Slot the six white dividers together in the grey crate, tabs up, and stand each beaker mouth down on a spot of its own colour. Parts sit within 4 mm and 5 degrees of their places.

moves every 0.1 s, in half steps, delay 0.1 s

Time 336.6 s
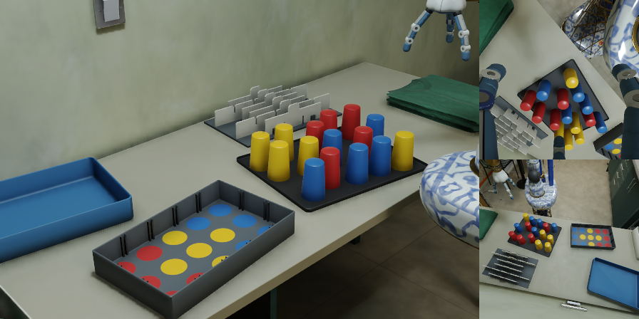C528 R619623628500600500448500415142t500418647i571541647m429541647e648545554

hold
R506504501500502500500t500506500i495497500m505497500
R518512502500506500500t500512500i490494500m510494500
R537526506500514500500t500511500i490494500m510494500
R555540510500520500500t500509499i491495499m509495499
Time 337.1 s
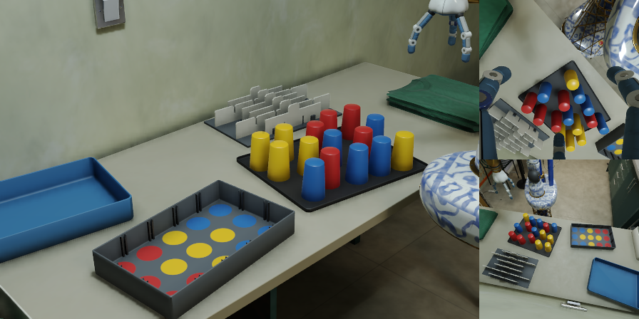C528 R622625629499600500445500416129t500427647i563536647m437536647e649545554

R570552512500526500500t500506500i491495500m509495500
R580556513500528500500t500505500i496498500m504498500
R584558513500530498500t500506500i496498500m504498500
R584560513502530498500t500503500i499500500m501500500
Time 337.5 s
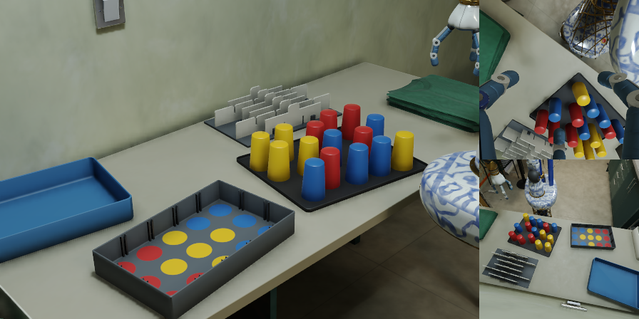C528 R637636631499600500430499428111t500436647i555532647m445532647e648545555

R584562513502530498500t500504501i487493500m513493500
R584560513500530498500t500499500i498499500m502499500
R584560515500532498500t500501500i500499500m500499500
R584560515502532498500t500502500i504502500m496502500
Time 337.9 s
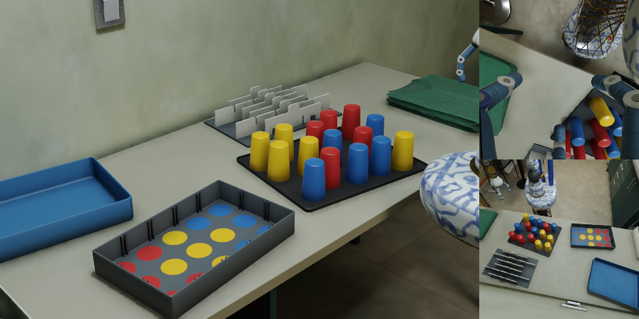C528 R655649634499600499416499445100t500439647i548528647m452528647e646545563

R580558513502530498500t500502500
R574552512502526498500
R559542509500520498500
R541528507500514498500
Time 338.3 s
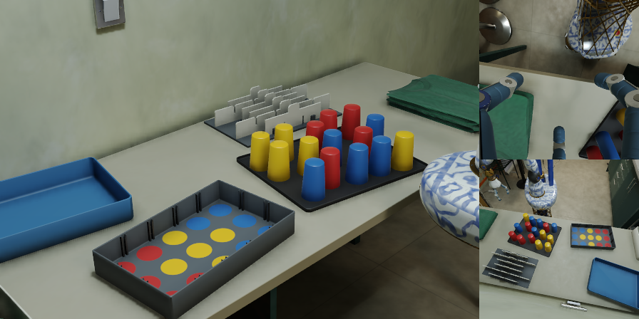C528 R671661637500600500407500464102t500441647i551529647m449529647e644547578

R523514505502508500500
R508506501502504500500
hold
R498500500
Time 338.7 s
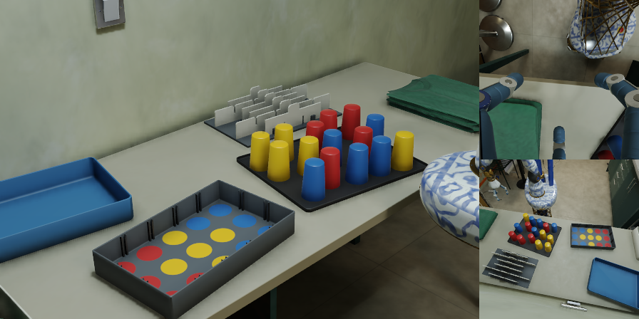C528 R675664638500600500405500469102t500441647i551529647m449529647e644549583

hold
hold
R500498500
R500488500e502488498
R500470500e500472500
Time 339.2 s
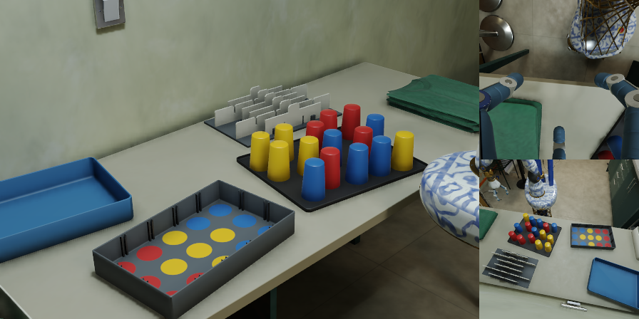C528 R675664638500600500405500469102t500441647i551529647m449529647e644549583

R500456500e500458500
R500452500e500454498
R500456500e500456500
R500466500e500460504
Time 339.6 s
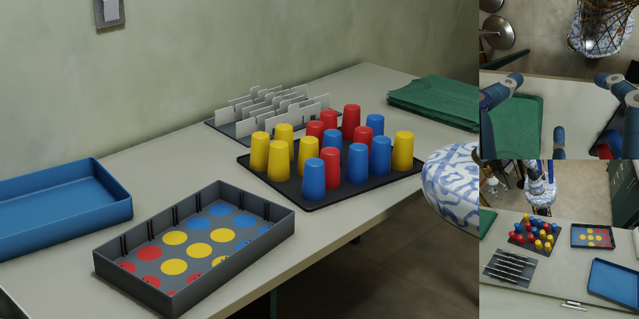C528 R675655638500600500405500469102t500441647i551529647m449529647e644541583

R498482500e500476504
R500494500
hold
hold
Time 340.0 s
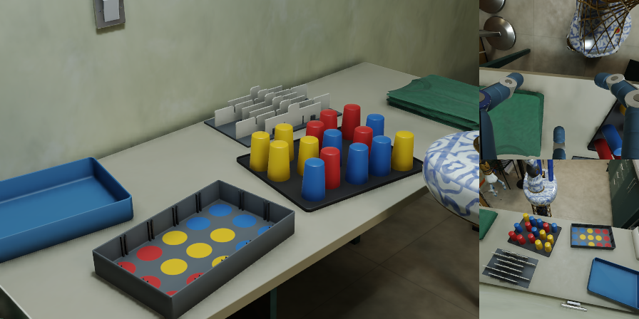C528 R675651638500600500405500469102t500441647i551529647m449529647e644536583

hold
hold
B504505495
B511514486
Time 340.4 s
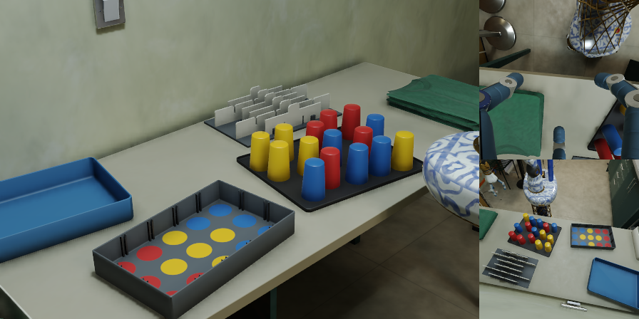C528 R675651638500600500405500469102t500441647i551529647m449529647e644536583

B520525474
B528535463
B535542455
B539546451
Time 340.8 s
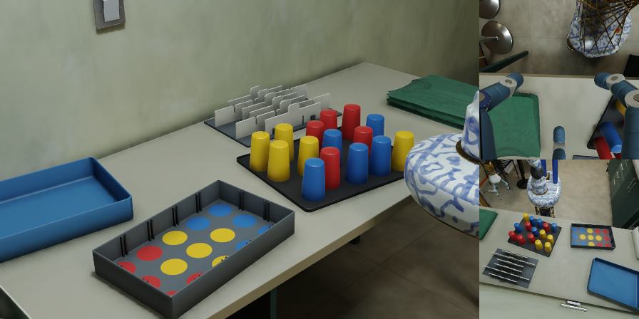C528 R669651631500600500403500477102t500441647i551529647m449529647e635536580

B540547451
B537544453
B532539459
B526531467
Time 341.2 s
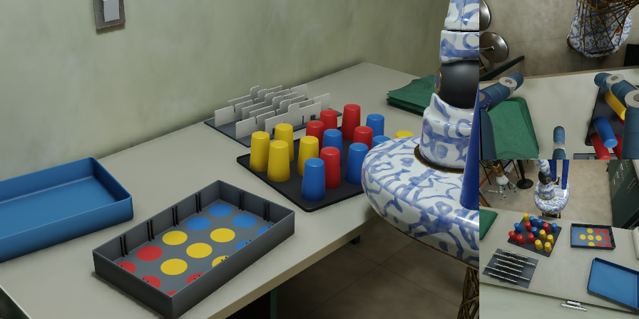C528 R655651621500600500400500491102t500441647i551529647m449529647e616536575

B517521478
B508509490
hold
hold
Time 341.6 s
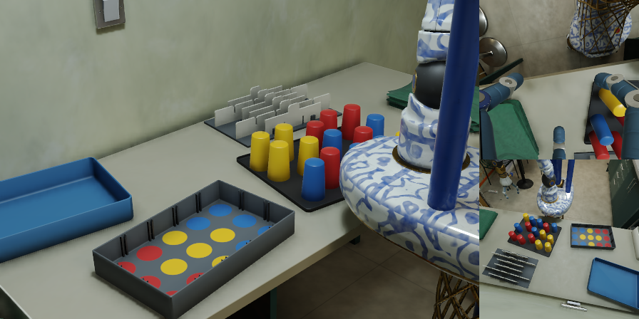C528 R650651618500600500400500496102t500441647i551529647m449529647e606536574

hold
hold
hold
R500500500
hold
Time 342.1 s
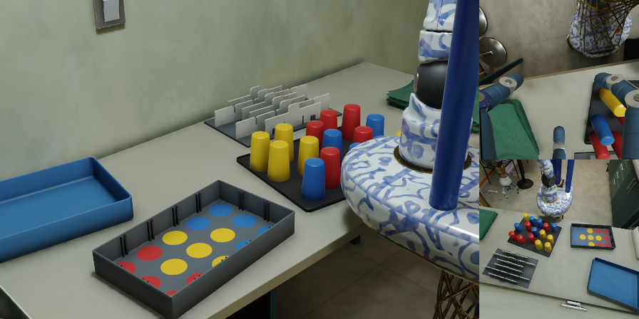C528 R651651618500600500400500496102t500441647i551529647m449529647e606536574

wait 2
R487502508500502500500t500506500i497498500m503498500
R470504518500506500500t500511500i492495500m508495500
R447506532500512500500t500511500i490495500m510495500
R429506544500516500500t500507500i490495500m510495500
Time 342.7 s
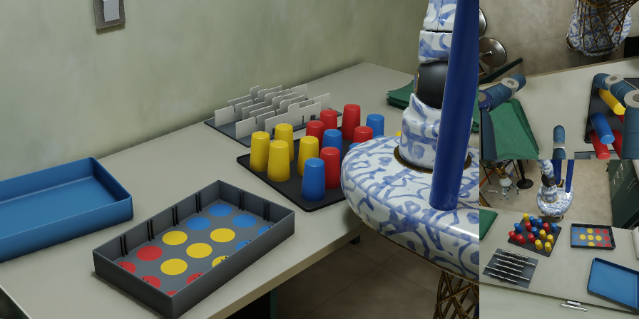C528 R648651620500600500400500498094t500446647i548528647m452528647e605536575

R413508552500520500500t500504500i490494500m510494500
R408510555500522500500t500505500i490494500m510494500
R406510557500522500500t500510500i489494500m511494500
R406510557502522502500t500512500i489494500m511494500
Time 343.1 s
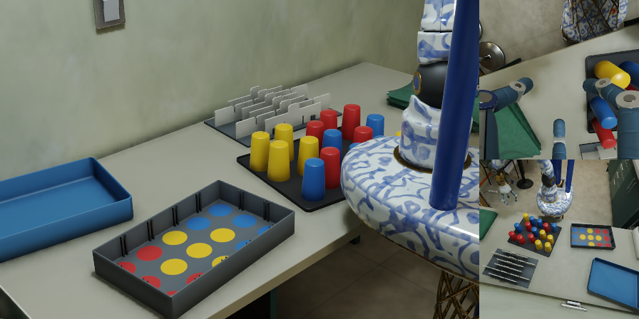C528 R631653630501600500401501512070t500454647i536521647m464521647e600537577

R404512557502522502500t500513499i489493499m511493499
R404510557502522502500t500513499i489493499m511493499
R404510557500520502500t500513500i490494500m510494500
R406510557500522500500t500511500i496498500m504498500
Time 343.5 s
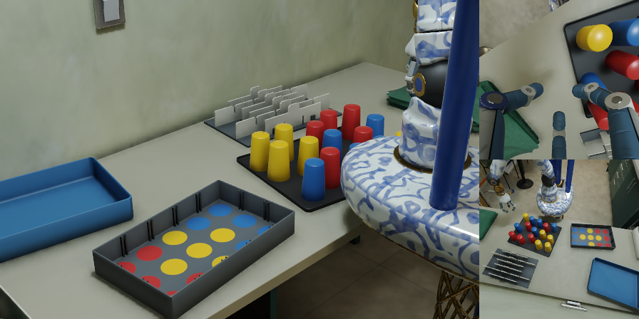C528 R610655642500600500404500528039t500470647i523513647m477513647e593539583

R406512557502522500500t500505500i497498500m503498500
R406512557502522502500t500502499i497498499m503498499
R406510557502522502500t500504498i492495497m508495497e448530534
R406510557500522502500t500502499i498499499m502499499
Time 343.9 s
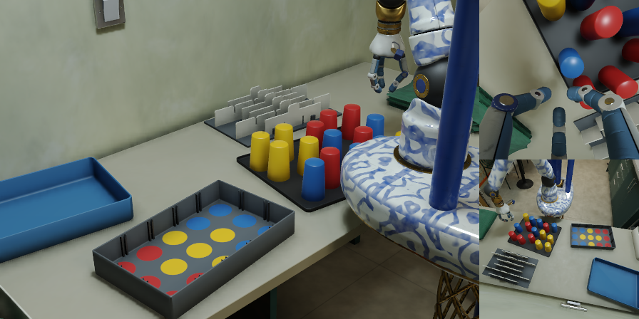C528 R590658654500600500410501543024t500480646i517510647m483510646e583544591

R406510557502520500500t500504499i496498498m504498498
R406510557502520500500t500499502i503502502m497502502
R406510557502522502500
R406510557502522502500t500498501
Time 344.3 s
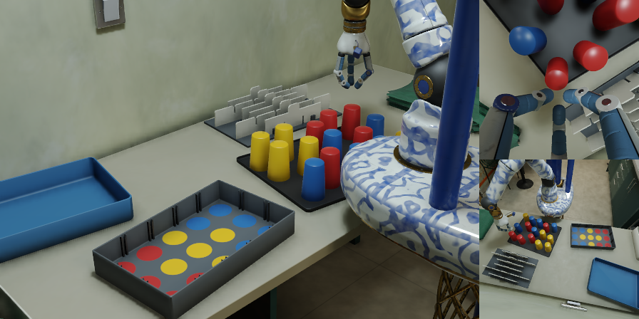C528 R570660666501600500417501556016t500483646i513508645m487508645e572552598

R406510557502522502500
R406510557502522502500
R406512557502522502500
R408514557502520500500
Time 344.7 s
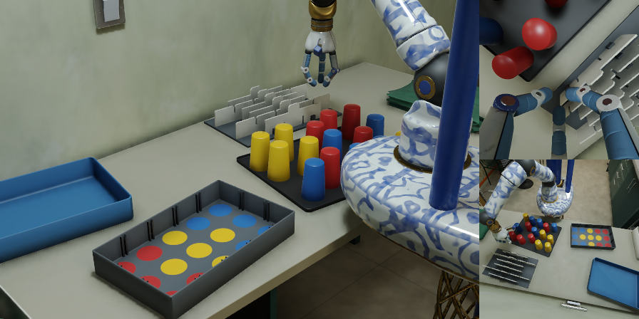C528 R550662678500600500428500569021t500481647i516509647m484509647e562564606

R415522552500518500500
R429530546500516502500
R455534531502512502500
R481530514
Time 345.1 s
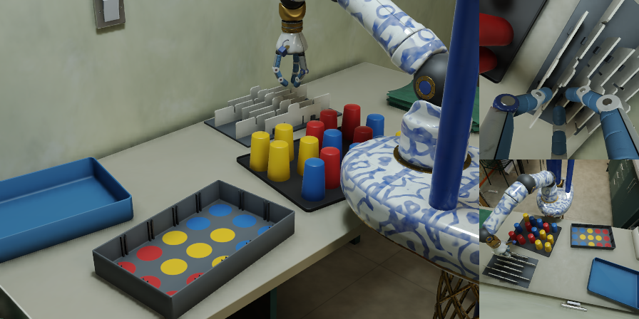C528 R531667688501600499438501578021t500481647i516509647m484509647e555582614

R496518504
hold
hold
hold
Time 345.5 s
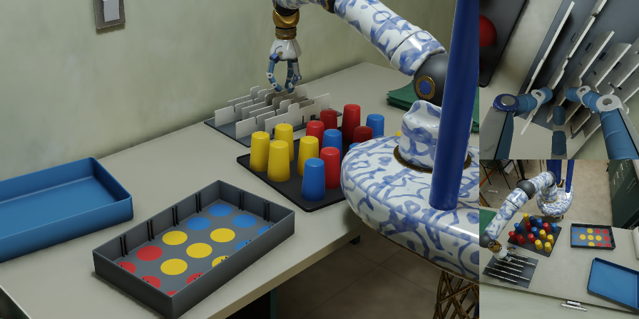C528 R529671690500600500440500580021t500481647i516509647m484509647e554586616

hold
hold
R495508491
R490520483
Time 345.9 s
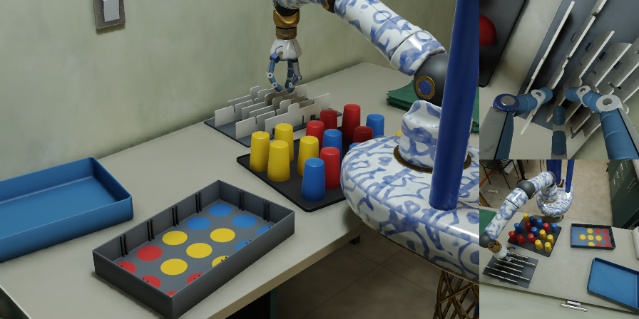C528 R529671690500600500440500580021t500481647i516509647m484509647e554586616

R492536487500502502500e485508494
R498546496
R500544502500500500500
R500534500
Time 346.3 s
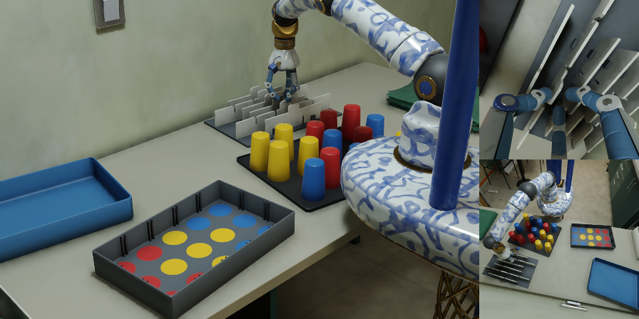C528 R528679688499600500440500580021t500481647i516509647m484509647e552588615

R502518500
hold
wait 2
Rt500505500i495497500m505497500
hold
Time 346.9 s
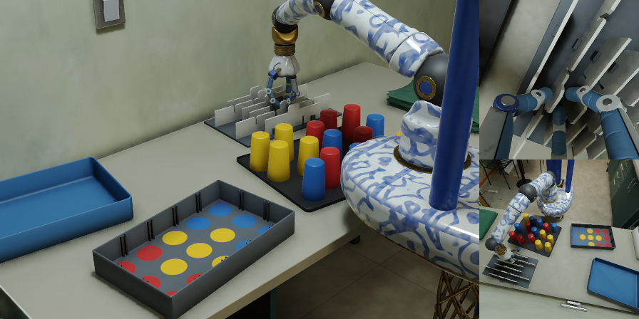C528 R528683688500600500440500580021t500481647i516509647m484509647e551590616

Rt500505500i495497500m505497500
Rt500505500i495497500m505497500
Rt500505500i495497500m505497500
Rt500501500i494497499m506497499
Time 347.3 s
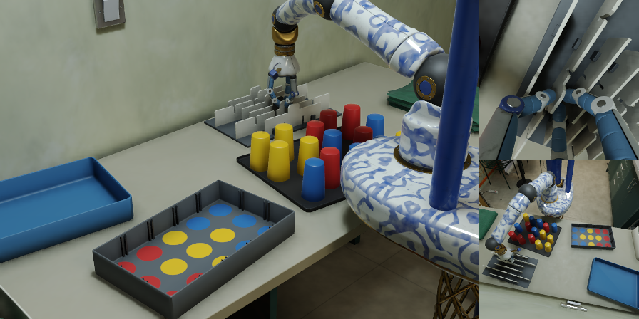C528 R528683688500600500440500580009t500487647i511506647m489506647e551590616

Rt500499499i494496499m501499499
Rt500512494i487492491m513492491
Rt500523487i477486481m525485480
Rt500529481i469481469m532481470
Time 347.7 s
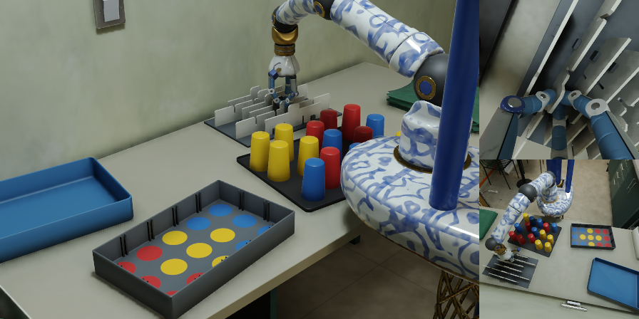C528 R528683688500600500440500580002t500488647i506504647m493504646e551590616

R500490500
R500474500i470482471
R498450496
R497424490
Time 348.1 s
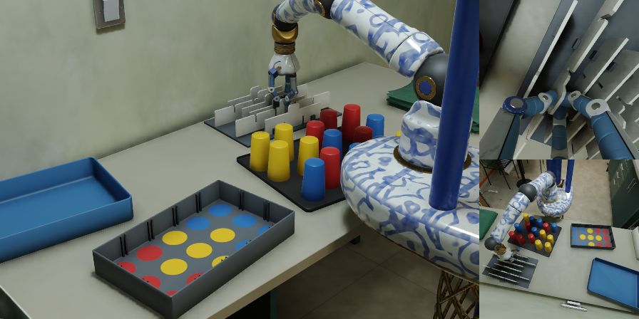C528 R528680688500600500440500580000t500490646i505504646m495504645e552589615

R491408475
R481406454500498500500
R472422431
R466444411500496498500
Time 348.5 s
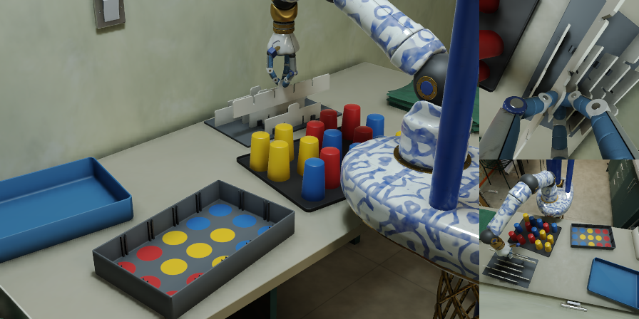C528 R526663683499600500440499580000t500490646i505504646m495504645e552577609

R460468400500496498500
R458486394500496498500
R458496392500496498500e485456425
R458500392500496500500e488462427
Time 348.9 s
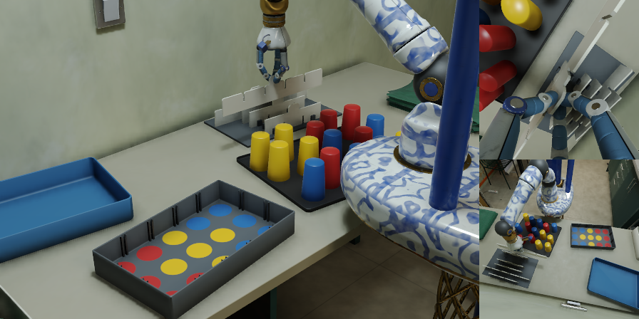C528 R518655662500600501437499578000t500490646i505504646m495504645e549562593

R457502390498496500500
R458504392498496498500
R458504394500494498500
R456502392
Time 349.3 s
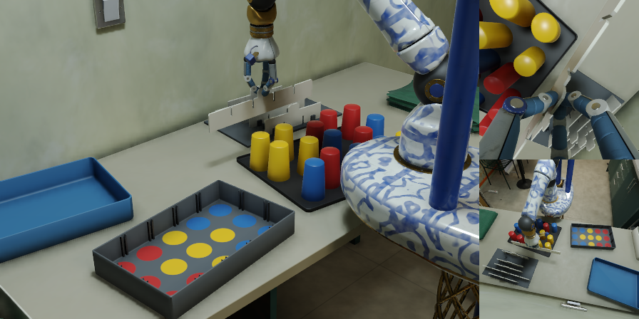C528 R509656639500600501435499576000t500490646i505504646m495504645e548555578

R458502392500496500500
R458502392500496498500
R458502394500496498500
R458504392498496500500
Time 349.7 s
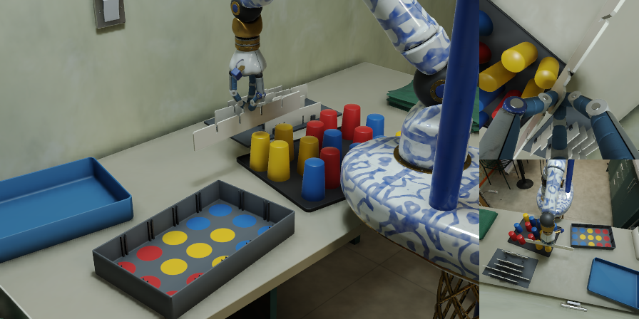C528 R500656617501600502433499574000t500490646i505504646m495504645e548551566

R456504392498496500500
R456502394500496500500e492500447
R456502392500494500500
R458504392500494500500
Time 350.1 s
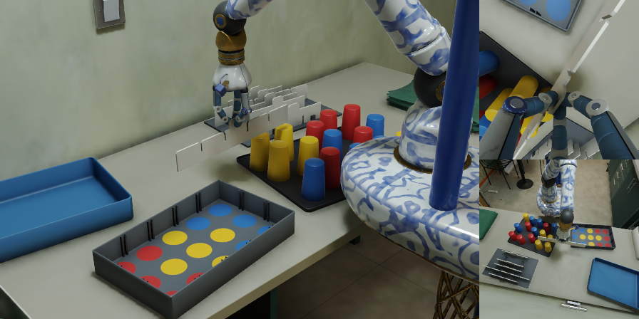C528 R491657594502600502431499572000t500490646i505504646m495504645e547550555

R458504394
R458502394500496500500
R458502392500496498500
R458504392500496498500
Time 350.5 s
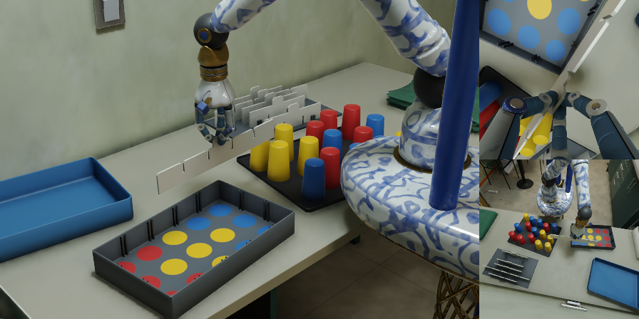C528 R482658571502600503428499570000t500490646i505504646m495504645e545551545

R458504392500496500500
R458504392500494500500
R458506396e480530452
R461512404500496500500e481534454
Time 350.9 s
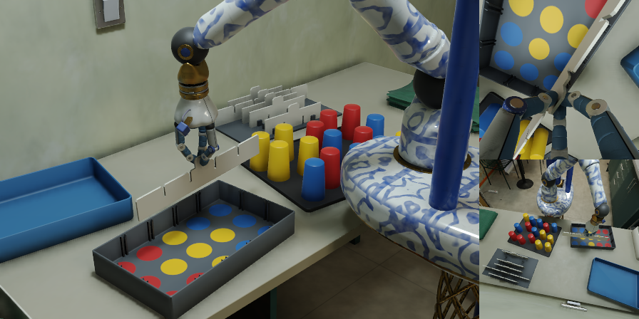C528 R473659548503600504426500567000t500490646i505504646m495504645e541556536

R469518423e482532464
R483524454
R492520481498498502500
R497510494
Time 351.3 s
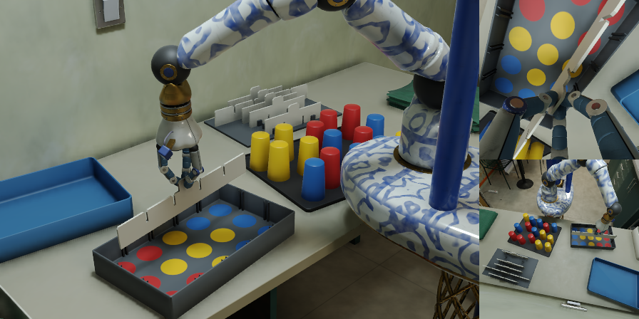C528 R467663532503600504425500566000t500490646i505504646m495504645e537563528

hold
hold
hold
hold
R500510496
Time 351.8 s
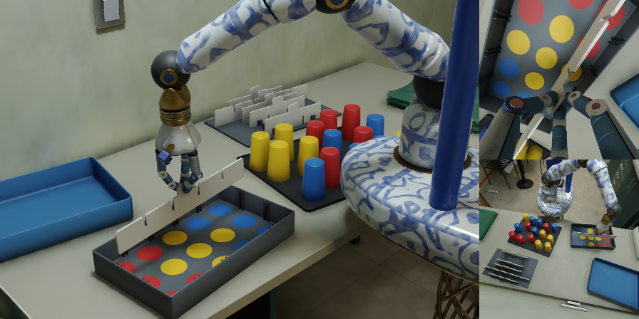C528 R467664531503600503424500565000t500490646i505504646m495504645e537563527

R497522492502498500500
R497526494
R498522498
R498518498
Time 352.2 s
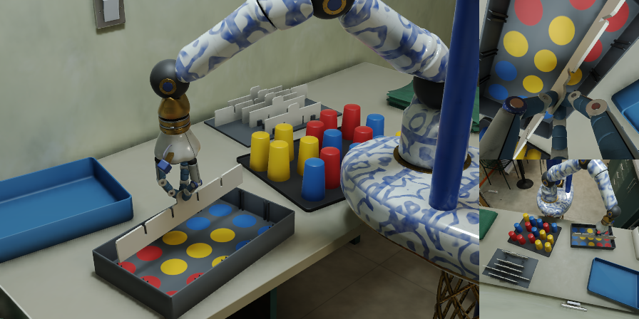C528 R466669530503600504424499564000t500490646i505504646m495504645e535565526

R498516496
R498518496
R500520500498500502500
R502526502496500502500
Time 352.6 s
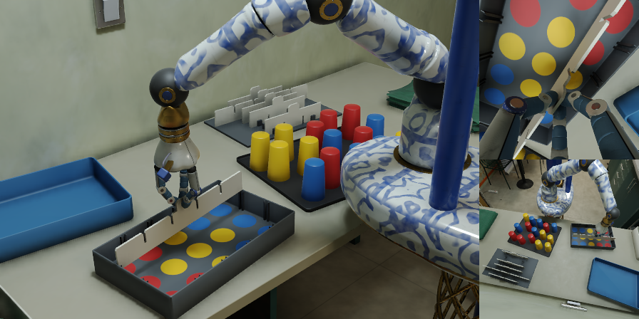C528 R466673529503600504424499564000t500490646i505504646m495504645e534568526

R504532504496500502500
R502538504496500502500
R502536504496500504500
R502528502
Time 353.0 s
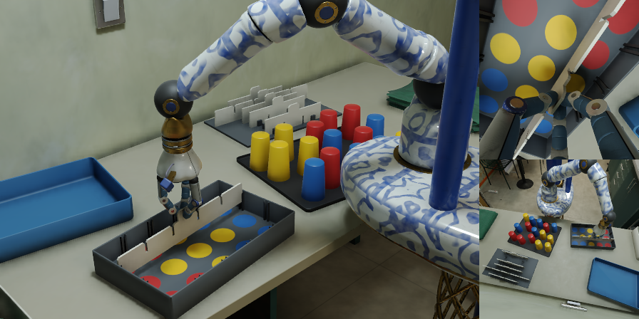C528 R466680530501600501424500565000t500490646i504504646m495504645e532569527

R502518502
R500510500
R500506500
hold
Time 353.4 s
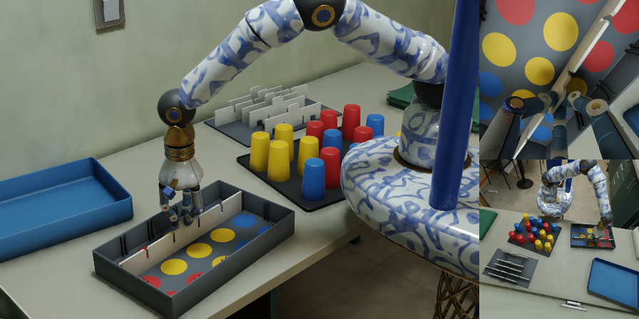C528 R466683530500600501424499564000t500490646i504504646m495504645e531571527

hold
Rt500514493i483489488m517490488
Rt500500501i499500500m501500500
Rt500499500i501500500m499500500
Rt500499499i501500499m499500499
Rt500499499i501500499m499500499
Rt500498499i502501499m498501499
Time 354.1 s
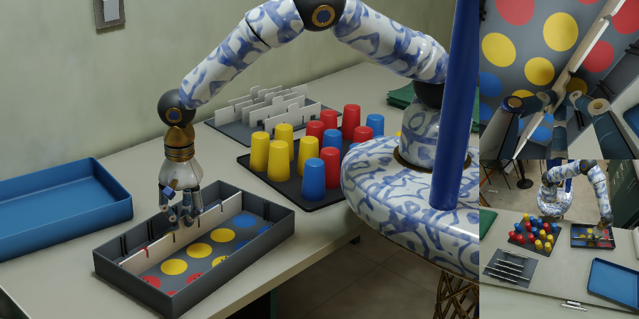C528 R466684530500600501424499565004t500488646i506506646m492506646e531571527

Rt500492500i509504500m493504500
Rt500491500i511505500m491504500
Rt500495501i508503501m493503501
Rt500500501
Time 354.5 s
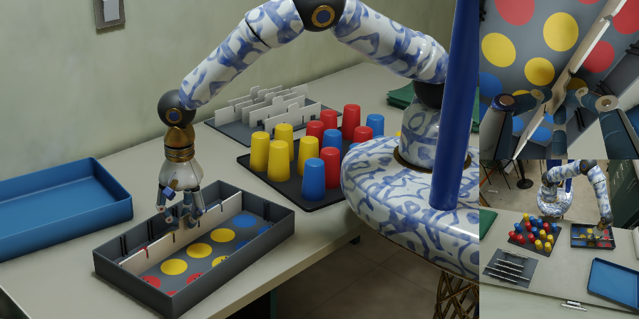C528 R466684530500600501424499565020t500480646i515509646m486509645e531571527

R500496502
R500488502
R502472500
R502448500
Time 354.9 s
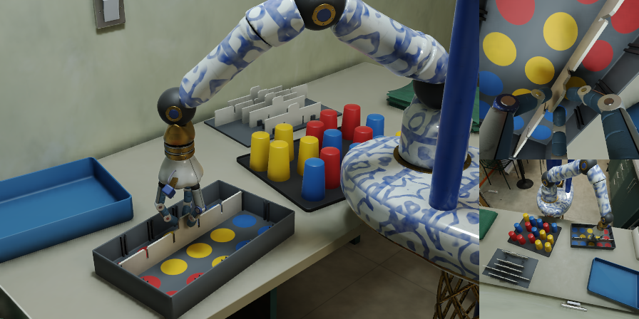C528 R466682530500600501424499565022t500481647i517510647m484510646e531571528

R506440521
R516446557502502502500
R524464588504504502500
R528484602504504504500
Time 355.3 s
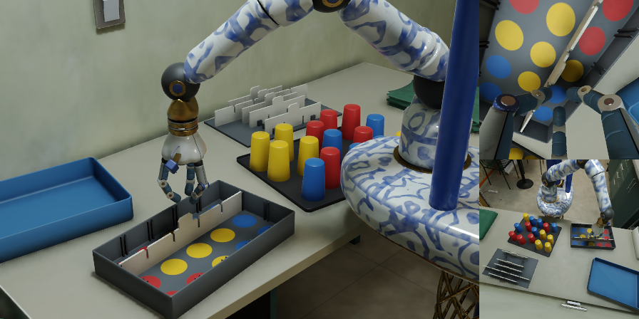C528 R468671538498600502424497565022t500481647i517510647m484510646e536563530

R530496605504504504500e512478533
R530500607506504503500
R530500605506504503500
R530500607506504503500
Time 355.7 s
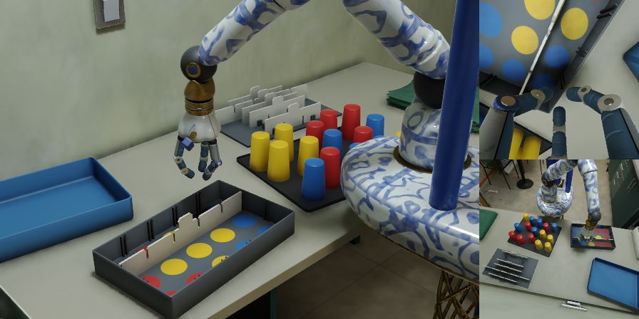C528 R474670560496600506426493567022t500481647i517510647m484510646e539558538

R530500607506504503500
R530500605506504503500
R530500605506504503500
R530500605505504506500
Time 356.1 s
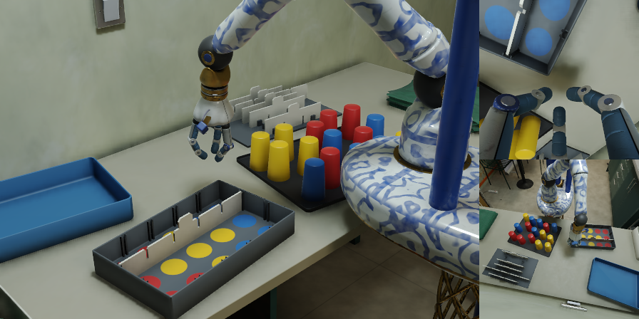C528 R480670583493599510428488569022t500481647i517510647m484510646e540555548

R530500605505504506500
R530500605506504503500
R530502605506504503500
R530502605505504506500
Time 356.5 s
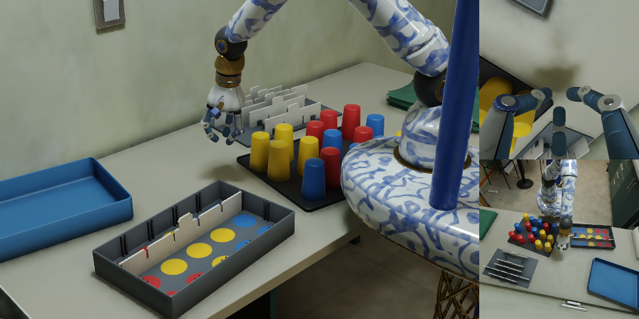C528 R486670605490599513431484570022t500481647i517510647m484510646e541555558

R530500607505504506500
R530500607507504505500
R530500605506504503500
R530500605506504503500
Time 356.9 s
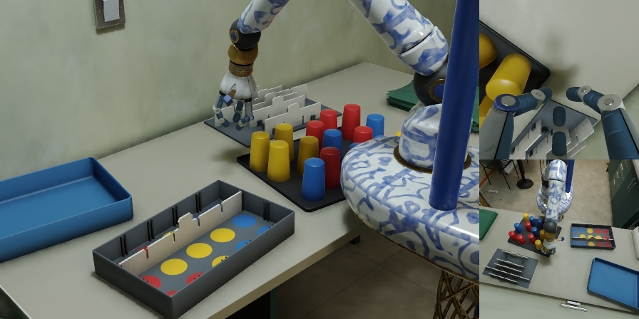C528 R493671628487598517434479572022t500481647i517510647m484510646e543556571

R530500605505504506500
R530500605505504506500
R530502605507504505500e508524555
R528502606507504505500e510526555
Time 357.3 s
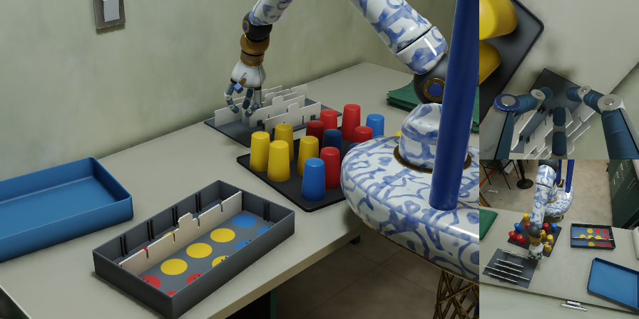C528 R499671651485597520436474573022t500481647i517510647m484510646e545560584

R530500605507504505500e515530559
R532500605505504506500e519532560
R530500605505504506500
R528500606507504505500
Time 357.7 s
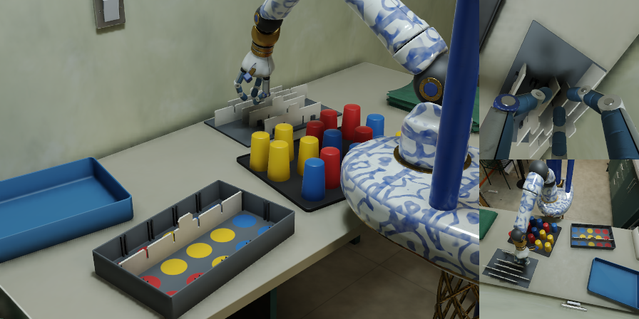C528 R505671673482595524440470574022t500481647i517510647m484510646e548566596

R530502605507504505500
R530502605507502507500
R528502602507502507500
R525504596505504506500
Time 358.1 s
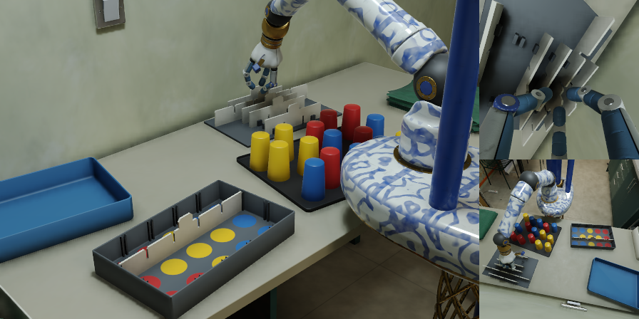C528 R511671696479594528442465574022t500481647i517510647m484510646e553576609

R521508576504504504500
R514510553504502504500
R507508527
R501504510
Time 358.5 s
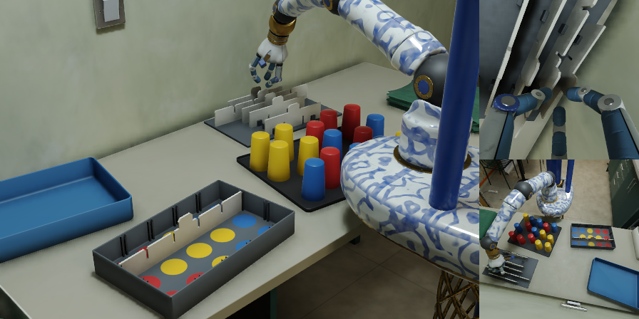C528 R515673710477592530445462574022t500481647i517510647m484510646e557588619

hold
hold
R513502507t500498499i502501500m498501500
R524504513
R524516515t500498500
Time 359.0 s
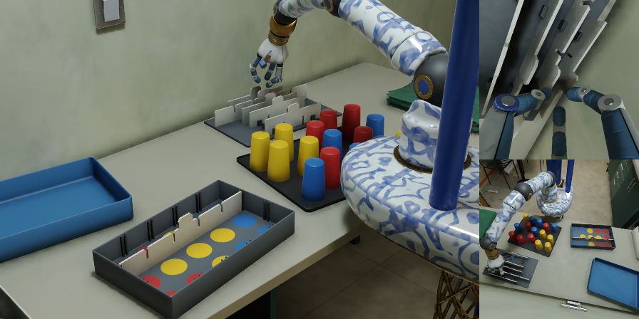C528 R515673711477592531445461574023t500481647i517510647m483510646e558590620

R515526510
R509530505
R502526502
R498524496
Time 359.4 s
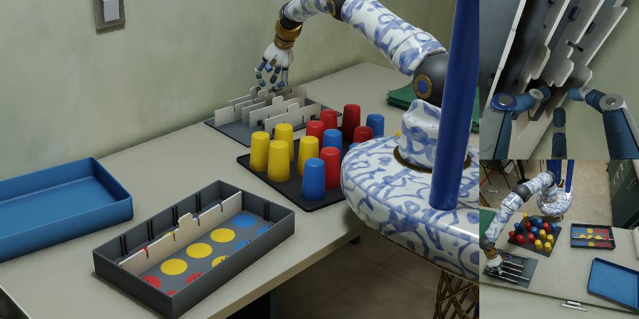C528 R519678714477592531445461574027t500479647i519511647m482511646e560593622

R493520495
R487512491
R480504486
R478500484
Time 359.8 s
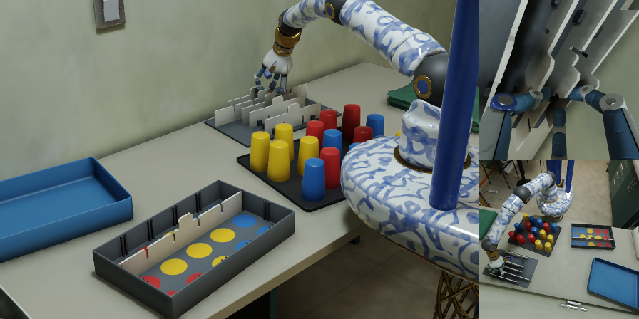C528 R518682713477592531445461574027t500479647i519511647m482511646e559595622

R480498484
R478498484
R480498486
R491500493
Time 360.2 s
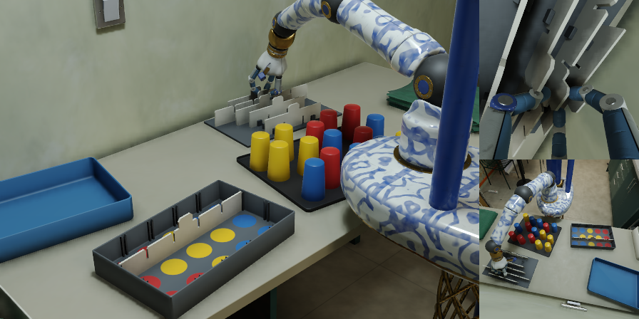C528 R513682709477592531445461574027t500479647i519511647m482511646e556593620

R502500500
hold
R502500502
hold
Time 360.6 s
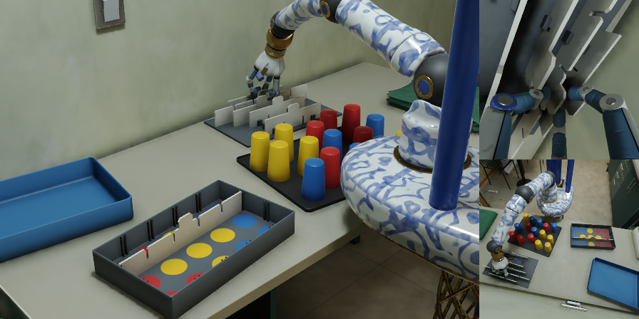C528 R513682709477592531445461574027t500479647i519511647m482511646e556593620

hold
hold
Rt500502500i498499500m501499500
Rt500505500i496497500m503498500
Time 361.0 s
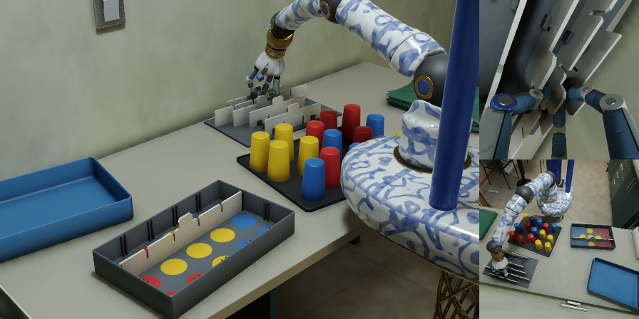C528 R513682709477592531445461574027t500479647i519511647m482511646e556593620

Rt500505500
Rt500505500i496497500m504498500
Rt500505500i495498500m504498500
Rt500505500i495498500m504498500
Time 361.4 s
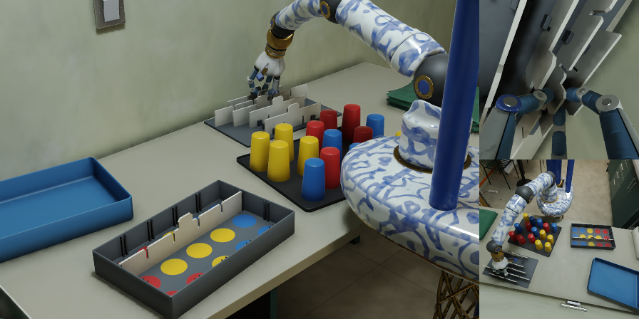C528 R513682709477592531445461574018t500484647i515508647m485509646e556593620

Rt500505500i495497500m504498500
Rt500501500i495497500m504497500
Ri495496499m504497500
Rt500500499i494496499m505497500
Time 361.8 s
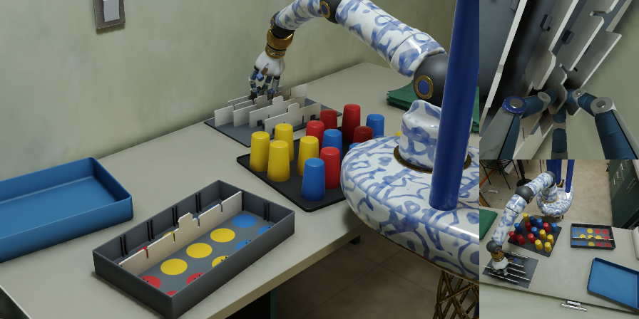C528 R513682709477592531445461574009t500488647i510507648m489507647e556593620

Ri494496499m505497499
Rm505496499
Rt500504498i496497497m503497497
Rt500505498i495496496m504497497
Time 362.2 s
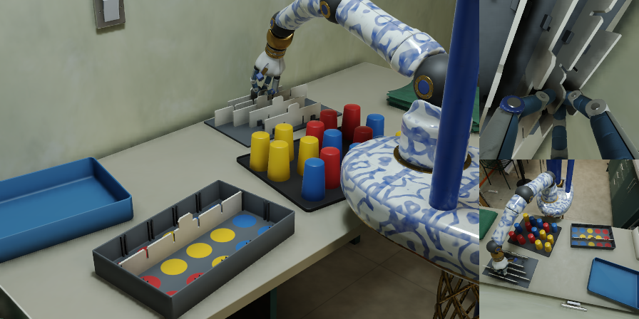C528 R513682709477592531445461574004t500486647i506504648m492505647e556593620

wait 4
R500498500
R500488500
R500476500
R500464500
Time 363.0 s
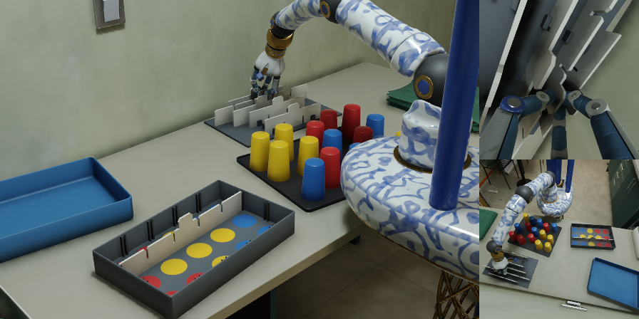C528 R513681709477592531445461574003t500487647i506504647m493505647e556593620

R500454500
R502440500
R502434500
R500442498
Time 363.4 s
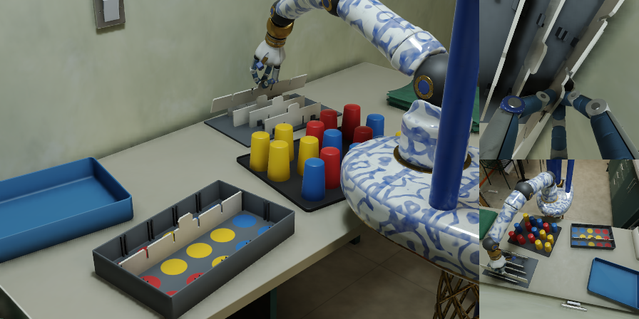C528 R513672709477592531445461574003t500487647i506504647m493504646e556588618

R500460500
R500480500
hold
hold
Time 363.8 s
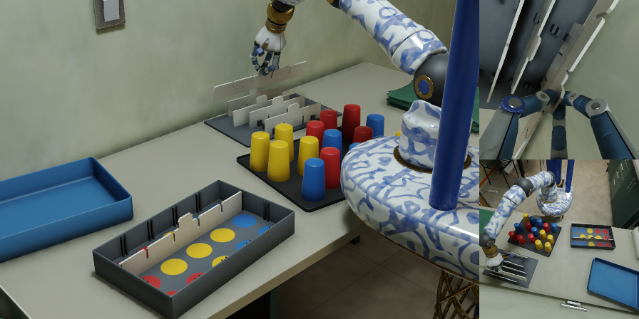C528 R513663709477592531445461574003t500487647i506504647m493504646e557584617

hold
R500484500t500507497i493496496m507496496
R500468496t500515492i483490487m517490488
R498452478t500524485i472484476m528484477
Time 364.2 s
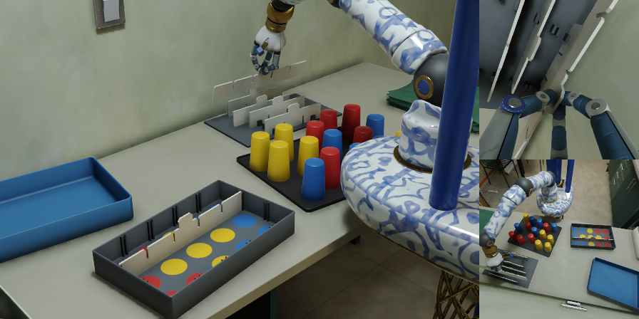C528 R513662709477592531445461574003t500487647i506504647m493504646e557584617

R493450453500500498500t500527482i469481470m531482471
R487466423498498496500e481432440
R481490402495496494500e478434432
R480502394495496494500
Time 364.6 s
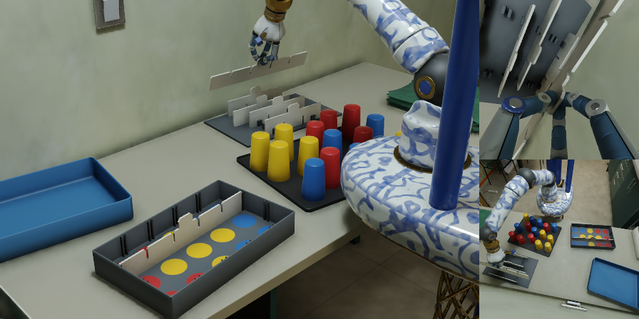C528 R511654700477592531444462574000t500489646i504503646m494503645e556572609

R482504391495498494500
R481504389495498493500
R479502390495496493500
R480502392493496493500
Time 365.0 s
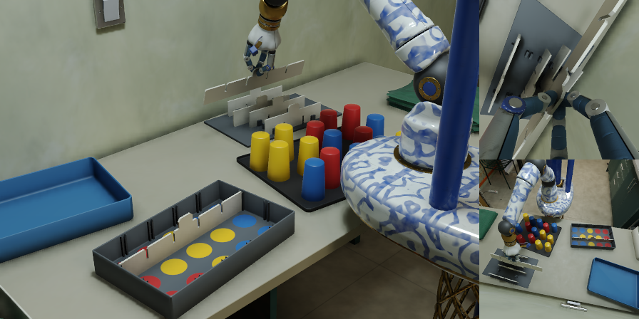C528 R507654677480594528441466573000t500489646i504503646m494503645e553560594

R482504391493496495500
R480504392495496494500
R479504390495498494500
R480504392493498493500
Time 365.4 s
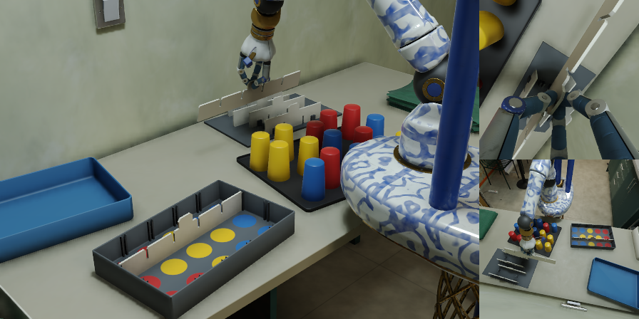C528 R503655654483595525438470572000t500489646i504503646m494503645e552552581

R482504391493496493500
R482504391493496495500
R480504392495496494500
R480502392495498494500
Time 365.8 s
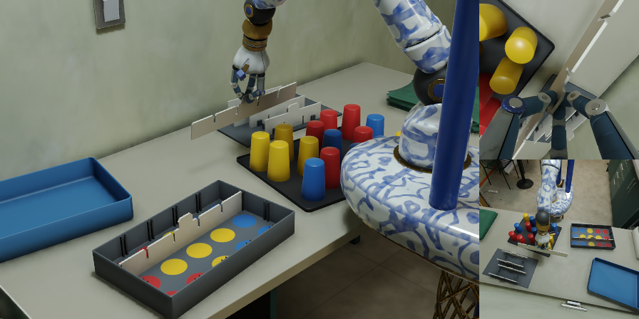C528 R499656630487597521435476572000t500489646i504503646m494503645e552548569

R480502392495498494500
R482504391493496495500
R480504392493496495500
R480504392495496494500
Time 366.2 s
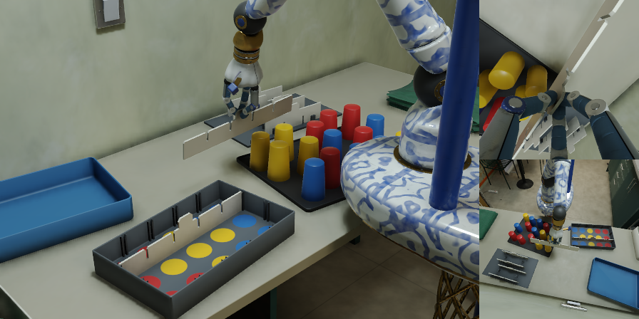C528 R496657607490598518432480571000t500489646i504503646m494503645e553546558

R480504392495496494500e499500452
R480504392493496495500e497502454
R480504392493496495500
R480504392495498494500
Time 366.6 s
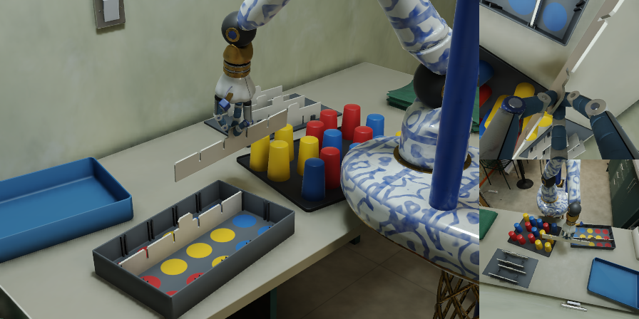C528 R491658584493599514430485570000t500489646i504503646m494503645e553545548

R482504391495498494500
R480502392494496497500
R480504394494496497500
R482504393493496495500
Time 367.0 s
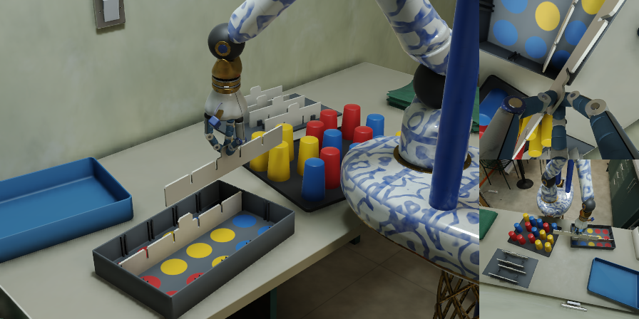C528 R488659561497599511428490568000t500489646i504503646m494503645e552547539

R482504391493496495500
R480504392496496496500
R480506392496496496500
R483510399494498497500
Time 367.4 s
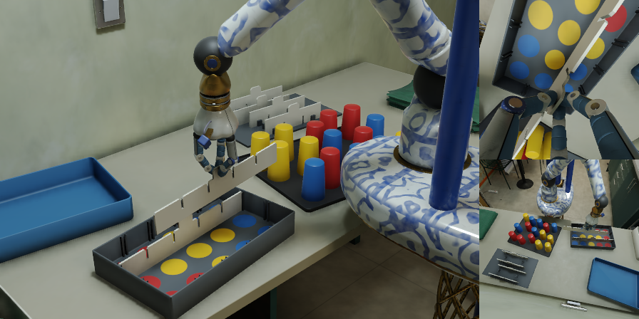C528 R484660538500600507426495567000t500489646i504503646m494503645e550550532

R484516411494498497500
R489520441
R494524468498498498500
R499516490
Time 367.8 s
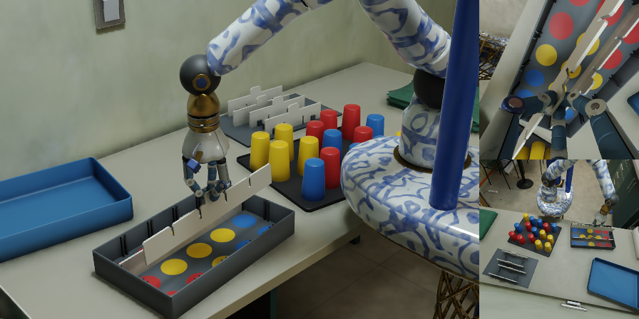C528 R481663519503600504424499566000t500489646i504503646m494503645e546555525

hold
hold
hold
R496506502500498504500
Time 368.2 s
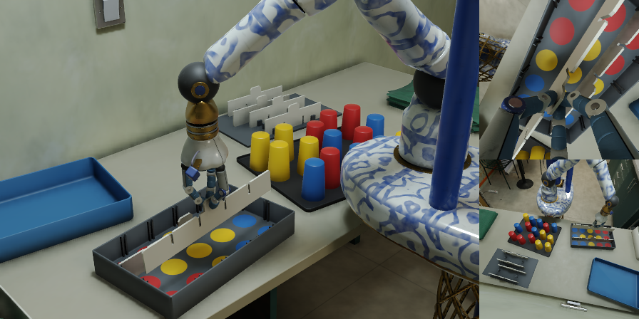C528 R480665518503600504424500565000t500489646i504503646m494503645e545556524

R494512503503496508500
R498518502
R500520500
R498518498
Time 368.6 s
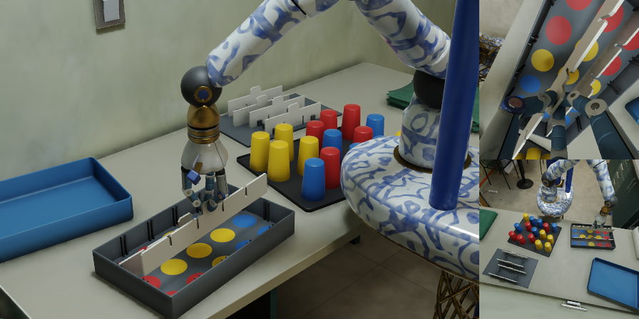C528 R480668518500600505423496564000t500489646i504503646m494503645e545557524

R495516494
R498516496
R500520500
R502528502498500502500
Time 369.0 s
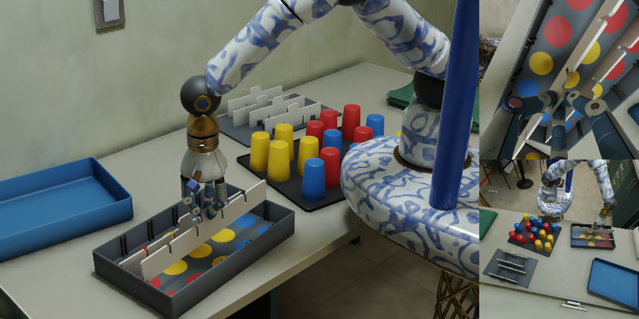C528 R479672518500600505423496564000t500489646i504503646m494503645e543559523

R502534502496500504500
R504536504496500504500e492512497
R502536502496500502500e490514497
R502528502
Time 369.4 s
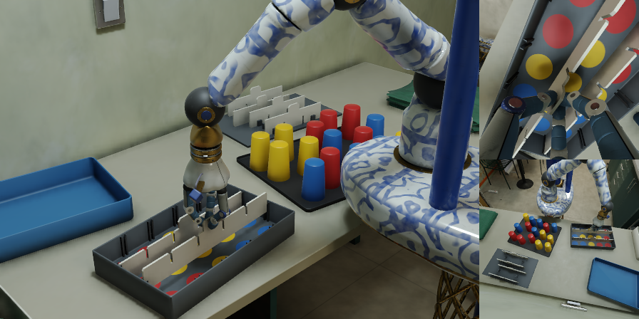C528 R480678518498600503423496564000t500489646i504503646m494503645e541561523

R500518502498500502500
R500512502
R500506500
R500502500
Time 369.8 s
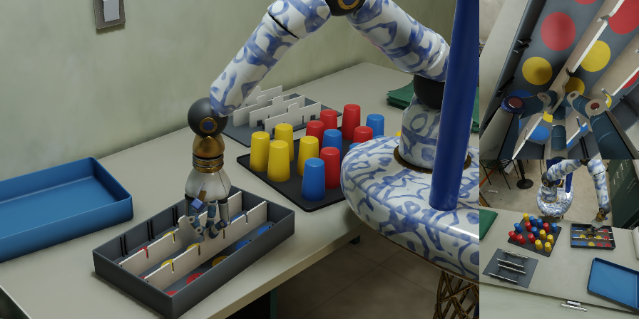C528 R480683518497600502423496564000t500489646i504503646m494503645e539563522

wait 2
Rt500514492i483490487m517490488
Rt500499500i499500500m501500500
Ri501500500m499500500
Rt500499500i501500500m499501500
Rt500499499i501501499m499501499
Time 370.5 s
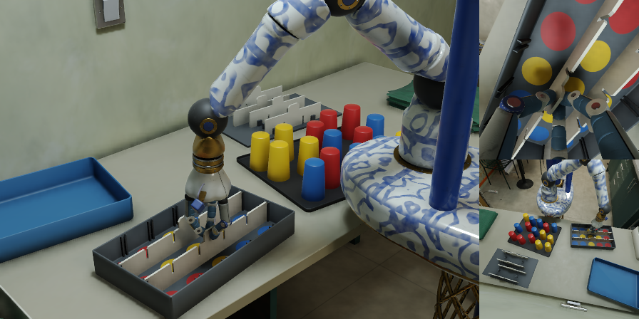C528 R480683518497600502423496564003t500487646i506504646m492504646e539563522

Rt500498499i502501499m498501499
Rt500493500i509505500m493504500
Rt500492501m493504501
Rt500496501i507504501
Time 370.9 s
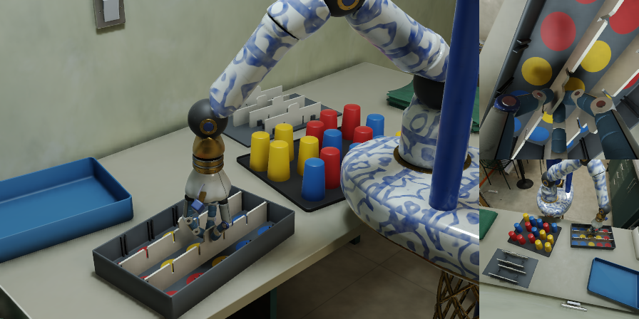C528 R480684518497600502423496564014t500482646i511507646m488507645e539563522

Rt500501501i504502501m497502501
R500496500t500502500
R500488500
R502468502
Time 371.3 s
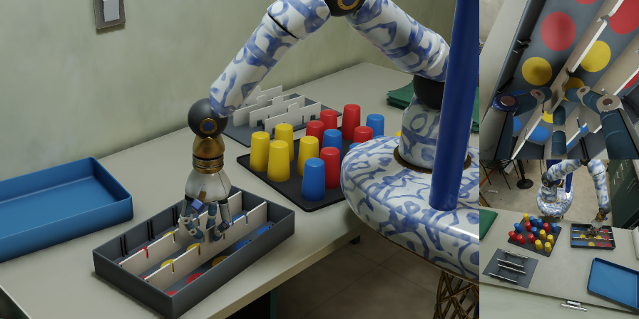C528 R480683518497600502423496564021t500481647i516510647m484509647e539563522

R502444504
R509434525500502500500
R521442562500504498500
R530460591500504498500
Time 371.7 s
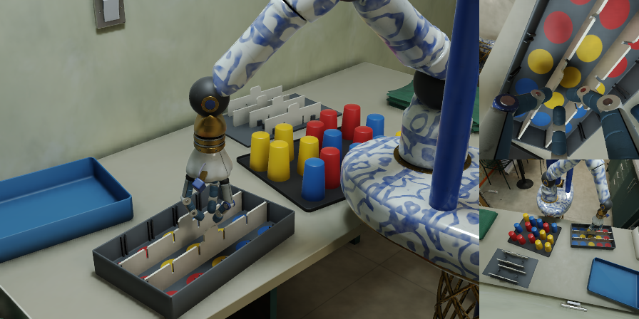C528 R481672522496600502424496565021t500481647i516510647m484509647e544557525

R536482605500504498500
R538496608500504498500
R536502609500506498500
R536502609
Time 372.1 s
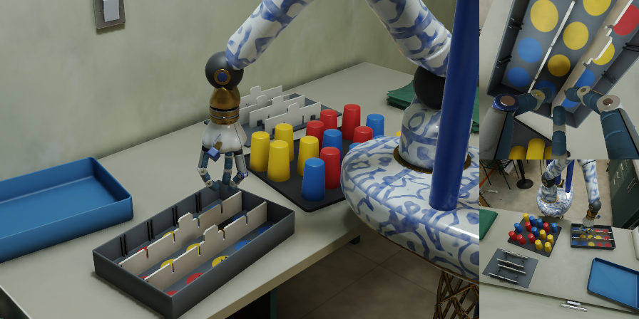C528 R488669544497600501426497567021t500481647i516510647m484509647e548550536

R537502611500504498500
R539500610500506498500
R538502608
R538502608500504500500
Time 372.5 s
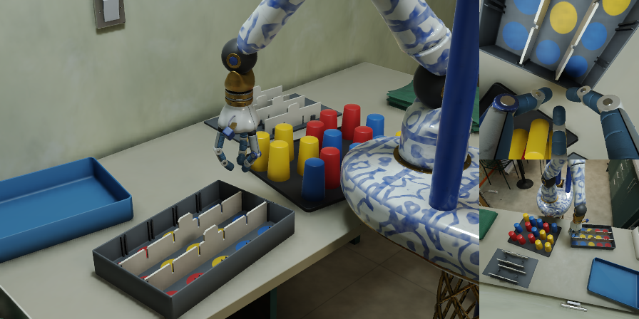C528 R496669567498600501428498570021t500481647i516510647m484509647e550547547

R536502609500506500500e501500544
R536502609
R536502609502504498500
R539500610502506498500
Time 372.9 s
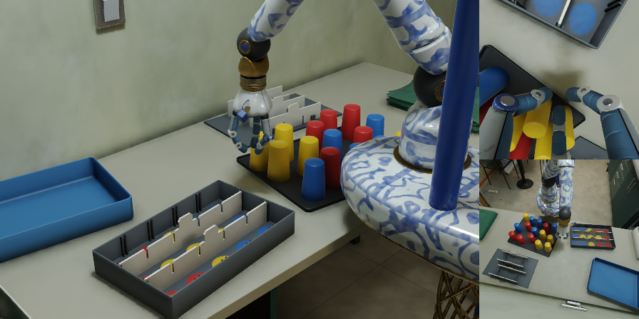C528 R504670590498600501430498572021t500481647i516510647m484509647e551547557

R538500608
R536502609500504500500
R538502608500504500500
R538502608500506498500
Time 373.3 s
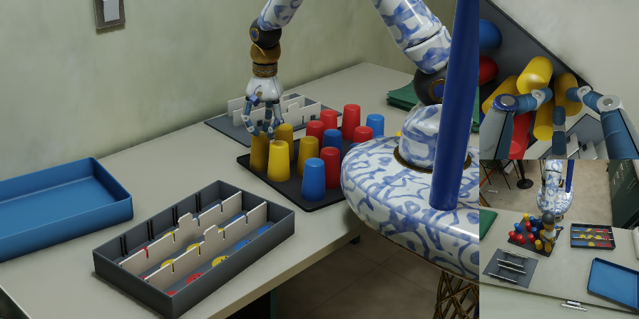C528 R511670613498600500433499574021t500481647i516510647m484509647e551549569

R538502608
R536502609500504500500
R536500609500506500500
R538500608502506500500
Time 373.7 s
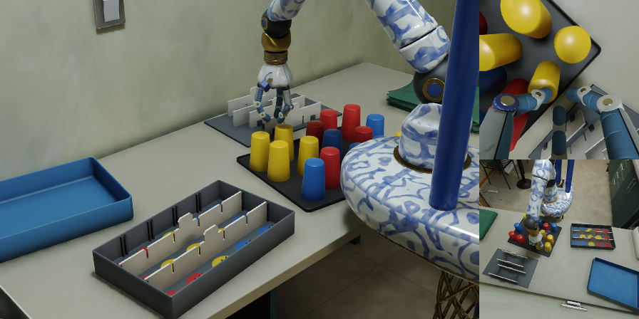C528 R519670636499600500435500576021t500481647i516510647m484509647e552554582

R538502608502504500500
R536502609502504500500e501542560
R536502609500506500500
R536506605
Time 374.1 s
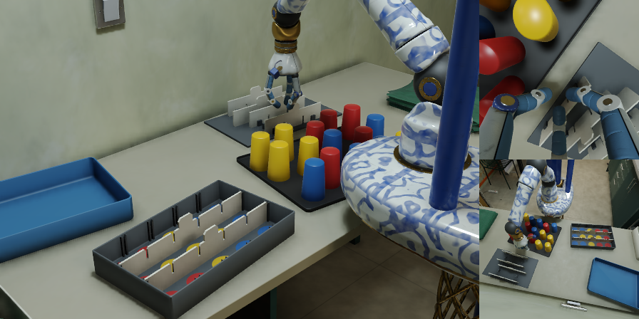C528 R527671659500600500438500579021t500481647i516510647m484509647e553561595

R535510599502504500500
R527514579
R516518551502502500500
R509516525
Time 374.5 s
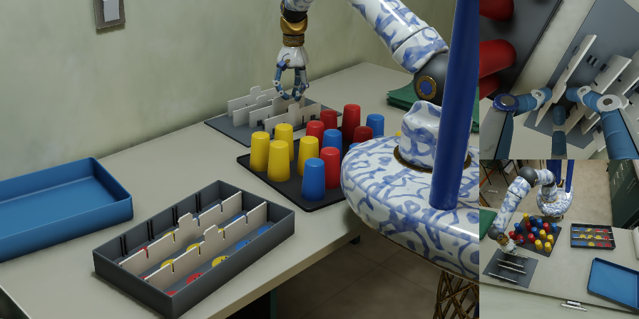C528 R533673678500600499440500580021t500481647i516510647m484509647e555573608

hold
hold
hold
hold
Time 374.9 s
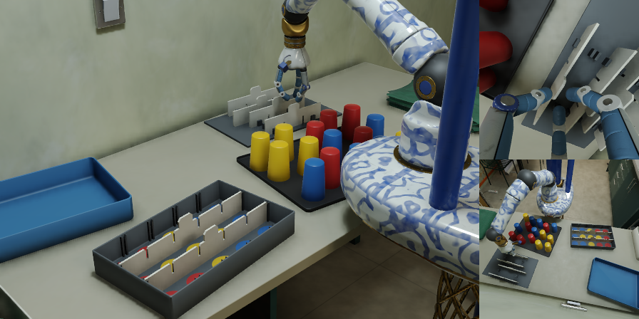C528 R534675680500600500441500580021t500481647i516510647m484509647e555575611

R496508502
R494518503
R496526502
R498530502
R500528500
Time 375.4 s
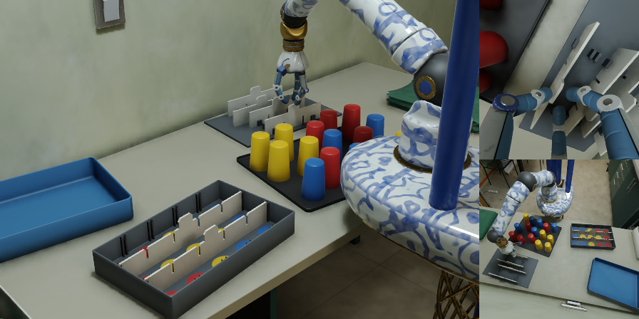C528 R533678681500600500441500580021t500481647i516510647m484509647e555577612

R500522500
R502512500
hold
hold
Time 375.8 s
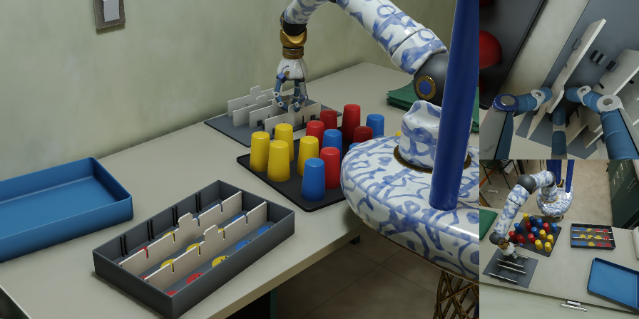C528 R533683681500600500441500580021t500481647i516510647m484509647e554580613

hold
R500498500500498498500t500505500i496497500m504498500
hold
R500500500500500500500t500505500i495497500m504497500
Rt500505500i495497500m505497500
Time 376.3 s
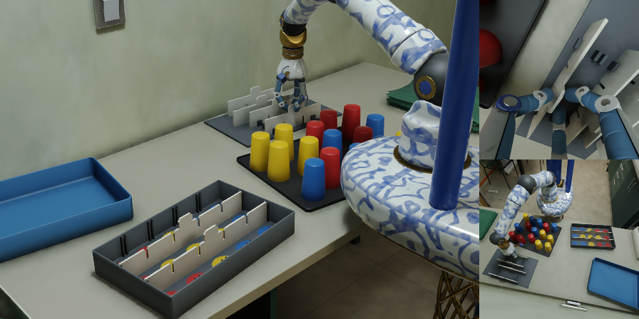C528 R533683681501600500440500580015t500485647i514508647m487508647e554580613

Rt500505500i495497500
Rt500505500i495497500m505497500
Rt500500499i499499499m505497499
Rt500499499m506496499
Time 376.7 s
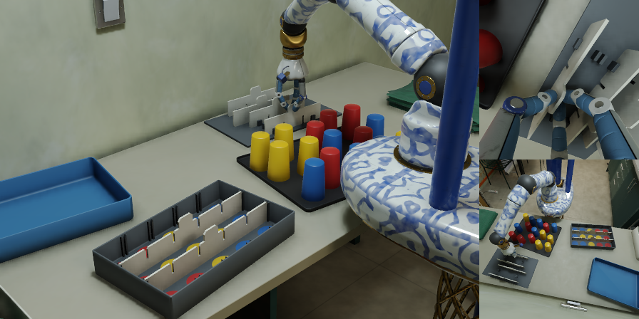C528 R533683681500600500440500580006t500489647i509506648m491506647e554580613

Rt500508496i491494495m508495495
Rt500520490i478487485m519488485
Rt500528483i469482474m529483473
Rt500529481i468481471m531481470
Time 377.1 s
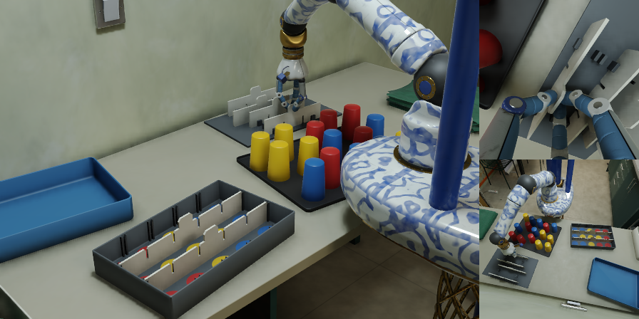C528 R533683681500600500440500580001t500489646i506504646m494504646e554580613

R500490500
R500476500i469481471
R498454498
R497428492500498500500
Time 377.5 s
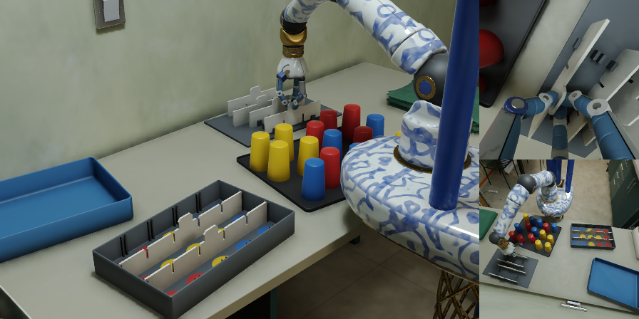C528 R533681681500600500440500580000t500491646i505505646m495505646e554579612

R492412479500492500500
R485408457500486500500
R477420436500478500500
R470442417500472500500
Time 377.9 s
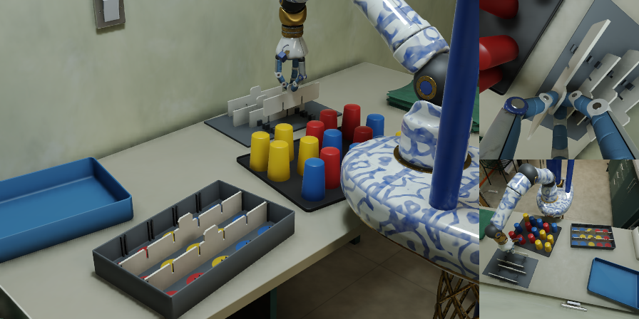C528 R532664676500600501436500577000t500491646i505505646m495505646e556568606

R465464403498468500500
R462484398498464500500e501452434
R462496396500464500500
R462502396500464500500
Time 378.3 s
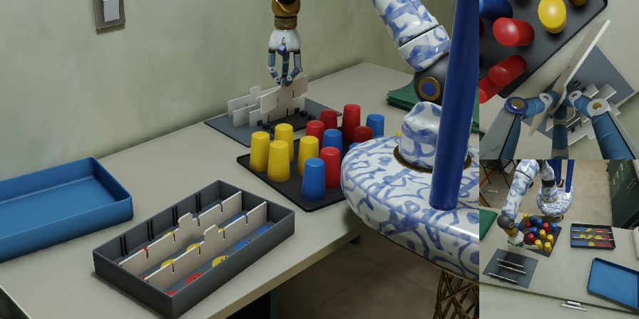C528 R525655657499600501420499560000t500491646i505505646m495505646e557555592

R464502395500464500500
R464504395500464500500
R462504394500464500500
R462502396500464500500
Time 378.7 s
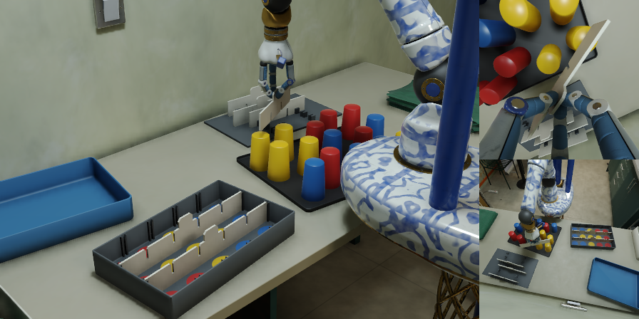C528 R517656635498600502407498537000t500491646i505505646m495505646e559548580

R462502396500464500500
R462504396500464500500
R462504396500466500500
R462504396500466500500
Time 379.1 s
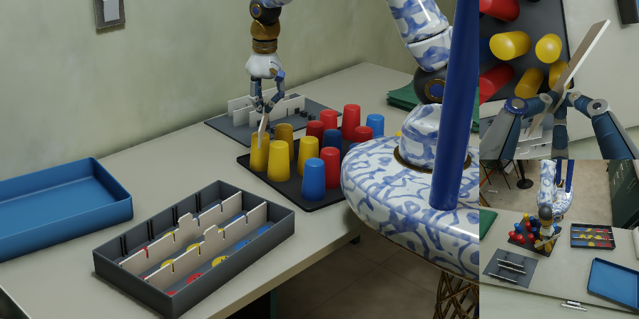C528 R509657612498600503401498512000t500491646i505505646m495505646e560544570

R464502395500464500500
R462502396500464500500
R462504396500464500500
R462504396500464500500
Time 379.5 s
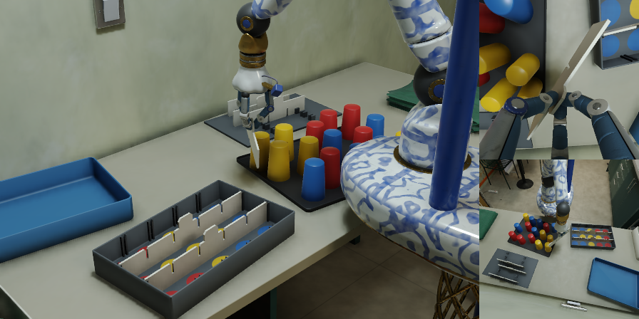C528 R502658590497600503401498486000t500491646i505505646m495505646e560542563

R462504396502464500500
R462504396502464500500
R462504396500464500500e480508462
R464504395500464500500
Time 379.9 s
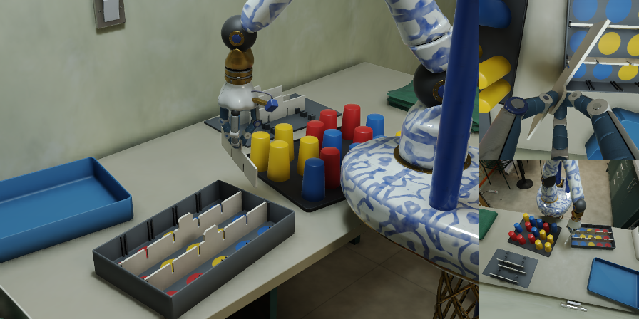C528 R494659568497600504408499460000t500491646i505505646m495505646e557543556

R462502396502464500500
R462504396502466500500
R465508401500466502500
R467514407500468502500
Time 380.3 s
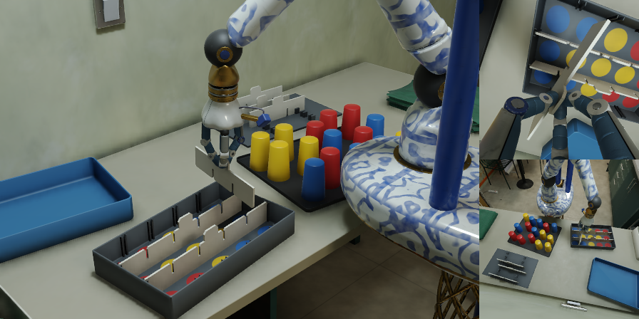C528 R486659546496600505422500438000t500491646i505505646m495505646e552546548

R474518427502474500500
R485522455500486500500
R494520481500494500500
hold
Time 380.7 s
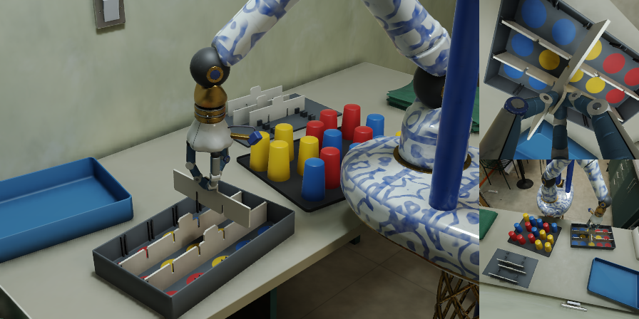C528 R480663530496600505434501425000t500491646i505505646m495505646e546551543

hold
R500500502498500502500
hold
hold
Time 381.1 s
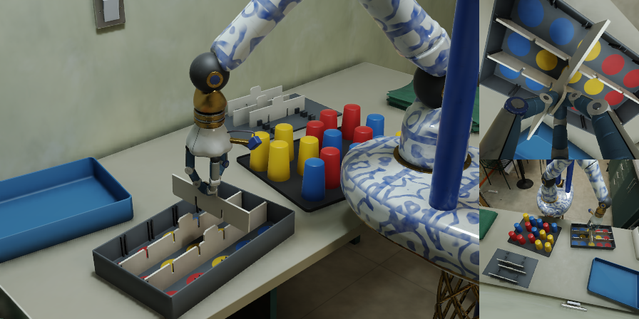C528 R480665530495600505435500424000t500491646i505505646m495505646e545552542

R502498500
R502504500
R502514502
R502520502
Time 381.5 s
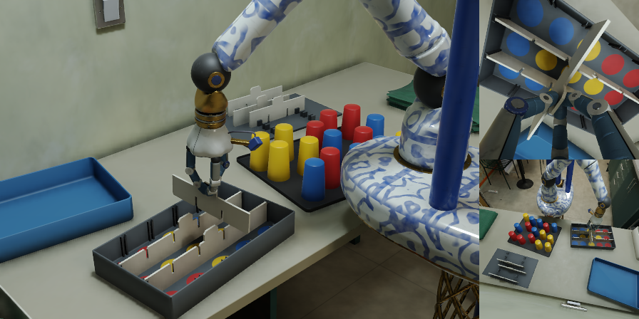C528 R480665530495600504435500424000t500491646i505505646m495505646e545551543

R502520500
R502518498
R504514498
R504516498
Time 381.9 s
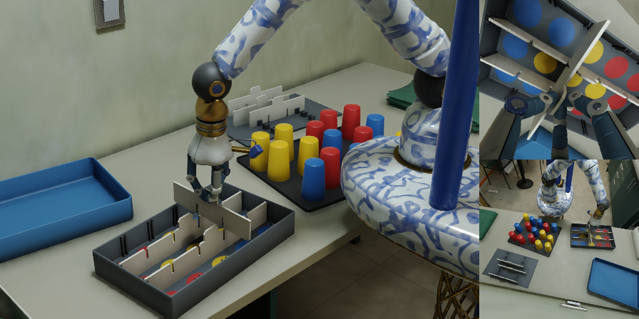C528 R481670530495600504435500424000t500491646i505505646m495505646e543553542

R502518500
R498524502498498498500
R496528504493498495500
R496534504493500493500
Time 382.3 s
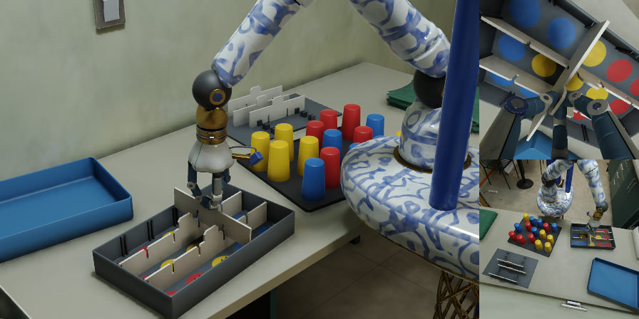C528 R481674530496600503435500424000t500491646i505505646m495505646e541555542

R496538504495500494500
R498536500498500496500
R500526500
R500516502
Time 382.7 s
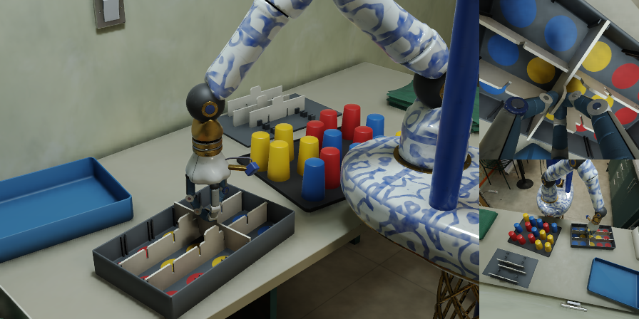C528 R480681530500600500435500424000t500491646i505505646m495505646e536560544

R500508502
R500504500
hold
hold
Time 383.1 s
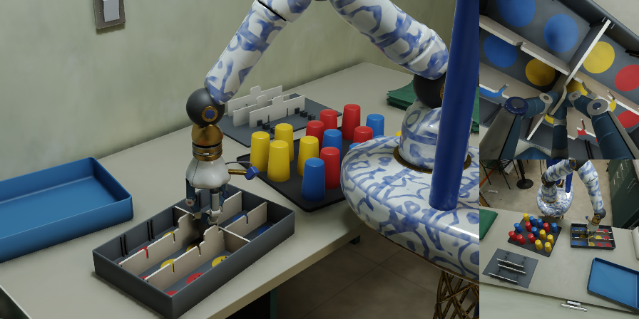C528 R480683530500600500435500424000t500491646i505505646m495505646e534562544

Rt500521487i476484479m524485479
Rt500507496i491494494m509494494
Rt500499500i500501500m499500500
Rt500499500i501501500m499500500
Rt500499500i501501500m499501500
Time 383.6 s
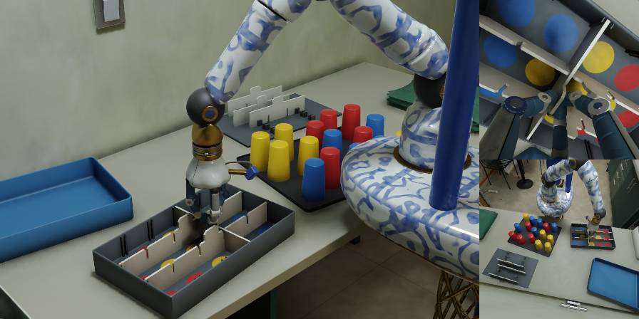C528 R480683530499600500435500424003t500489647i506506646m493506647e534561544

Rt500499499i502500499m499501499
Rt500495499i505502499m494503499
Rt500491500i508503500m492503500
Rt500493501i508503501m492503501
Rt500498500
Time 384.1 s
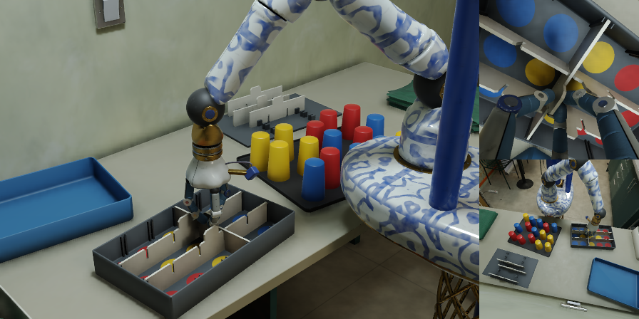C528 R480683530499600500435500424013t500483646i511508645m489508646e534561544

Rt500501500i505502501
R502492500t500501500i505502502m499500500
R502480500i506502502
R502456502i506502502
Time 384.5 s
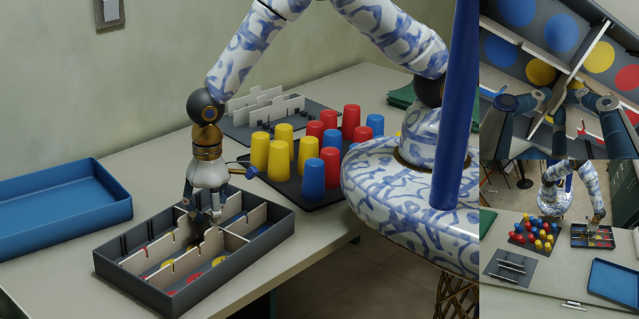C528 R480683530499600500435500424020t500481646i514509646m484510647e535561544

R503438512500504500500i501500500
R511438545500514498500i499500500
R521450578500526498500
R526472602500532498500
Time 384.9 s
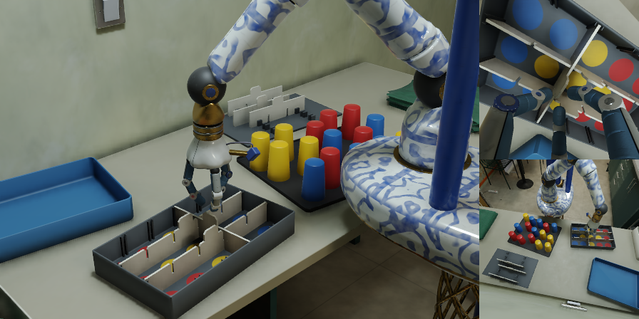C528 R481672534500600500432500427023t500481647i518510647m484510647e541555547

R529490609502534498500
R529500611502534498500
R529502611502534498500
R531502611502534498500
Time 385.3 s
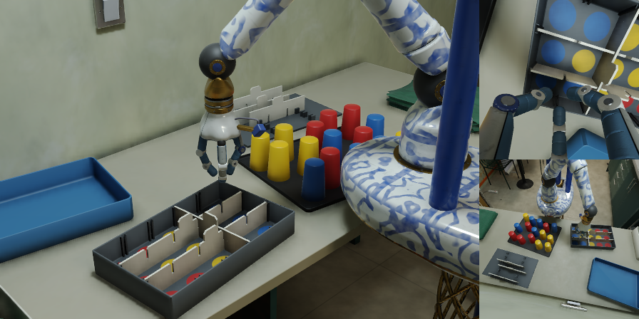C528 R487668556501600500417501445022t500481647i517510647m484510647e546550555

R531502611504536498500
R531502611504536498500e505502528
R529502609504534498500
R529502609504534498500
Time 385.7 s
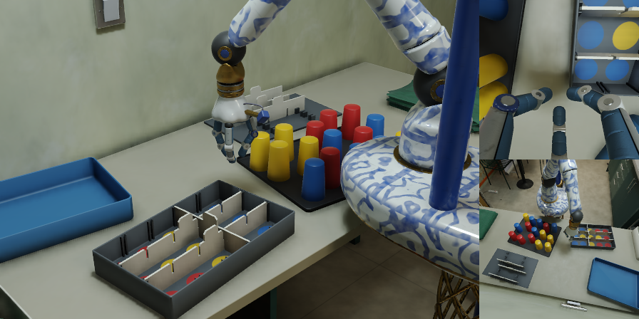C528 R493669580502600501405502468022t500481647i517510647m484510647e548550563

R531502611504534500500
R531500611504534500500
R529500611504534500500
R529502609504536500500
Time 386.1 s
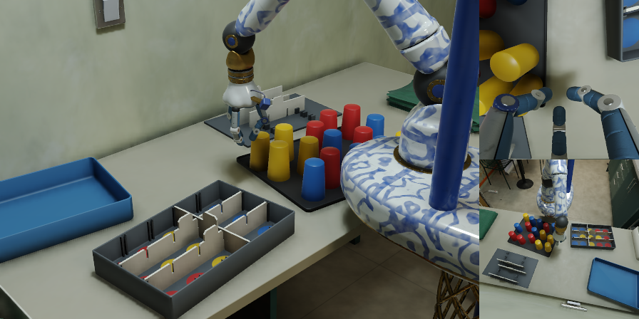C528 R499669603503600502400504493022t500481647i517510647m484510647e548552571

R529502609504536500500
R531502611504534500500
R531502611504534500500
R529502611504534500500
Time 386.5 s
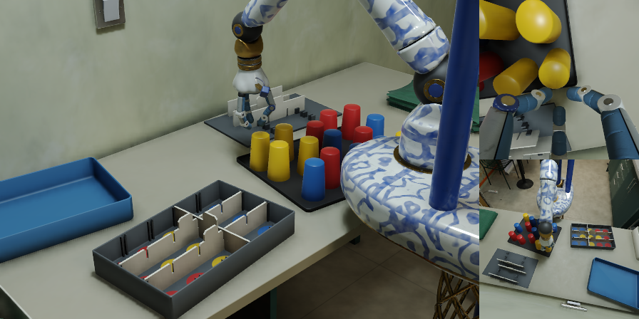C528 R505670627505600503402504519022t500481647i517510647m484510647e548556581

R529502609504534500500
R531502609504534500500
R531502609504534500500
R529502609506534499500
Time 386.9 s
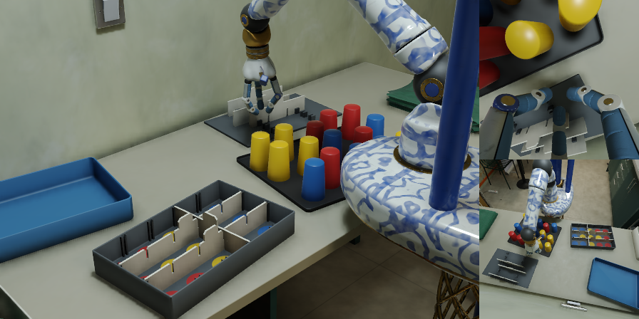C528 R511670650506600504410504543022t500481647i517510647m484510647e547564593

R529502609506534501500
R529502609506534501500
R529502609506534501500
R526508606506532499500
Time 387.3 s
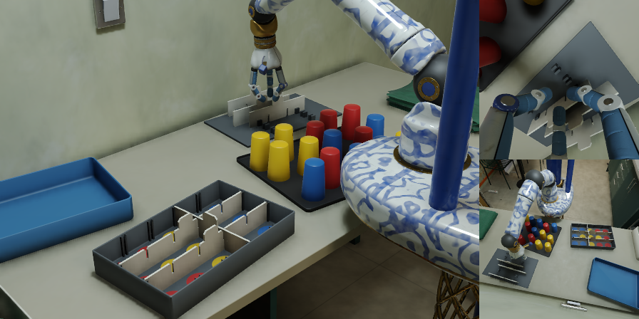C528 R517671674508600505423503564022t500481647i517510647m484510647e548576605

R525512594504530500500
R518518566504522502500
R508518539504512502500
R502510518
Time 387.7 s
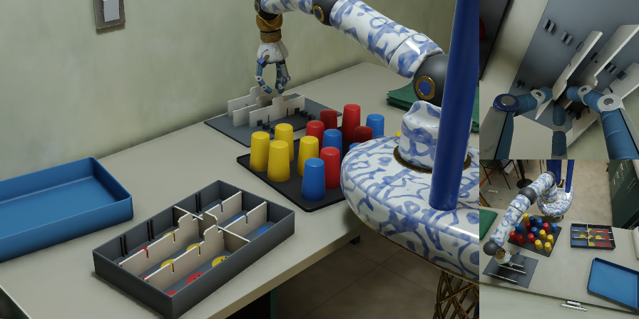C528 R522673693509599505439502579022t500481647i517510647m484510647e552595618

hold
hold
hold
hold
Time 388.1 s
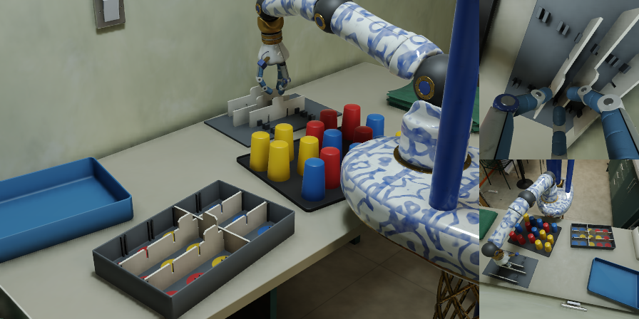C528 R523675695509599506440501580022t500481647i517510647m484510647e553599620

hold
R500508498
R500518498500500502500
R500526498
R500530500
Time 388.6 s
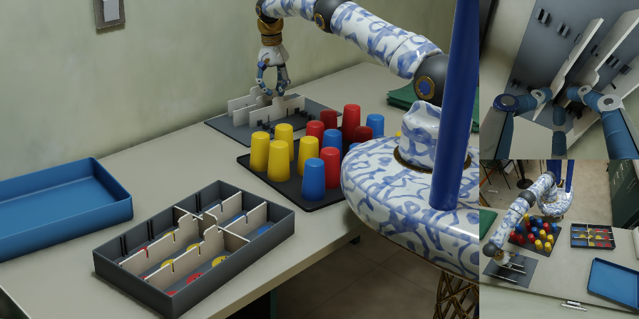C528 R522676695508599506440500580022t500481647i517510647m484510647e552599619

R500528500
R500522500
R500512500
R500504500
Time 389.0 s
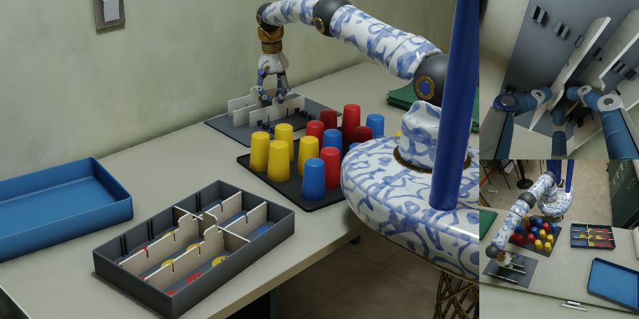C528 R522682695508599506440500580022t500481647i517510647m484510647e552601620

hold
hold
Rt500503500i497498500m503498500
Rt500505500i495497500m504497500
Rt500505500i495497500m505497500
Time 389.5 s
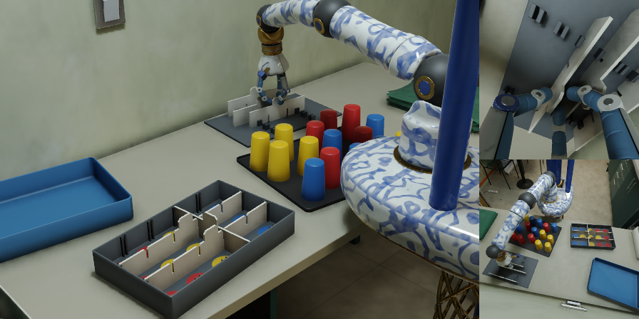C528 R522683695508599506440500580021t500482647i517510647m484509647e552602620

Rt500505500i494497499m505497500
Rt500505500i494497499m505497500
Rt500505500i495497500m505497500
Rt500500499i496497500m505497500
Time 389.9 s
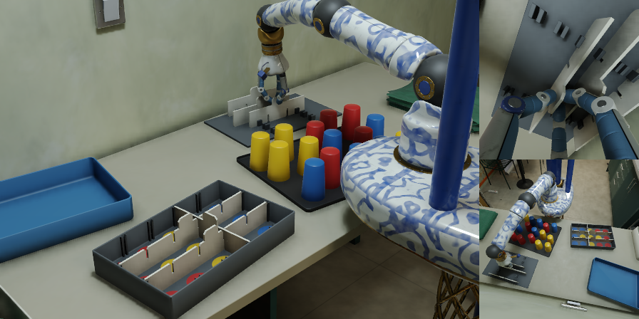C528 R522683695508599506440500580008t500488647i510506647m490506647e552602620

Rt500499499i500500499m506496499
Rt500512494i487492491m513491491
Rt500523487i476485480m524485479
R500496498t500530481i469481471m531482469
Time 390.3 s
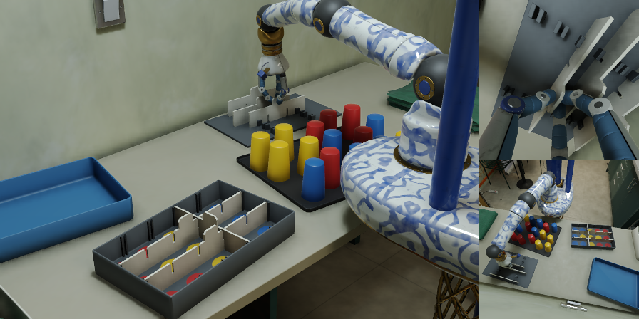C528 R522683695508599506440500580002t500488647i507505646m494504647e552602620

R500484500i470482472
R500466500
R499438494t500527482
R496416486500496500500
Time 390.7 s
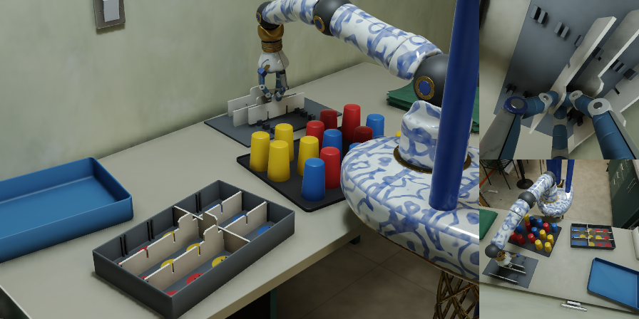C528 R522679695508599506440500580000t500491646i505505645m495504646e552600620

R490406465500490500500
R484412443498484500500e486404445
R477432420498478500500
R471454405498474500500
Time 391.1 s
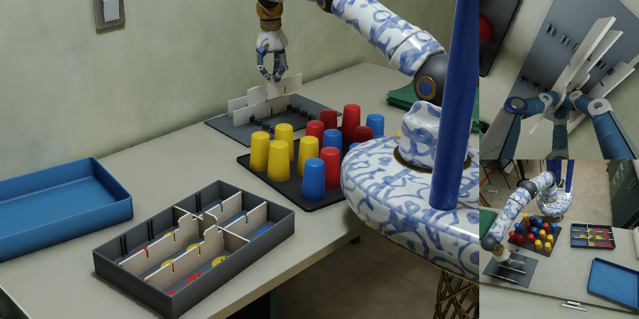C528 R520661688507600507435499576000t500491646i505505645m495505646e551583612

R468476395498470500500
R468490393498468500500
R468498391498470500500
R468502391498470500500
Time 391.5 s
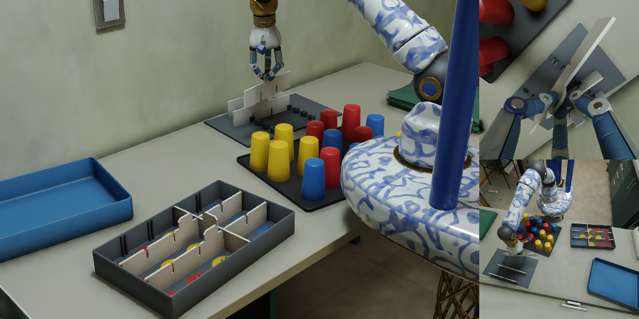C528 R514655667505600508420499560000t500491646i505505645m495505646e550565596

R468504391498468500500
R468502393498468500500
R466502393498470502500
R466502393498470502500
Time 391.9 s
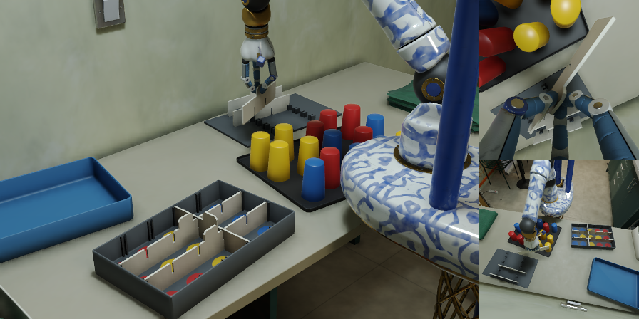C528 R507656644502600508409499541000t500491646i505505645m495505646e551555583

R466504393500470500500
R468502393500470500500
R468502391500468500500
R468502393500468500500
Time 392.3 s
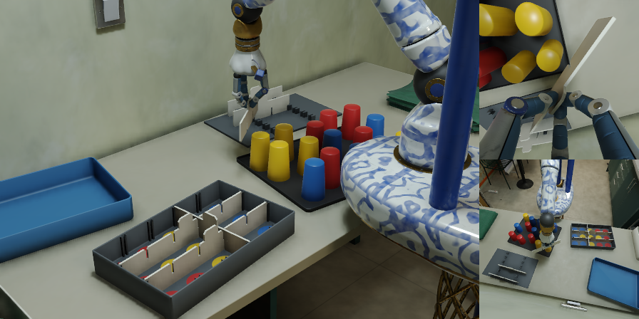C528 R500657621499600509402498520000t500491646i505505645m495505646e553549573

R466504391500470502500
R466504393500470502500
R468504391500470500500
R468502393502468500500
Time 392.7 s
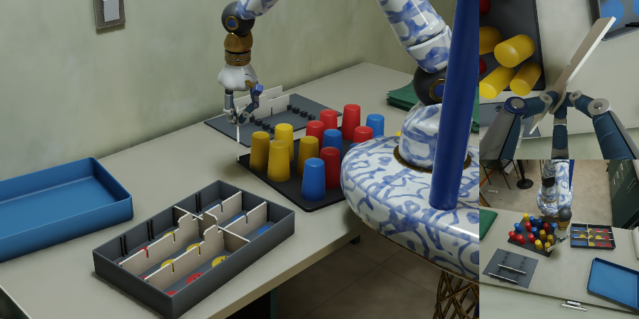C528 R493658598496599510400497497000t500491646i505505645m495505646e554546564

R466502393502468502500
R468504393500470502500
R468504393502470500500e489506457
R466502391502468500500e487508455
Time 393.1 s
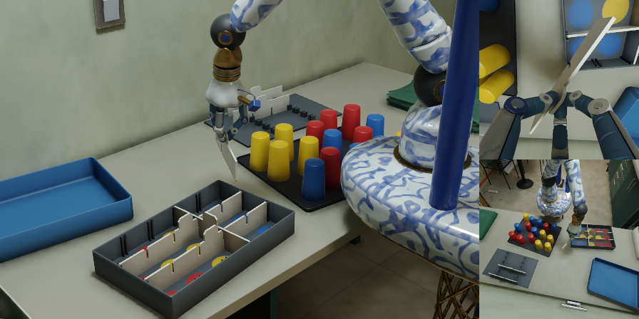C528 R486658575494599510403497474000t500491646i505505645m495505646e553546556

R465502389502468500500
R468502393502470502500
R468504393502470502500
R468504391502470502500
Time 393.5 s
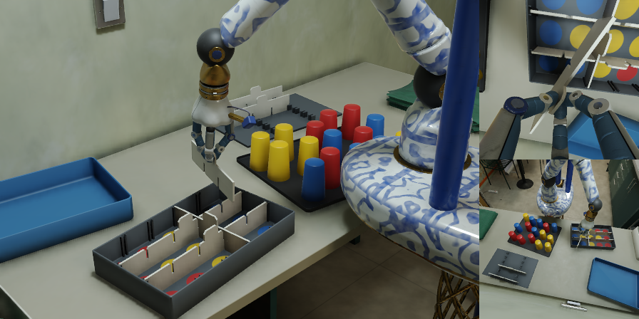C528 R479659552492599511412498453000t500491646i505505645m495505646e549548547

R466504393504468500500
R466504393504468500500
R470510399504472502500
R474516410502476502500
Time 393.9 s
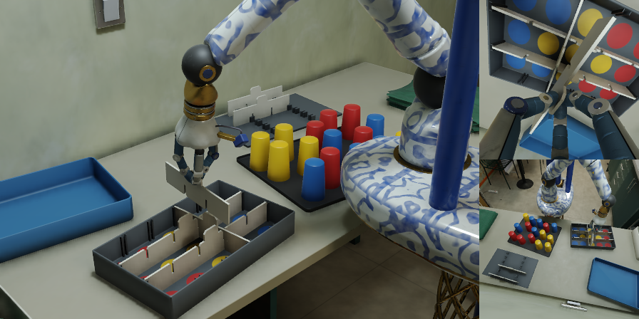C528 R472660530489599512425500434000t500491646i505505645m495505646e544553539

R481522440502482502500
R490524469500490500500
R497514488
R500504496
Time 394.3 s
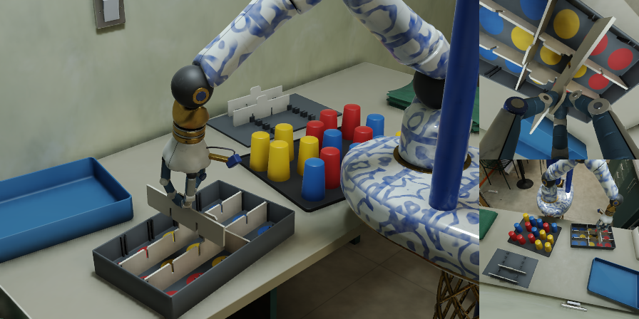C528 R468664516488599512434501425000t500491646i505505645m495505646e540558532

hold
hold
R502508504500498504500
R505516506498498504500
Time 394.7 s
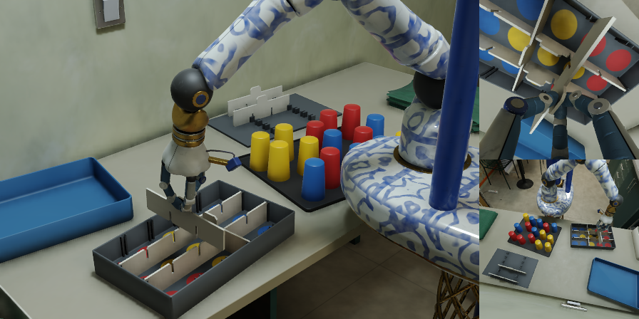C528 R468665515487599511434500425000t500491646i505505645m495505646e540559532

R504520504
R500518502
R502518500
R504516498
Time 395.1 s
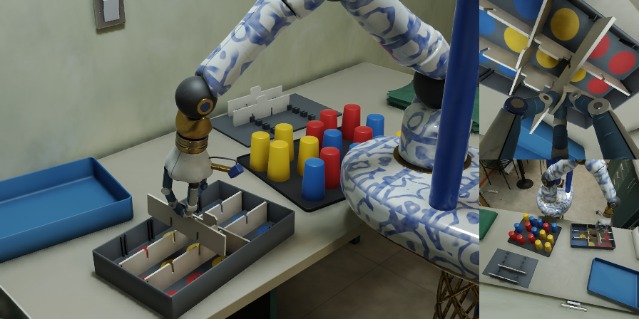C528 R469669516486598511435499424000t500491646i505505645m495505646e539559532

R504516498
R500518500
R496526502496500496500
R494532505493500493500
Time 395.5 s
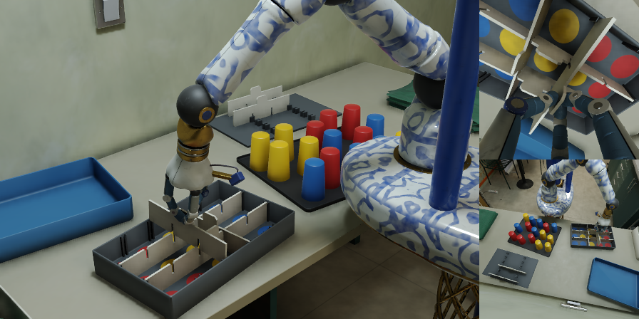C528 R469673516486598510435499424000t500491646i505505645m495505646e538561531

R496536504495500493500
R498536504496500496500
R498530502498500498500
R498522502
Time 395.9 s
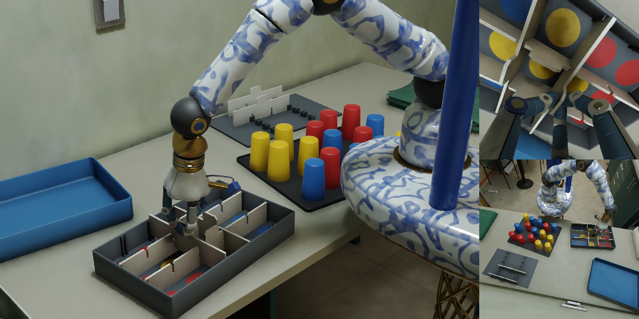C528 R468681516490599507435499424000t500491646i505505645m495505646e533565533

R500512500
R502506500
hold
R500502500
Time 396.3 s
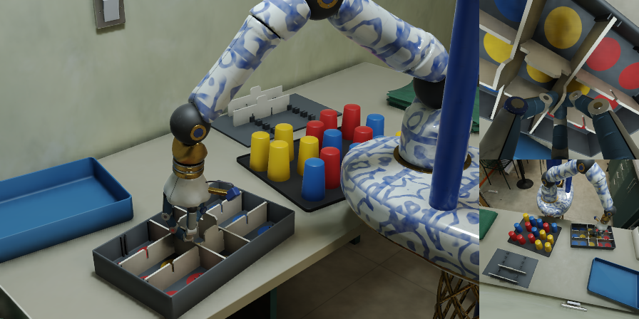C528 R468683516490599507435499424000t500491646i505505645m495505646e532568533

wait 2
Rt500514492i484490488m517489487
Rt500501500i499500500m501500500
Rt500499500i501500500m499500500
Rt500499500i501500500m499500500
Rt500498499i501500499m499500499
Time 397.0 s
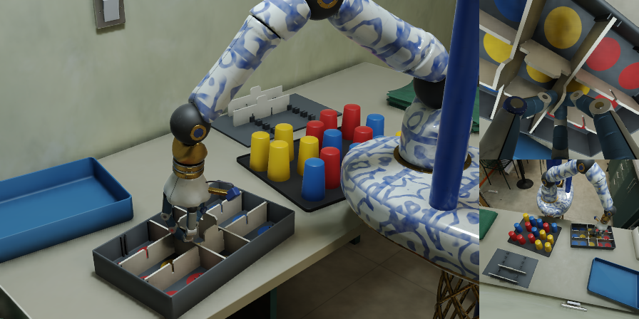C528 R468683516490599507435499424004t500489647i507506646m494506647e532568533

Rt500498499i502500499m498500499
Rt500492499i507503500m491504499
Rt500492500i508503501m491504500
Rt500496501
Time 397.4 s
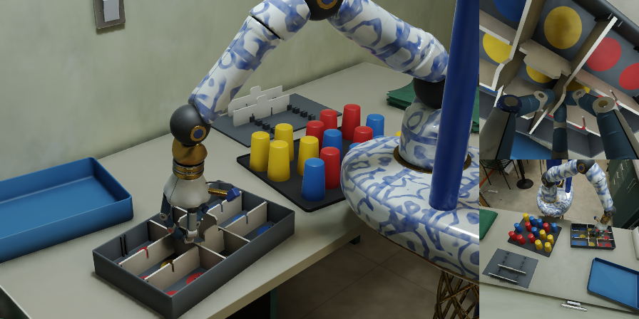C528 R468684516490599507435499424013t500483646i511508645m489508646e531568533

Ri504501501m496501501
R500494500
R500486500
R502468504
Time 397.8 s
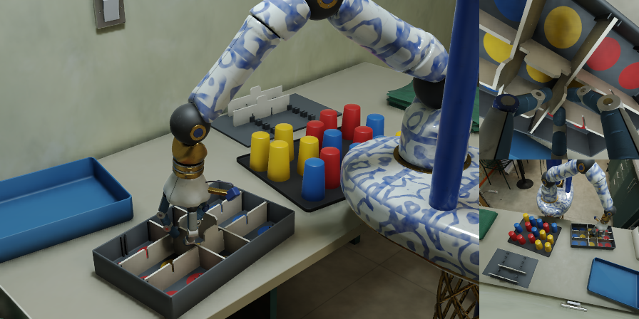C528 R468683516490599507435499424022t500481647i516509646m484510647e532568533

R503446508500502500500
R507438529498510500500
R518454568498520500500
R523474600498528502500
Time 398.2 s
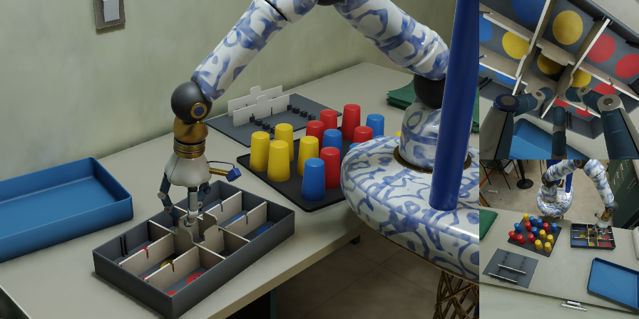C528 R469673521490599506431498427022t500481647i516509646m483510647e536562536

R527488612498530502500
R527496612500532502500
R527500614500532502500
R529502611498532502500e516484534
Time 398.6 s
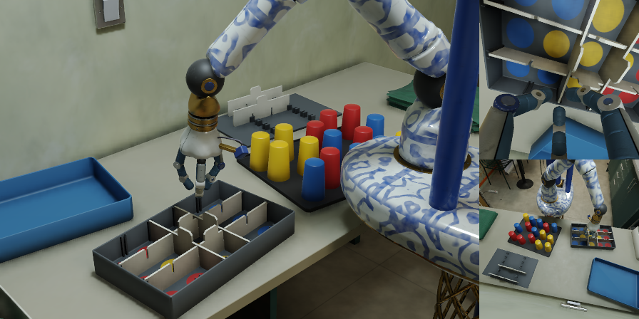C528 R474671544490599508417496445022t500481647i516509646m483510647e541555545

R529500613498532502500
R529500611500532502500
R527500614500532504500
R527500614498532504500
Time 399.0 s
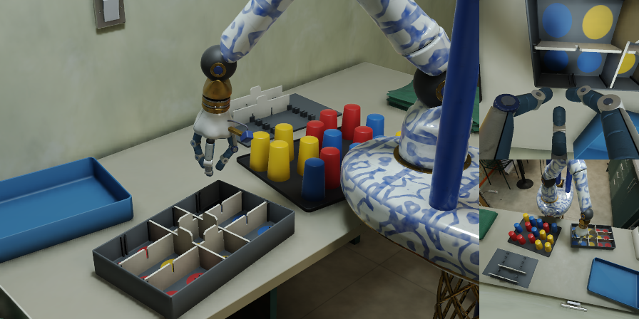C528 R480671568490599509406494465022t500481647i516509646m483510647e544552553

R529500611498532502500
R529500611500532502500
R527500612500532504500
R527500612498530504500
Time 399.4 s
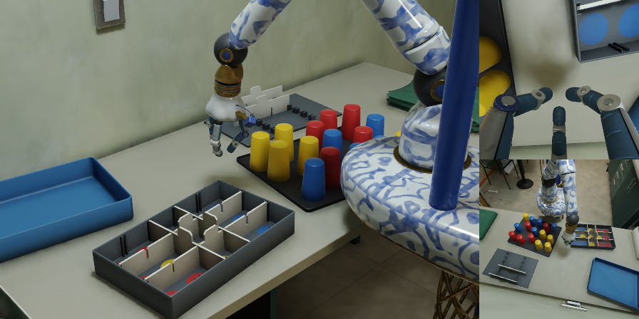C528 R486671592490599510401491488022t500481647i516509646m483510647e546551563

R529502611498530504500
R529502611500532504500
R529500611500532504500
R527500612498532504500
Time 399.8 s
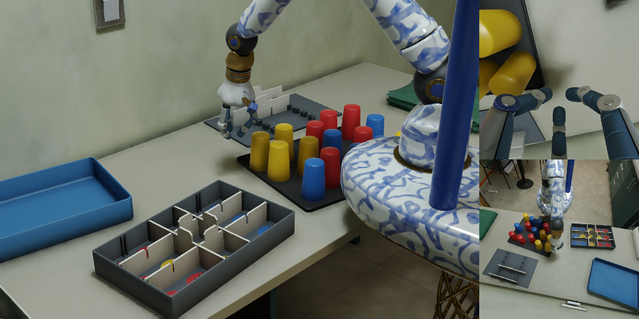C528 R492671615489599512401488511022t500481647i516509646m483510647e547553574

R527500614498532504500
R527500614501532506500
R529500611501530506500
R529500611499530506500
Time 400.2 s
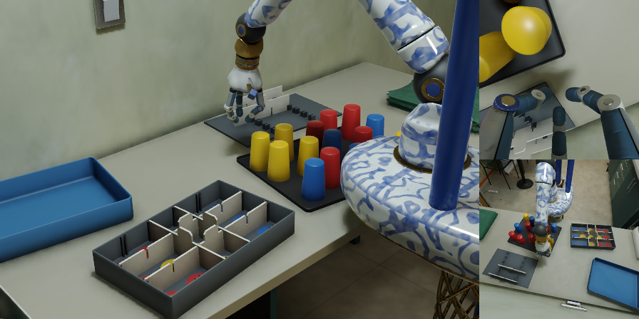C528 R497671639489599513407485534022t500481647i516509646m483510647e549558585

R527500612499532506500
R527500612499532506500
R527500612500532504500
R529502611500532504500
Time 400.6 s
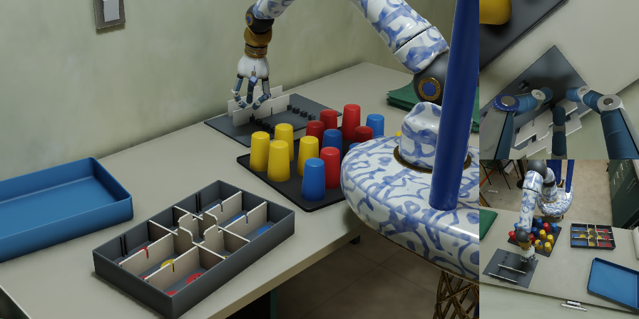C528 R503671663488598514418483555022t500481647i516509646m483510647e550565597

R527502612501530506500
R526502608499530506500
R526504602499528506500
R520508584501524506500
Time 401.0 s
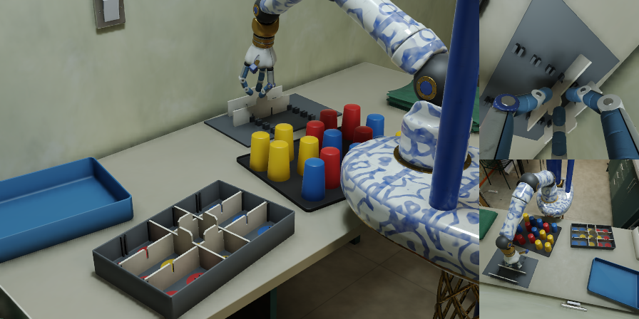C528 R508672686488598515433481572022t500481647i516509646m483510647e552578609

R512510557502516504500
R505508530502508502500
R503504512
hold
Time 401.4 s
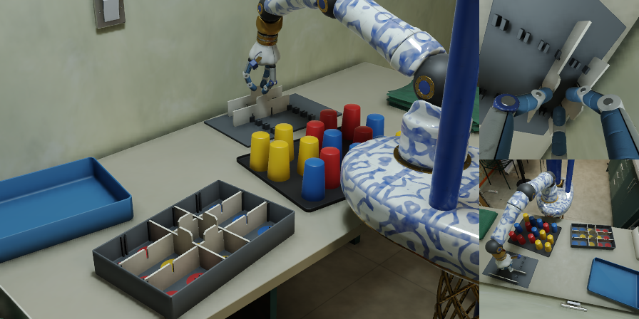C528 R511674697488598516441480578022t500481647i516509646m483510647e554589617

hold
hold
hold
R500508500500502502500
R500518500
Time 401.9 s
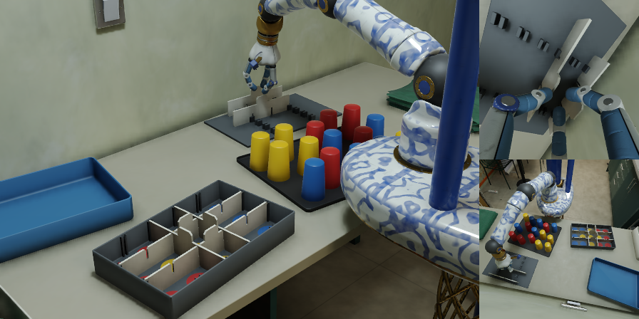C528 R511674697488598516441480578022t500481647i516509646m483510647e554590617

R500528498
R500534498
R500532500
R500524500
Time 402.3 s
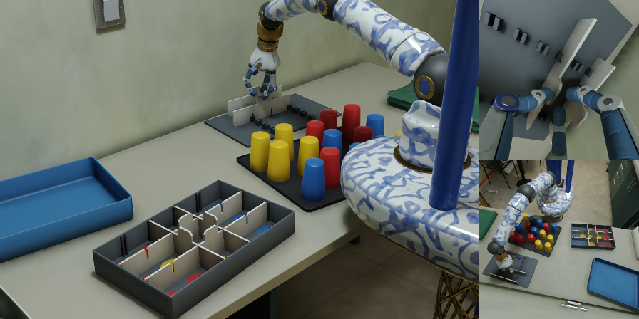C528 R511679697487598517442479579022t500481647i516509646m483510647e553592618

R500512500
hold
hold
Rt500503500i498499500m502498500
Rt500505500i496498500m504497500
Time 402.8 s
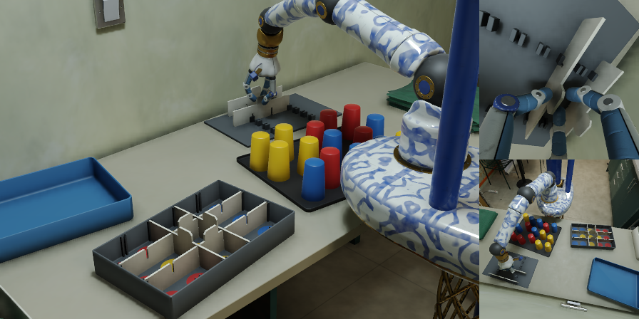C528 R511682697487598517442479579022t500481647i516509646m483510647e553594618

Rt500505500m504497500
Rt500505500i496498500m505498500
Rt500505500i496498500m505498500
Rt500505500i496498500m505497500
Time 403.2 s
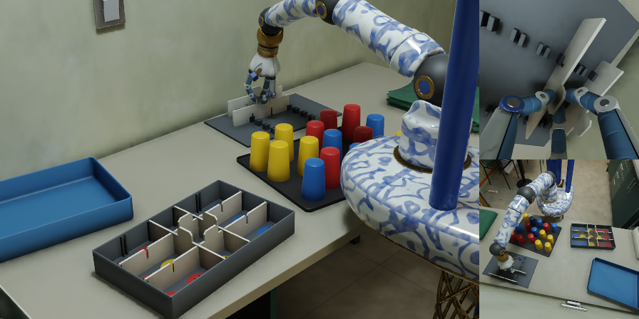C528 R511682697487598517442479579012t500487647i512507646m487507647e553593618

Rt500500499i496497500m505497500
Rt500499499i496497500m506496499
Ri495496500m506496499
Ri495496500
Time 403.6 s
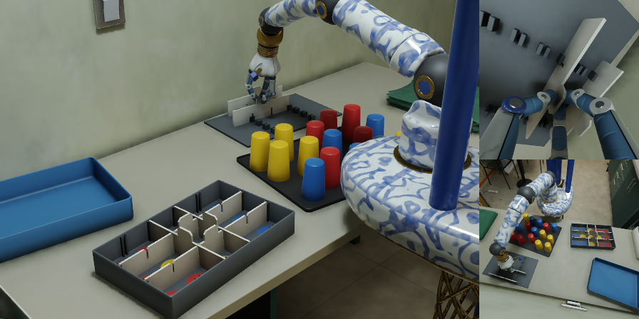C528 R511682697487598517442479579006t500487647i509506647m492505648e553593618

Rt500504498i496497497m505497497
Rt500505498i496498496m505497496
Rt500506498i495497496m506496496
hold
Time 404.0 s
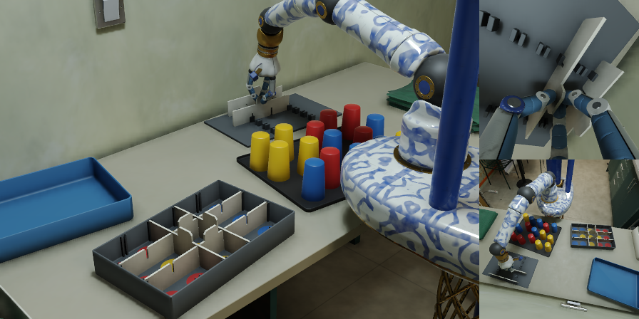C528 R511682697487598517442479579003t500487647i507504647m494504647e553593618

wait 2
R500498500
R500488500
R500476500
R500462500
R500452500
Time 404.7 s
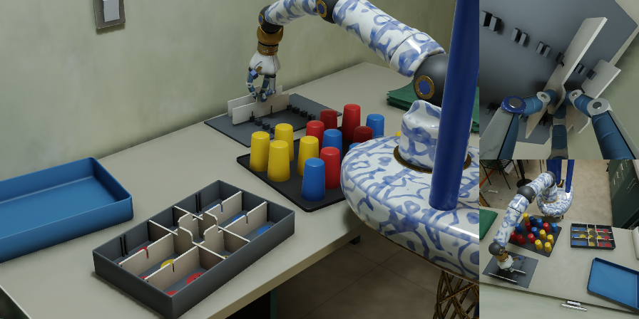C528 R511680697487598517442479579003t500488647i507504647m494504647e553592618

R500440500
R500434500
R500444500
R502462500
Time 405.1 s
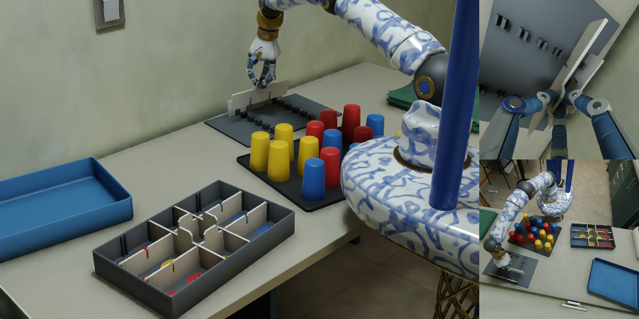C528 R511668697487598517442479579002t500488647i507504647m494504647e554587616

R502482500
hold
hold
hold
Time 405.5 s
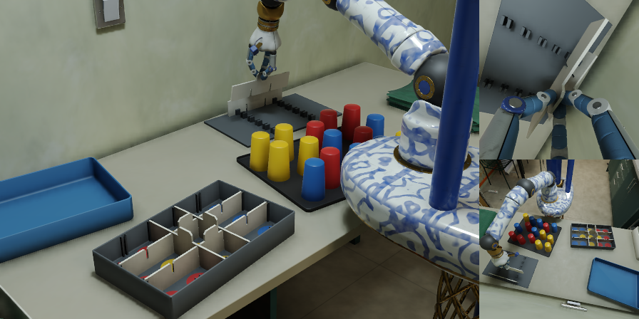C528 R511663697487598517442479579002t500488647i507504647m494504647e555585616

R500482500t500511494i487493492m513492491
R497468494500498500500t500520488i477486482m524486481
R490464469500492498500t500529481i468481469m533480468
R483474438500484496500t500528482e485440453
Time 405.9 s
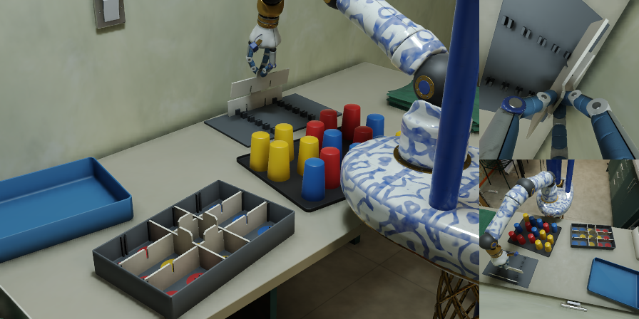C528 R511660697487598517441479578000t500489646i506504646m495503646e555583615

R476484412502478496500
R472494396501474494500
R469500391501472494500
R467502389499470494500
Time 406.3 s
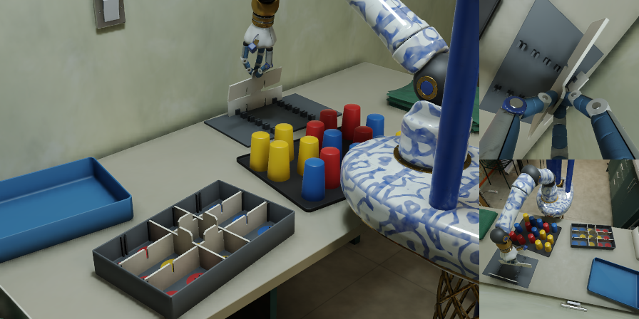C528 R506657680488598516430480568000t500490646i506503646m496503646e552569603

R467502389499470494500
R469500391499472494500
R468500391499472494500
R468502391501472494500
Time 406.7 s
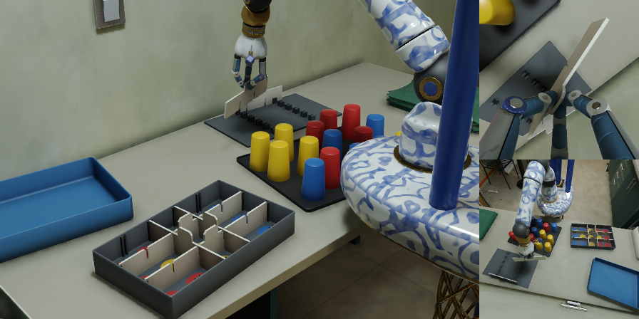C528 R500657657488598514416482552000t500490646i506503646m496503646e552558591

R469502391501472494500
R469500389499472494500
R468500391499470494500
R468502391499470494500
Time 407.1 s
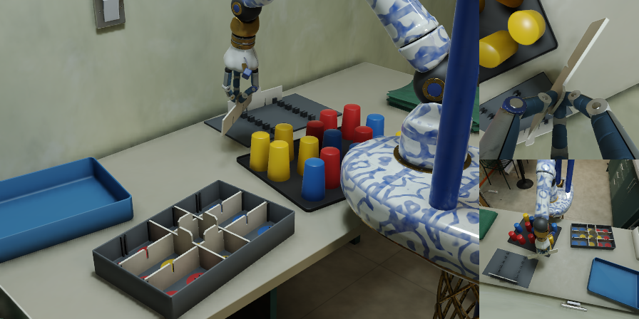C528 R493658633489599513407485533000t500490646i506503646m496503646e551552579

R469502391499472494500
R469502391499472494500
R468502391500472496500
R468502391500472496500
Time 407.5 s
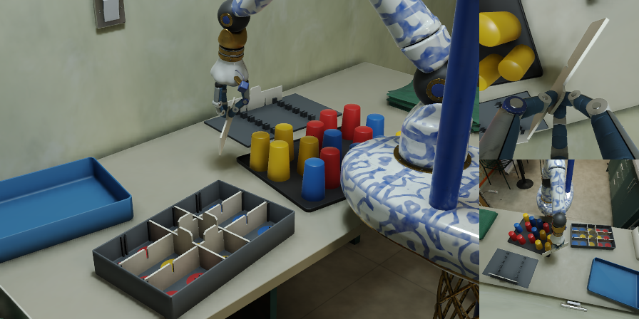C528 R487658610491599512401489512000t500490646i506503646m496503646e551550570

R469502389500472496500
R467500389500470496500
R468500391500470496500
R468502391500472496500
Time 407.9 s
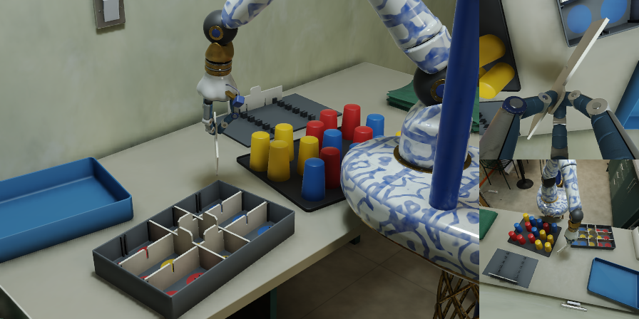C528 R480659586491599510401492491000t500490646i506503646m496503646e549549562

R468502391500472496500
R469502391500472496500
R469502391500470496500
R469502391500470496500e479518458
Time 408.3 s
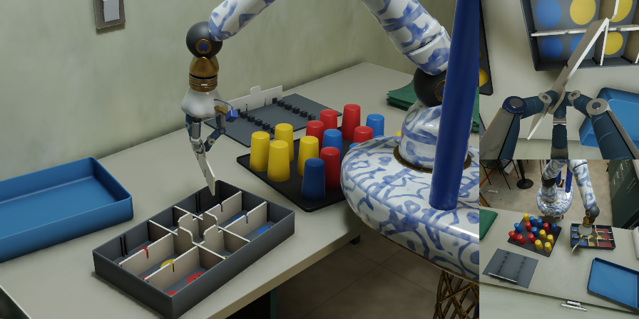C528 R473659563492599509405495471000t500490646i506503646m496503646e545551554

R468502391500470496500
R468502391500472498500
R469502391498472498500
R469502389498470498500
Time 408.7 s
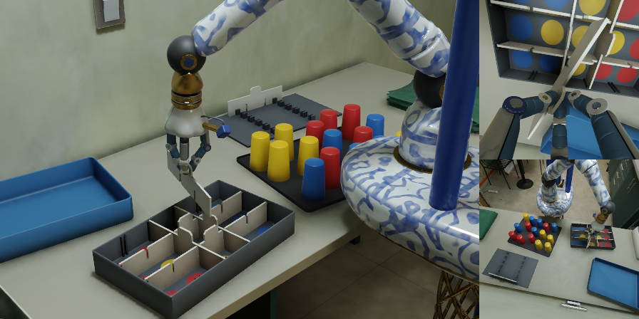C528 R467660540494600508413498451000t500490646i506503646m496503646e540555545

R467502389500470498500
R468504391500472498500
R470508397498474498500
R475512408498476498500
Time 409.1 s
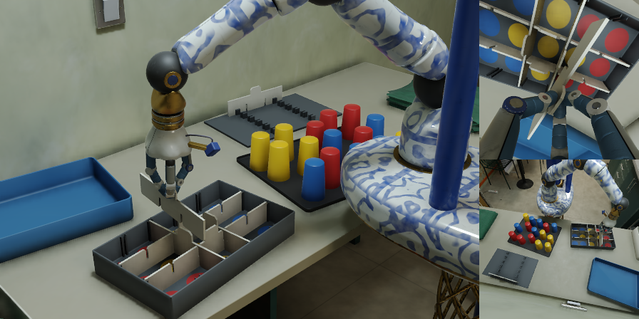C528 R460660517494600506425500434000t500490646i506503646m496503646e534563536

R483518438500482500500
R490520465500490500500
R496514486
hold
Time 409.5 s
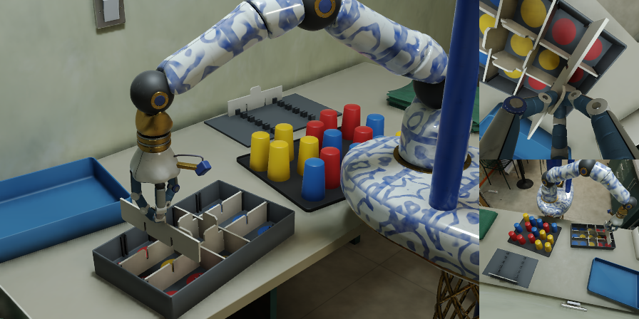C528 R457664502495600505435501424000t500490646i506503646m496503646e529572530

hold
hold
hold
hold
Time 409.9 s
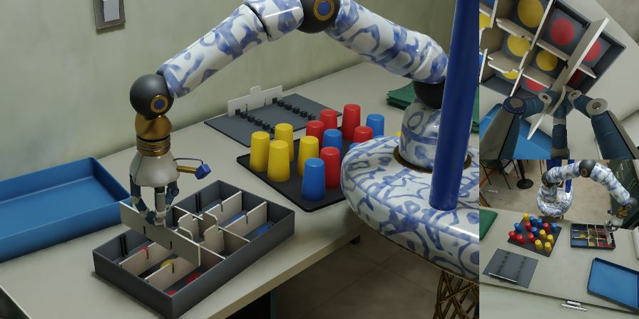C528 R457665502495600505435500424000t500490646i506503646m496503646e529573530

R498510500498500504500
R498520500499502506500
R498522502498502504500
R500518500
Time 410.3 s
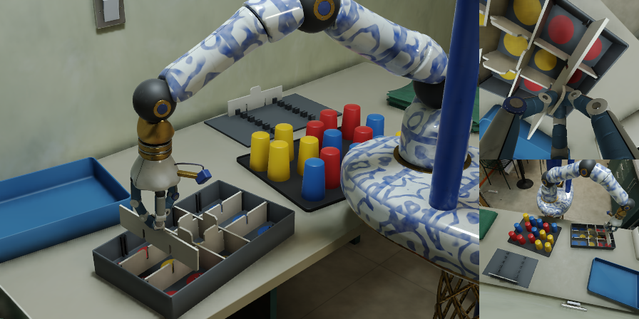C528 R456667502492600504434498425000t500490646i506503646m496503646e529572530

R502516500
R504516498
R504518498
R500520500498500498500
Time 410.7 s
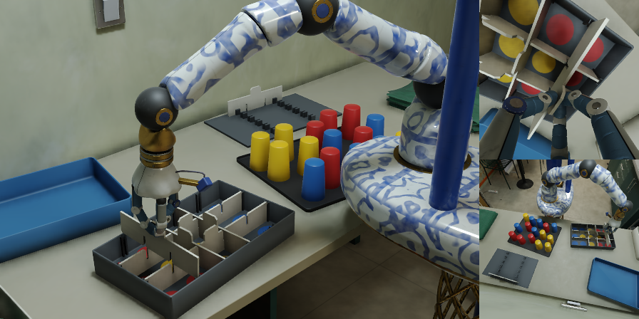C528 R456671501492600504434498425000t500490646i506503646m496503646e528573530

R496526502496500496500
R494530505493500495500
R496536504495500494500
R496536504495500494500
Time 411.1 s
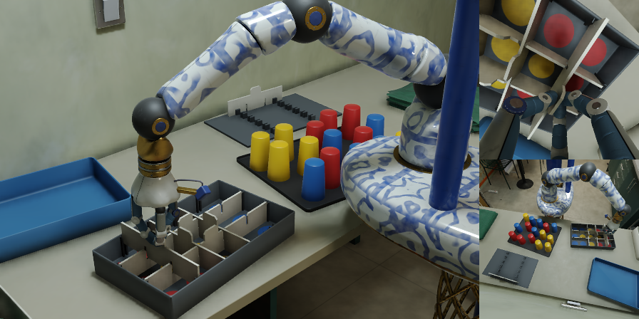C528 R456677502495600501434497425000t500490646i506503646m496503646e526577531

R500532502
R500522500
R500512500
R500506500
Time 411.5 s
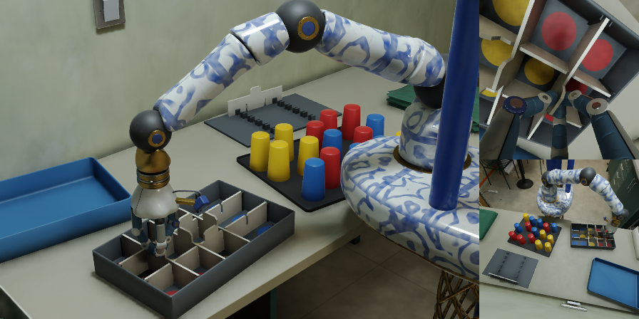C528 R456683502497600499434498425000t500490646i506503646m496503646e523582531

hold
Ri469482471
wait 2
Rt500514492i482490487m518489487
Rt500499500i499500500m501500500
Ri501500500m499500500
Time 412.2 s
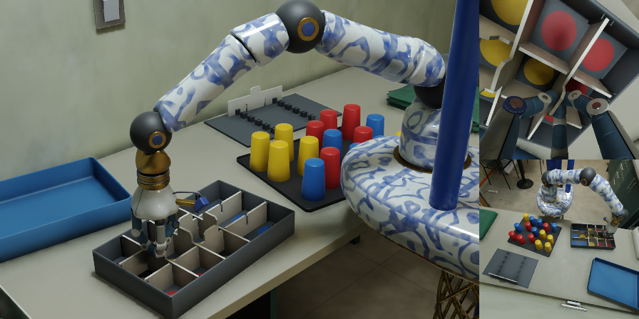C528 R456683502497600499434497425000t500489646i506504646m495504646e523582531

Rt500499500i501500500m499500500
Rt500499499i501500499m499500499
Rt500498499i502501499m498501499
Rt500492500i508504500m490505499
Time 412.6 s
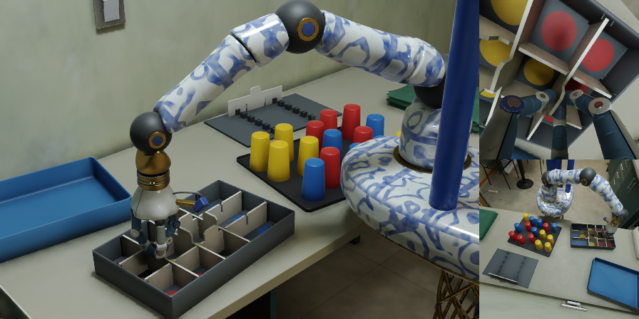C528 R456684502497600499434497425005t500486646i508505646m493505647e523582531

Rt500491500m488506499
Rt500495501i506503501m492504501
Rt500501500m497501501
R500494500i502501500
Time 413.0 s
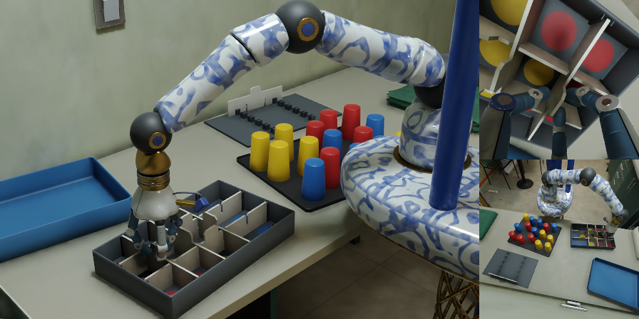C528 R456684502497600499434497425023t500479646i515509646m483510646e523582531

R500486500t500502500
R500468502
R500444502
R507436523502506500500
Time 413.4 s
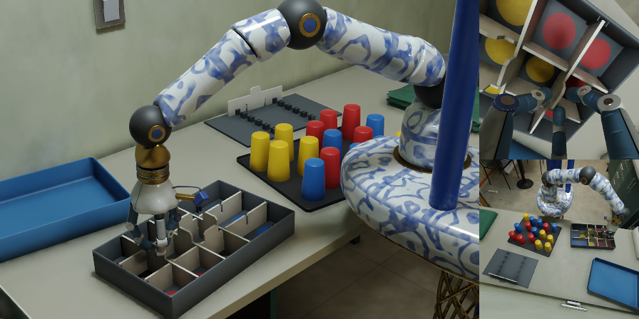C528 R456679502497600499434497425022t500481646i516510646m483510646e524581532

R515448563502516502500
R523468596504522504500
R527484610504526504500
R529494611504526504500
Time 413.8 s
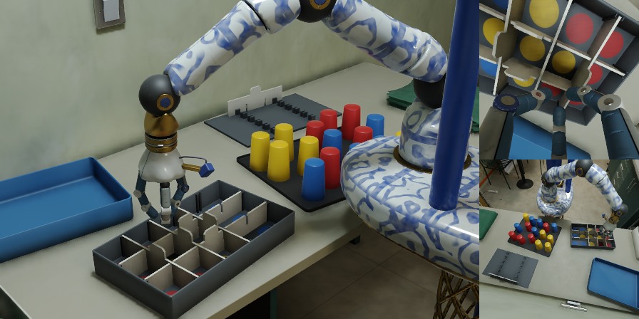C528 R459669517495600502426497433022t500481646i517510646m483510646e529570537

R529500611504526504500
R529500611504526504500
R529500611505528506500
R529500611505528506500e523474526
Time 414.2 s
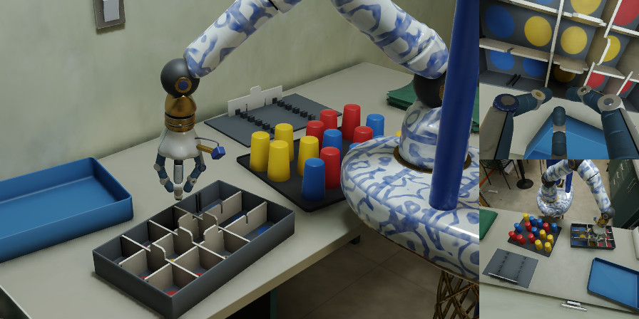C528 R465669540492600505414496449022t500481646i517510646m483510646e535561546

R529500611505526506500
R527500612505526506500
R529500611505526506500
R529500611505526506500
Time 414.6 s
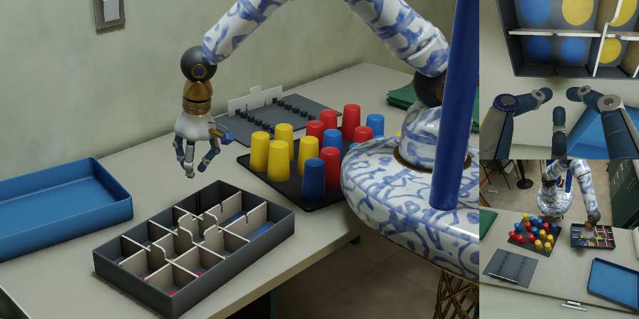C528 R470670564489599510406493466022t500481646i517510646m483510646e539556552

R529498609505526507500
R527500610503528508500
R529500609503528508500
R529500611503526508500
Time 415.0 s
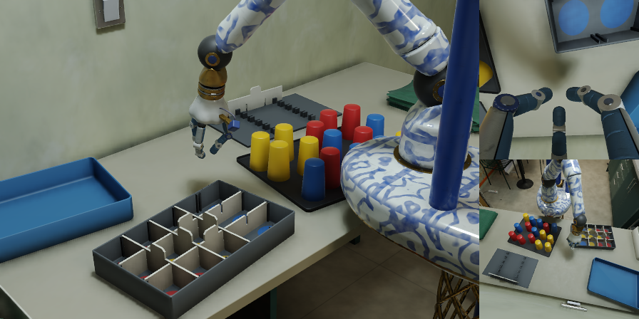C528 R476670588487598515402489486022t500481646i517510646m483510646e542554560

R529500611503526508500
R527500612503526508500
R527500610503526510500
R529500609503526510500
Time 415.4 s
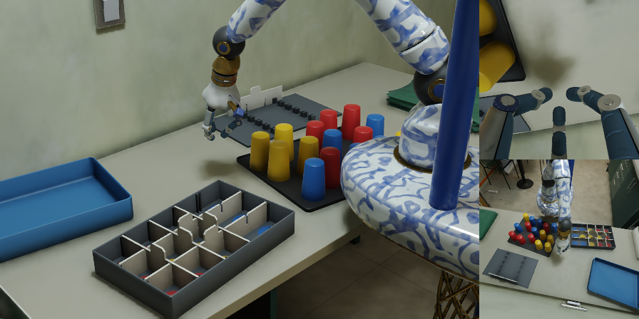C528 R481670611484597519402483504022t500481646i517510646m483510646e544554569

R529500611503526510500
R529500611501526510500
R529500611501524510500
R529500611501524512500
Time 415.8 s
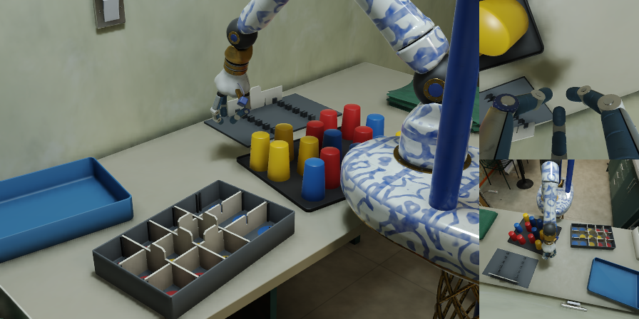C528 R487670635481596523406476523022t500481646i517510646m483510646e546557580

R527500610503526512500
R527500610501526512500
R529500609501524512500
R529502611501524512500
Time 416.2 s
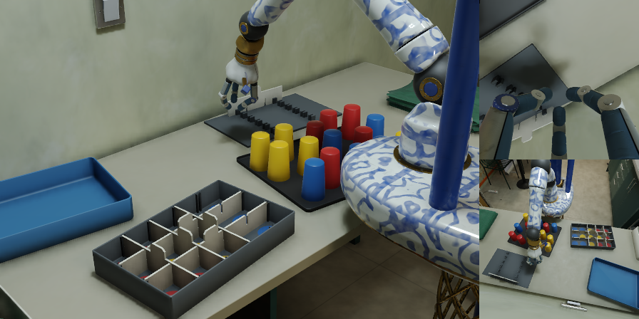C528 R493670659478594527414469539022t500481646i517510646m483510646e549561592

R529500611501526512500
R529500609501526512500
R529500609501524512500
R527500610502524514500
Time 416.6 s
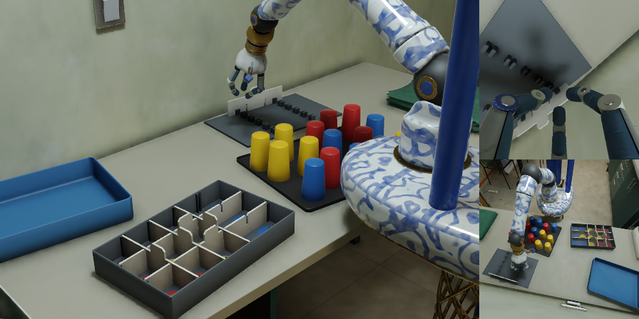C528 R499670682476592531425462554022t500481646i517510646m483510646e553569604

R527502612502524514500
R526502608502524514500
R526504602500522514500
R519506582501518512500
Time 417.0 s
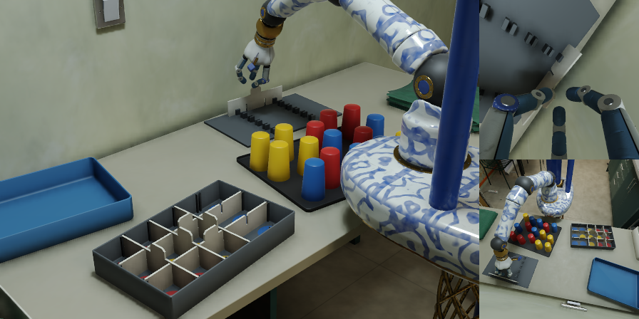C528 R504670706473590535439456566022t500481646i517510646m483510646e557582616

R512510555501512508500
R505510530
R501506512502502502500
hold
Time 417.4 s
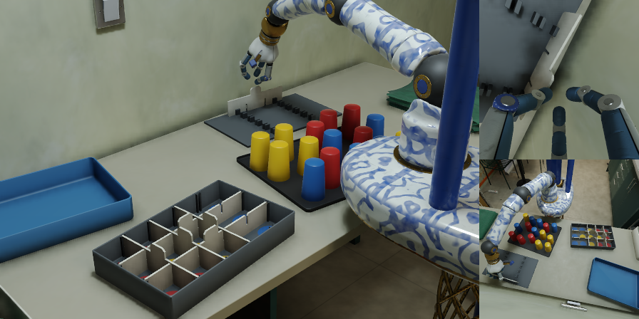C528 R507672716472589537447454571022t500481646i517510646m483510646e559595622

hold
R500498498500500500500
hold
R500504498
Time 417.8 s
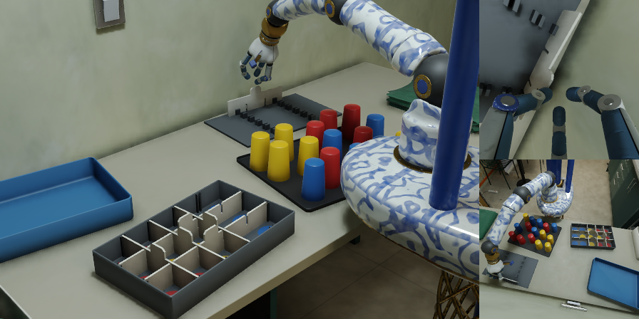C528 R507672716472588538447453571022t500481646i517510646m483510646e559595622

R502512498
R504526498
R502540500
R500542500
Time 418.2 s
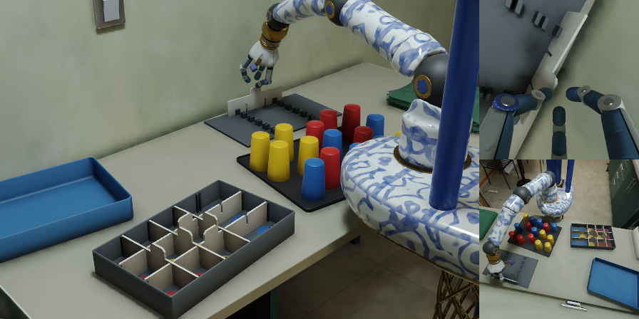C528 R507676716472588538447453571022t500481646i517510646m483510646e559596623

R500532500
R502518500
R502508500
hold
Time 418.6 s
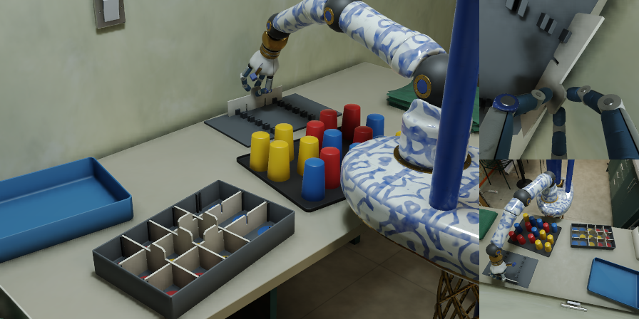C528 R507682716472588538447453571022t500481646i517510646m483510646e559600623

hold
R500498500
hold
Rt500502500i498499500m502499500
Rt500504500i496498500m504498500
Rt500505500m504498500
Rt500505500i496498500m504497500
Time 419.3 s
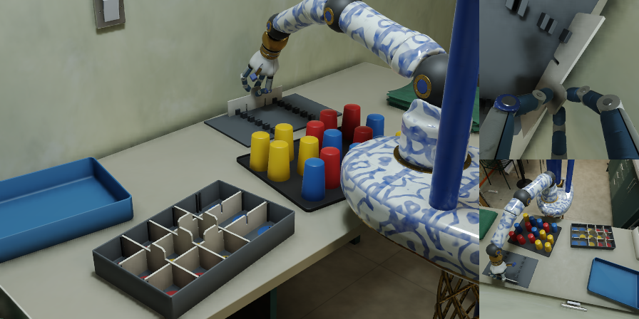C528 R507682716472588538447453571019t500483646i515509646m485509647e559600624

Rt500505500i496497500m504497500
Rt500501500i496497500m504497500
Rt500499500i495497500m505497500
Ri495497499m506496499
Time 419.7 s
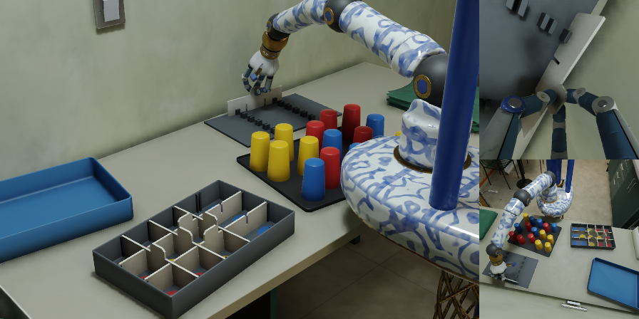C528 R507682716472588538447453571010t500487647i511507647m489507647e559600624

Ri494496499m506496499
Ri495496499m505497499
Rt500505498i496497497m505497497
hold
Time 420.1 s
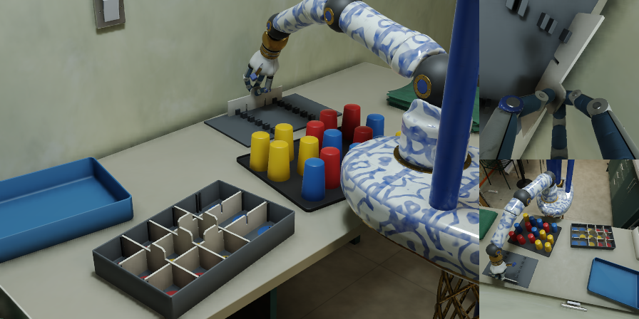C528 R507682716472588538447453571005t500485647i507504648m493504648e559600624

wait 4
R500498500
R500488500
R500474500
R500462500
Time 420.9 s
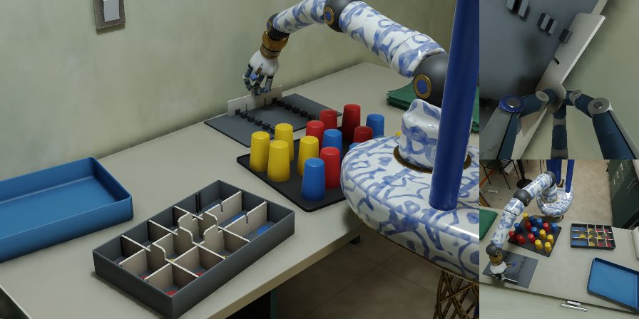C528 R507681716472588538447453571004t500486647i507505646m494504647e559599623

R500452500
R500440502
R500434500i496498498
R500444500
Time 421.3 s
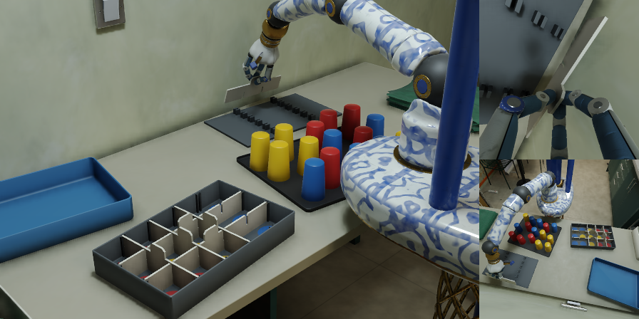C528 R507672716472588538447453571003t500487647i507504646m494504647e559594622

R500462500
R500482500
R500494500
hold
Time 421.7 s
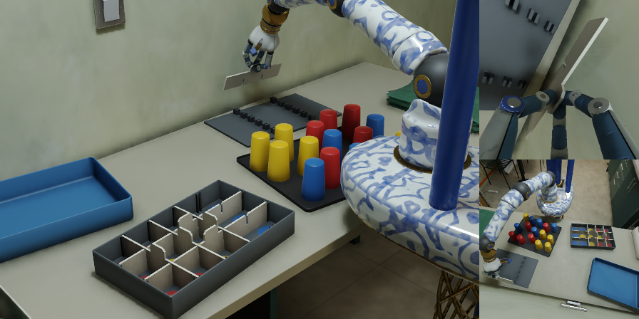C528 R507663716472588538447453571003t500487647i507504646m494504647e560590621

hold
R500486500t500506497i493496496m507496495
R499472494t500514493i483490489m517490488
R498470468500492496500t500523486i473484478m527484477
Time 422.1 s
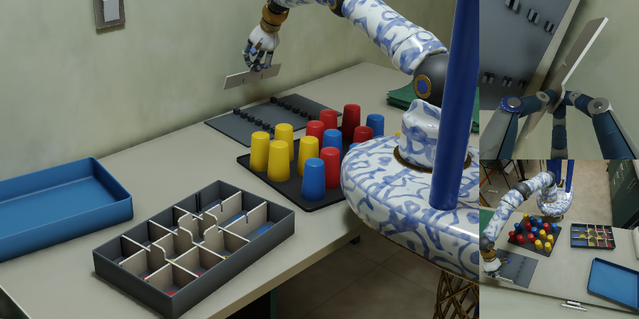C528 R507662716472588538447453571003t500487646i507504646m494504646e560590621

R495480436501484490500t500527482i469482471m531482470
R490490411502476486500m531482471
R490496396500472484500e489420441
R490500390500470484500
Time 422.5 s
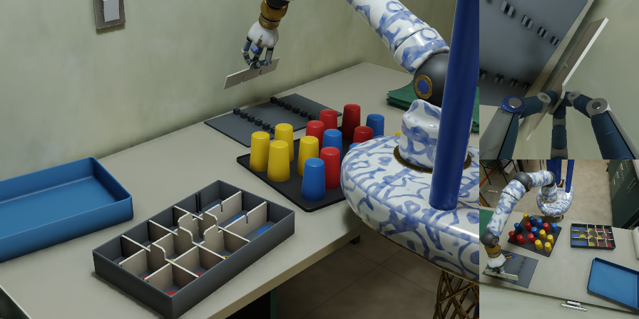C528 R506658704473589536437455564000t500489645i505503645m495503645e560576614

R489500388500470484500
R489502388500470484500
R490502390498470484500
R490502390498470484500
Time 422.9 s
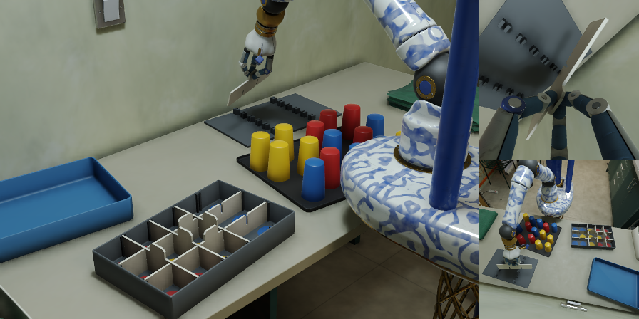C528 R504658681476592532421462548000t500489645i505503645m495503645e558562601

R490500390498468484500
R490500390498468486500
R488500391498468486500
R488502391498470486500
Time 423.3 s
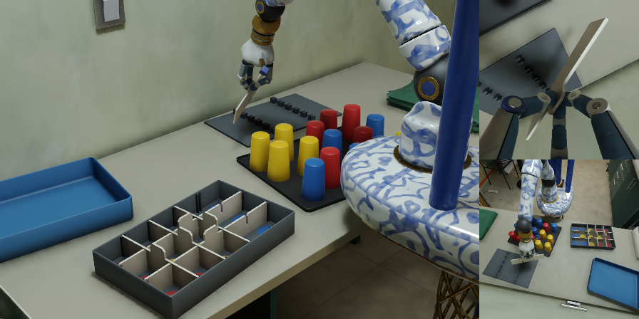C528 R502659658479594527408471528000t500489645i505503645m495503645e559553590

R488502391498470486500
R490502390499468488500t500525483
R490500392499468488500
R490500392499468488500
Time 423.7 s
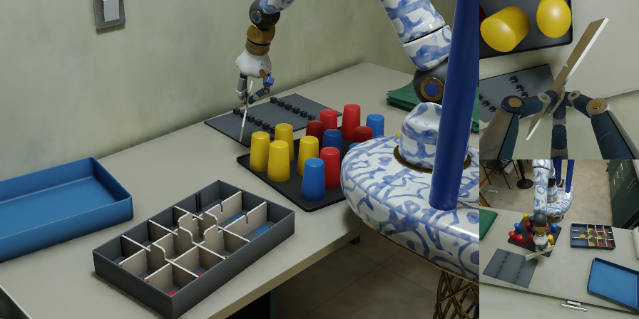C528 R500659634482596523402480506000t500489645i505503645m495503645e559548580

R488502391497468488500
R488502391497468488500
R490502390497468488500
R490502390497468490500
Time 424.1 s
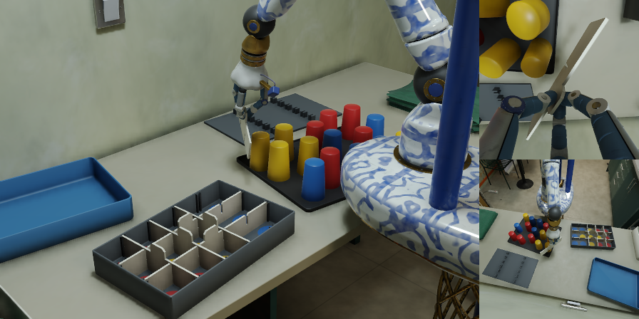C528 R498660611485597518402488483000t500489645i505503645m495503645e560544571

R488502391497468490500
R488500393497468490500
R490502392497468490500
R490502390495468491500
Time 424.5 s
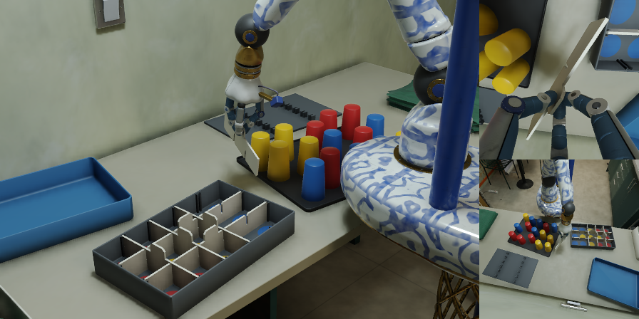C528 R496660588488598514408495461000t500489645i505503645m495503645e560542564

R488502391495468493500
R488502391495466493500
R490502392495466493500
R490506398495470493500
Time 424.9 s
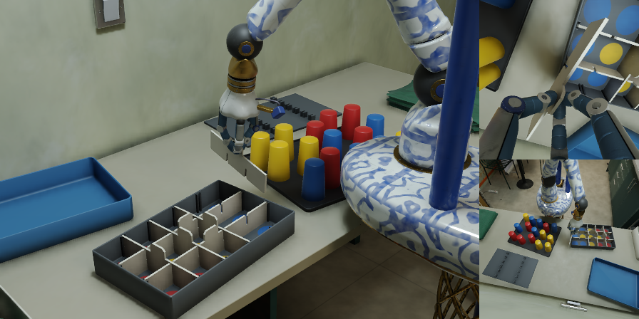C528 R494661565492599509420499440000t500489645i505503645m495503645e558543558

R490508411495474494500
R493512436496480496500
R498516464496488498500
R498512486
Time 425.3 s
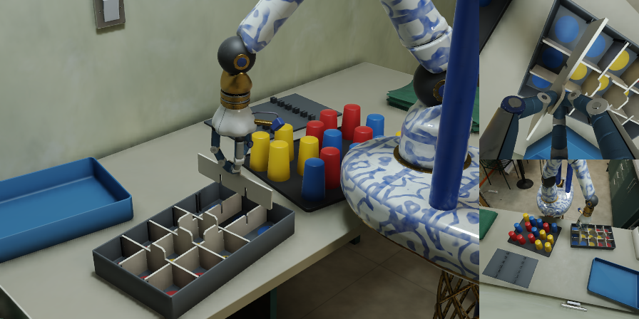C528 R492662546495600505433501426000t500489645i505503645m495503645e554545554

R500504496
hold
hold
R502512500496500504500
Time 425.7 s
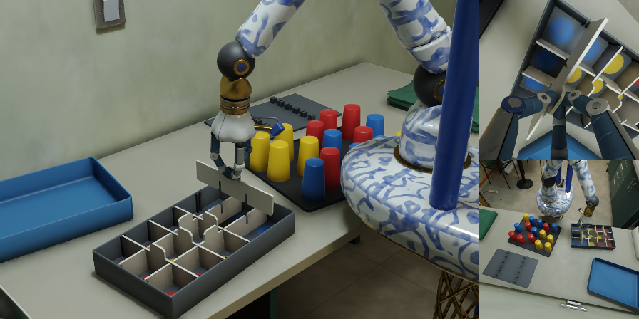C528 R492664544495600504435500424000t500489645i505503645m495503645e553545554

R502524500495500507500
R502526500
R500520500498500502500
R502516498
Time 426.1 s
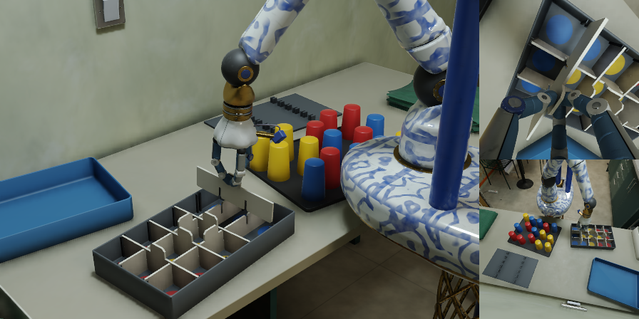C528 R492668544492600502435496424000t500489645i505503645m495503645e552546555

R504516498
R504518500
R500520500500500498500
R498524502496500496500
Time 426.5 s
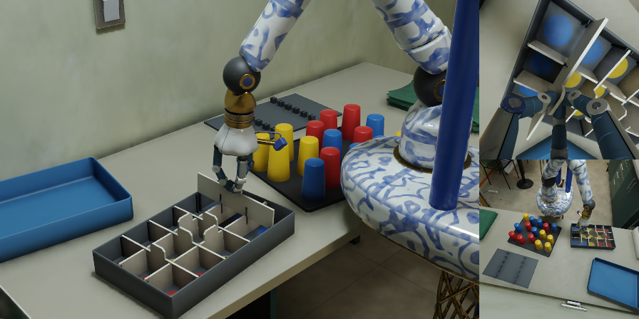C528 R492672543492600501435496424000t500489645i505503645m495503645e549548554

R494532505493500495500
R495536507495500494500
R496536502497500494500
R500530500498500496500
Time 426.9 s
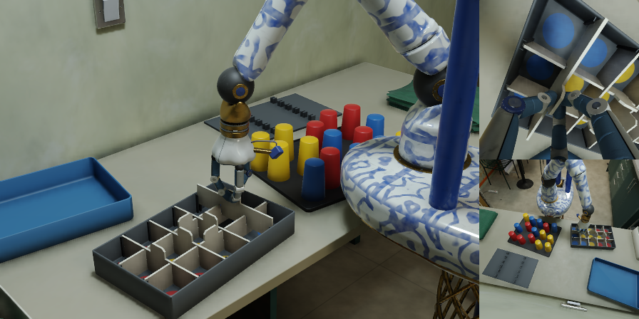C528 R492679544496600498434496425000t500489645i505503645m495503645e544552557

R500522502
R500512502
R500506500
R500502500
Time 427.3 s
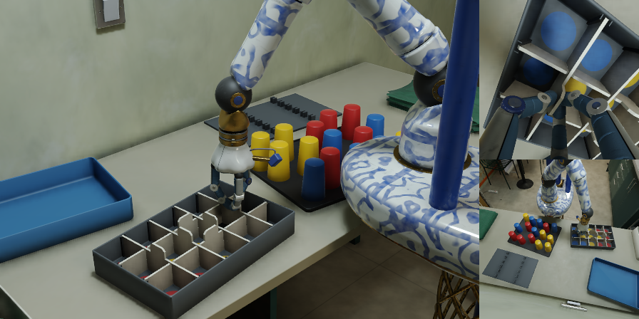C528 R491683544497600497434496425000t500489645i505503645m495503645e540555558

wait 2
R500500500t500513493i483490488m517490488
Rt500501500i499500500m501500500
Rt500499500i501500500m499500500
Rt500499499i501500499m499500499
Rt500499499i501500499m499500499
Rt500498499i502501499m498501499
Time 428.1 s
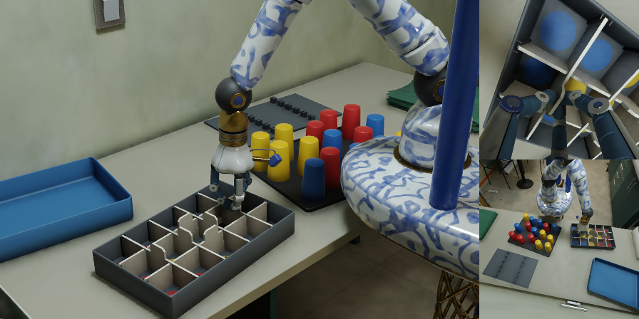C528 R491683544497600497434496425004t500486646i507504646m493504646e540555558

Rt500493500i508504500m492504500
Rt500492501i508504501m491505501
Rt500496501i506504501
Rt500501501i503502501
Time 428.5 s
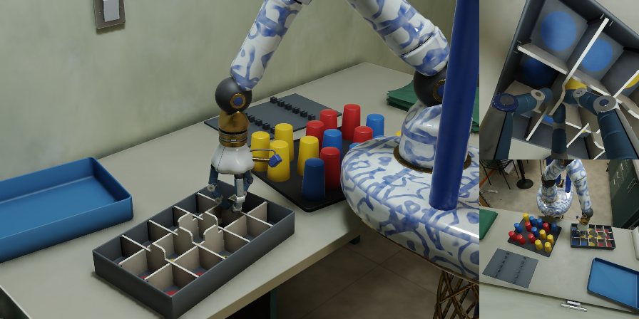C528 R491684544497600497434496425017t500480646i513507645m487507646e540555558

R500496500
R500490500
R500474500
R502456500
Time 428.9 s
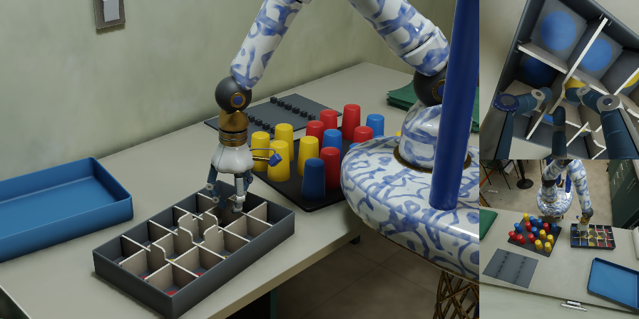C528 R491683544497600497434496425021t500481647i516509646m484509646e541555558

R500452500
R500458500
R500472500
hold
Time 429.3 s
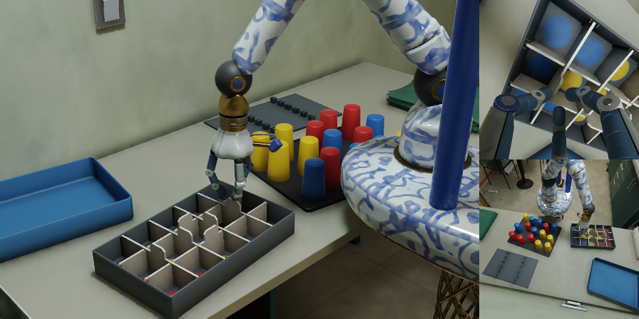C528 R491674544497600497434496425021t500481647i516509646m484510646e546550558

hold
hold
hold
R506498513500502500500t500495500i505503500m495503500
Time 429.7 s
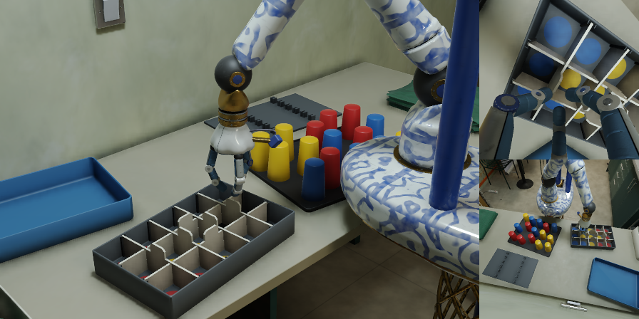C528 R491672544497600497434496425021t500481647i516509646m484510646e547550558

R512496533500506498500t500489500i510506500m490505500
R523494558498510498500t500484500i514508500m486508500
R531492579498514498500i512507500
R537490592500516496500t500493500m493504500e530486531
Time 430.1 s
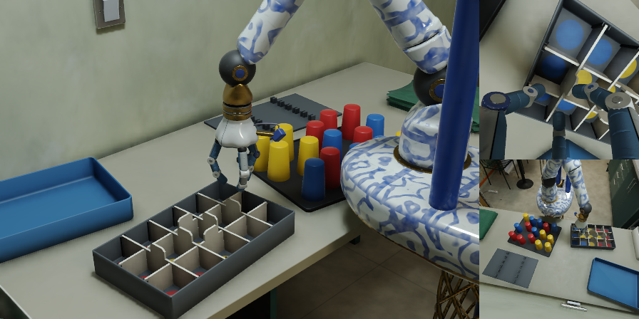C528 R495671553497600496431496428046t500468647i526515646m473515647e549549561

R539490598499518494500e530488531
R538488602500518496500e528490535
R540490604500518496500e528494537
R540490604500518496500e526496535
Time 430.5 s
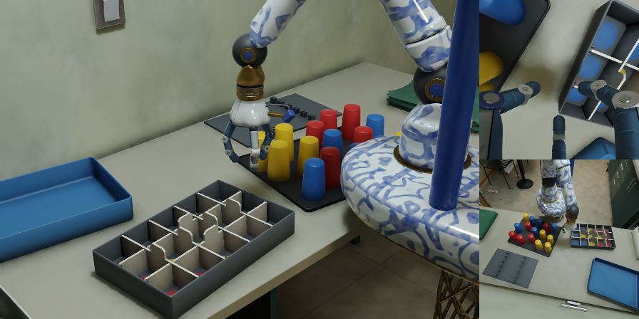C528 R503669574499600496422497438057t500464647i532518646m469518647e556546569

R540490602499518494500
R540488602499518494500
R540490602500518496500
R540490602502518496500
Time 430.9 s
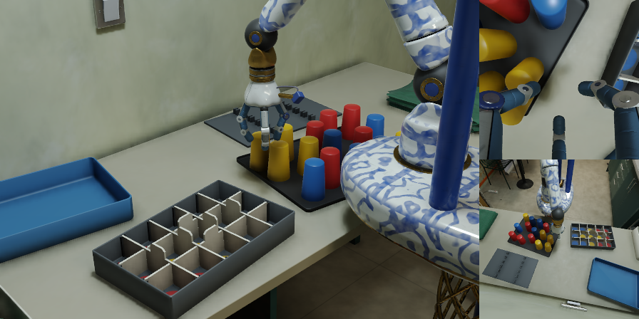C528 R511667596502600495414499449057t500464647i532518646m469518647e561546576

R540490602502518496500
R540490602501518494500
R540492602501516494500
R537502594502516496500
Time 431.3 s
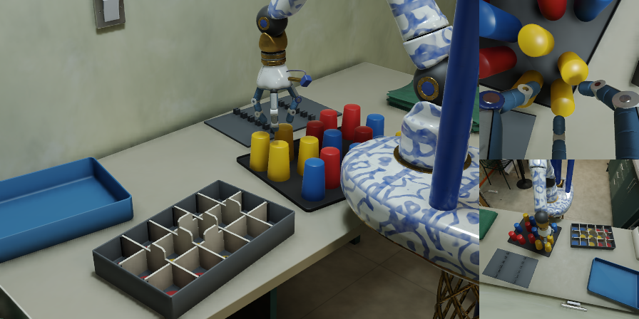C528 R519665617505600494408502460057t500464647i532518646m468518647e564547584

R532512583502514496500
R520522552502510498500
R509526523
R503518506
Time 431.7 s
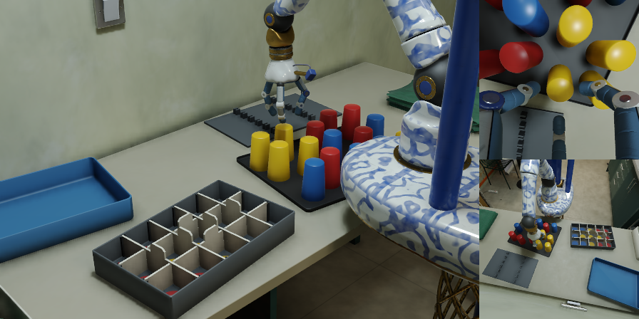C528 R525668632506600494405504468057t500464647i532518646m468518647e564552592

hold
R500500500500500500500
hold
R500500498
R497506494
R495514491
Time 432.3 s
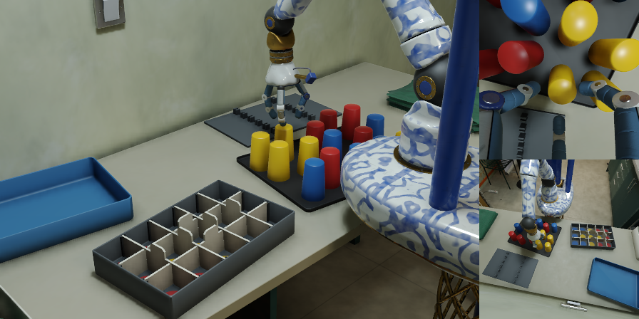C528 R525670632506600494405504468057t500464647i532518646m468518647e564553593

R495526493
R498534498
R500532500
R500524500
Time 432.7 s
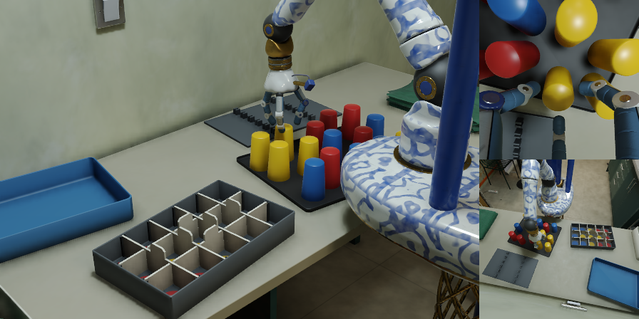C528 R524675631506600494405504468057t500464647i532518646m468518647e561555595

R502514500
hold
R500500500
hold
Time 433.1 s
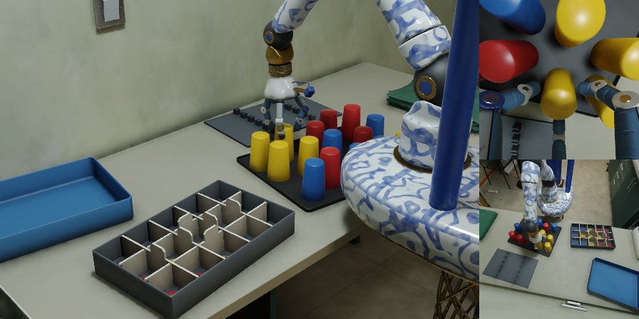C528 R524678631506600494405504468057t500464647i532518646m468518647e560557596

Rt500503500i498499500m502499500
Rt500506500i496498500m504498500
Rm504498500
Rt500506500i496498500m504498500
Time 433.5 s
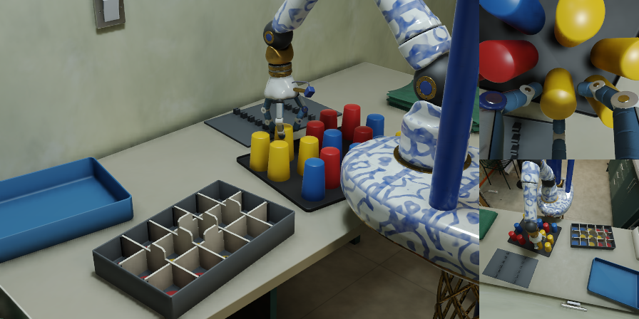C528 R524678631506600494405504468051t500468647i529517646m471517647e560557596

Rt500506500i496498500m504498500
Rt500506500m504497500
Rt500500499i497498501m500499500
Rt500502499i500499500m501498499
Rt500509497i492495497m510494496
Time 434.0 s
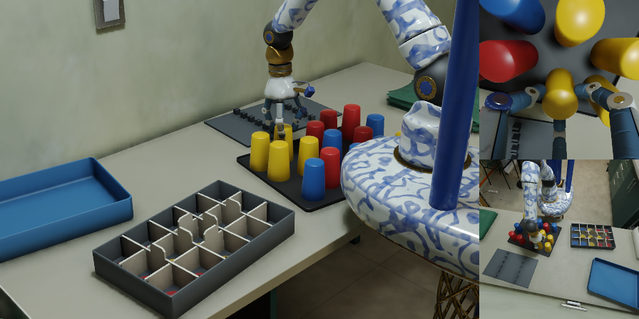C528 R524678631506600494405504468044t500472647i526515647m473516647e560556596

Rt500517494i484491492m518489492
R500496500t500520492i479488490m523486489
R500484500
R500468500
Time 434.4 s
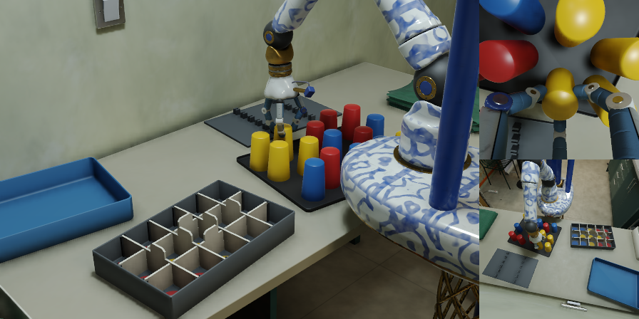C528 R524678631506600494405504468040t500474646i524514646m474516646e560556596

R500440500m522485489
R500418500
R500400498
R497398492
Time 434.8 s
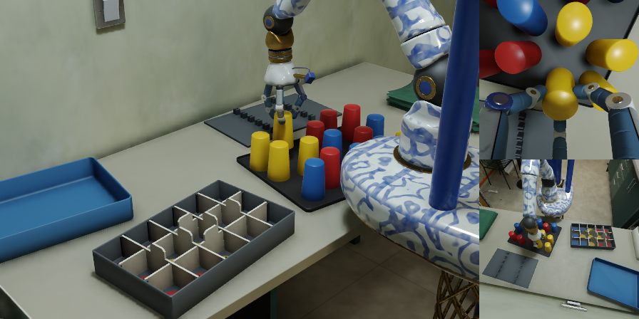C528 R524667631506600494405504468040t500474646i524514646m475516646e565551592

R484410470
R469432443
R457462420
R451488409
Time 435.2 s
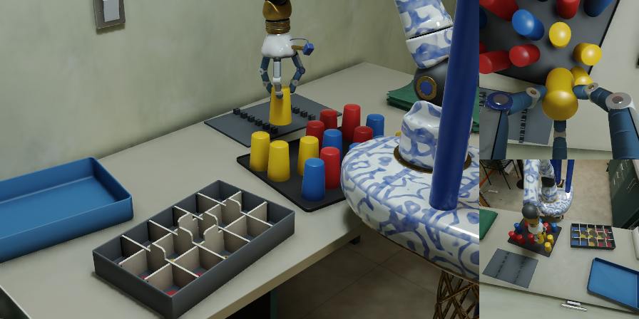C528 R521648625506600495405504468040t500474646i524514646m475516646e570544582

R449502405
R449506403
R449504403
R449504403
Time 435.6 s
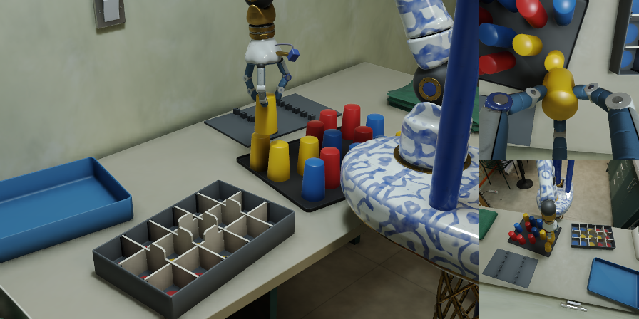C528 R511647605507600495405504468040t500474646i524514646m475516646e567542575

R449504405
R449504405
R451504405
R451504403
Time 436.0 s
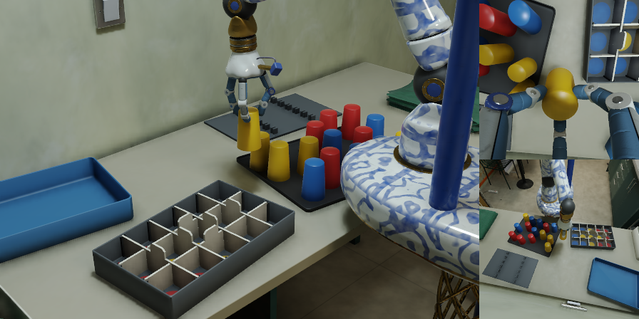C528 R500648585507600494405505468040t500474646i524514646m475516646e562543570

R449504403
R449504405
R449504405m521484489
R449504403
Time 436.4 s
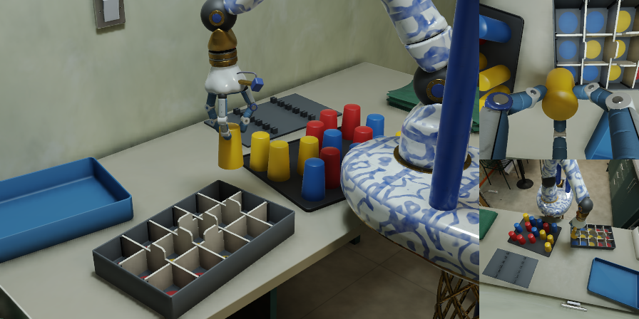C528 R489649564507600494405505468040t500474646i524514646m475516646e555545564

R449504403
R449504403
R449504405500500502500
R449504405
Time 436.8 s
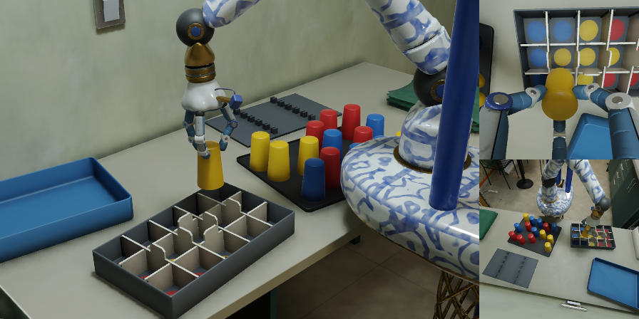C528 R479650543507600494405505468040t500474647i523514646m474516646e546551558

R451504403
R451506405
R454508411
R459510422
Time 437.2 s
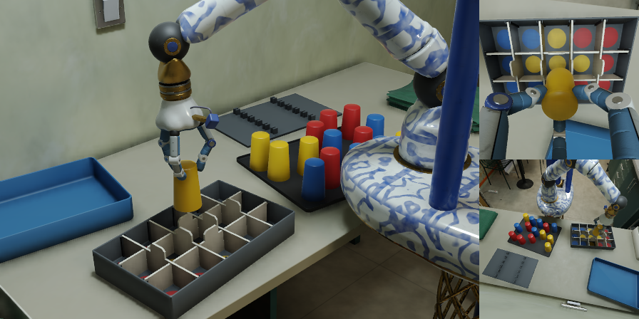C528 R468651523507600494405505468040t500474647i523514646m474516646e536559549

R469512443
R482514466
R492510485
hold
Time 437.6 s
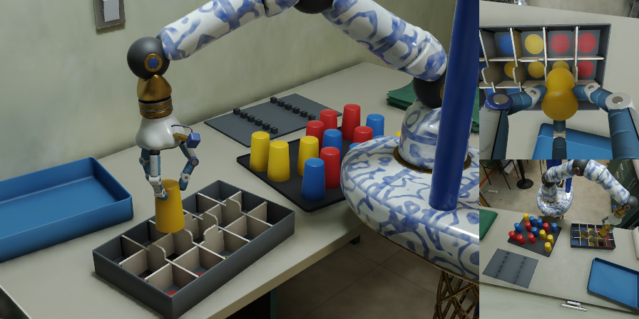C528 R462653510507600494405505468040t500474647i523514646m474516646e530567542

hold
hold
hold
R504514502502500502500
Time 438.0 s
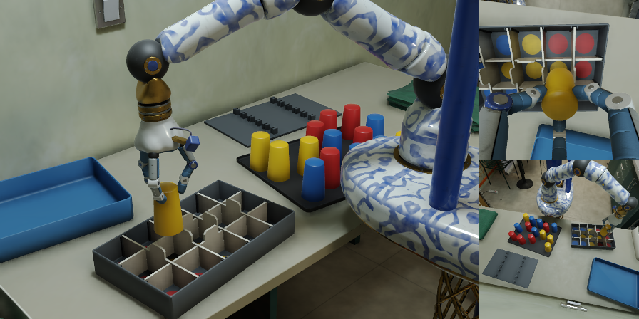C528 R461654510507600494405504468040t500474647i523514646m474516646e530568542

R506534501
R506562499502500500500
R504582500
R502584500
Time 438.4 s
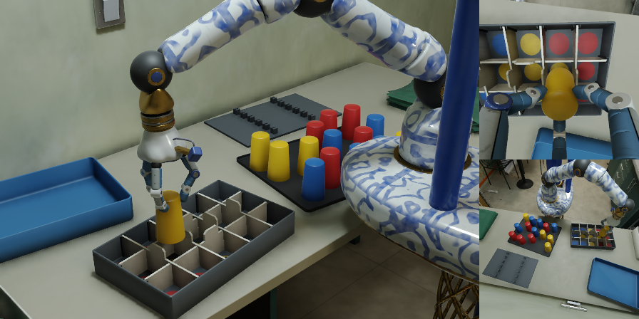C528 R462661510506600495405504469040t500474647i523514646m474516646e529569541

R500572500
R500548500
R500528500
R502512500
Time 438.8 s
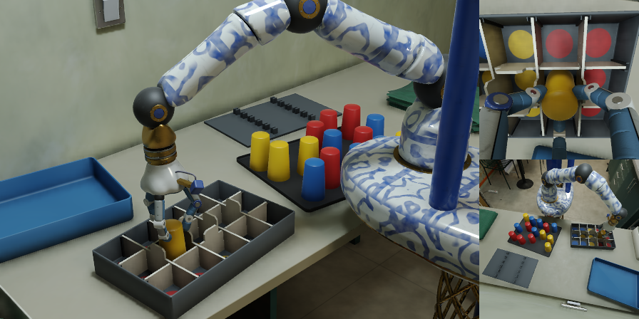C528 R462676510507600496405505469040t500474647i523514646m474516646e525576540

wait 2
Rt500509497i490494496m511492496
Rt500499500i499500500m501500500
Ri501500500m499500500
Rt500499500i501501500m499501500
Rt500499500i501501500m499501500
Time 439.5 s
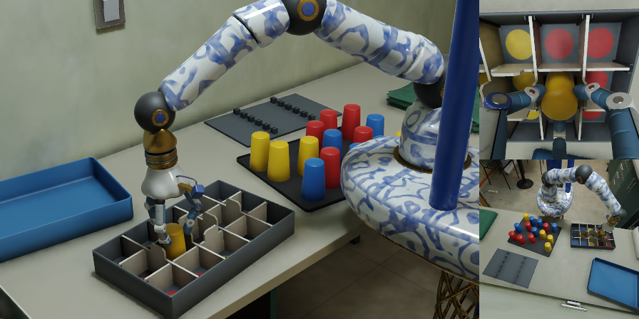C528 R462678510506600495405504469044t500472647i525515646m472517647e524576540

Rt500498500i502501500m498501500
Rt500491500i506503500m494503500
Rt500492500m495502500
Rt500495500m498501500
Rm501499500
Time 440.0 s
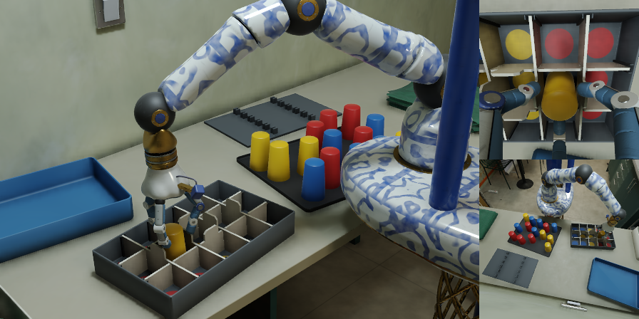C528 R462678510506600495405505469057t500464647i530518646m467519647e524576540

R500494500m501499500
R500488500
R502470502
R505448506
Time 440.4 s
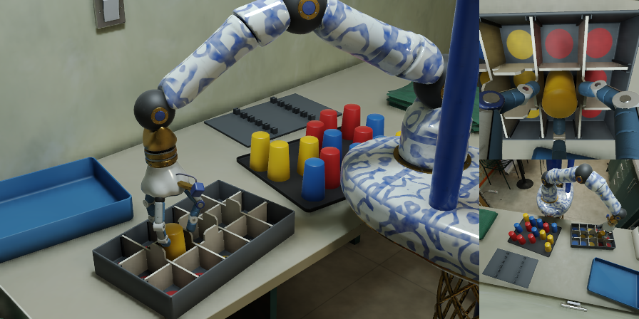C528 R462676510506600495405505469057t500463647i531519646m468519647e525576540

R517442528502498502500
R537456562502494502500
R552474587502490502500
R559490596504490502500e545442539
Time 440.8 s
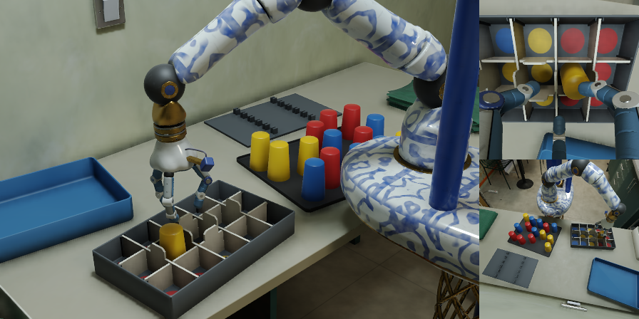C528 R467666518505600497406503466057t500463647i531519646m468518647e530566544

R561500598504490500500e544450537
R561502598504490500500
R559502598504490500500
R559500598504490502500
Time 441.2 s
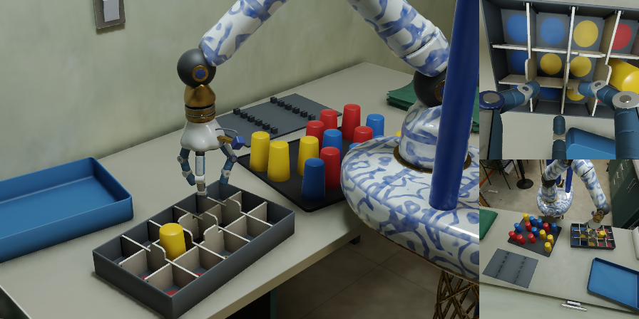C528 R480666539503600499409503459057t500463647i531519646m468518647e540555553

R561500598504488502500
R561502598504488500500
R559502596504490500500
R559502596504490502500
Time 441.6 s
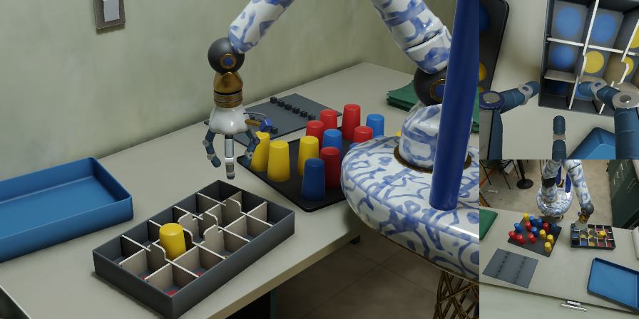C528 R493666560502600502413503452057t500463647i531519646m468518647e549548561

R561502598504490502500
R561502598506490499500
R559502596506490499500
R559500596504490502500
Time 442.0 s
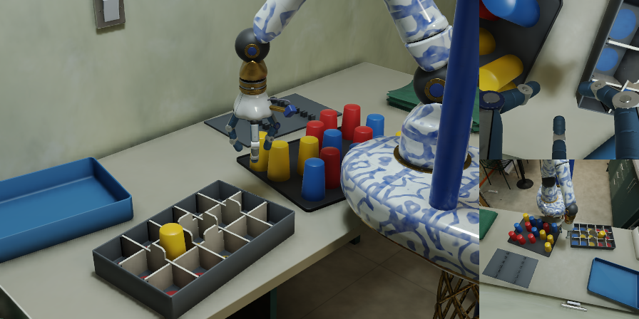C528 R505667580500600505416503445057t500463647i531519646m468518647e558544568

R559502594504490500500
R556506588504490500500
R544508571504492500500
R532510549
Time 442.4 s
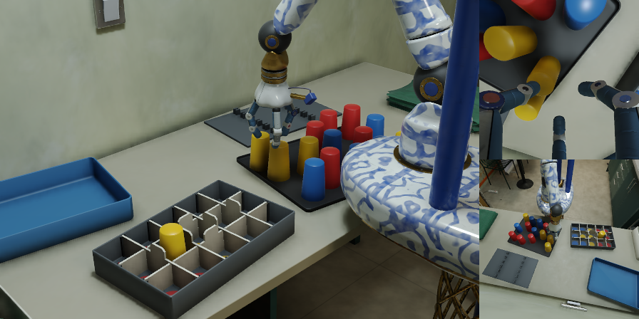C528 R517668600499600507421504439057t500463647i531519646m468518647e565543575

R515510526502498500500
R505506509
hold
hold
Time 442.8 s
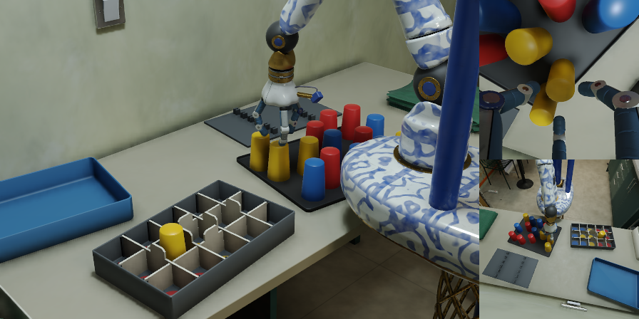C528 R520670605499600508422504438057t500463647i531519646m468518647e566543578

hold
R500508500
R500518500
R500528500
R500534500
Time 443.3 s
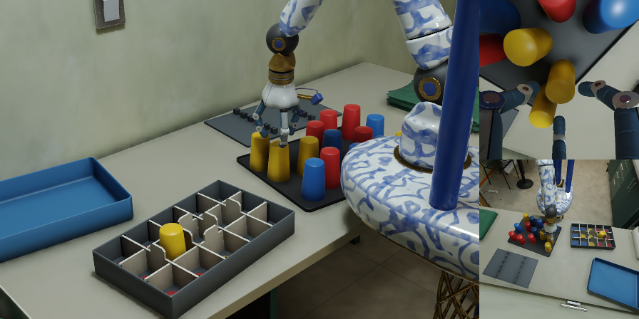C528 R520671605499600509422504438057t500463647i531519646m468518647e565544578

R500530500
R500524500
R500512500
hold
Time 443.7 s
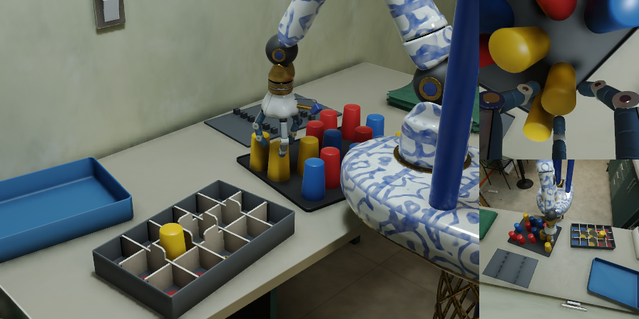C528 R520678605499600508422504438057t500463647i531519646m468518647e561547581

hold
Rt500504500i499499501m503498500
Rt500506500i497498501m504497500
Rt500506500m504497500
Rt500506500i495497500m505497500
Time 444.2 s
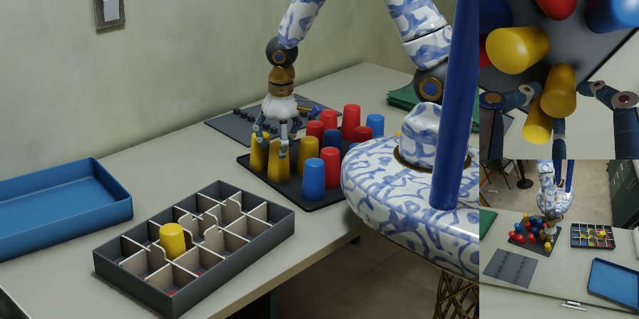C528 R520678605499600509422504438052t500467647i530518647m470517647e560547581

Rt500506500i495497500m505498500
Rt500506500i495497500m505498500
Rt500502499i499499499m501499499
Rt500508497i491494496m509494496
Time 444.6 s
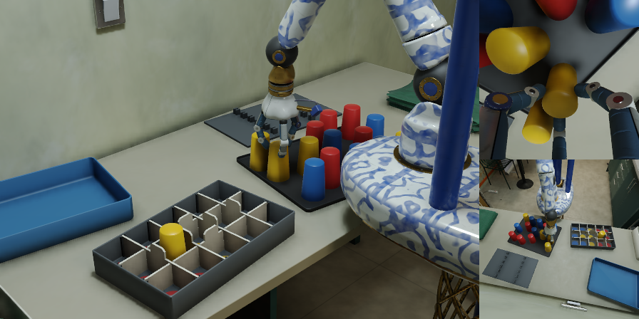C528 R520678605499600509422504438043t500472648i526516647m474516647e560547581

Rt500514494i483490492m517489492
Rt500519492i477487489m523486489
R500498500
R500484500i479488490
R500466498
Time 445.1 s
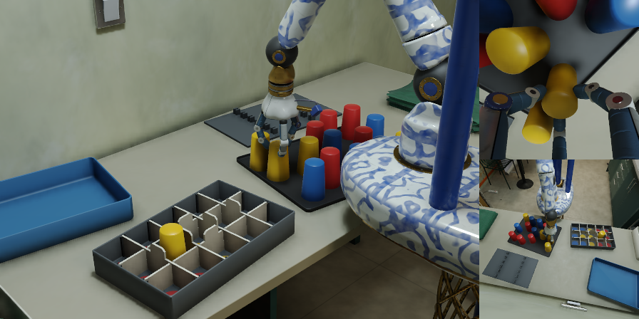C528 R520678605499600509422504438040t500474647i524514646m475515646e560547581

R497440492m522486489
R492418483
R480412464
R468420445500500500500
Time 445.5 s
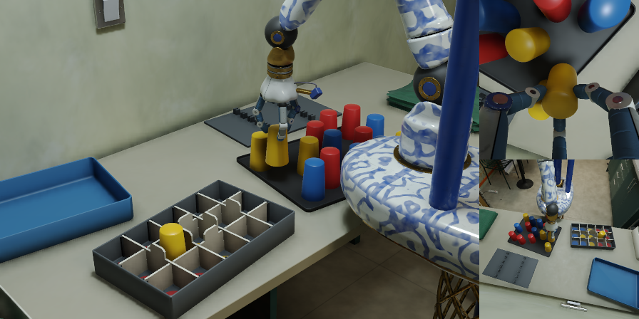C528 R519664602499600509421504438040t500474647i524514646m475515646e568542576

R455440427
R450458413500500500500
R447478405
R445490404
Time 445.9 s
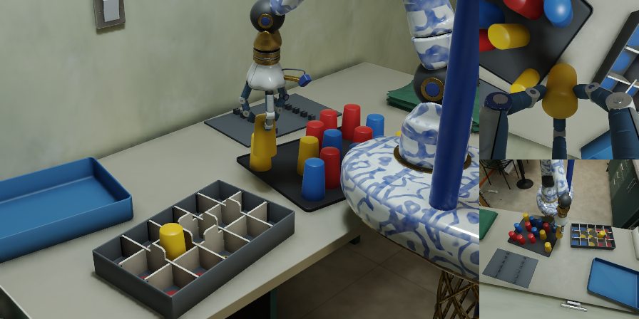C528 R509652586499600510422505438040t500474647i524514646m475515646e571538566

R445498404
R443500404
R445500404
R445500404
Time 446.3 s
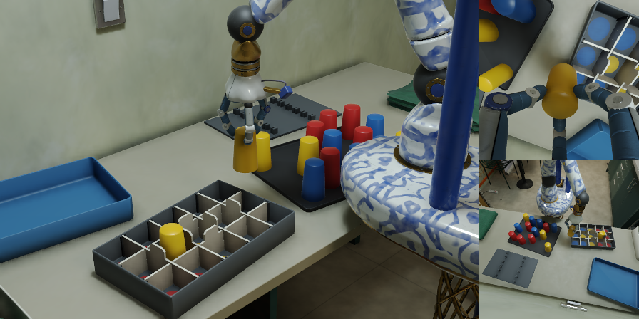C528 R498652565499600509421505438040t500474647i524514646m475515646e564540562

R445500404m521485489
R445500404
R445500404
R445500406500500502500
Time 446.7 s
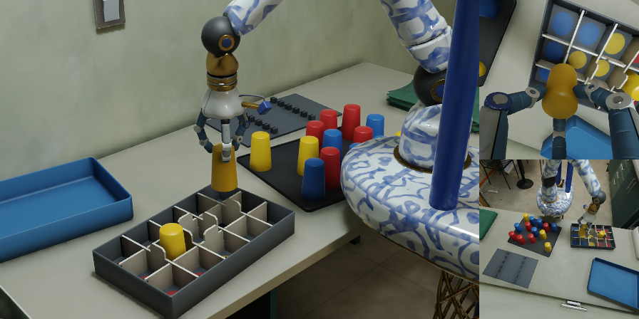C528 R486652545499600509421505438040t500473647i524515646m475515646e554545557

R447502409
R453504419
R467508441
R480510464
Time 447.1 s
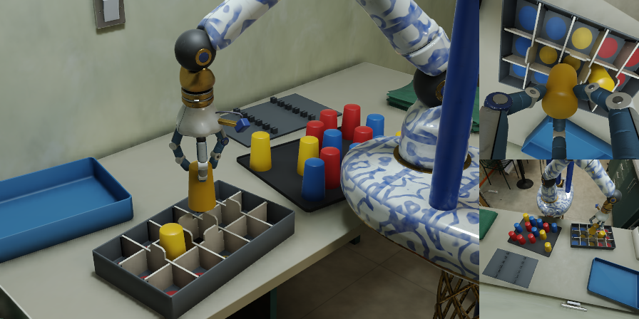C528 R476652527499600510421505438040t500473647i524515646m475515646e544552550

R490506485
R498502496
hold
hold
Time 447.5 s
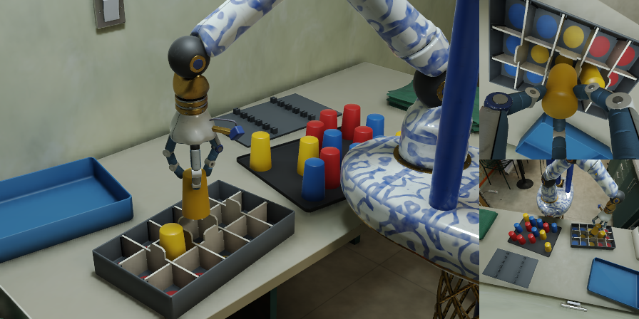C528 R474654523499600509421505438040t500473647i524515646m475515646e541555547

R500514502498500500500
R502534504
R502564504
R500584502
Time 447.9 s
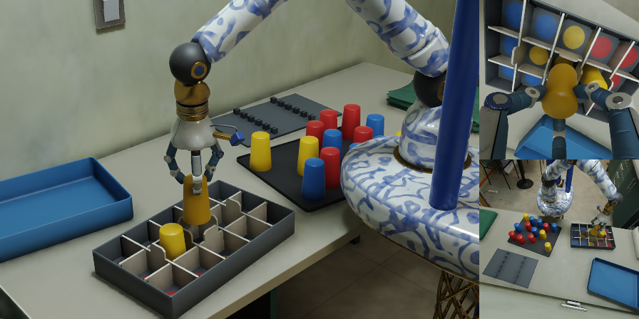C528 R474659524499600508421504438040t500473647i524515646m475515646e540555548

R500584500
R502572500
R502548500
R500528500
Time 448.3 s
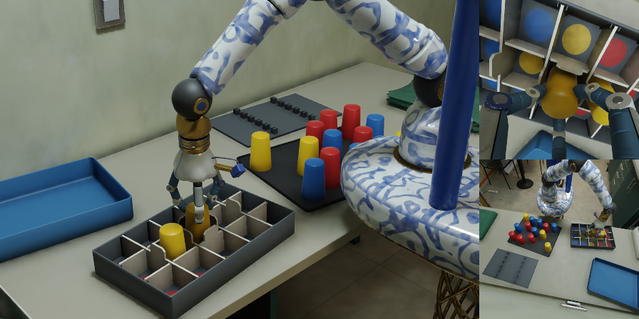C528 R474675524499600509421504438040t500473647i524515646m475515646e533562547

hold
R500502500
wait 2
Rt500509497i489494496m511492496
Rt500501500i499500500m501500500
Rt500499500i501500500m499500500
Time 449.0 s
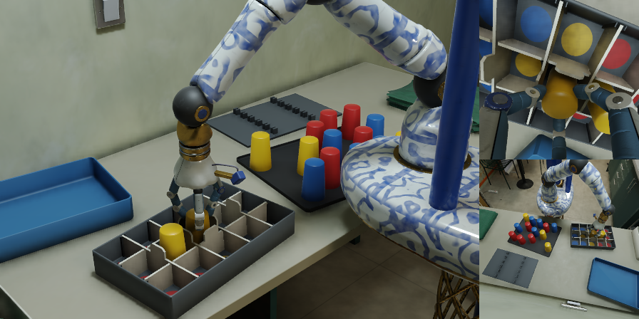C528 R474678524499600508421504438040t500473647i524515646m475515646e532564546

Rt500498500i501500500m499501500
Ri502501500m499500500
Rt500498500i502501500m498501500
Rt500492500i506503500m494503500
Rt500493500i505502500m495503500
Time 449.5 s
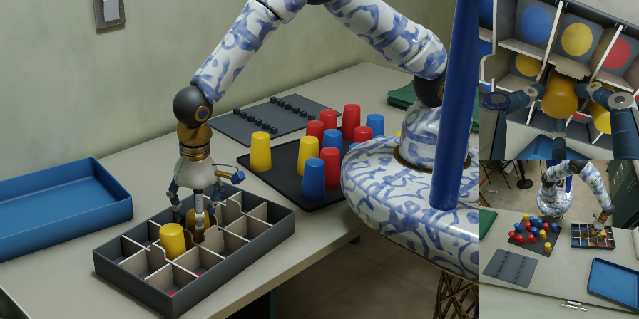C528 R474678524499600508421504438046t500470647i527516646m472516647e532564546

Rm498501500
hold
R500496500
R500488500
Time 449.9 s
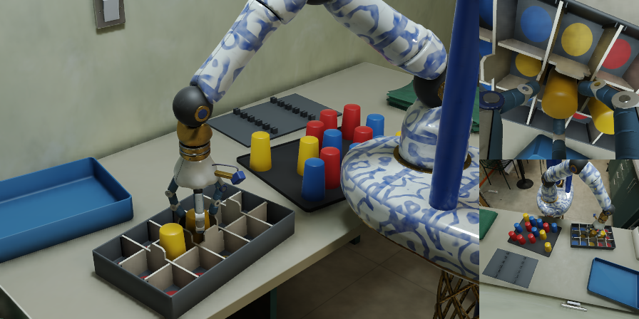C528 R474678524499600508421504438057t500463647i532518647m468518647e532564546

R500472500
R502454502
R508448521
R520454556498502500500
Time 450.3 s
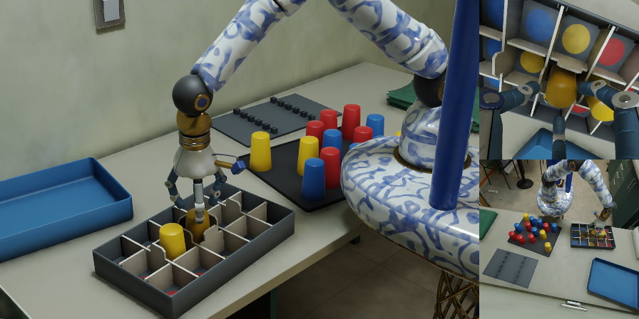C528 R475671524498600508421504438057t500463647i532518647m468518647e534561547

R530470583498504498500
R535486597498506498500
R537498598498506498500
R538502600498506500500
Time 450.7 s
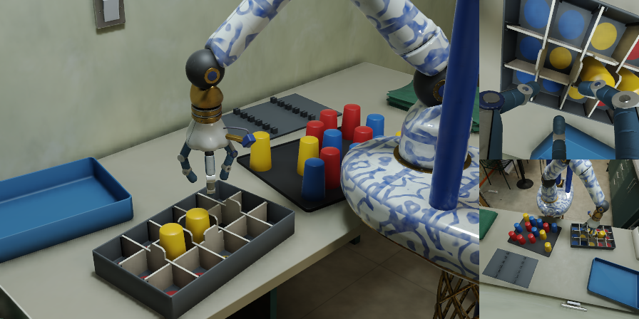C528 R481666542499600507419503441057t500463647i532518647m468518647e542554555

R538504600498506498500
R538504600498506498500
R538504600498504498500
R538504600498504500500
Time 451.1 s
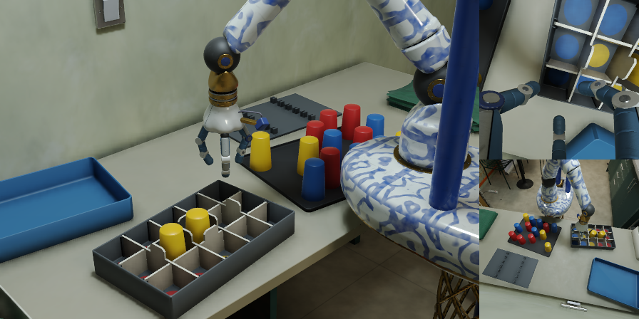C528 R488666563499600505417502444057t500463647i532518647m468518647e548550565

R538502600498506500500
R538502600498506498500
R538504600498506498500
R537504598498506498500
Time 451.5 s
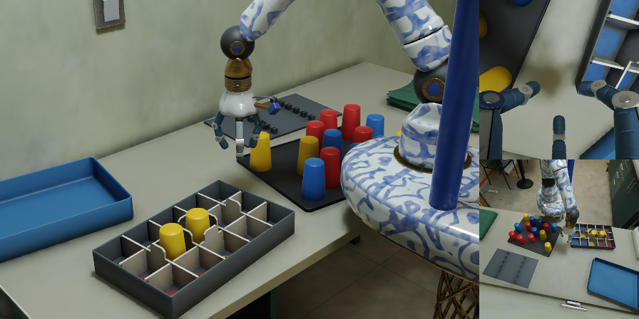C528 R496667584500600503415501447057t500463647i532518647m468518647e554548574

R537502598498504500500
R538504600498504500500
R535506597498506500500
R532506589
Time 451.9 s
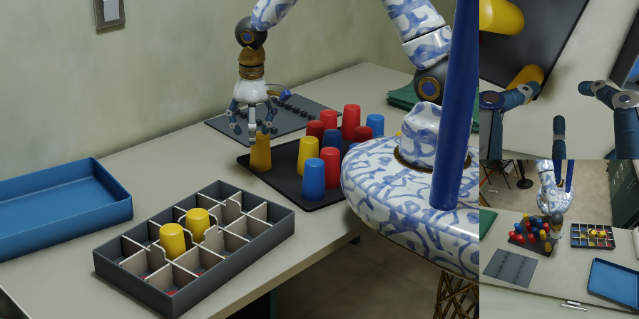C528 R504668605500600501413500450057t500463647i532518647m468518647e559549584

R526508570500504498500
R517510546
R509510525500502500500
R503504510
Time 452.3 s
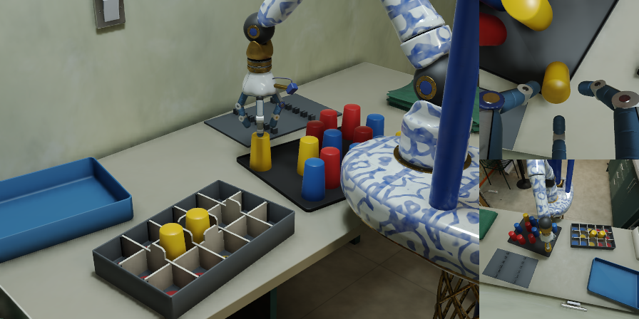C528 R508670618500600500412500452057t500463647i532518647m468518647e562552591

hold
hold
R500508498
R500520498
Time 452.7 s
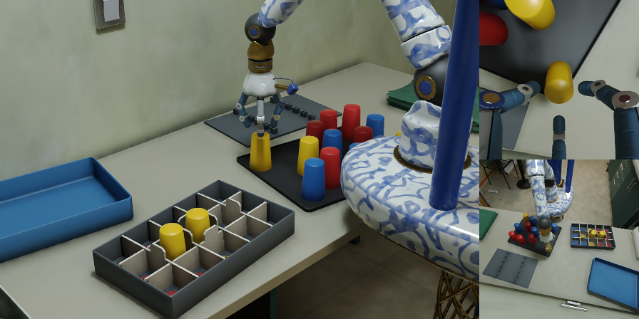C528 R508670619500600500412500453057t500463647i532518647m468518647e562552592

R500534498
R500542500
R500536500
R500526500
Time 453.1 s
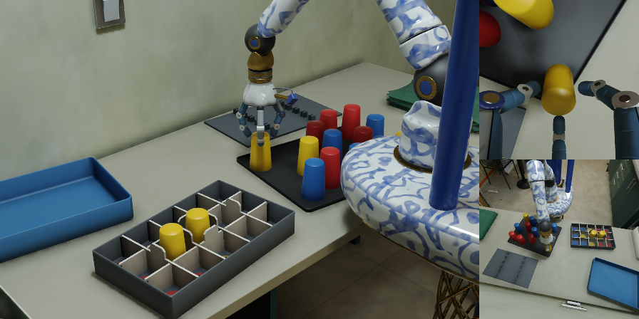C528 R509678619500600500412500453057t500463647i532518647m468518647e559555594

hold
hold
hold
Rt500504500i498499500m503498500
R500500500t500506500i496498500m505497500
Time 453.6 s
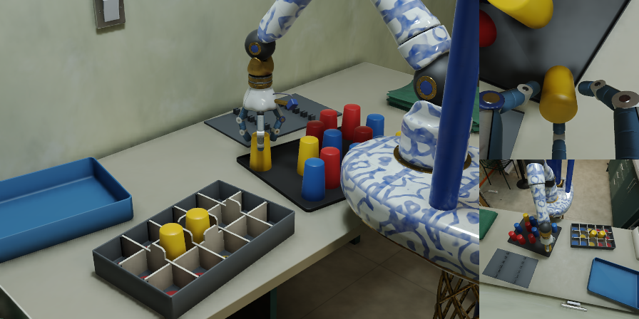C528 R509680619500600500412500453057t500463647i532518647m468518647e558557595

Rt500506500
Rt500506500i496498500m505497500
Rt500506500i496498500m505497500
Rt500501499i496498500m501500499
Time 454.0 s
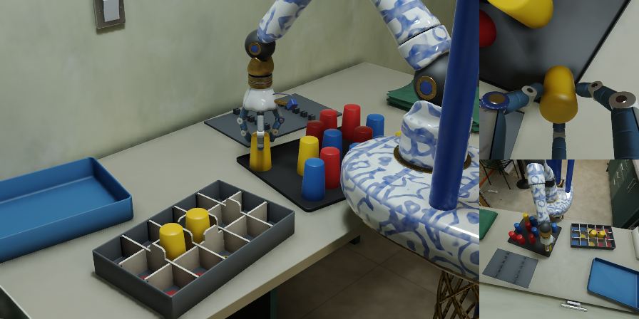C528 R508680619500600500412500453047t500470647i528516646m473516647e558557595

Ri496497500
Rt500507498i495497499m507495498
Rt500514496i488493495m516490494
Rt500520493i481489491m523486490
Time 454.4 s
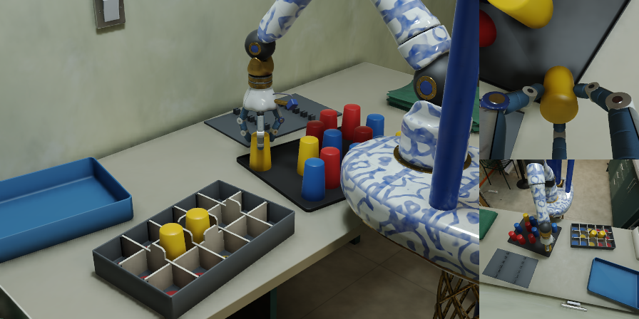C528 R508680619500600500412500453044t500471647i525515647m473516647e558557595

R500498500t500520492i479488489m523485488
R500484500
R500464498i480488490
R497438492
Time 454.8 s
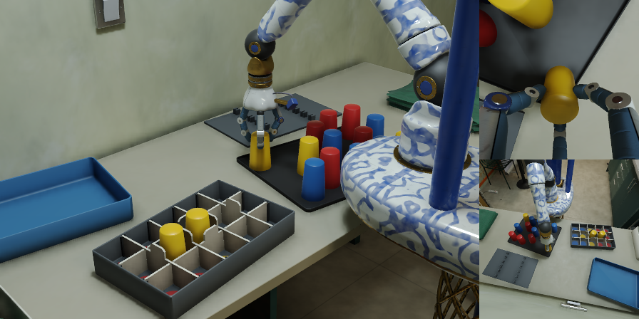C528 R508679619500600500412500453041t500473647i524514646m475516646e558557595

R490416483
R478410462
R465418442
R453440423
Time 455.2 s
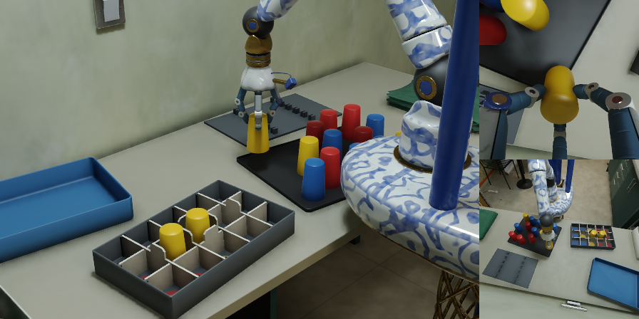C528 R506663615500600500412500453041t500473647i524514646m475516646e564549588

R447460409m522484489
R443480404
R441492404500500500500
R441498402
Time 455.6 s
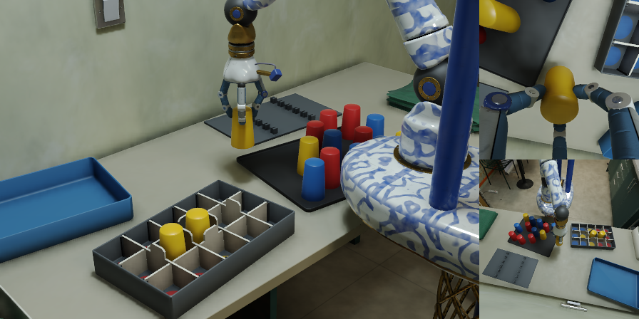C528 R496654596500600500412500453041t500473647i524514646m475516646e561546579

R443500402
R443500402
R443500402
R443500402
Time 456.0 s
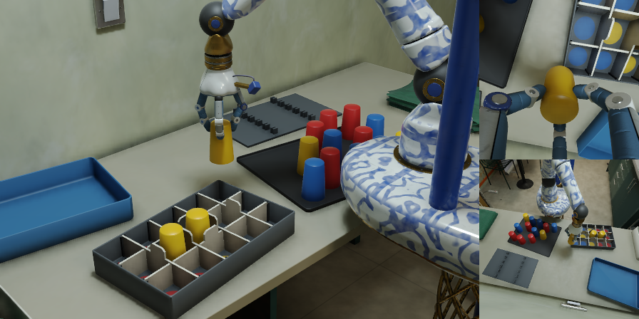C528 R484654576500600500412501453041t500473647i524514646m475516646e553549572

R443500402
R441498402
R443500404
R445502408
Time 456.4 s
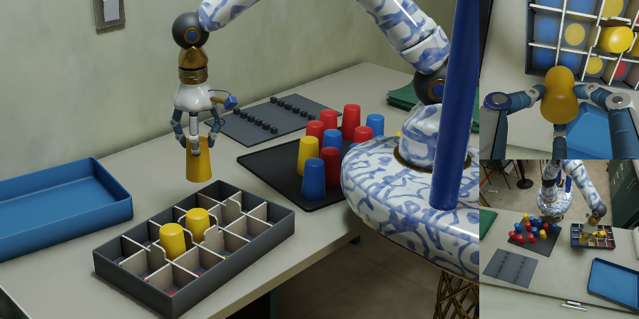C528 R471654555501600500412501453041t500473647i524514646m475516646e543554565

R450504417500500502500
R465508440i480489490m522483489
R480510462
R490506483
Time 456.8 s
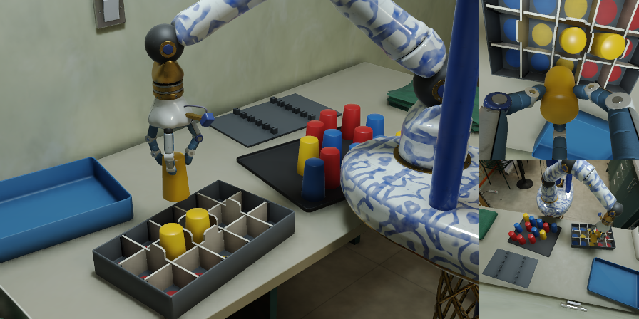C528 R462655538501600501412501453041t500473647i524514646m475515646e534562557

hold
hold
hold
hold
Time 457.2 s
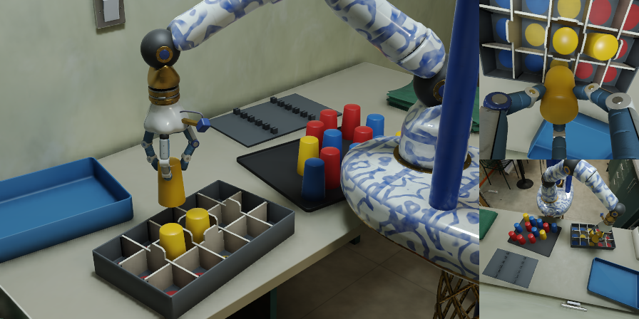C528 R460656535500600500412500453041t500473647i523515646m474515647e533563555

R500514502
R500534504
R500562504502500502500
R500582502
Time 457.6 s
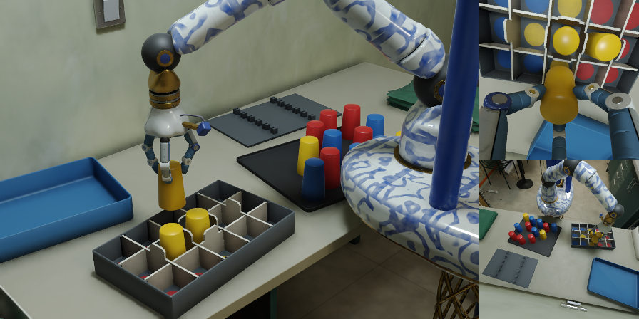C528 R460659536500600500412500453041t500473647i523515646m474515647e532564556

R500584500i482487491m522484489
R502572498
R502550498
R502528500
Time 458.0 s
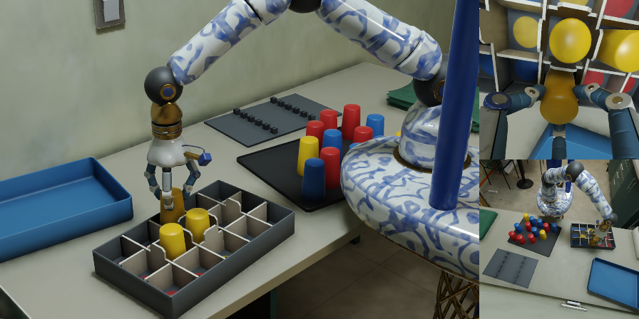C528 R460676536500600501412500453041t500473647i524514646m474515647e527571555

R500512502
hold
hold
hold
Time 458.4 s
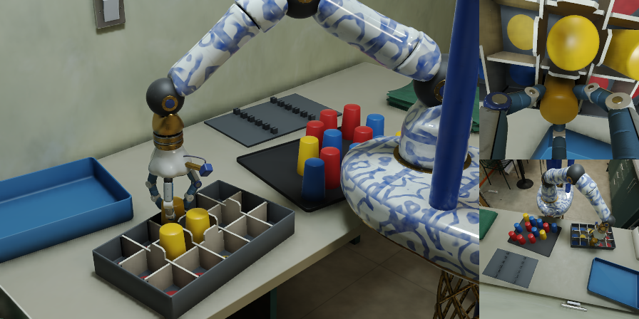C528 R460680536499600501412500453041t500473647i524514646m474515647e526573555

hold
Rt499514494i486490493m517487492
Rt500505498i495497498m506496498
Rt500499500i501500500m499500500
Rt500499500i501501500m499501500
Rt500499500i501501500m499501500
Rt500498500i502501500m498501500
Rt500494500i505503500m495502500
Rt500494500m495502500
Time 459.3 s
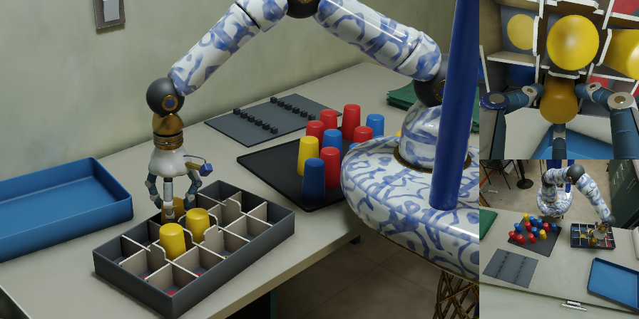C528 R460679536499600501412500453048t500469647i526516646m471517647e526572555

Rm498501500
Ri502501501
R500498500
R500492500i501500500
R500480500
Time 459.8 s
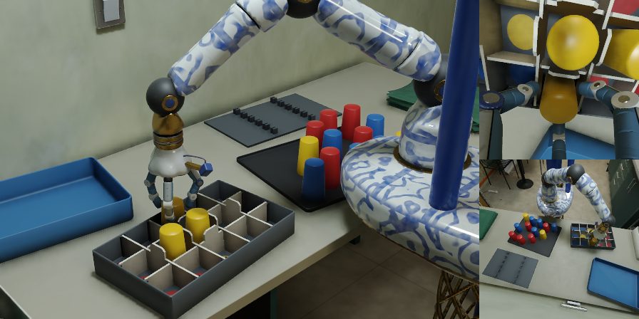C528 R460679536499600501412500453057t500463647i531519647m468518647e526572555

R502460504
R509444511
R532448537500502498500
R557464562
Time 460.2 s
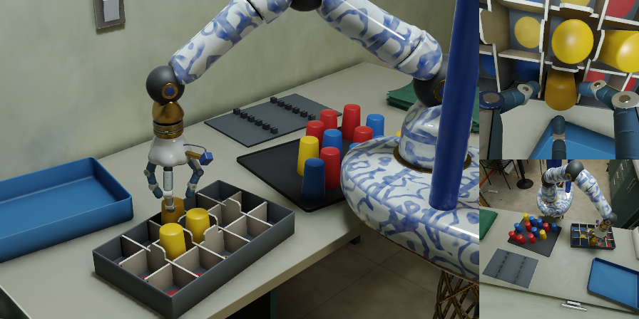C528 R461672537499600501412500453057t500463647i531518646m468518647e529568556

R570482581498504498500
R574494584498504500500
R574500584500504498500
R574500584500504498500
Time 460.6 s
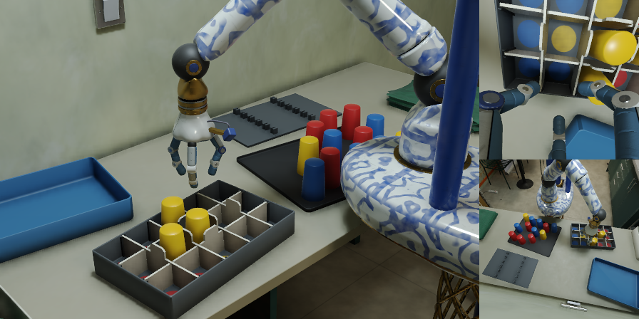C528 R474667552499600500411499455057t500463647i531518646m468518647e540557564

R572500584500506498500
R574500584
R574500582500504498500
R574500582500504498500
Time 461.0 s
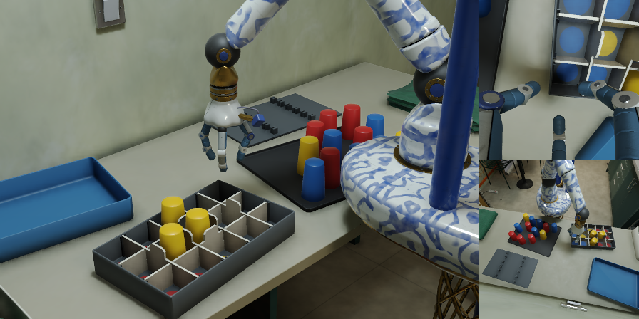C528 R489667570499600500409499458057t500463647i531518646m468518647e550550571

R572502584500504498500
R572502584500504498500
R572500582502504500500
R574500582502506498500
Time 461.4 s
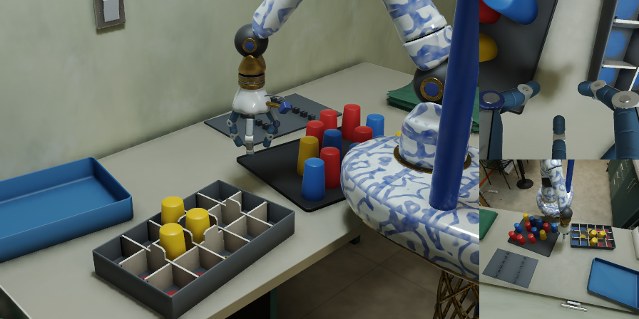C528 R504668588500600500408499460057t500463647i531518646m468518647e560546577

R574500584500506498500
R574500584
R574500584500504500500
R572500582
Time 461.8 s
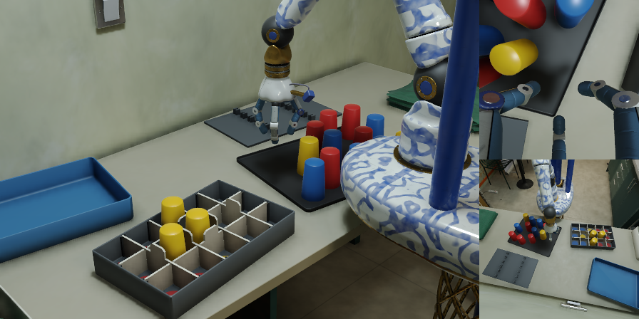C528 R520668605500600500407500463057t500463647i531518646m468518647e569544583

R572502582500504498500
R572502582500506498500
R567502579
R562504569502504500500
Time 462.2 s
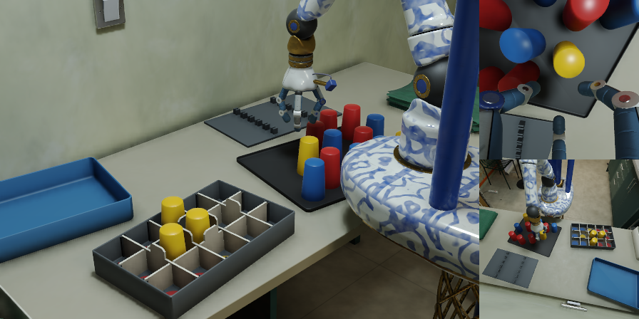C528 R535668623500600499406500466057t500463647i531518646m468518647e577545589

R546510551
R528512531
R512506513
R502502504
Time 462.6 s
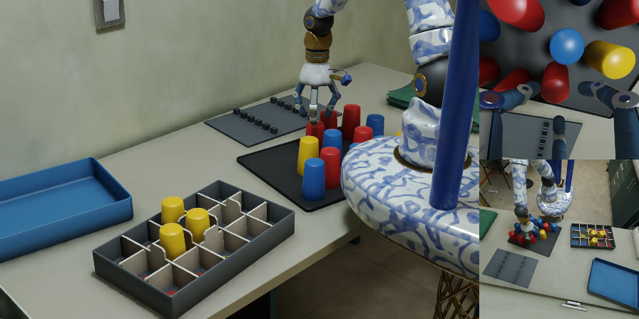C528 R545670634500600500405500468057t500463647i531518646m468518647e581546594

R500500500
hold
R500500500
R500508502500502500500
R500518502
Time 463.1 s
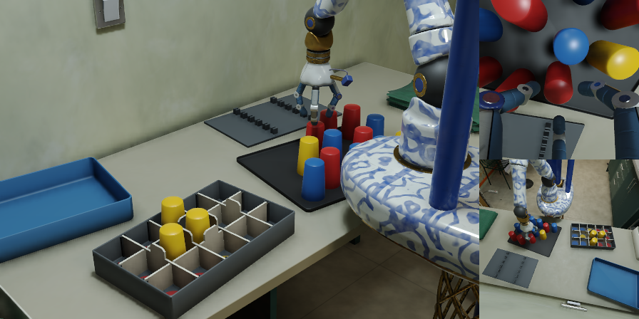C528 R545670635500600500405500468057t500463647i531518646m468518647e581547594

R500532502
R500542500
R500538498
R500526500
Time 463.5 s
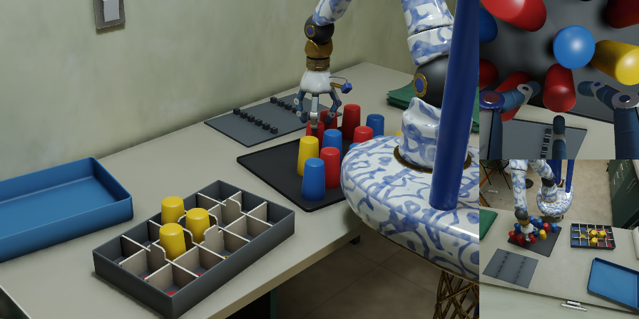C528 R545677635500600500405500469057t500463647i531518646m468518647e579550598

R502512500
hold
hold
hold
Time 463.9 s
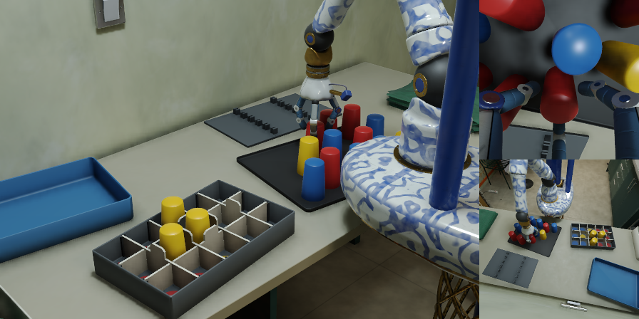C528 R545680635500600500405500469057t500463647i531518646m468518647e578551600

Rt500506499i496498500m505497499
hold
Rt500505500i496498500m505497500
Rt500504500i496498500m504498500
Rt500504500i496498500m504498500
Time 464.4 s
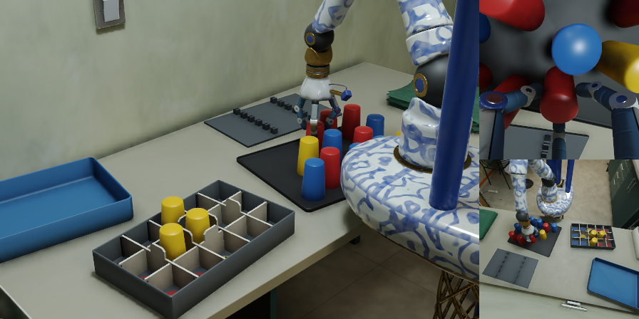C528 R545680635500600500405500469047t500469646i528516646m473516646e578551600

Rt500500501i496498500m501500500
Rt500506498i493496497m508495497
Rt500513495i485491493m516490493
Rt500518493i479487490m523487489
Rt500517493
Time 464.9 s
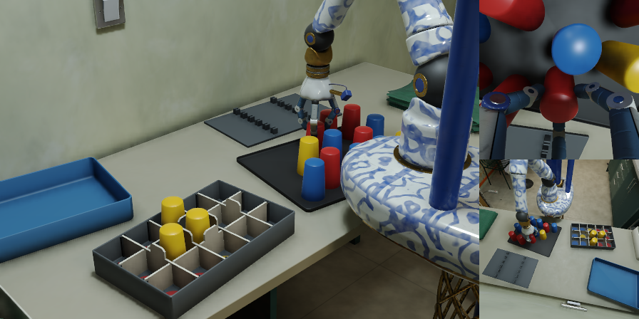C528 R545680635500600500405500469042t500471646i525515646m475514646e578551600

R500490500i480488491
R500474500m521488490
R500450500i479489491
R500422500
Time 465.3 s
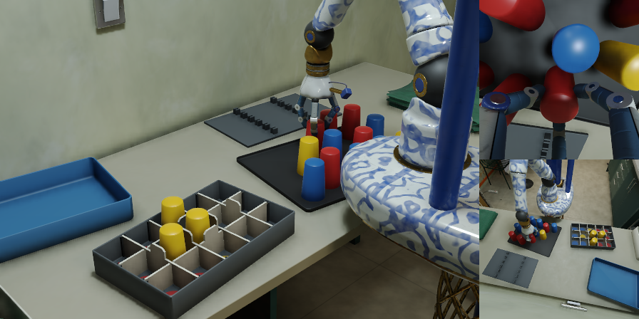C528 R545678635500600500405500469041t500472646i525514646m475514646e579550599

R493402495
R484394486
R468406465
R449428441
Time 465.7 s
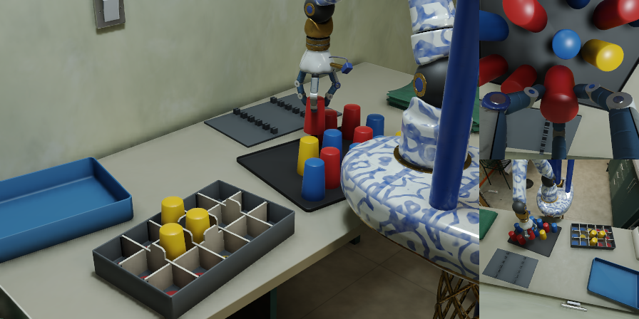C528 R544659634500600500405500469041t500472646i525515646m475514646e584542587

R433454425
R426478418
R424492416
R424498414
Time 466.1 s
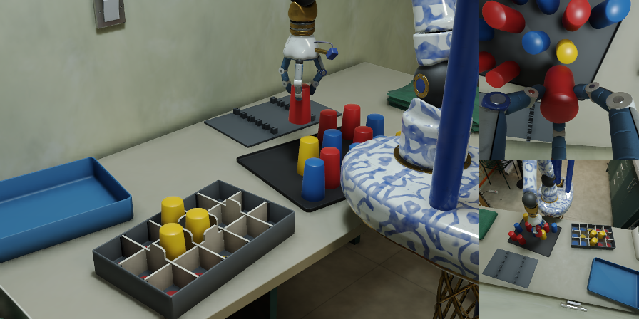C528 R532648619500600500405500469041t500472646i525515646m475514646e582538577

R424500412
R424502412
R426502414
R426500414
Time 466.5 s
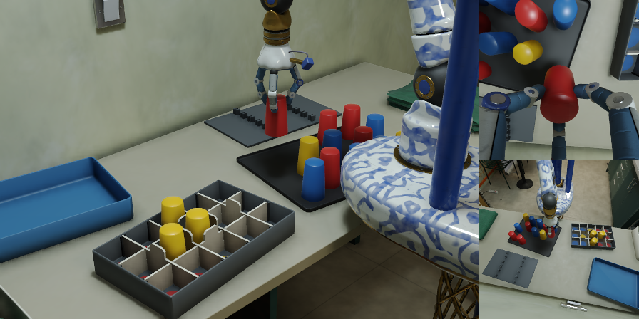C528 R516648601500600500405501469041t500472646i525515646m475514646e576539574

R424500414
R424500414
R424500414
R424500412
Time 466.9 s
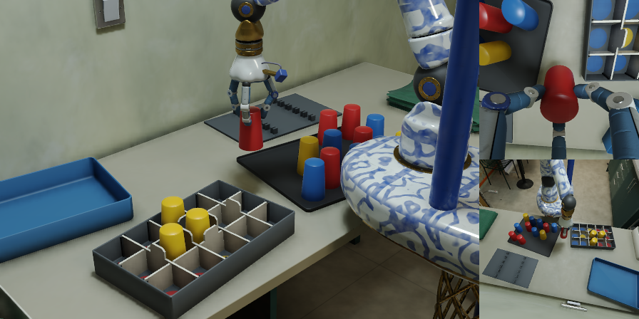C528 R500648582501600500405501469041t500472646i525515646m475514646e567541572

R426502412
R424502414
R424500414
R424500414
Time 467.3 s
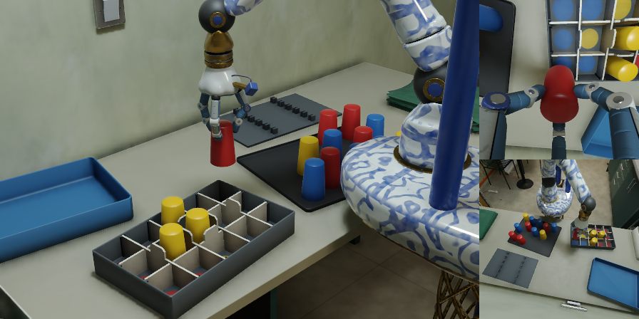C528 R484649564501600500405501469041t500472646i525515646m475514646e555547569

R426500412
R426500414
R424500414500500502500
R424502414
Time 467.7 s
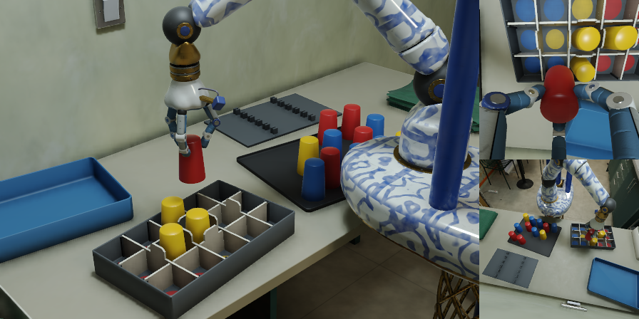C528 R468648545501600500405501469041t500472646i525515646m475514646e541555563

R426504416
R431506421
R446512436
R465518460
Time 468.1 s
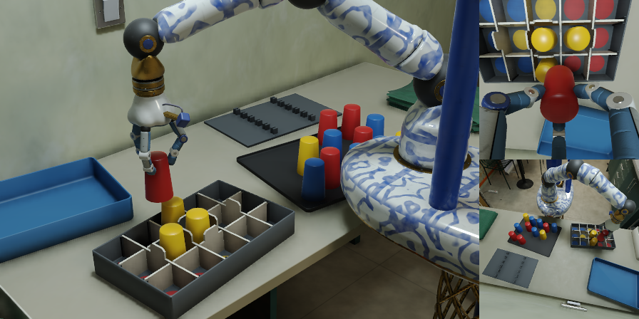C528 R453649527501600500405501469041t500472646i525515646m475514646e528570552

R482516480
hold
hold
R500498502
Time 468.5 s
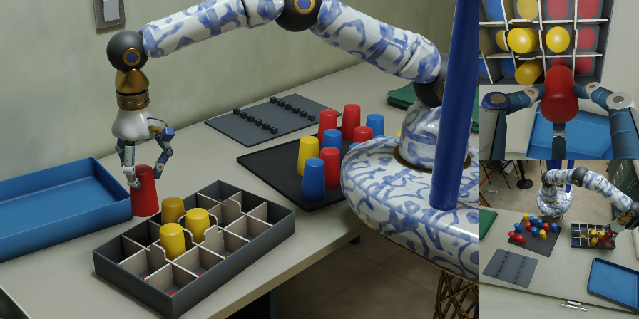C528 R448652521501600500405501469041t500472646i525515646m475514646e524577547

hold
R500506502
R498516502
R498536502
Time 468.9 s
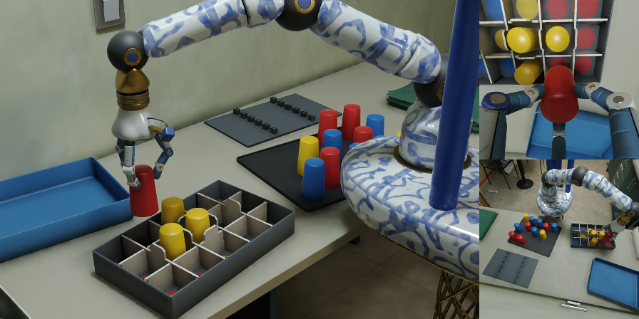C528 R448653522500600500405500469041t500472646i525515646m475514646e524576547

R500556502
R502574502
R500584500
R502580500
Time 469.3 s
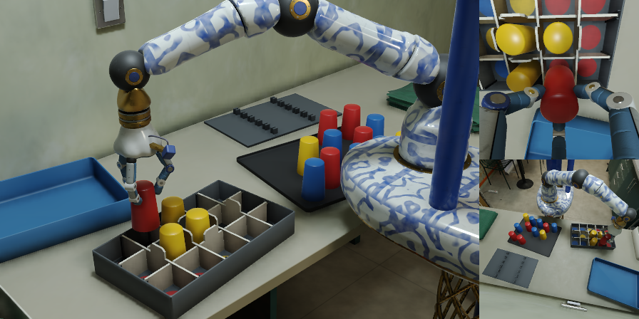C528 R447664522500600500405500469041t500472646i525515646m475514646e522580547

R502564500
R500542500
R500526500
R500514500i479490491
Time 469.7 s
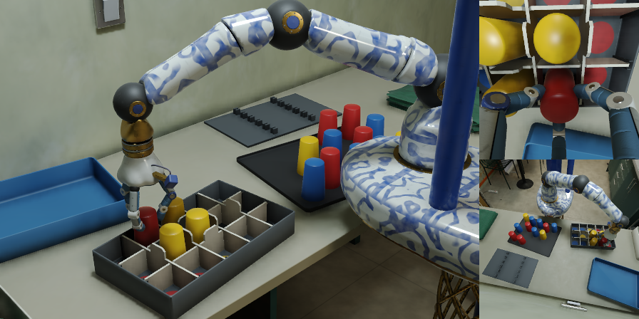C528 R448678522501600500405500469041t500472646i525515646m475514646e519586547

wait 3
Rt500512496i484492494m517491493
Rt500504499i494497498m506497498
Rt500499500i501500500m499500500
Rt500499500i501501500m499500500
Rt500498500i501501500m499501500
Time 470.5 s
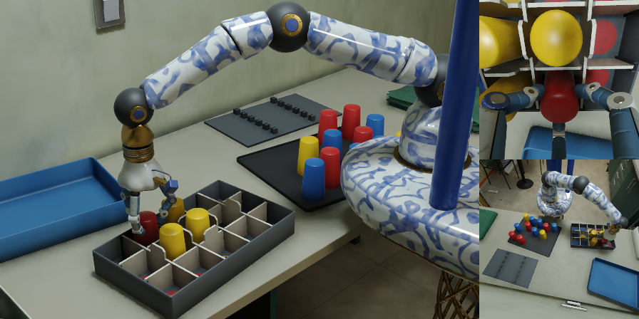C528 R448679522500600500405500469044t500471646i526516646m474515646e519587547

Rt500498500i501501500m499501500
Rt500495500i504503500m496503500
Rt500495500i505502500m496503500
Rt500496500i503501500
Ri502500500
R500498500
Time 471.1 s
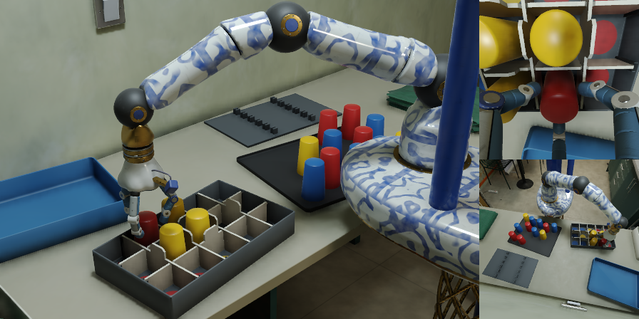C528 R448680522500600500405500469056t500464646i531518646m469518647e519587547

R500490500
R500480500
R502456504
R507438511
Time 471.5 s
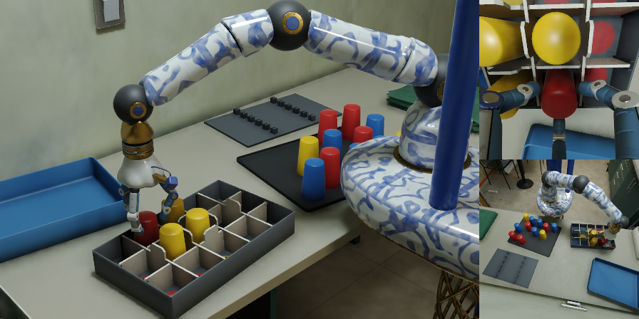C528 R448677522500600500405500469056t500464646i532518646m469518647e519586547

R530444537502502502500e530438535
R556460566502504502500
R572478584500504502500
R574492588500504502500
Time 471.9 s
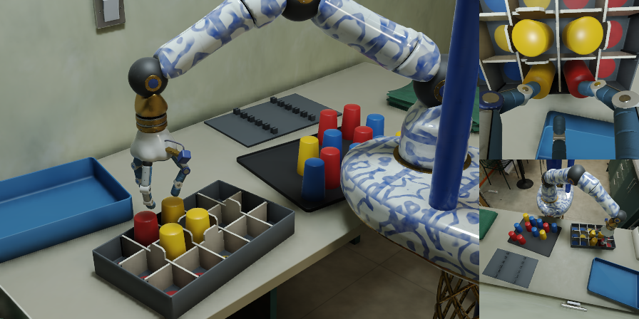C528 R455666532498600501404499471056t500464646i532518646m469518647e525573554

R574500588502506500500
R574500588502506500500
R574500588500504502500
R575500590500504502500
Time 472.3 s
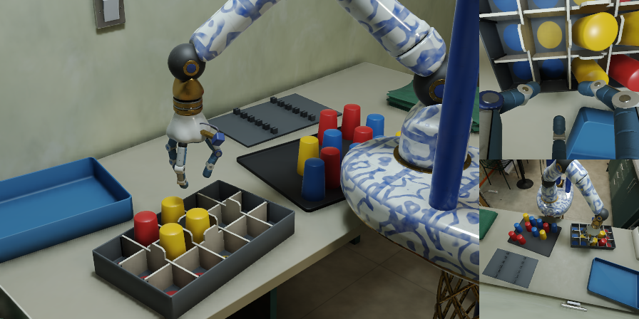C528 R471666550496600501403497474056t500464646i532518646m469518647e537560564

R575498590502506502500
R574498588502506500500
R574500586502504500500
R572500586502504502500
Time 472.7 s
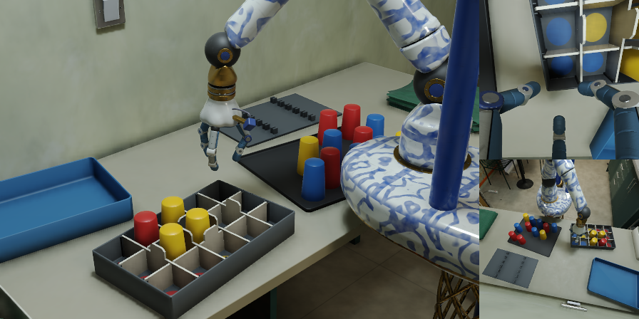C528 R486666569495600502403495477056t500464646i532518646m469518647e549551571

R572500588500506502500
R574500588500506502500
R574500588502504500500
R574500586502504502500
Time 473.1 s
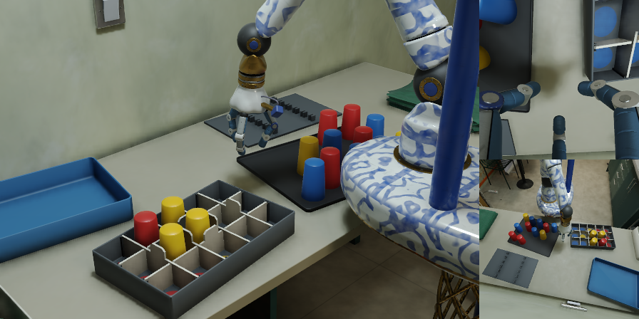C528 R502666588492600503402493481056t500464646i532518646m469518647e561546577

R574500588502506502500
R574500588502506502500
R574500588500506502500
R572500588500504502500
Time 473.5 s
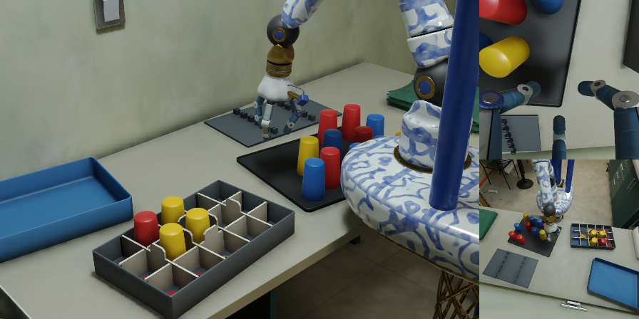C528 R517667607491599505402491484056t500464646i532518646m469518647e571543582

R574500588502504502500
R574500586502506502500
R574500586502506502500
R572500588502506502500
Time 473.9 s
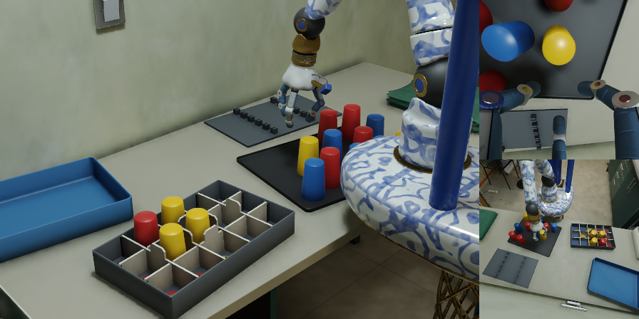C528 R533667625489599505401489488056t500464646i532518646m469518647e581543588

R572500588500504502500
R574500586500504502500
R570502583502506502500
R563504575502506502500
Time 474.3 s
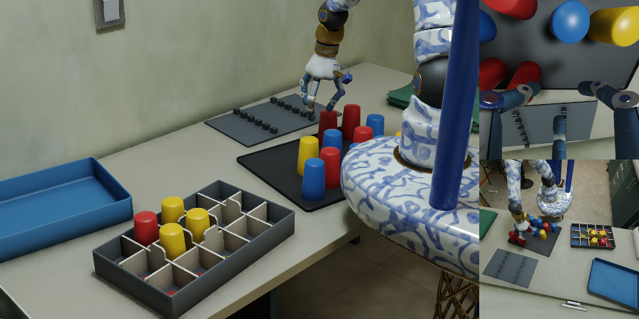C528 R548667644487599506401488491056t500464646i532518646m469518647e590546595

R547508555
R530510535502502502500
R512508515
hold
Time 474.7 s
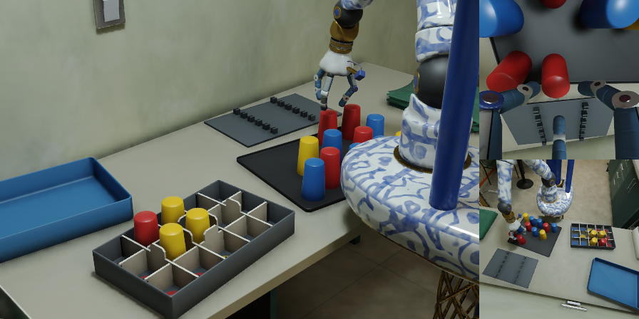C528 R556668654486599507401486493056t500464646i532518646m469518647e596549601

R500500500
hold
R500500500
R500508498
R502520498
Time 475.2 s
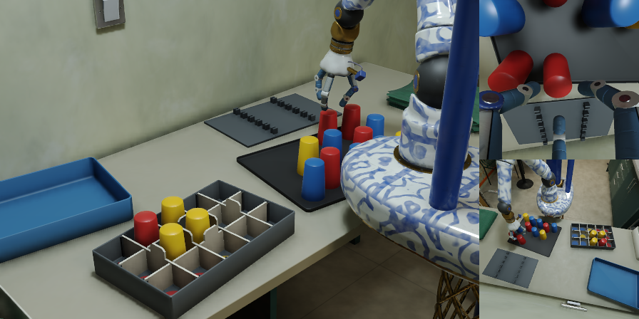C528 R557669655486599507401486494056t500464646i532518646m469518647e596549601

R502538498
R502550498
R500544500
R500528500
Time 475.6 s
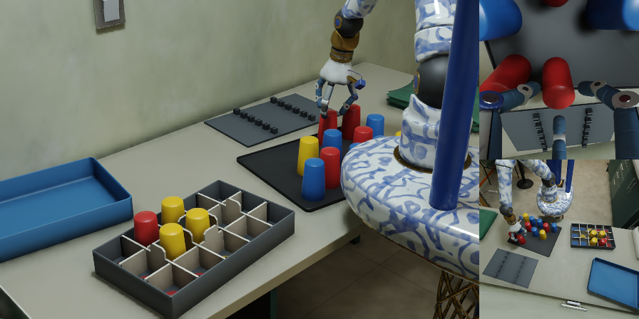C528 R557676654486599507401486494056t500464646i532518646m469518647e595553605

R500512500
R500504500
hold
hold
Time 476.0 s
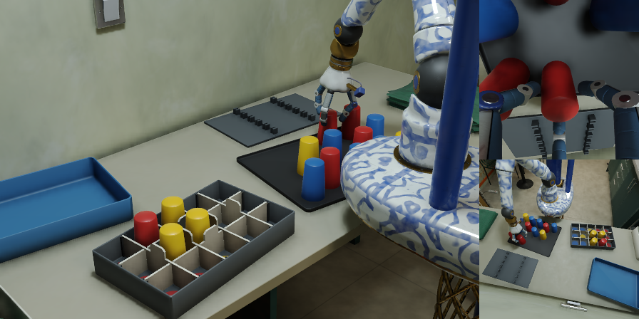C528 R557680654486599507401486494056t500464646i532518646m469518647e594555607

Rt500502500i498499500m502499500
Rt500505500i496498500m504497500
hold
Rt500505500i496498500m504497500
Rt500504500i496498500m504498500
Rt500504500i496498500m504498500
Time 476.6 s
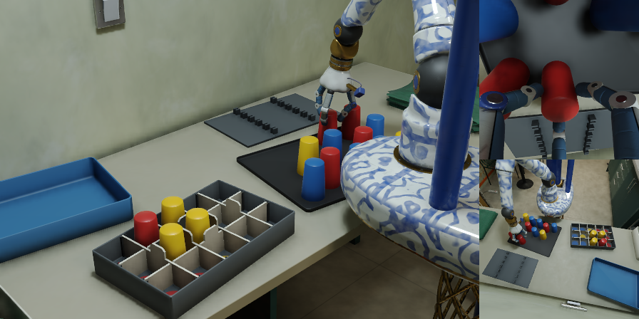C528 R557680654486599507401486494047t500469646i528516646m473515647e594555607

Ri497498499m504498499
Rt500509497i488493496m512493495
Rt500515494i481489491m520488490
Rt500517493i478487490m522488490
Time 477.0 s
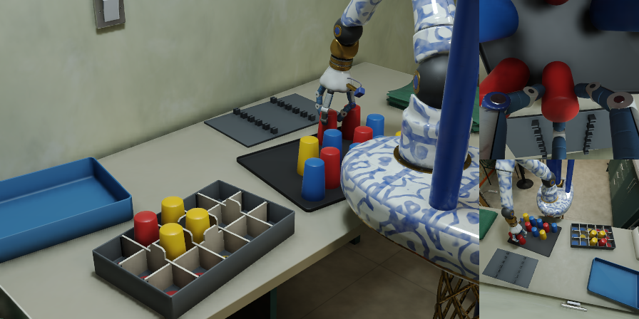C528 R557680654486599507401486494042t500472646i526515646m475514646e594555607

R500498500i479488490
R500484500
R500466500
R496438496
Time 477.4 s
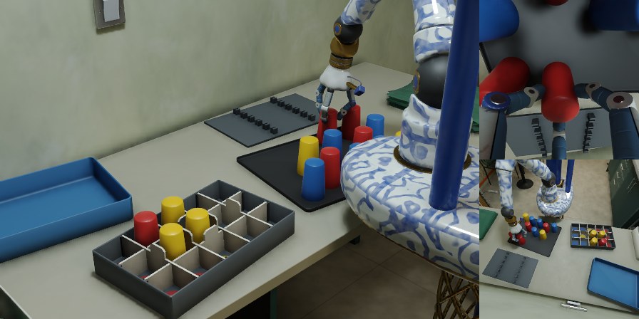C528 R557678654486599507401486494041t500472646i526515646m476514646e594554607

R489418493
R474406485
R457408477498498500500
R438420467498496500500
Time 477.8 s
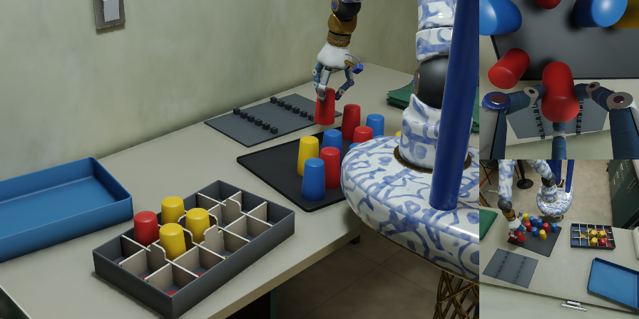C528 R553661652486599508401486494041t500472646i526515646m476514646e595546597

R423440456
R412462450500496500500
R407478446500496500500
R407490444500494500500
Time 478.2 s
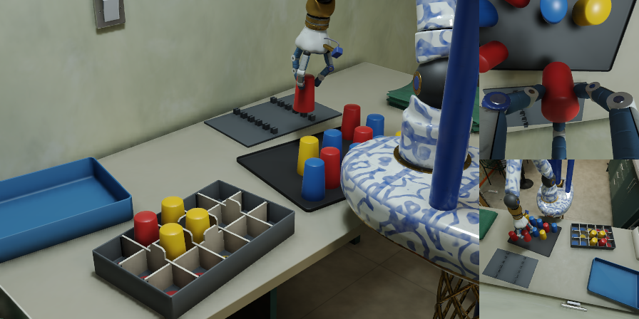C528 R537649642486599507401487491041t500472646i526515646m476514646e590542588

R409498440e468504500
R410500436500496500500
R414500431500496500500
R419500425498494502500
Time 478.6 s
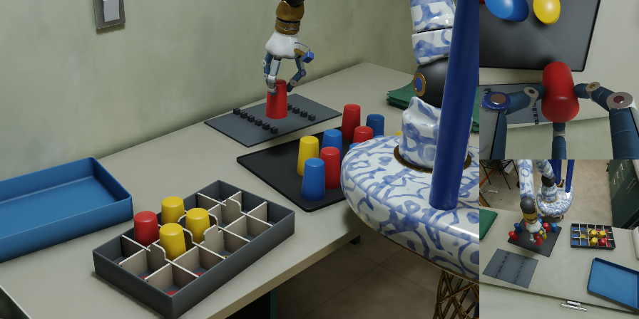C528 R517649629487599507402487488041t500472646i526515646m476514646e583542586

R425500420498494502500
R428500418
R432500413500496500500
R435500409500494500500
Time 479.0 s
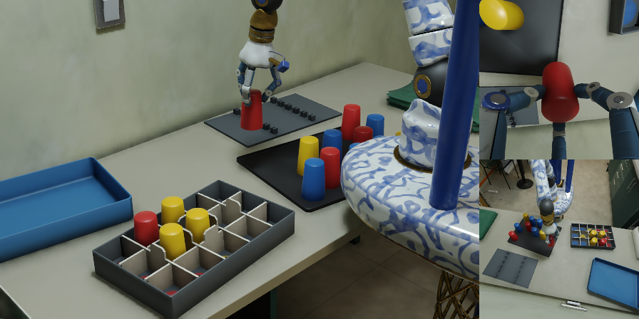C528 R502649612486599506402487485041t500472646i526515646m476514646e575542583

R439500408
R441500408500496502500
R441500406500496502500
R443500406500494500500
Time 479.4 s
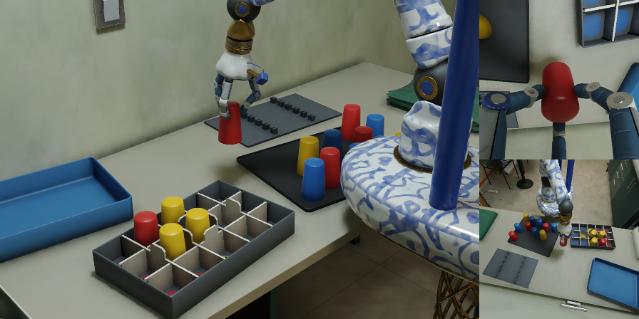C528 R489649592486599506403487481041t500472646i526515646m476514646e567543579

R441500406
R441498406498496502500
R441498406498496502500
R441500408500494500500
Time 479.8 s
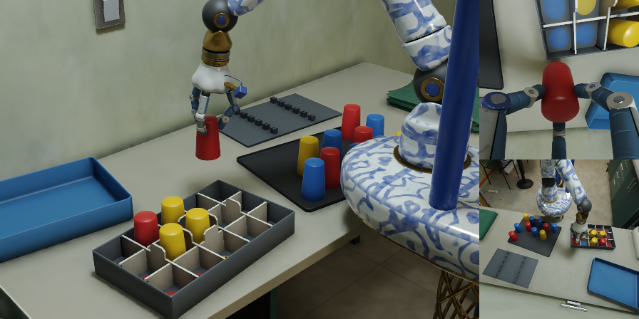C528 R476649572486599505403487478041t500472646i526515646m476514646e557546573

R441500406500494500500
R441500406
R443500406498496502500
R441500408500496502500
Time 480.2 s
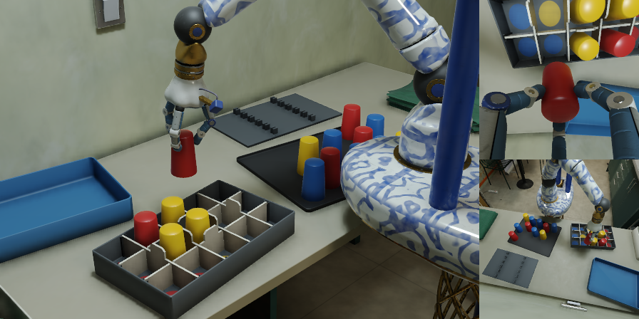C528 R464649552486599504404488475041t500472646i526515646m476514646e546552567

R441500408500496502500i479487490m520489491
R441500406500496502500
R441500406498494502500
R441500406498494502500
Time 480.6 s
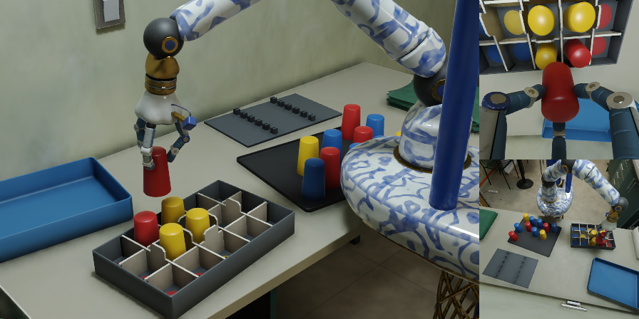C528 R452649532486599504405488472041t500472646i526515646m476514646e535561557

R443502408500496502500
R446504412500496502500
R451508421500496502500
R466514446
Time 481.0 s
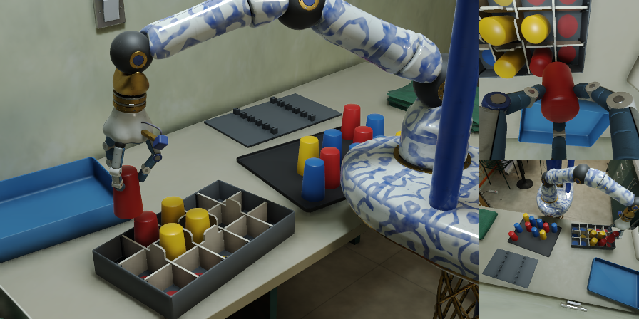C528 R440650513486599503406488469041t500472646i526514646m476514646e525575544

R478518468
R490510487
hold
hold
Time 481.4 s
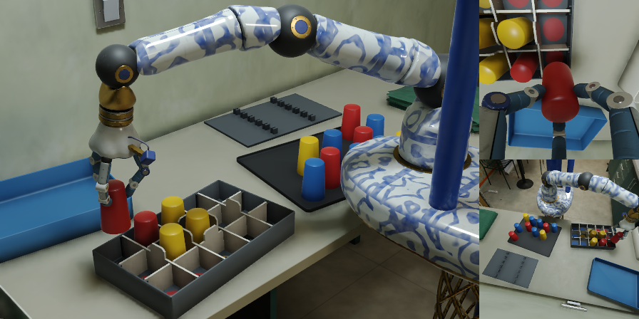C528 R436653507486599503406487469041t500472646i526514646m476514646e521586536

R500498502
hold
hold
R498512502500498498500
R494526503498498496500
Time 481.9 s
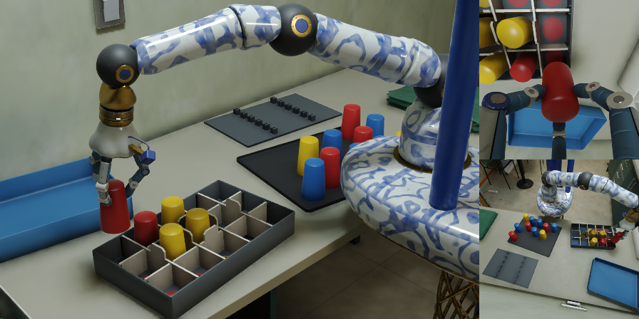C528 R436653507485599503406487469041t500472646i526514646m476514646e521585536

R494548503498500496500
R498568502
R502582502
R502584500
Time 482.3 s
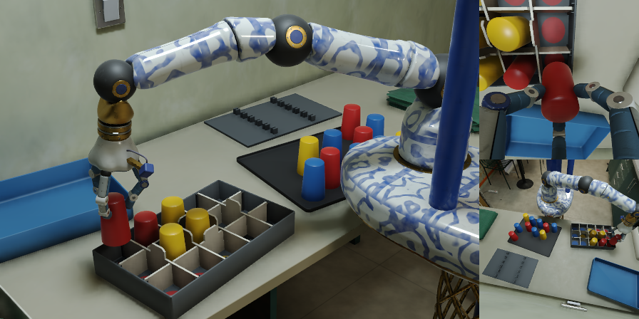C528 R436662508487599502406489468041t500472646i526514646m476514646e519591536

R502572500
R502554500
R500534500
R500520500e494514505
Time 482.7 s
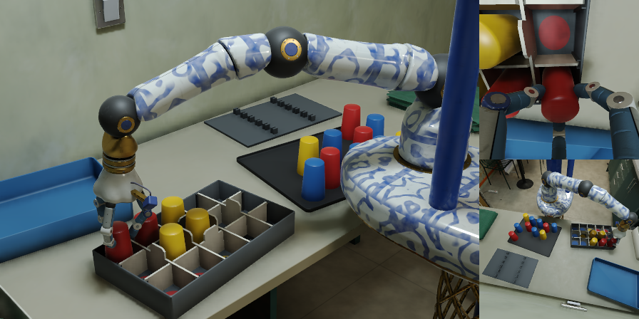C528 R436678508487599502406489468041t500472646i526514646m476514646e517596537

Rm519489492
hold
hold
Rt500508497i489493496m510494497
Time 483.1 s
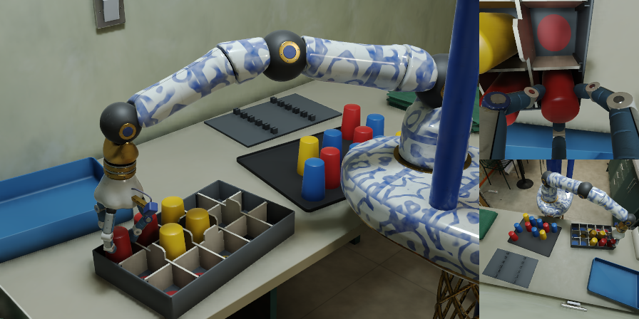C528 R436680508487599502406488469042t500472646i526515646m475514646e517598537

Rt500501500i500500501m501500500
Rt500499500i501500500m499500500
Rt500499500i501501500m499501500
R500504500t500498500i501501500m499501500
Rt500497500i502501500m498501500
Rt500494500i505502500m496503500
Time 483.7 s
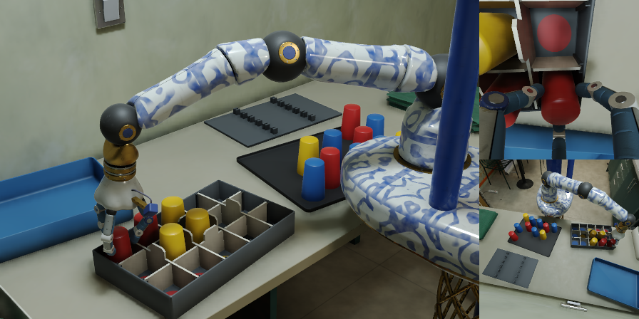C528 R436680508487599502406489469047t500470646i528517646m473516647e516598537

hold
Ri502501500
hold
R500494500m499500500
R500486500
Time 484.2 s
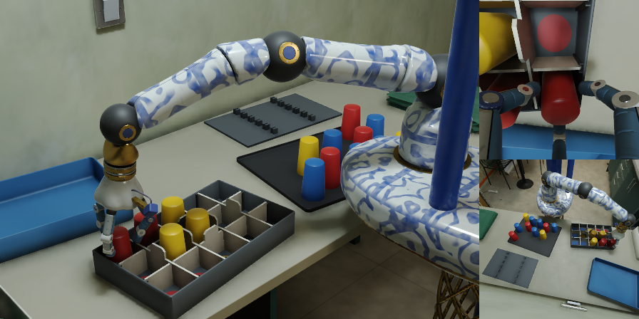C528 R436680508487599502406489468056t500464646i532518647m469518647e516598537

R502468502
R505446506
R521440522500502498500
R546454551500506498500
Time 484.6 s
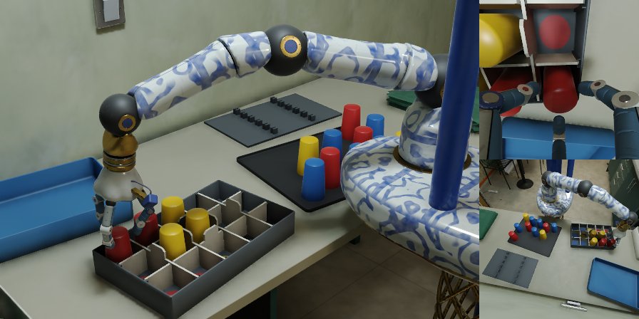C528 R436674508487599502406488468057t500464646i532518647m469518647e517594538

R567474577500508498500
R576488588498508498500
R578496588498508496500
R578500588498508496500
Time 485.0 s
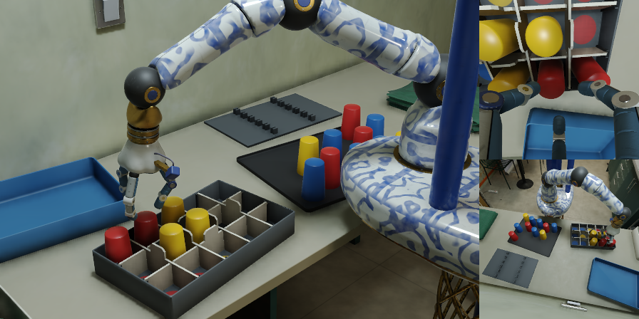C528 R448667522487599502404488473057t500464646i532518647m469518647e525574551

R578500588500508496500
R578500588500508496500e548452555
R576500586500508496500
R576500586498510496500
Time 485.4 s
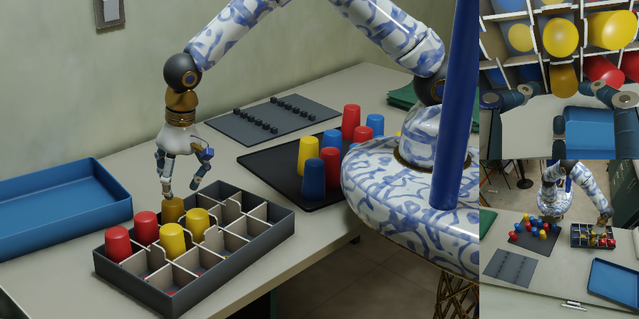C528 R464667540489599502403490478057t500464646i532518647m469518647e536561562

R576500586498510496500
R576500588500508496500
R576500586500508496500
R578500586500508496500
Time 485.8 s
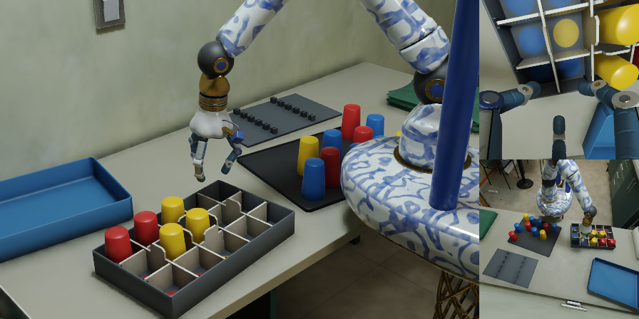C528 R480667558490600502402491485057t500464646i532518647m469518647e547553571

R578500586500508496500
R576500586500508496500
R576500586500508496500
R576500586500508496500
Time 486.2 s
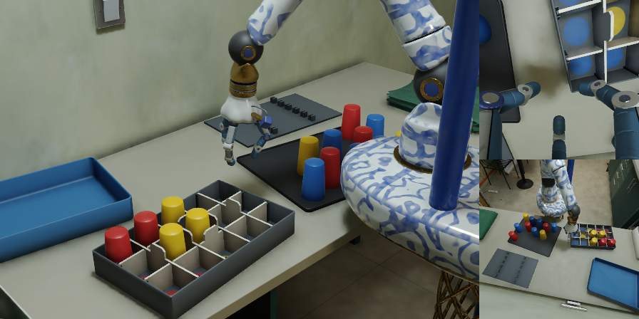C528 R497668577492600502401492491057t500464646i532518647m469518647e559547577

R576500586500508496500
R576500584500510496500
R576500584500510496500
R576500586500508496500
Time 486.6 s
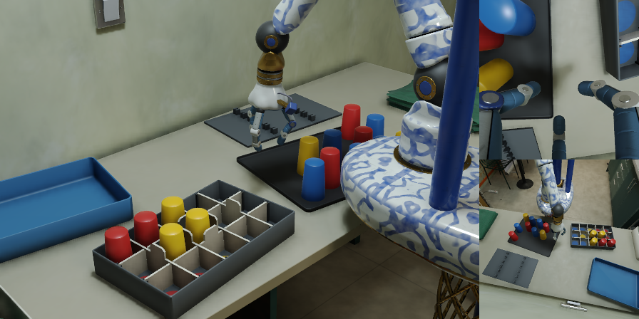C528 R513668595494600501400494497057t500464646i532518647m469518647e569544582

R576500586500508498500
R576500586500508498500
R576500586500508496500e544504531
R576502586500508496500
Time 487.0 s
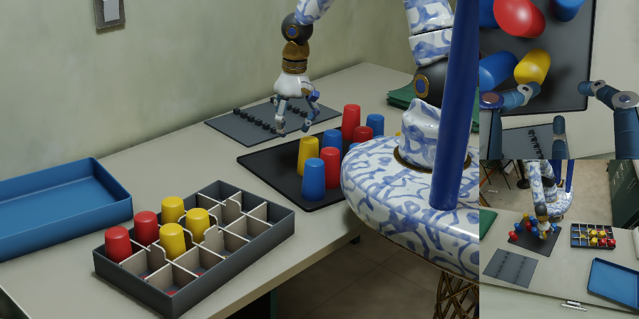C528 R529668613495600501400495503057t500464646i532518647m469518647e578544587

R576502586500508498500
R576500584500510498500
R578500584502510496500
R576500586502508496500
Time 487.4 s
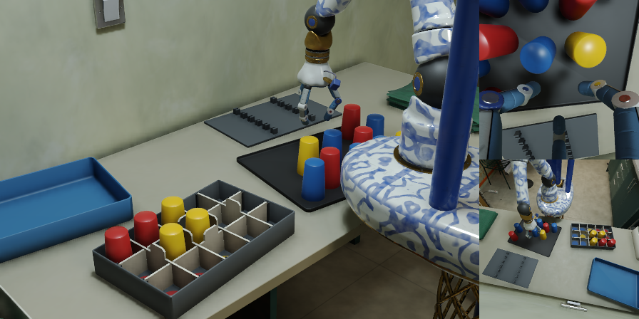C528 R545668631497600500400497509057t500464646i532518647m469518647e587545594

R576500586500508498500
R576500586500508498500
R574502582502508498500
R569504577502508496500
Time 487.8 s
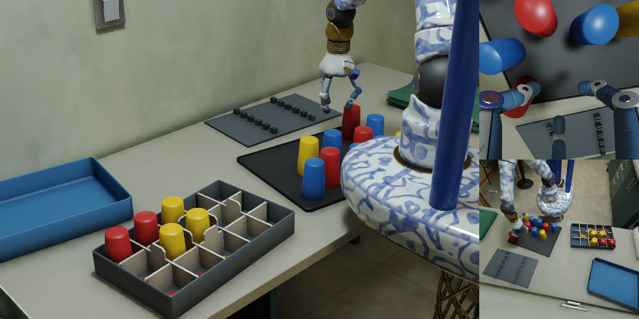C528 R561668650498600500401498515057t500464646i532518647m469518647e595549601

R558506564
R539510544502504498500
R521510524
hold
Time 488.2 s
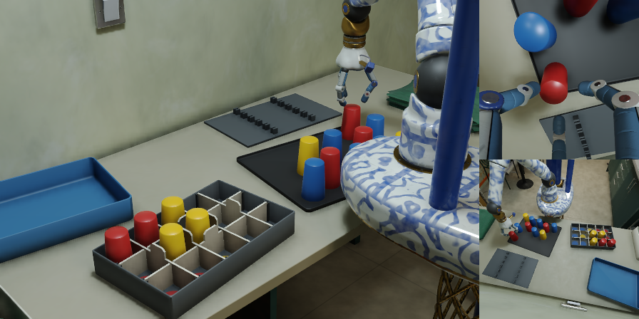C528 R573670663500600500402500519057t500464646i532518647m469518647e599554607

hold
hold
hold
R502508498
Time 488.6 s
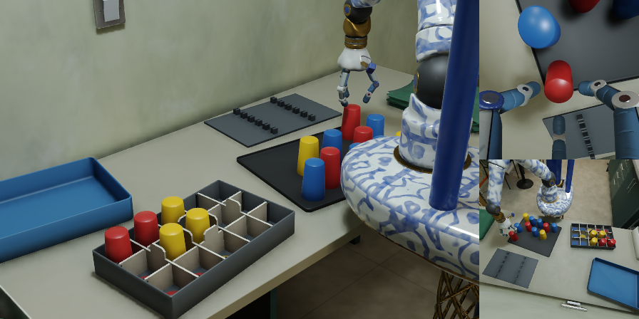C528 R574670664500600500402500520057t500464646i532518647m469518647e599555608

R502518498498502500500
R502534498
R500542500
R500538500
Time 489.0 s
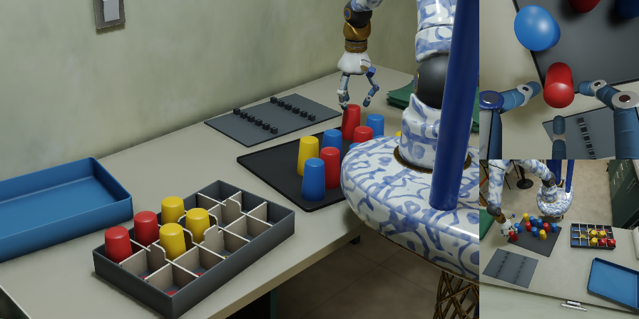C528 R574674664500600499402500521057t500464646i532518647m469518647e599557610

R500524500
R500512498
hold
R500500500
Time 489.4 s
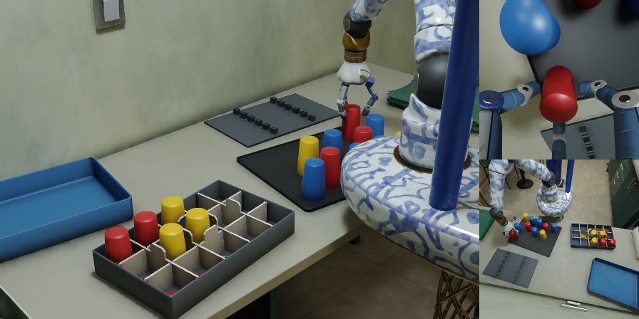C528 R574680664500600499402500521057t500464646i532518647m469518647e599559612

hold
Rt500502500i498499500m502499500
Rt500504500i496498500m504498500
Rt500504500i496498500
Rt500504500i496498500m504498500
Rt500504500i496498500m504497500
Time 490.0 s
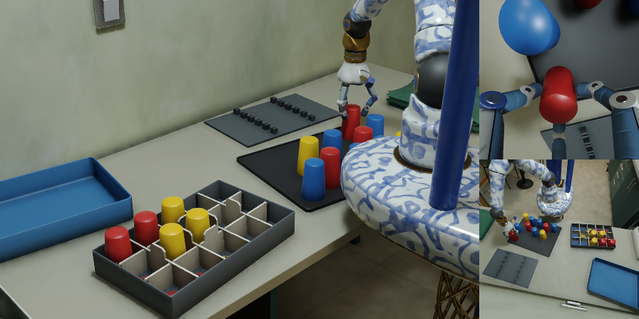C528 R574680664500600500402500521049t500468646i528516647m472516647e599559613

Rt500504500i496498500m504497500
Rt500499500i496498500m500499500
Rt500503499i496497498m505497498
Rt500510497i488493495m513492495
Rt500517494i481489491m521488490
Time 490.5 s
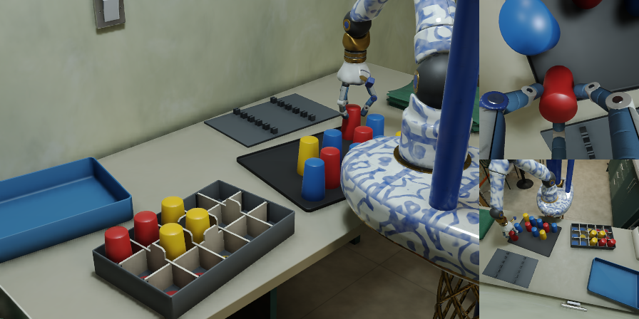C528 R574680664500600500402500521044t500469647i525514647m473515647e599559612

R500496500t500518493i479489490m523488489
R500484500
R500466500
R495438494m521487490
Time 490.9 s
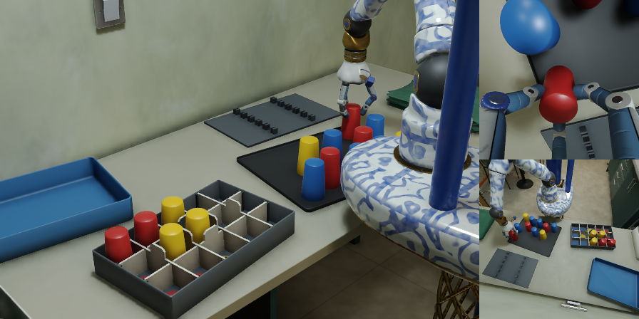C528 R574679664500600500402500521041t500471646i524514646m475515646e599559612

R487414489
R471404477
R454410467
R436426453
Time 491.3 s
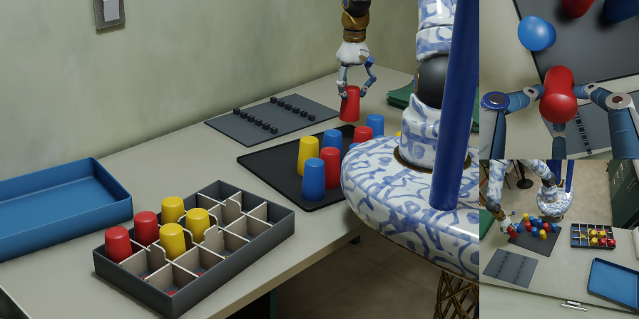C528 R571663661500600500402500521041t500471646i524514646m475515646e598551603

R423444444e481470456
R414464437
R412480435
R408490434500500502500
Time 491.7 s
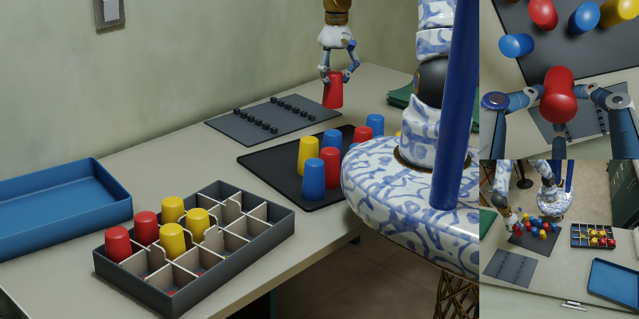C528 R556650650501600500402500521041t500471646i524514646m475515646e594544593

R408498432
R410500430
R411500430
R413500427
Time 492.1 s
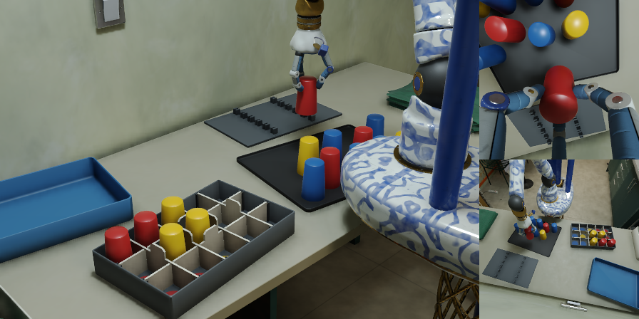C528 R537649635500600500402500521041t500471646i524514646m475515646e586542588

R417500423
R422500418
R426500414
R430500411
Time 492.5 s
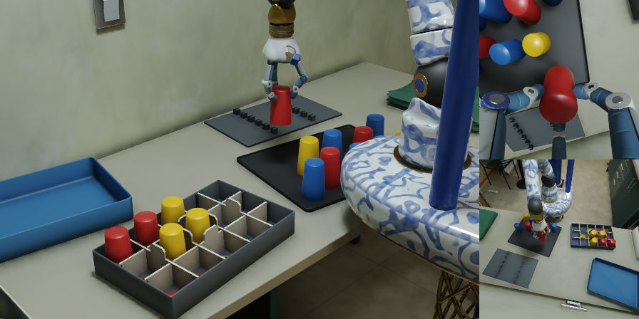C528 R519649619500600500402500521041t500471646i524514646m475515646e578542585

R435500409
R439498404
R443498402
R445500402e468506484
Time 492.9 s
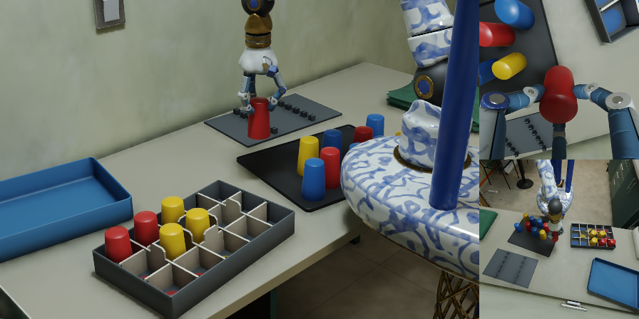C528 R505649599500600500402500521041t500471646i524514646m475515646e571543581

R447500401e466510486
R447500401
R446500399
R446500399
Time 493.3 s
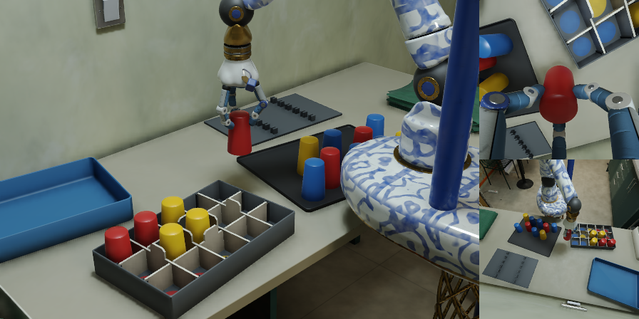C528 R494649578500600500402500521041t500471646i524514646m475515646e563544577

R447500401
R447500401
R446500399
R446500399
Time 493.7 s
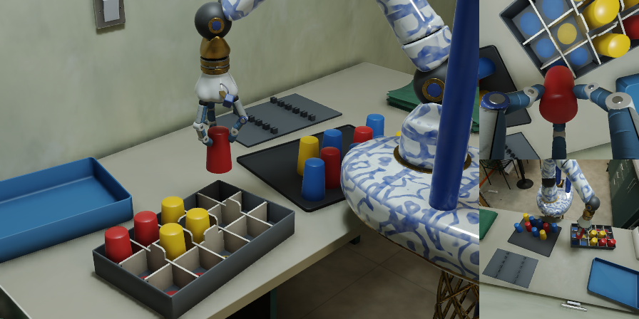C528 R483650557500600500402500521041t500471646i524514646m475515646e553548571

R446500399500498502500
R446500399
R447500401500500502500i480488491m521486490
R447500401
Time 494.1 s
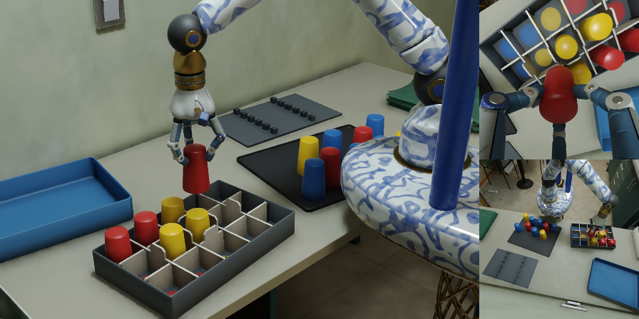C528 R471650536500600500402500520041t500471646i524514646m475515646e541555562

R447500401
R446500399
R447502401
R449504405
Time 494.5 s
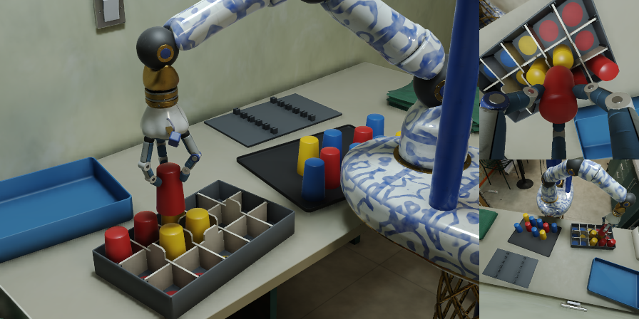C528 R460650515501600500402500520041t500471646i524514646m475514646e530566549

R456508414
R469516441
R480518468
R490512487
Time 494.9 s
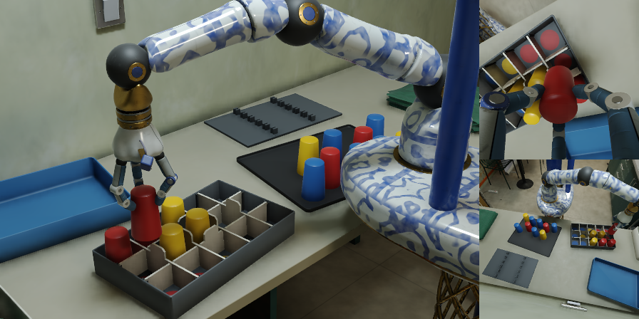C528 R451652497501600500402501520041t500471646i524514646m475514646e523581535

hold
hold
hold
hold
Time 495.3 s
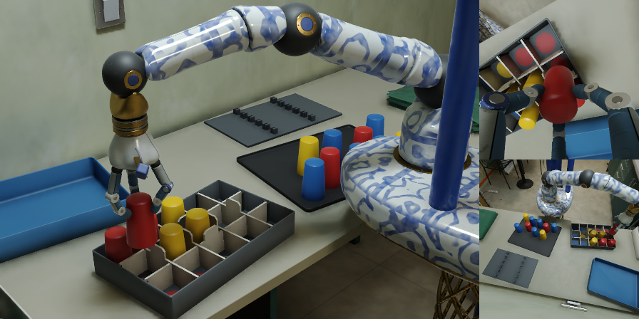C528 R450653496500600500402500520041t500471646i524514646m475514646e522584533

hold
R498510500
R496524500500500498500
R496546500
R498564500
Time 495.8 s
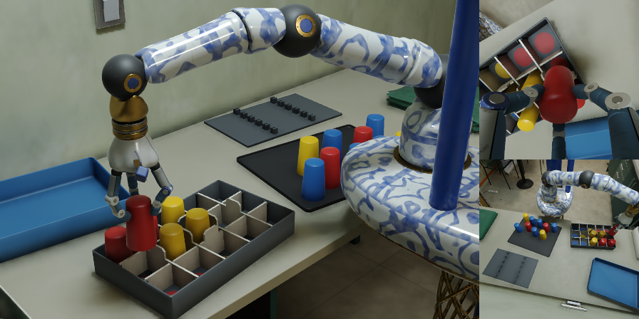C528 R450656496500600500402500520041t500471646i524514646m475514646e521586533

R500578500
R502582502e485534506
R502572502e487532506
R500554502e490524503
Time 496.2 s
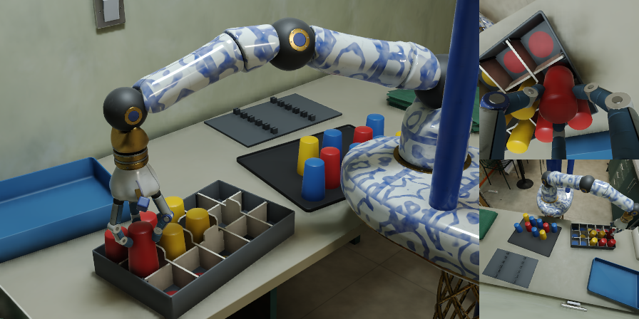C528 R449671496501600500402501520041t500471646i524514646m475514646e519592533

R500534500
R500520500
hold
hold
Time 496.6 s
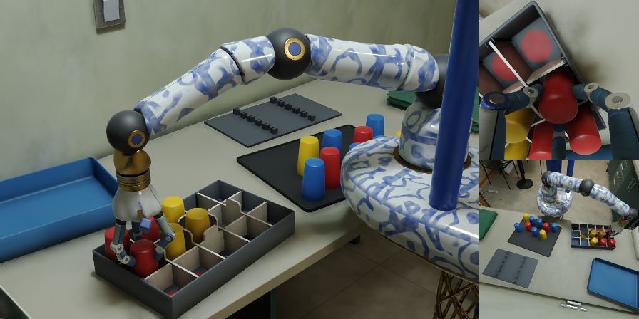C528 R449680496501600500402501520041t500471646i524514646m474514646e518596533

hold
Rt500509497i490494496m511493496
Rt500501500i499500500m501500500
Rt500499500i501500500m499500500
Rt500498500i501501500m499500500
Rt500498500i502501500m499500500
Rt500498500i502501500m498501500
Rt500495500i505503500m496503500
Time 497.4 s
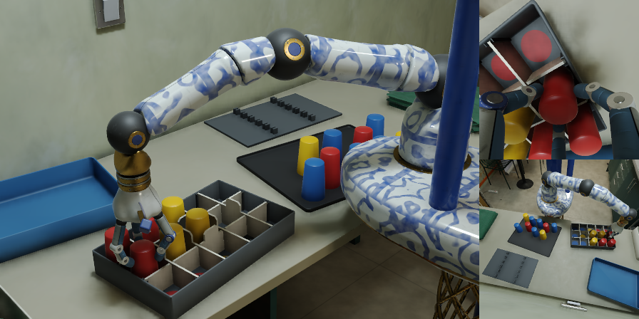C528 R449680496501600500402501520046t500469646i526515646m472515647e518596533

hold
R500500500i504502500
hold
R500494500
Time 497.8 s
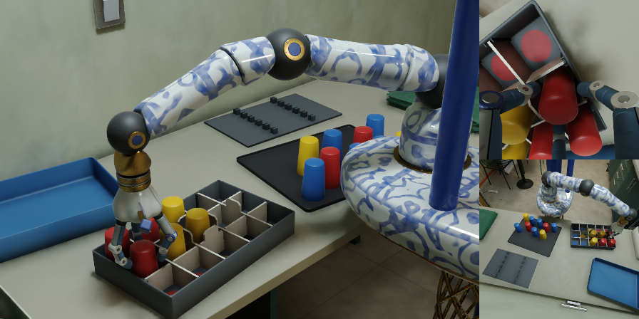C528 R449680496501600500402501520056t500464646i531518646m469518647e518596533

R500486500
R500468500
R502444500
R512434517
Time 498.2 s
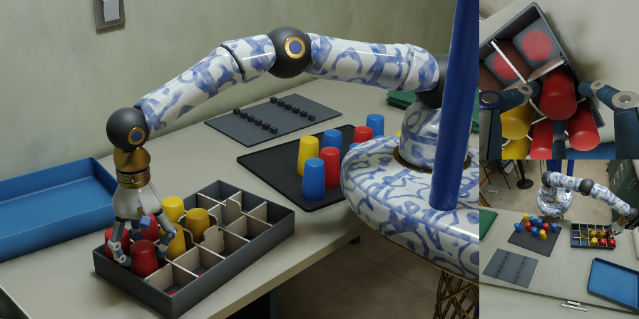C528 R449677496501600500402501520057t500464646i531518646m468518647e518594533

R534440549500504500500
R551458575500508498500
R562478590500510498500
R567494593500510498500
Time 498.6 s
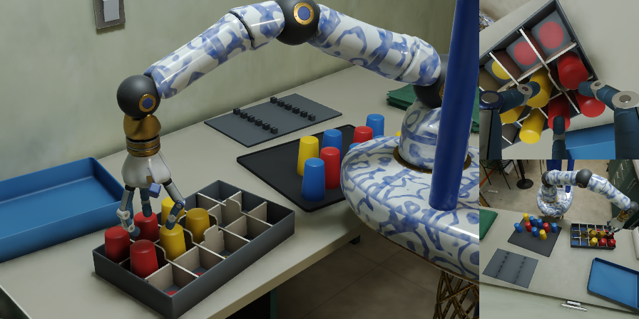C528 R455665504500600500403500523057t500464646i532518646m468518647e523579542

R569498595500510498500e546432569
R567500595502508498500e547442563
R567500595502508498500
R567500593500510498500
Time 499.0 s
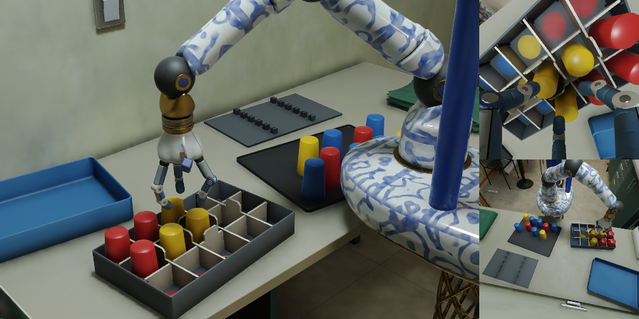C528 R469665524500600500404500529057t500464646i532518646m468518647e533563556

R567498593500510498500
R567500595500508498500
R567500593500508498500
R567500593500510500500
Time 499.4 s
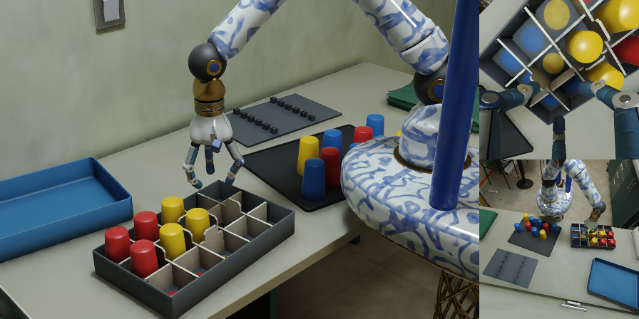C528 R483665544500600500407500536057t500464646i532518646m468518647e544553566

R567500593502510500500
R567500593502510498500
R565498593500508498500
R567498595500508498500
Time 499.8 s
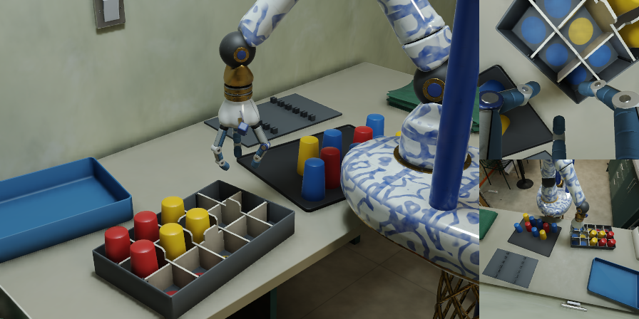C528 R497665563500600500409500542057t500464646i532518646m468518647e556547572

R567500595500510500500e550486529
R567500593502510500500e547488527
R565500593502510498500
R567500593500508498500
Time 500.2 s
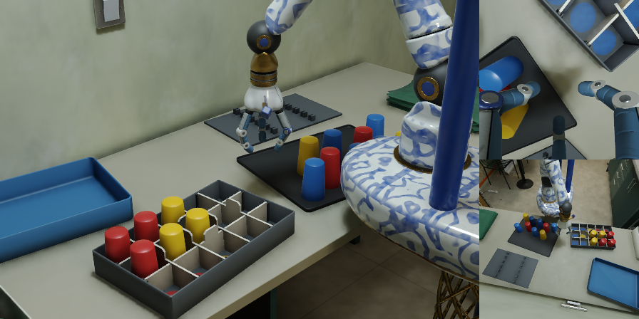C528 R511665584500600500412500548057t500464646i532518646m468518647e567543578

R567500593500508500500
R567500593502510500500
R567500593502510498500
R564500589500508498500
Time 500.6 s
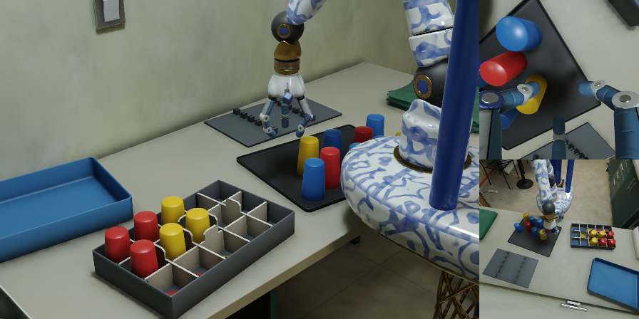C528 R525665603500600500416500554057t500464646i532518646m468518647e576542583

R560502586500508500500
R550506571502508500500
R533512547
R517510524502502500500
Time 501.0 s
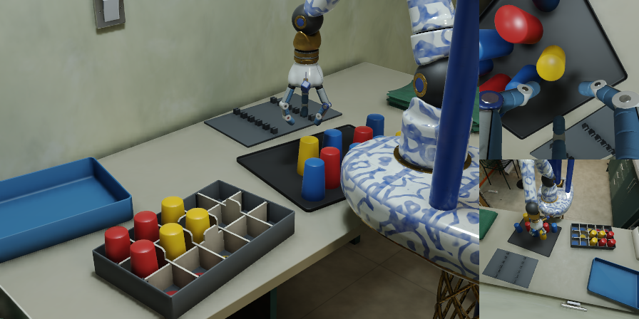C528 R537666621500600500419500559057t500464646i532518646m468518647e582543588

R507504509
R502500502
hold
hold
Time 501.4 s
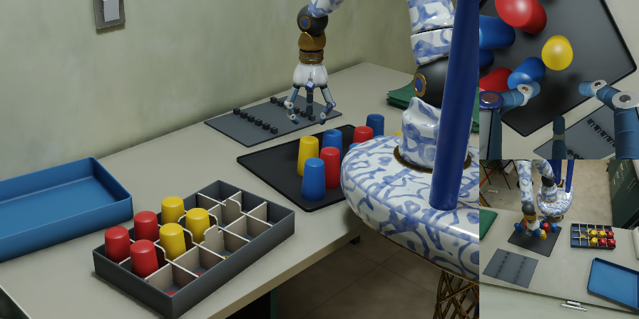C528 R540667624500600500420500559057t500464646i532518646m468518647e582544590

B497501500
B489505500
B477510500
B466515500
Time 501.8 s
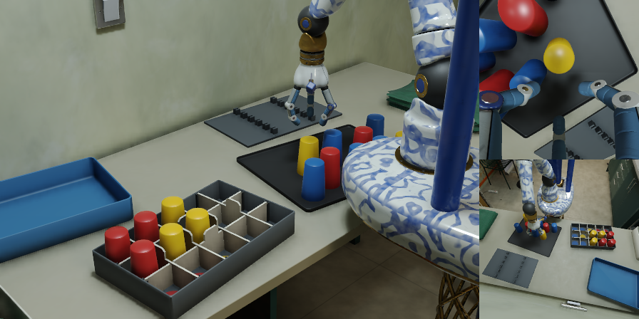C528 R541667622500600500420500559057t500464646i532518646m468518647e583544588

B459518500
B457519500
B460518500
B466515500
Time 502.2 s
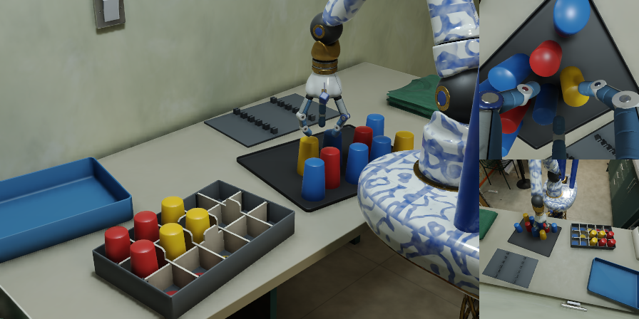C528 R547667604500600500420500559057t500464646i532518646m468518647e588544572

B476510500
B488505500
hold
hold
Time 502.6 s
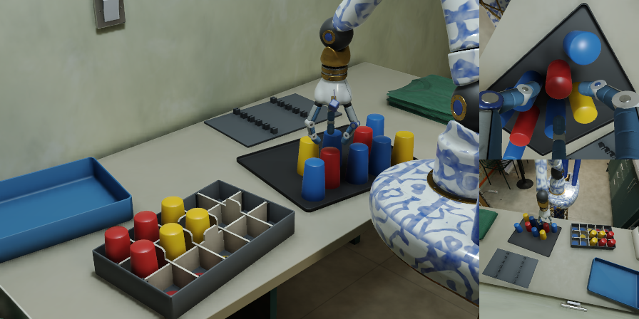C528 R550667595500600501420499559057t500464646i532518646m468518647e592544560

hold
hold
hold
hold
R502514498
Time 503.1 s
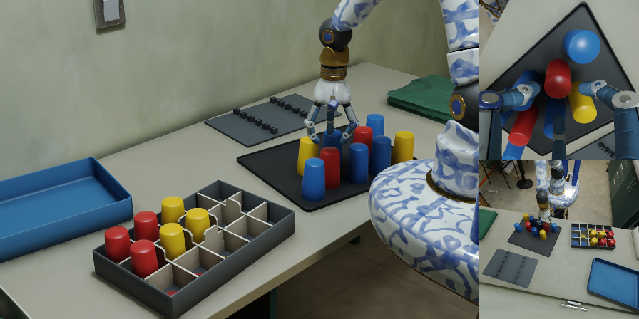C528 R549667595500600500420500559057t500464646i532518646m468518647e592544561

R504530498
R502544498
R502550500500502500500
R500544500
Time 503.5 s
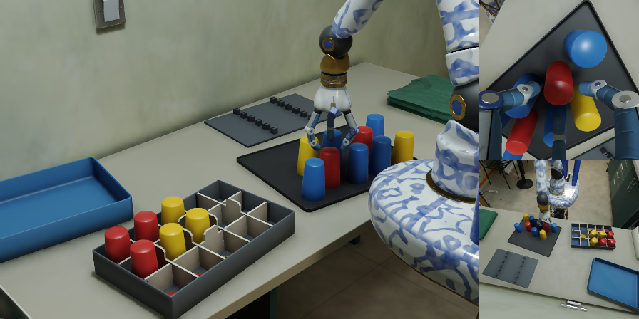C528 R550672595500600500420500559057t500464646i532518646m468518647e590546564

R500534500500500500500
R500518498
hold
hold
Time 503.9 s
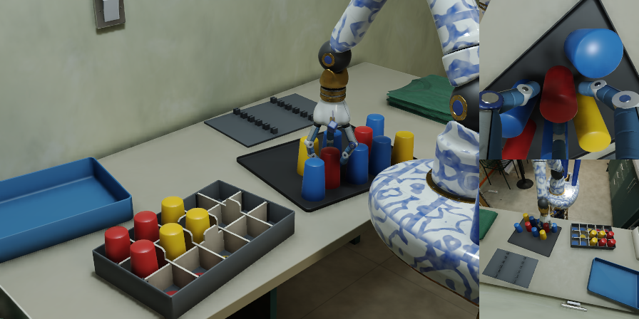C528 R550680595500600500420500560057t500464646i532518646m468518647e586550568

hold
Rt500502500i498499500m503499500
Rt500504500i496498500m505498500
Rt500504500m505497500
Rt500504500i496498500m504497500
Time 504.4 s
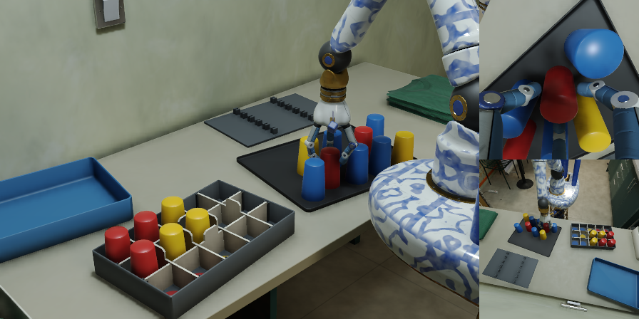C528 R550680595500600500420500560051t500466646i529517646m471517647e587550568

Rt500504500i496498500m504497500
Rt500504500i496498500m505497500
Rt500499500i496498500m501500500
Rt500503499i496498499m505497498
Rt500510496i488493495m513492494
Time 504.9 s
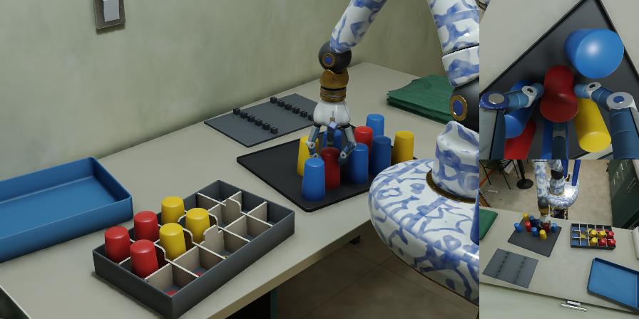C528 R550680595500600500420500560044t500469647i526515647m474515647e587550568

Rt500517494i481489491m521488490
R500498500t500518493i480488490m522487489
R500484500t500517494
R500466500
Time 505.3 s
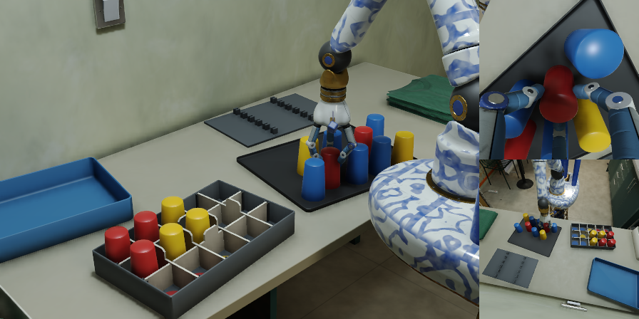C528 R550680595500600500420500560041t500471646i524514646m476515646e587550568

R500438500
R498416500m521486490
R491400495500498500500
R479398488498494500500
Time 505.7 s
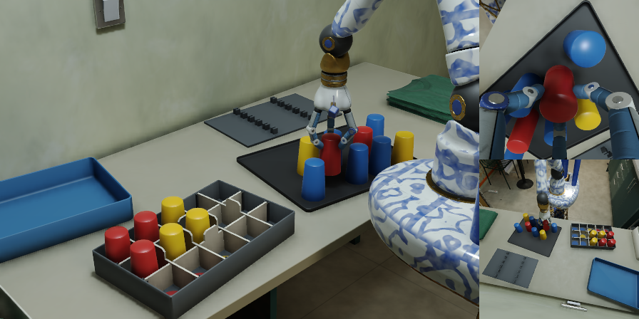C528 R550668595500600500420500560041t500471646i524514646m476514646e591544561

R453414475498484500500
R429438462500476500500
R414466449500470500500
R409488442500468498500
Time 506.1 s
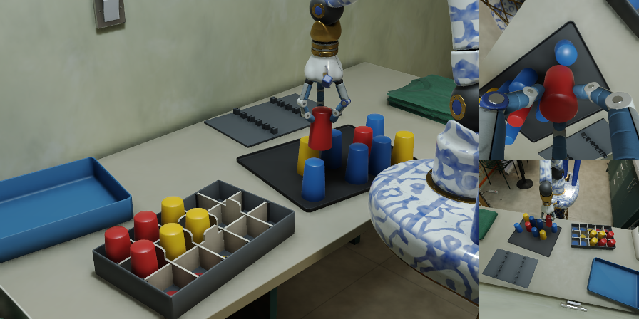C528 R541650590500600500414499551041t500471646i524514646m476514646e593539550

R410500436498466500500
R413502429498466500500i480490491m520485490
R421500422500466502500
R424500416500466502500e462514504
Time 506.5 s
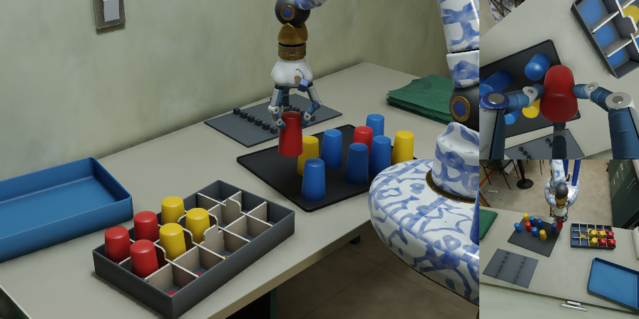C528 R522649576501600500404501529041t500471646i524514646m476514646e585541552

R430500411500466502500
R436500411498466500500
R441500406498466500500
R443500406500468502500
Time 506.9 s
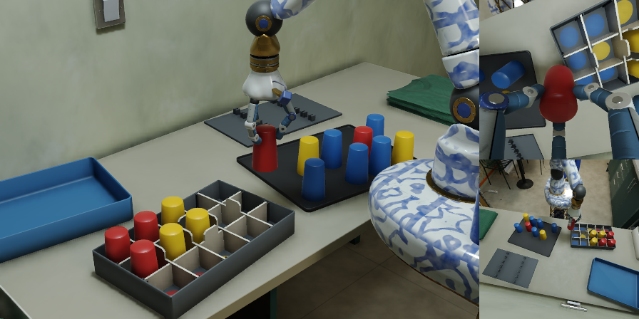C528 R507649558501600500400501504041t500471646i524514646m476514646e577544551

R443500404500468502500
R443500404500466500500
R443500406498466500500
R443500406498468502500
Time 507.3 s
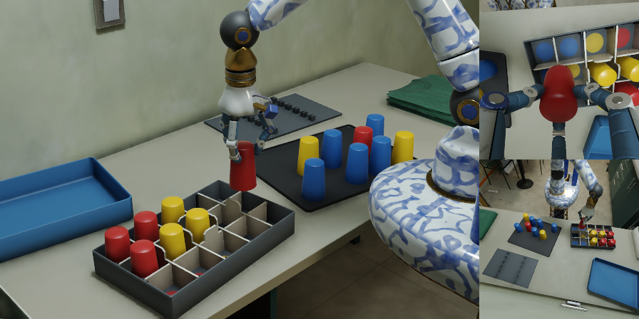C528 R496649537501600501402501480041t500471646i524514646m476514646e566548548

R443500404500468502500
R443500404500468500500
R443502404500466500500
R443500404498466502500
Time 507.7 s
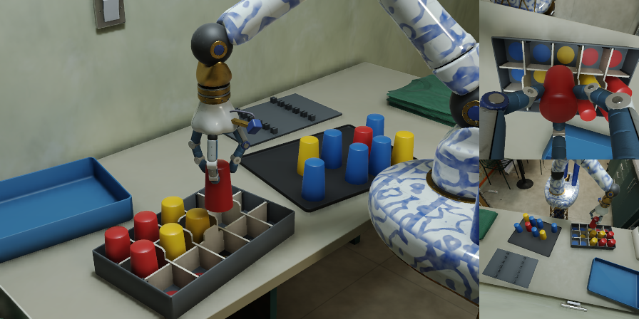C528 R483649517501600500410501457041t500471646i524514646m475514646e554555542

R445500404498468502500e443550460
R445502406500468502500
R448506411500470502500
R453510421500472502500
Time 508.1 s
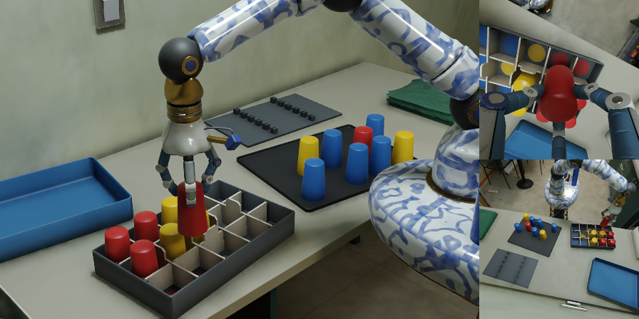C528 R472649497501600500423501437041t500471646i524514646m475514646e541566533

R467514443500480502500
R482518468498488500500
R492512487
Ri481488491m521485489
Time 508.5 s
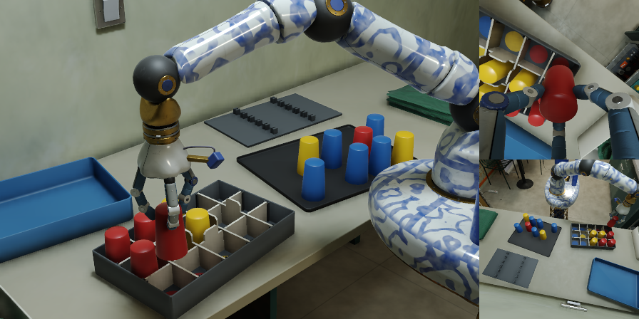C528 R465652484501600500433501426041t500471646i524514646m475514646e534576523

R500500500500500502500
hold
hold
R498510500502500500500
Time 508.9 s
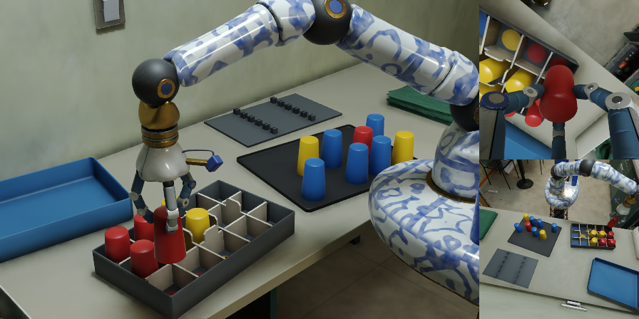C528 R464653484500600500434500425041t500471646i524514646m475514646e534576523

R496524500
R496546500502500502500
R498564500
R500578500
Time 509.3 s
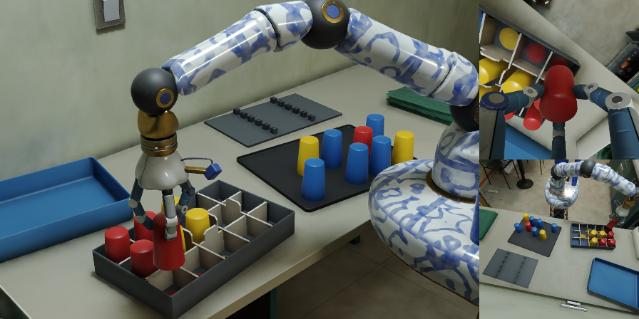C528 R463658484500600501434501425041t500471646i524514646m475514646e533578522

R500584500
R502572502
R502554502500500500500
R502534500
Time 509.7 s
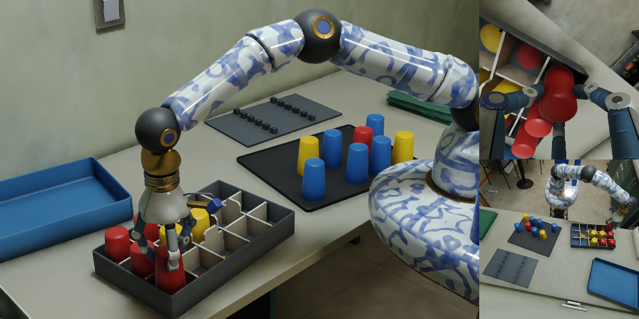C528 R463675484500600501434501425041t500471646i524514646m475514646e530585522

R500520500
hold
hold
hold
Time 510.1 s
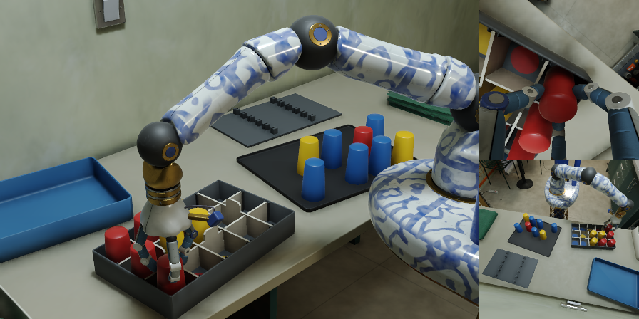C528 R463679484500600501433501425041t500471646i524514646m475513646e529587522

Rt500509497i490494496m511492495
Rt500501500i499500500m501500500
Rt500499500i501500500m499500500
Rt500499500i501501500m499501500
Rt500498500i502501500m499501500
Rt500498500i502501500m498501500
R500500500t500494500i505503500m494503500
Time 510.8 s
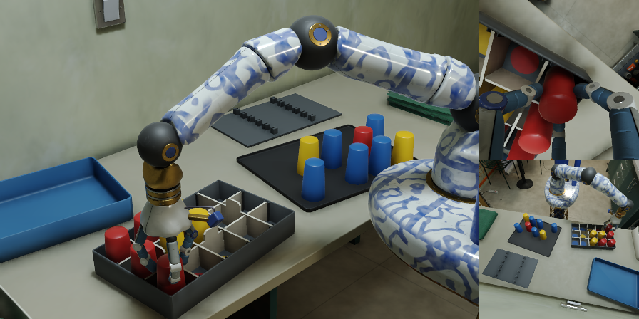C528 R463680484500600501433501425046t500468646i526515646m473515647e529587522

Rt500496500m495503500
Rt500498500m497502500
Ri502501501
R500494500
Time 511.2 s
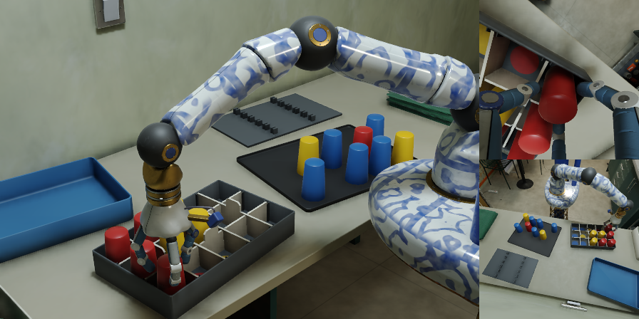C528 R463680484500600501434501425056t500463646i530518646m468518647e529587522

R500486500
R502470502e505488509
R505450506
R521444526500504500500
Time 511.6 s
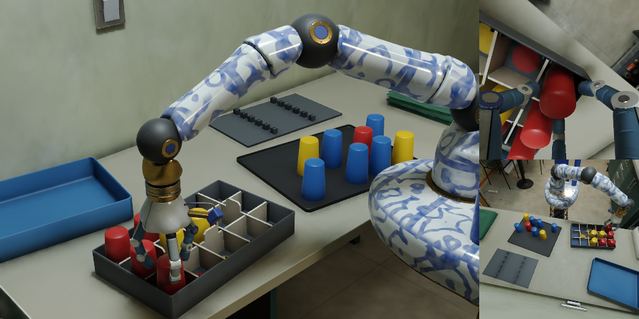C528 R463677484500600502434501425057t500463646i531518647m468518647e529586522

R545456555500506500500
R563474577500508498500
R570488587500510498500
R570498589500510498500
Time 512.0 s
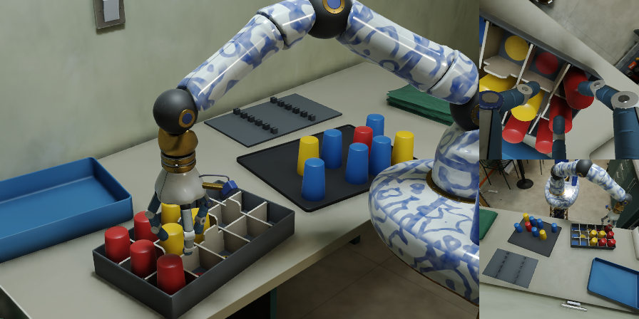C528 R471668494499600502431501428057t500463646i531518647m468518647e536573532

R571500591500510498500
R573500590500510498500e557456558
R572500588500510498500
R570500589500510498500
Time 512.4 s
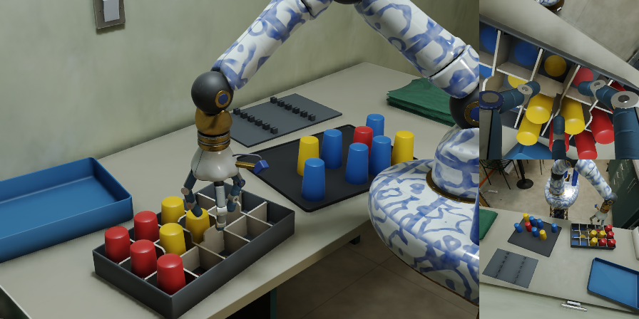C528 R486668512499600501426500433057t500463646i531518647m468518647e548562544

R570500587500508498500
R572500586500508498500
R570500589500510498500
R570500589500510498500
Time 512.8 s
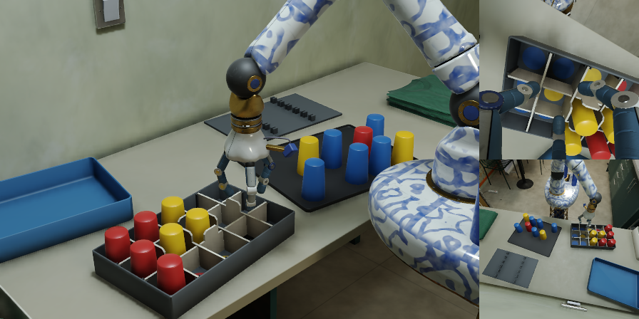C528 R501668531499600501422500438057t500463646i531518647m468518647e561554552

R570500587500510500500
R570498587500510500500
R570498589500510498500
R570500589500510498500e557488526
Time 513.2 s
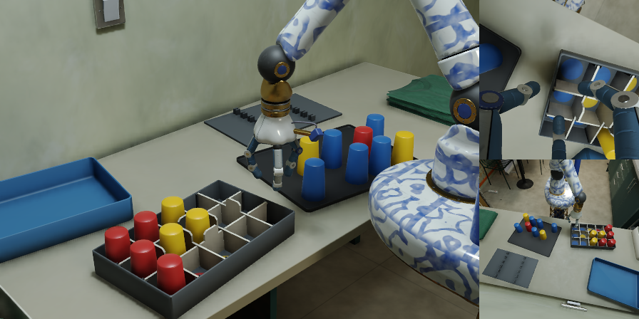C528 R516668550499600501417500444057t500463646i531518647m468518647e574548557

R572502586500508498500
R572500586500508498500
R570500589500510500500
R570500589502510500500
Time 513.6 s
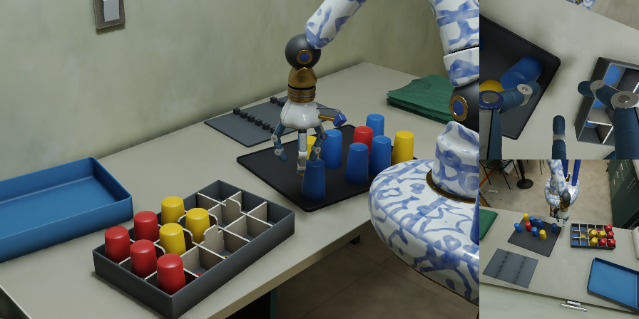C528 R531668568500600500414500449057t500463646i531518647m468518647e586546562

R570500587502510498500
R570500587500510498500
R570500587500510500500
R572500586500508500500
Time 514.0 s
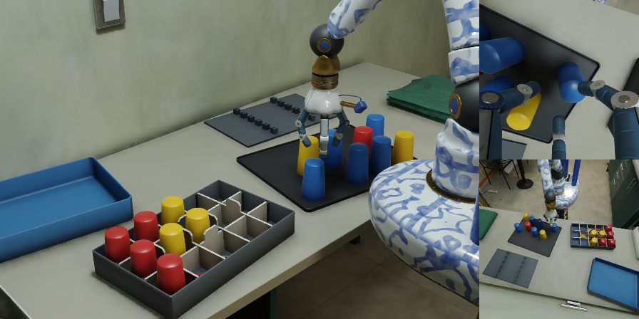C528 R545668587500600500410500456057t500463646i531518647m468518647e596546565

R570500587502508498500e545512525
R570502587502510498500
R570502589500510500500
R568502585500510500500
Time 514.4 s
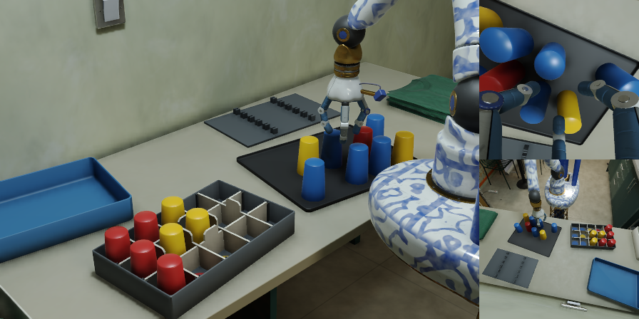C528 R560668605500600500408500462057t500463646i531518647m468518647e606548571

R563504579502508498500
R551506563502508498500
R535510542
R519508524
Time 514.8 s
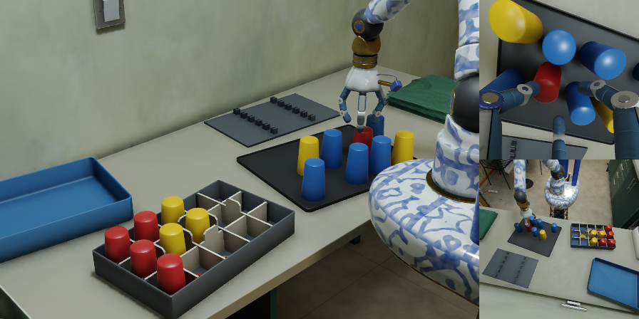C528 R573669622500600499405500468057t500463646i531518647m468518647e613553576

R507504509
hold
hold
hold
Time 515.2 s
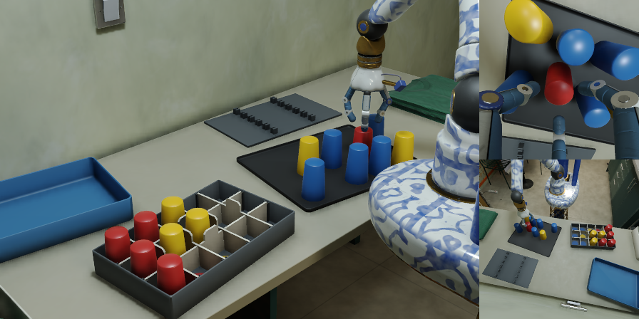C528 R576670625500600500405500468057t500463646i531518647m468518647e614554578

R498508502500502500500
R496518502
R496532502
R500540500
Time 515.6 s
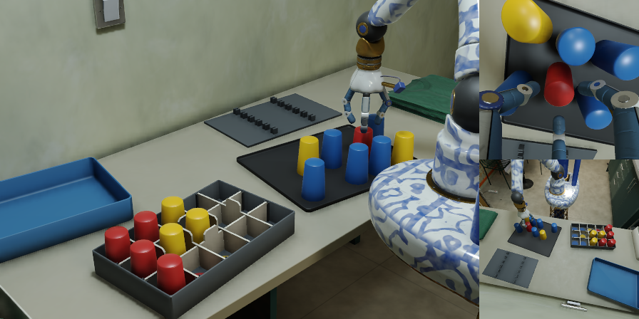C528 R575672625500600500405500469057t500463646i531518647m468518647e614555579

R502538500
R500526500
R500512500
hold
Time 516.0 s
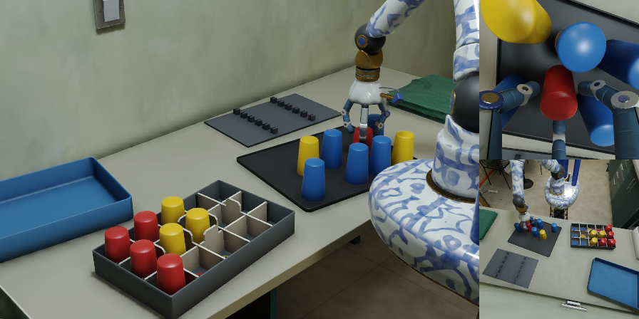C528 R575680625500600500405500469057t500463646i531518647m468518647e613559583

hold
hold
Rt500505500i495497500m505497500
hold
Rt500505500i495497500m505497500
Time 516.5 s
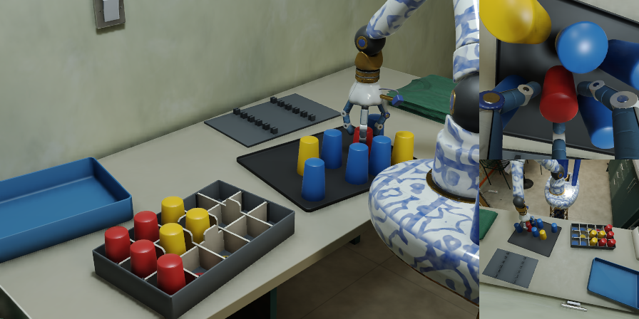C528 R575680625500600500405500469052t500466646i529517647m471517647e613559583

Rt500505500i495497500m505497500
Rt500505500i495497500m505498500
Rt500502499i496497498m504498498
Rt500509497i487493495m512493495
Rt500515494i480488490m520488490
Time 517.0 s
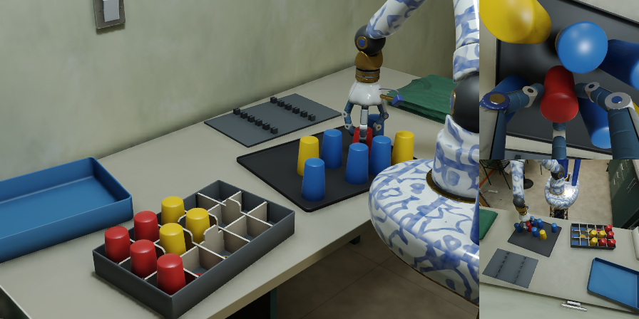C528 R575680625500600500405500469044t500470647i526515647m474515647e613559583

R500492500t500518493i477487489m522487489
R500476500i478488489m521488490
R500450500
R500422500i479487489
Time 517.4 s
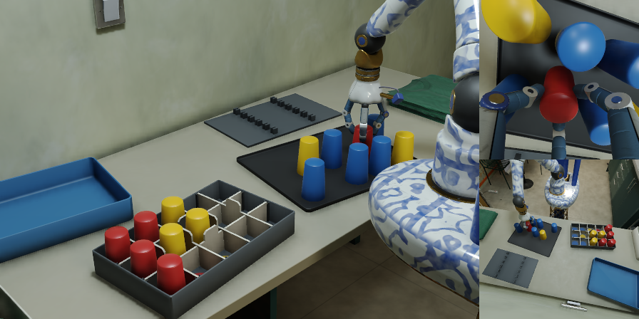C528 R575678625500600500405500469041t500471646i524514646m475514646e613558582

R493404493
R486396481500498502500e510454443
R469408461500494502500e499456440
R453434437498492500500e484462443
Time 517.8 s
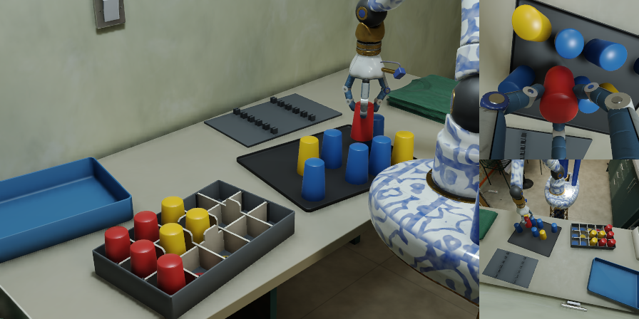C528 R574659624500600501405500469041t500471646i524514646m475514646e615549571

R437462421498490500500e474470451
R430484413498490500500e471476459
R428496412500490500500e468482467
R427502410500490500500
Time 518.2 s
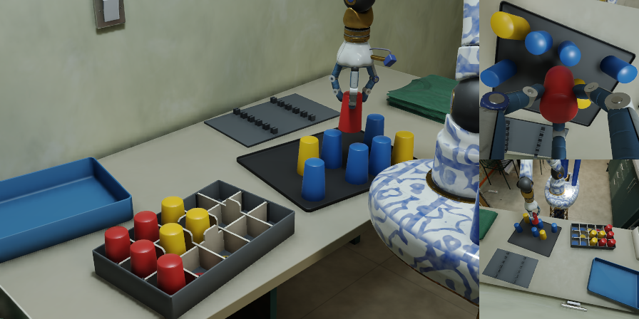C528 R562650608500600501407500463041t500471646i524514646m475514646e610542560

R427504410498488500500
R429504409498488500500
R430502411498490500500
R428502412498490502500
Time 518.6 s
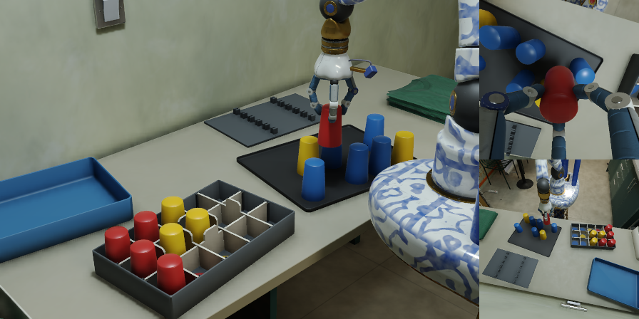C528 R547650589500600501411501455041t500471646i524514646m475514646e603539555

R427502410498488502500
R430502411498488500500
R430502411500490500500
R428504412500490502500
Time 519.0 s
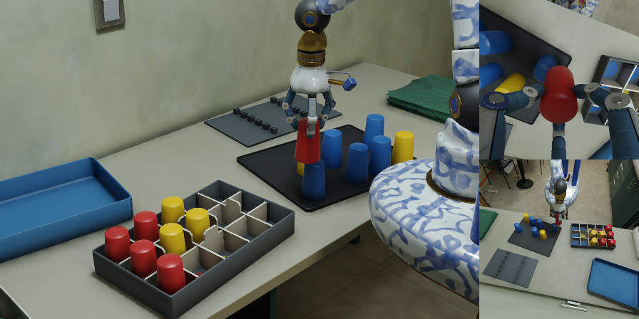C528 R532651570500600500414501448041t500471646i524514646m475514646e595539553

R429502409498490502500e451516510
R430502411498488500500
R430502411498488500500
R427504410500490502500
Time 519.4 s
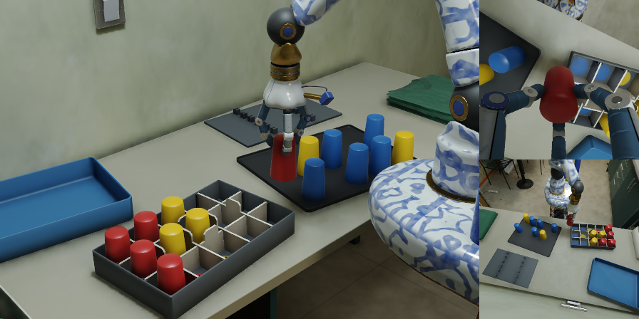C528 R517651551500600500419501442041t500471646i524514646m475514646e584542554

R429504409500490502500
R430502411500488502500i480486489
R430502411498488502500
R430502411498490500500
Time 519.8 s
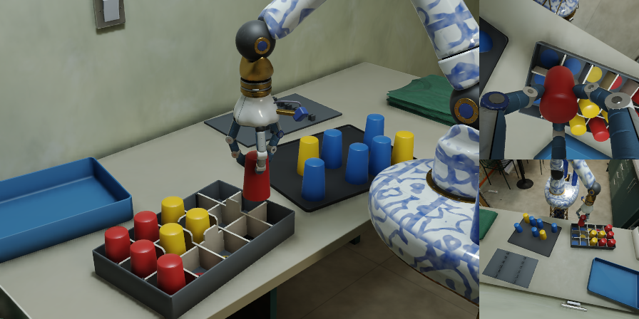C528 R502652532500600501424501435041t500471646i524514646m475514646e569548551

R430502411500490500500
R430502411500490502500
R432504413500490502500e434548465
R434506419498490502500
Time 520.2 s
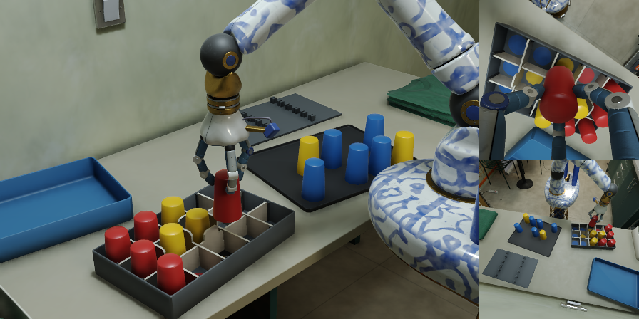C528 R488652513501600501429501430041t500471646i524514646m476514646e554556545

R446512434498492502500
R467514455500494502500
R483512478
hold
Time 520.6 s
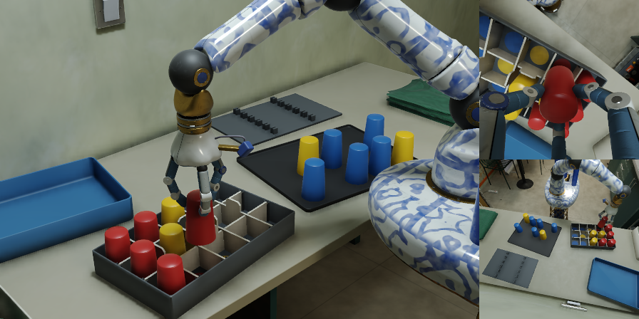C528 R477655499501600500433501426041t500471646i524514646m476514646e543565538

hold
R500498500
hold
R500508500
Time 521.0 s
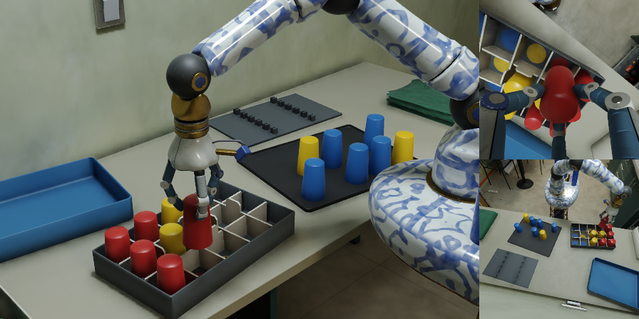C528 R476656498500600500433500426041t500471646i524514646m476514646e542566537

R498522500
R498546498
R500572498500500498500
R500584502
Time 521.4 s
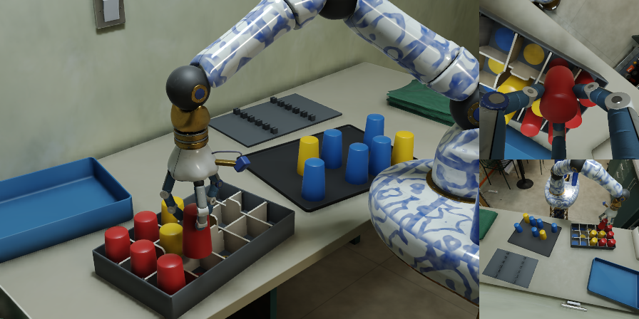C528 R475663498500600500433500426041t500471646i524514646m476514646e540568537

R502580502
R502562500
R502538500
R500518500
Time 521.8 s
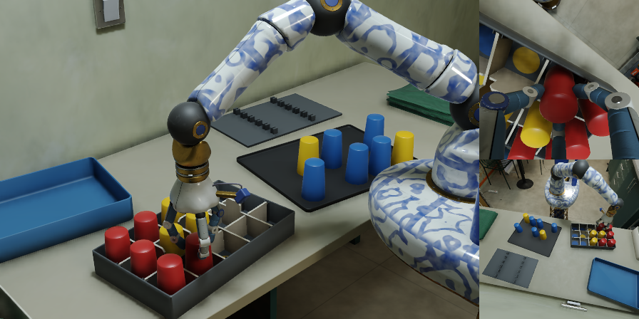C528 R476678498501600500433501426041t500471646i524514646m476514646e535576536

hold
R500500500
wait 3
Rt500513495i484490493m515490493
Rt500505498i495496498m505497498
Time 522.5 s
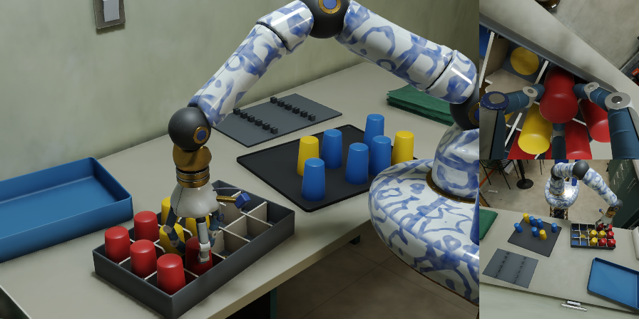C528 R476679498501600500433501426041t500471646i524514646m476514646e535577536

Rt500499500i501500500m500501500
Rt500499500i501501500m499501500
Rt500499500i501501500m499501500
Rt500498500i501501500m498501500
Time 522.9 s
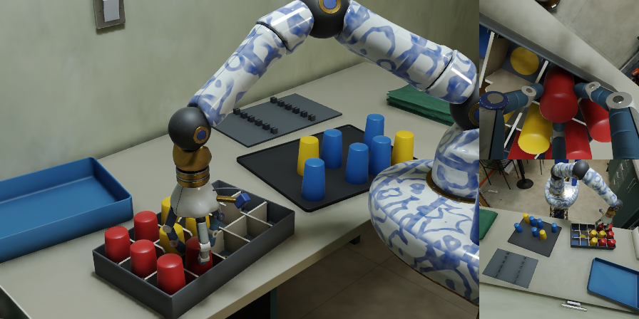C528 R476679498501600500433501426045t500469646i526515647m474515646e535577536

Rt500495500i505503500m495503500
Rt500495500
Rt500498500
hold
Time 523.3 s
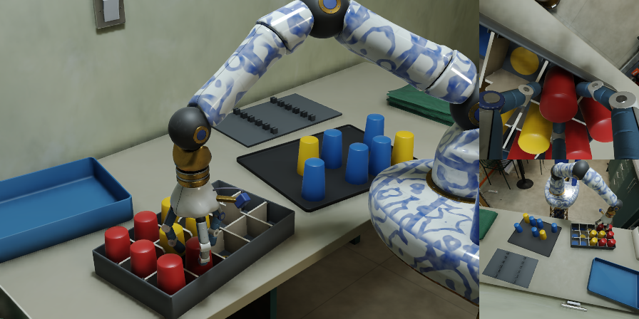C528 R476679498501600500433501426054t500464646i530517647m470517646e535577536

R500498500
R500492500
R500482500
R502460504
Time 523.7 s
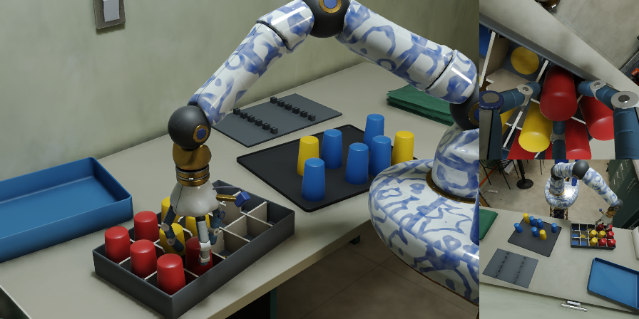C528 R475678498501600500433501426056t500464646i531518647m469518646e535577536

R507444511500502500500t500499500
R525448541500508500500e534460534
R541466574500514500500
R551482593500518500500
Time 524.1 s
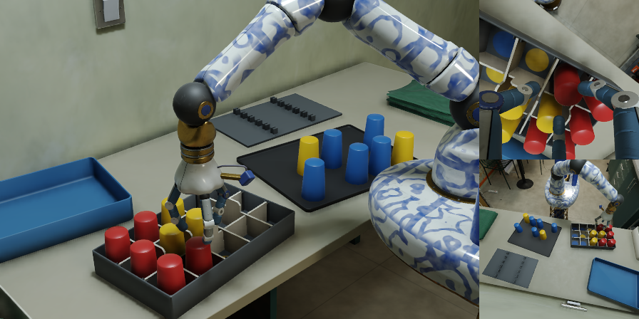C528 R479668503500600500430501428057t500463646i531518647m469518646e540570539

R553494597500520500500
R555500596500520498500
R555500596500518498500
R553500597500518500500
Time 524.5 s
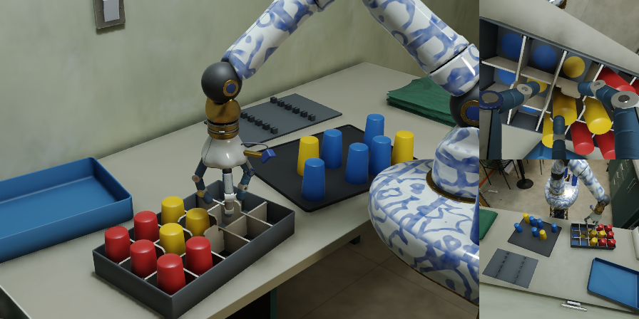C528 R490667524500600500421500439057t500463646i531518647m469518646e551561550

R553500597500520500500
R553500597500520498500
R555500596500518498500e550484537
R555502596500518500500e550488537
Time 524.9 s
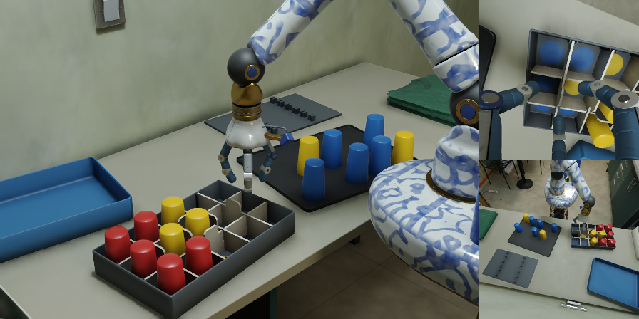C528 R501667544500600500413500450057t500463646i531518647m469518646e562555557

R555502596502520500500e550488531
R553500595502520498500
R553500595500518498500
R553502597500518500500
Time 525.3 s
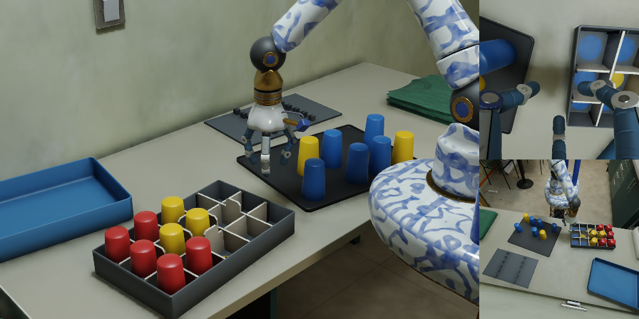C528 R512668564500600500407500463057t500463646i531518647m469518646e573553564

R555502596500520500500
R555500596500520500500
R553500597502518500500
R553502597502518500500
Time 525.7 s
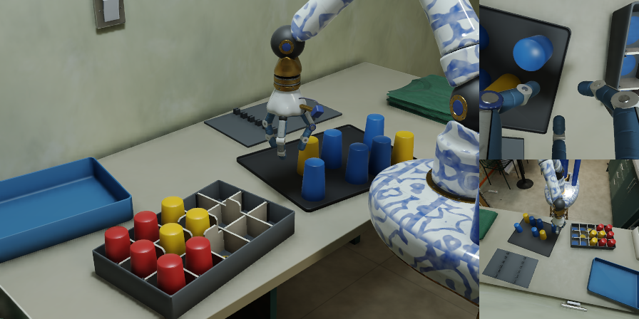C528 R524668585500600499403499476057t500463646i531518647m469518646e583552570

R553502595500518500500
R550504589500518500500
R545506579502516500500
R533508559502512498500
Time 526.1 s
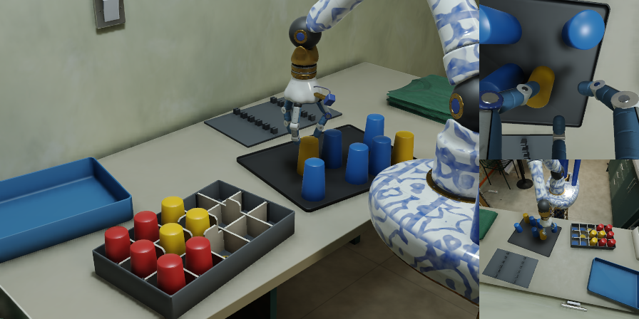C528 R534669605499600499401499489057t500463646i531518647m469518646e590554575

R520510536502508498500e512514517
R510508515e507510511
R503502506e502502504
Re500498498
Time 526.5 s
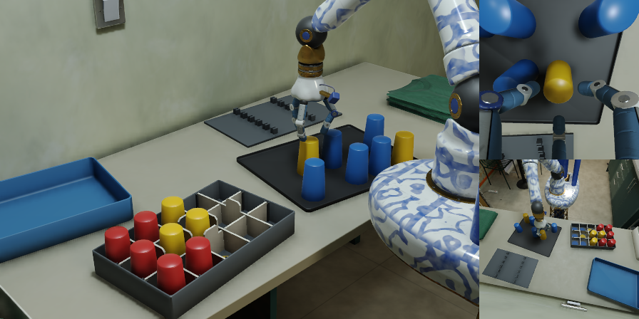C528 R538671611500600500400500494057t500463646i531518647m469518646e593557579

hold
R500502498
R502508498
R504518496500500502500
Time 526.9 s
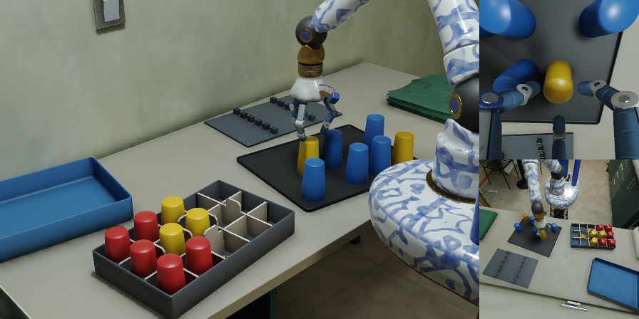C528 R538671611500600500400500494057t500463646i531518647m469518646e593557579

R502530498
R502540498
R500536500
R500524500
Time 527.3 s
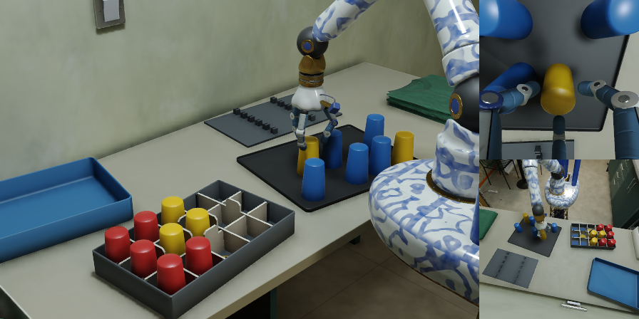C528 R538678611500600500400500494057t500463646i531518647m469518646e591559581

R502512500
hold
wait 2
Rt500505500i495497500m504498500
hold
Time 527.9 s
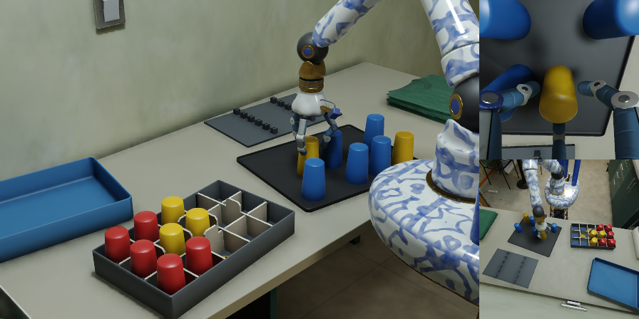C528 R539680611499600500400499494057t500463646i531518647m469518646e590561582

Rt500505500m504498500
Rt500505500i495497500m504498500
Rt500505500i495497500m504498500
Rt500499500i499500500m504498500
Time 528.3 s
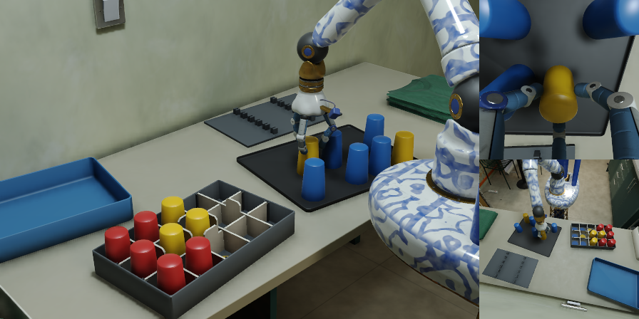C528 R539680611499600500400499494045t500470647i526515647m473515647e590561582

Rt500506498i492495497m508496497
Rt500513495i484490492m515491493
Rt500519493i477487489m521488490
hold
R500492500
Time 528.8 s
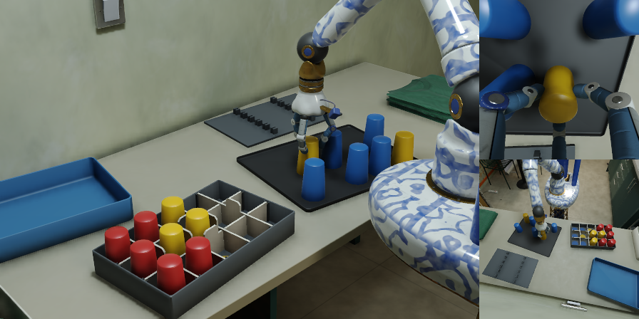C528 R539680611499600500400499494041t500471646i525514646m476514646e590561582

R500478500
R498454496
R495428493500498500500
R490412481500494500500
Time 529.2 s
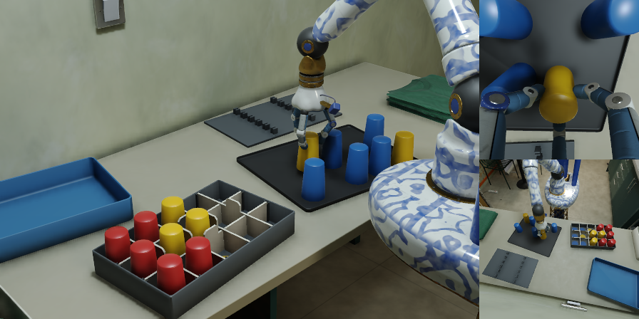C528 R538675611499600500400499494041t500471646i524514646m476514646e592558580

R482408464498488500500
R472418445498480498500
R462432428500474498500i479486489
R454452415500470500500
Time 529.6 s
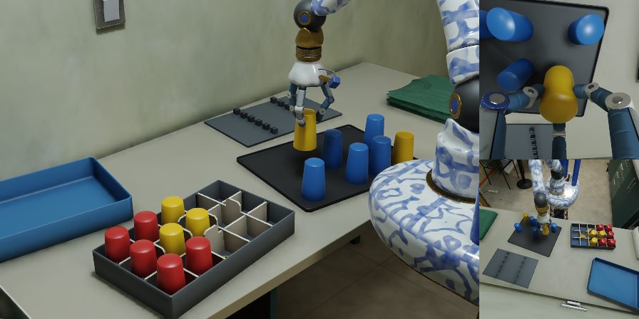C528 R535657603499600500401499485041t500471646i524514646m476514646e594549570

R451472407498468500500
R451486405498466500500e482492482
R449496403498464500500
R449500405500464500500
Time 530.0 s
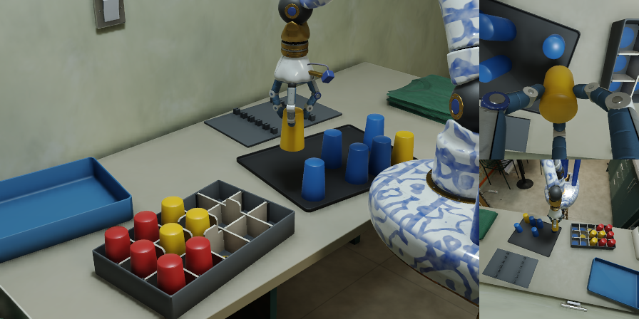C528 R525650584500600500407500463041t500471646i524514646m476514646e591545563

R449504403500466500500
R449504403498466500500
R449504403498466500500
R449502403498466500500
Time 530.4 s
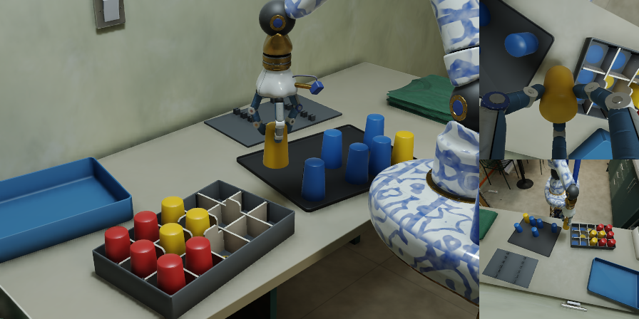C528 R514650564500600500420500441041t500471646i524514646m476514646e584546560

R451502403500466500500
R451504403500466500500
R449504403498466502500
R449504403498466502500e443528490
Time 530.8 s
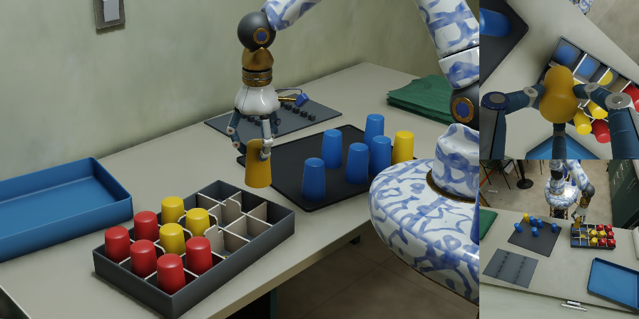C528 R504651543501600501437501422041t500471646i524514646m476514646e573549557

R449504403500464500500
R451504407500466500500
R454508411498470500500
R464510430498476502500
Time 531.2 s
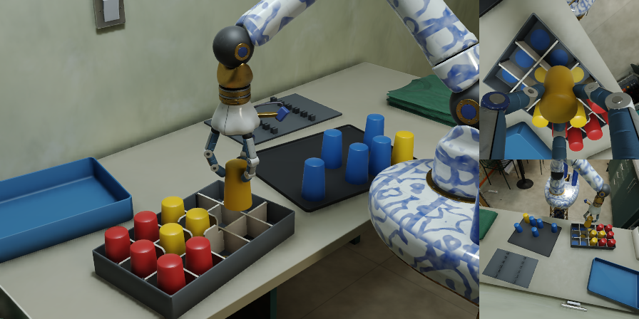C528 R493652523501600500459501409041t500471646i524514646m476514646e560555553

R477514454500484502500
R489512477500492502500
R497506492i480485489m519488491
hold
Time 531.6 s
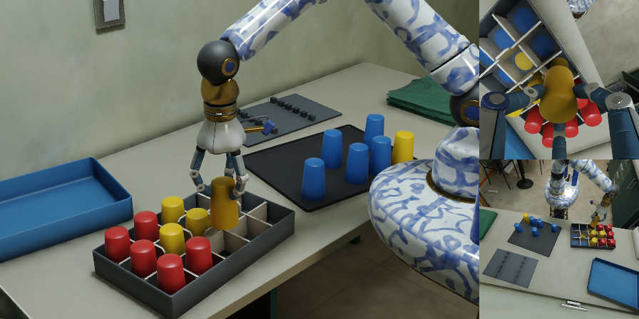C528 R488655512500600500471500404041t500471646i524514646m476514646e552560549

hold
hold
R500516500
R500536502
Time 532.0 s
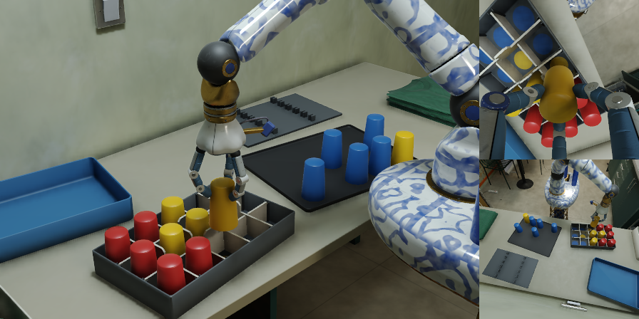C528 R488655512500600500471500404041t500471646i525514646m476514646e552560549

R502564502
R502584500
R500588498
R500576498e470540505
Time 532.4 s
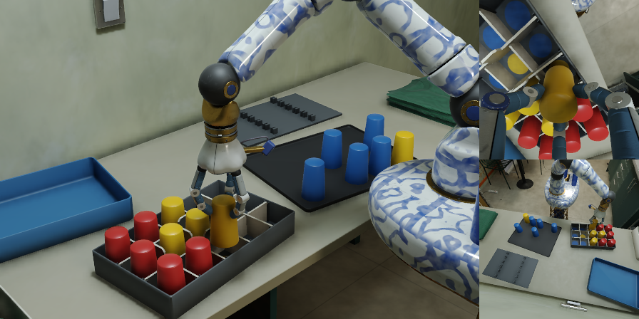C528 R488667512500600500471500404041t500471646i525514646m476514646e548564550

R502552500e481528506
R502528502
R500510500500498502500
Rm518487491
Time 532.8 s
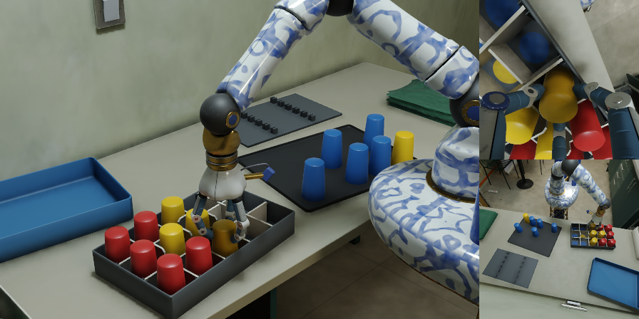C528 R488679512500600500470500404041t500471646i525514646m476514646e543571550

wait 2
R500502500t500509497i489493496m509493496
Rt500501500i500500501m501500500
Rt500499500i501500500m499501500
Rt500499500i501501500m499501500
Rt500498500i501501500m499501500
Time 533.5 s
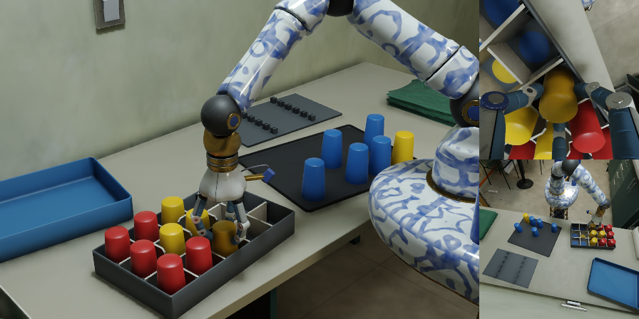C528 R488680512499600500471500404045t500469647i526515647m474515646e543571550

Rt500498500i502501500m498501500
Rt500495500i506503500m495503500
Ri505503500
Ri503502500
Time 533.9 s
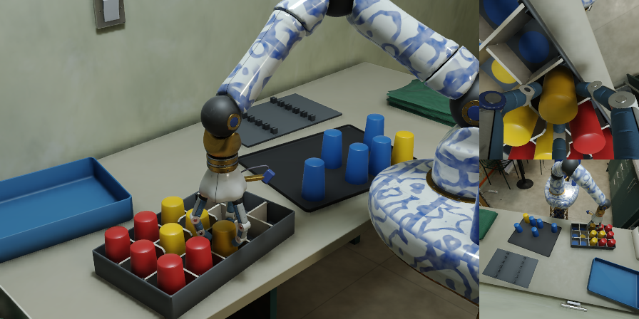C528 R488680512499600500471500404053t500465647i530517647m471517646e543571550

hold
R500494500
R500486500
R502470502
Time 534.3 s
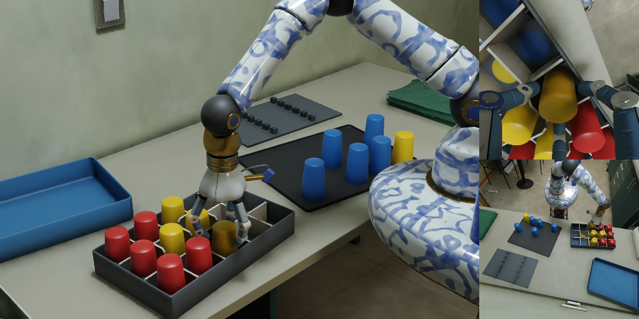C528 R488679512499600500471500404057t500463647i532518647m469518646e543570550

R503450506500502500500
R521444522500510498500
R546456549500520498500
R566474571500528500500
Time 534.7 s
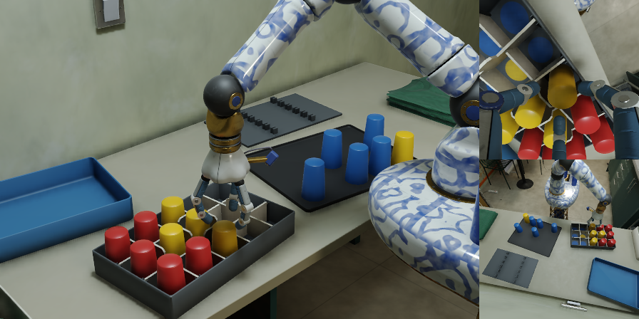C528 R491670515500600500467500406057t500463647i532518647m469518646e548565551

R574488580500532500500
R576498582500534498500
R578500582500532498500
R578500582500532498500e569470522
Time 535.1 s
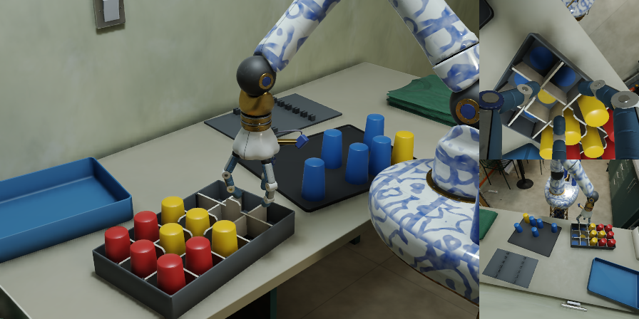C528 R506668532499600500446500416057t500463647i532518647m469518646e563554556

R578500582500532498500
R576502582500534498500
R575500580500534498500
R575500580500532498500
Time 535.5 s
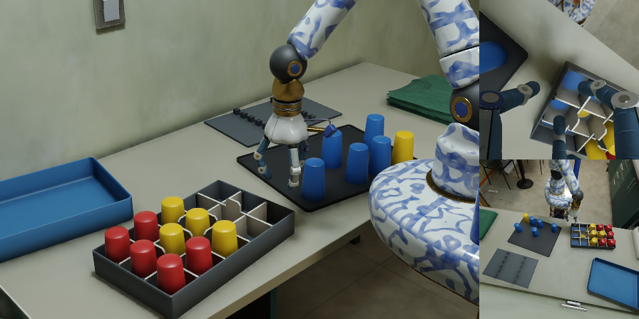C528 R522668549499600500427499431057t500463647i532518647m469518646e577548559

R576500582500532500500
R576502582500532500500
R575500580500532498500
R575500580502532498500
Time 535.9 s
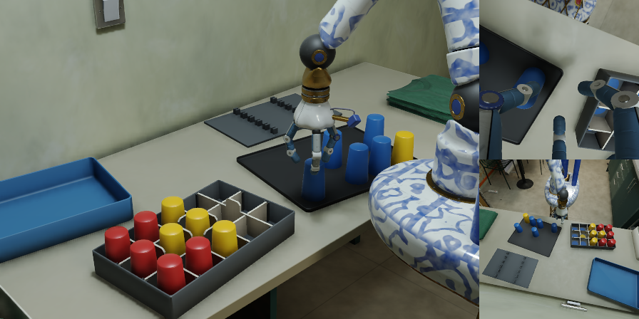C528 R538668566499600499413499450057t500463647i532518647m469518646e590544560

R576500582502534498500
R576502582500534498500
R576502582500532498500e546502515
R573502578502530500500
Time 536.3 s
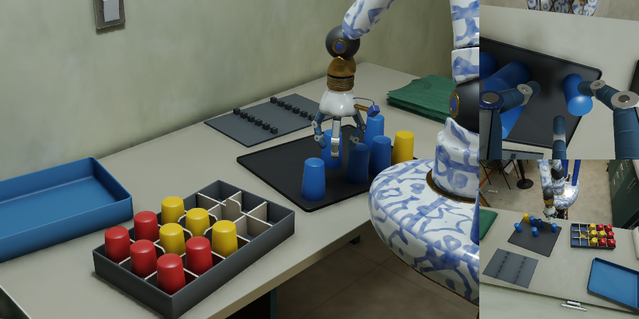C528 R554668584500600499404499473057t500463647i532518647m469518646e599543561

R571504573502530500500
R555506558502524498500
R537510540502516498500
R519510522502508498500
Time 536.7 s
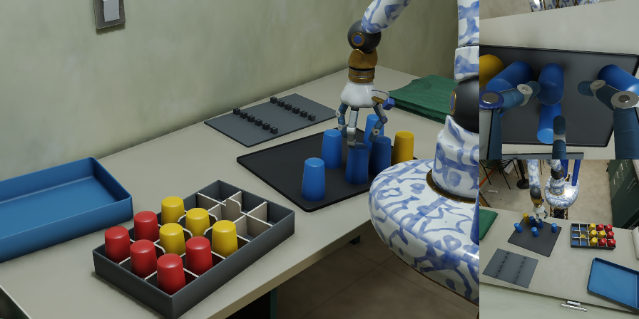C528 R567669598500600499400500492057t500463647i532518647m469518646e607544564

R509504509500504500500
hold
hold
hold
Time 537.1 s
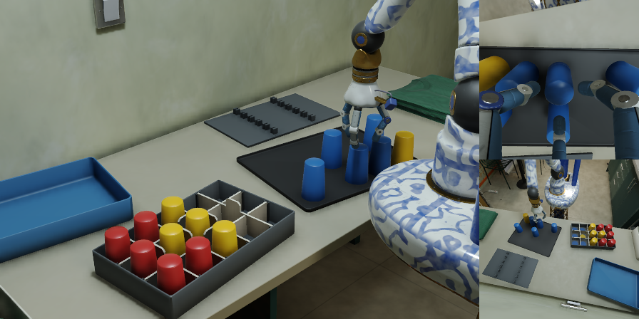C528 R569670600500600499400500495057t500463647i532518647m469518646e608545566

R498508500
R498520500502498498500
R498532500
R498540500502500500500
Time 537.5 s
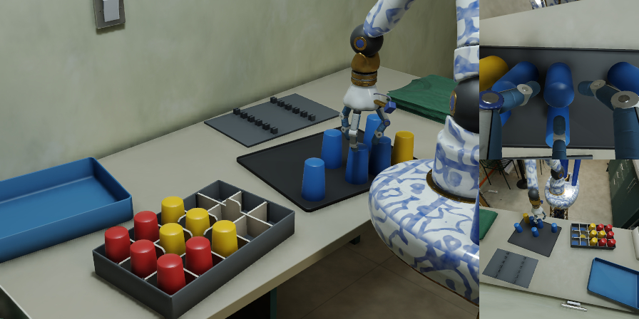C528 R568673600501600500400501494057t500463647i532518647m469518646e607546567

R500536500
R500526500
R500512500
hold
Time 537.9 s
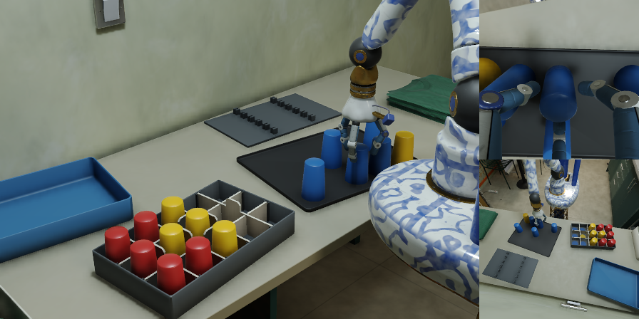C528 R568680600500600501400500494057t500463647i532518647m469518646e604549572

hold
Rt500503500i497498500m502499501
Rt500505500i495497500m503498501
Rt500505500m504497500
Rt500505500i495497500m505497500
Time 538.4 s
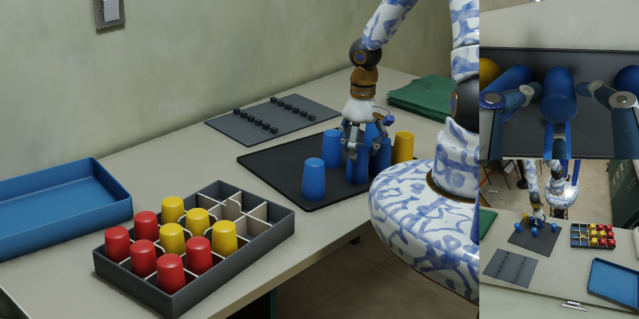C528 R568680600500600501400500494050t500467647i528516647m471517647e604550572

Rt500505500i495497500m505497500
Rt500505500i495497500m505497500
Rt500503499i496498498m505497498
Rt500510496i487493494m513492494
Rt500516494i480488490m521488490
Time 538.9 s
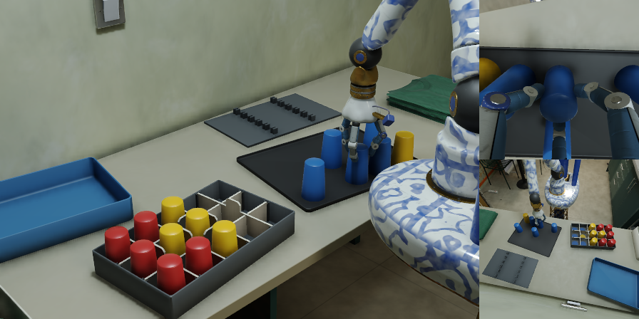C528 R568680600500600501400500494043t500470647i525514647m474515647e604549572

Rt500518493i478488489m522487489
R500496500
R500484500i479488490
R500466500
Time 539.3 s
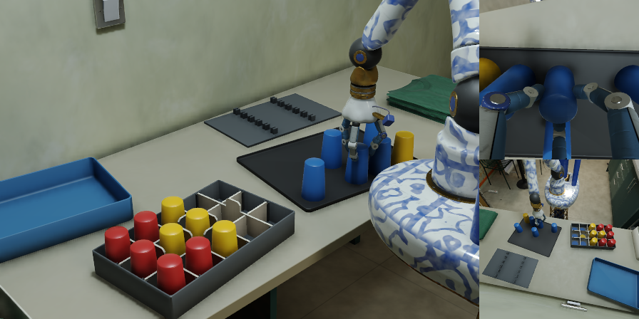C528 R568680600500600501400500494041t500471646i523514646m475515646e604549572

R496436498
R491412495
R480400486498498500500
R465402476498496500500
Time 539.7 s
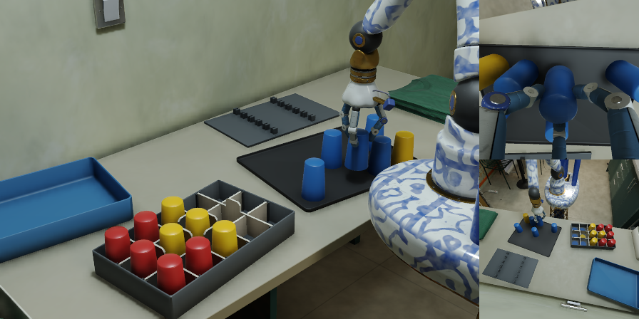C528 R567668599500600501400501494041t500471646i523514646m475515646e607544563

R443420462498494500500
R426442450500494500500e482484462
R415470439500492500500
R410492434498492500500
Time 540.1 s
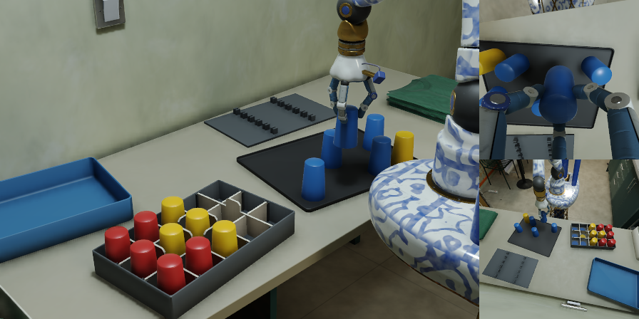C528 R557651592501600501400501490041t500471646i523514646m475515646e605538550

R411504428498492500500
R417506423498492502500
R422504416498492502500
R426504414498492502500
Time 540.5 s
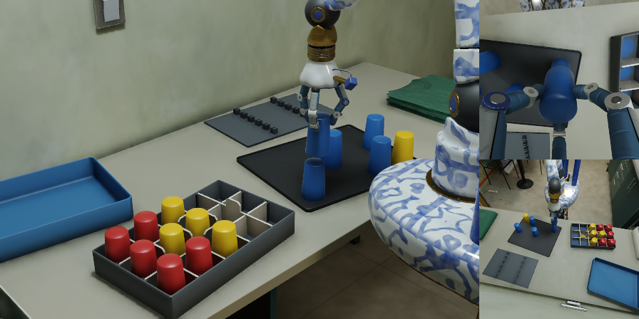C528 R538650577501600501401501485041t500471646i523514646m475515646e598538551

R428504414500490502500
R430504411500490500500
R431504409498492500500
R431504409498492502500e446520506
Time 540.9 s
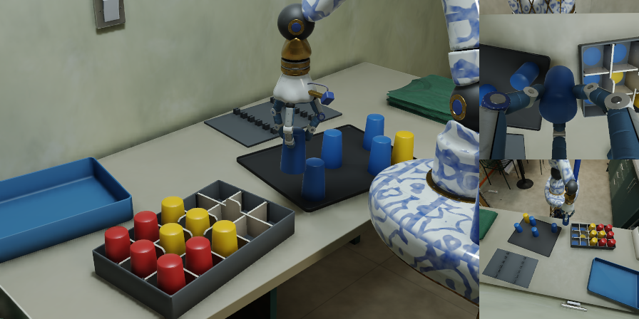C528 R523651558501600501402501478041t500471646i523514646m475515646e588540551

R434504411498492502500
R436506411500492502500
R438508414500492502500i480488490m521486489
R443510422498492502500
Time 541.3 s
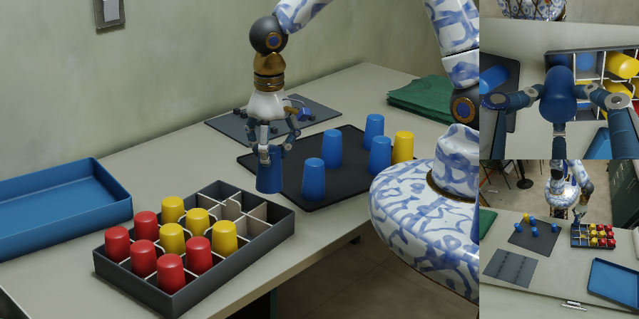C528 R509652539501600500404501473041t500471646i523514646m475515646e576545551

R459512444
R476514466500498500500
R490510485500498500500
hold
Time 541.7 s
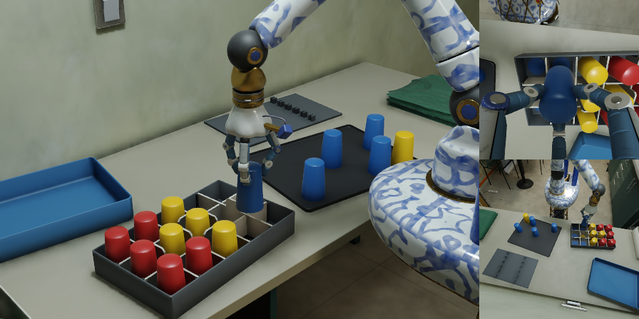C528 R500655526501600500405501469041t500471646i523514646m475514646e565549549

hold
hold
R500514502
R500534502502500502500
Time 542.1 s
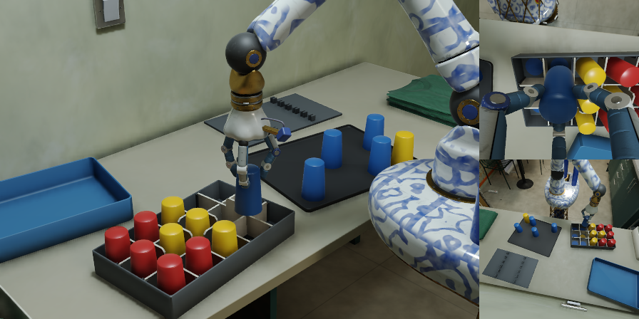C528 R500655526500600500405500468041t500471646i523514646m475514646e565550549

R500564500
R500582500
R500586500e455542511
R500574500
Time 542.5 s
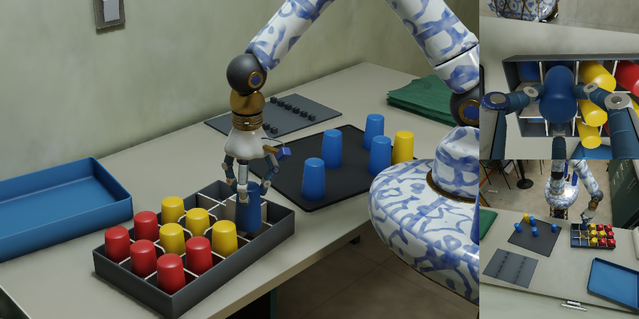C528 R500667526500600501405500469041t500471646i523514646m475514646e559554550

R500550500
R500528498
R502512500
hold
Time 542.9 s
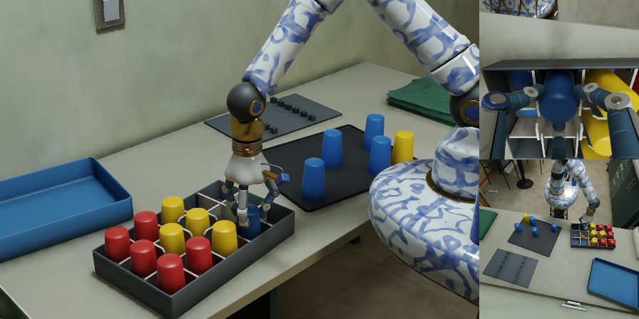C528 R500679526500600501405500469041t500471646i523514646m475514646e553560551

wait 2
Rt500509497i490493496m511493496
Rt500499500i499500500m501500500
Ri501500500m499500500
Rt500499500i501501500m499500500
Rt500498500i502501500m499500500
Rt500497500i502501500m498501500
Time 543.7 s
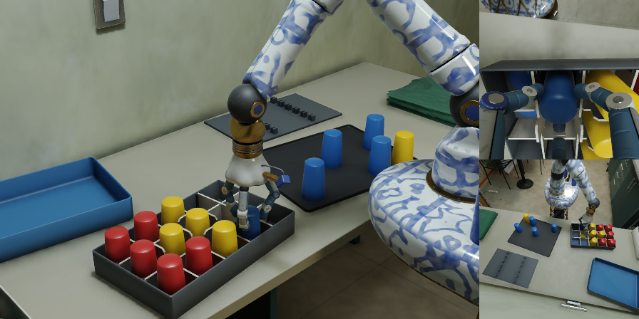C528 R500680526500600501405500469045t500469647i525515646m473516647e552560551

Rt500494500i506503500m495503500
Rt500496500
Rm498501500
hold
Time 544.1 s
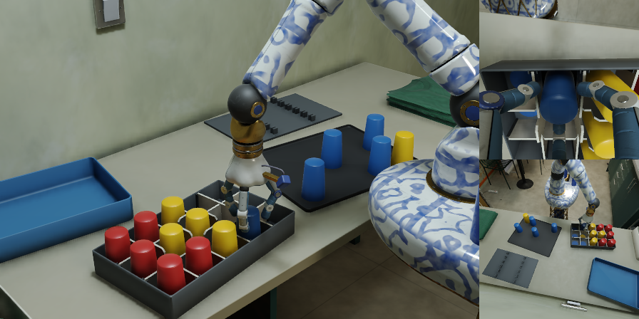C528 R500680526500600501405500469056t500464647i530518646m468518647e552560551

R500494500
R500486500
R500468502
R502446504
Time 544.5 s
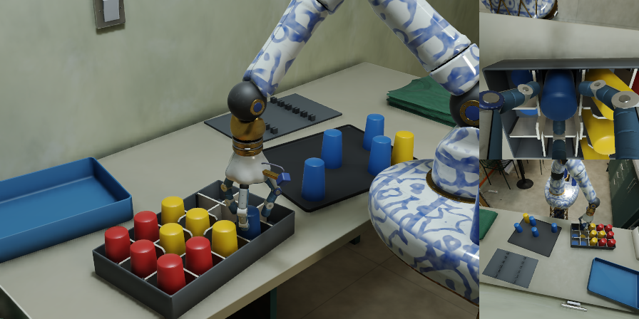C528 R500678526500600501405500469056t500464647i531518646m468518647e553560551

R522440520500502498500
R554454546498504498500
R576474568498506498500
R585488577498506498500
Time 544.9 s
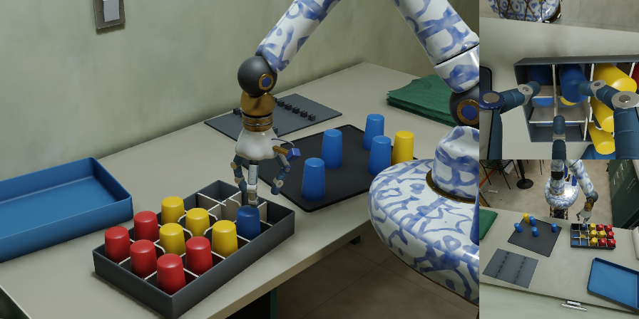C528 R507667532500600500405500470057t500464647i531518646m468518647e563552552

R585498577498506498500e571474524
R585500577498506496500
R585500577498508496500
R587500577
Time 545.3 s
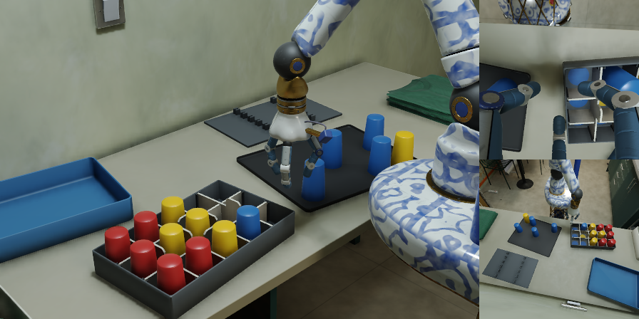C528 R525666549501600499403501475057t500464647i531518646m468518647e579546556

R587500577498506498500
R585500577498508496500
R585500577
R585500577500506498500
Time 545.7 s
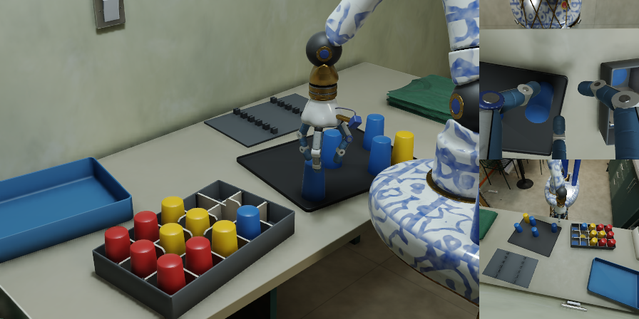C528 R543667565502600497402501480057t500464647i531518646m468518647e592542558

R587500577500508498500e555498510
R585500577500508496500
R585500577500506496500
R585500575500506498500
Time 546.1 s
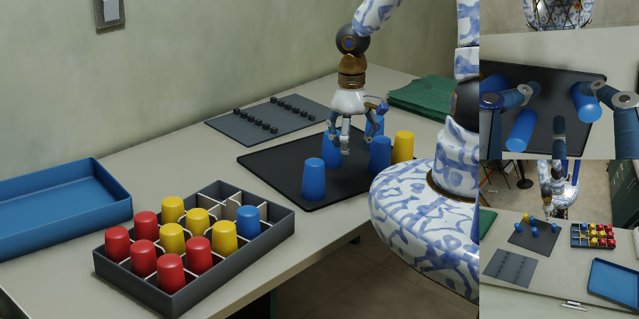C528 R561667582503600496401502484057t500464647i531518646m468518647e604541560

R585500577498506498500
R587502577498506496500
R585502577500506496500
R585500577500506496500
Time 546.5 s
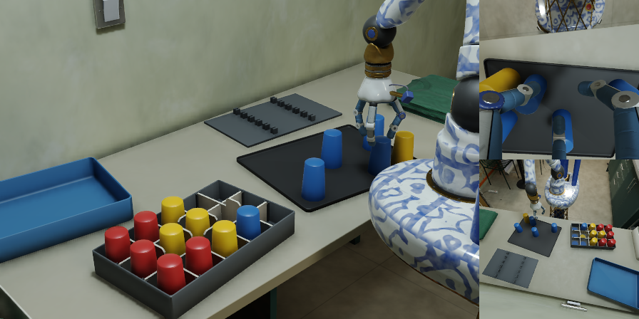C528 R579667598503600494401503488057t500464647i531518646m468518647e614543563

R583500575500506498500e545522523
R579504572500506498500e543524525
R563508557500506498500e533524522
R543510539e518518518
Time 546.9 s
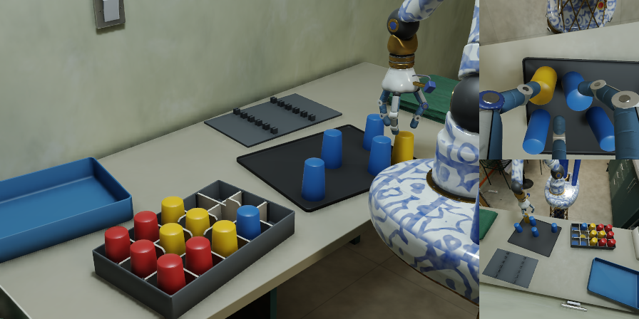C528 R596668613504600492400503493057t500464647i531518646m468518647e624548568

R523510522502502498500e507512511
Re503504506
hold
hold
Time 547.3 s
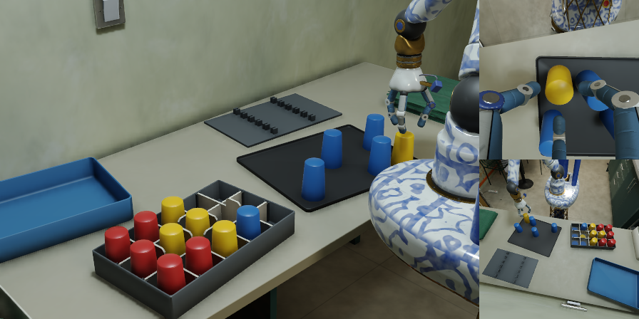C528 R600669617505600492400504494057t500464647i531518646m468518647e627551570

R500500500
R500504500
R498512502
R498524502
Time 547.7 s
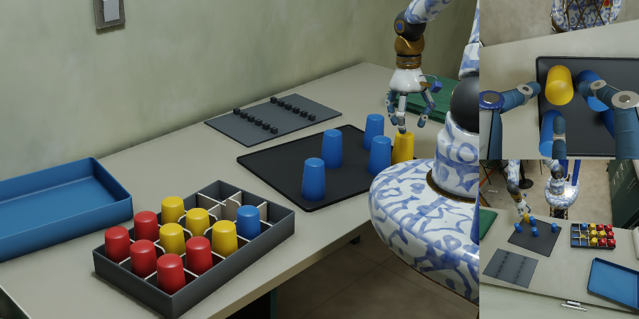C528 R600670617505600493400504494057t500464647i531518646m468518647e627551571

R498534502
R500536498
R500530500
R500518498
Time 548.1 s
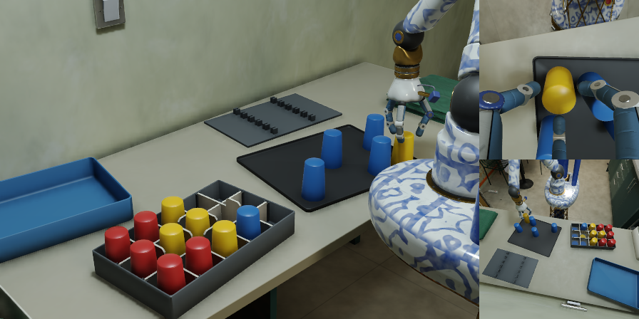C528 R600677617505600493400504494057t500464647i531518646m468518647e626554575

hold
R500500500
hold
hold
Rt500505500i496498500m505497500
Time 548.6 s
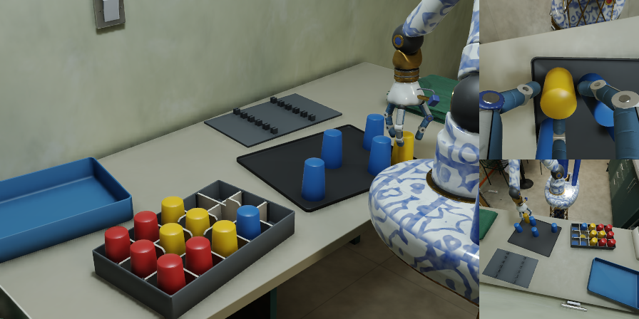C528 R600678617505600493400504494057t500464647i531518646m468518647e626555576

hold
Rt500505500i496498500m505497500
Rt500505500i496498500m505497500
Rt500505500i496498500m505497500
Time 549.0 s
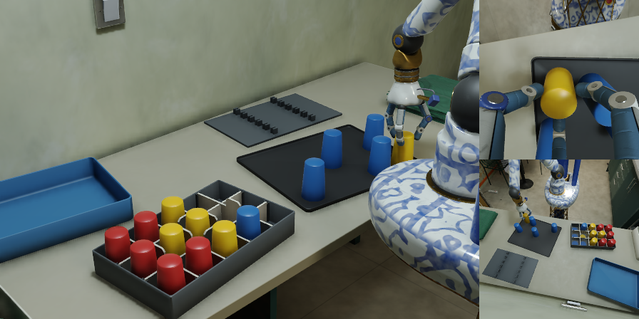C528 R600678617505600493400504494046t500469647i528516646m473515647e626555576

Rt500502500i496498500m502499500
Rt500504498i495497498m506497497
Rt500511496i487492495m514492494
Rt500517493i479488490m522487489
Rt500517493i478488489m522487489
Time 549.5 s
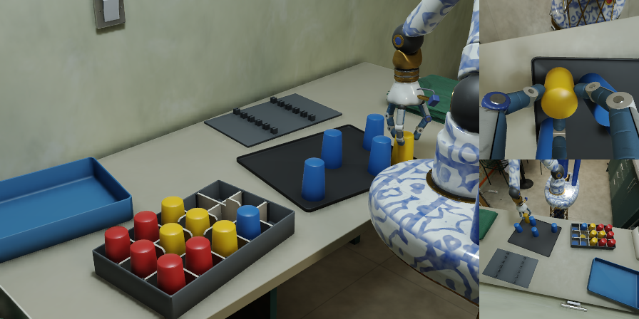C528 R600678617505600493400504494042t500472646i526515646m476514646e626555576

R500492500
R500478500i479488490
R500452500
R500426500
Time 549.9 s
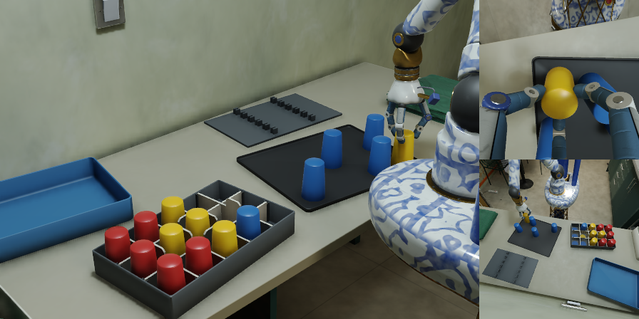C528 R600676617505600493400504494040t500473646i525514646m476514646e626554575

R500406500
R498396498
R481402488500498500500
R456418471500496500500
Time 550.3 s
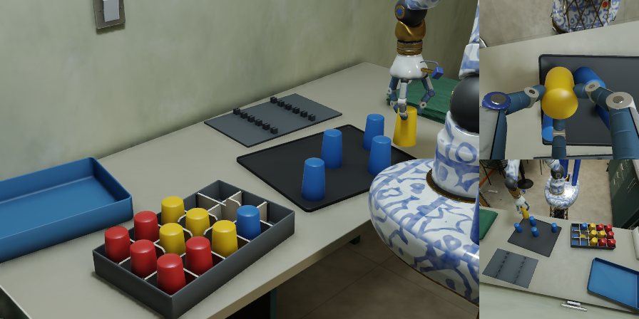C528 R600658617505600493400504494040t500473646i525514646m476514646e625546563

R432448453498496500500
R417478443498496500500e469484471
R409498440498494500500e470490483
R406504438498494500500e469492489
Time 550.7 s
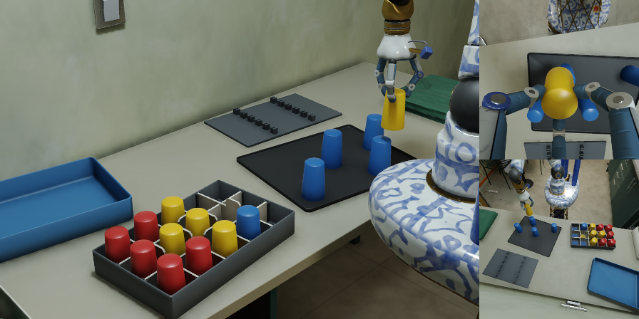C528 R587646608505600494400505491040t500473646i525514646m476514646e618539553

R406504436500494500500e469494493
R408506436500494500500e470496497
R408506438498494502500
R408506438498494502500
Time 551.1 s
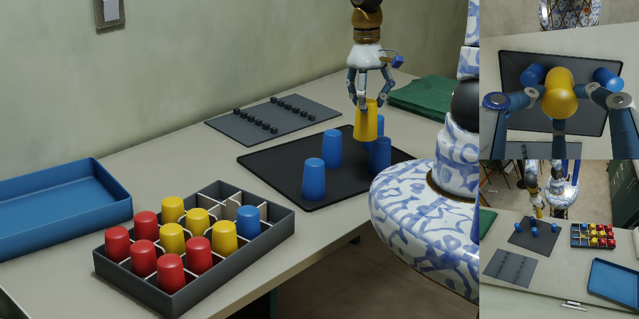C528 R568647595507600494401506487040t500473646i525514646m476514646e611538552

R408504438498494502500
R408504438500494502500
R408504438500494500500
R408504438498494500500
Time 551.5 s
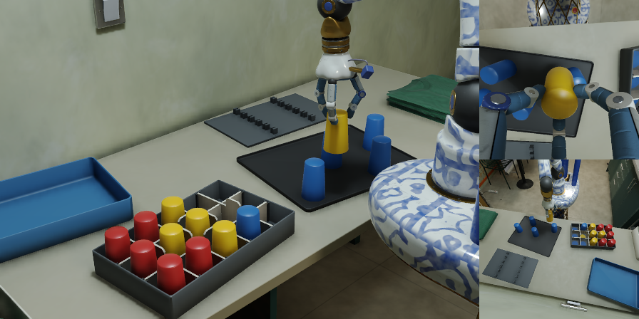C528 R549648582506600494402505483040t500473646i525514646m476514646e603539554

R408504438498494502500
R408506438500494502500
R408506438500494502500e442526525
R408504438500494502500
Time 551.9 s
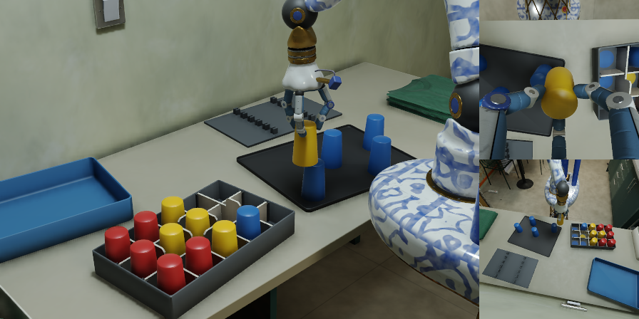C528 R530649568507600494403506478040t500473646i525514646m476514646e592542558

R408504438498494502500
R410504438498494502500
R408506438500494502500
R408506438500494502500
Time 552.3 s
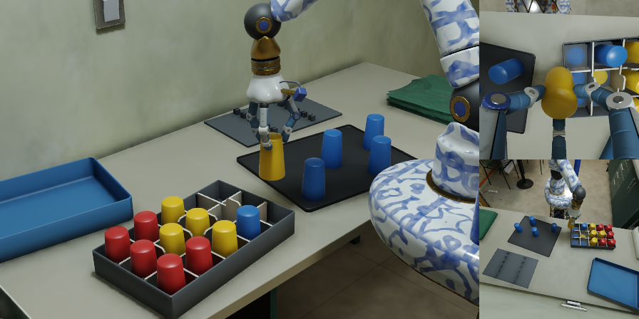C528 R510650555507600494404505474040t500473646i525514646m476514646e577549562

R413506439500494502500
R419508445500494502500
R435512455500494502500e441540491
R456514471
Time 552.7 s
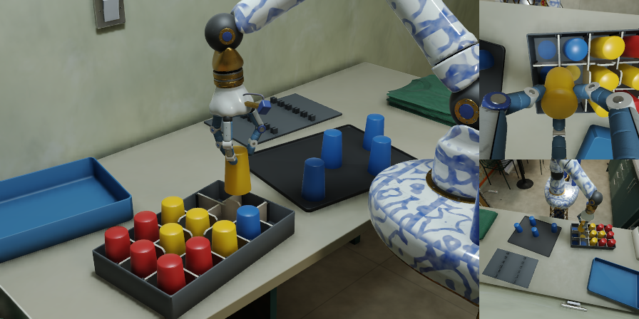C528 R492652542507600494405505470040t500473646i525514646m476514646e561557559

R478512486
R493506495
hold
hold
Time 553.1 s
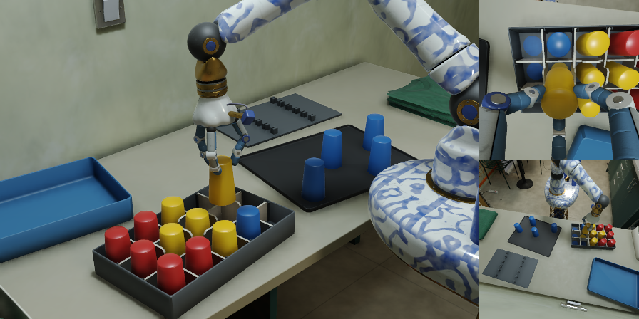C528 R486654538507600494405505468040t500473646i525514646m476514646e555562558

hold
Ri479489490m522488489
R500506502
R498522504500500502500
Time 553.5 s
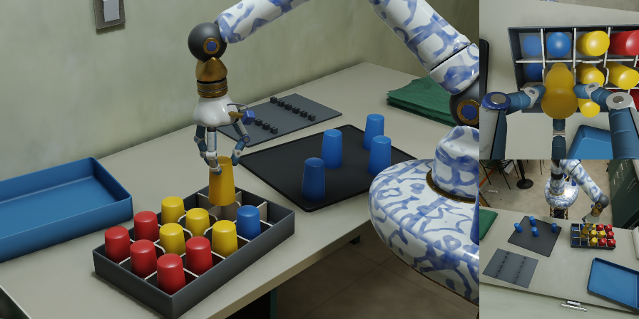C528 R486654538507600494405505468040t500473646i525514646m476514646e555562558

R498546504
R500574502
R500584500
R500578500
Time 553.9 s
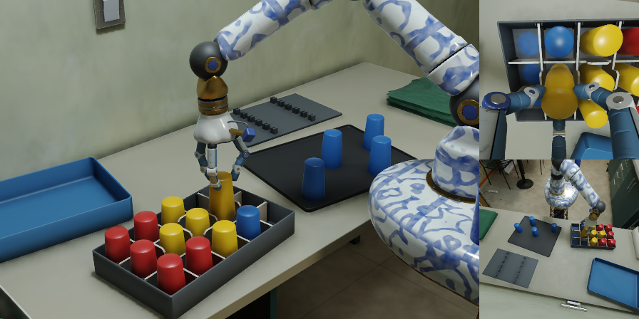C528 R486666538506600494405504468040t500473646i525515646m476514646e553565559

R502560500
R502538500
R500518498
R500506500
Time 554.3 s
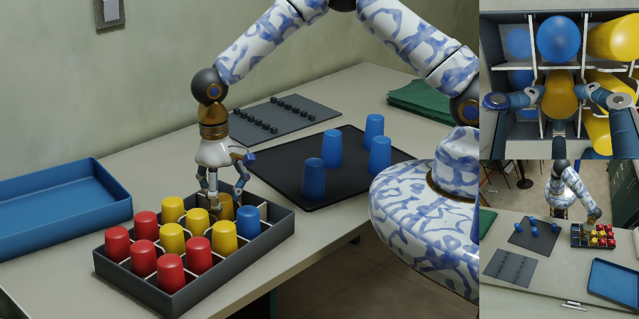C528 R485677538506600494405504468040t500473646i525515646m476514646e548571560

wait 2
Rt500508497i489494496m512494495
Rt500499500i499500500m500499500
Ri501500500m499500500
Rt500499500i501501500m499501500
Rt500499500i501501500m499501500
Rt500498500i502501500m498501500
Rt500494500i505503500m494503500
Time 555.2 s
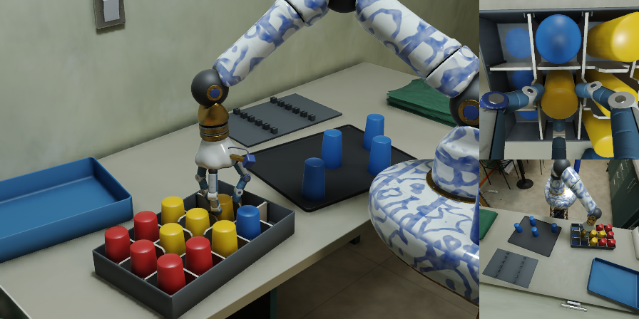C528 R485678538506600494405504468045t500470646i527516646m474515647e548572560

Rm495503500
Rt500496500i502502500
hold
R500496500
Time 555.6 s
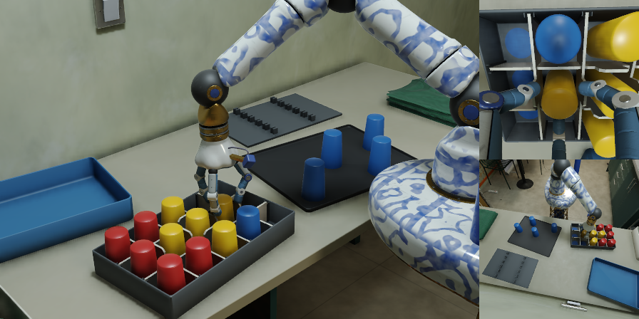C528 R485678538506600494405504468056t500464646i531518646m469518647e548572560

R500488500
R502470502
R504448504
R519442522e536468512
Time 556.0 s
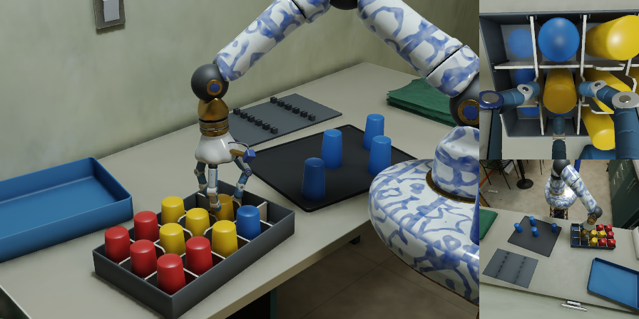C528 R486673539506600494405504469057t500464646i531519646m468518647e549570560

R544456551
R563476577500500502500
R572490584502500502500
R572500584
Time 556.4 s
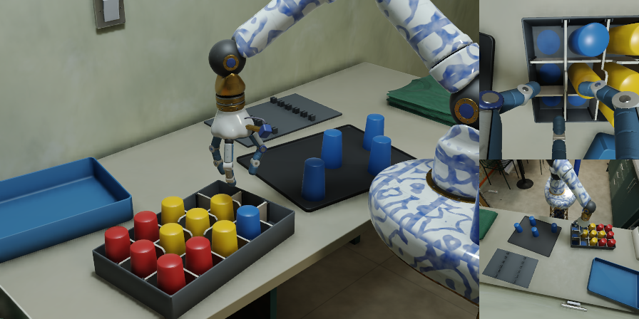C528 R495666550504600495405502468057t500464646i531519646m468518647e560562564

R572502584502500500500
R572504586e564484529
R572502586502500502500e564488529
R572504586
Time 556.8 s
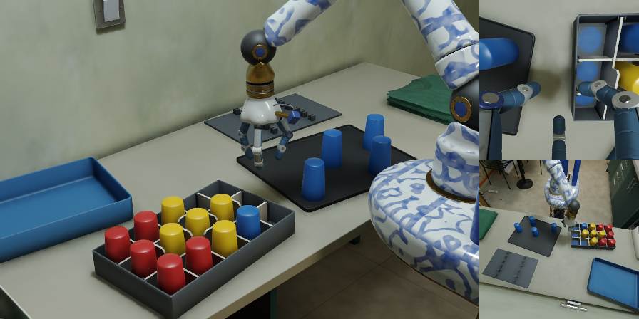C528 R510666568503600496405502468057t500464646i531519646m468518647e573557570

R572502584
R572502584502500500500
R572502586
R572504586502500502500
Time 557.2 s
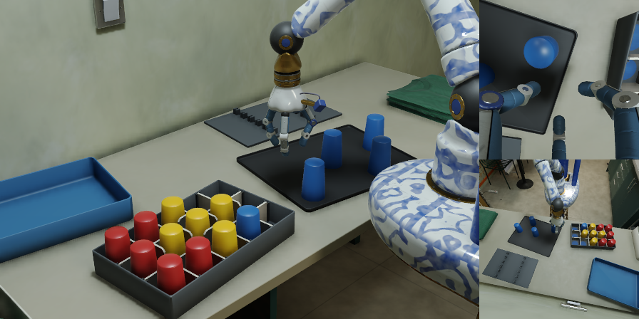C528 R525667587502600497405501468057t500464646i531519646m468518647e586555575

R572504584
R574504584502500502500e554506518
R572502586e553510520
R570504583504500500500e548512519
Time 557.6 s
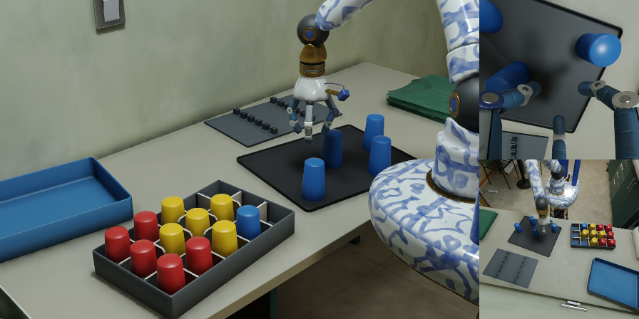C528 R541668605501600498405500468057t500464646i531519646m468518647e598555578

R565506577
R553510562502500500500
R535512542
R519510522
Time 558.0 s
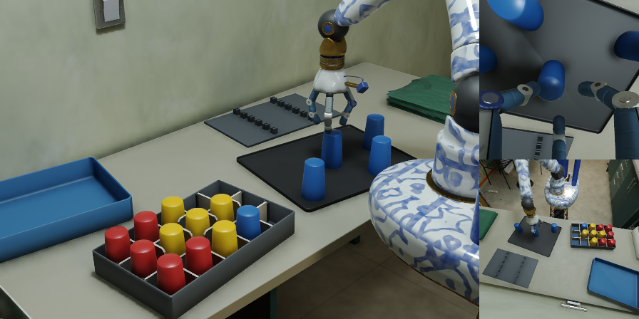C528 R553669620500600499405500468057t500464646i531519646m468518647e607559583

hold
hold
hold
hold
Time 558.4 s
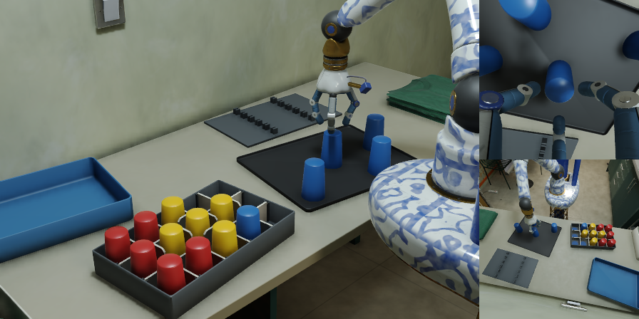C528 R554670622501600499405500468057t500464646i531519646m468518647e608560584

R502508498502500502500
R504518496
R504532498
R500542498
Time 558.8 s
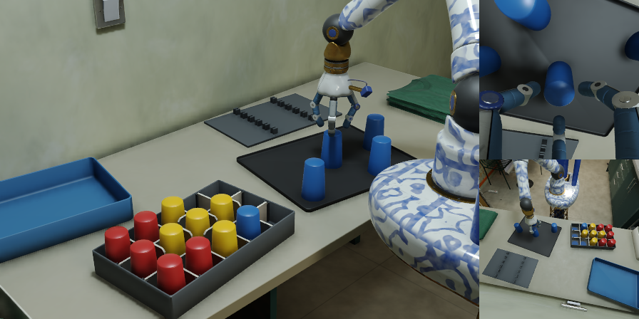C528 R555673621500600501405500468057t500464646i531519646m468518647e608560584

R498538498
R500526500
R500512500
hold
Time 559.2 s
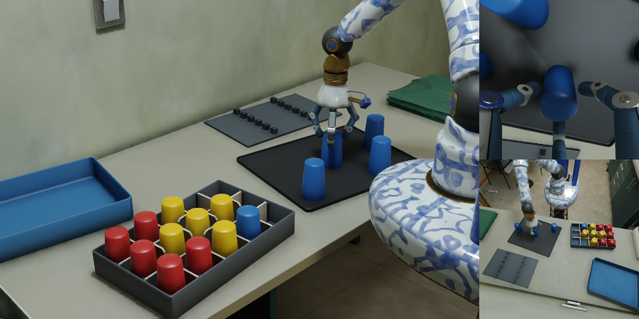C528 R555680621500600500405500468057t500464646i531519646m468518647e606563587

R500500500
hold
Rt500502500i498498500m503499500
Rt500504500i496497500m505497500
Rt500504500
Rt500504500i496498500m504497500
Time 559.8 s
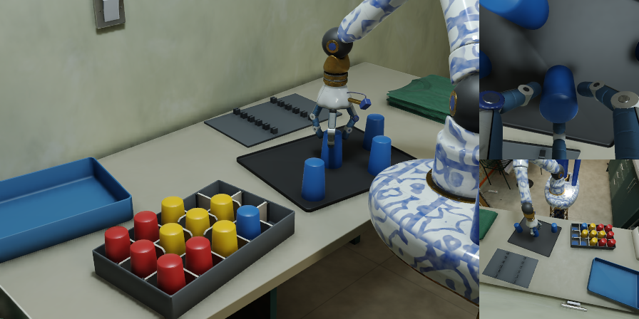C528 R555680621500600500405500468052t500466646i530517646m471517647e606564587

Rt500504500i496498500m505497500
Rt500504500i496498500
Rt500499500i496498500m500500499
Rt500506498i493496497m509495496
Rt500513496i485491494m517490493
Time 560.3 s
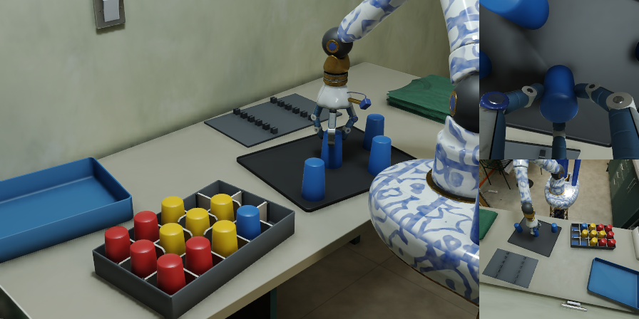C528 R555680621500600501405500468044t500469647i526515647m474515647e606564587

Rt500519493i479488490m523487489
R500496500
R500482500t500517493m521487490
R500464498
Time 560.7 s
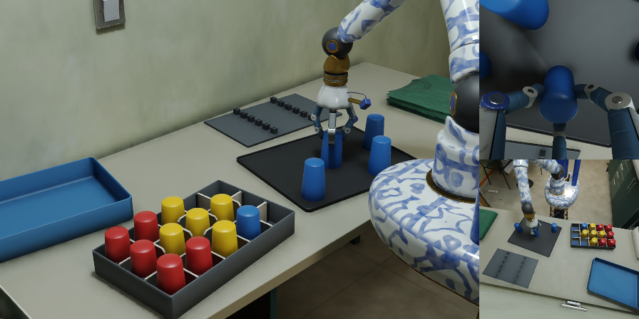C528 R555680621500600500405500468041t500471646i524514646m476515646e606564587

R493436493
R484414486
R465410472
R447420456e488466463
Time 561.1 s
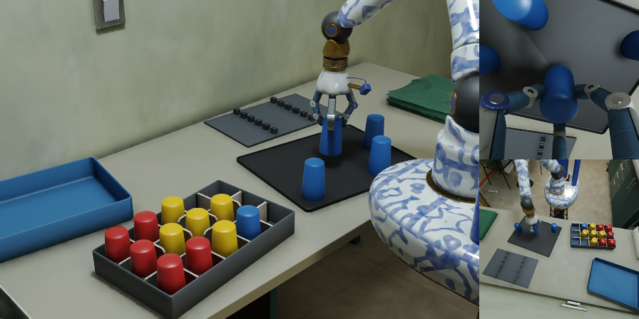C528 R553668620500600501405500468041t500471646i524514646m476515646e607557581

R429440442500498500500
R420460433
R413480427498498500500m521486490
R411492426498498500500
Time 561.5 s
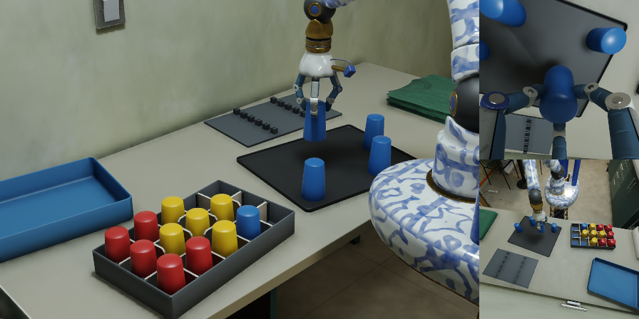C528 R540654608500600501405500467041t500471646i524514646m476515646e602551574

R411498428498496500500
R413498425
R413500425500498502500e443514496
R413500425500498502500
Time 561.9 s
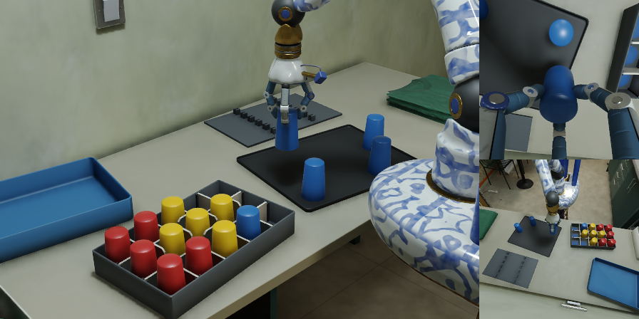C528 R521653592500600500406500466041t500471646i524514646m476514646e590552572

R411498428500496502500
R411498426m520485490
R411500426500498500500
R413500427500498500500
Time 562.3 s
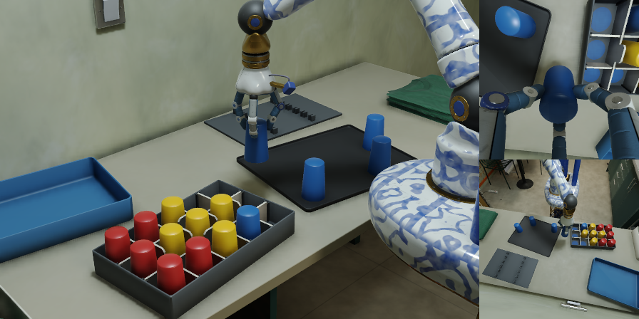C528 R502653576500600501407500464041t500471646i524514646m476514646e576555570

R413500427500496502500
R413498425
R417500429500498502500e433540475
R424504436
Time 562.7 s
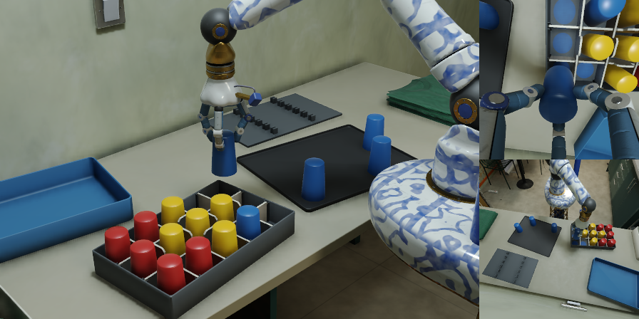C528 R484653561500600501407500462041t500471646i523514646m475514646e560562564

R444508454500498502500
R467510472
R486506487
R496502496i482487490
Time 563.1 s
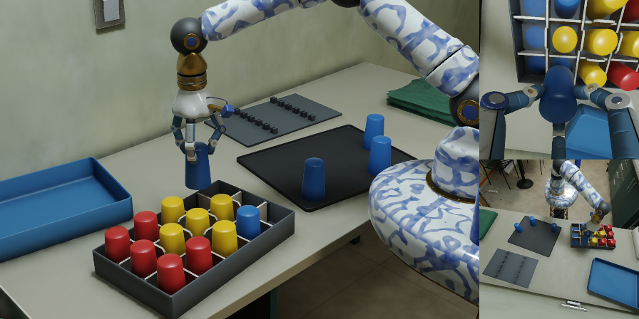C528 R472655550500600501408500461041t500471646i523514646m475514646e550569560

R500500500
hold
hold
hold
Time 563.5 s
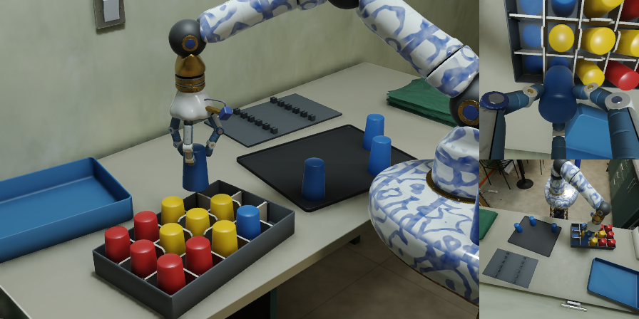C528 R471655550499600501408500461041t500470646i523514646m475513646e549569560

R500516502498500498500
R500536502
R500564502
R500584500
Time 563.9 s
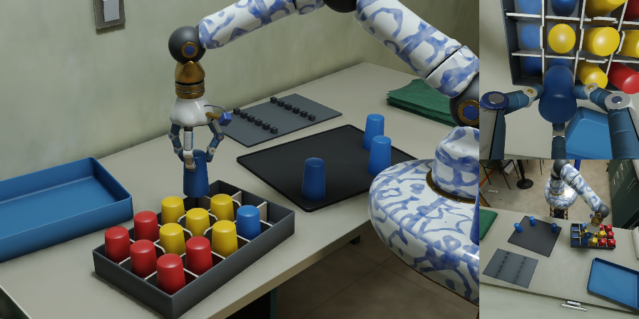C528 R471660550500600500408500461041t500470646i523513646m475513646e548571560

R500586498
R502576498
R502552498
R502530500
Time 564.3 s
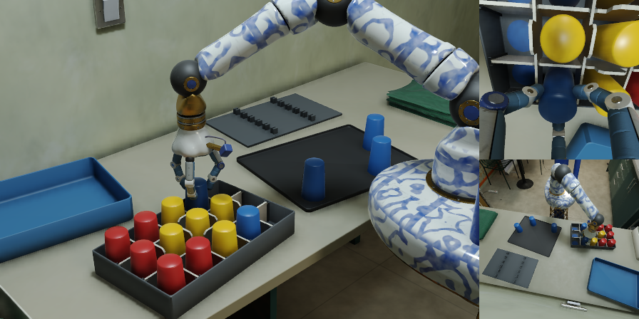C528 R471677550501600500408500461041t500470646i523513646m475513646e544579561

R500512500
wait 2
Rt500509497i491494496m511493496
Rt500501500i499500500m501500500
Rt500499500i501500500m499500500
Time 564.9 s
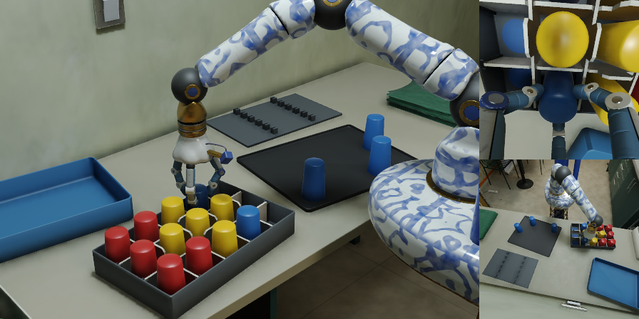C528 R471680550500600500408500461042t500470646i524514646m475514646e543580561

Rt500499500i501500500m499500500
Rt500498500i501501500m498500500
Rt500498500i502501500m498501500
Rt500495500i506503500m495503500
Rt500496500
Rt500498500
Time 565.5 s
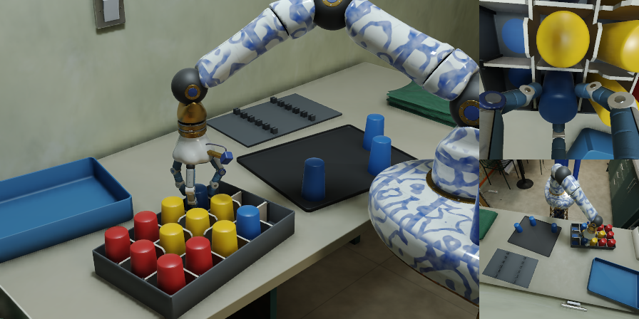C528 R471680550500600500408500461050t500466646i528516646m471516647e543580561

hold
R500494500
R500486500
R502470502
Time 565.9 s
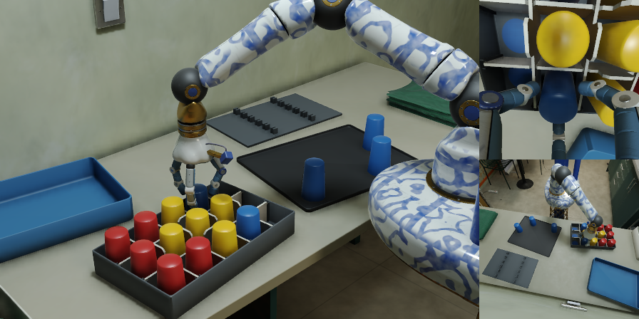C528 R471679550500600500408500461057t500464646i531518646m468518647e543580561

R506448503e517476504
R530444513e534460514
R564456529500502500500e557444524
R591474542e572440528
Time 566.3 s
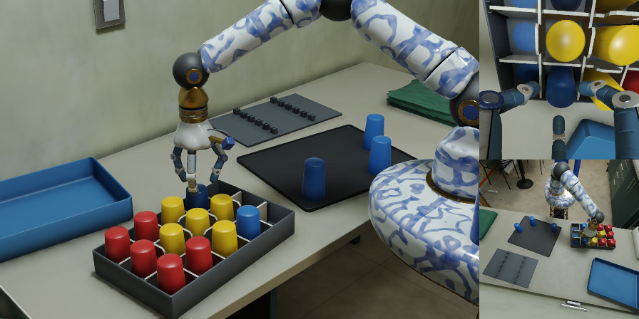C528 R474671551500600500408500461057t500464646i532518646m468518647e547575563

R604490547500504498500e578444527
R606498546500504498500e575450524
R604500547500504498500e575456520
R604502547
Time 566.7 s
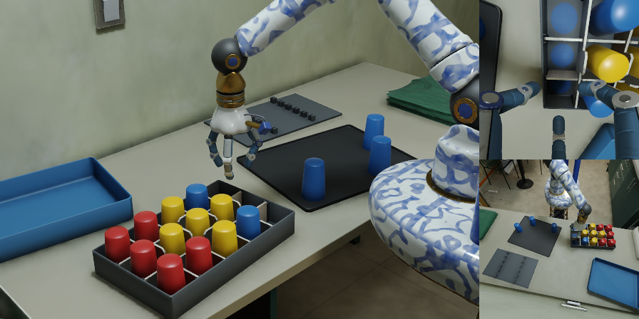C528 R494667560500600500407500463057t500464646i532518646m468518647e563562568

R606502546498504498500
R606500546
R604500547500504498500
R600502545500504498500
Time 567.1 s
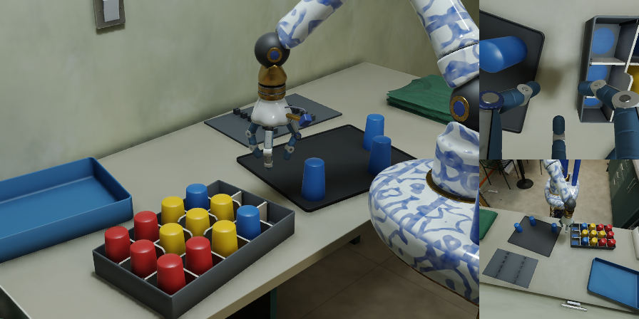C528 R516668570500600500406499466057t500464646i532518646m468518647e579554570

R593506542
R577508536500502500500
R553510524
R528508513500502498500
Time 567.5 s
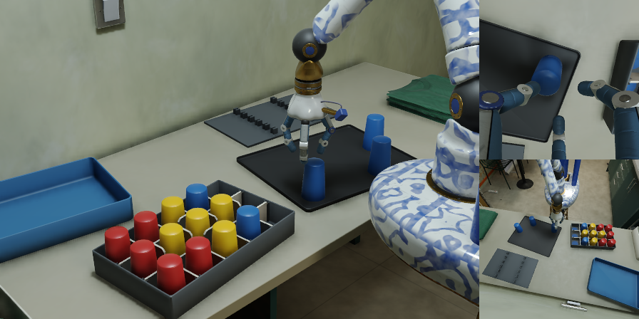C528 R535669579499600500405499468057t500464646i532518646m468518647e592549569

R511506505
hold
hold
hold
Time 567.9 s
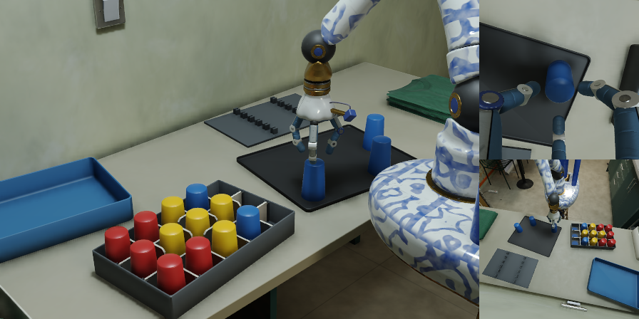C528 R539670581500600499405500468057t500464646i532518646m468518647e594549569

R500508498502500500500
R502518496e495508509
R502532496
R502540498
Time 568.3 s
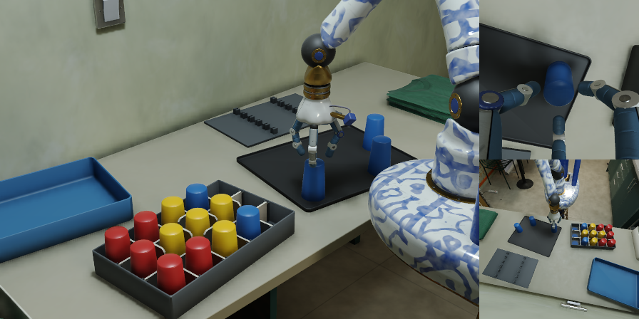C528 R539673580500600500405500468057t500464646i532518646m468518647e593549570

R500536500
R500526500
hold
hold
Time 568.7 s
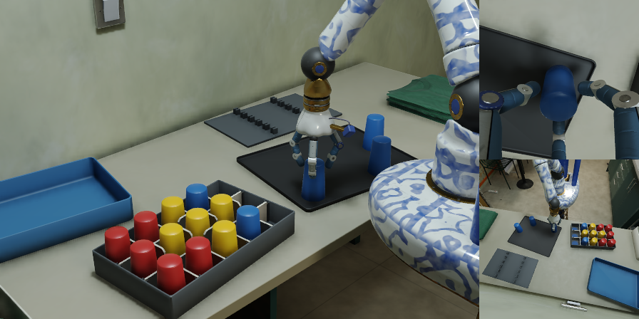C528 R539680580500600500405500469057t500464646i532518646m468518647e589553574

R500500500
hold
Rt500502500i498499500m503499500
Rt500505500i496498500m505498500
hold
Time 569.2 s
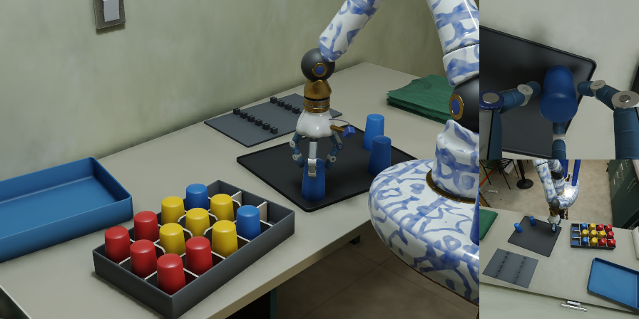C528 R539680580500600500405500469054t500465646i531517646m470517647e589553574

Rt500505500i496498500m504498500
Rt500505500i496498500m504497500
Rt500505500m504497500
Rt500501500i499500500m501499500
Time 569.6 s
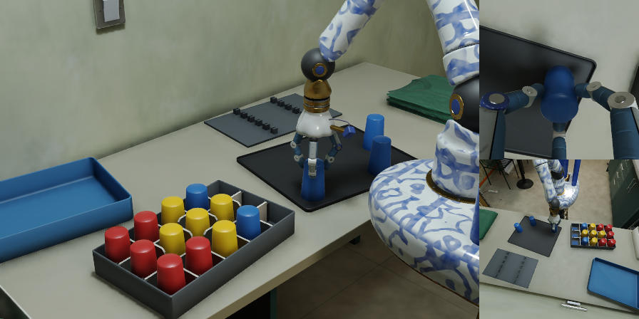C528 R539680580500600500405500468044t500470647i527515646m474515647e589553574

Rt500506497i492495497m509495496
Rt500513495i483490493m517490492
Rt500518493i478487490m522487489
R500496500m521488490
R500484500
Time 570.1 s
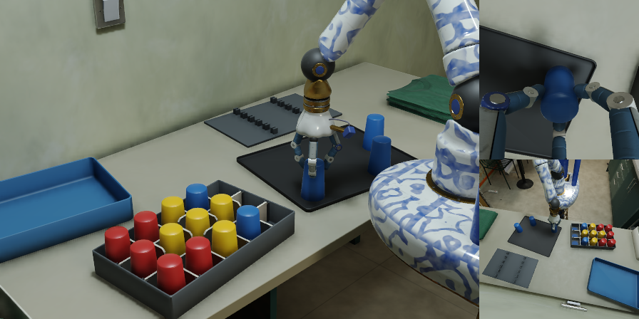C528 R539680580500600500405500468041t500472646i525515646m476514646e589553574

R500466500
R494440497
R483418494
R460412488
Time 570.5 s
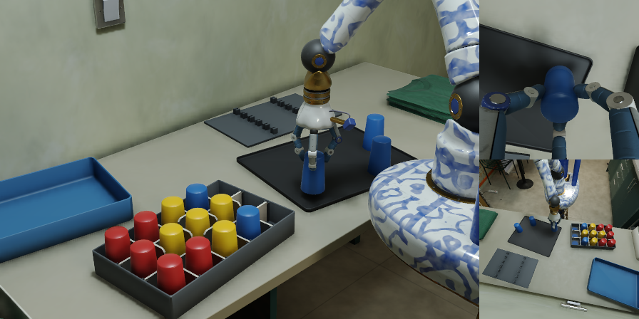C528 R538673580500600501405500468041t500472646i525515646m476514646e592550570

R438420483
R417438477
R402458473e455516509
R396478470e438528519
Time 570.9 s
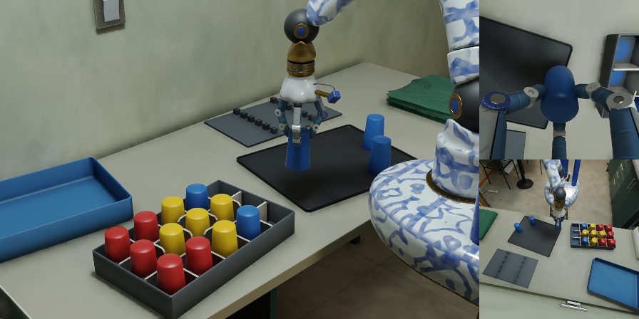C528 R527656576500600501405501468041t500472646i525515646m476514646e591546564

R392490470e427536516
R392496470e423540511
R394500470e422544505
R400502471e425544498
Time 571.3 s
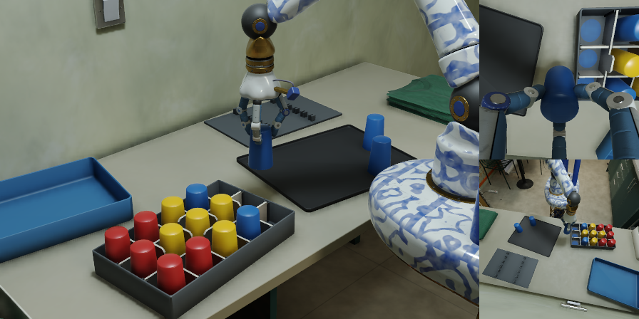C528 R504653570501600500405501468041t500472646i525515646m476514646e576553568

R410504474e431542494
R433508481e449534494
R458510489e469522495
R481506496i480487490e488510499
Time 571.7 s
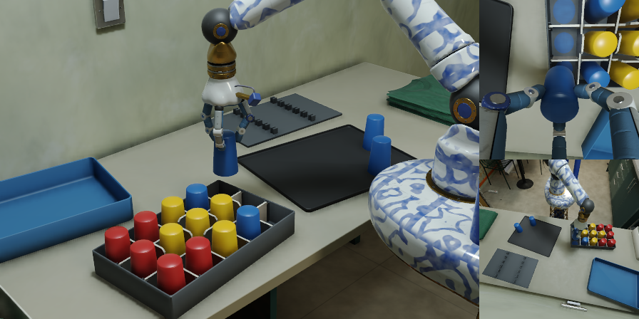C528 R486654564501600500405501468041t500472646i525515646m476514646e562563567

hold
R500500500500500502500
R502500500
hold
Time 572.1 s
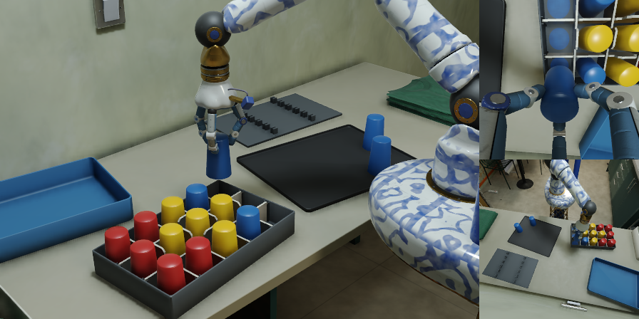C528 R484655564500600500405500468041t500472646i525515646m476514646e560564567

R500502500
R500514504
R501534506498500500500
R500562504
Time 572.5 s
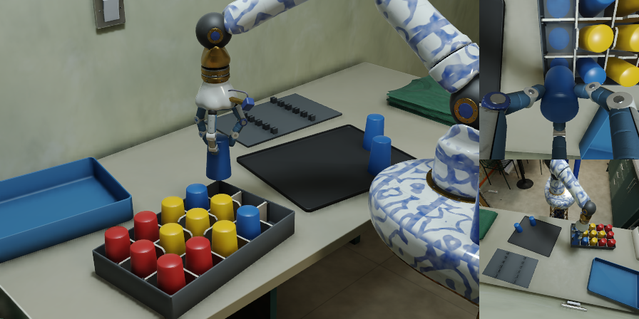C528 R484656564500600500405500468041t500472646i525515646m476514646e560564567

R500586500498500500500
R500588500
R500576500
R500550500i480487490m519488491
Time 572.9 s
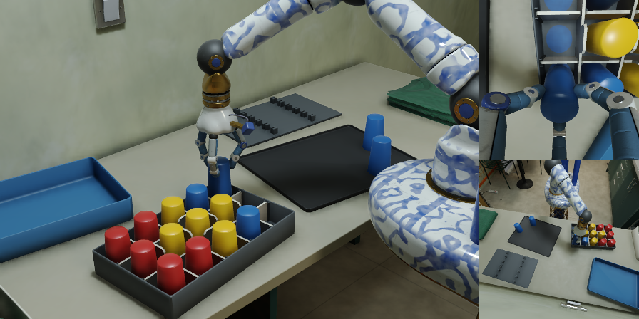C528 R484672565500600498405500469041t500472646i526514646m476514646e555571570

R500528498
R502512500
hold
hold
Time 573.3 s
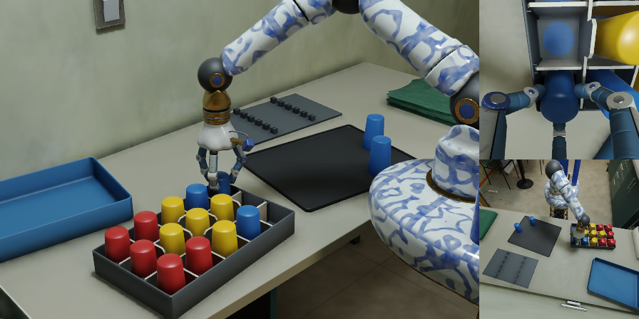C528 R484679564500600499405499469041t500472646i525515646m476514646e553575570

R500502500
Rt500512495i484490493m515491494
Rt500504498i494496498m505497498
Rt500499500i501500500m499500500
Rt500499500i501501500m499501500
Rt500498500i501501500m499501500
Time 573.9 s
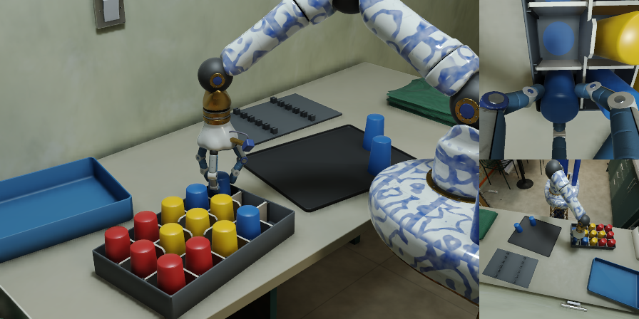C528 R483680564500600499405499469044t500471646i527515646m475515646e553575570

Rt500498500i502501500m499501500
Rt500495500i504502500m495502500
Rt500495500i504502500m495502500
Rm496502500
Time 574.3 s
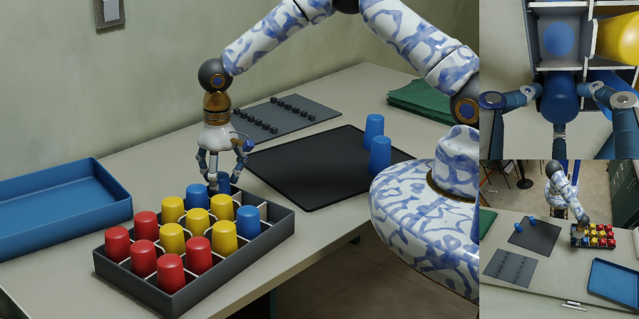C528 R484680564500600499405499469051t500467646i530517646m472517646e553575570

hold
hold
R500492500
R502480500
R504458502
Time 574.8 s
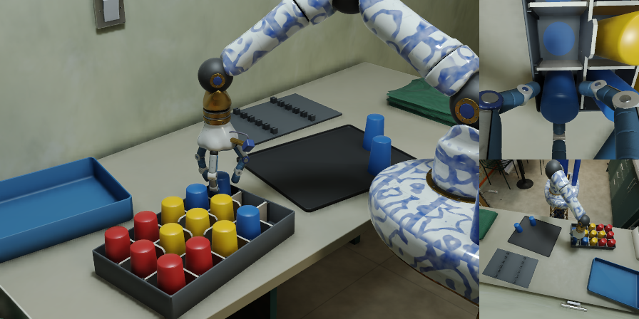C528 R484679564500600499405499469056t500464646i532518646m469518646e553575570

R515442506e528470503
R547448521500502500500
R581466537
R600484545500502498500
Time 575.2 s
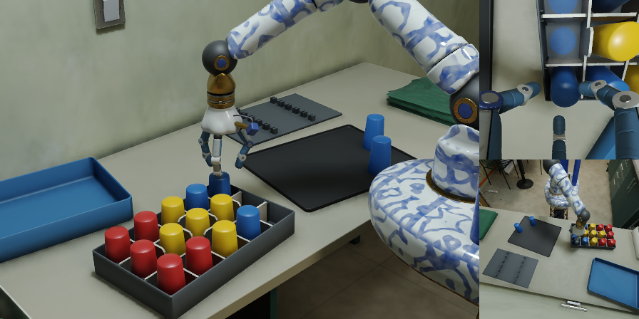C528 R488670566500600499405499469056t500464646i532518646m469518646e560568571

R604494547500502498500
R604500547500504498500
R606500546e578468509
R606500546500502498500e577472507
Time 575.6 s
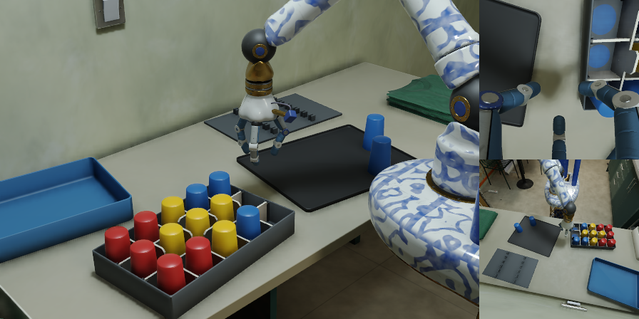C528 R509668576500600499404499471056t500464646i532518646m469518646e576558573

R606500546500502498500
R604500545
R604500545500504498500
R604500547
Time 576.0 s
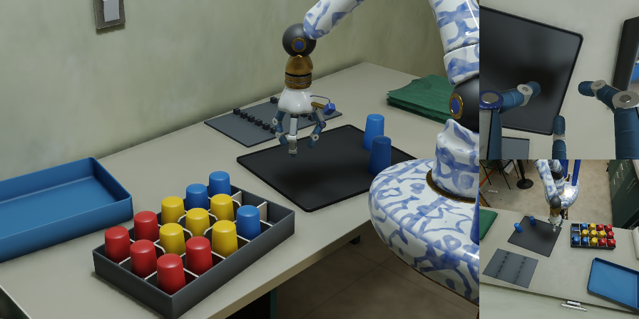C528 R531668586500600500404500472056t500464646i532518646m469518646e592552573

R604500547
R604502545500502500500e568490492
R604502545500504500500e565492491
R604500547e561494489
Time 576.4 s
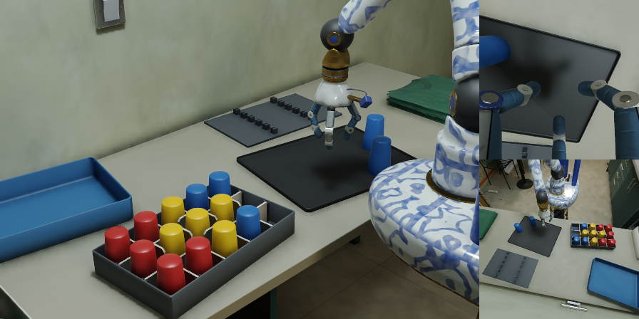C528 R553668596500600500403500474056t500464646i532518646m469518646e606548571

R602500545500502498500e557496489
R598502543502502498500e551500492
R589506538502504498500e546504495
R564508529e532506498
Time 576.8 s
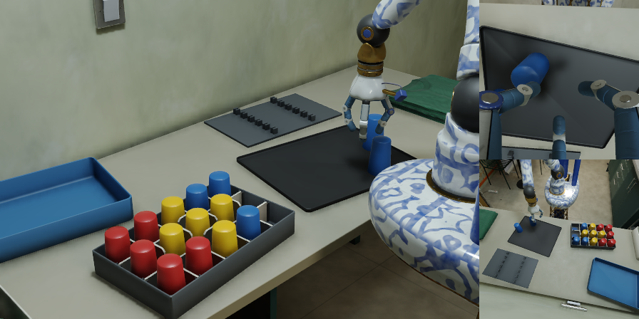C528 R574668606499600500403499476056t500464646i532518646m469518646e619548569

R540510518
R517508508
hold
R500500500
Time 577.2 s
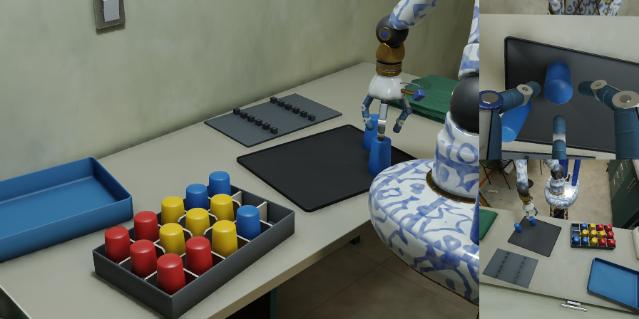C528 R584670610500600500403500477056t500464646i532518646m469518646e624549569

hold
R500500500
R500508502
R500518502
R500532502
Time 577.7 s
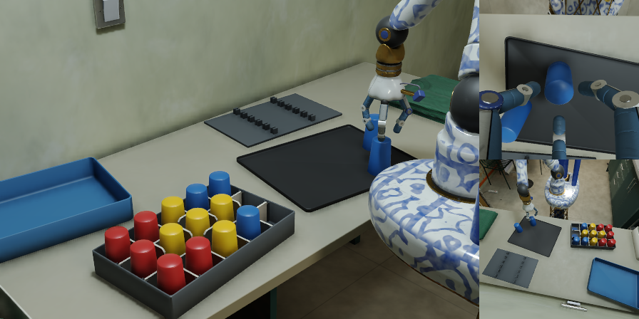C528 R584671610500600500403500477056t500464646i532518646m469518646e624549570

R500540500
R500536498
R500526498
R500512500500500500500
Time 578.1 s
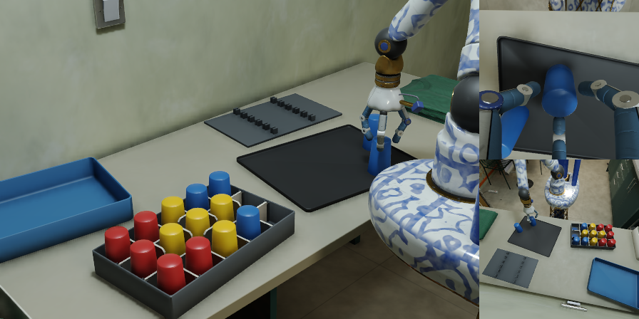C528 R584678610500600500403500477056t500464646i532518646m469518646e622553575

hold
R500500500
hold
Rt500501500i498499500m502499500
Rt500504500i496498500m504498500
hold
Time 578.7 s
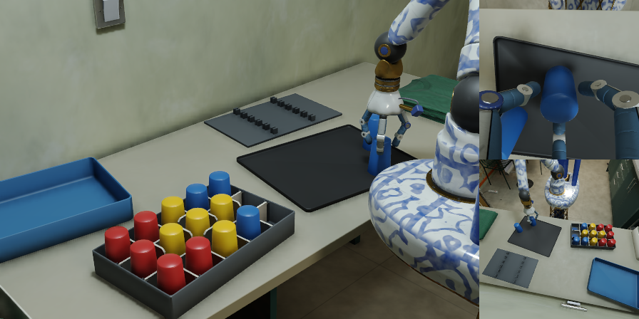C528 R584680610500600500403500477056t500464646i531518646m469518646e622554576

Rt500504500i496498500m504498500
Rt500503500i496498500m503498500
Rt500503501m503498501
Rt500503500i497498500m504498500
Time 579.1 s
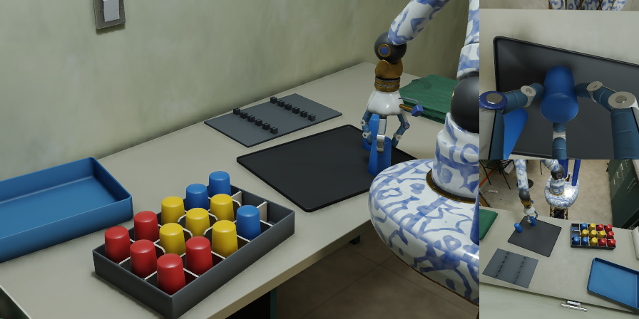C528 R584680610500600500403500477045t500469646i526516646m474515646e622554576

Rt500502499i497498499m503498499
Rt500508497i489493496m511493495
Rt500515494i481489491m519489491
R500496500t500517494i479488490m521488490
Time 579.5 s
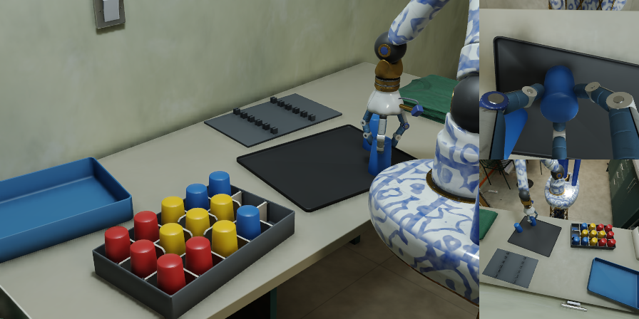C528 R584680610500600500403500477042t500470646i525514646m475515646e622554576

R500484500
R498466500m520488490
R494440497m520487490
R485418490500498500500
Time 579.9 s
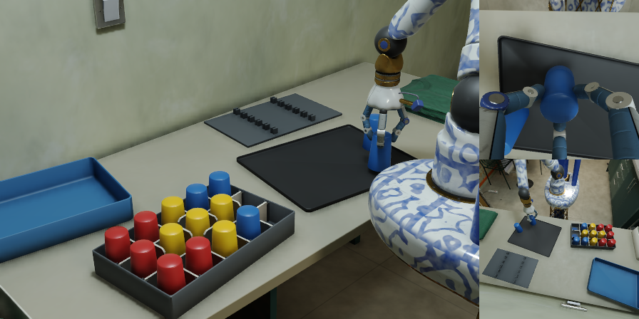C528 R584675610500600500403500477041t500471646i524514646m476515646e623552573

R467412478500492500500
R448420464498488500500
R428438452498486500500e475474461
R415458445498484500500
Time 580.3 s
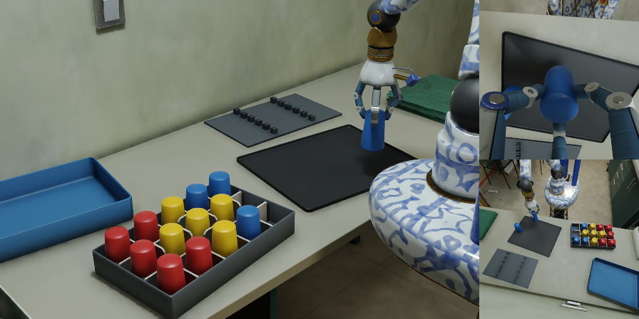C528 R576658604500600500404500471041t500471646i524514646m476515646e620543561

R411478442500482500500
R406490438500480502500
R406496438498480502500
R406498438498482500500
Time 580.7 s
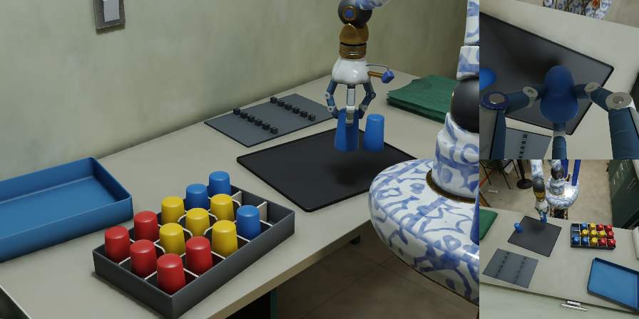C528 R557653592500600501409501459041t500471646i524514646m476515646e613541557

R407500440498482500500
R406500438500482502500
R408500438500480502500e451518526
R406500438498480502500
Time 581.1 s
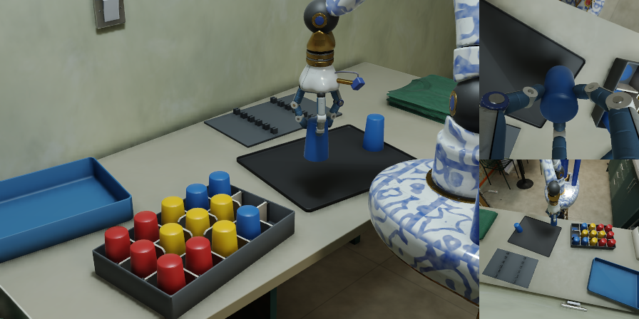C528 R538653579501600501415501447041t500471646i524514646m476515646e602542561

R407500440498482502500
R407500440500482502500
R408498438500482500500
R409500440500482500500t500516494i480490491m519486490
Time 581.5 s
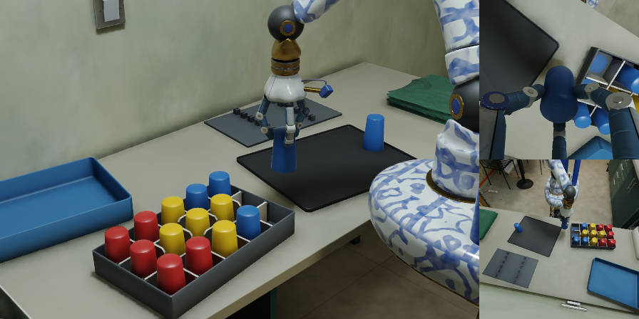C528 R518653565500600500423501436041t500471646i524514646m476515646e589547565

R413502443500482502500
R424504448500484502500
R445506462500488502500
R465510478500492502500
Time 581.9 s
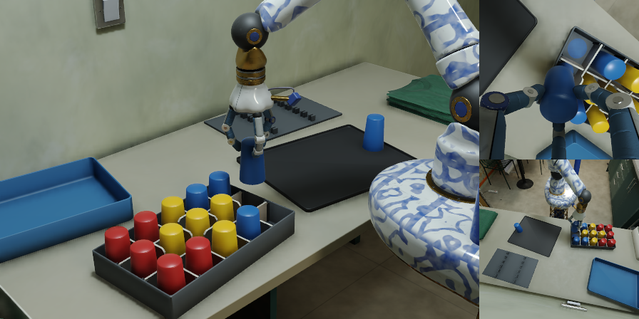C528 R501654554501600500432501427041t500471646i524515646m475514646e573554566

R485508490
R496502496
hold
Ri481488491m520488490
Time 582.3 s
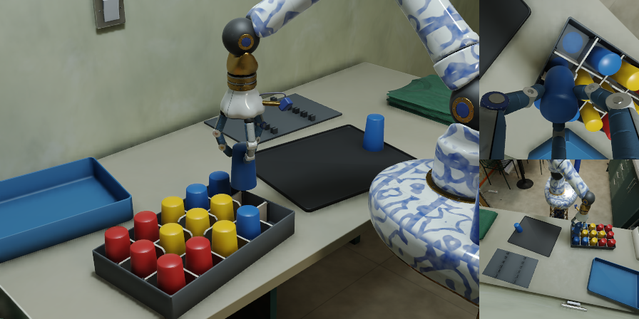C528 R498655552500600500434500425041t500471646i524515646m475514646e569556566

R500502500
R500516502
R502534504500500502500e494516515
R502562504
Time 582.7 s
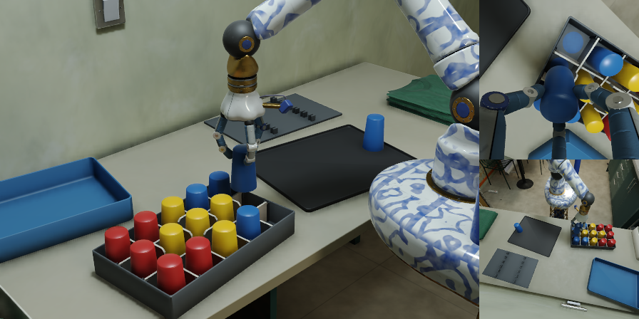C528 R498658552500600500433500425041t500471646i524514646m475514646e569557566

R500584502
R500586498
R500574498
R500550498
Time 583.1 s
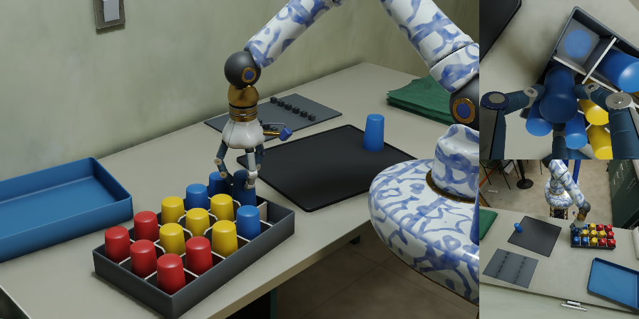C528 R498674552500600500433500425041t500471646i524514646m475514646e563564569

R500530500
hold
R502502500
hold
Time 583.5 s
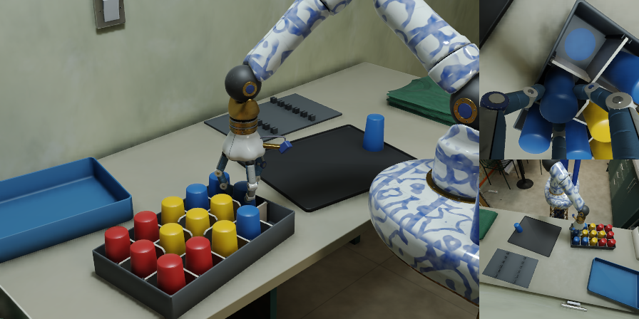C528 R498679552499600500433500425041t500471646i524514646m475514646e560567570

hold
Rt500508497i490494496m510493496
Rt500501500i499500500m501500500
Rt500499500i501500500m499500500
Rt500498500i501500500m499500500
Rt500498500i502500500m499500500
Rt500497500i502501500m499501500
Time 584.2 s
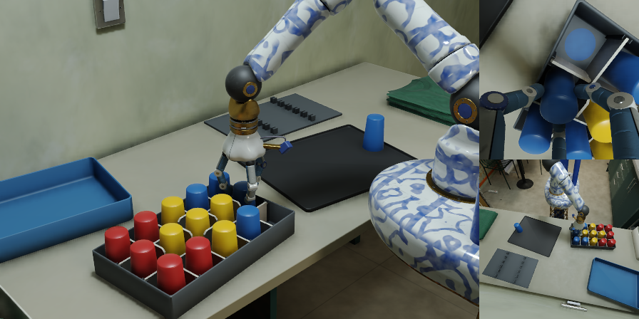C528 R498680552499600501433500425045t500469646i525515646m473516646e560567570

R500500500t500495500i505503500m496503500
Rt500496500
hold
hold
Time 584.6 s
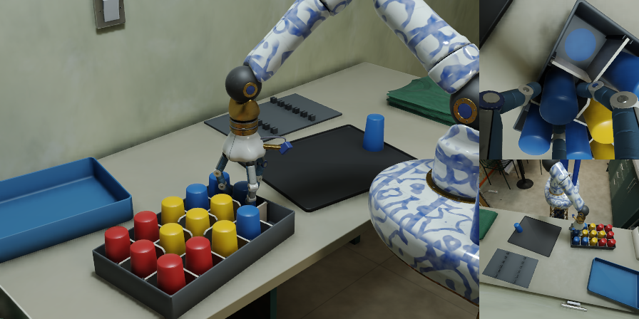C528 R498680552499600500433500425054t500465646i529517646m470518646e560567570

R500496500i501500500
R500488500
R502472502
R504450504
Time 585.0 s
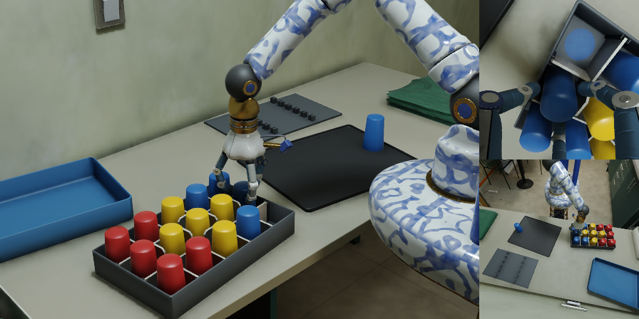C528 R498678552499600500433500425056t500464646i531518646m469518646e560566570

R520444520500504500500
R546456547498510500500
R566474571498516498500e571472522
R575488578500518498500e571478522
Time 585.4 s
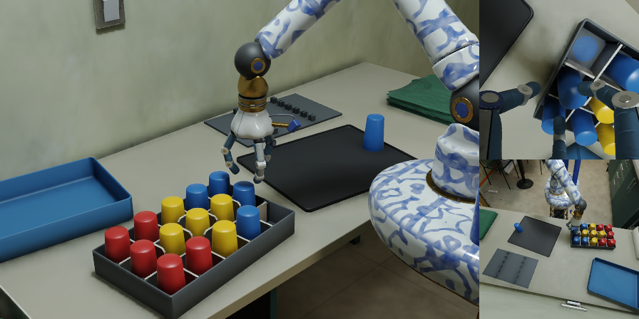C528 R504668559499600500430499429056t500464646i531518646m469519646e569560570

R577498578500516498500
R577500578500516500500
R577502580500518500500
R577500580500518498500
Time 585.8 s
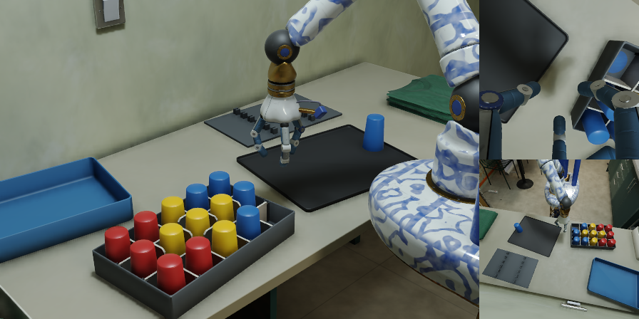C528 R520668576499600500421499438056t500464646i531518646m469519646e583555574

R577500580500516498500
R575502580500516498500
R575502578500518498500e554500514
R577502578500518498500e554502514
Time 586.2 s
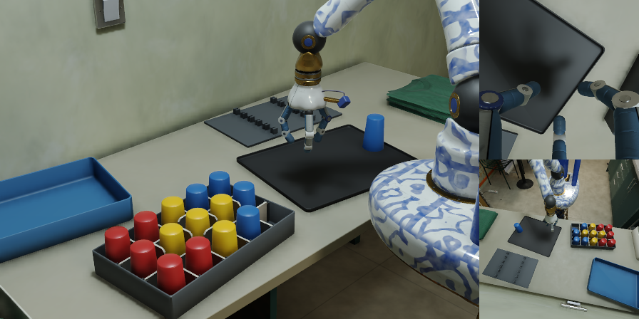C528 R536668592499600499414499448056t500464646i531518646m469519646e596553576

R577500578500518500500e551504510
R577500580502516500500e549506509
R575500580502516498500
R577502578500518498500
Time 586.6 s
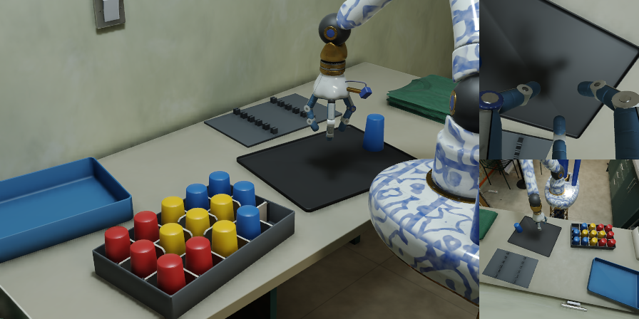C528 R552668609499600500409499459056t500464646i531518646m469519646e607554578

R577502578500518500500
R577500578502518500500
R575500578502516498500
R575502578500516498500e536526520
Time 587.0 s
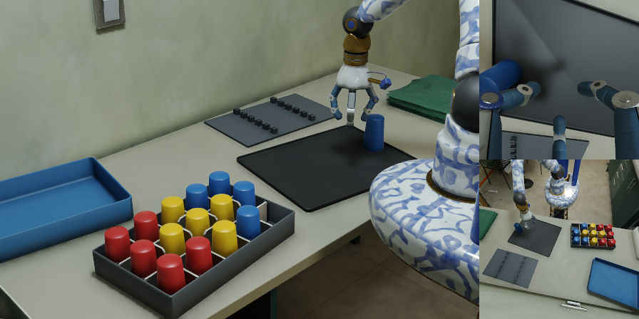C528 R569668626499600499404499472056t500464646i531518646m469519646e616557581

R573502576500516500500e536530520
R571504573502516500500e530530519
R557508558502514498500
R537512538
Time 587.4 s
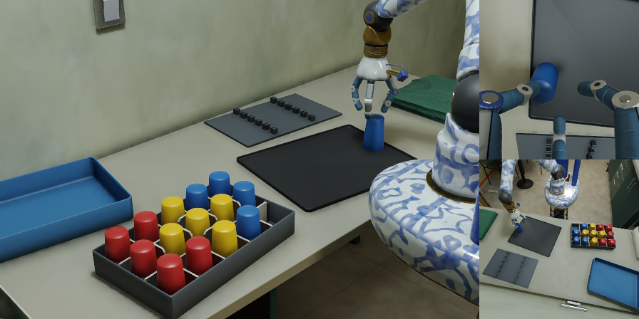C528 R584669642500600499401499483056t500464646i531518646m469519646e623564585

R518510520502504500500
hold
R502500502
hold
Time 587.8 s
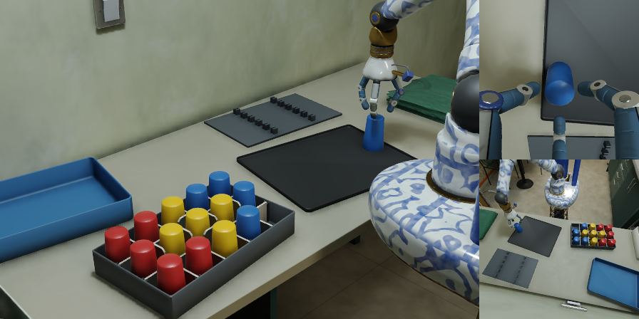C528 R587671646500600500401500486056t500464646i531518646m469519646e625567587

hold
R498508498
R496518498
R498530500
R498536500
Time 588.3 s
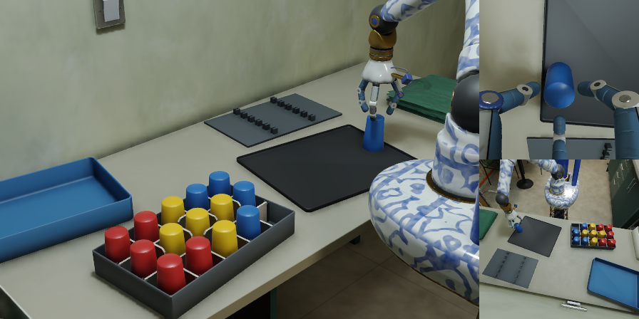C528 R587673646500600500401500486056t500464646i531518646m469519646e625567588

R500534500
R500524500
R500512498
hold
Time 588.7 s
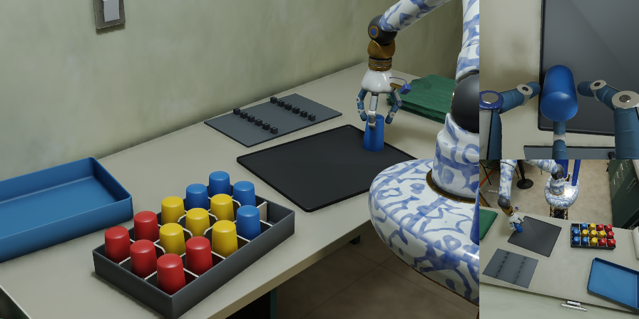C528 R587680646500600500401500486056t500464646i531518646m469519646e624571590

R500500500
hold
Rt500502500i499499500m502498500
Rt500504500i497498500m504497500
hold
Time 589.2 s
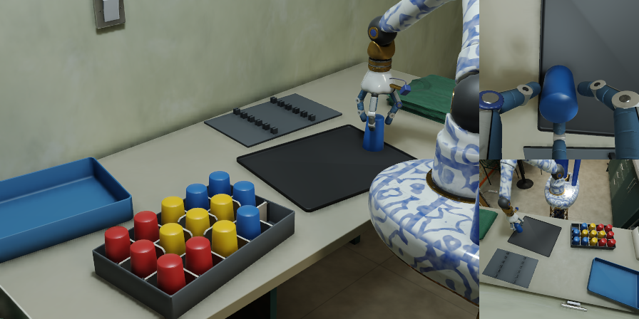C528 R587680646500600500401500486054t500465646i531517646m470518646e624571590

Rt500504500i497498500m504498500
Rt500504500i497498500m504498500
Ri497498500m504498500
Rt500499501i497498501m500499500
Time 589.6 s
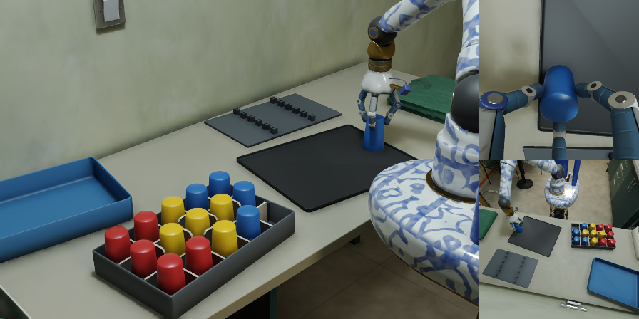C528 R587680646500600500401500486045t500470646i527515646m474515647e624571590

Rt500502500i497499500m504497499
Rt500510497i489494496m512493495
Rt500517494i482490492m521489491
R500498500t500517493i480489490m522488489
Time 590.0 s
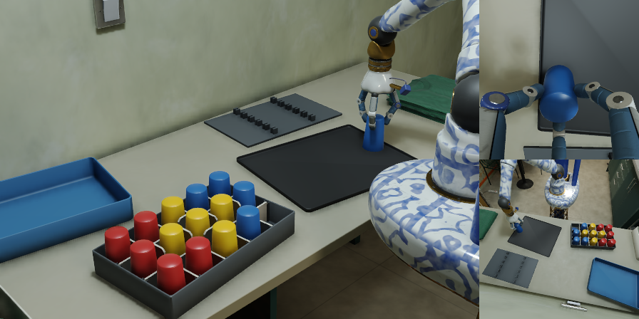C528 R587680646500600500401500486042t500471646i525514646m475514646e624571590

R500484500i480489490
R500464498
R495438493
R488418483500496498500
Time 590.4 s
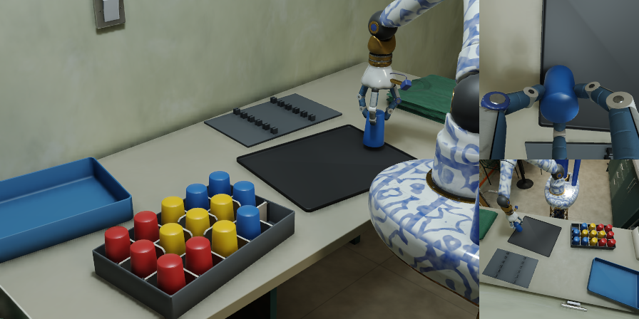C528 R587675645500600500401500486041t500472646i525514646m476515646e624569589

R474414465500492498500e497448458
R460420446500490500500
R450440429500488500500
R440460418498484500500
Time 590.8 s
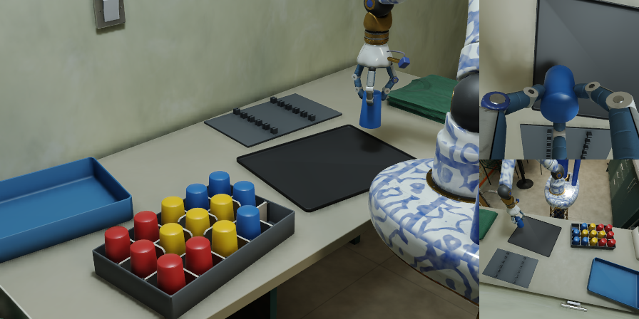C528 R581658637501600501402501480041t500472646i525514646m476515646e623558580

R434478413498482500500
R433492409498482500500
R433498409498482500500
R433500409498482500500e477480474
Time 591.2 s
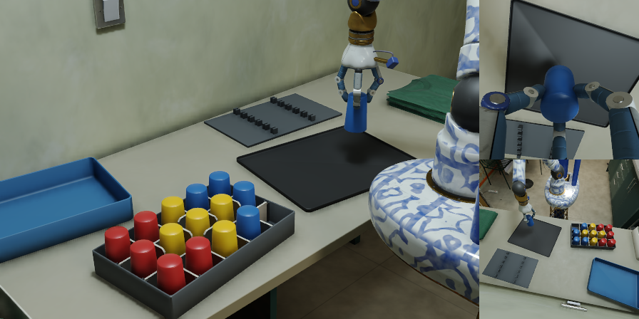C528 R567654618501600501405501468041t500472646i525514646m476514646e617549571

R433500409498484502500
R435498409498484502500
R433498409498482500500
R433500409498482500500
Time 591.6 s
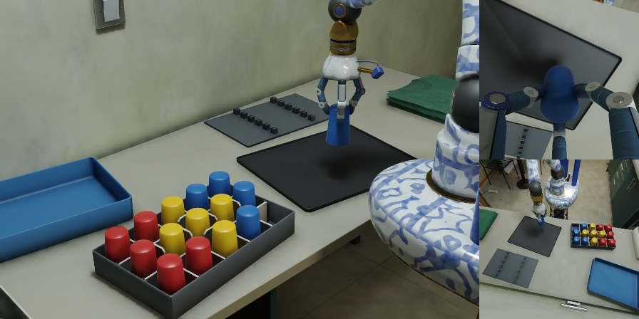C528 R554654599501600501410501457041t500472646i525514646m476514646e611545565

R434500411498482500500
R436498411498482500500
R435498409498482502500e463500494
R433500409498484502500e461502496
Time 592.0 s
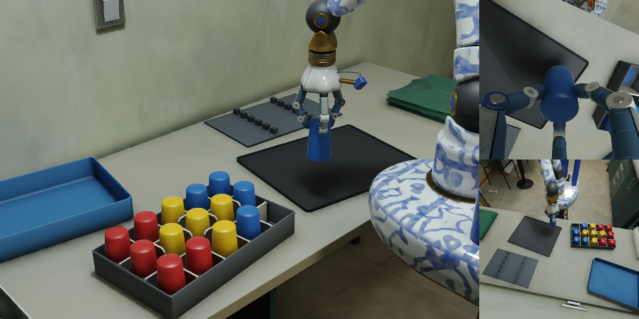C528 R540654580501600500417501445041t500472646i525514646m476514646e603543561

R435500409498484500500e456506499
R434500411500482500500i479490490m520487490e449508498
R434500411500482502500e445510498
R436500411498482502500
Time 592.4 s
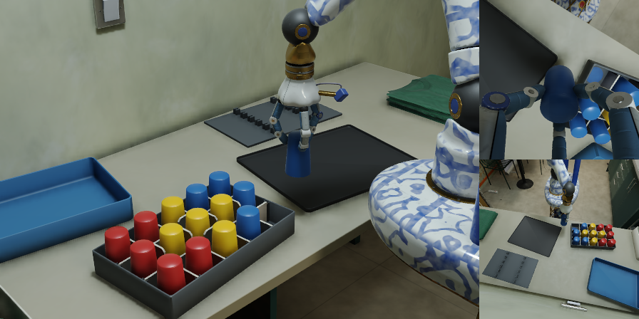C528 R526654560501600501424501435041t500472646i525514646m475514646e593543560

R440502414498484500500
R445504424498486500500
R457508444500490502500
R476510466500494502500
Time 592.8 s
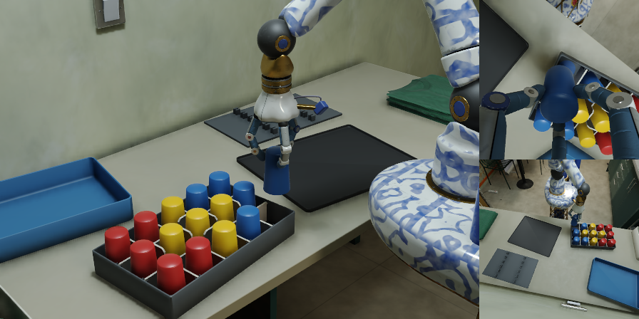C528 R514655543501600500432501427041t500472646i525514646m475514646e580547560

R490506485
R497502494498498500500
hold
hold
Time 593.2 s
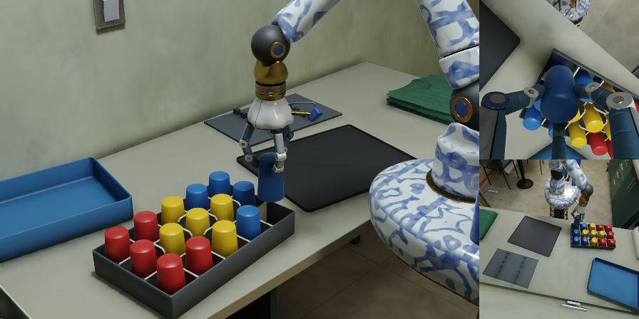C528 R512656540501600500434500425041t500472646i525514646m475514646e576548559

R500514502500500502500i480489491m521489491
R500534504500500504500
R500562504
R500582500
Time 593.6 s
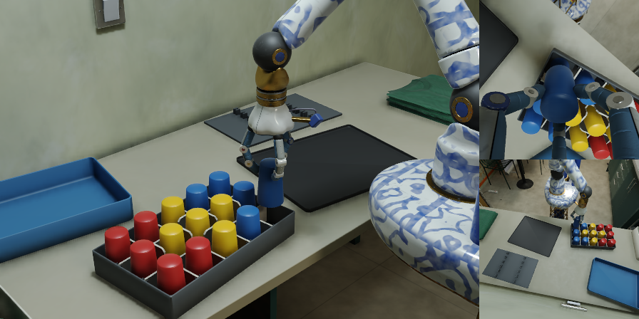C528 R511661540499600500434499425041t500472646i525514646m475514646e575549560

R500586498
R500574500500500502500e459536515
R502548500
R502528500
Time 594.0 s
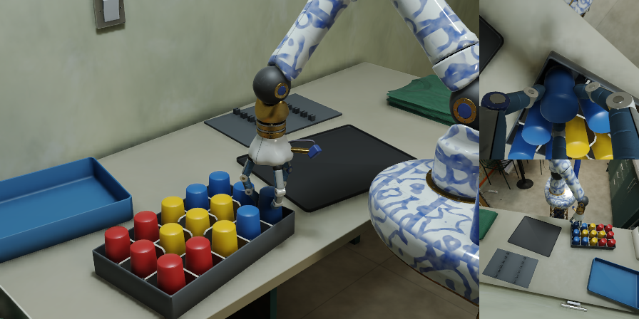C528 R511678540499600500433499425041t500472646i525514646m475514646e566557563

hold
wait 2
R500502500t500511496i485491493m516491493
Rt500504499i495497498m506497498
Rt500499500i501500500m499500500
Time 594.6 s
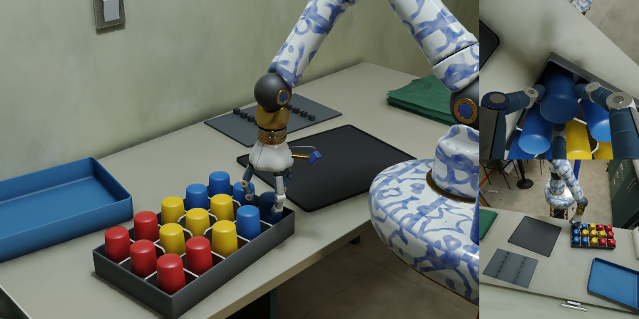C528 R511680540498600500433499425042t500471646i526515646m475515646e564558564

Rt500499500i501501500m499501500
Rt500498500i501501500m499501500
Rt500498500i501501500m499501500
Rt500495500i504502500m495503500
Ri504503500
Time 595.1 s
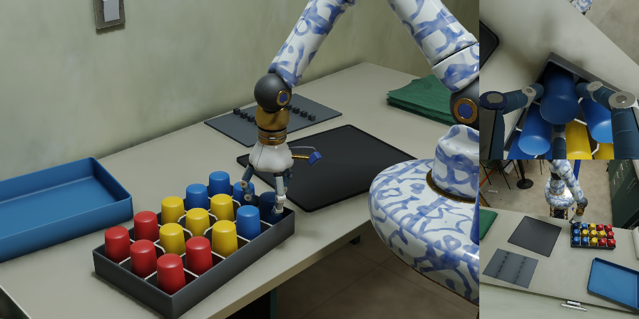C528 R511680540498600500433499425047t500469646i528516646m473516647e564558564

Rt500496501i503502501m497502500
hold
hold
R500494500
R500488500
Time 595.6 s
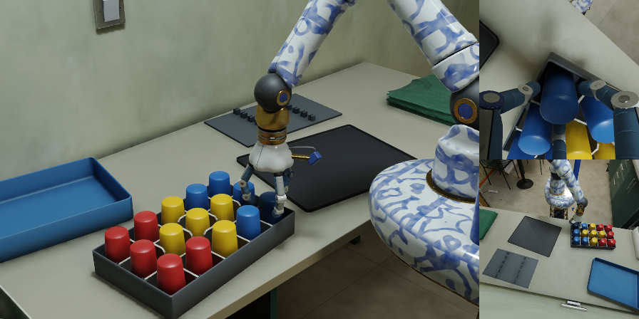C528 R511680540498600500433499425056t500464647i531518647m469518647e564558564

R500476500
R500466500
R502466500
R500474500
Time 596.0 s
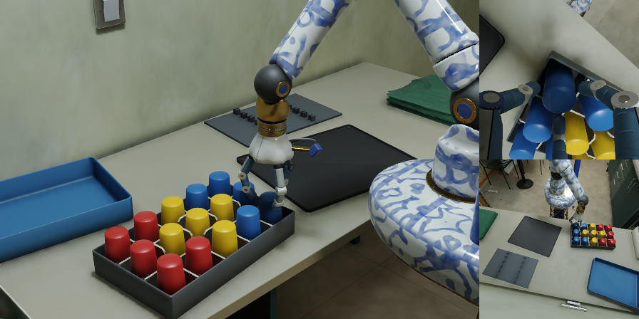C528 R511674540498600500433499425056t500464647i531518647m469518647e566556563

R500486500
hold
hold
hold
R500486500t500495500i505502500m495502500
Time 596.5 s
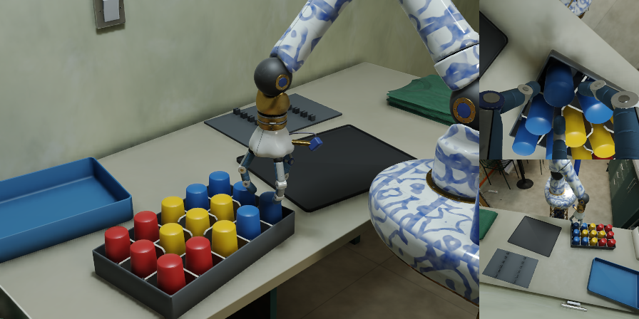C528 R512672540498600500433499425056t500464647i531518647m469518647e568554562

R502470498t500489500i509505500m491505500
R504448485t500485500i514508500m487507500
R511436469500500498500t500483500i515509500m485509500
R517442440t500483500i516509500m484509500
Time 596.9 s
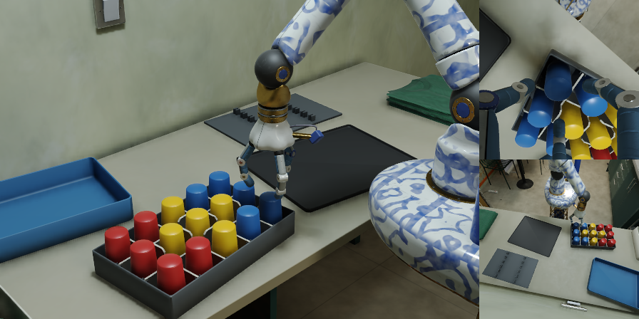C528 R512666539498600500433499425075t500453647i539522647m461523647e572551561

R523458419500500498500t500483500i516509500m484509500
R526470412t500483500i516509500m484509500
R525478419t500485500i516509499m484509499e502486468
R517484440498500498500t500489500i512507499m488507499e500492482
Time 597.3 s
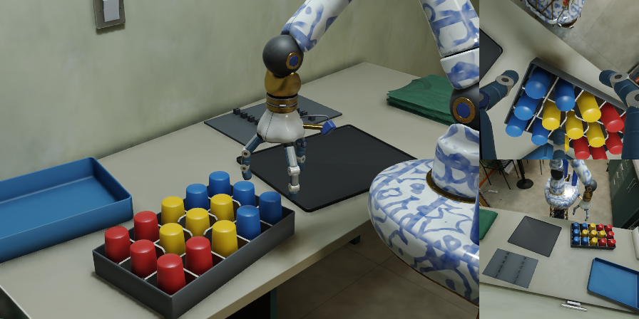C528 R517656524499600501433500425121t500431647i559534647m441534647e576544551

R510490463t500493499
R504496483t500495499
Rt500498499
Rt500499500
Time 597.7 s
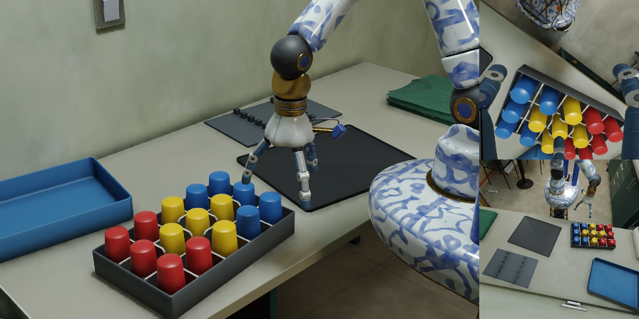C528 R519654515500600500433500425142t500419647i571541646m429541646e576543548

hold
hold
hold
hold
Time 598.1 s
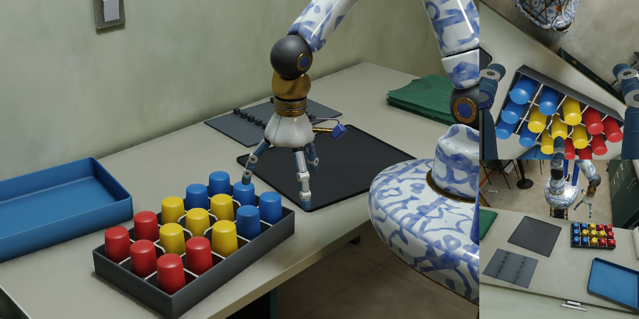C528 R519654515500600500433500425142t500418647i571541646m429541646e576543548

hold
hold
hold
hold
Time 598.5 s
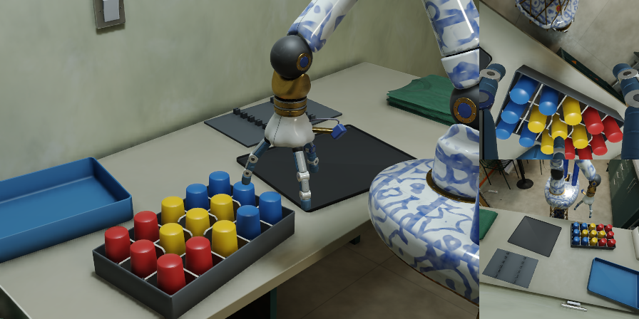C528 R519654515500600500433500425142t500418647i571541646m429541646e576543548

hold
hold
hold
hold
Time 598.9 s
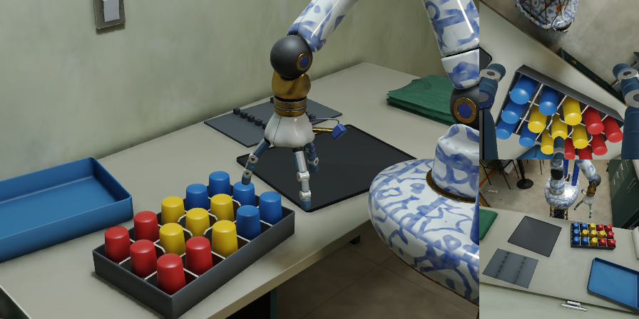C528 R519654515500600500433500425142t500418647i571541646m429541646e576543548

done
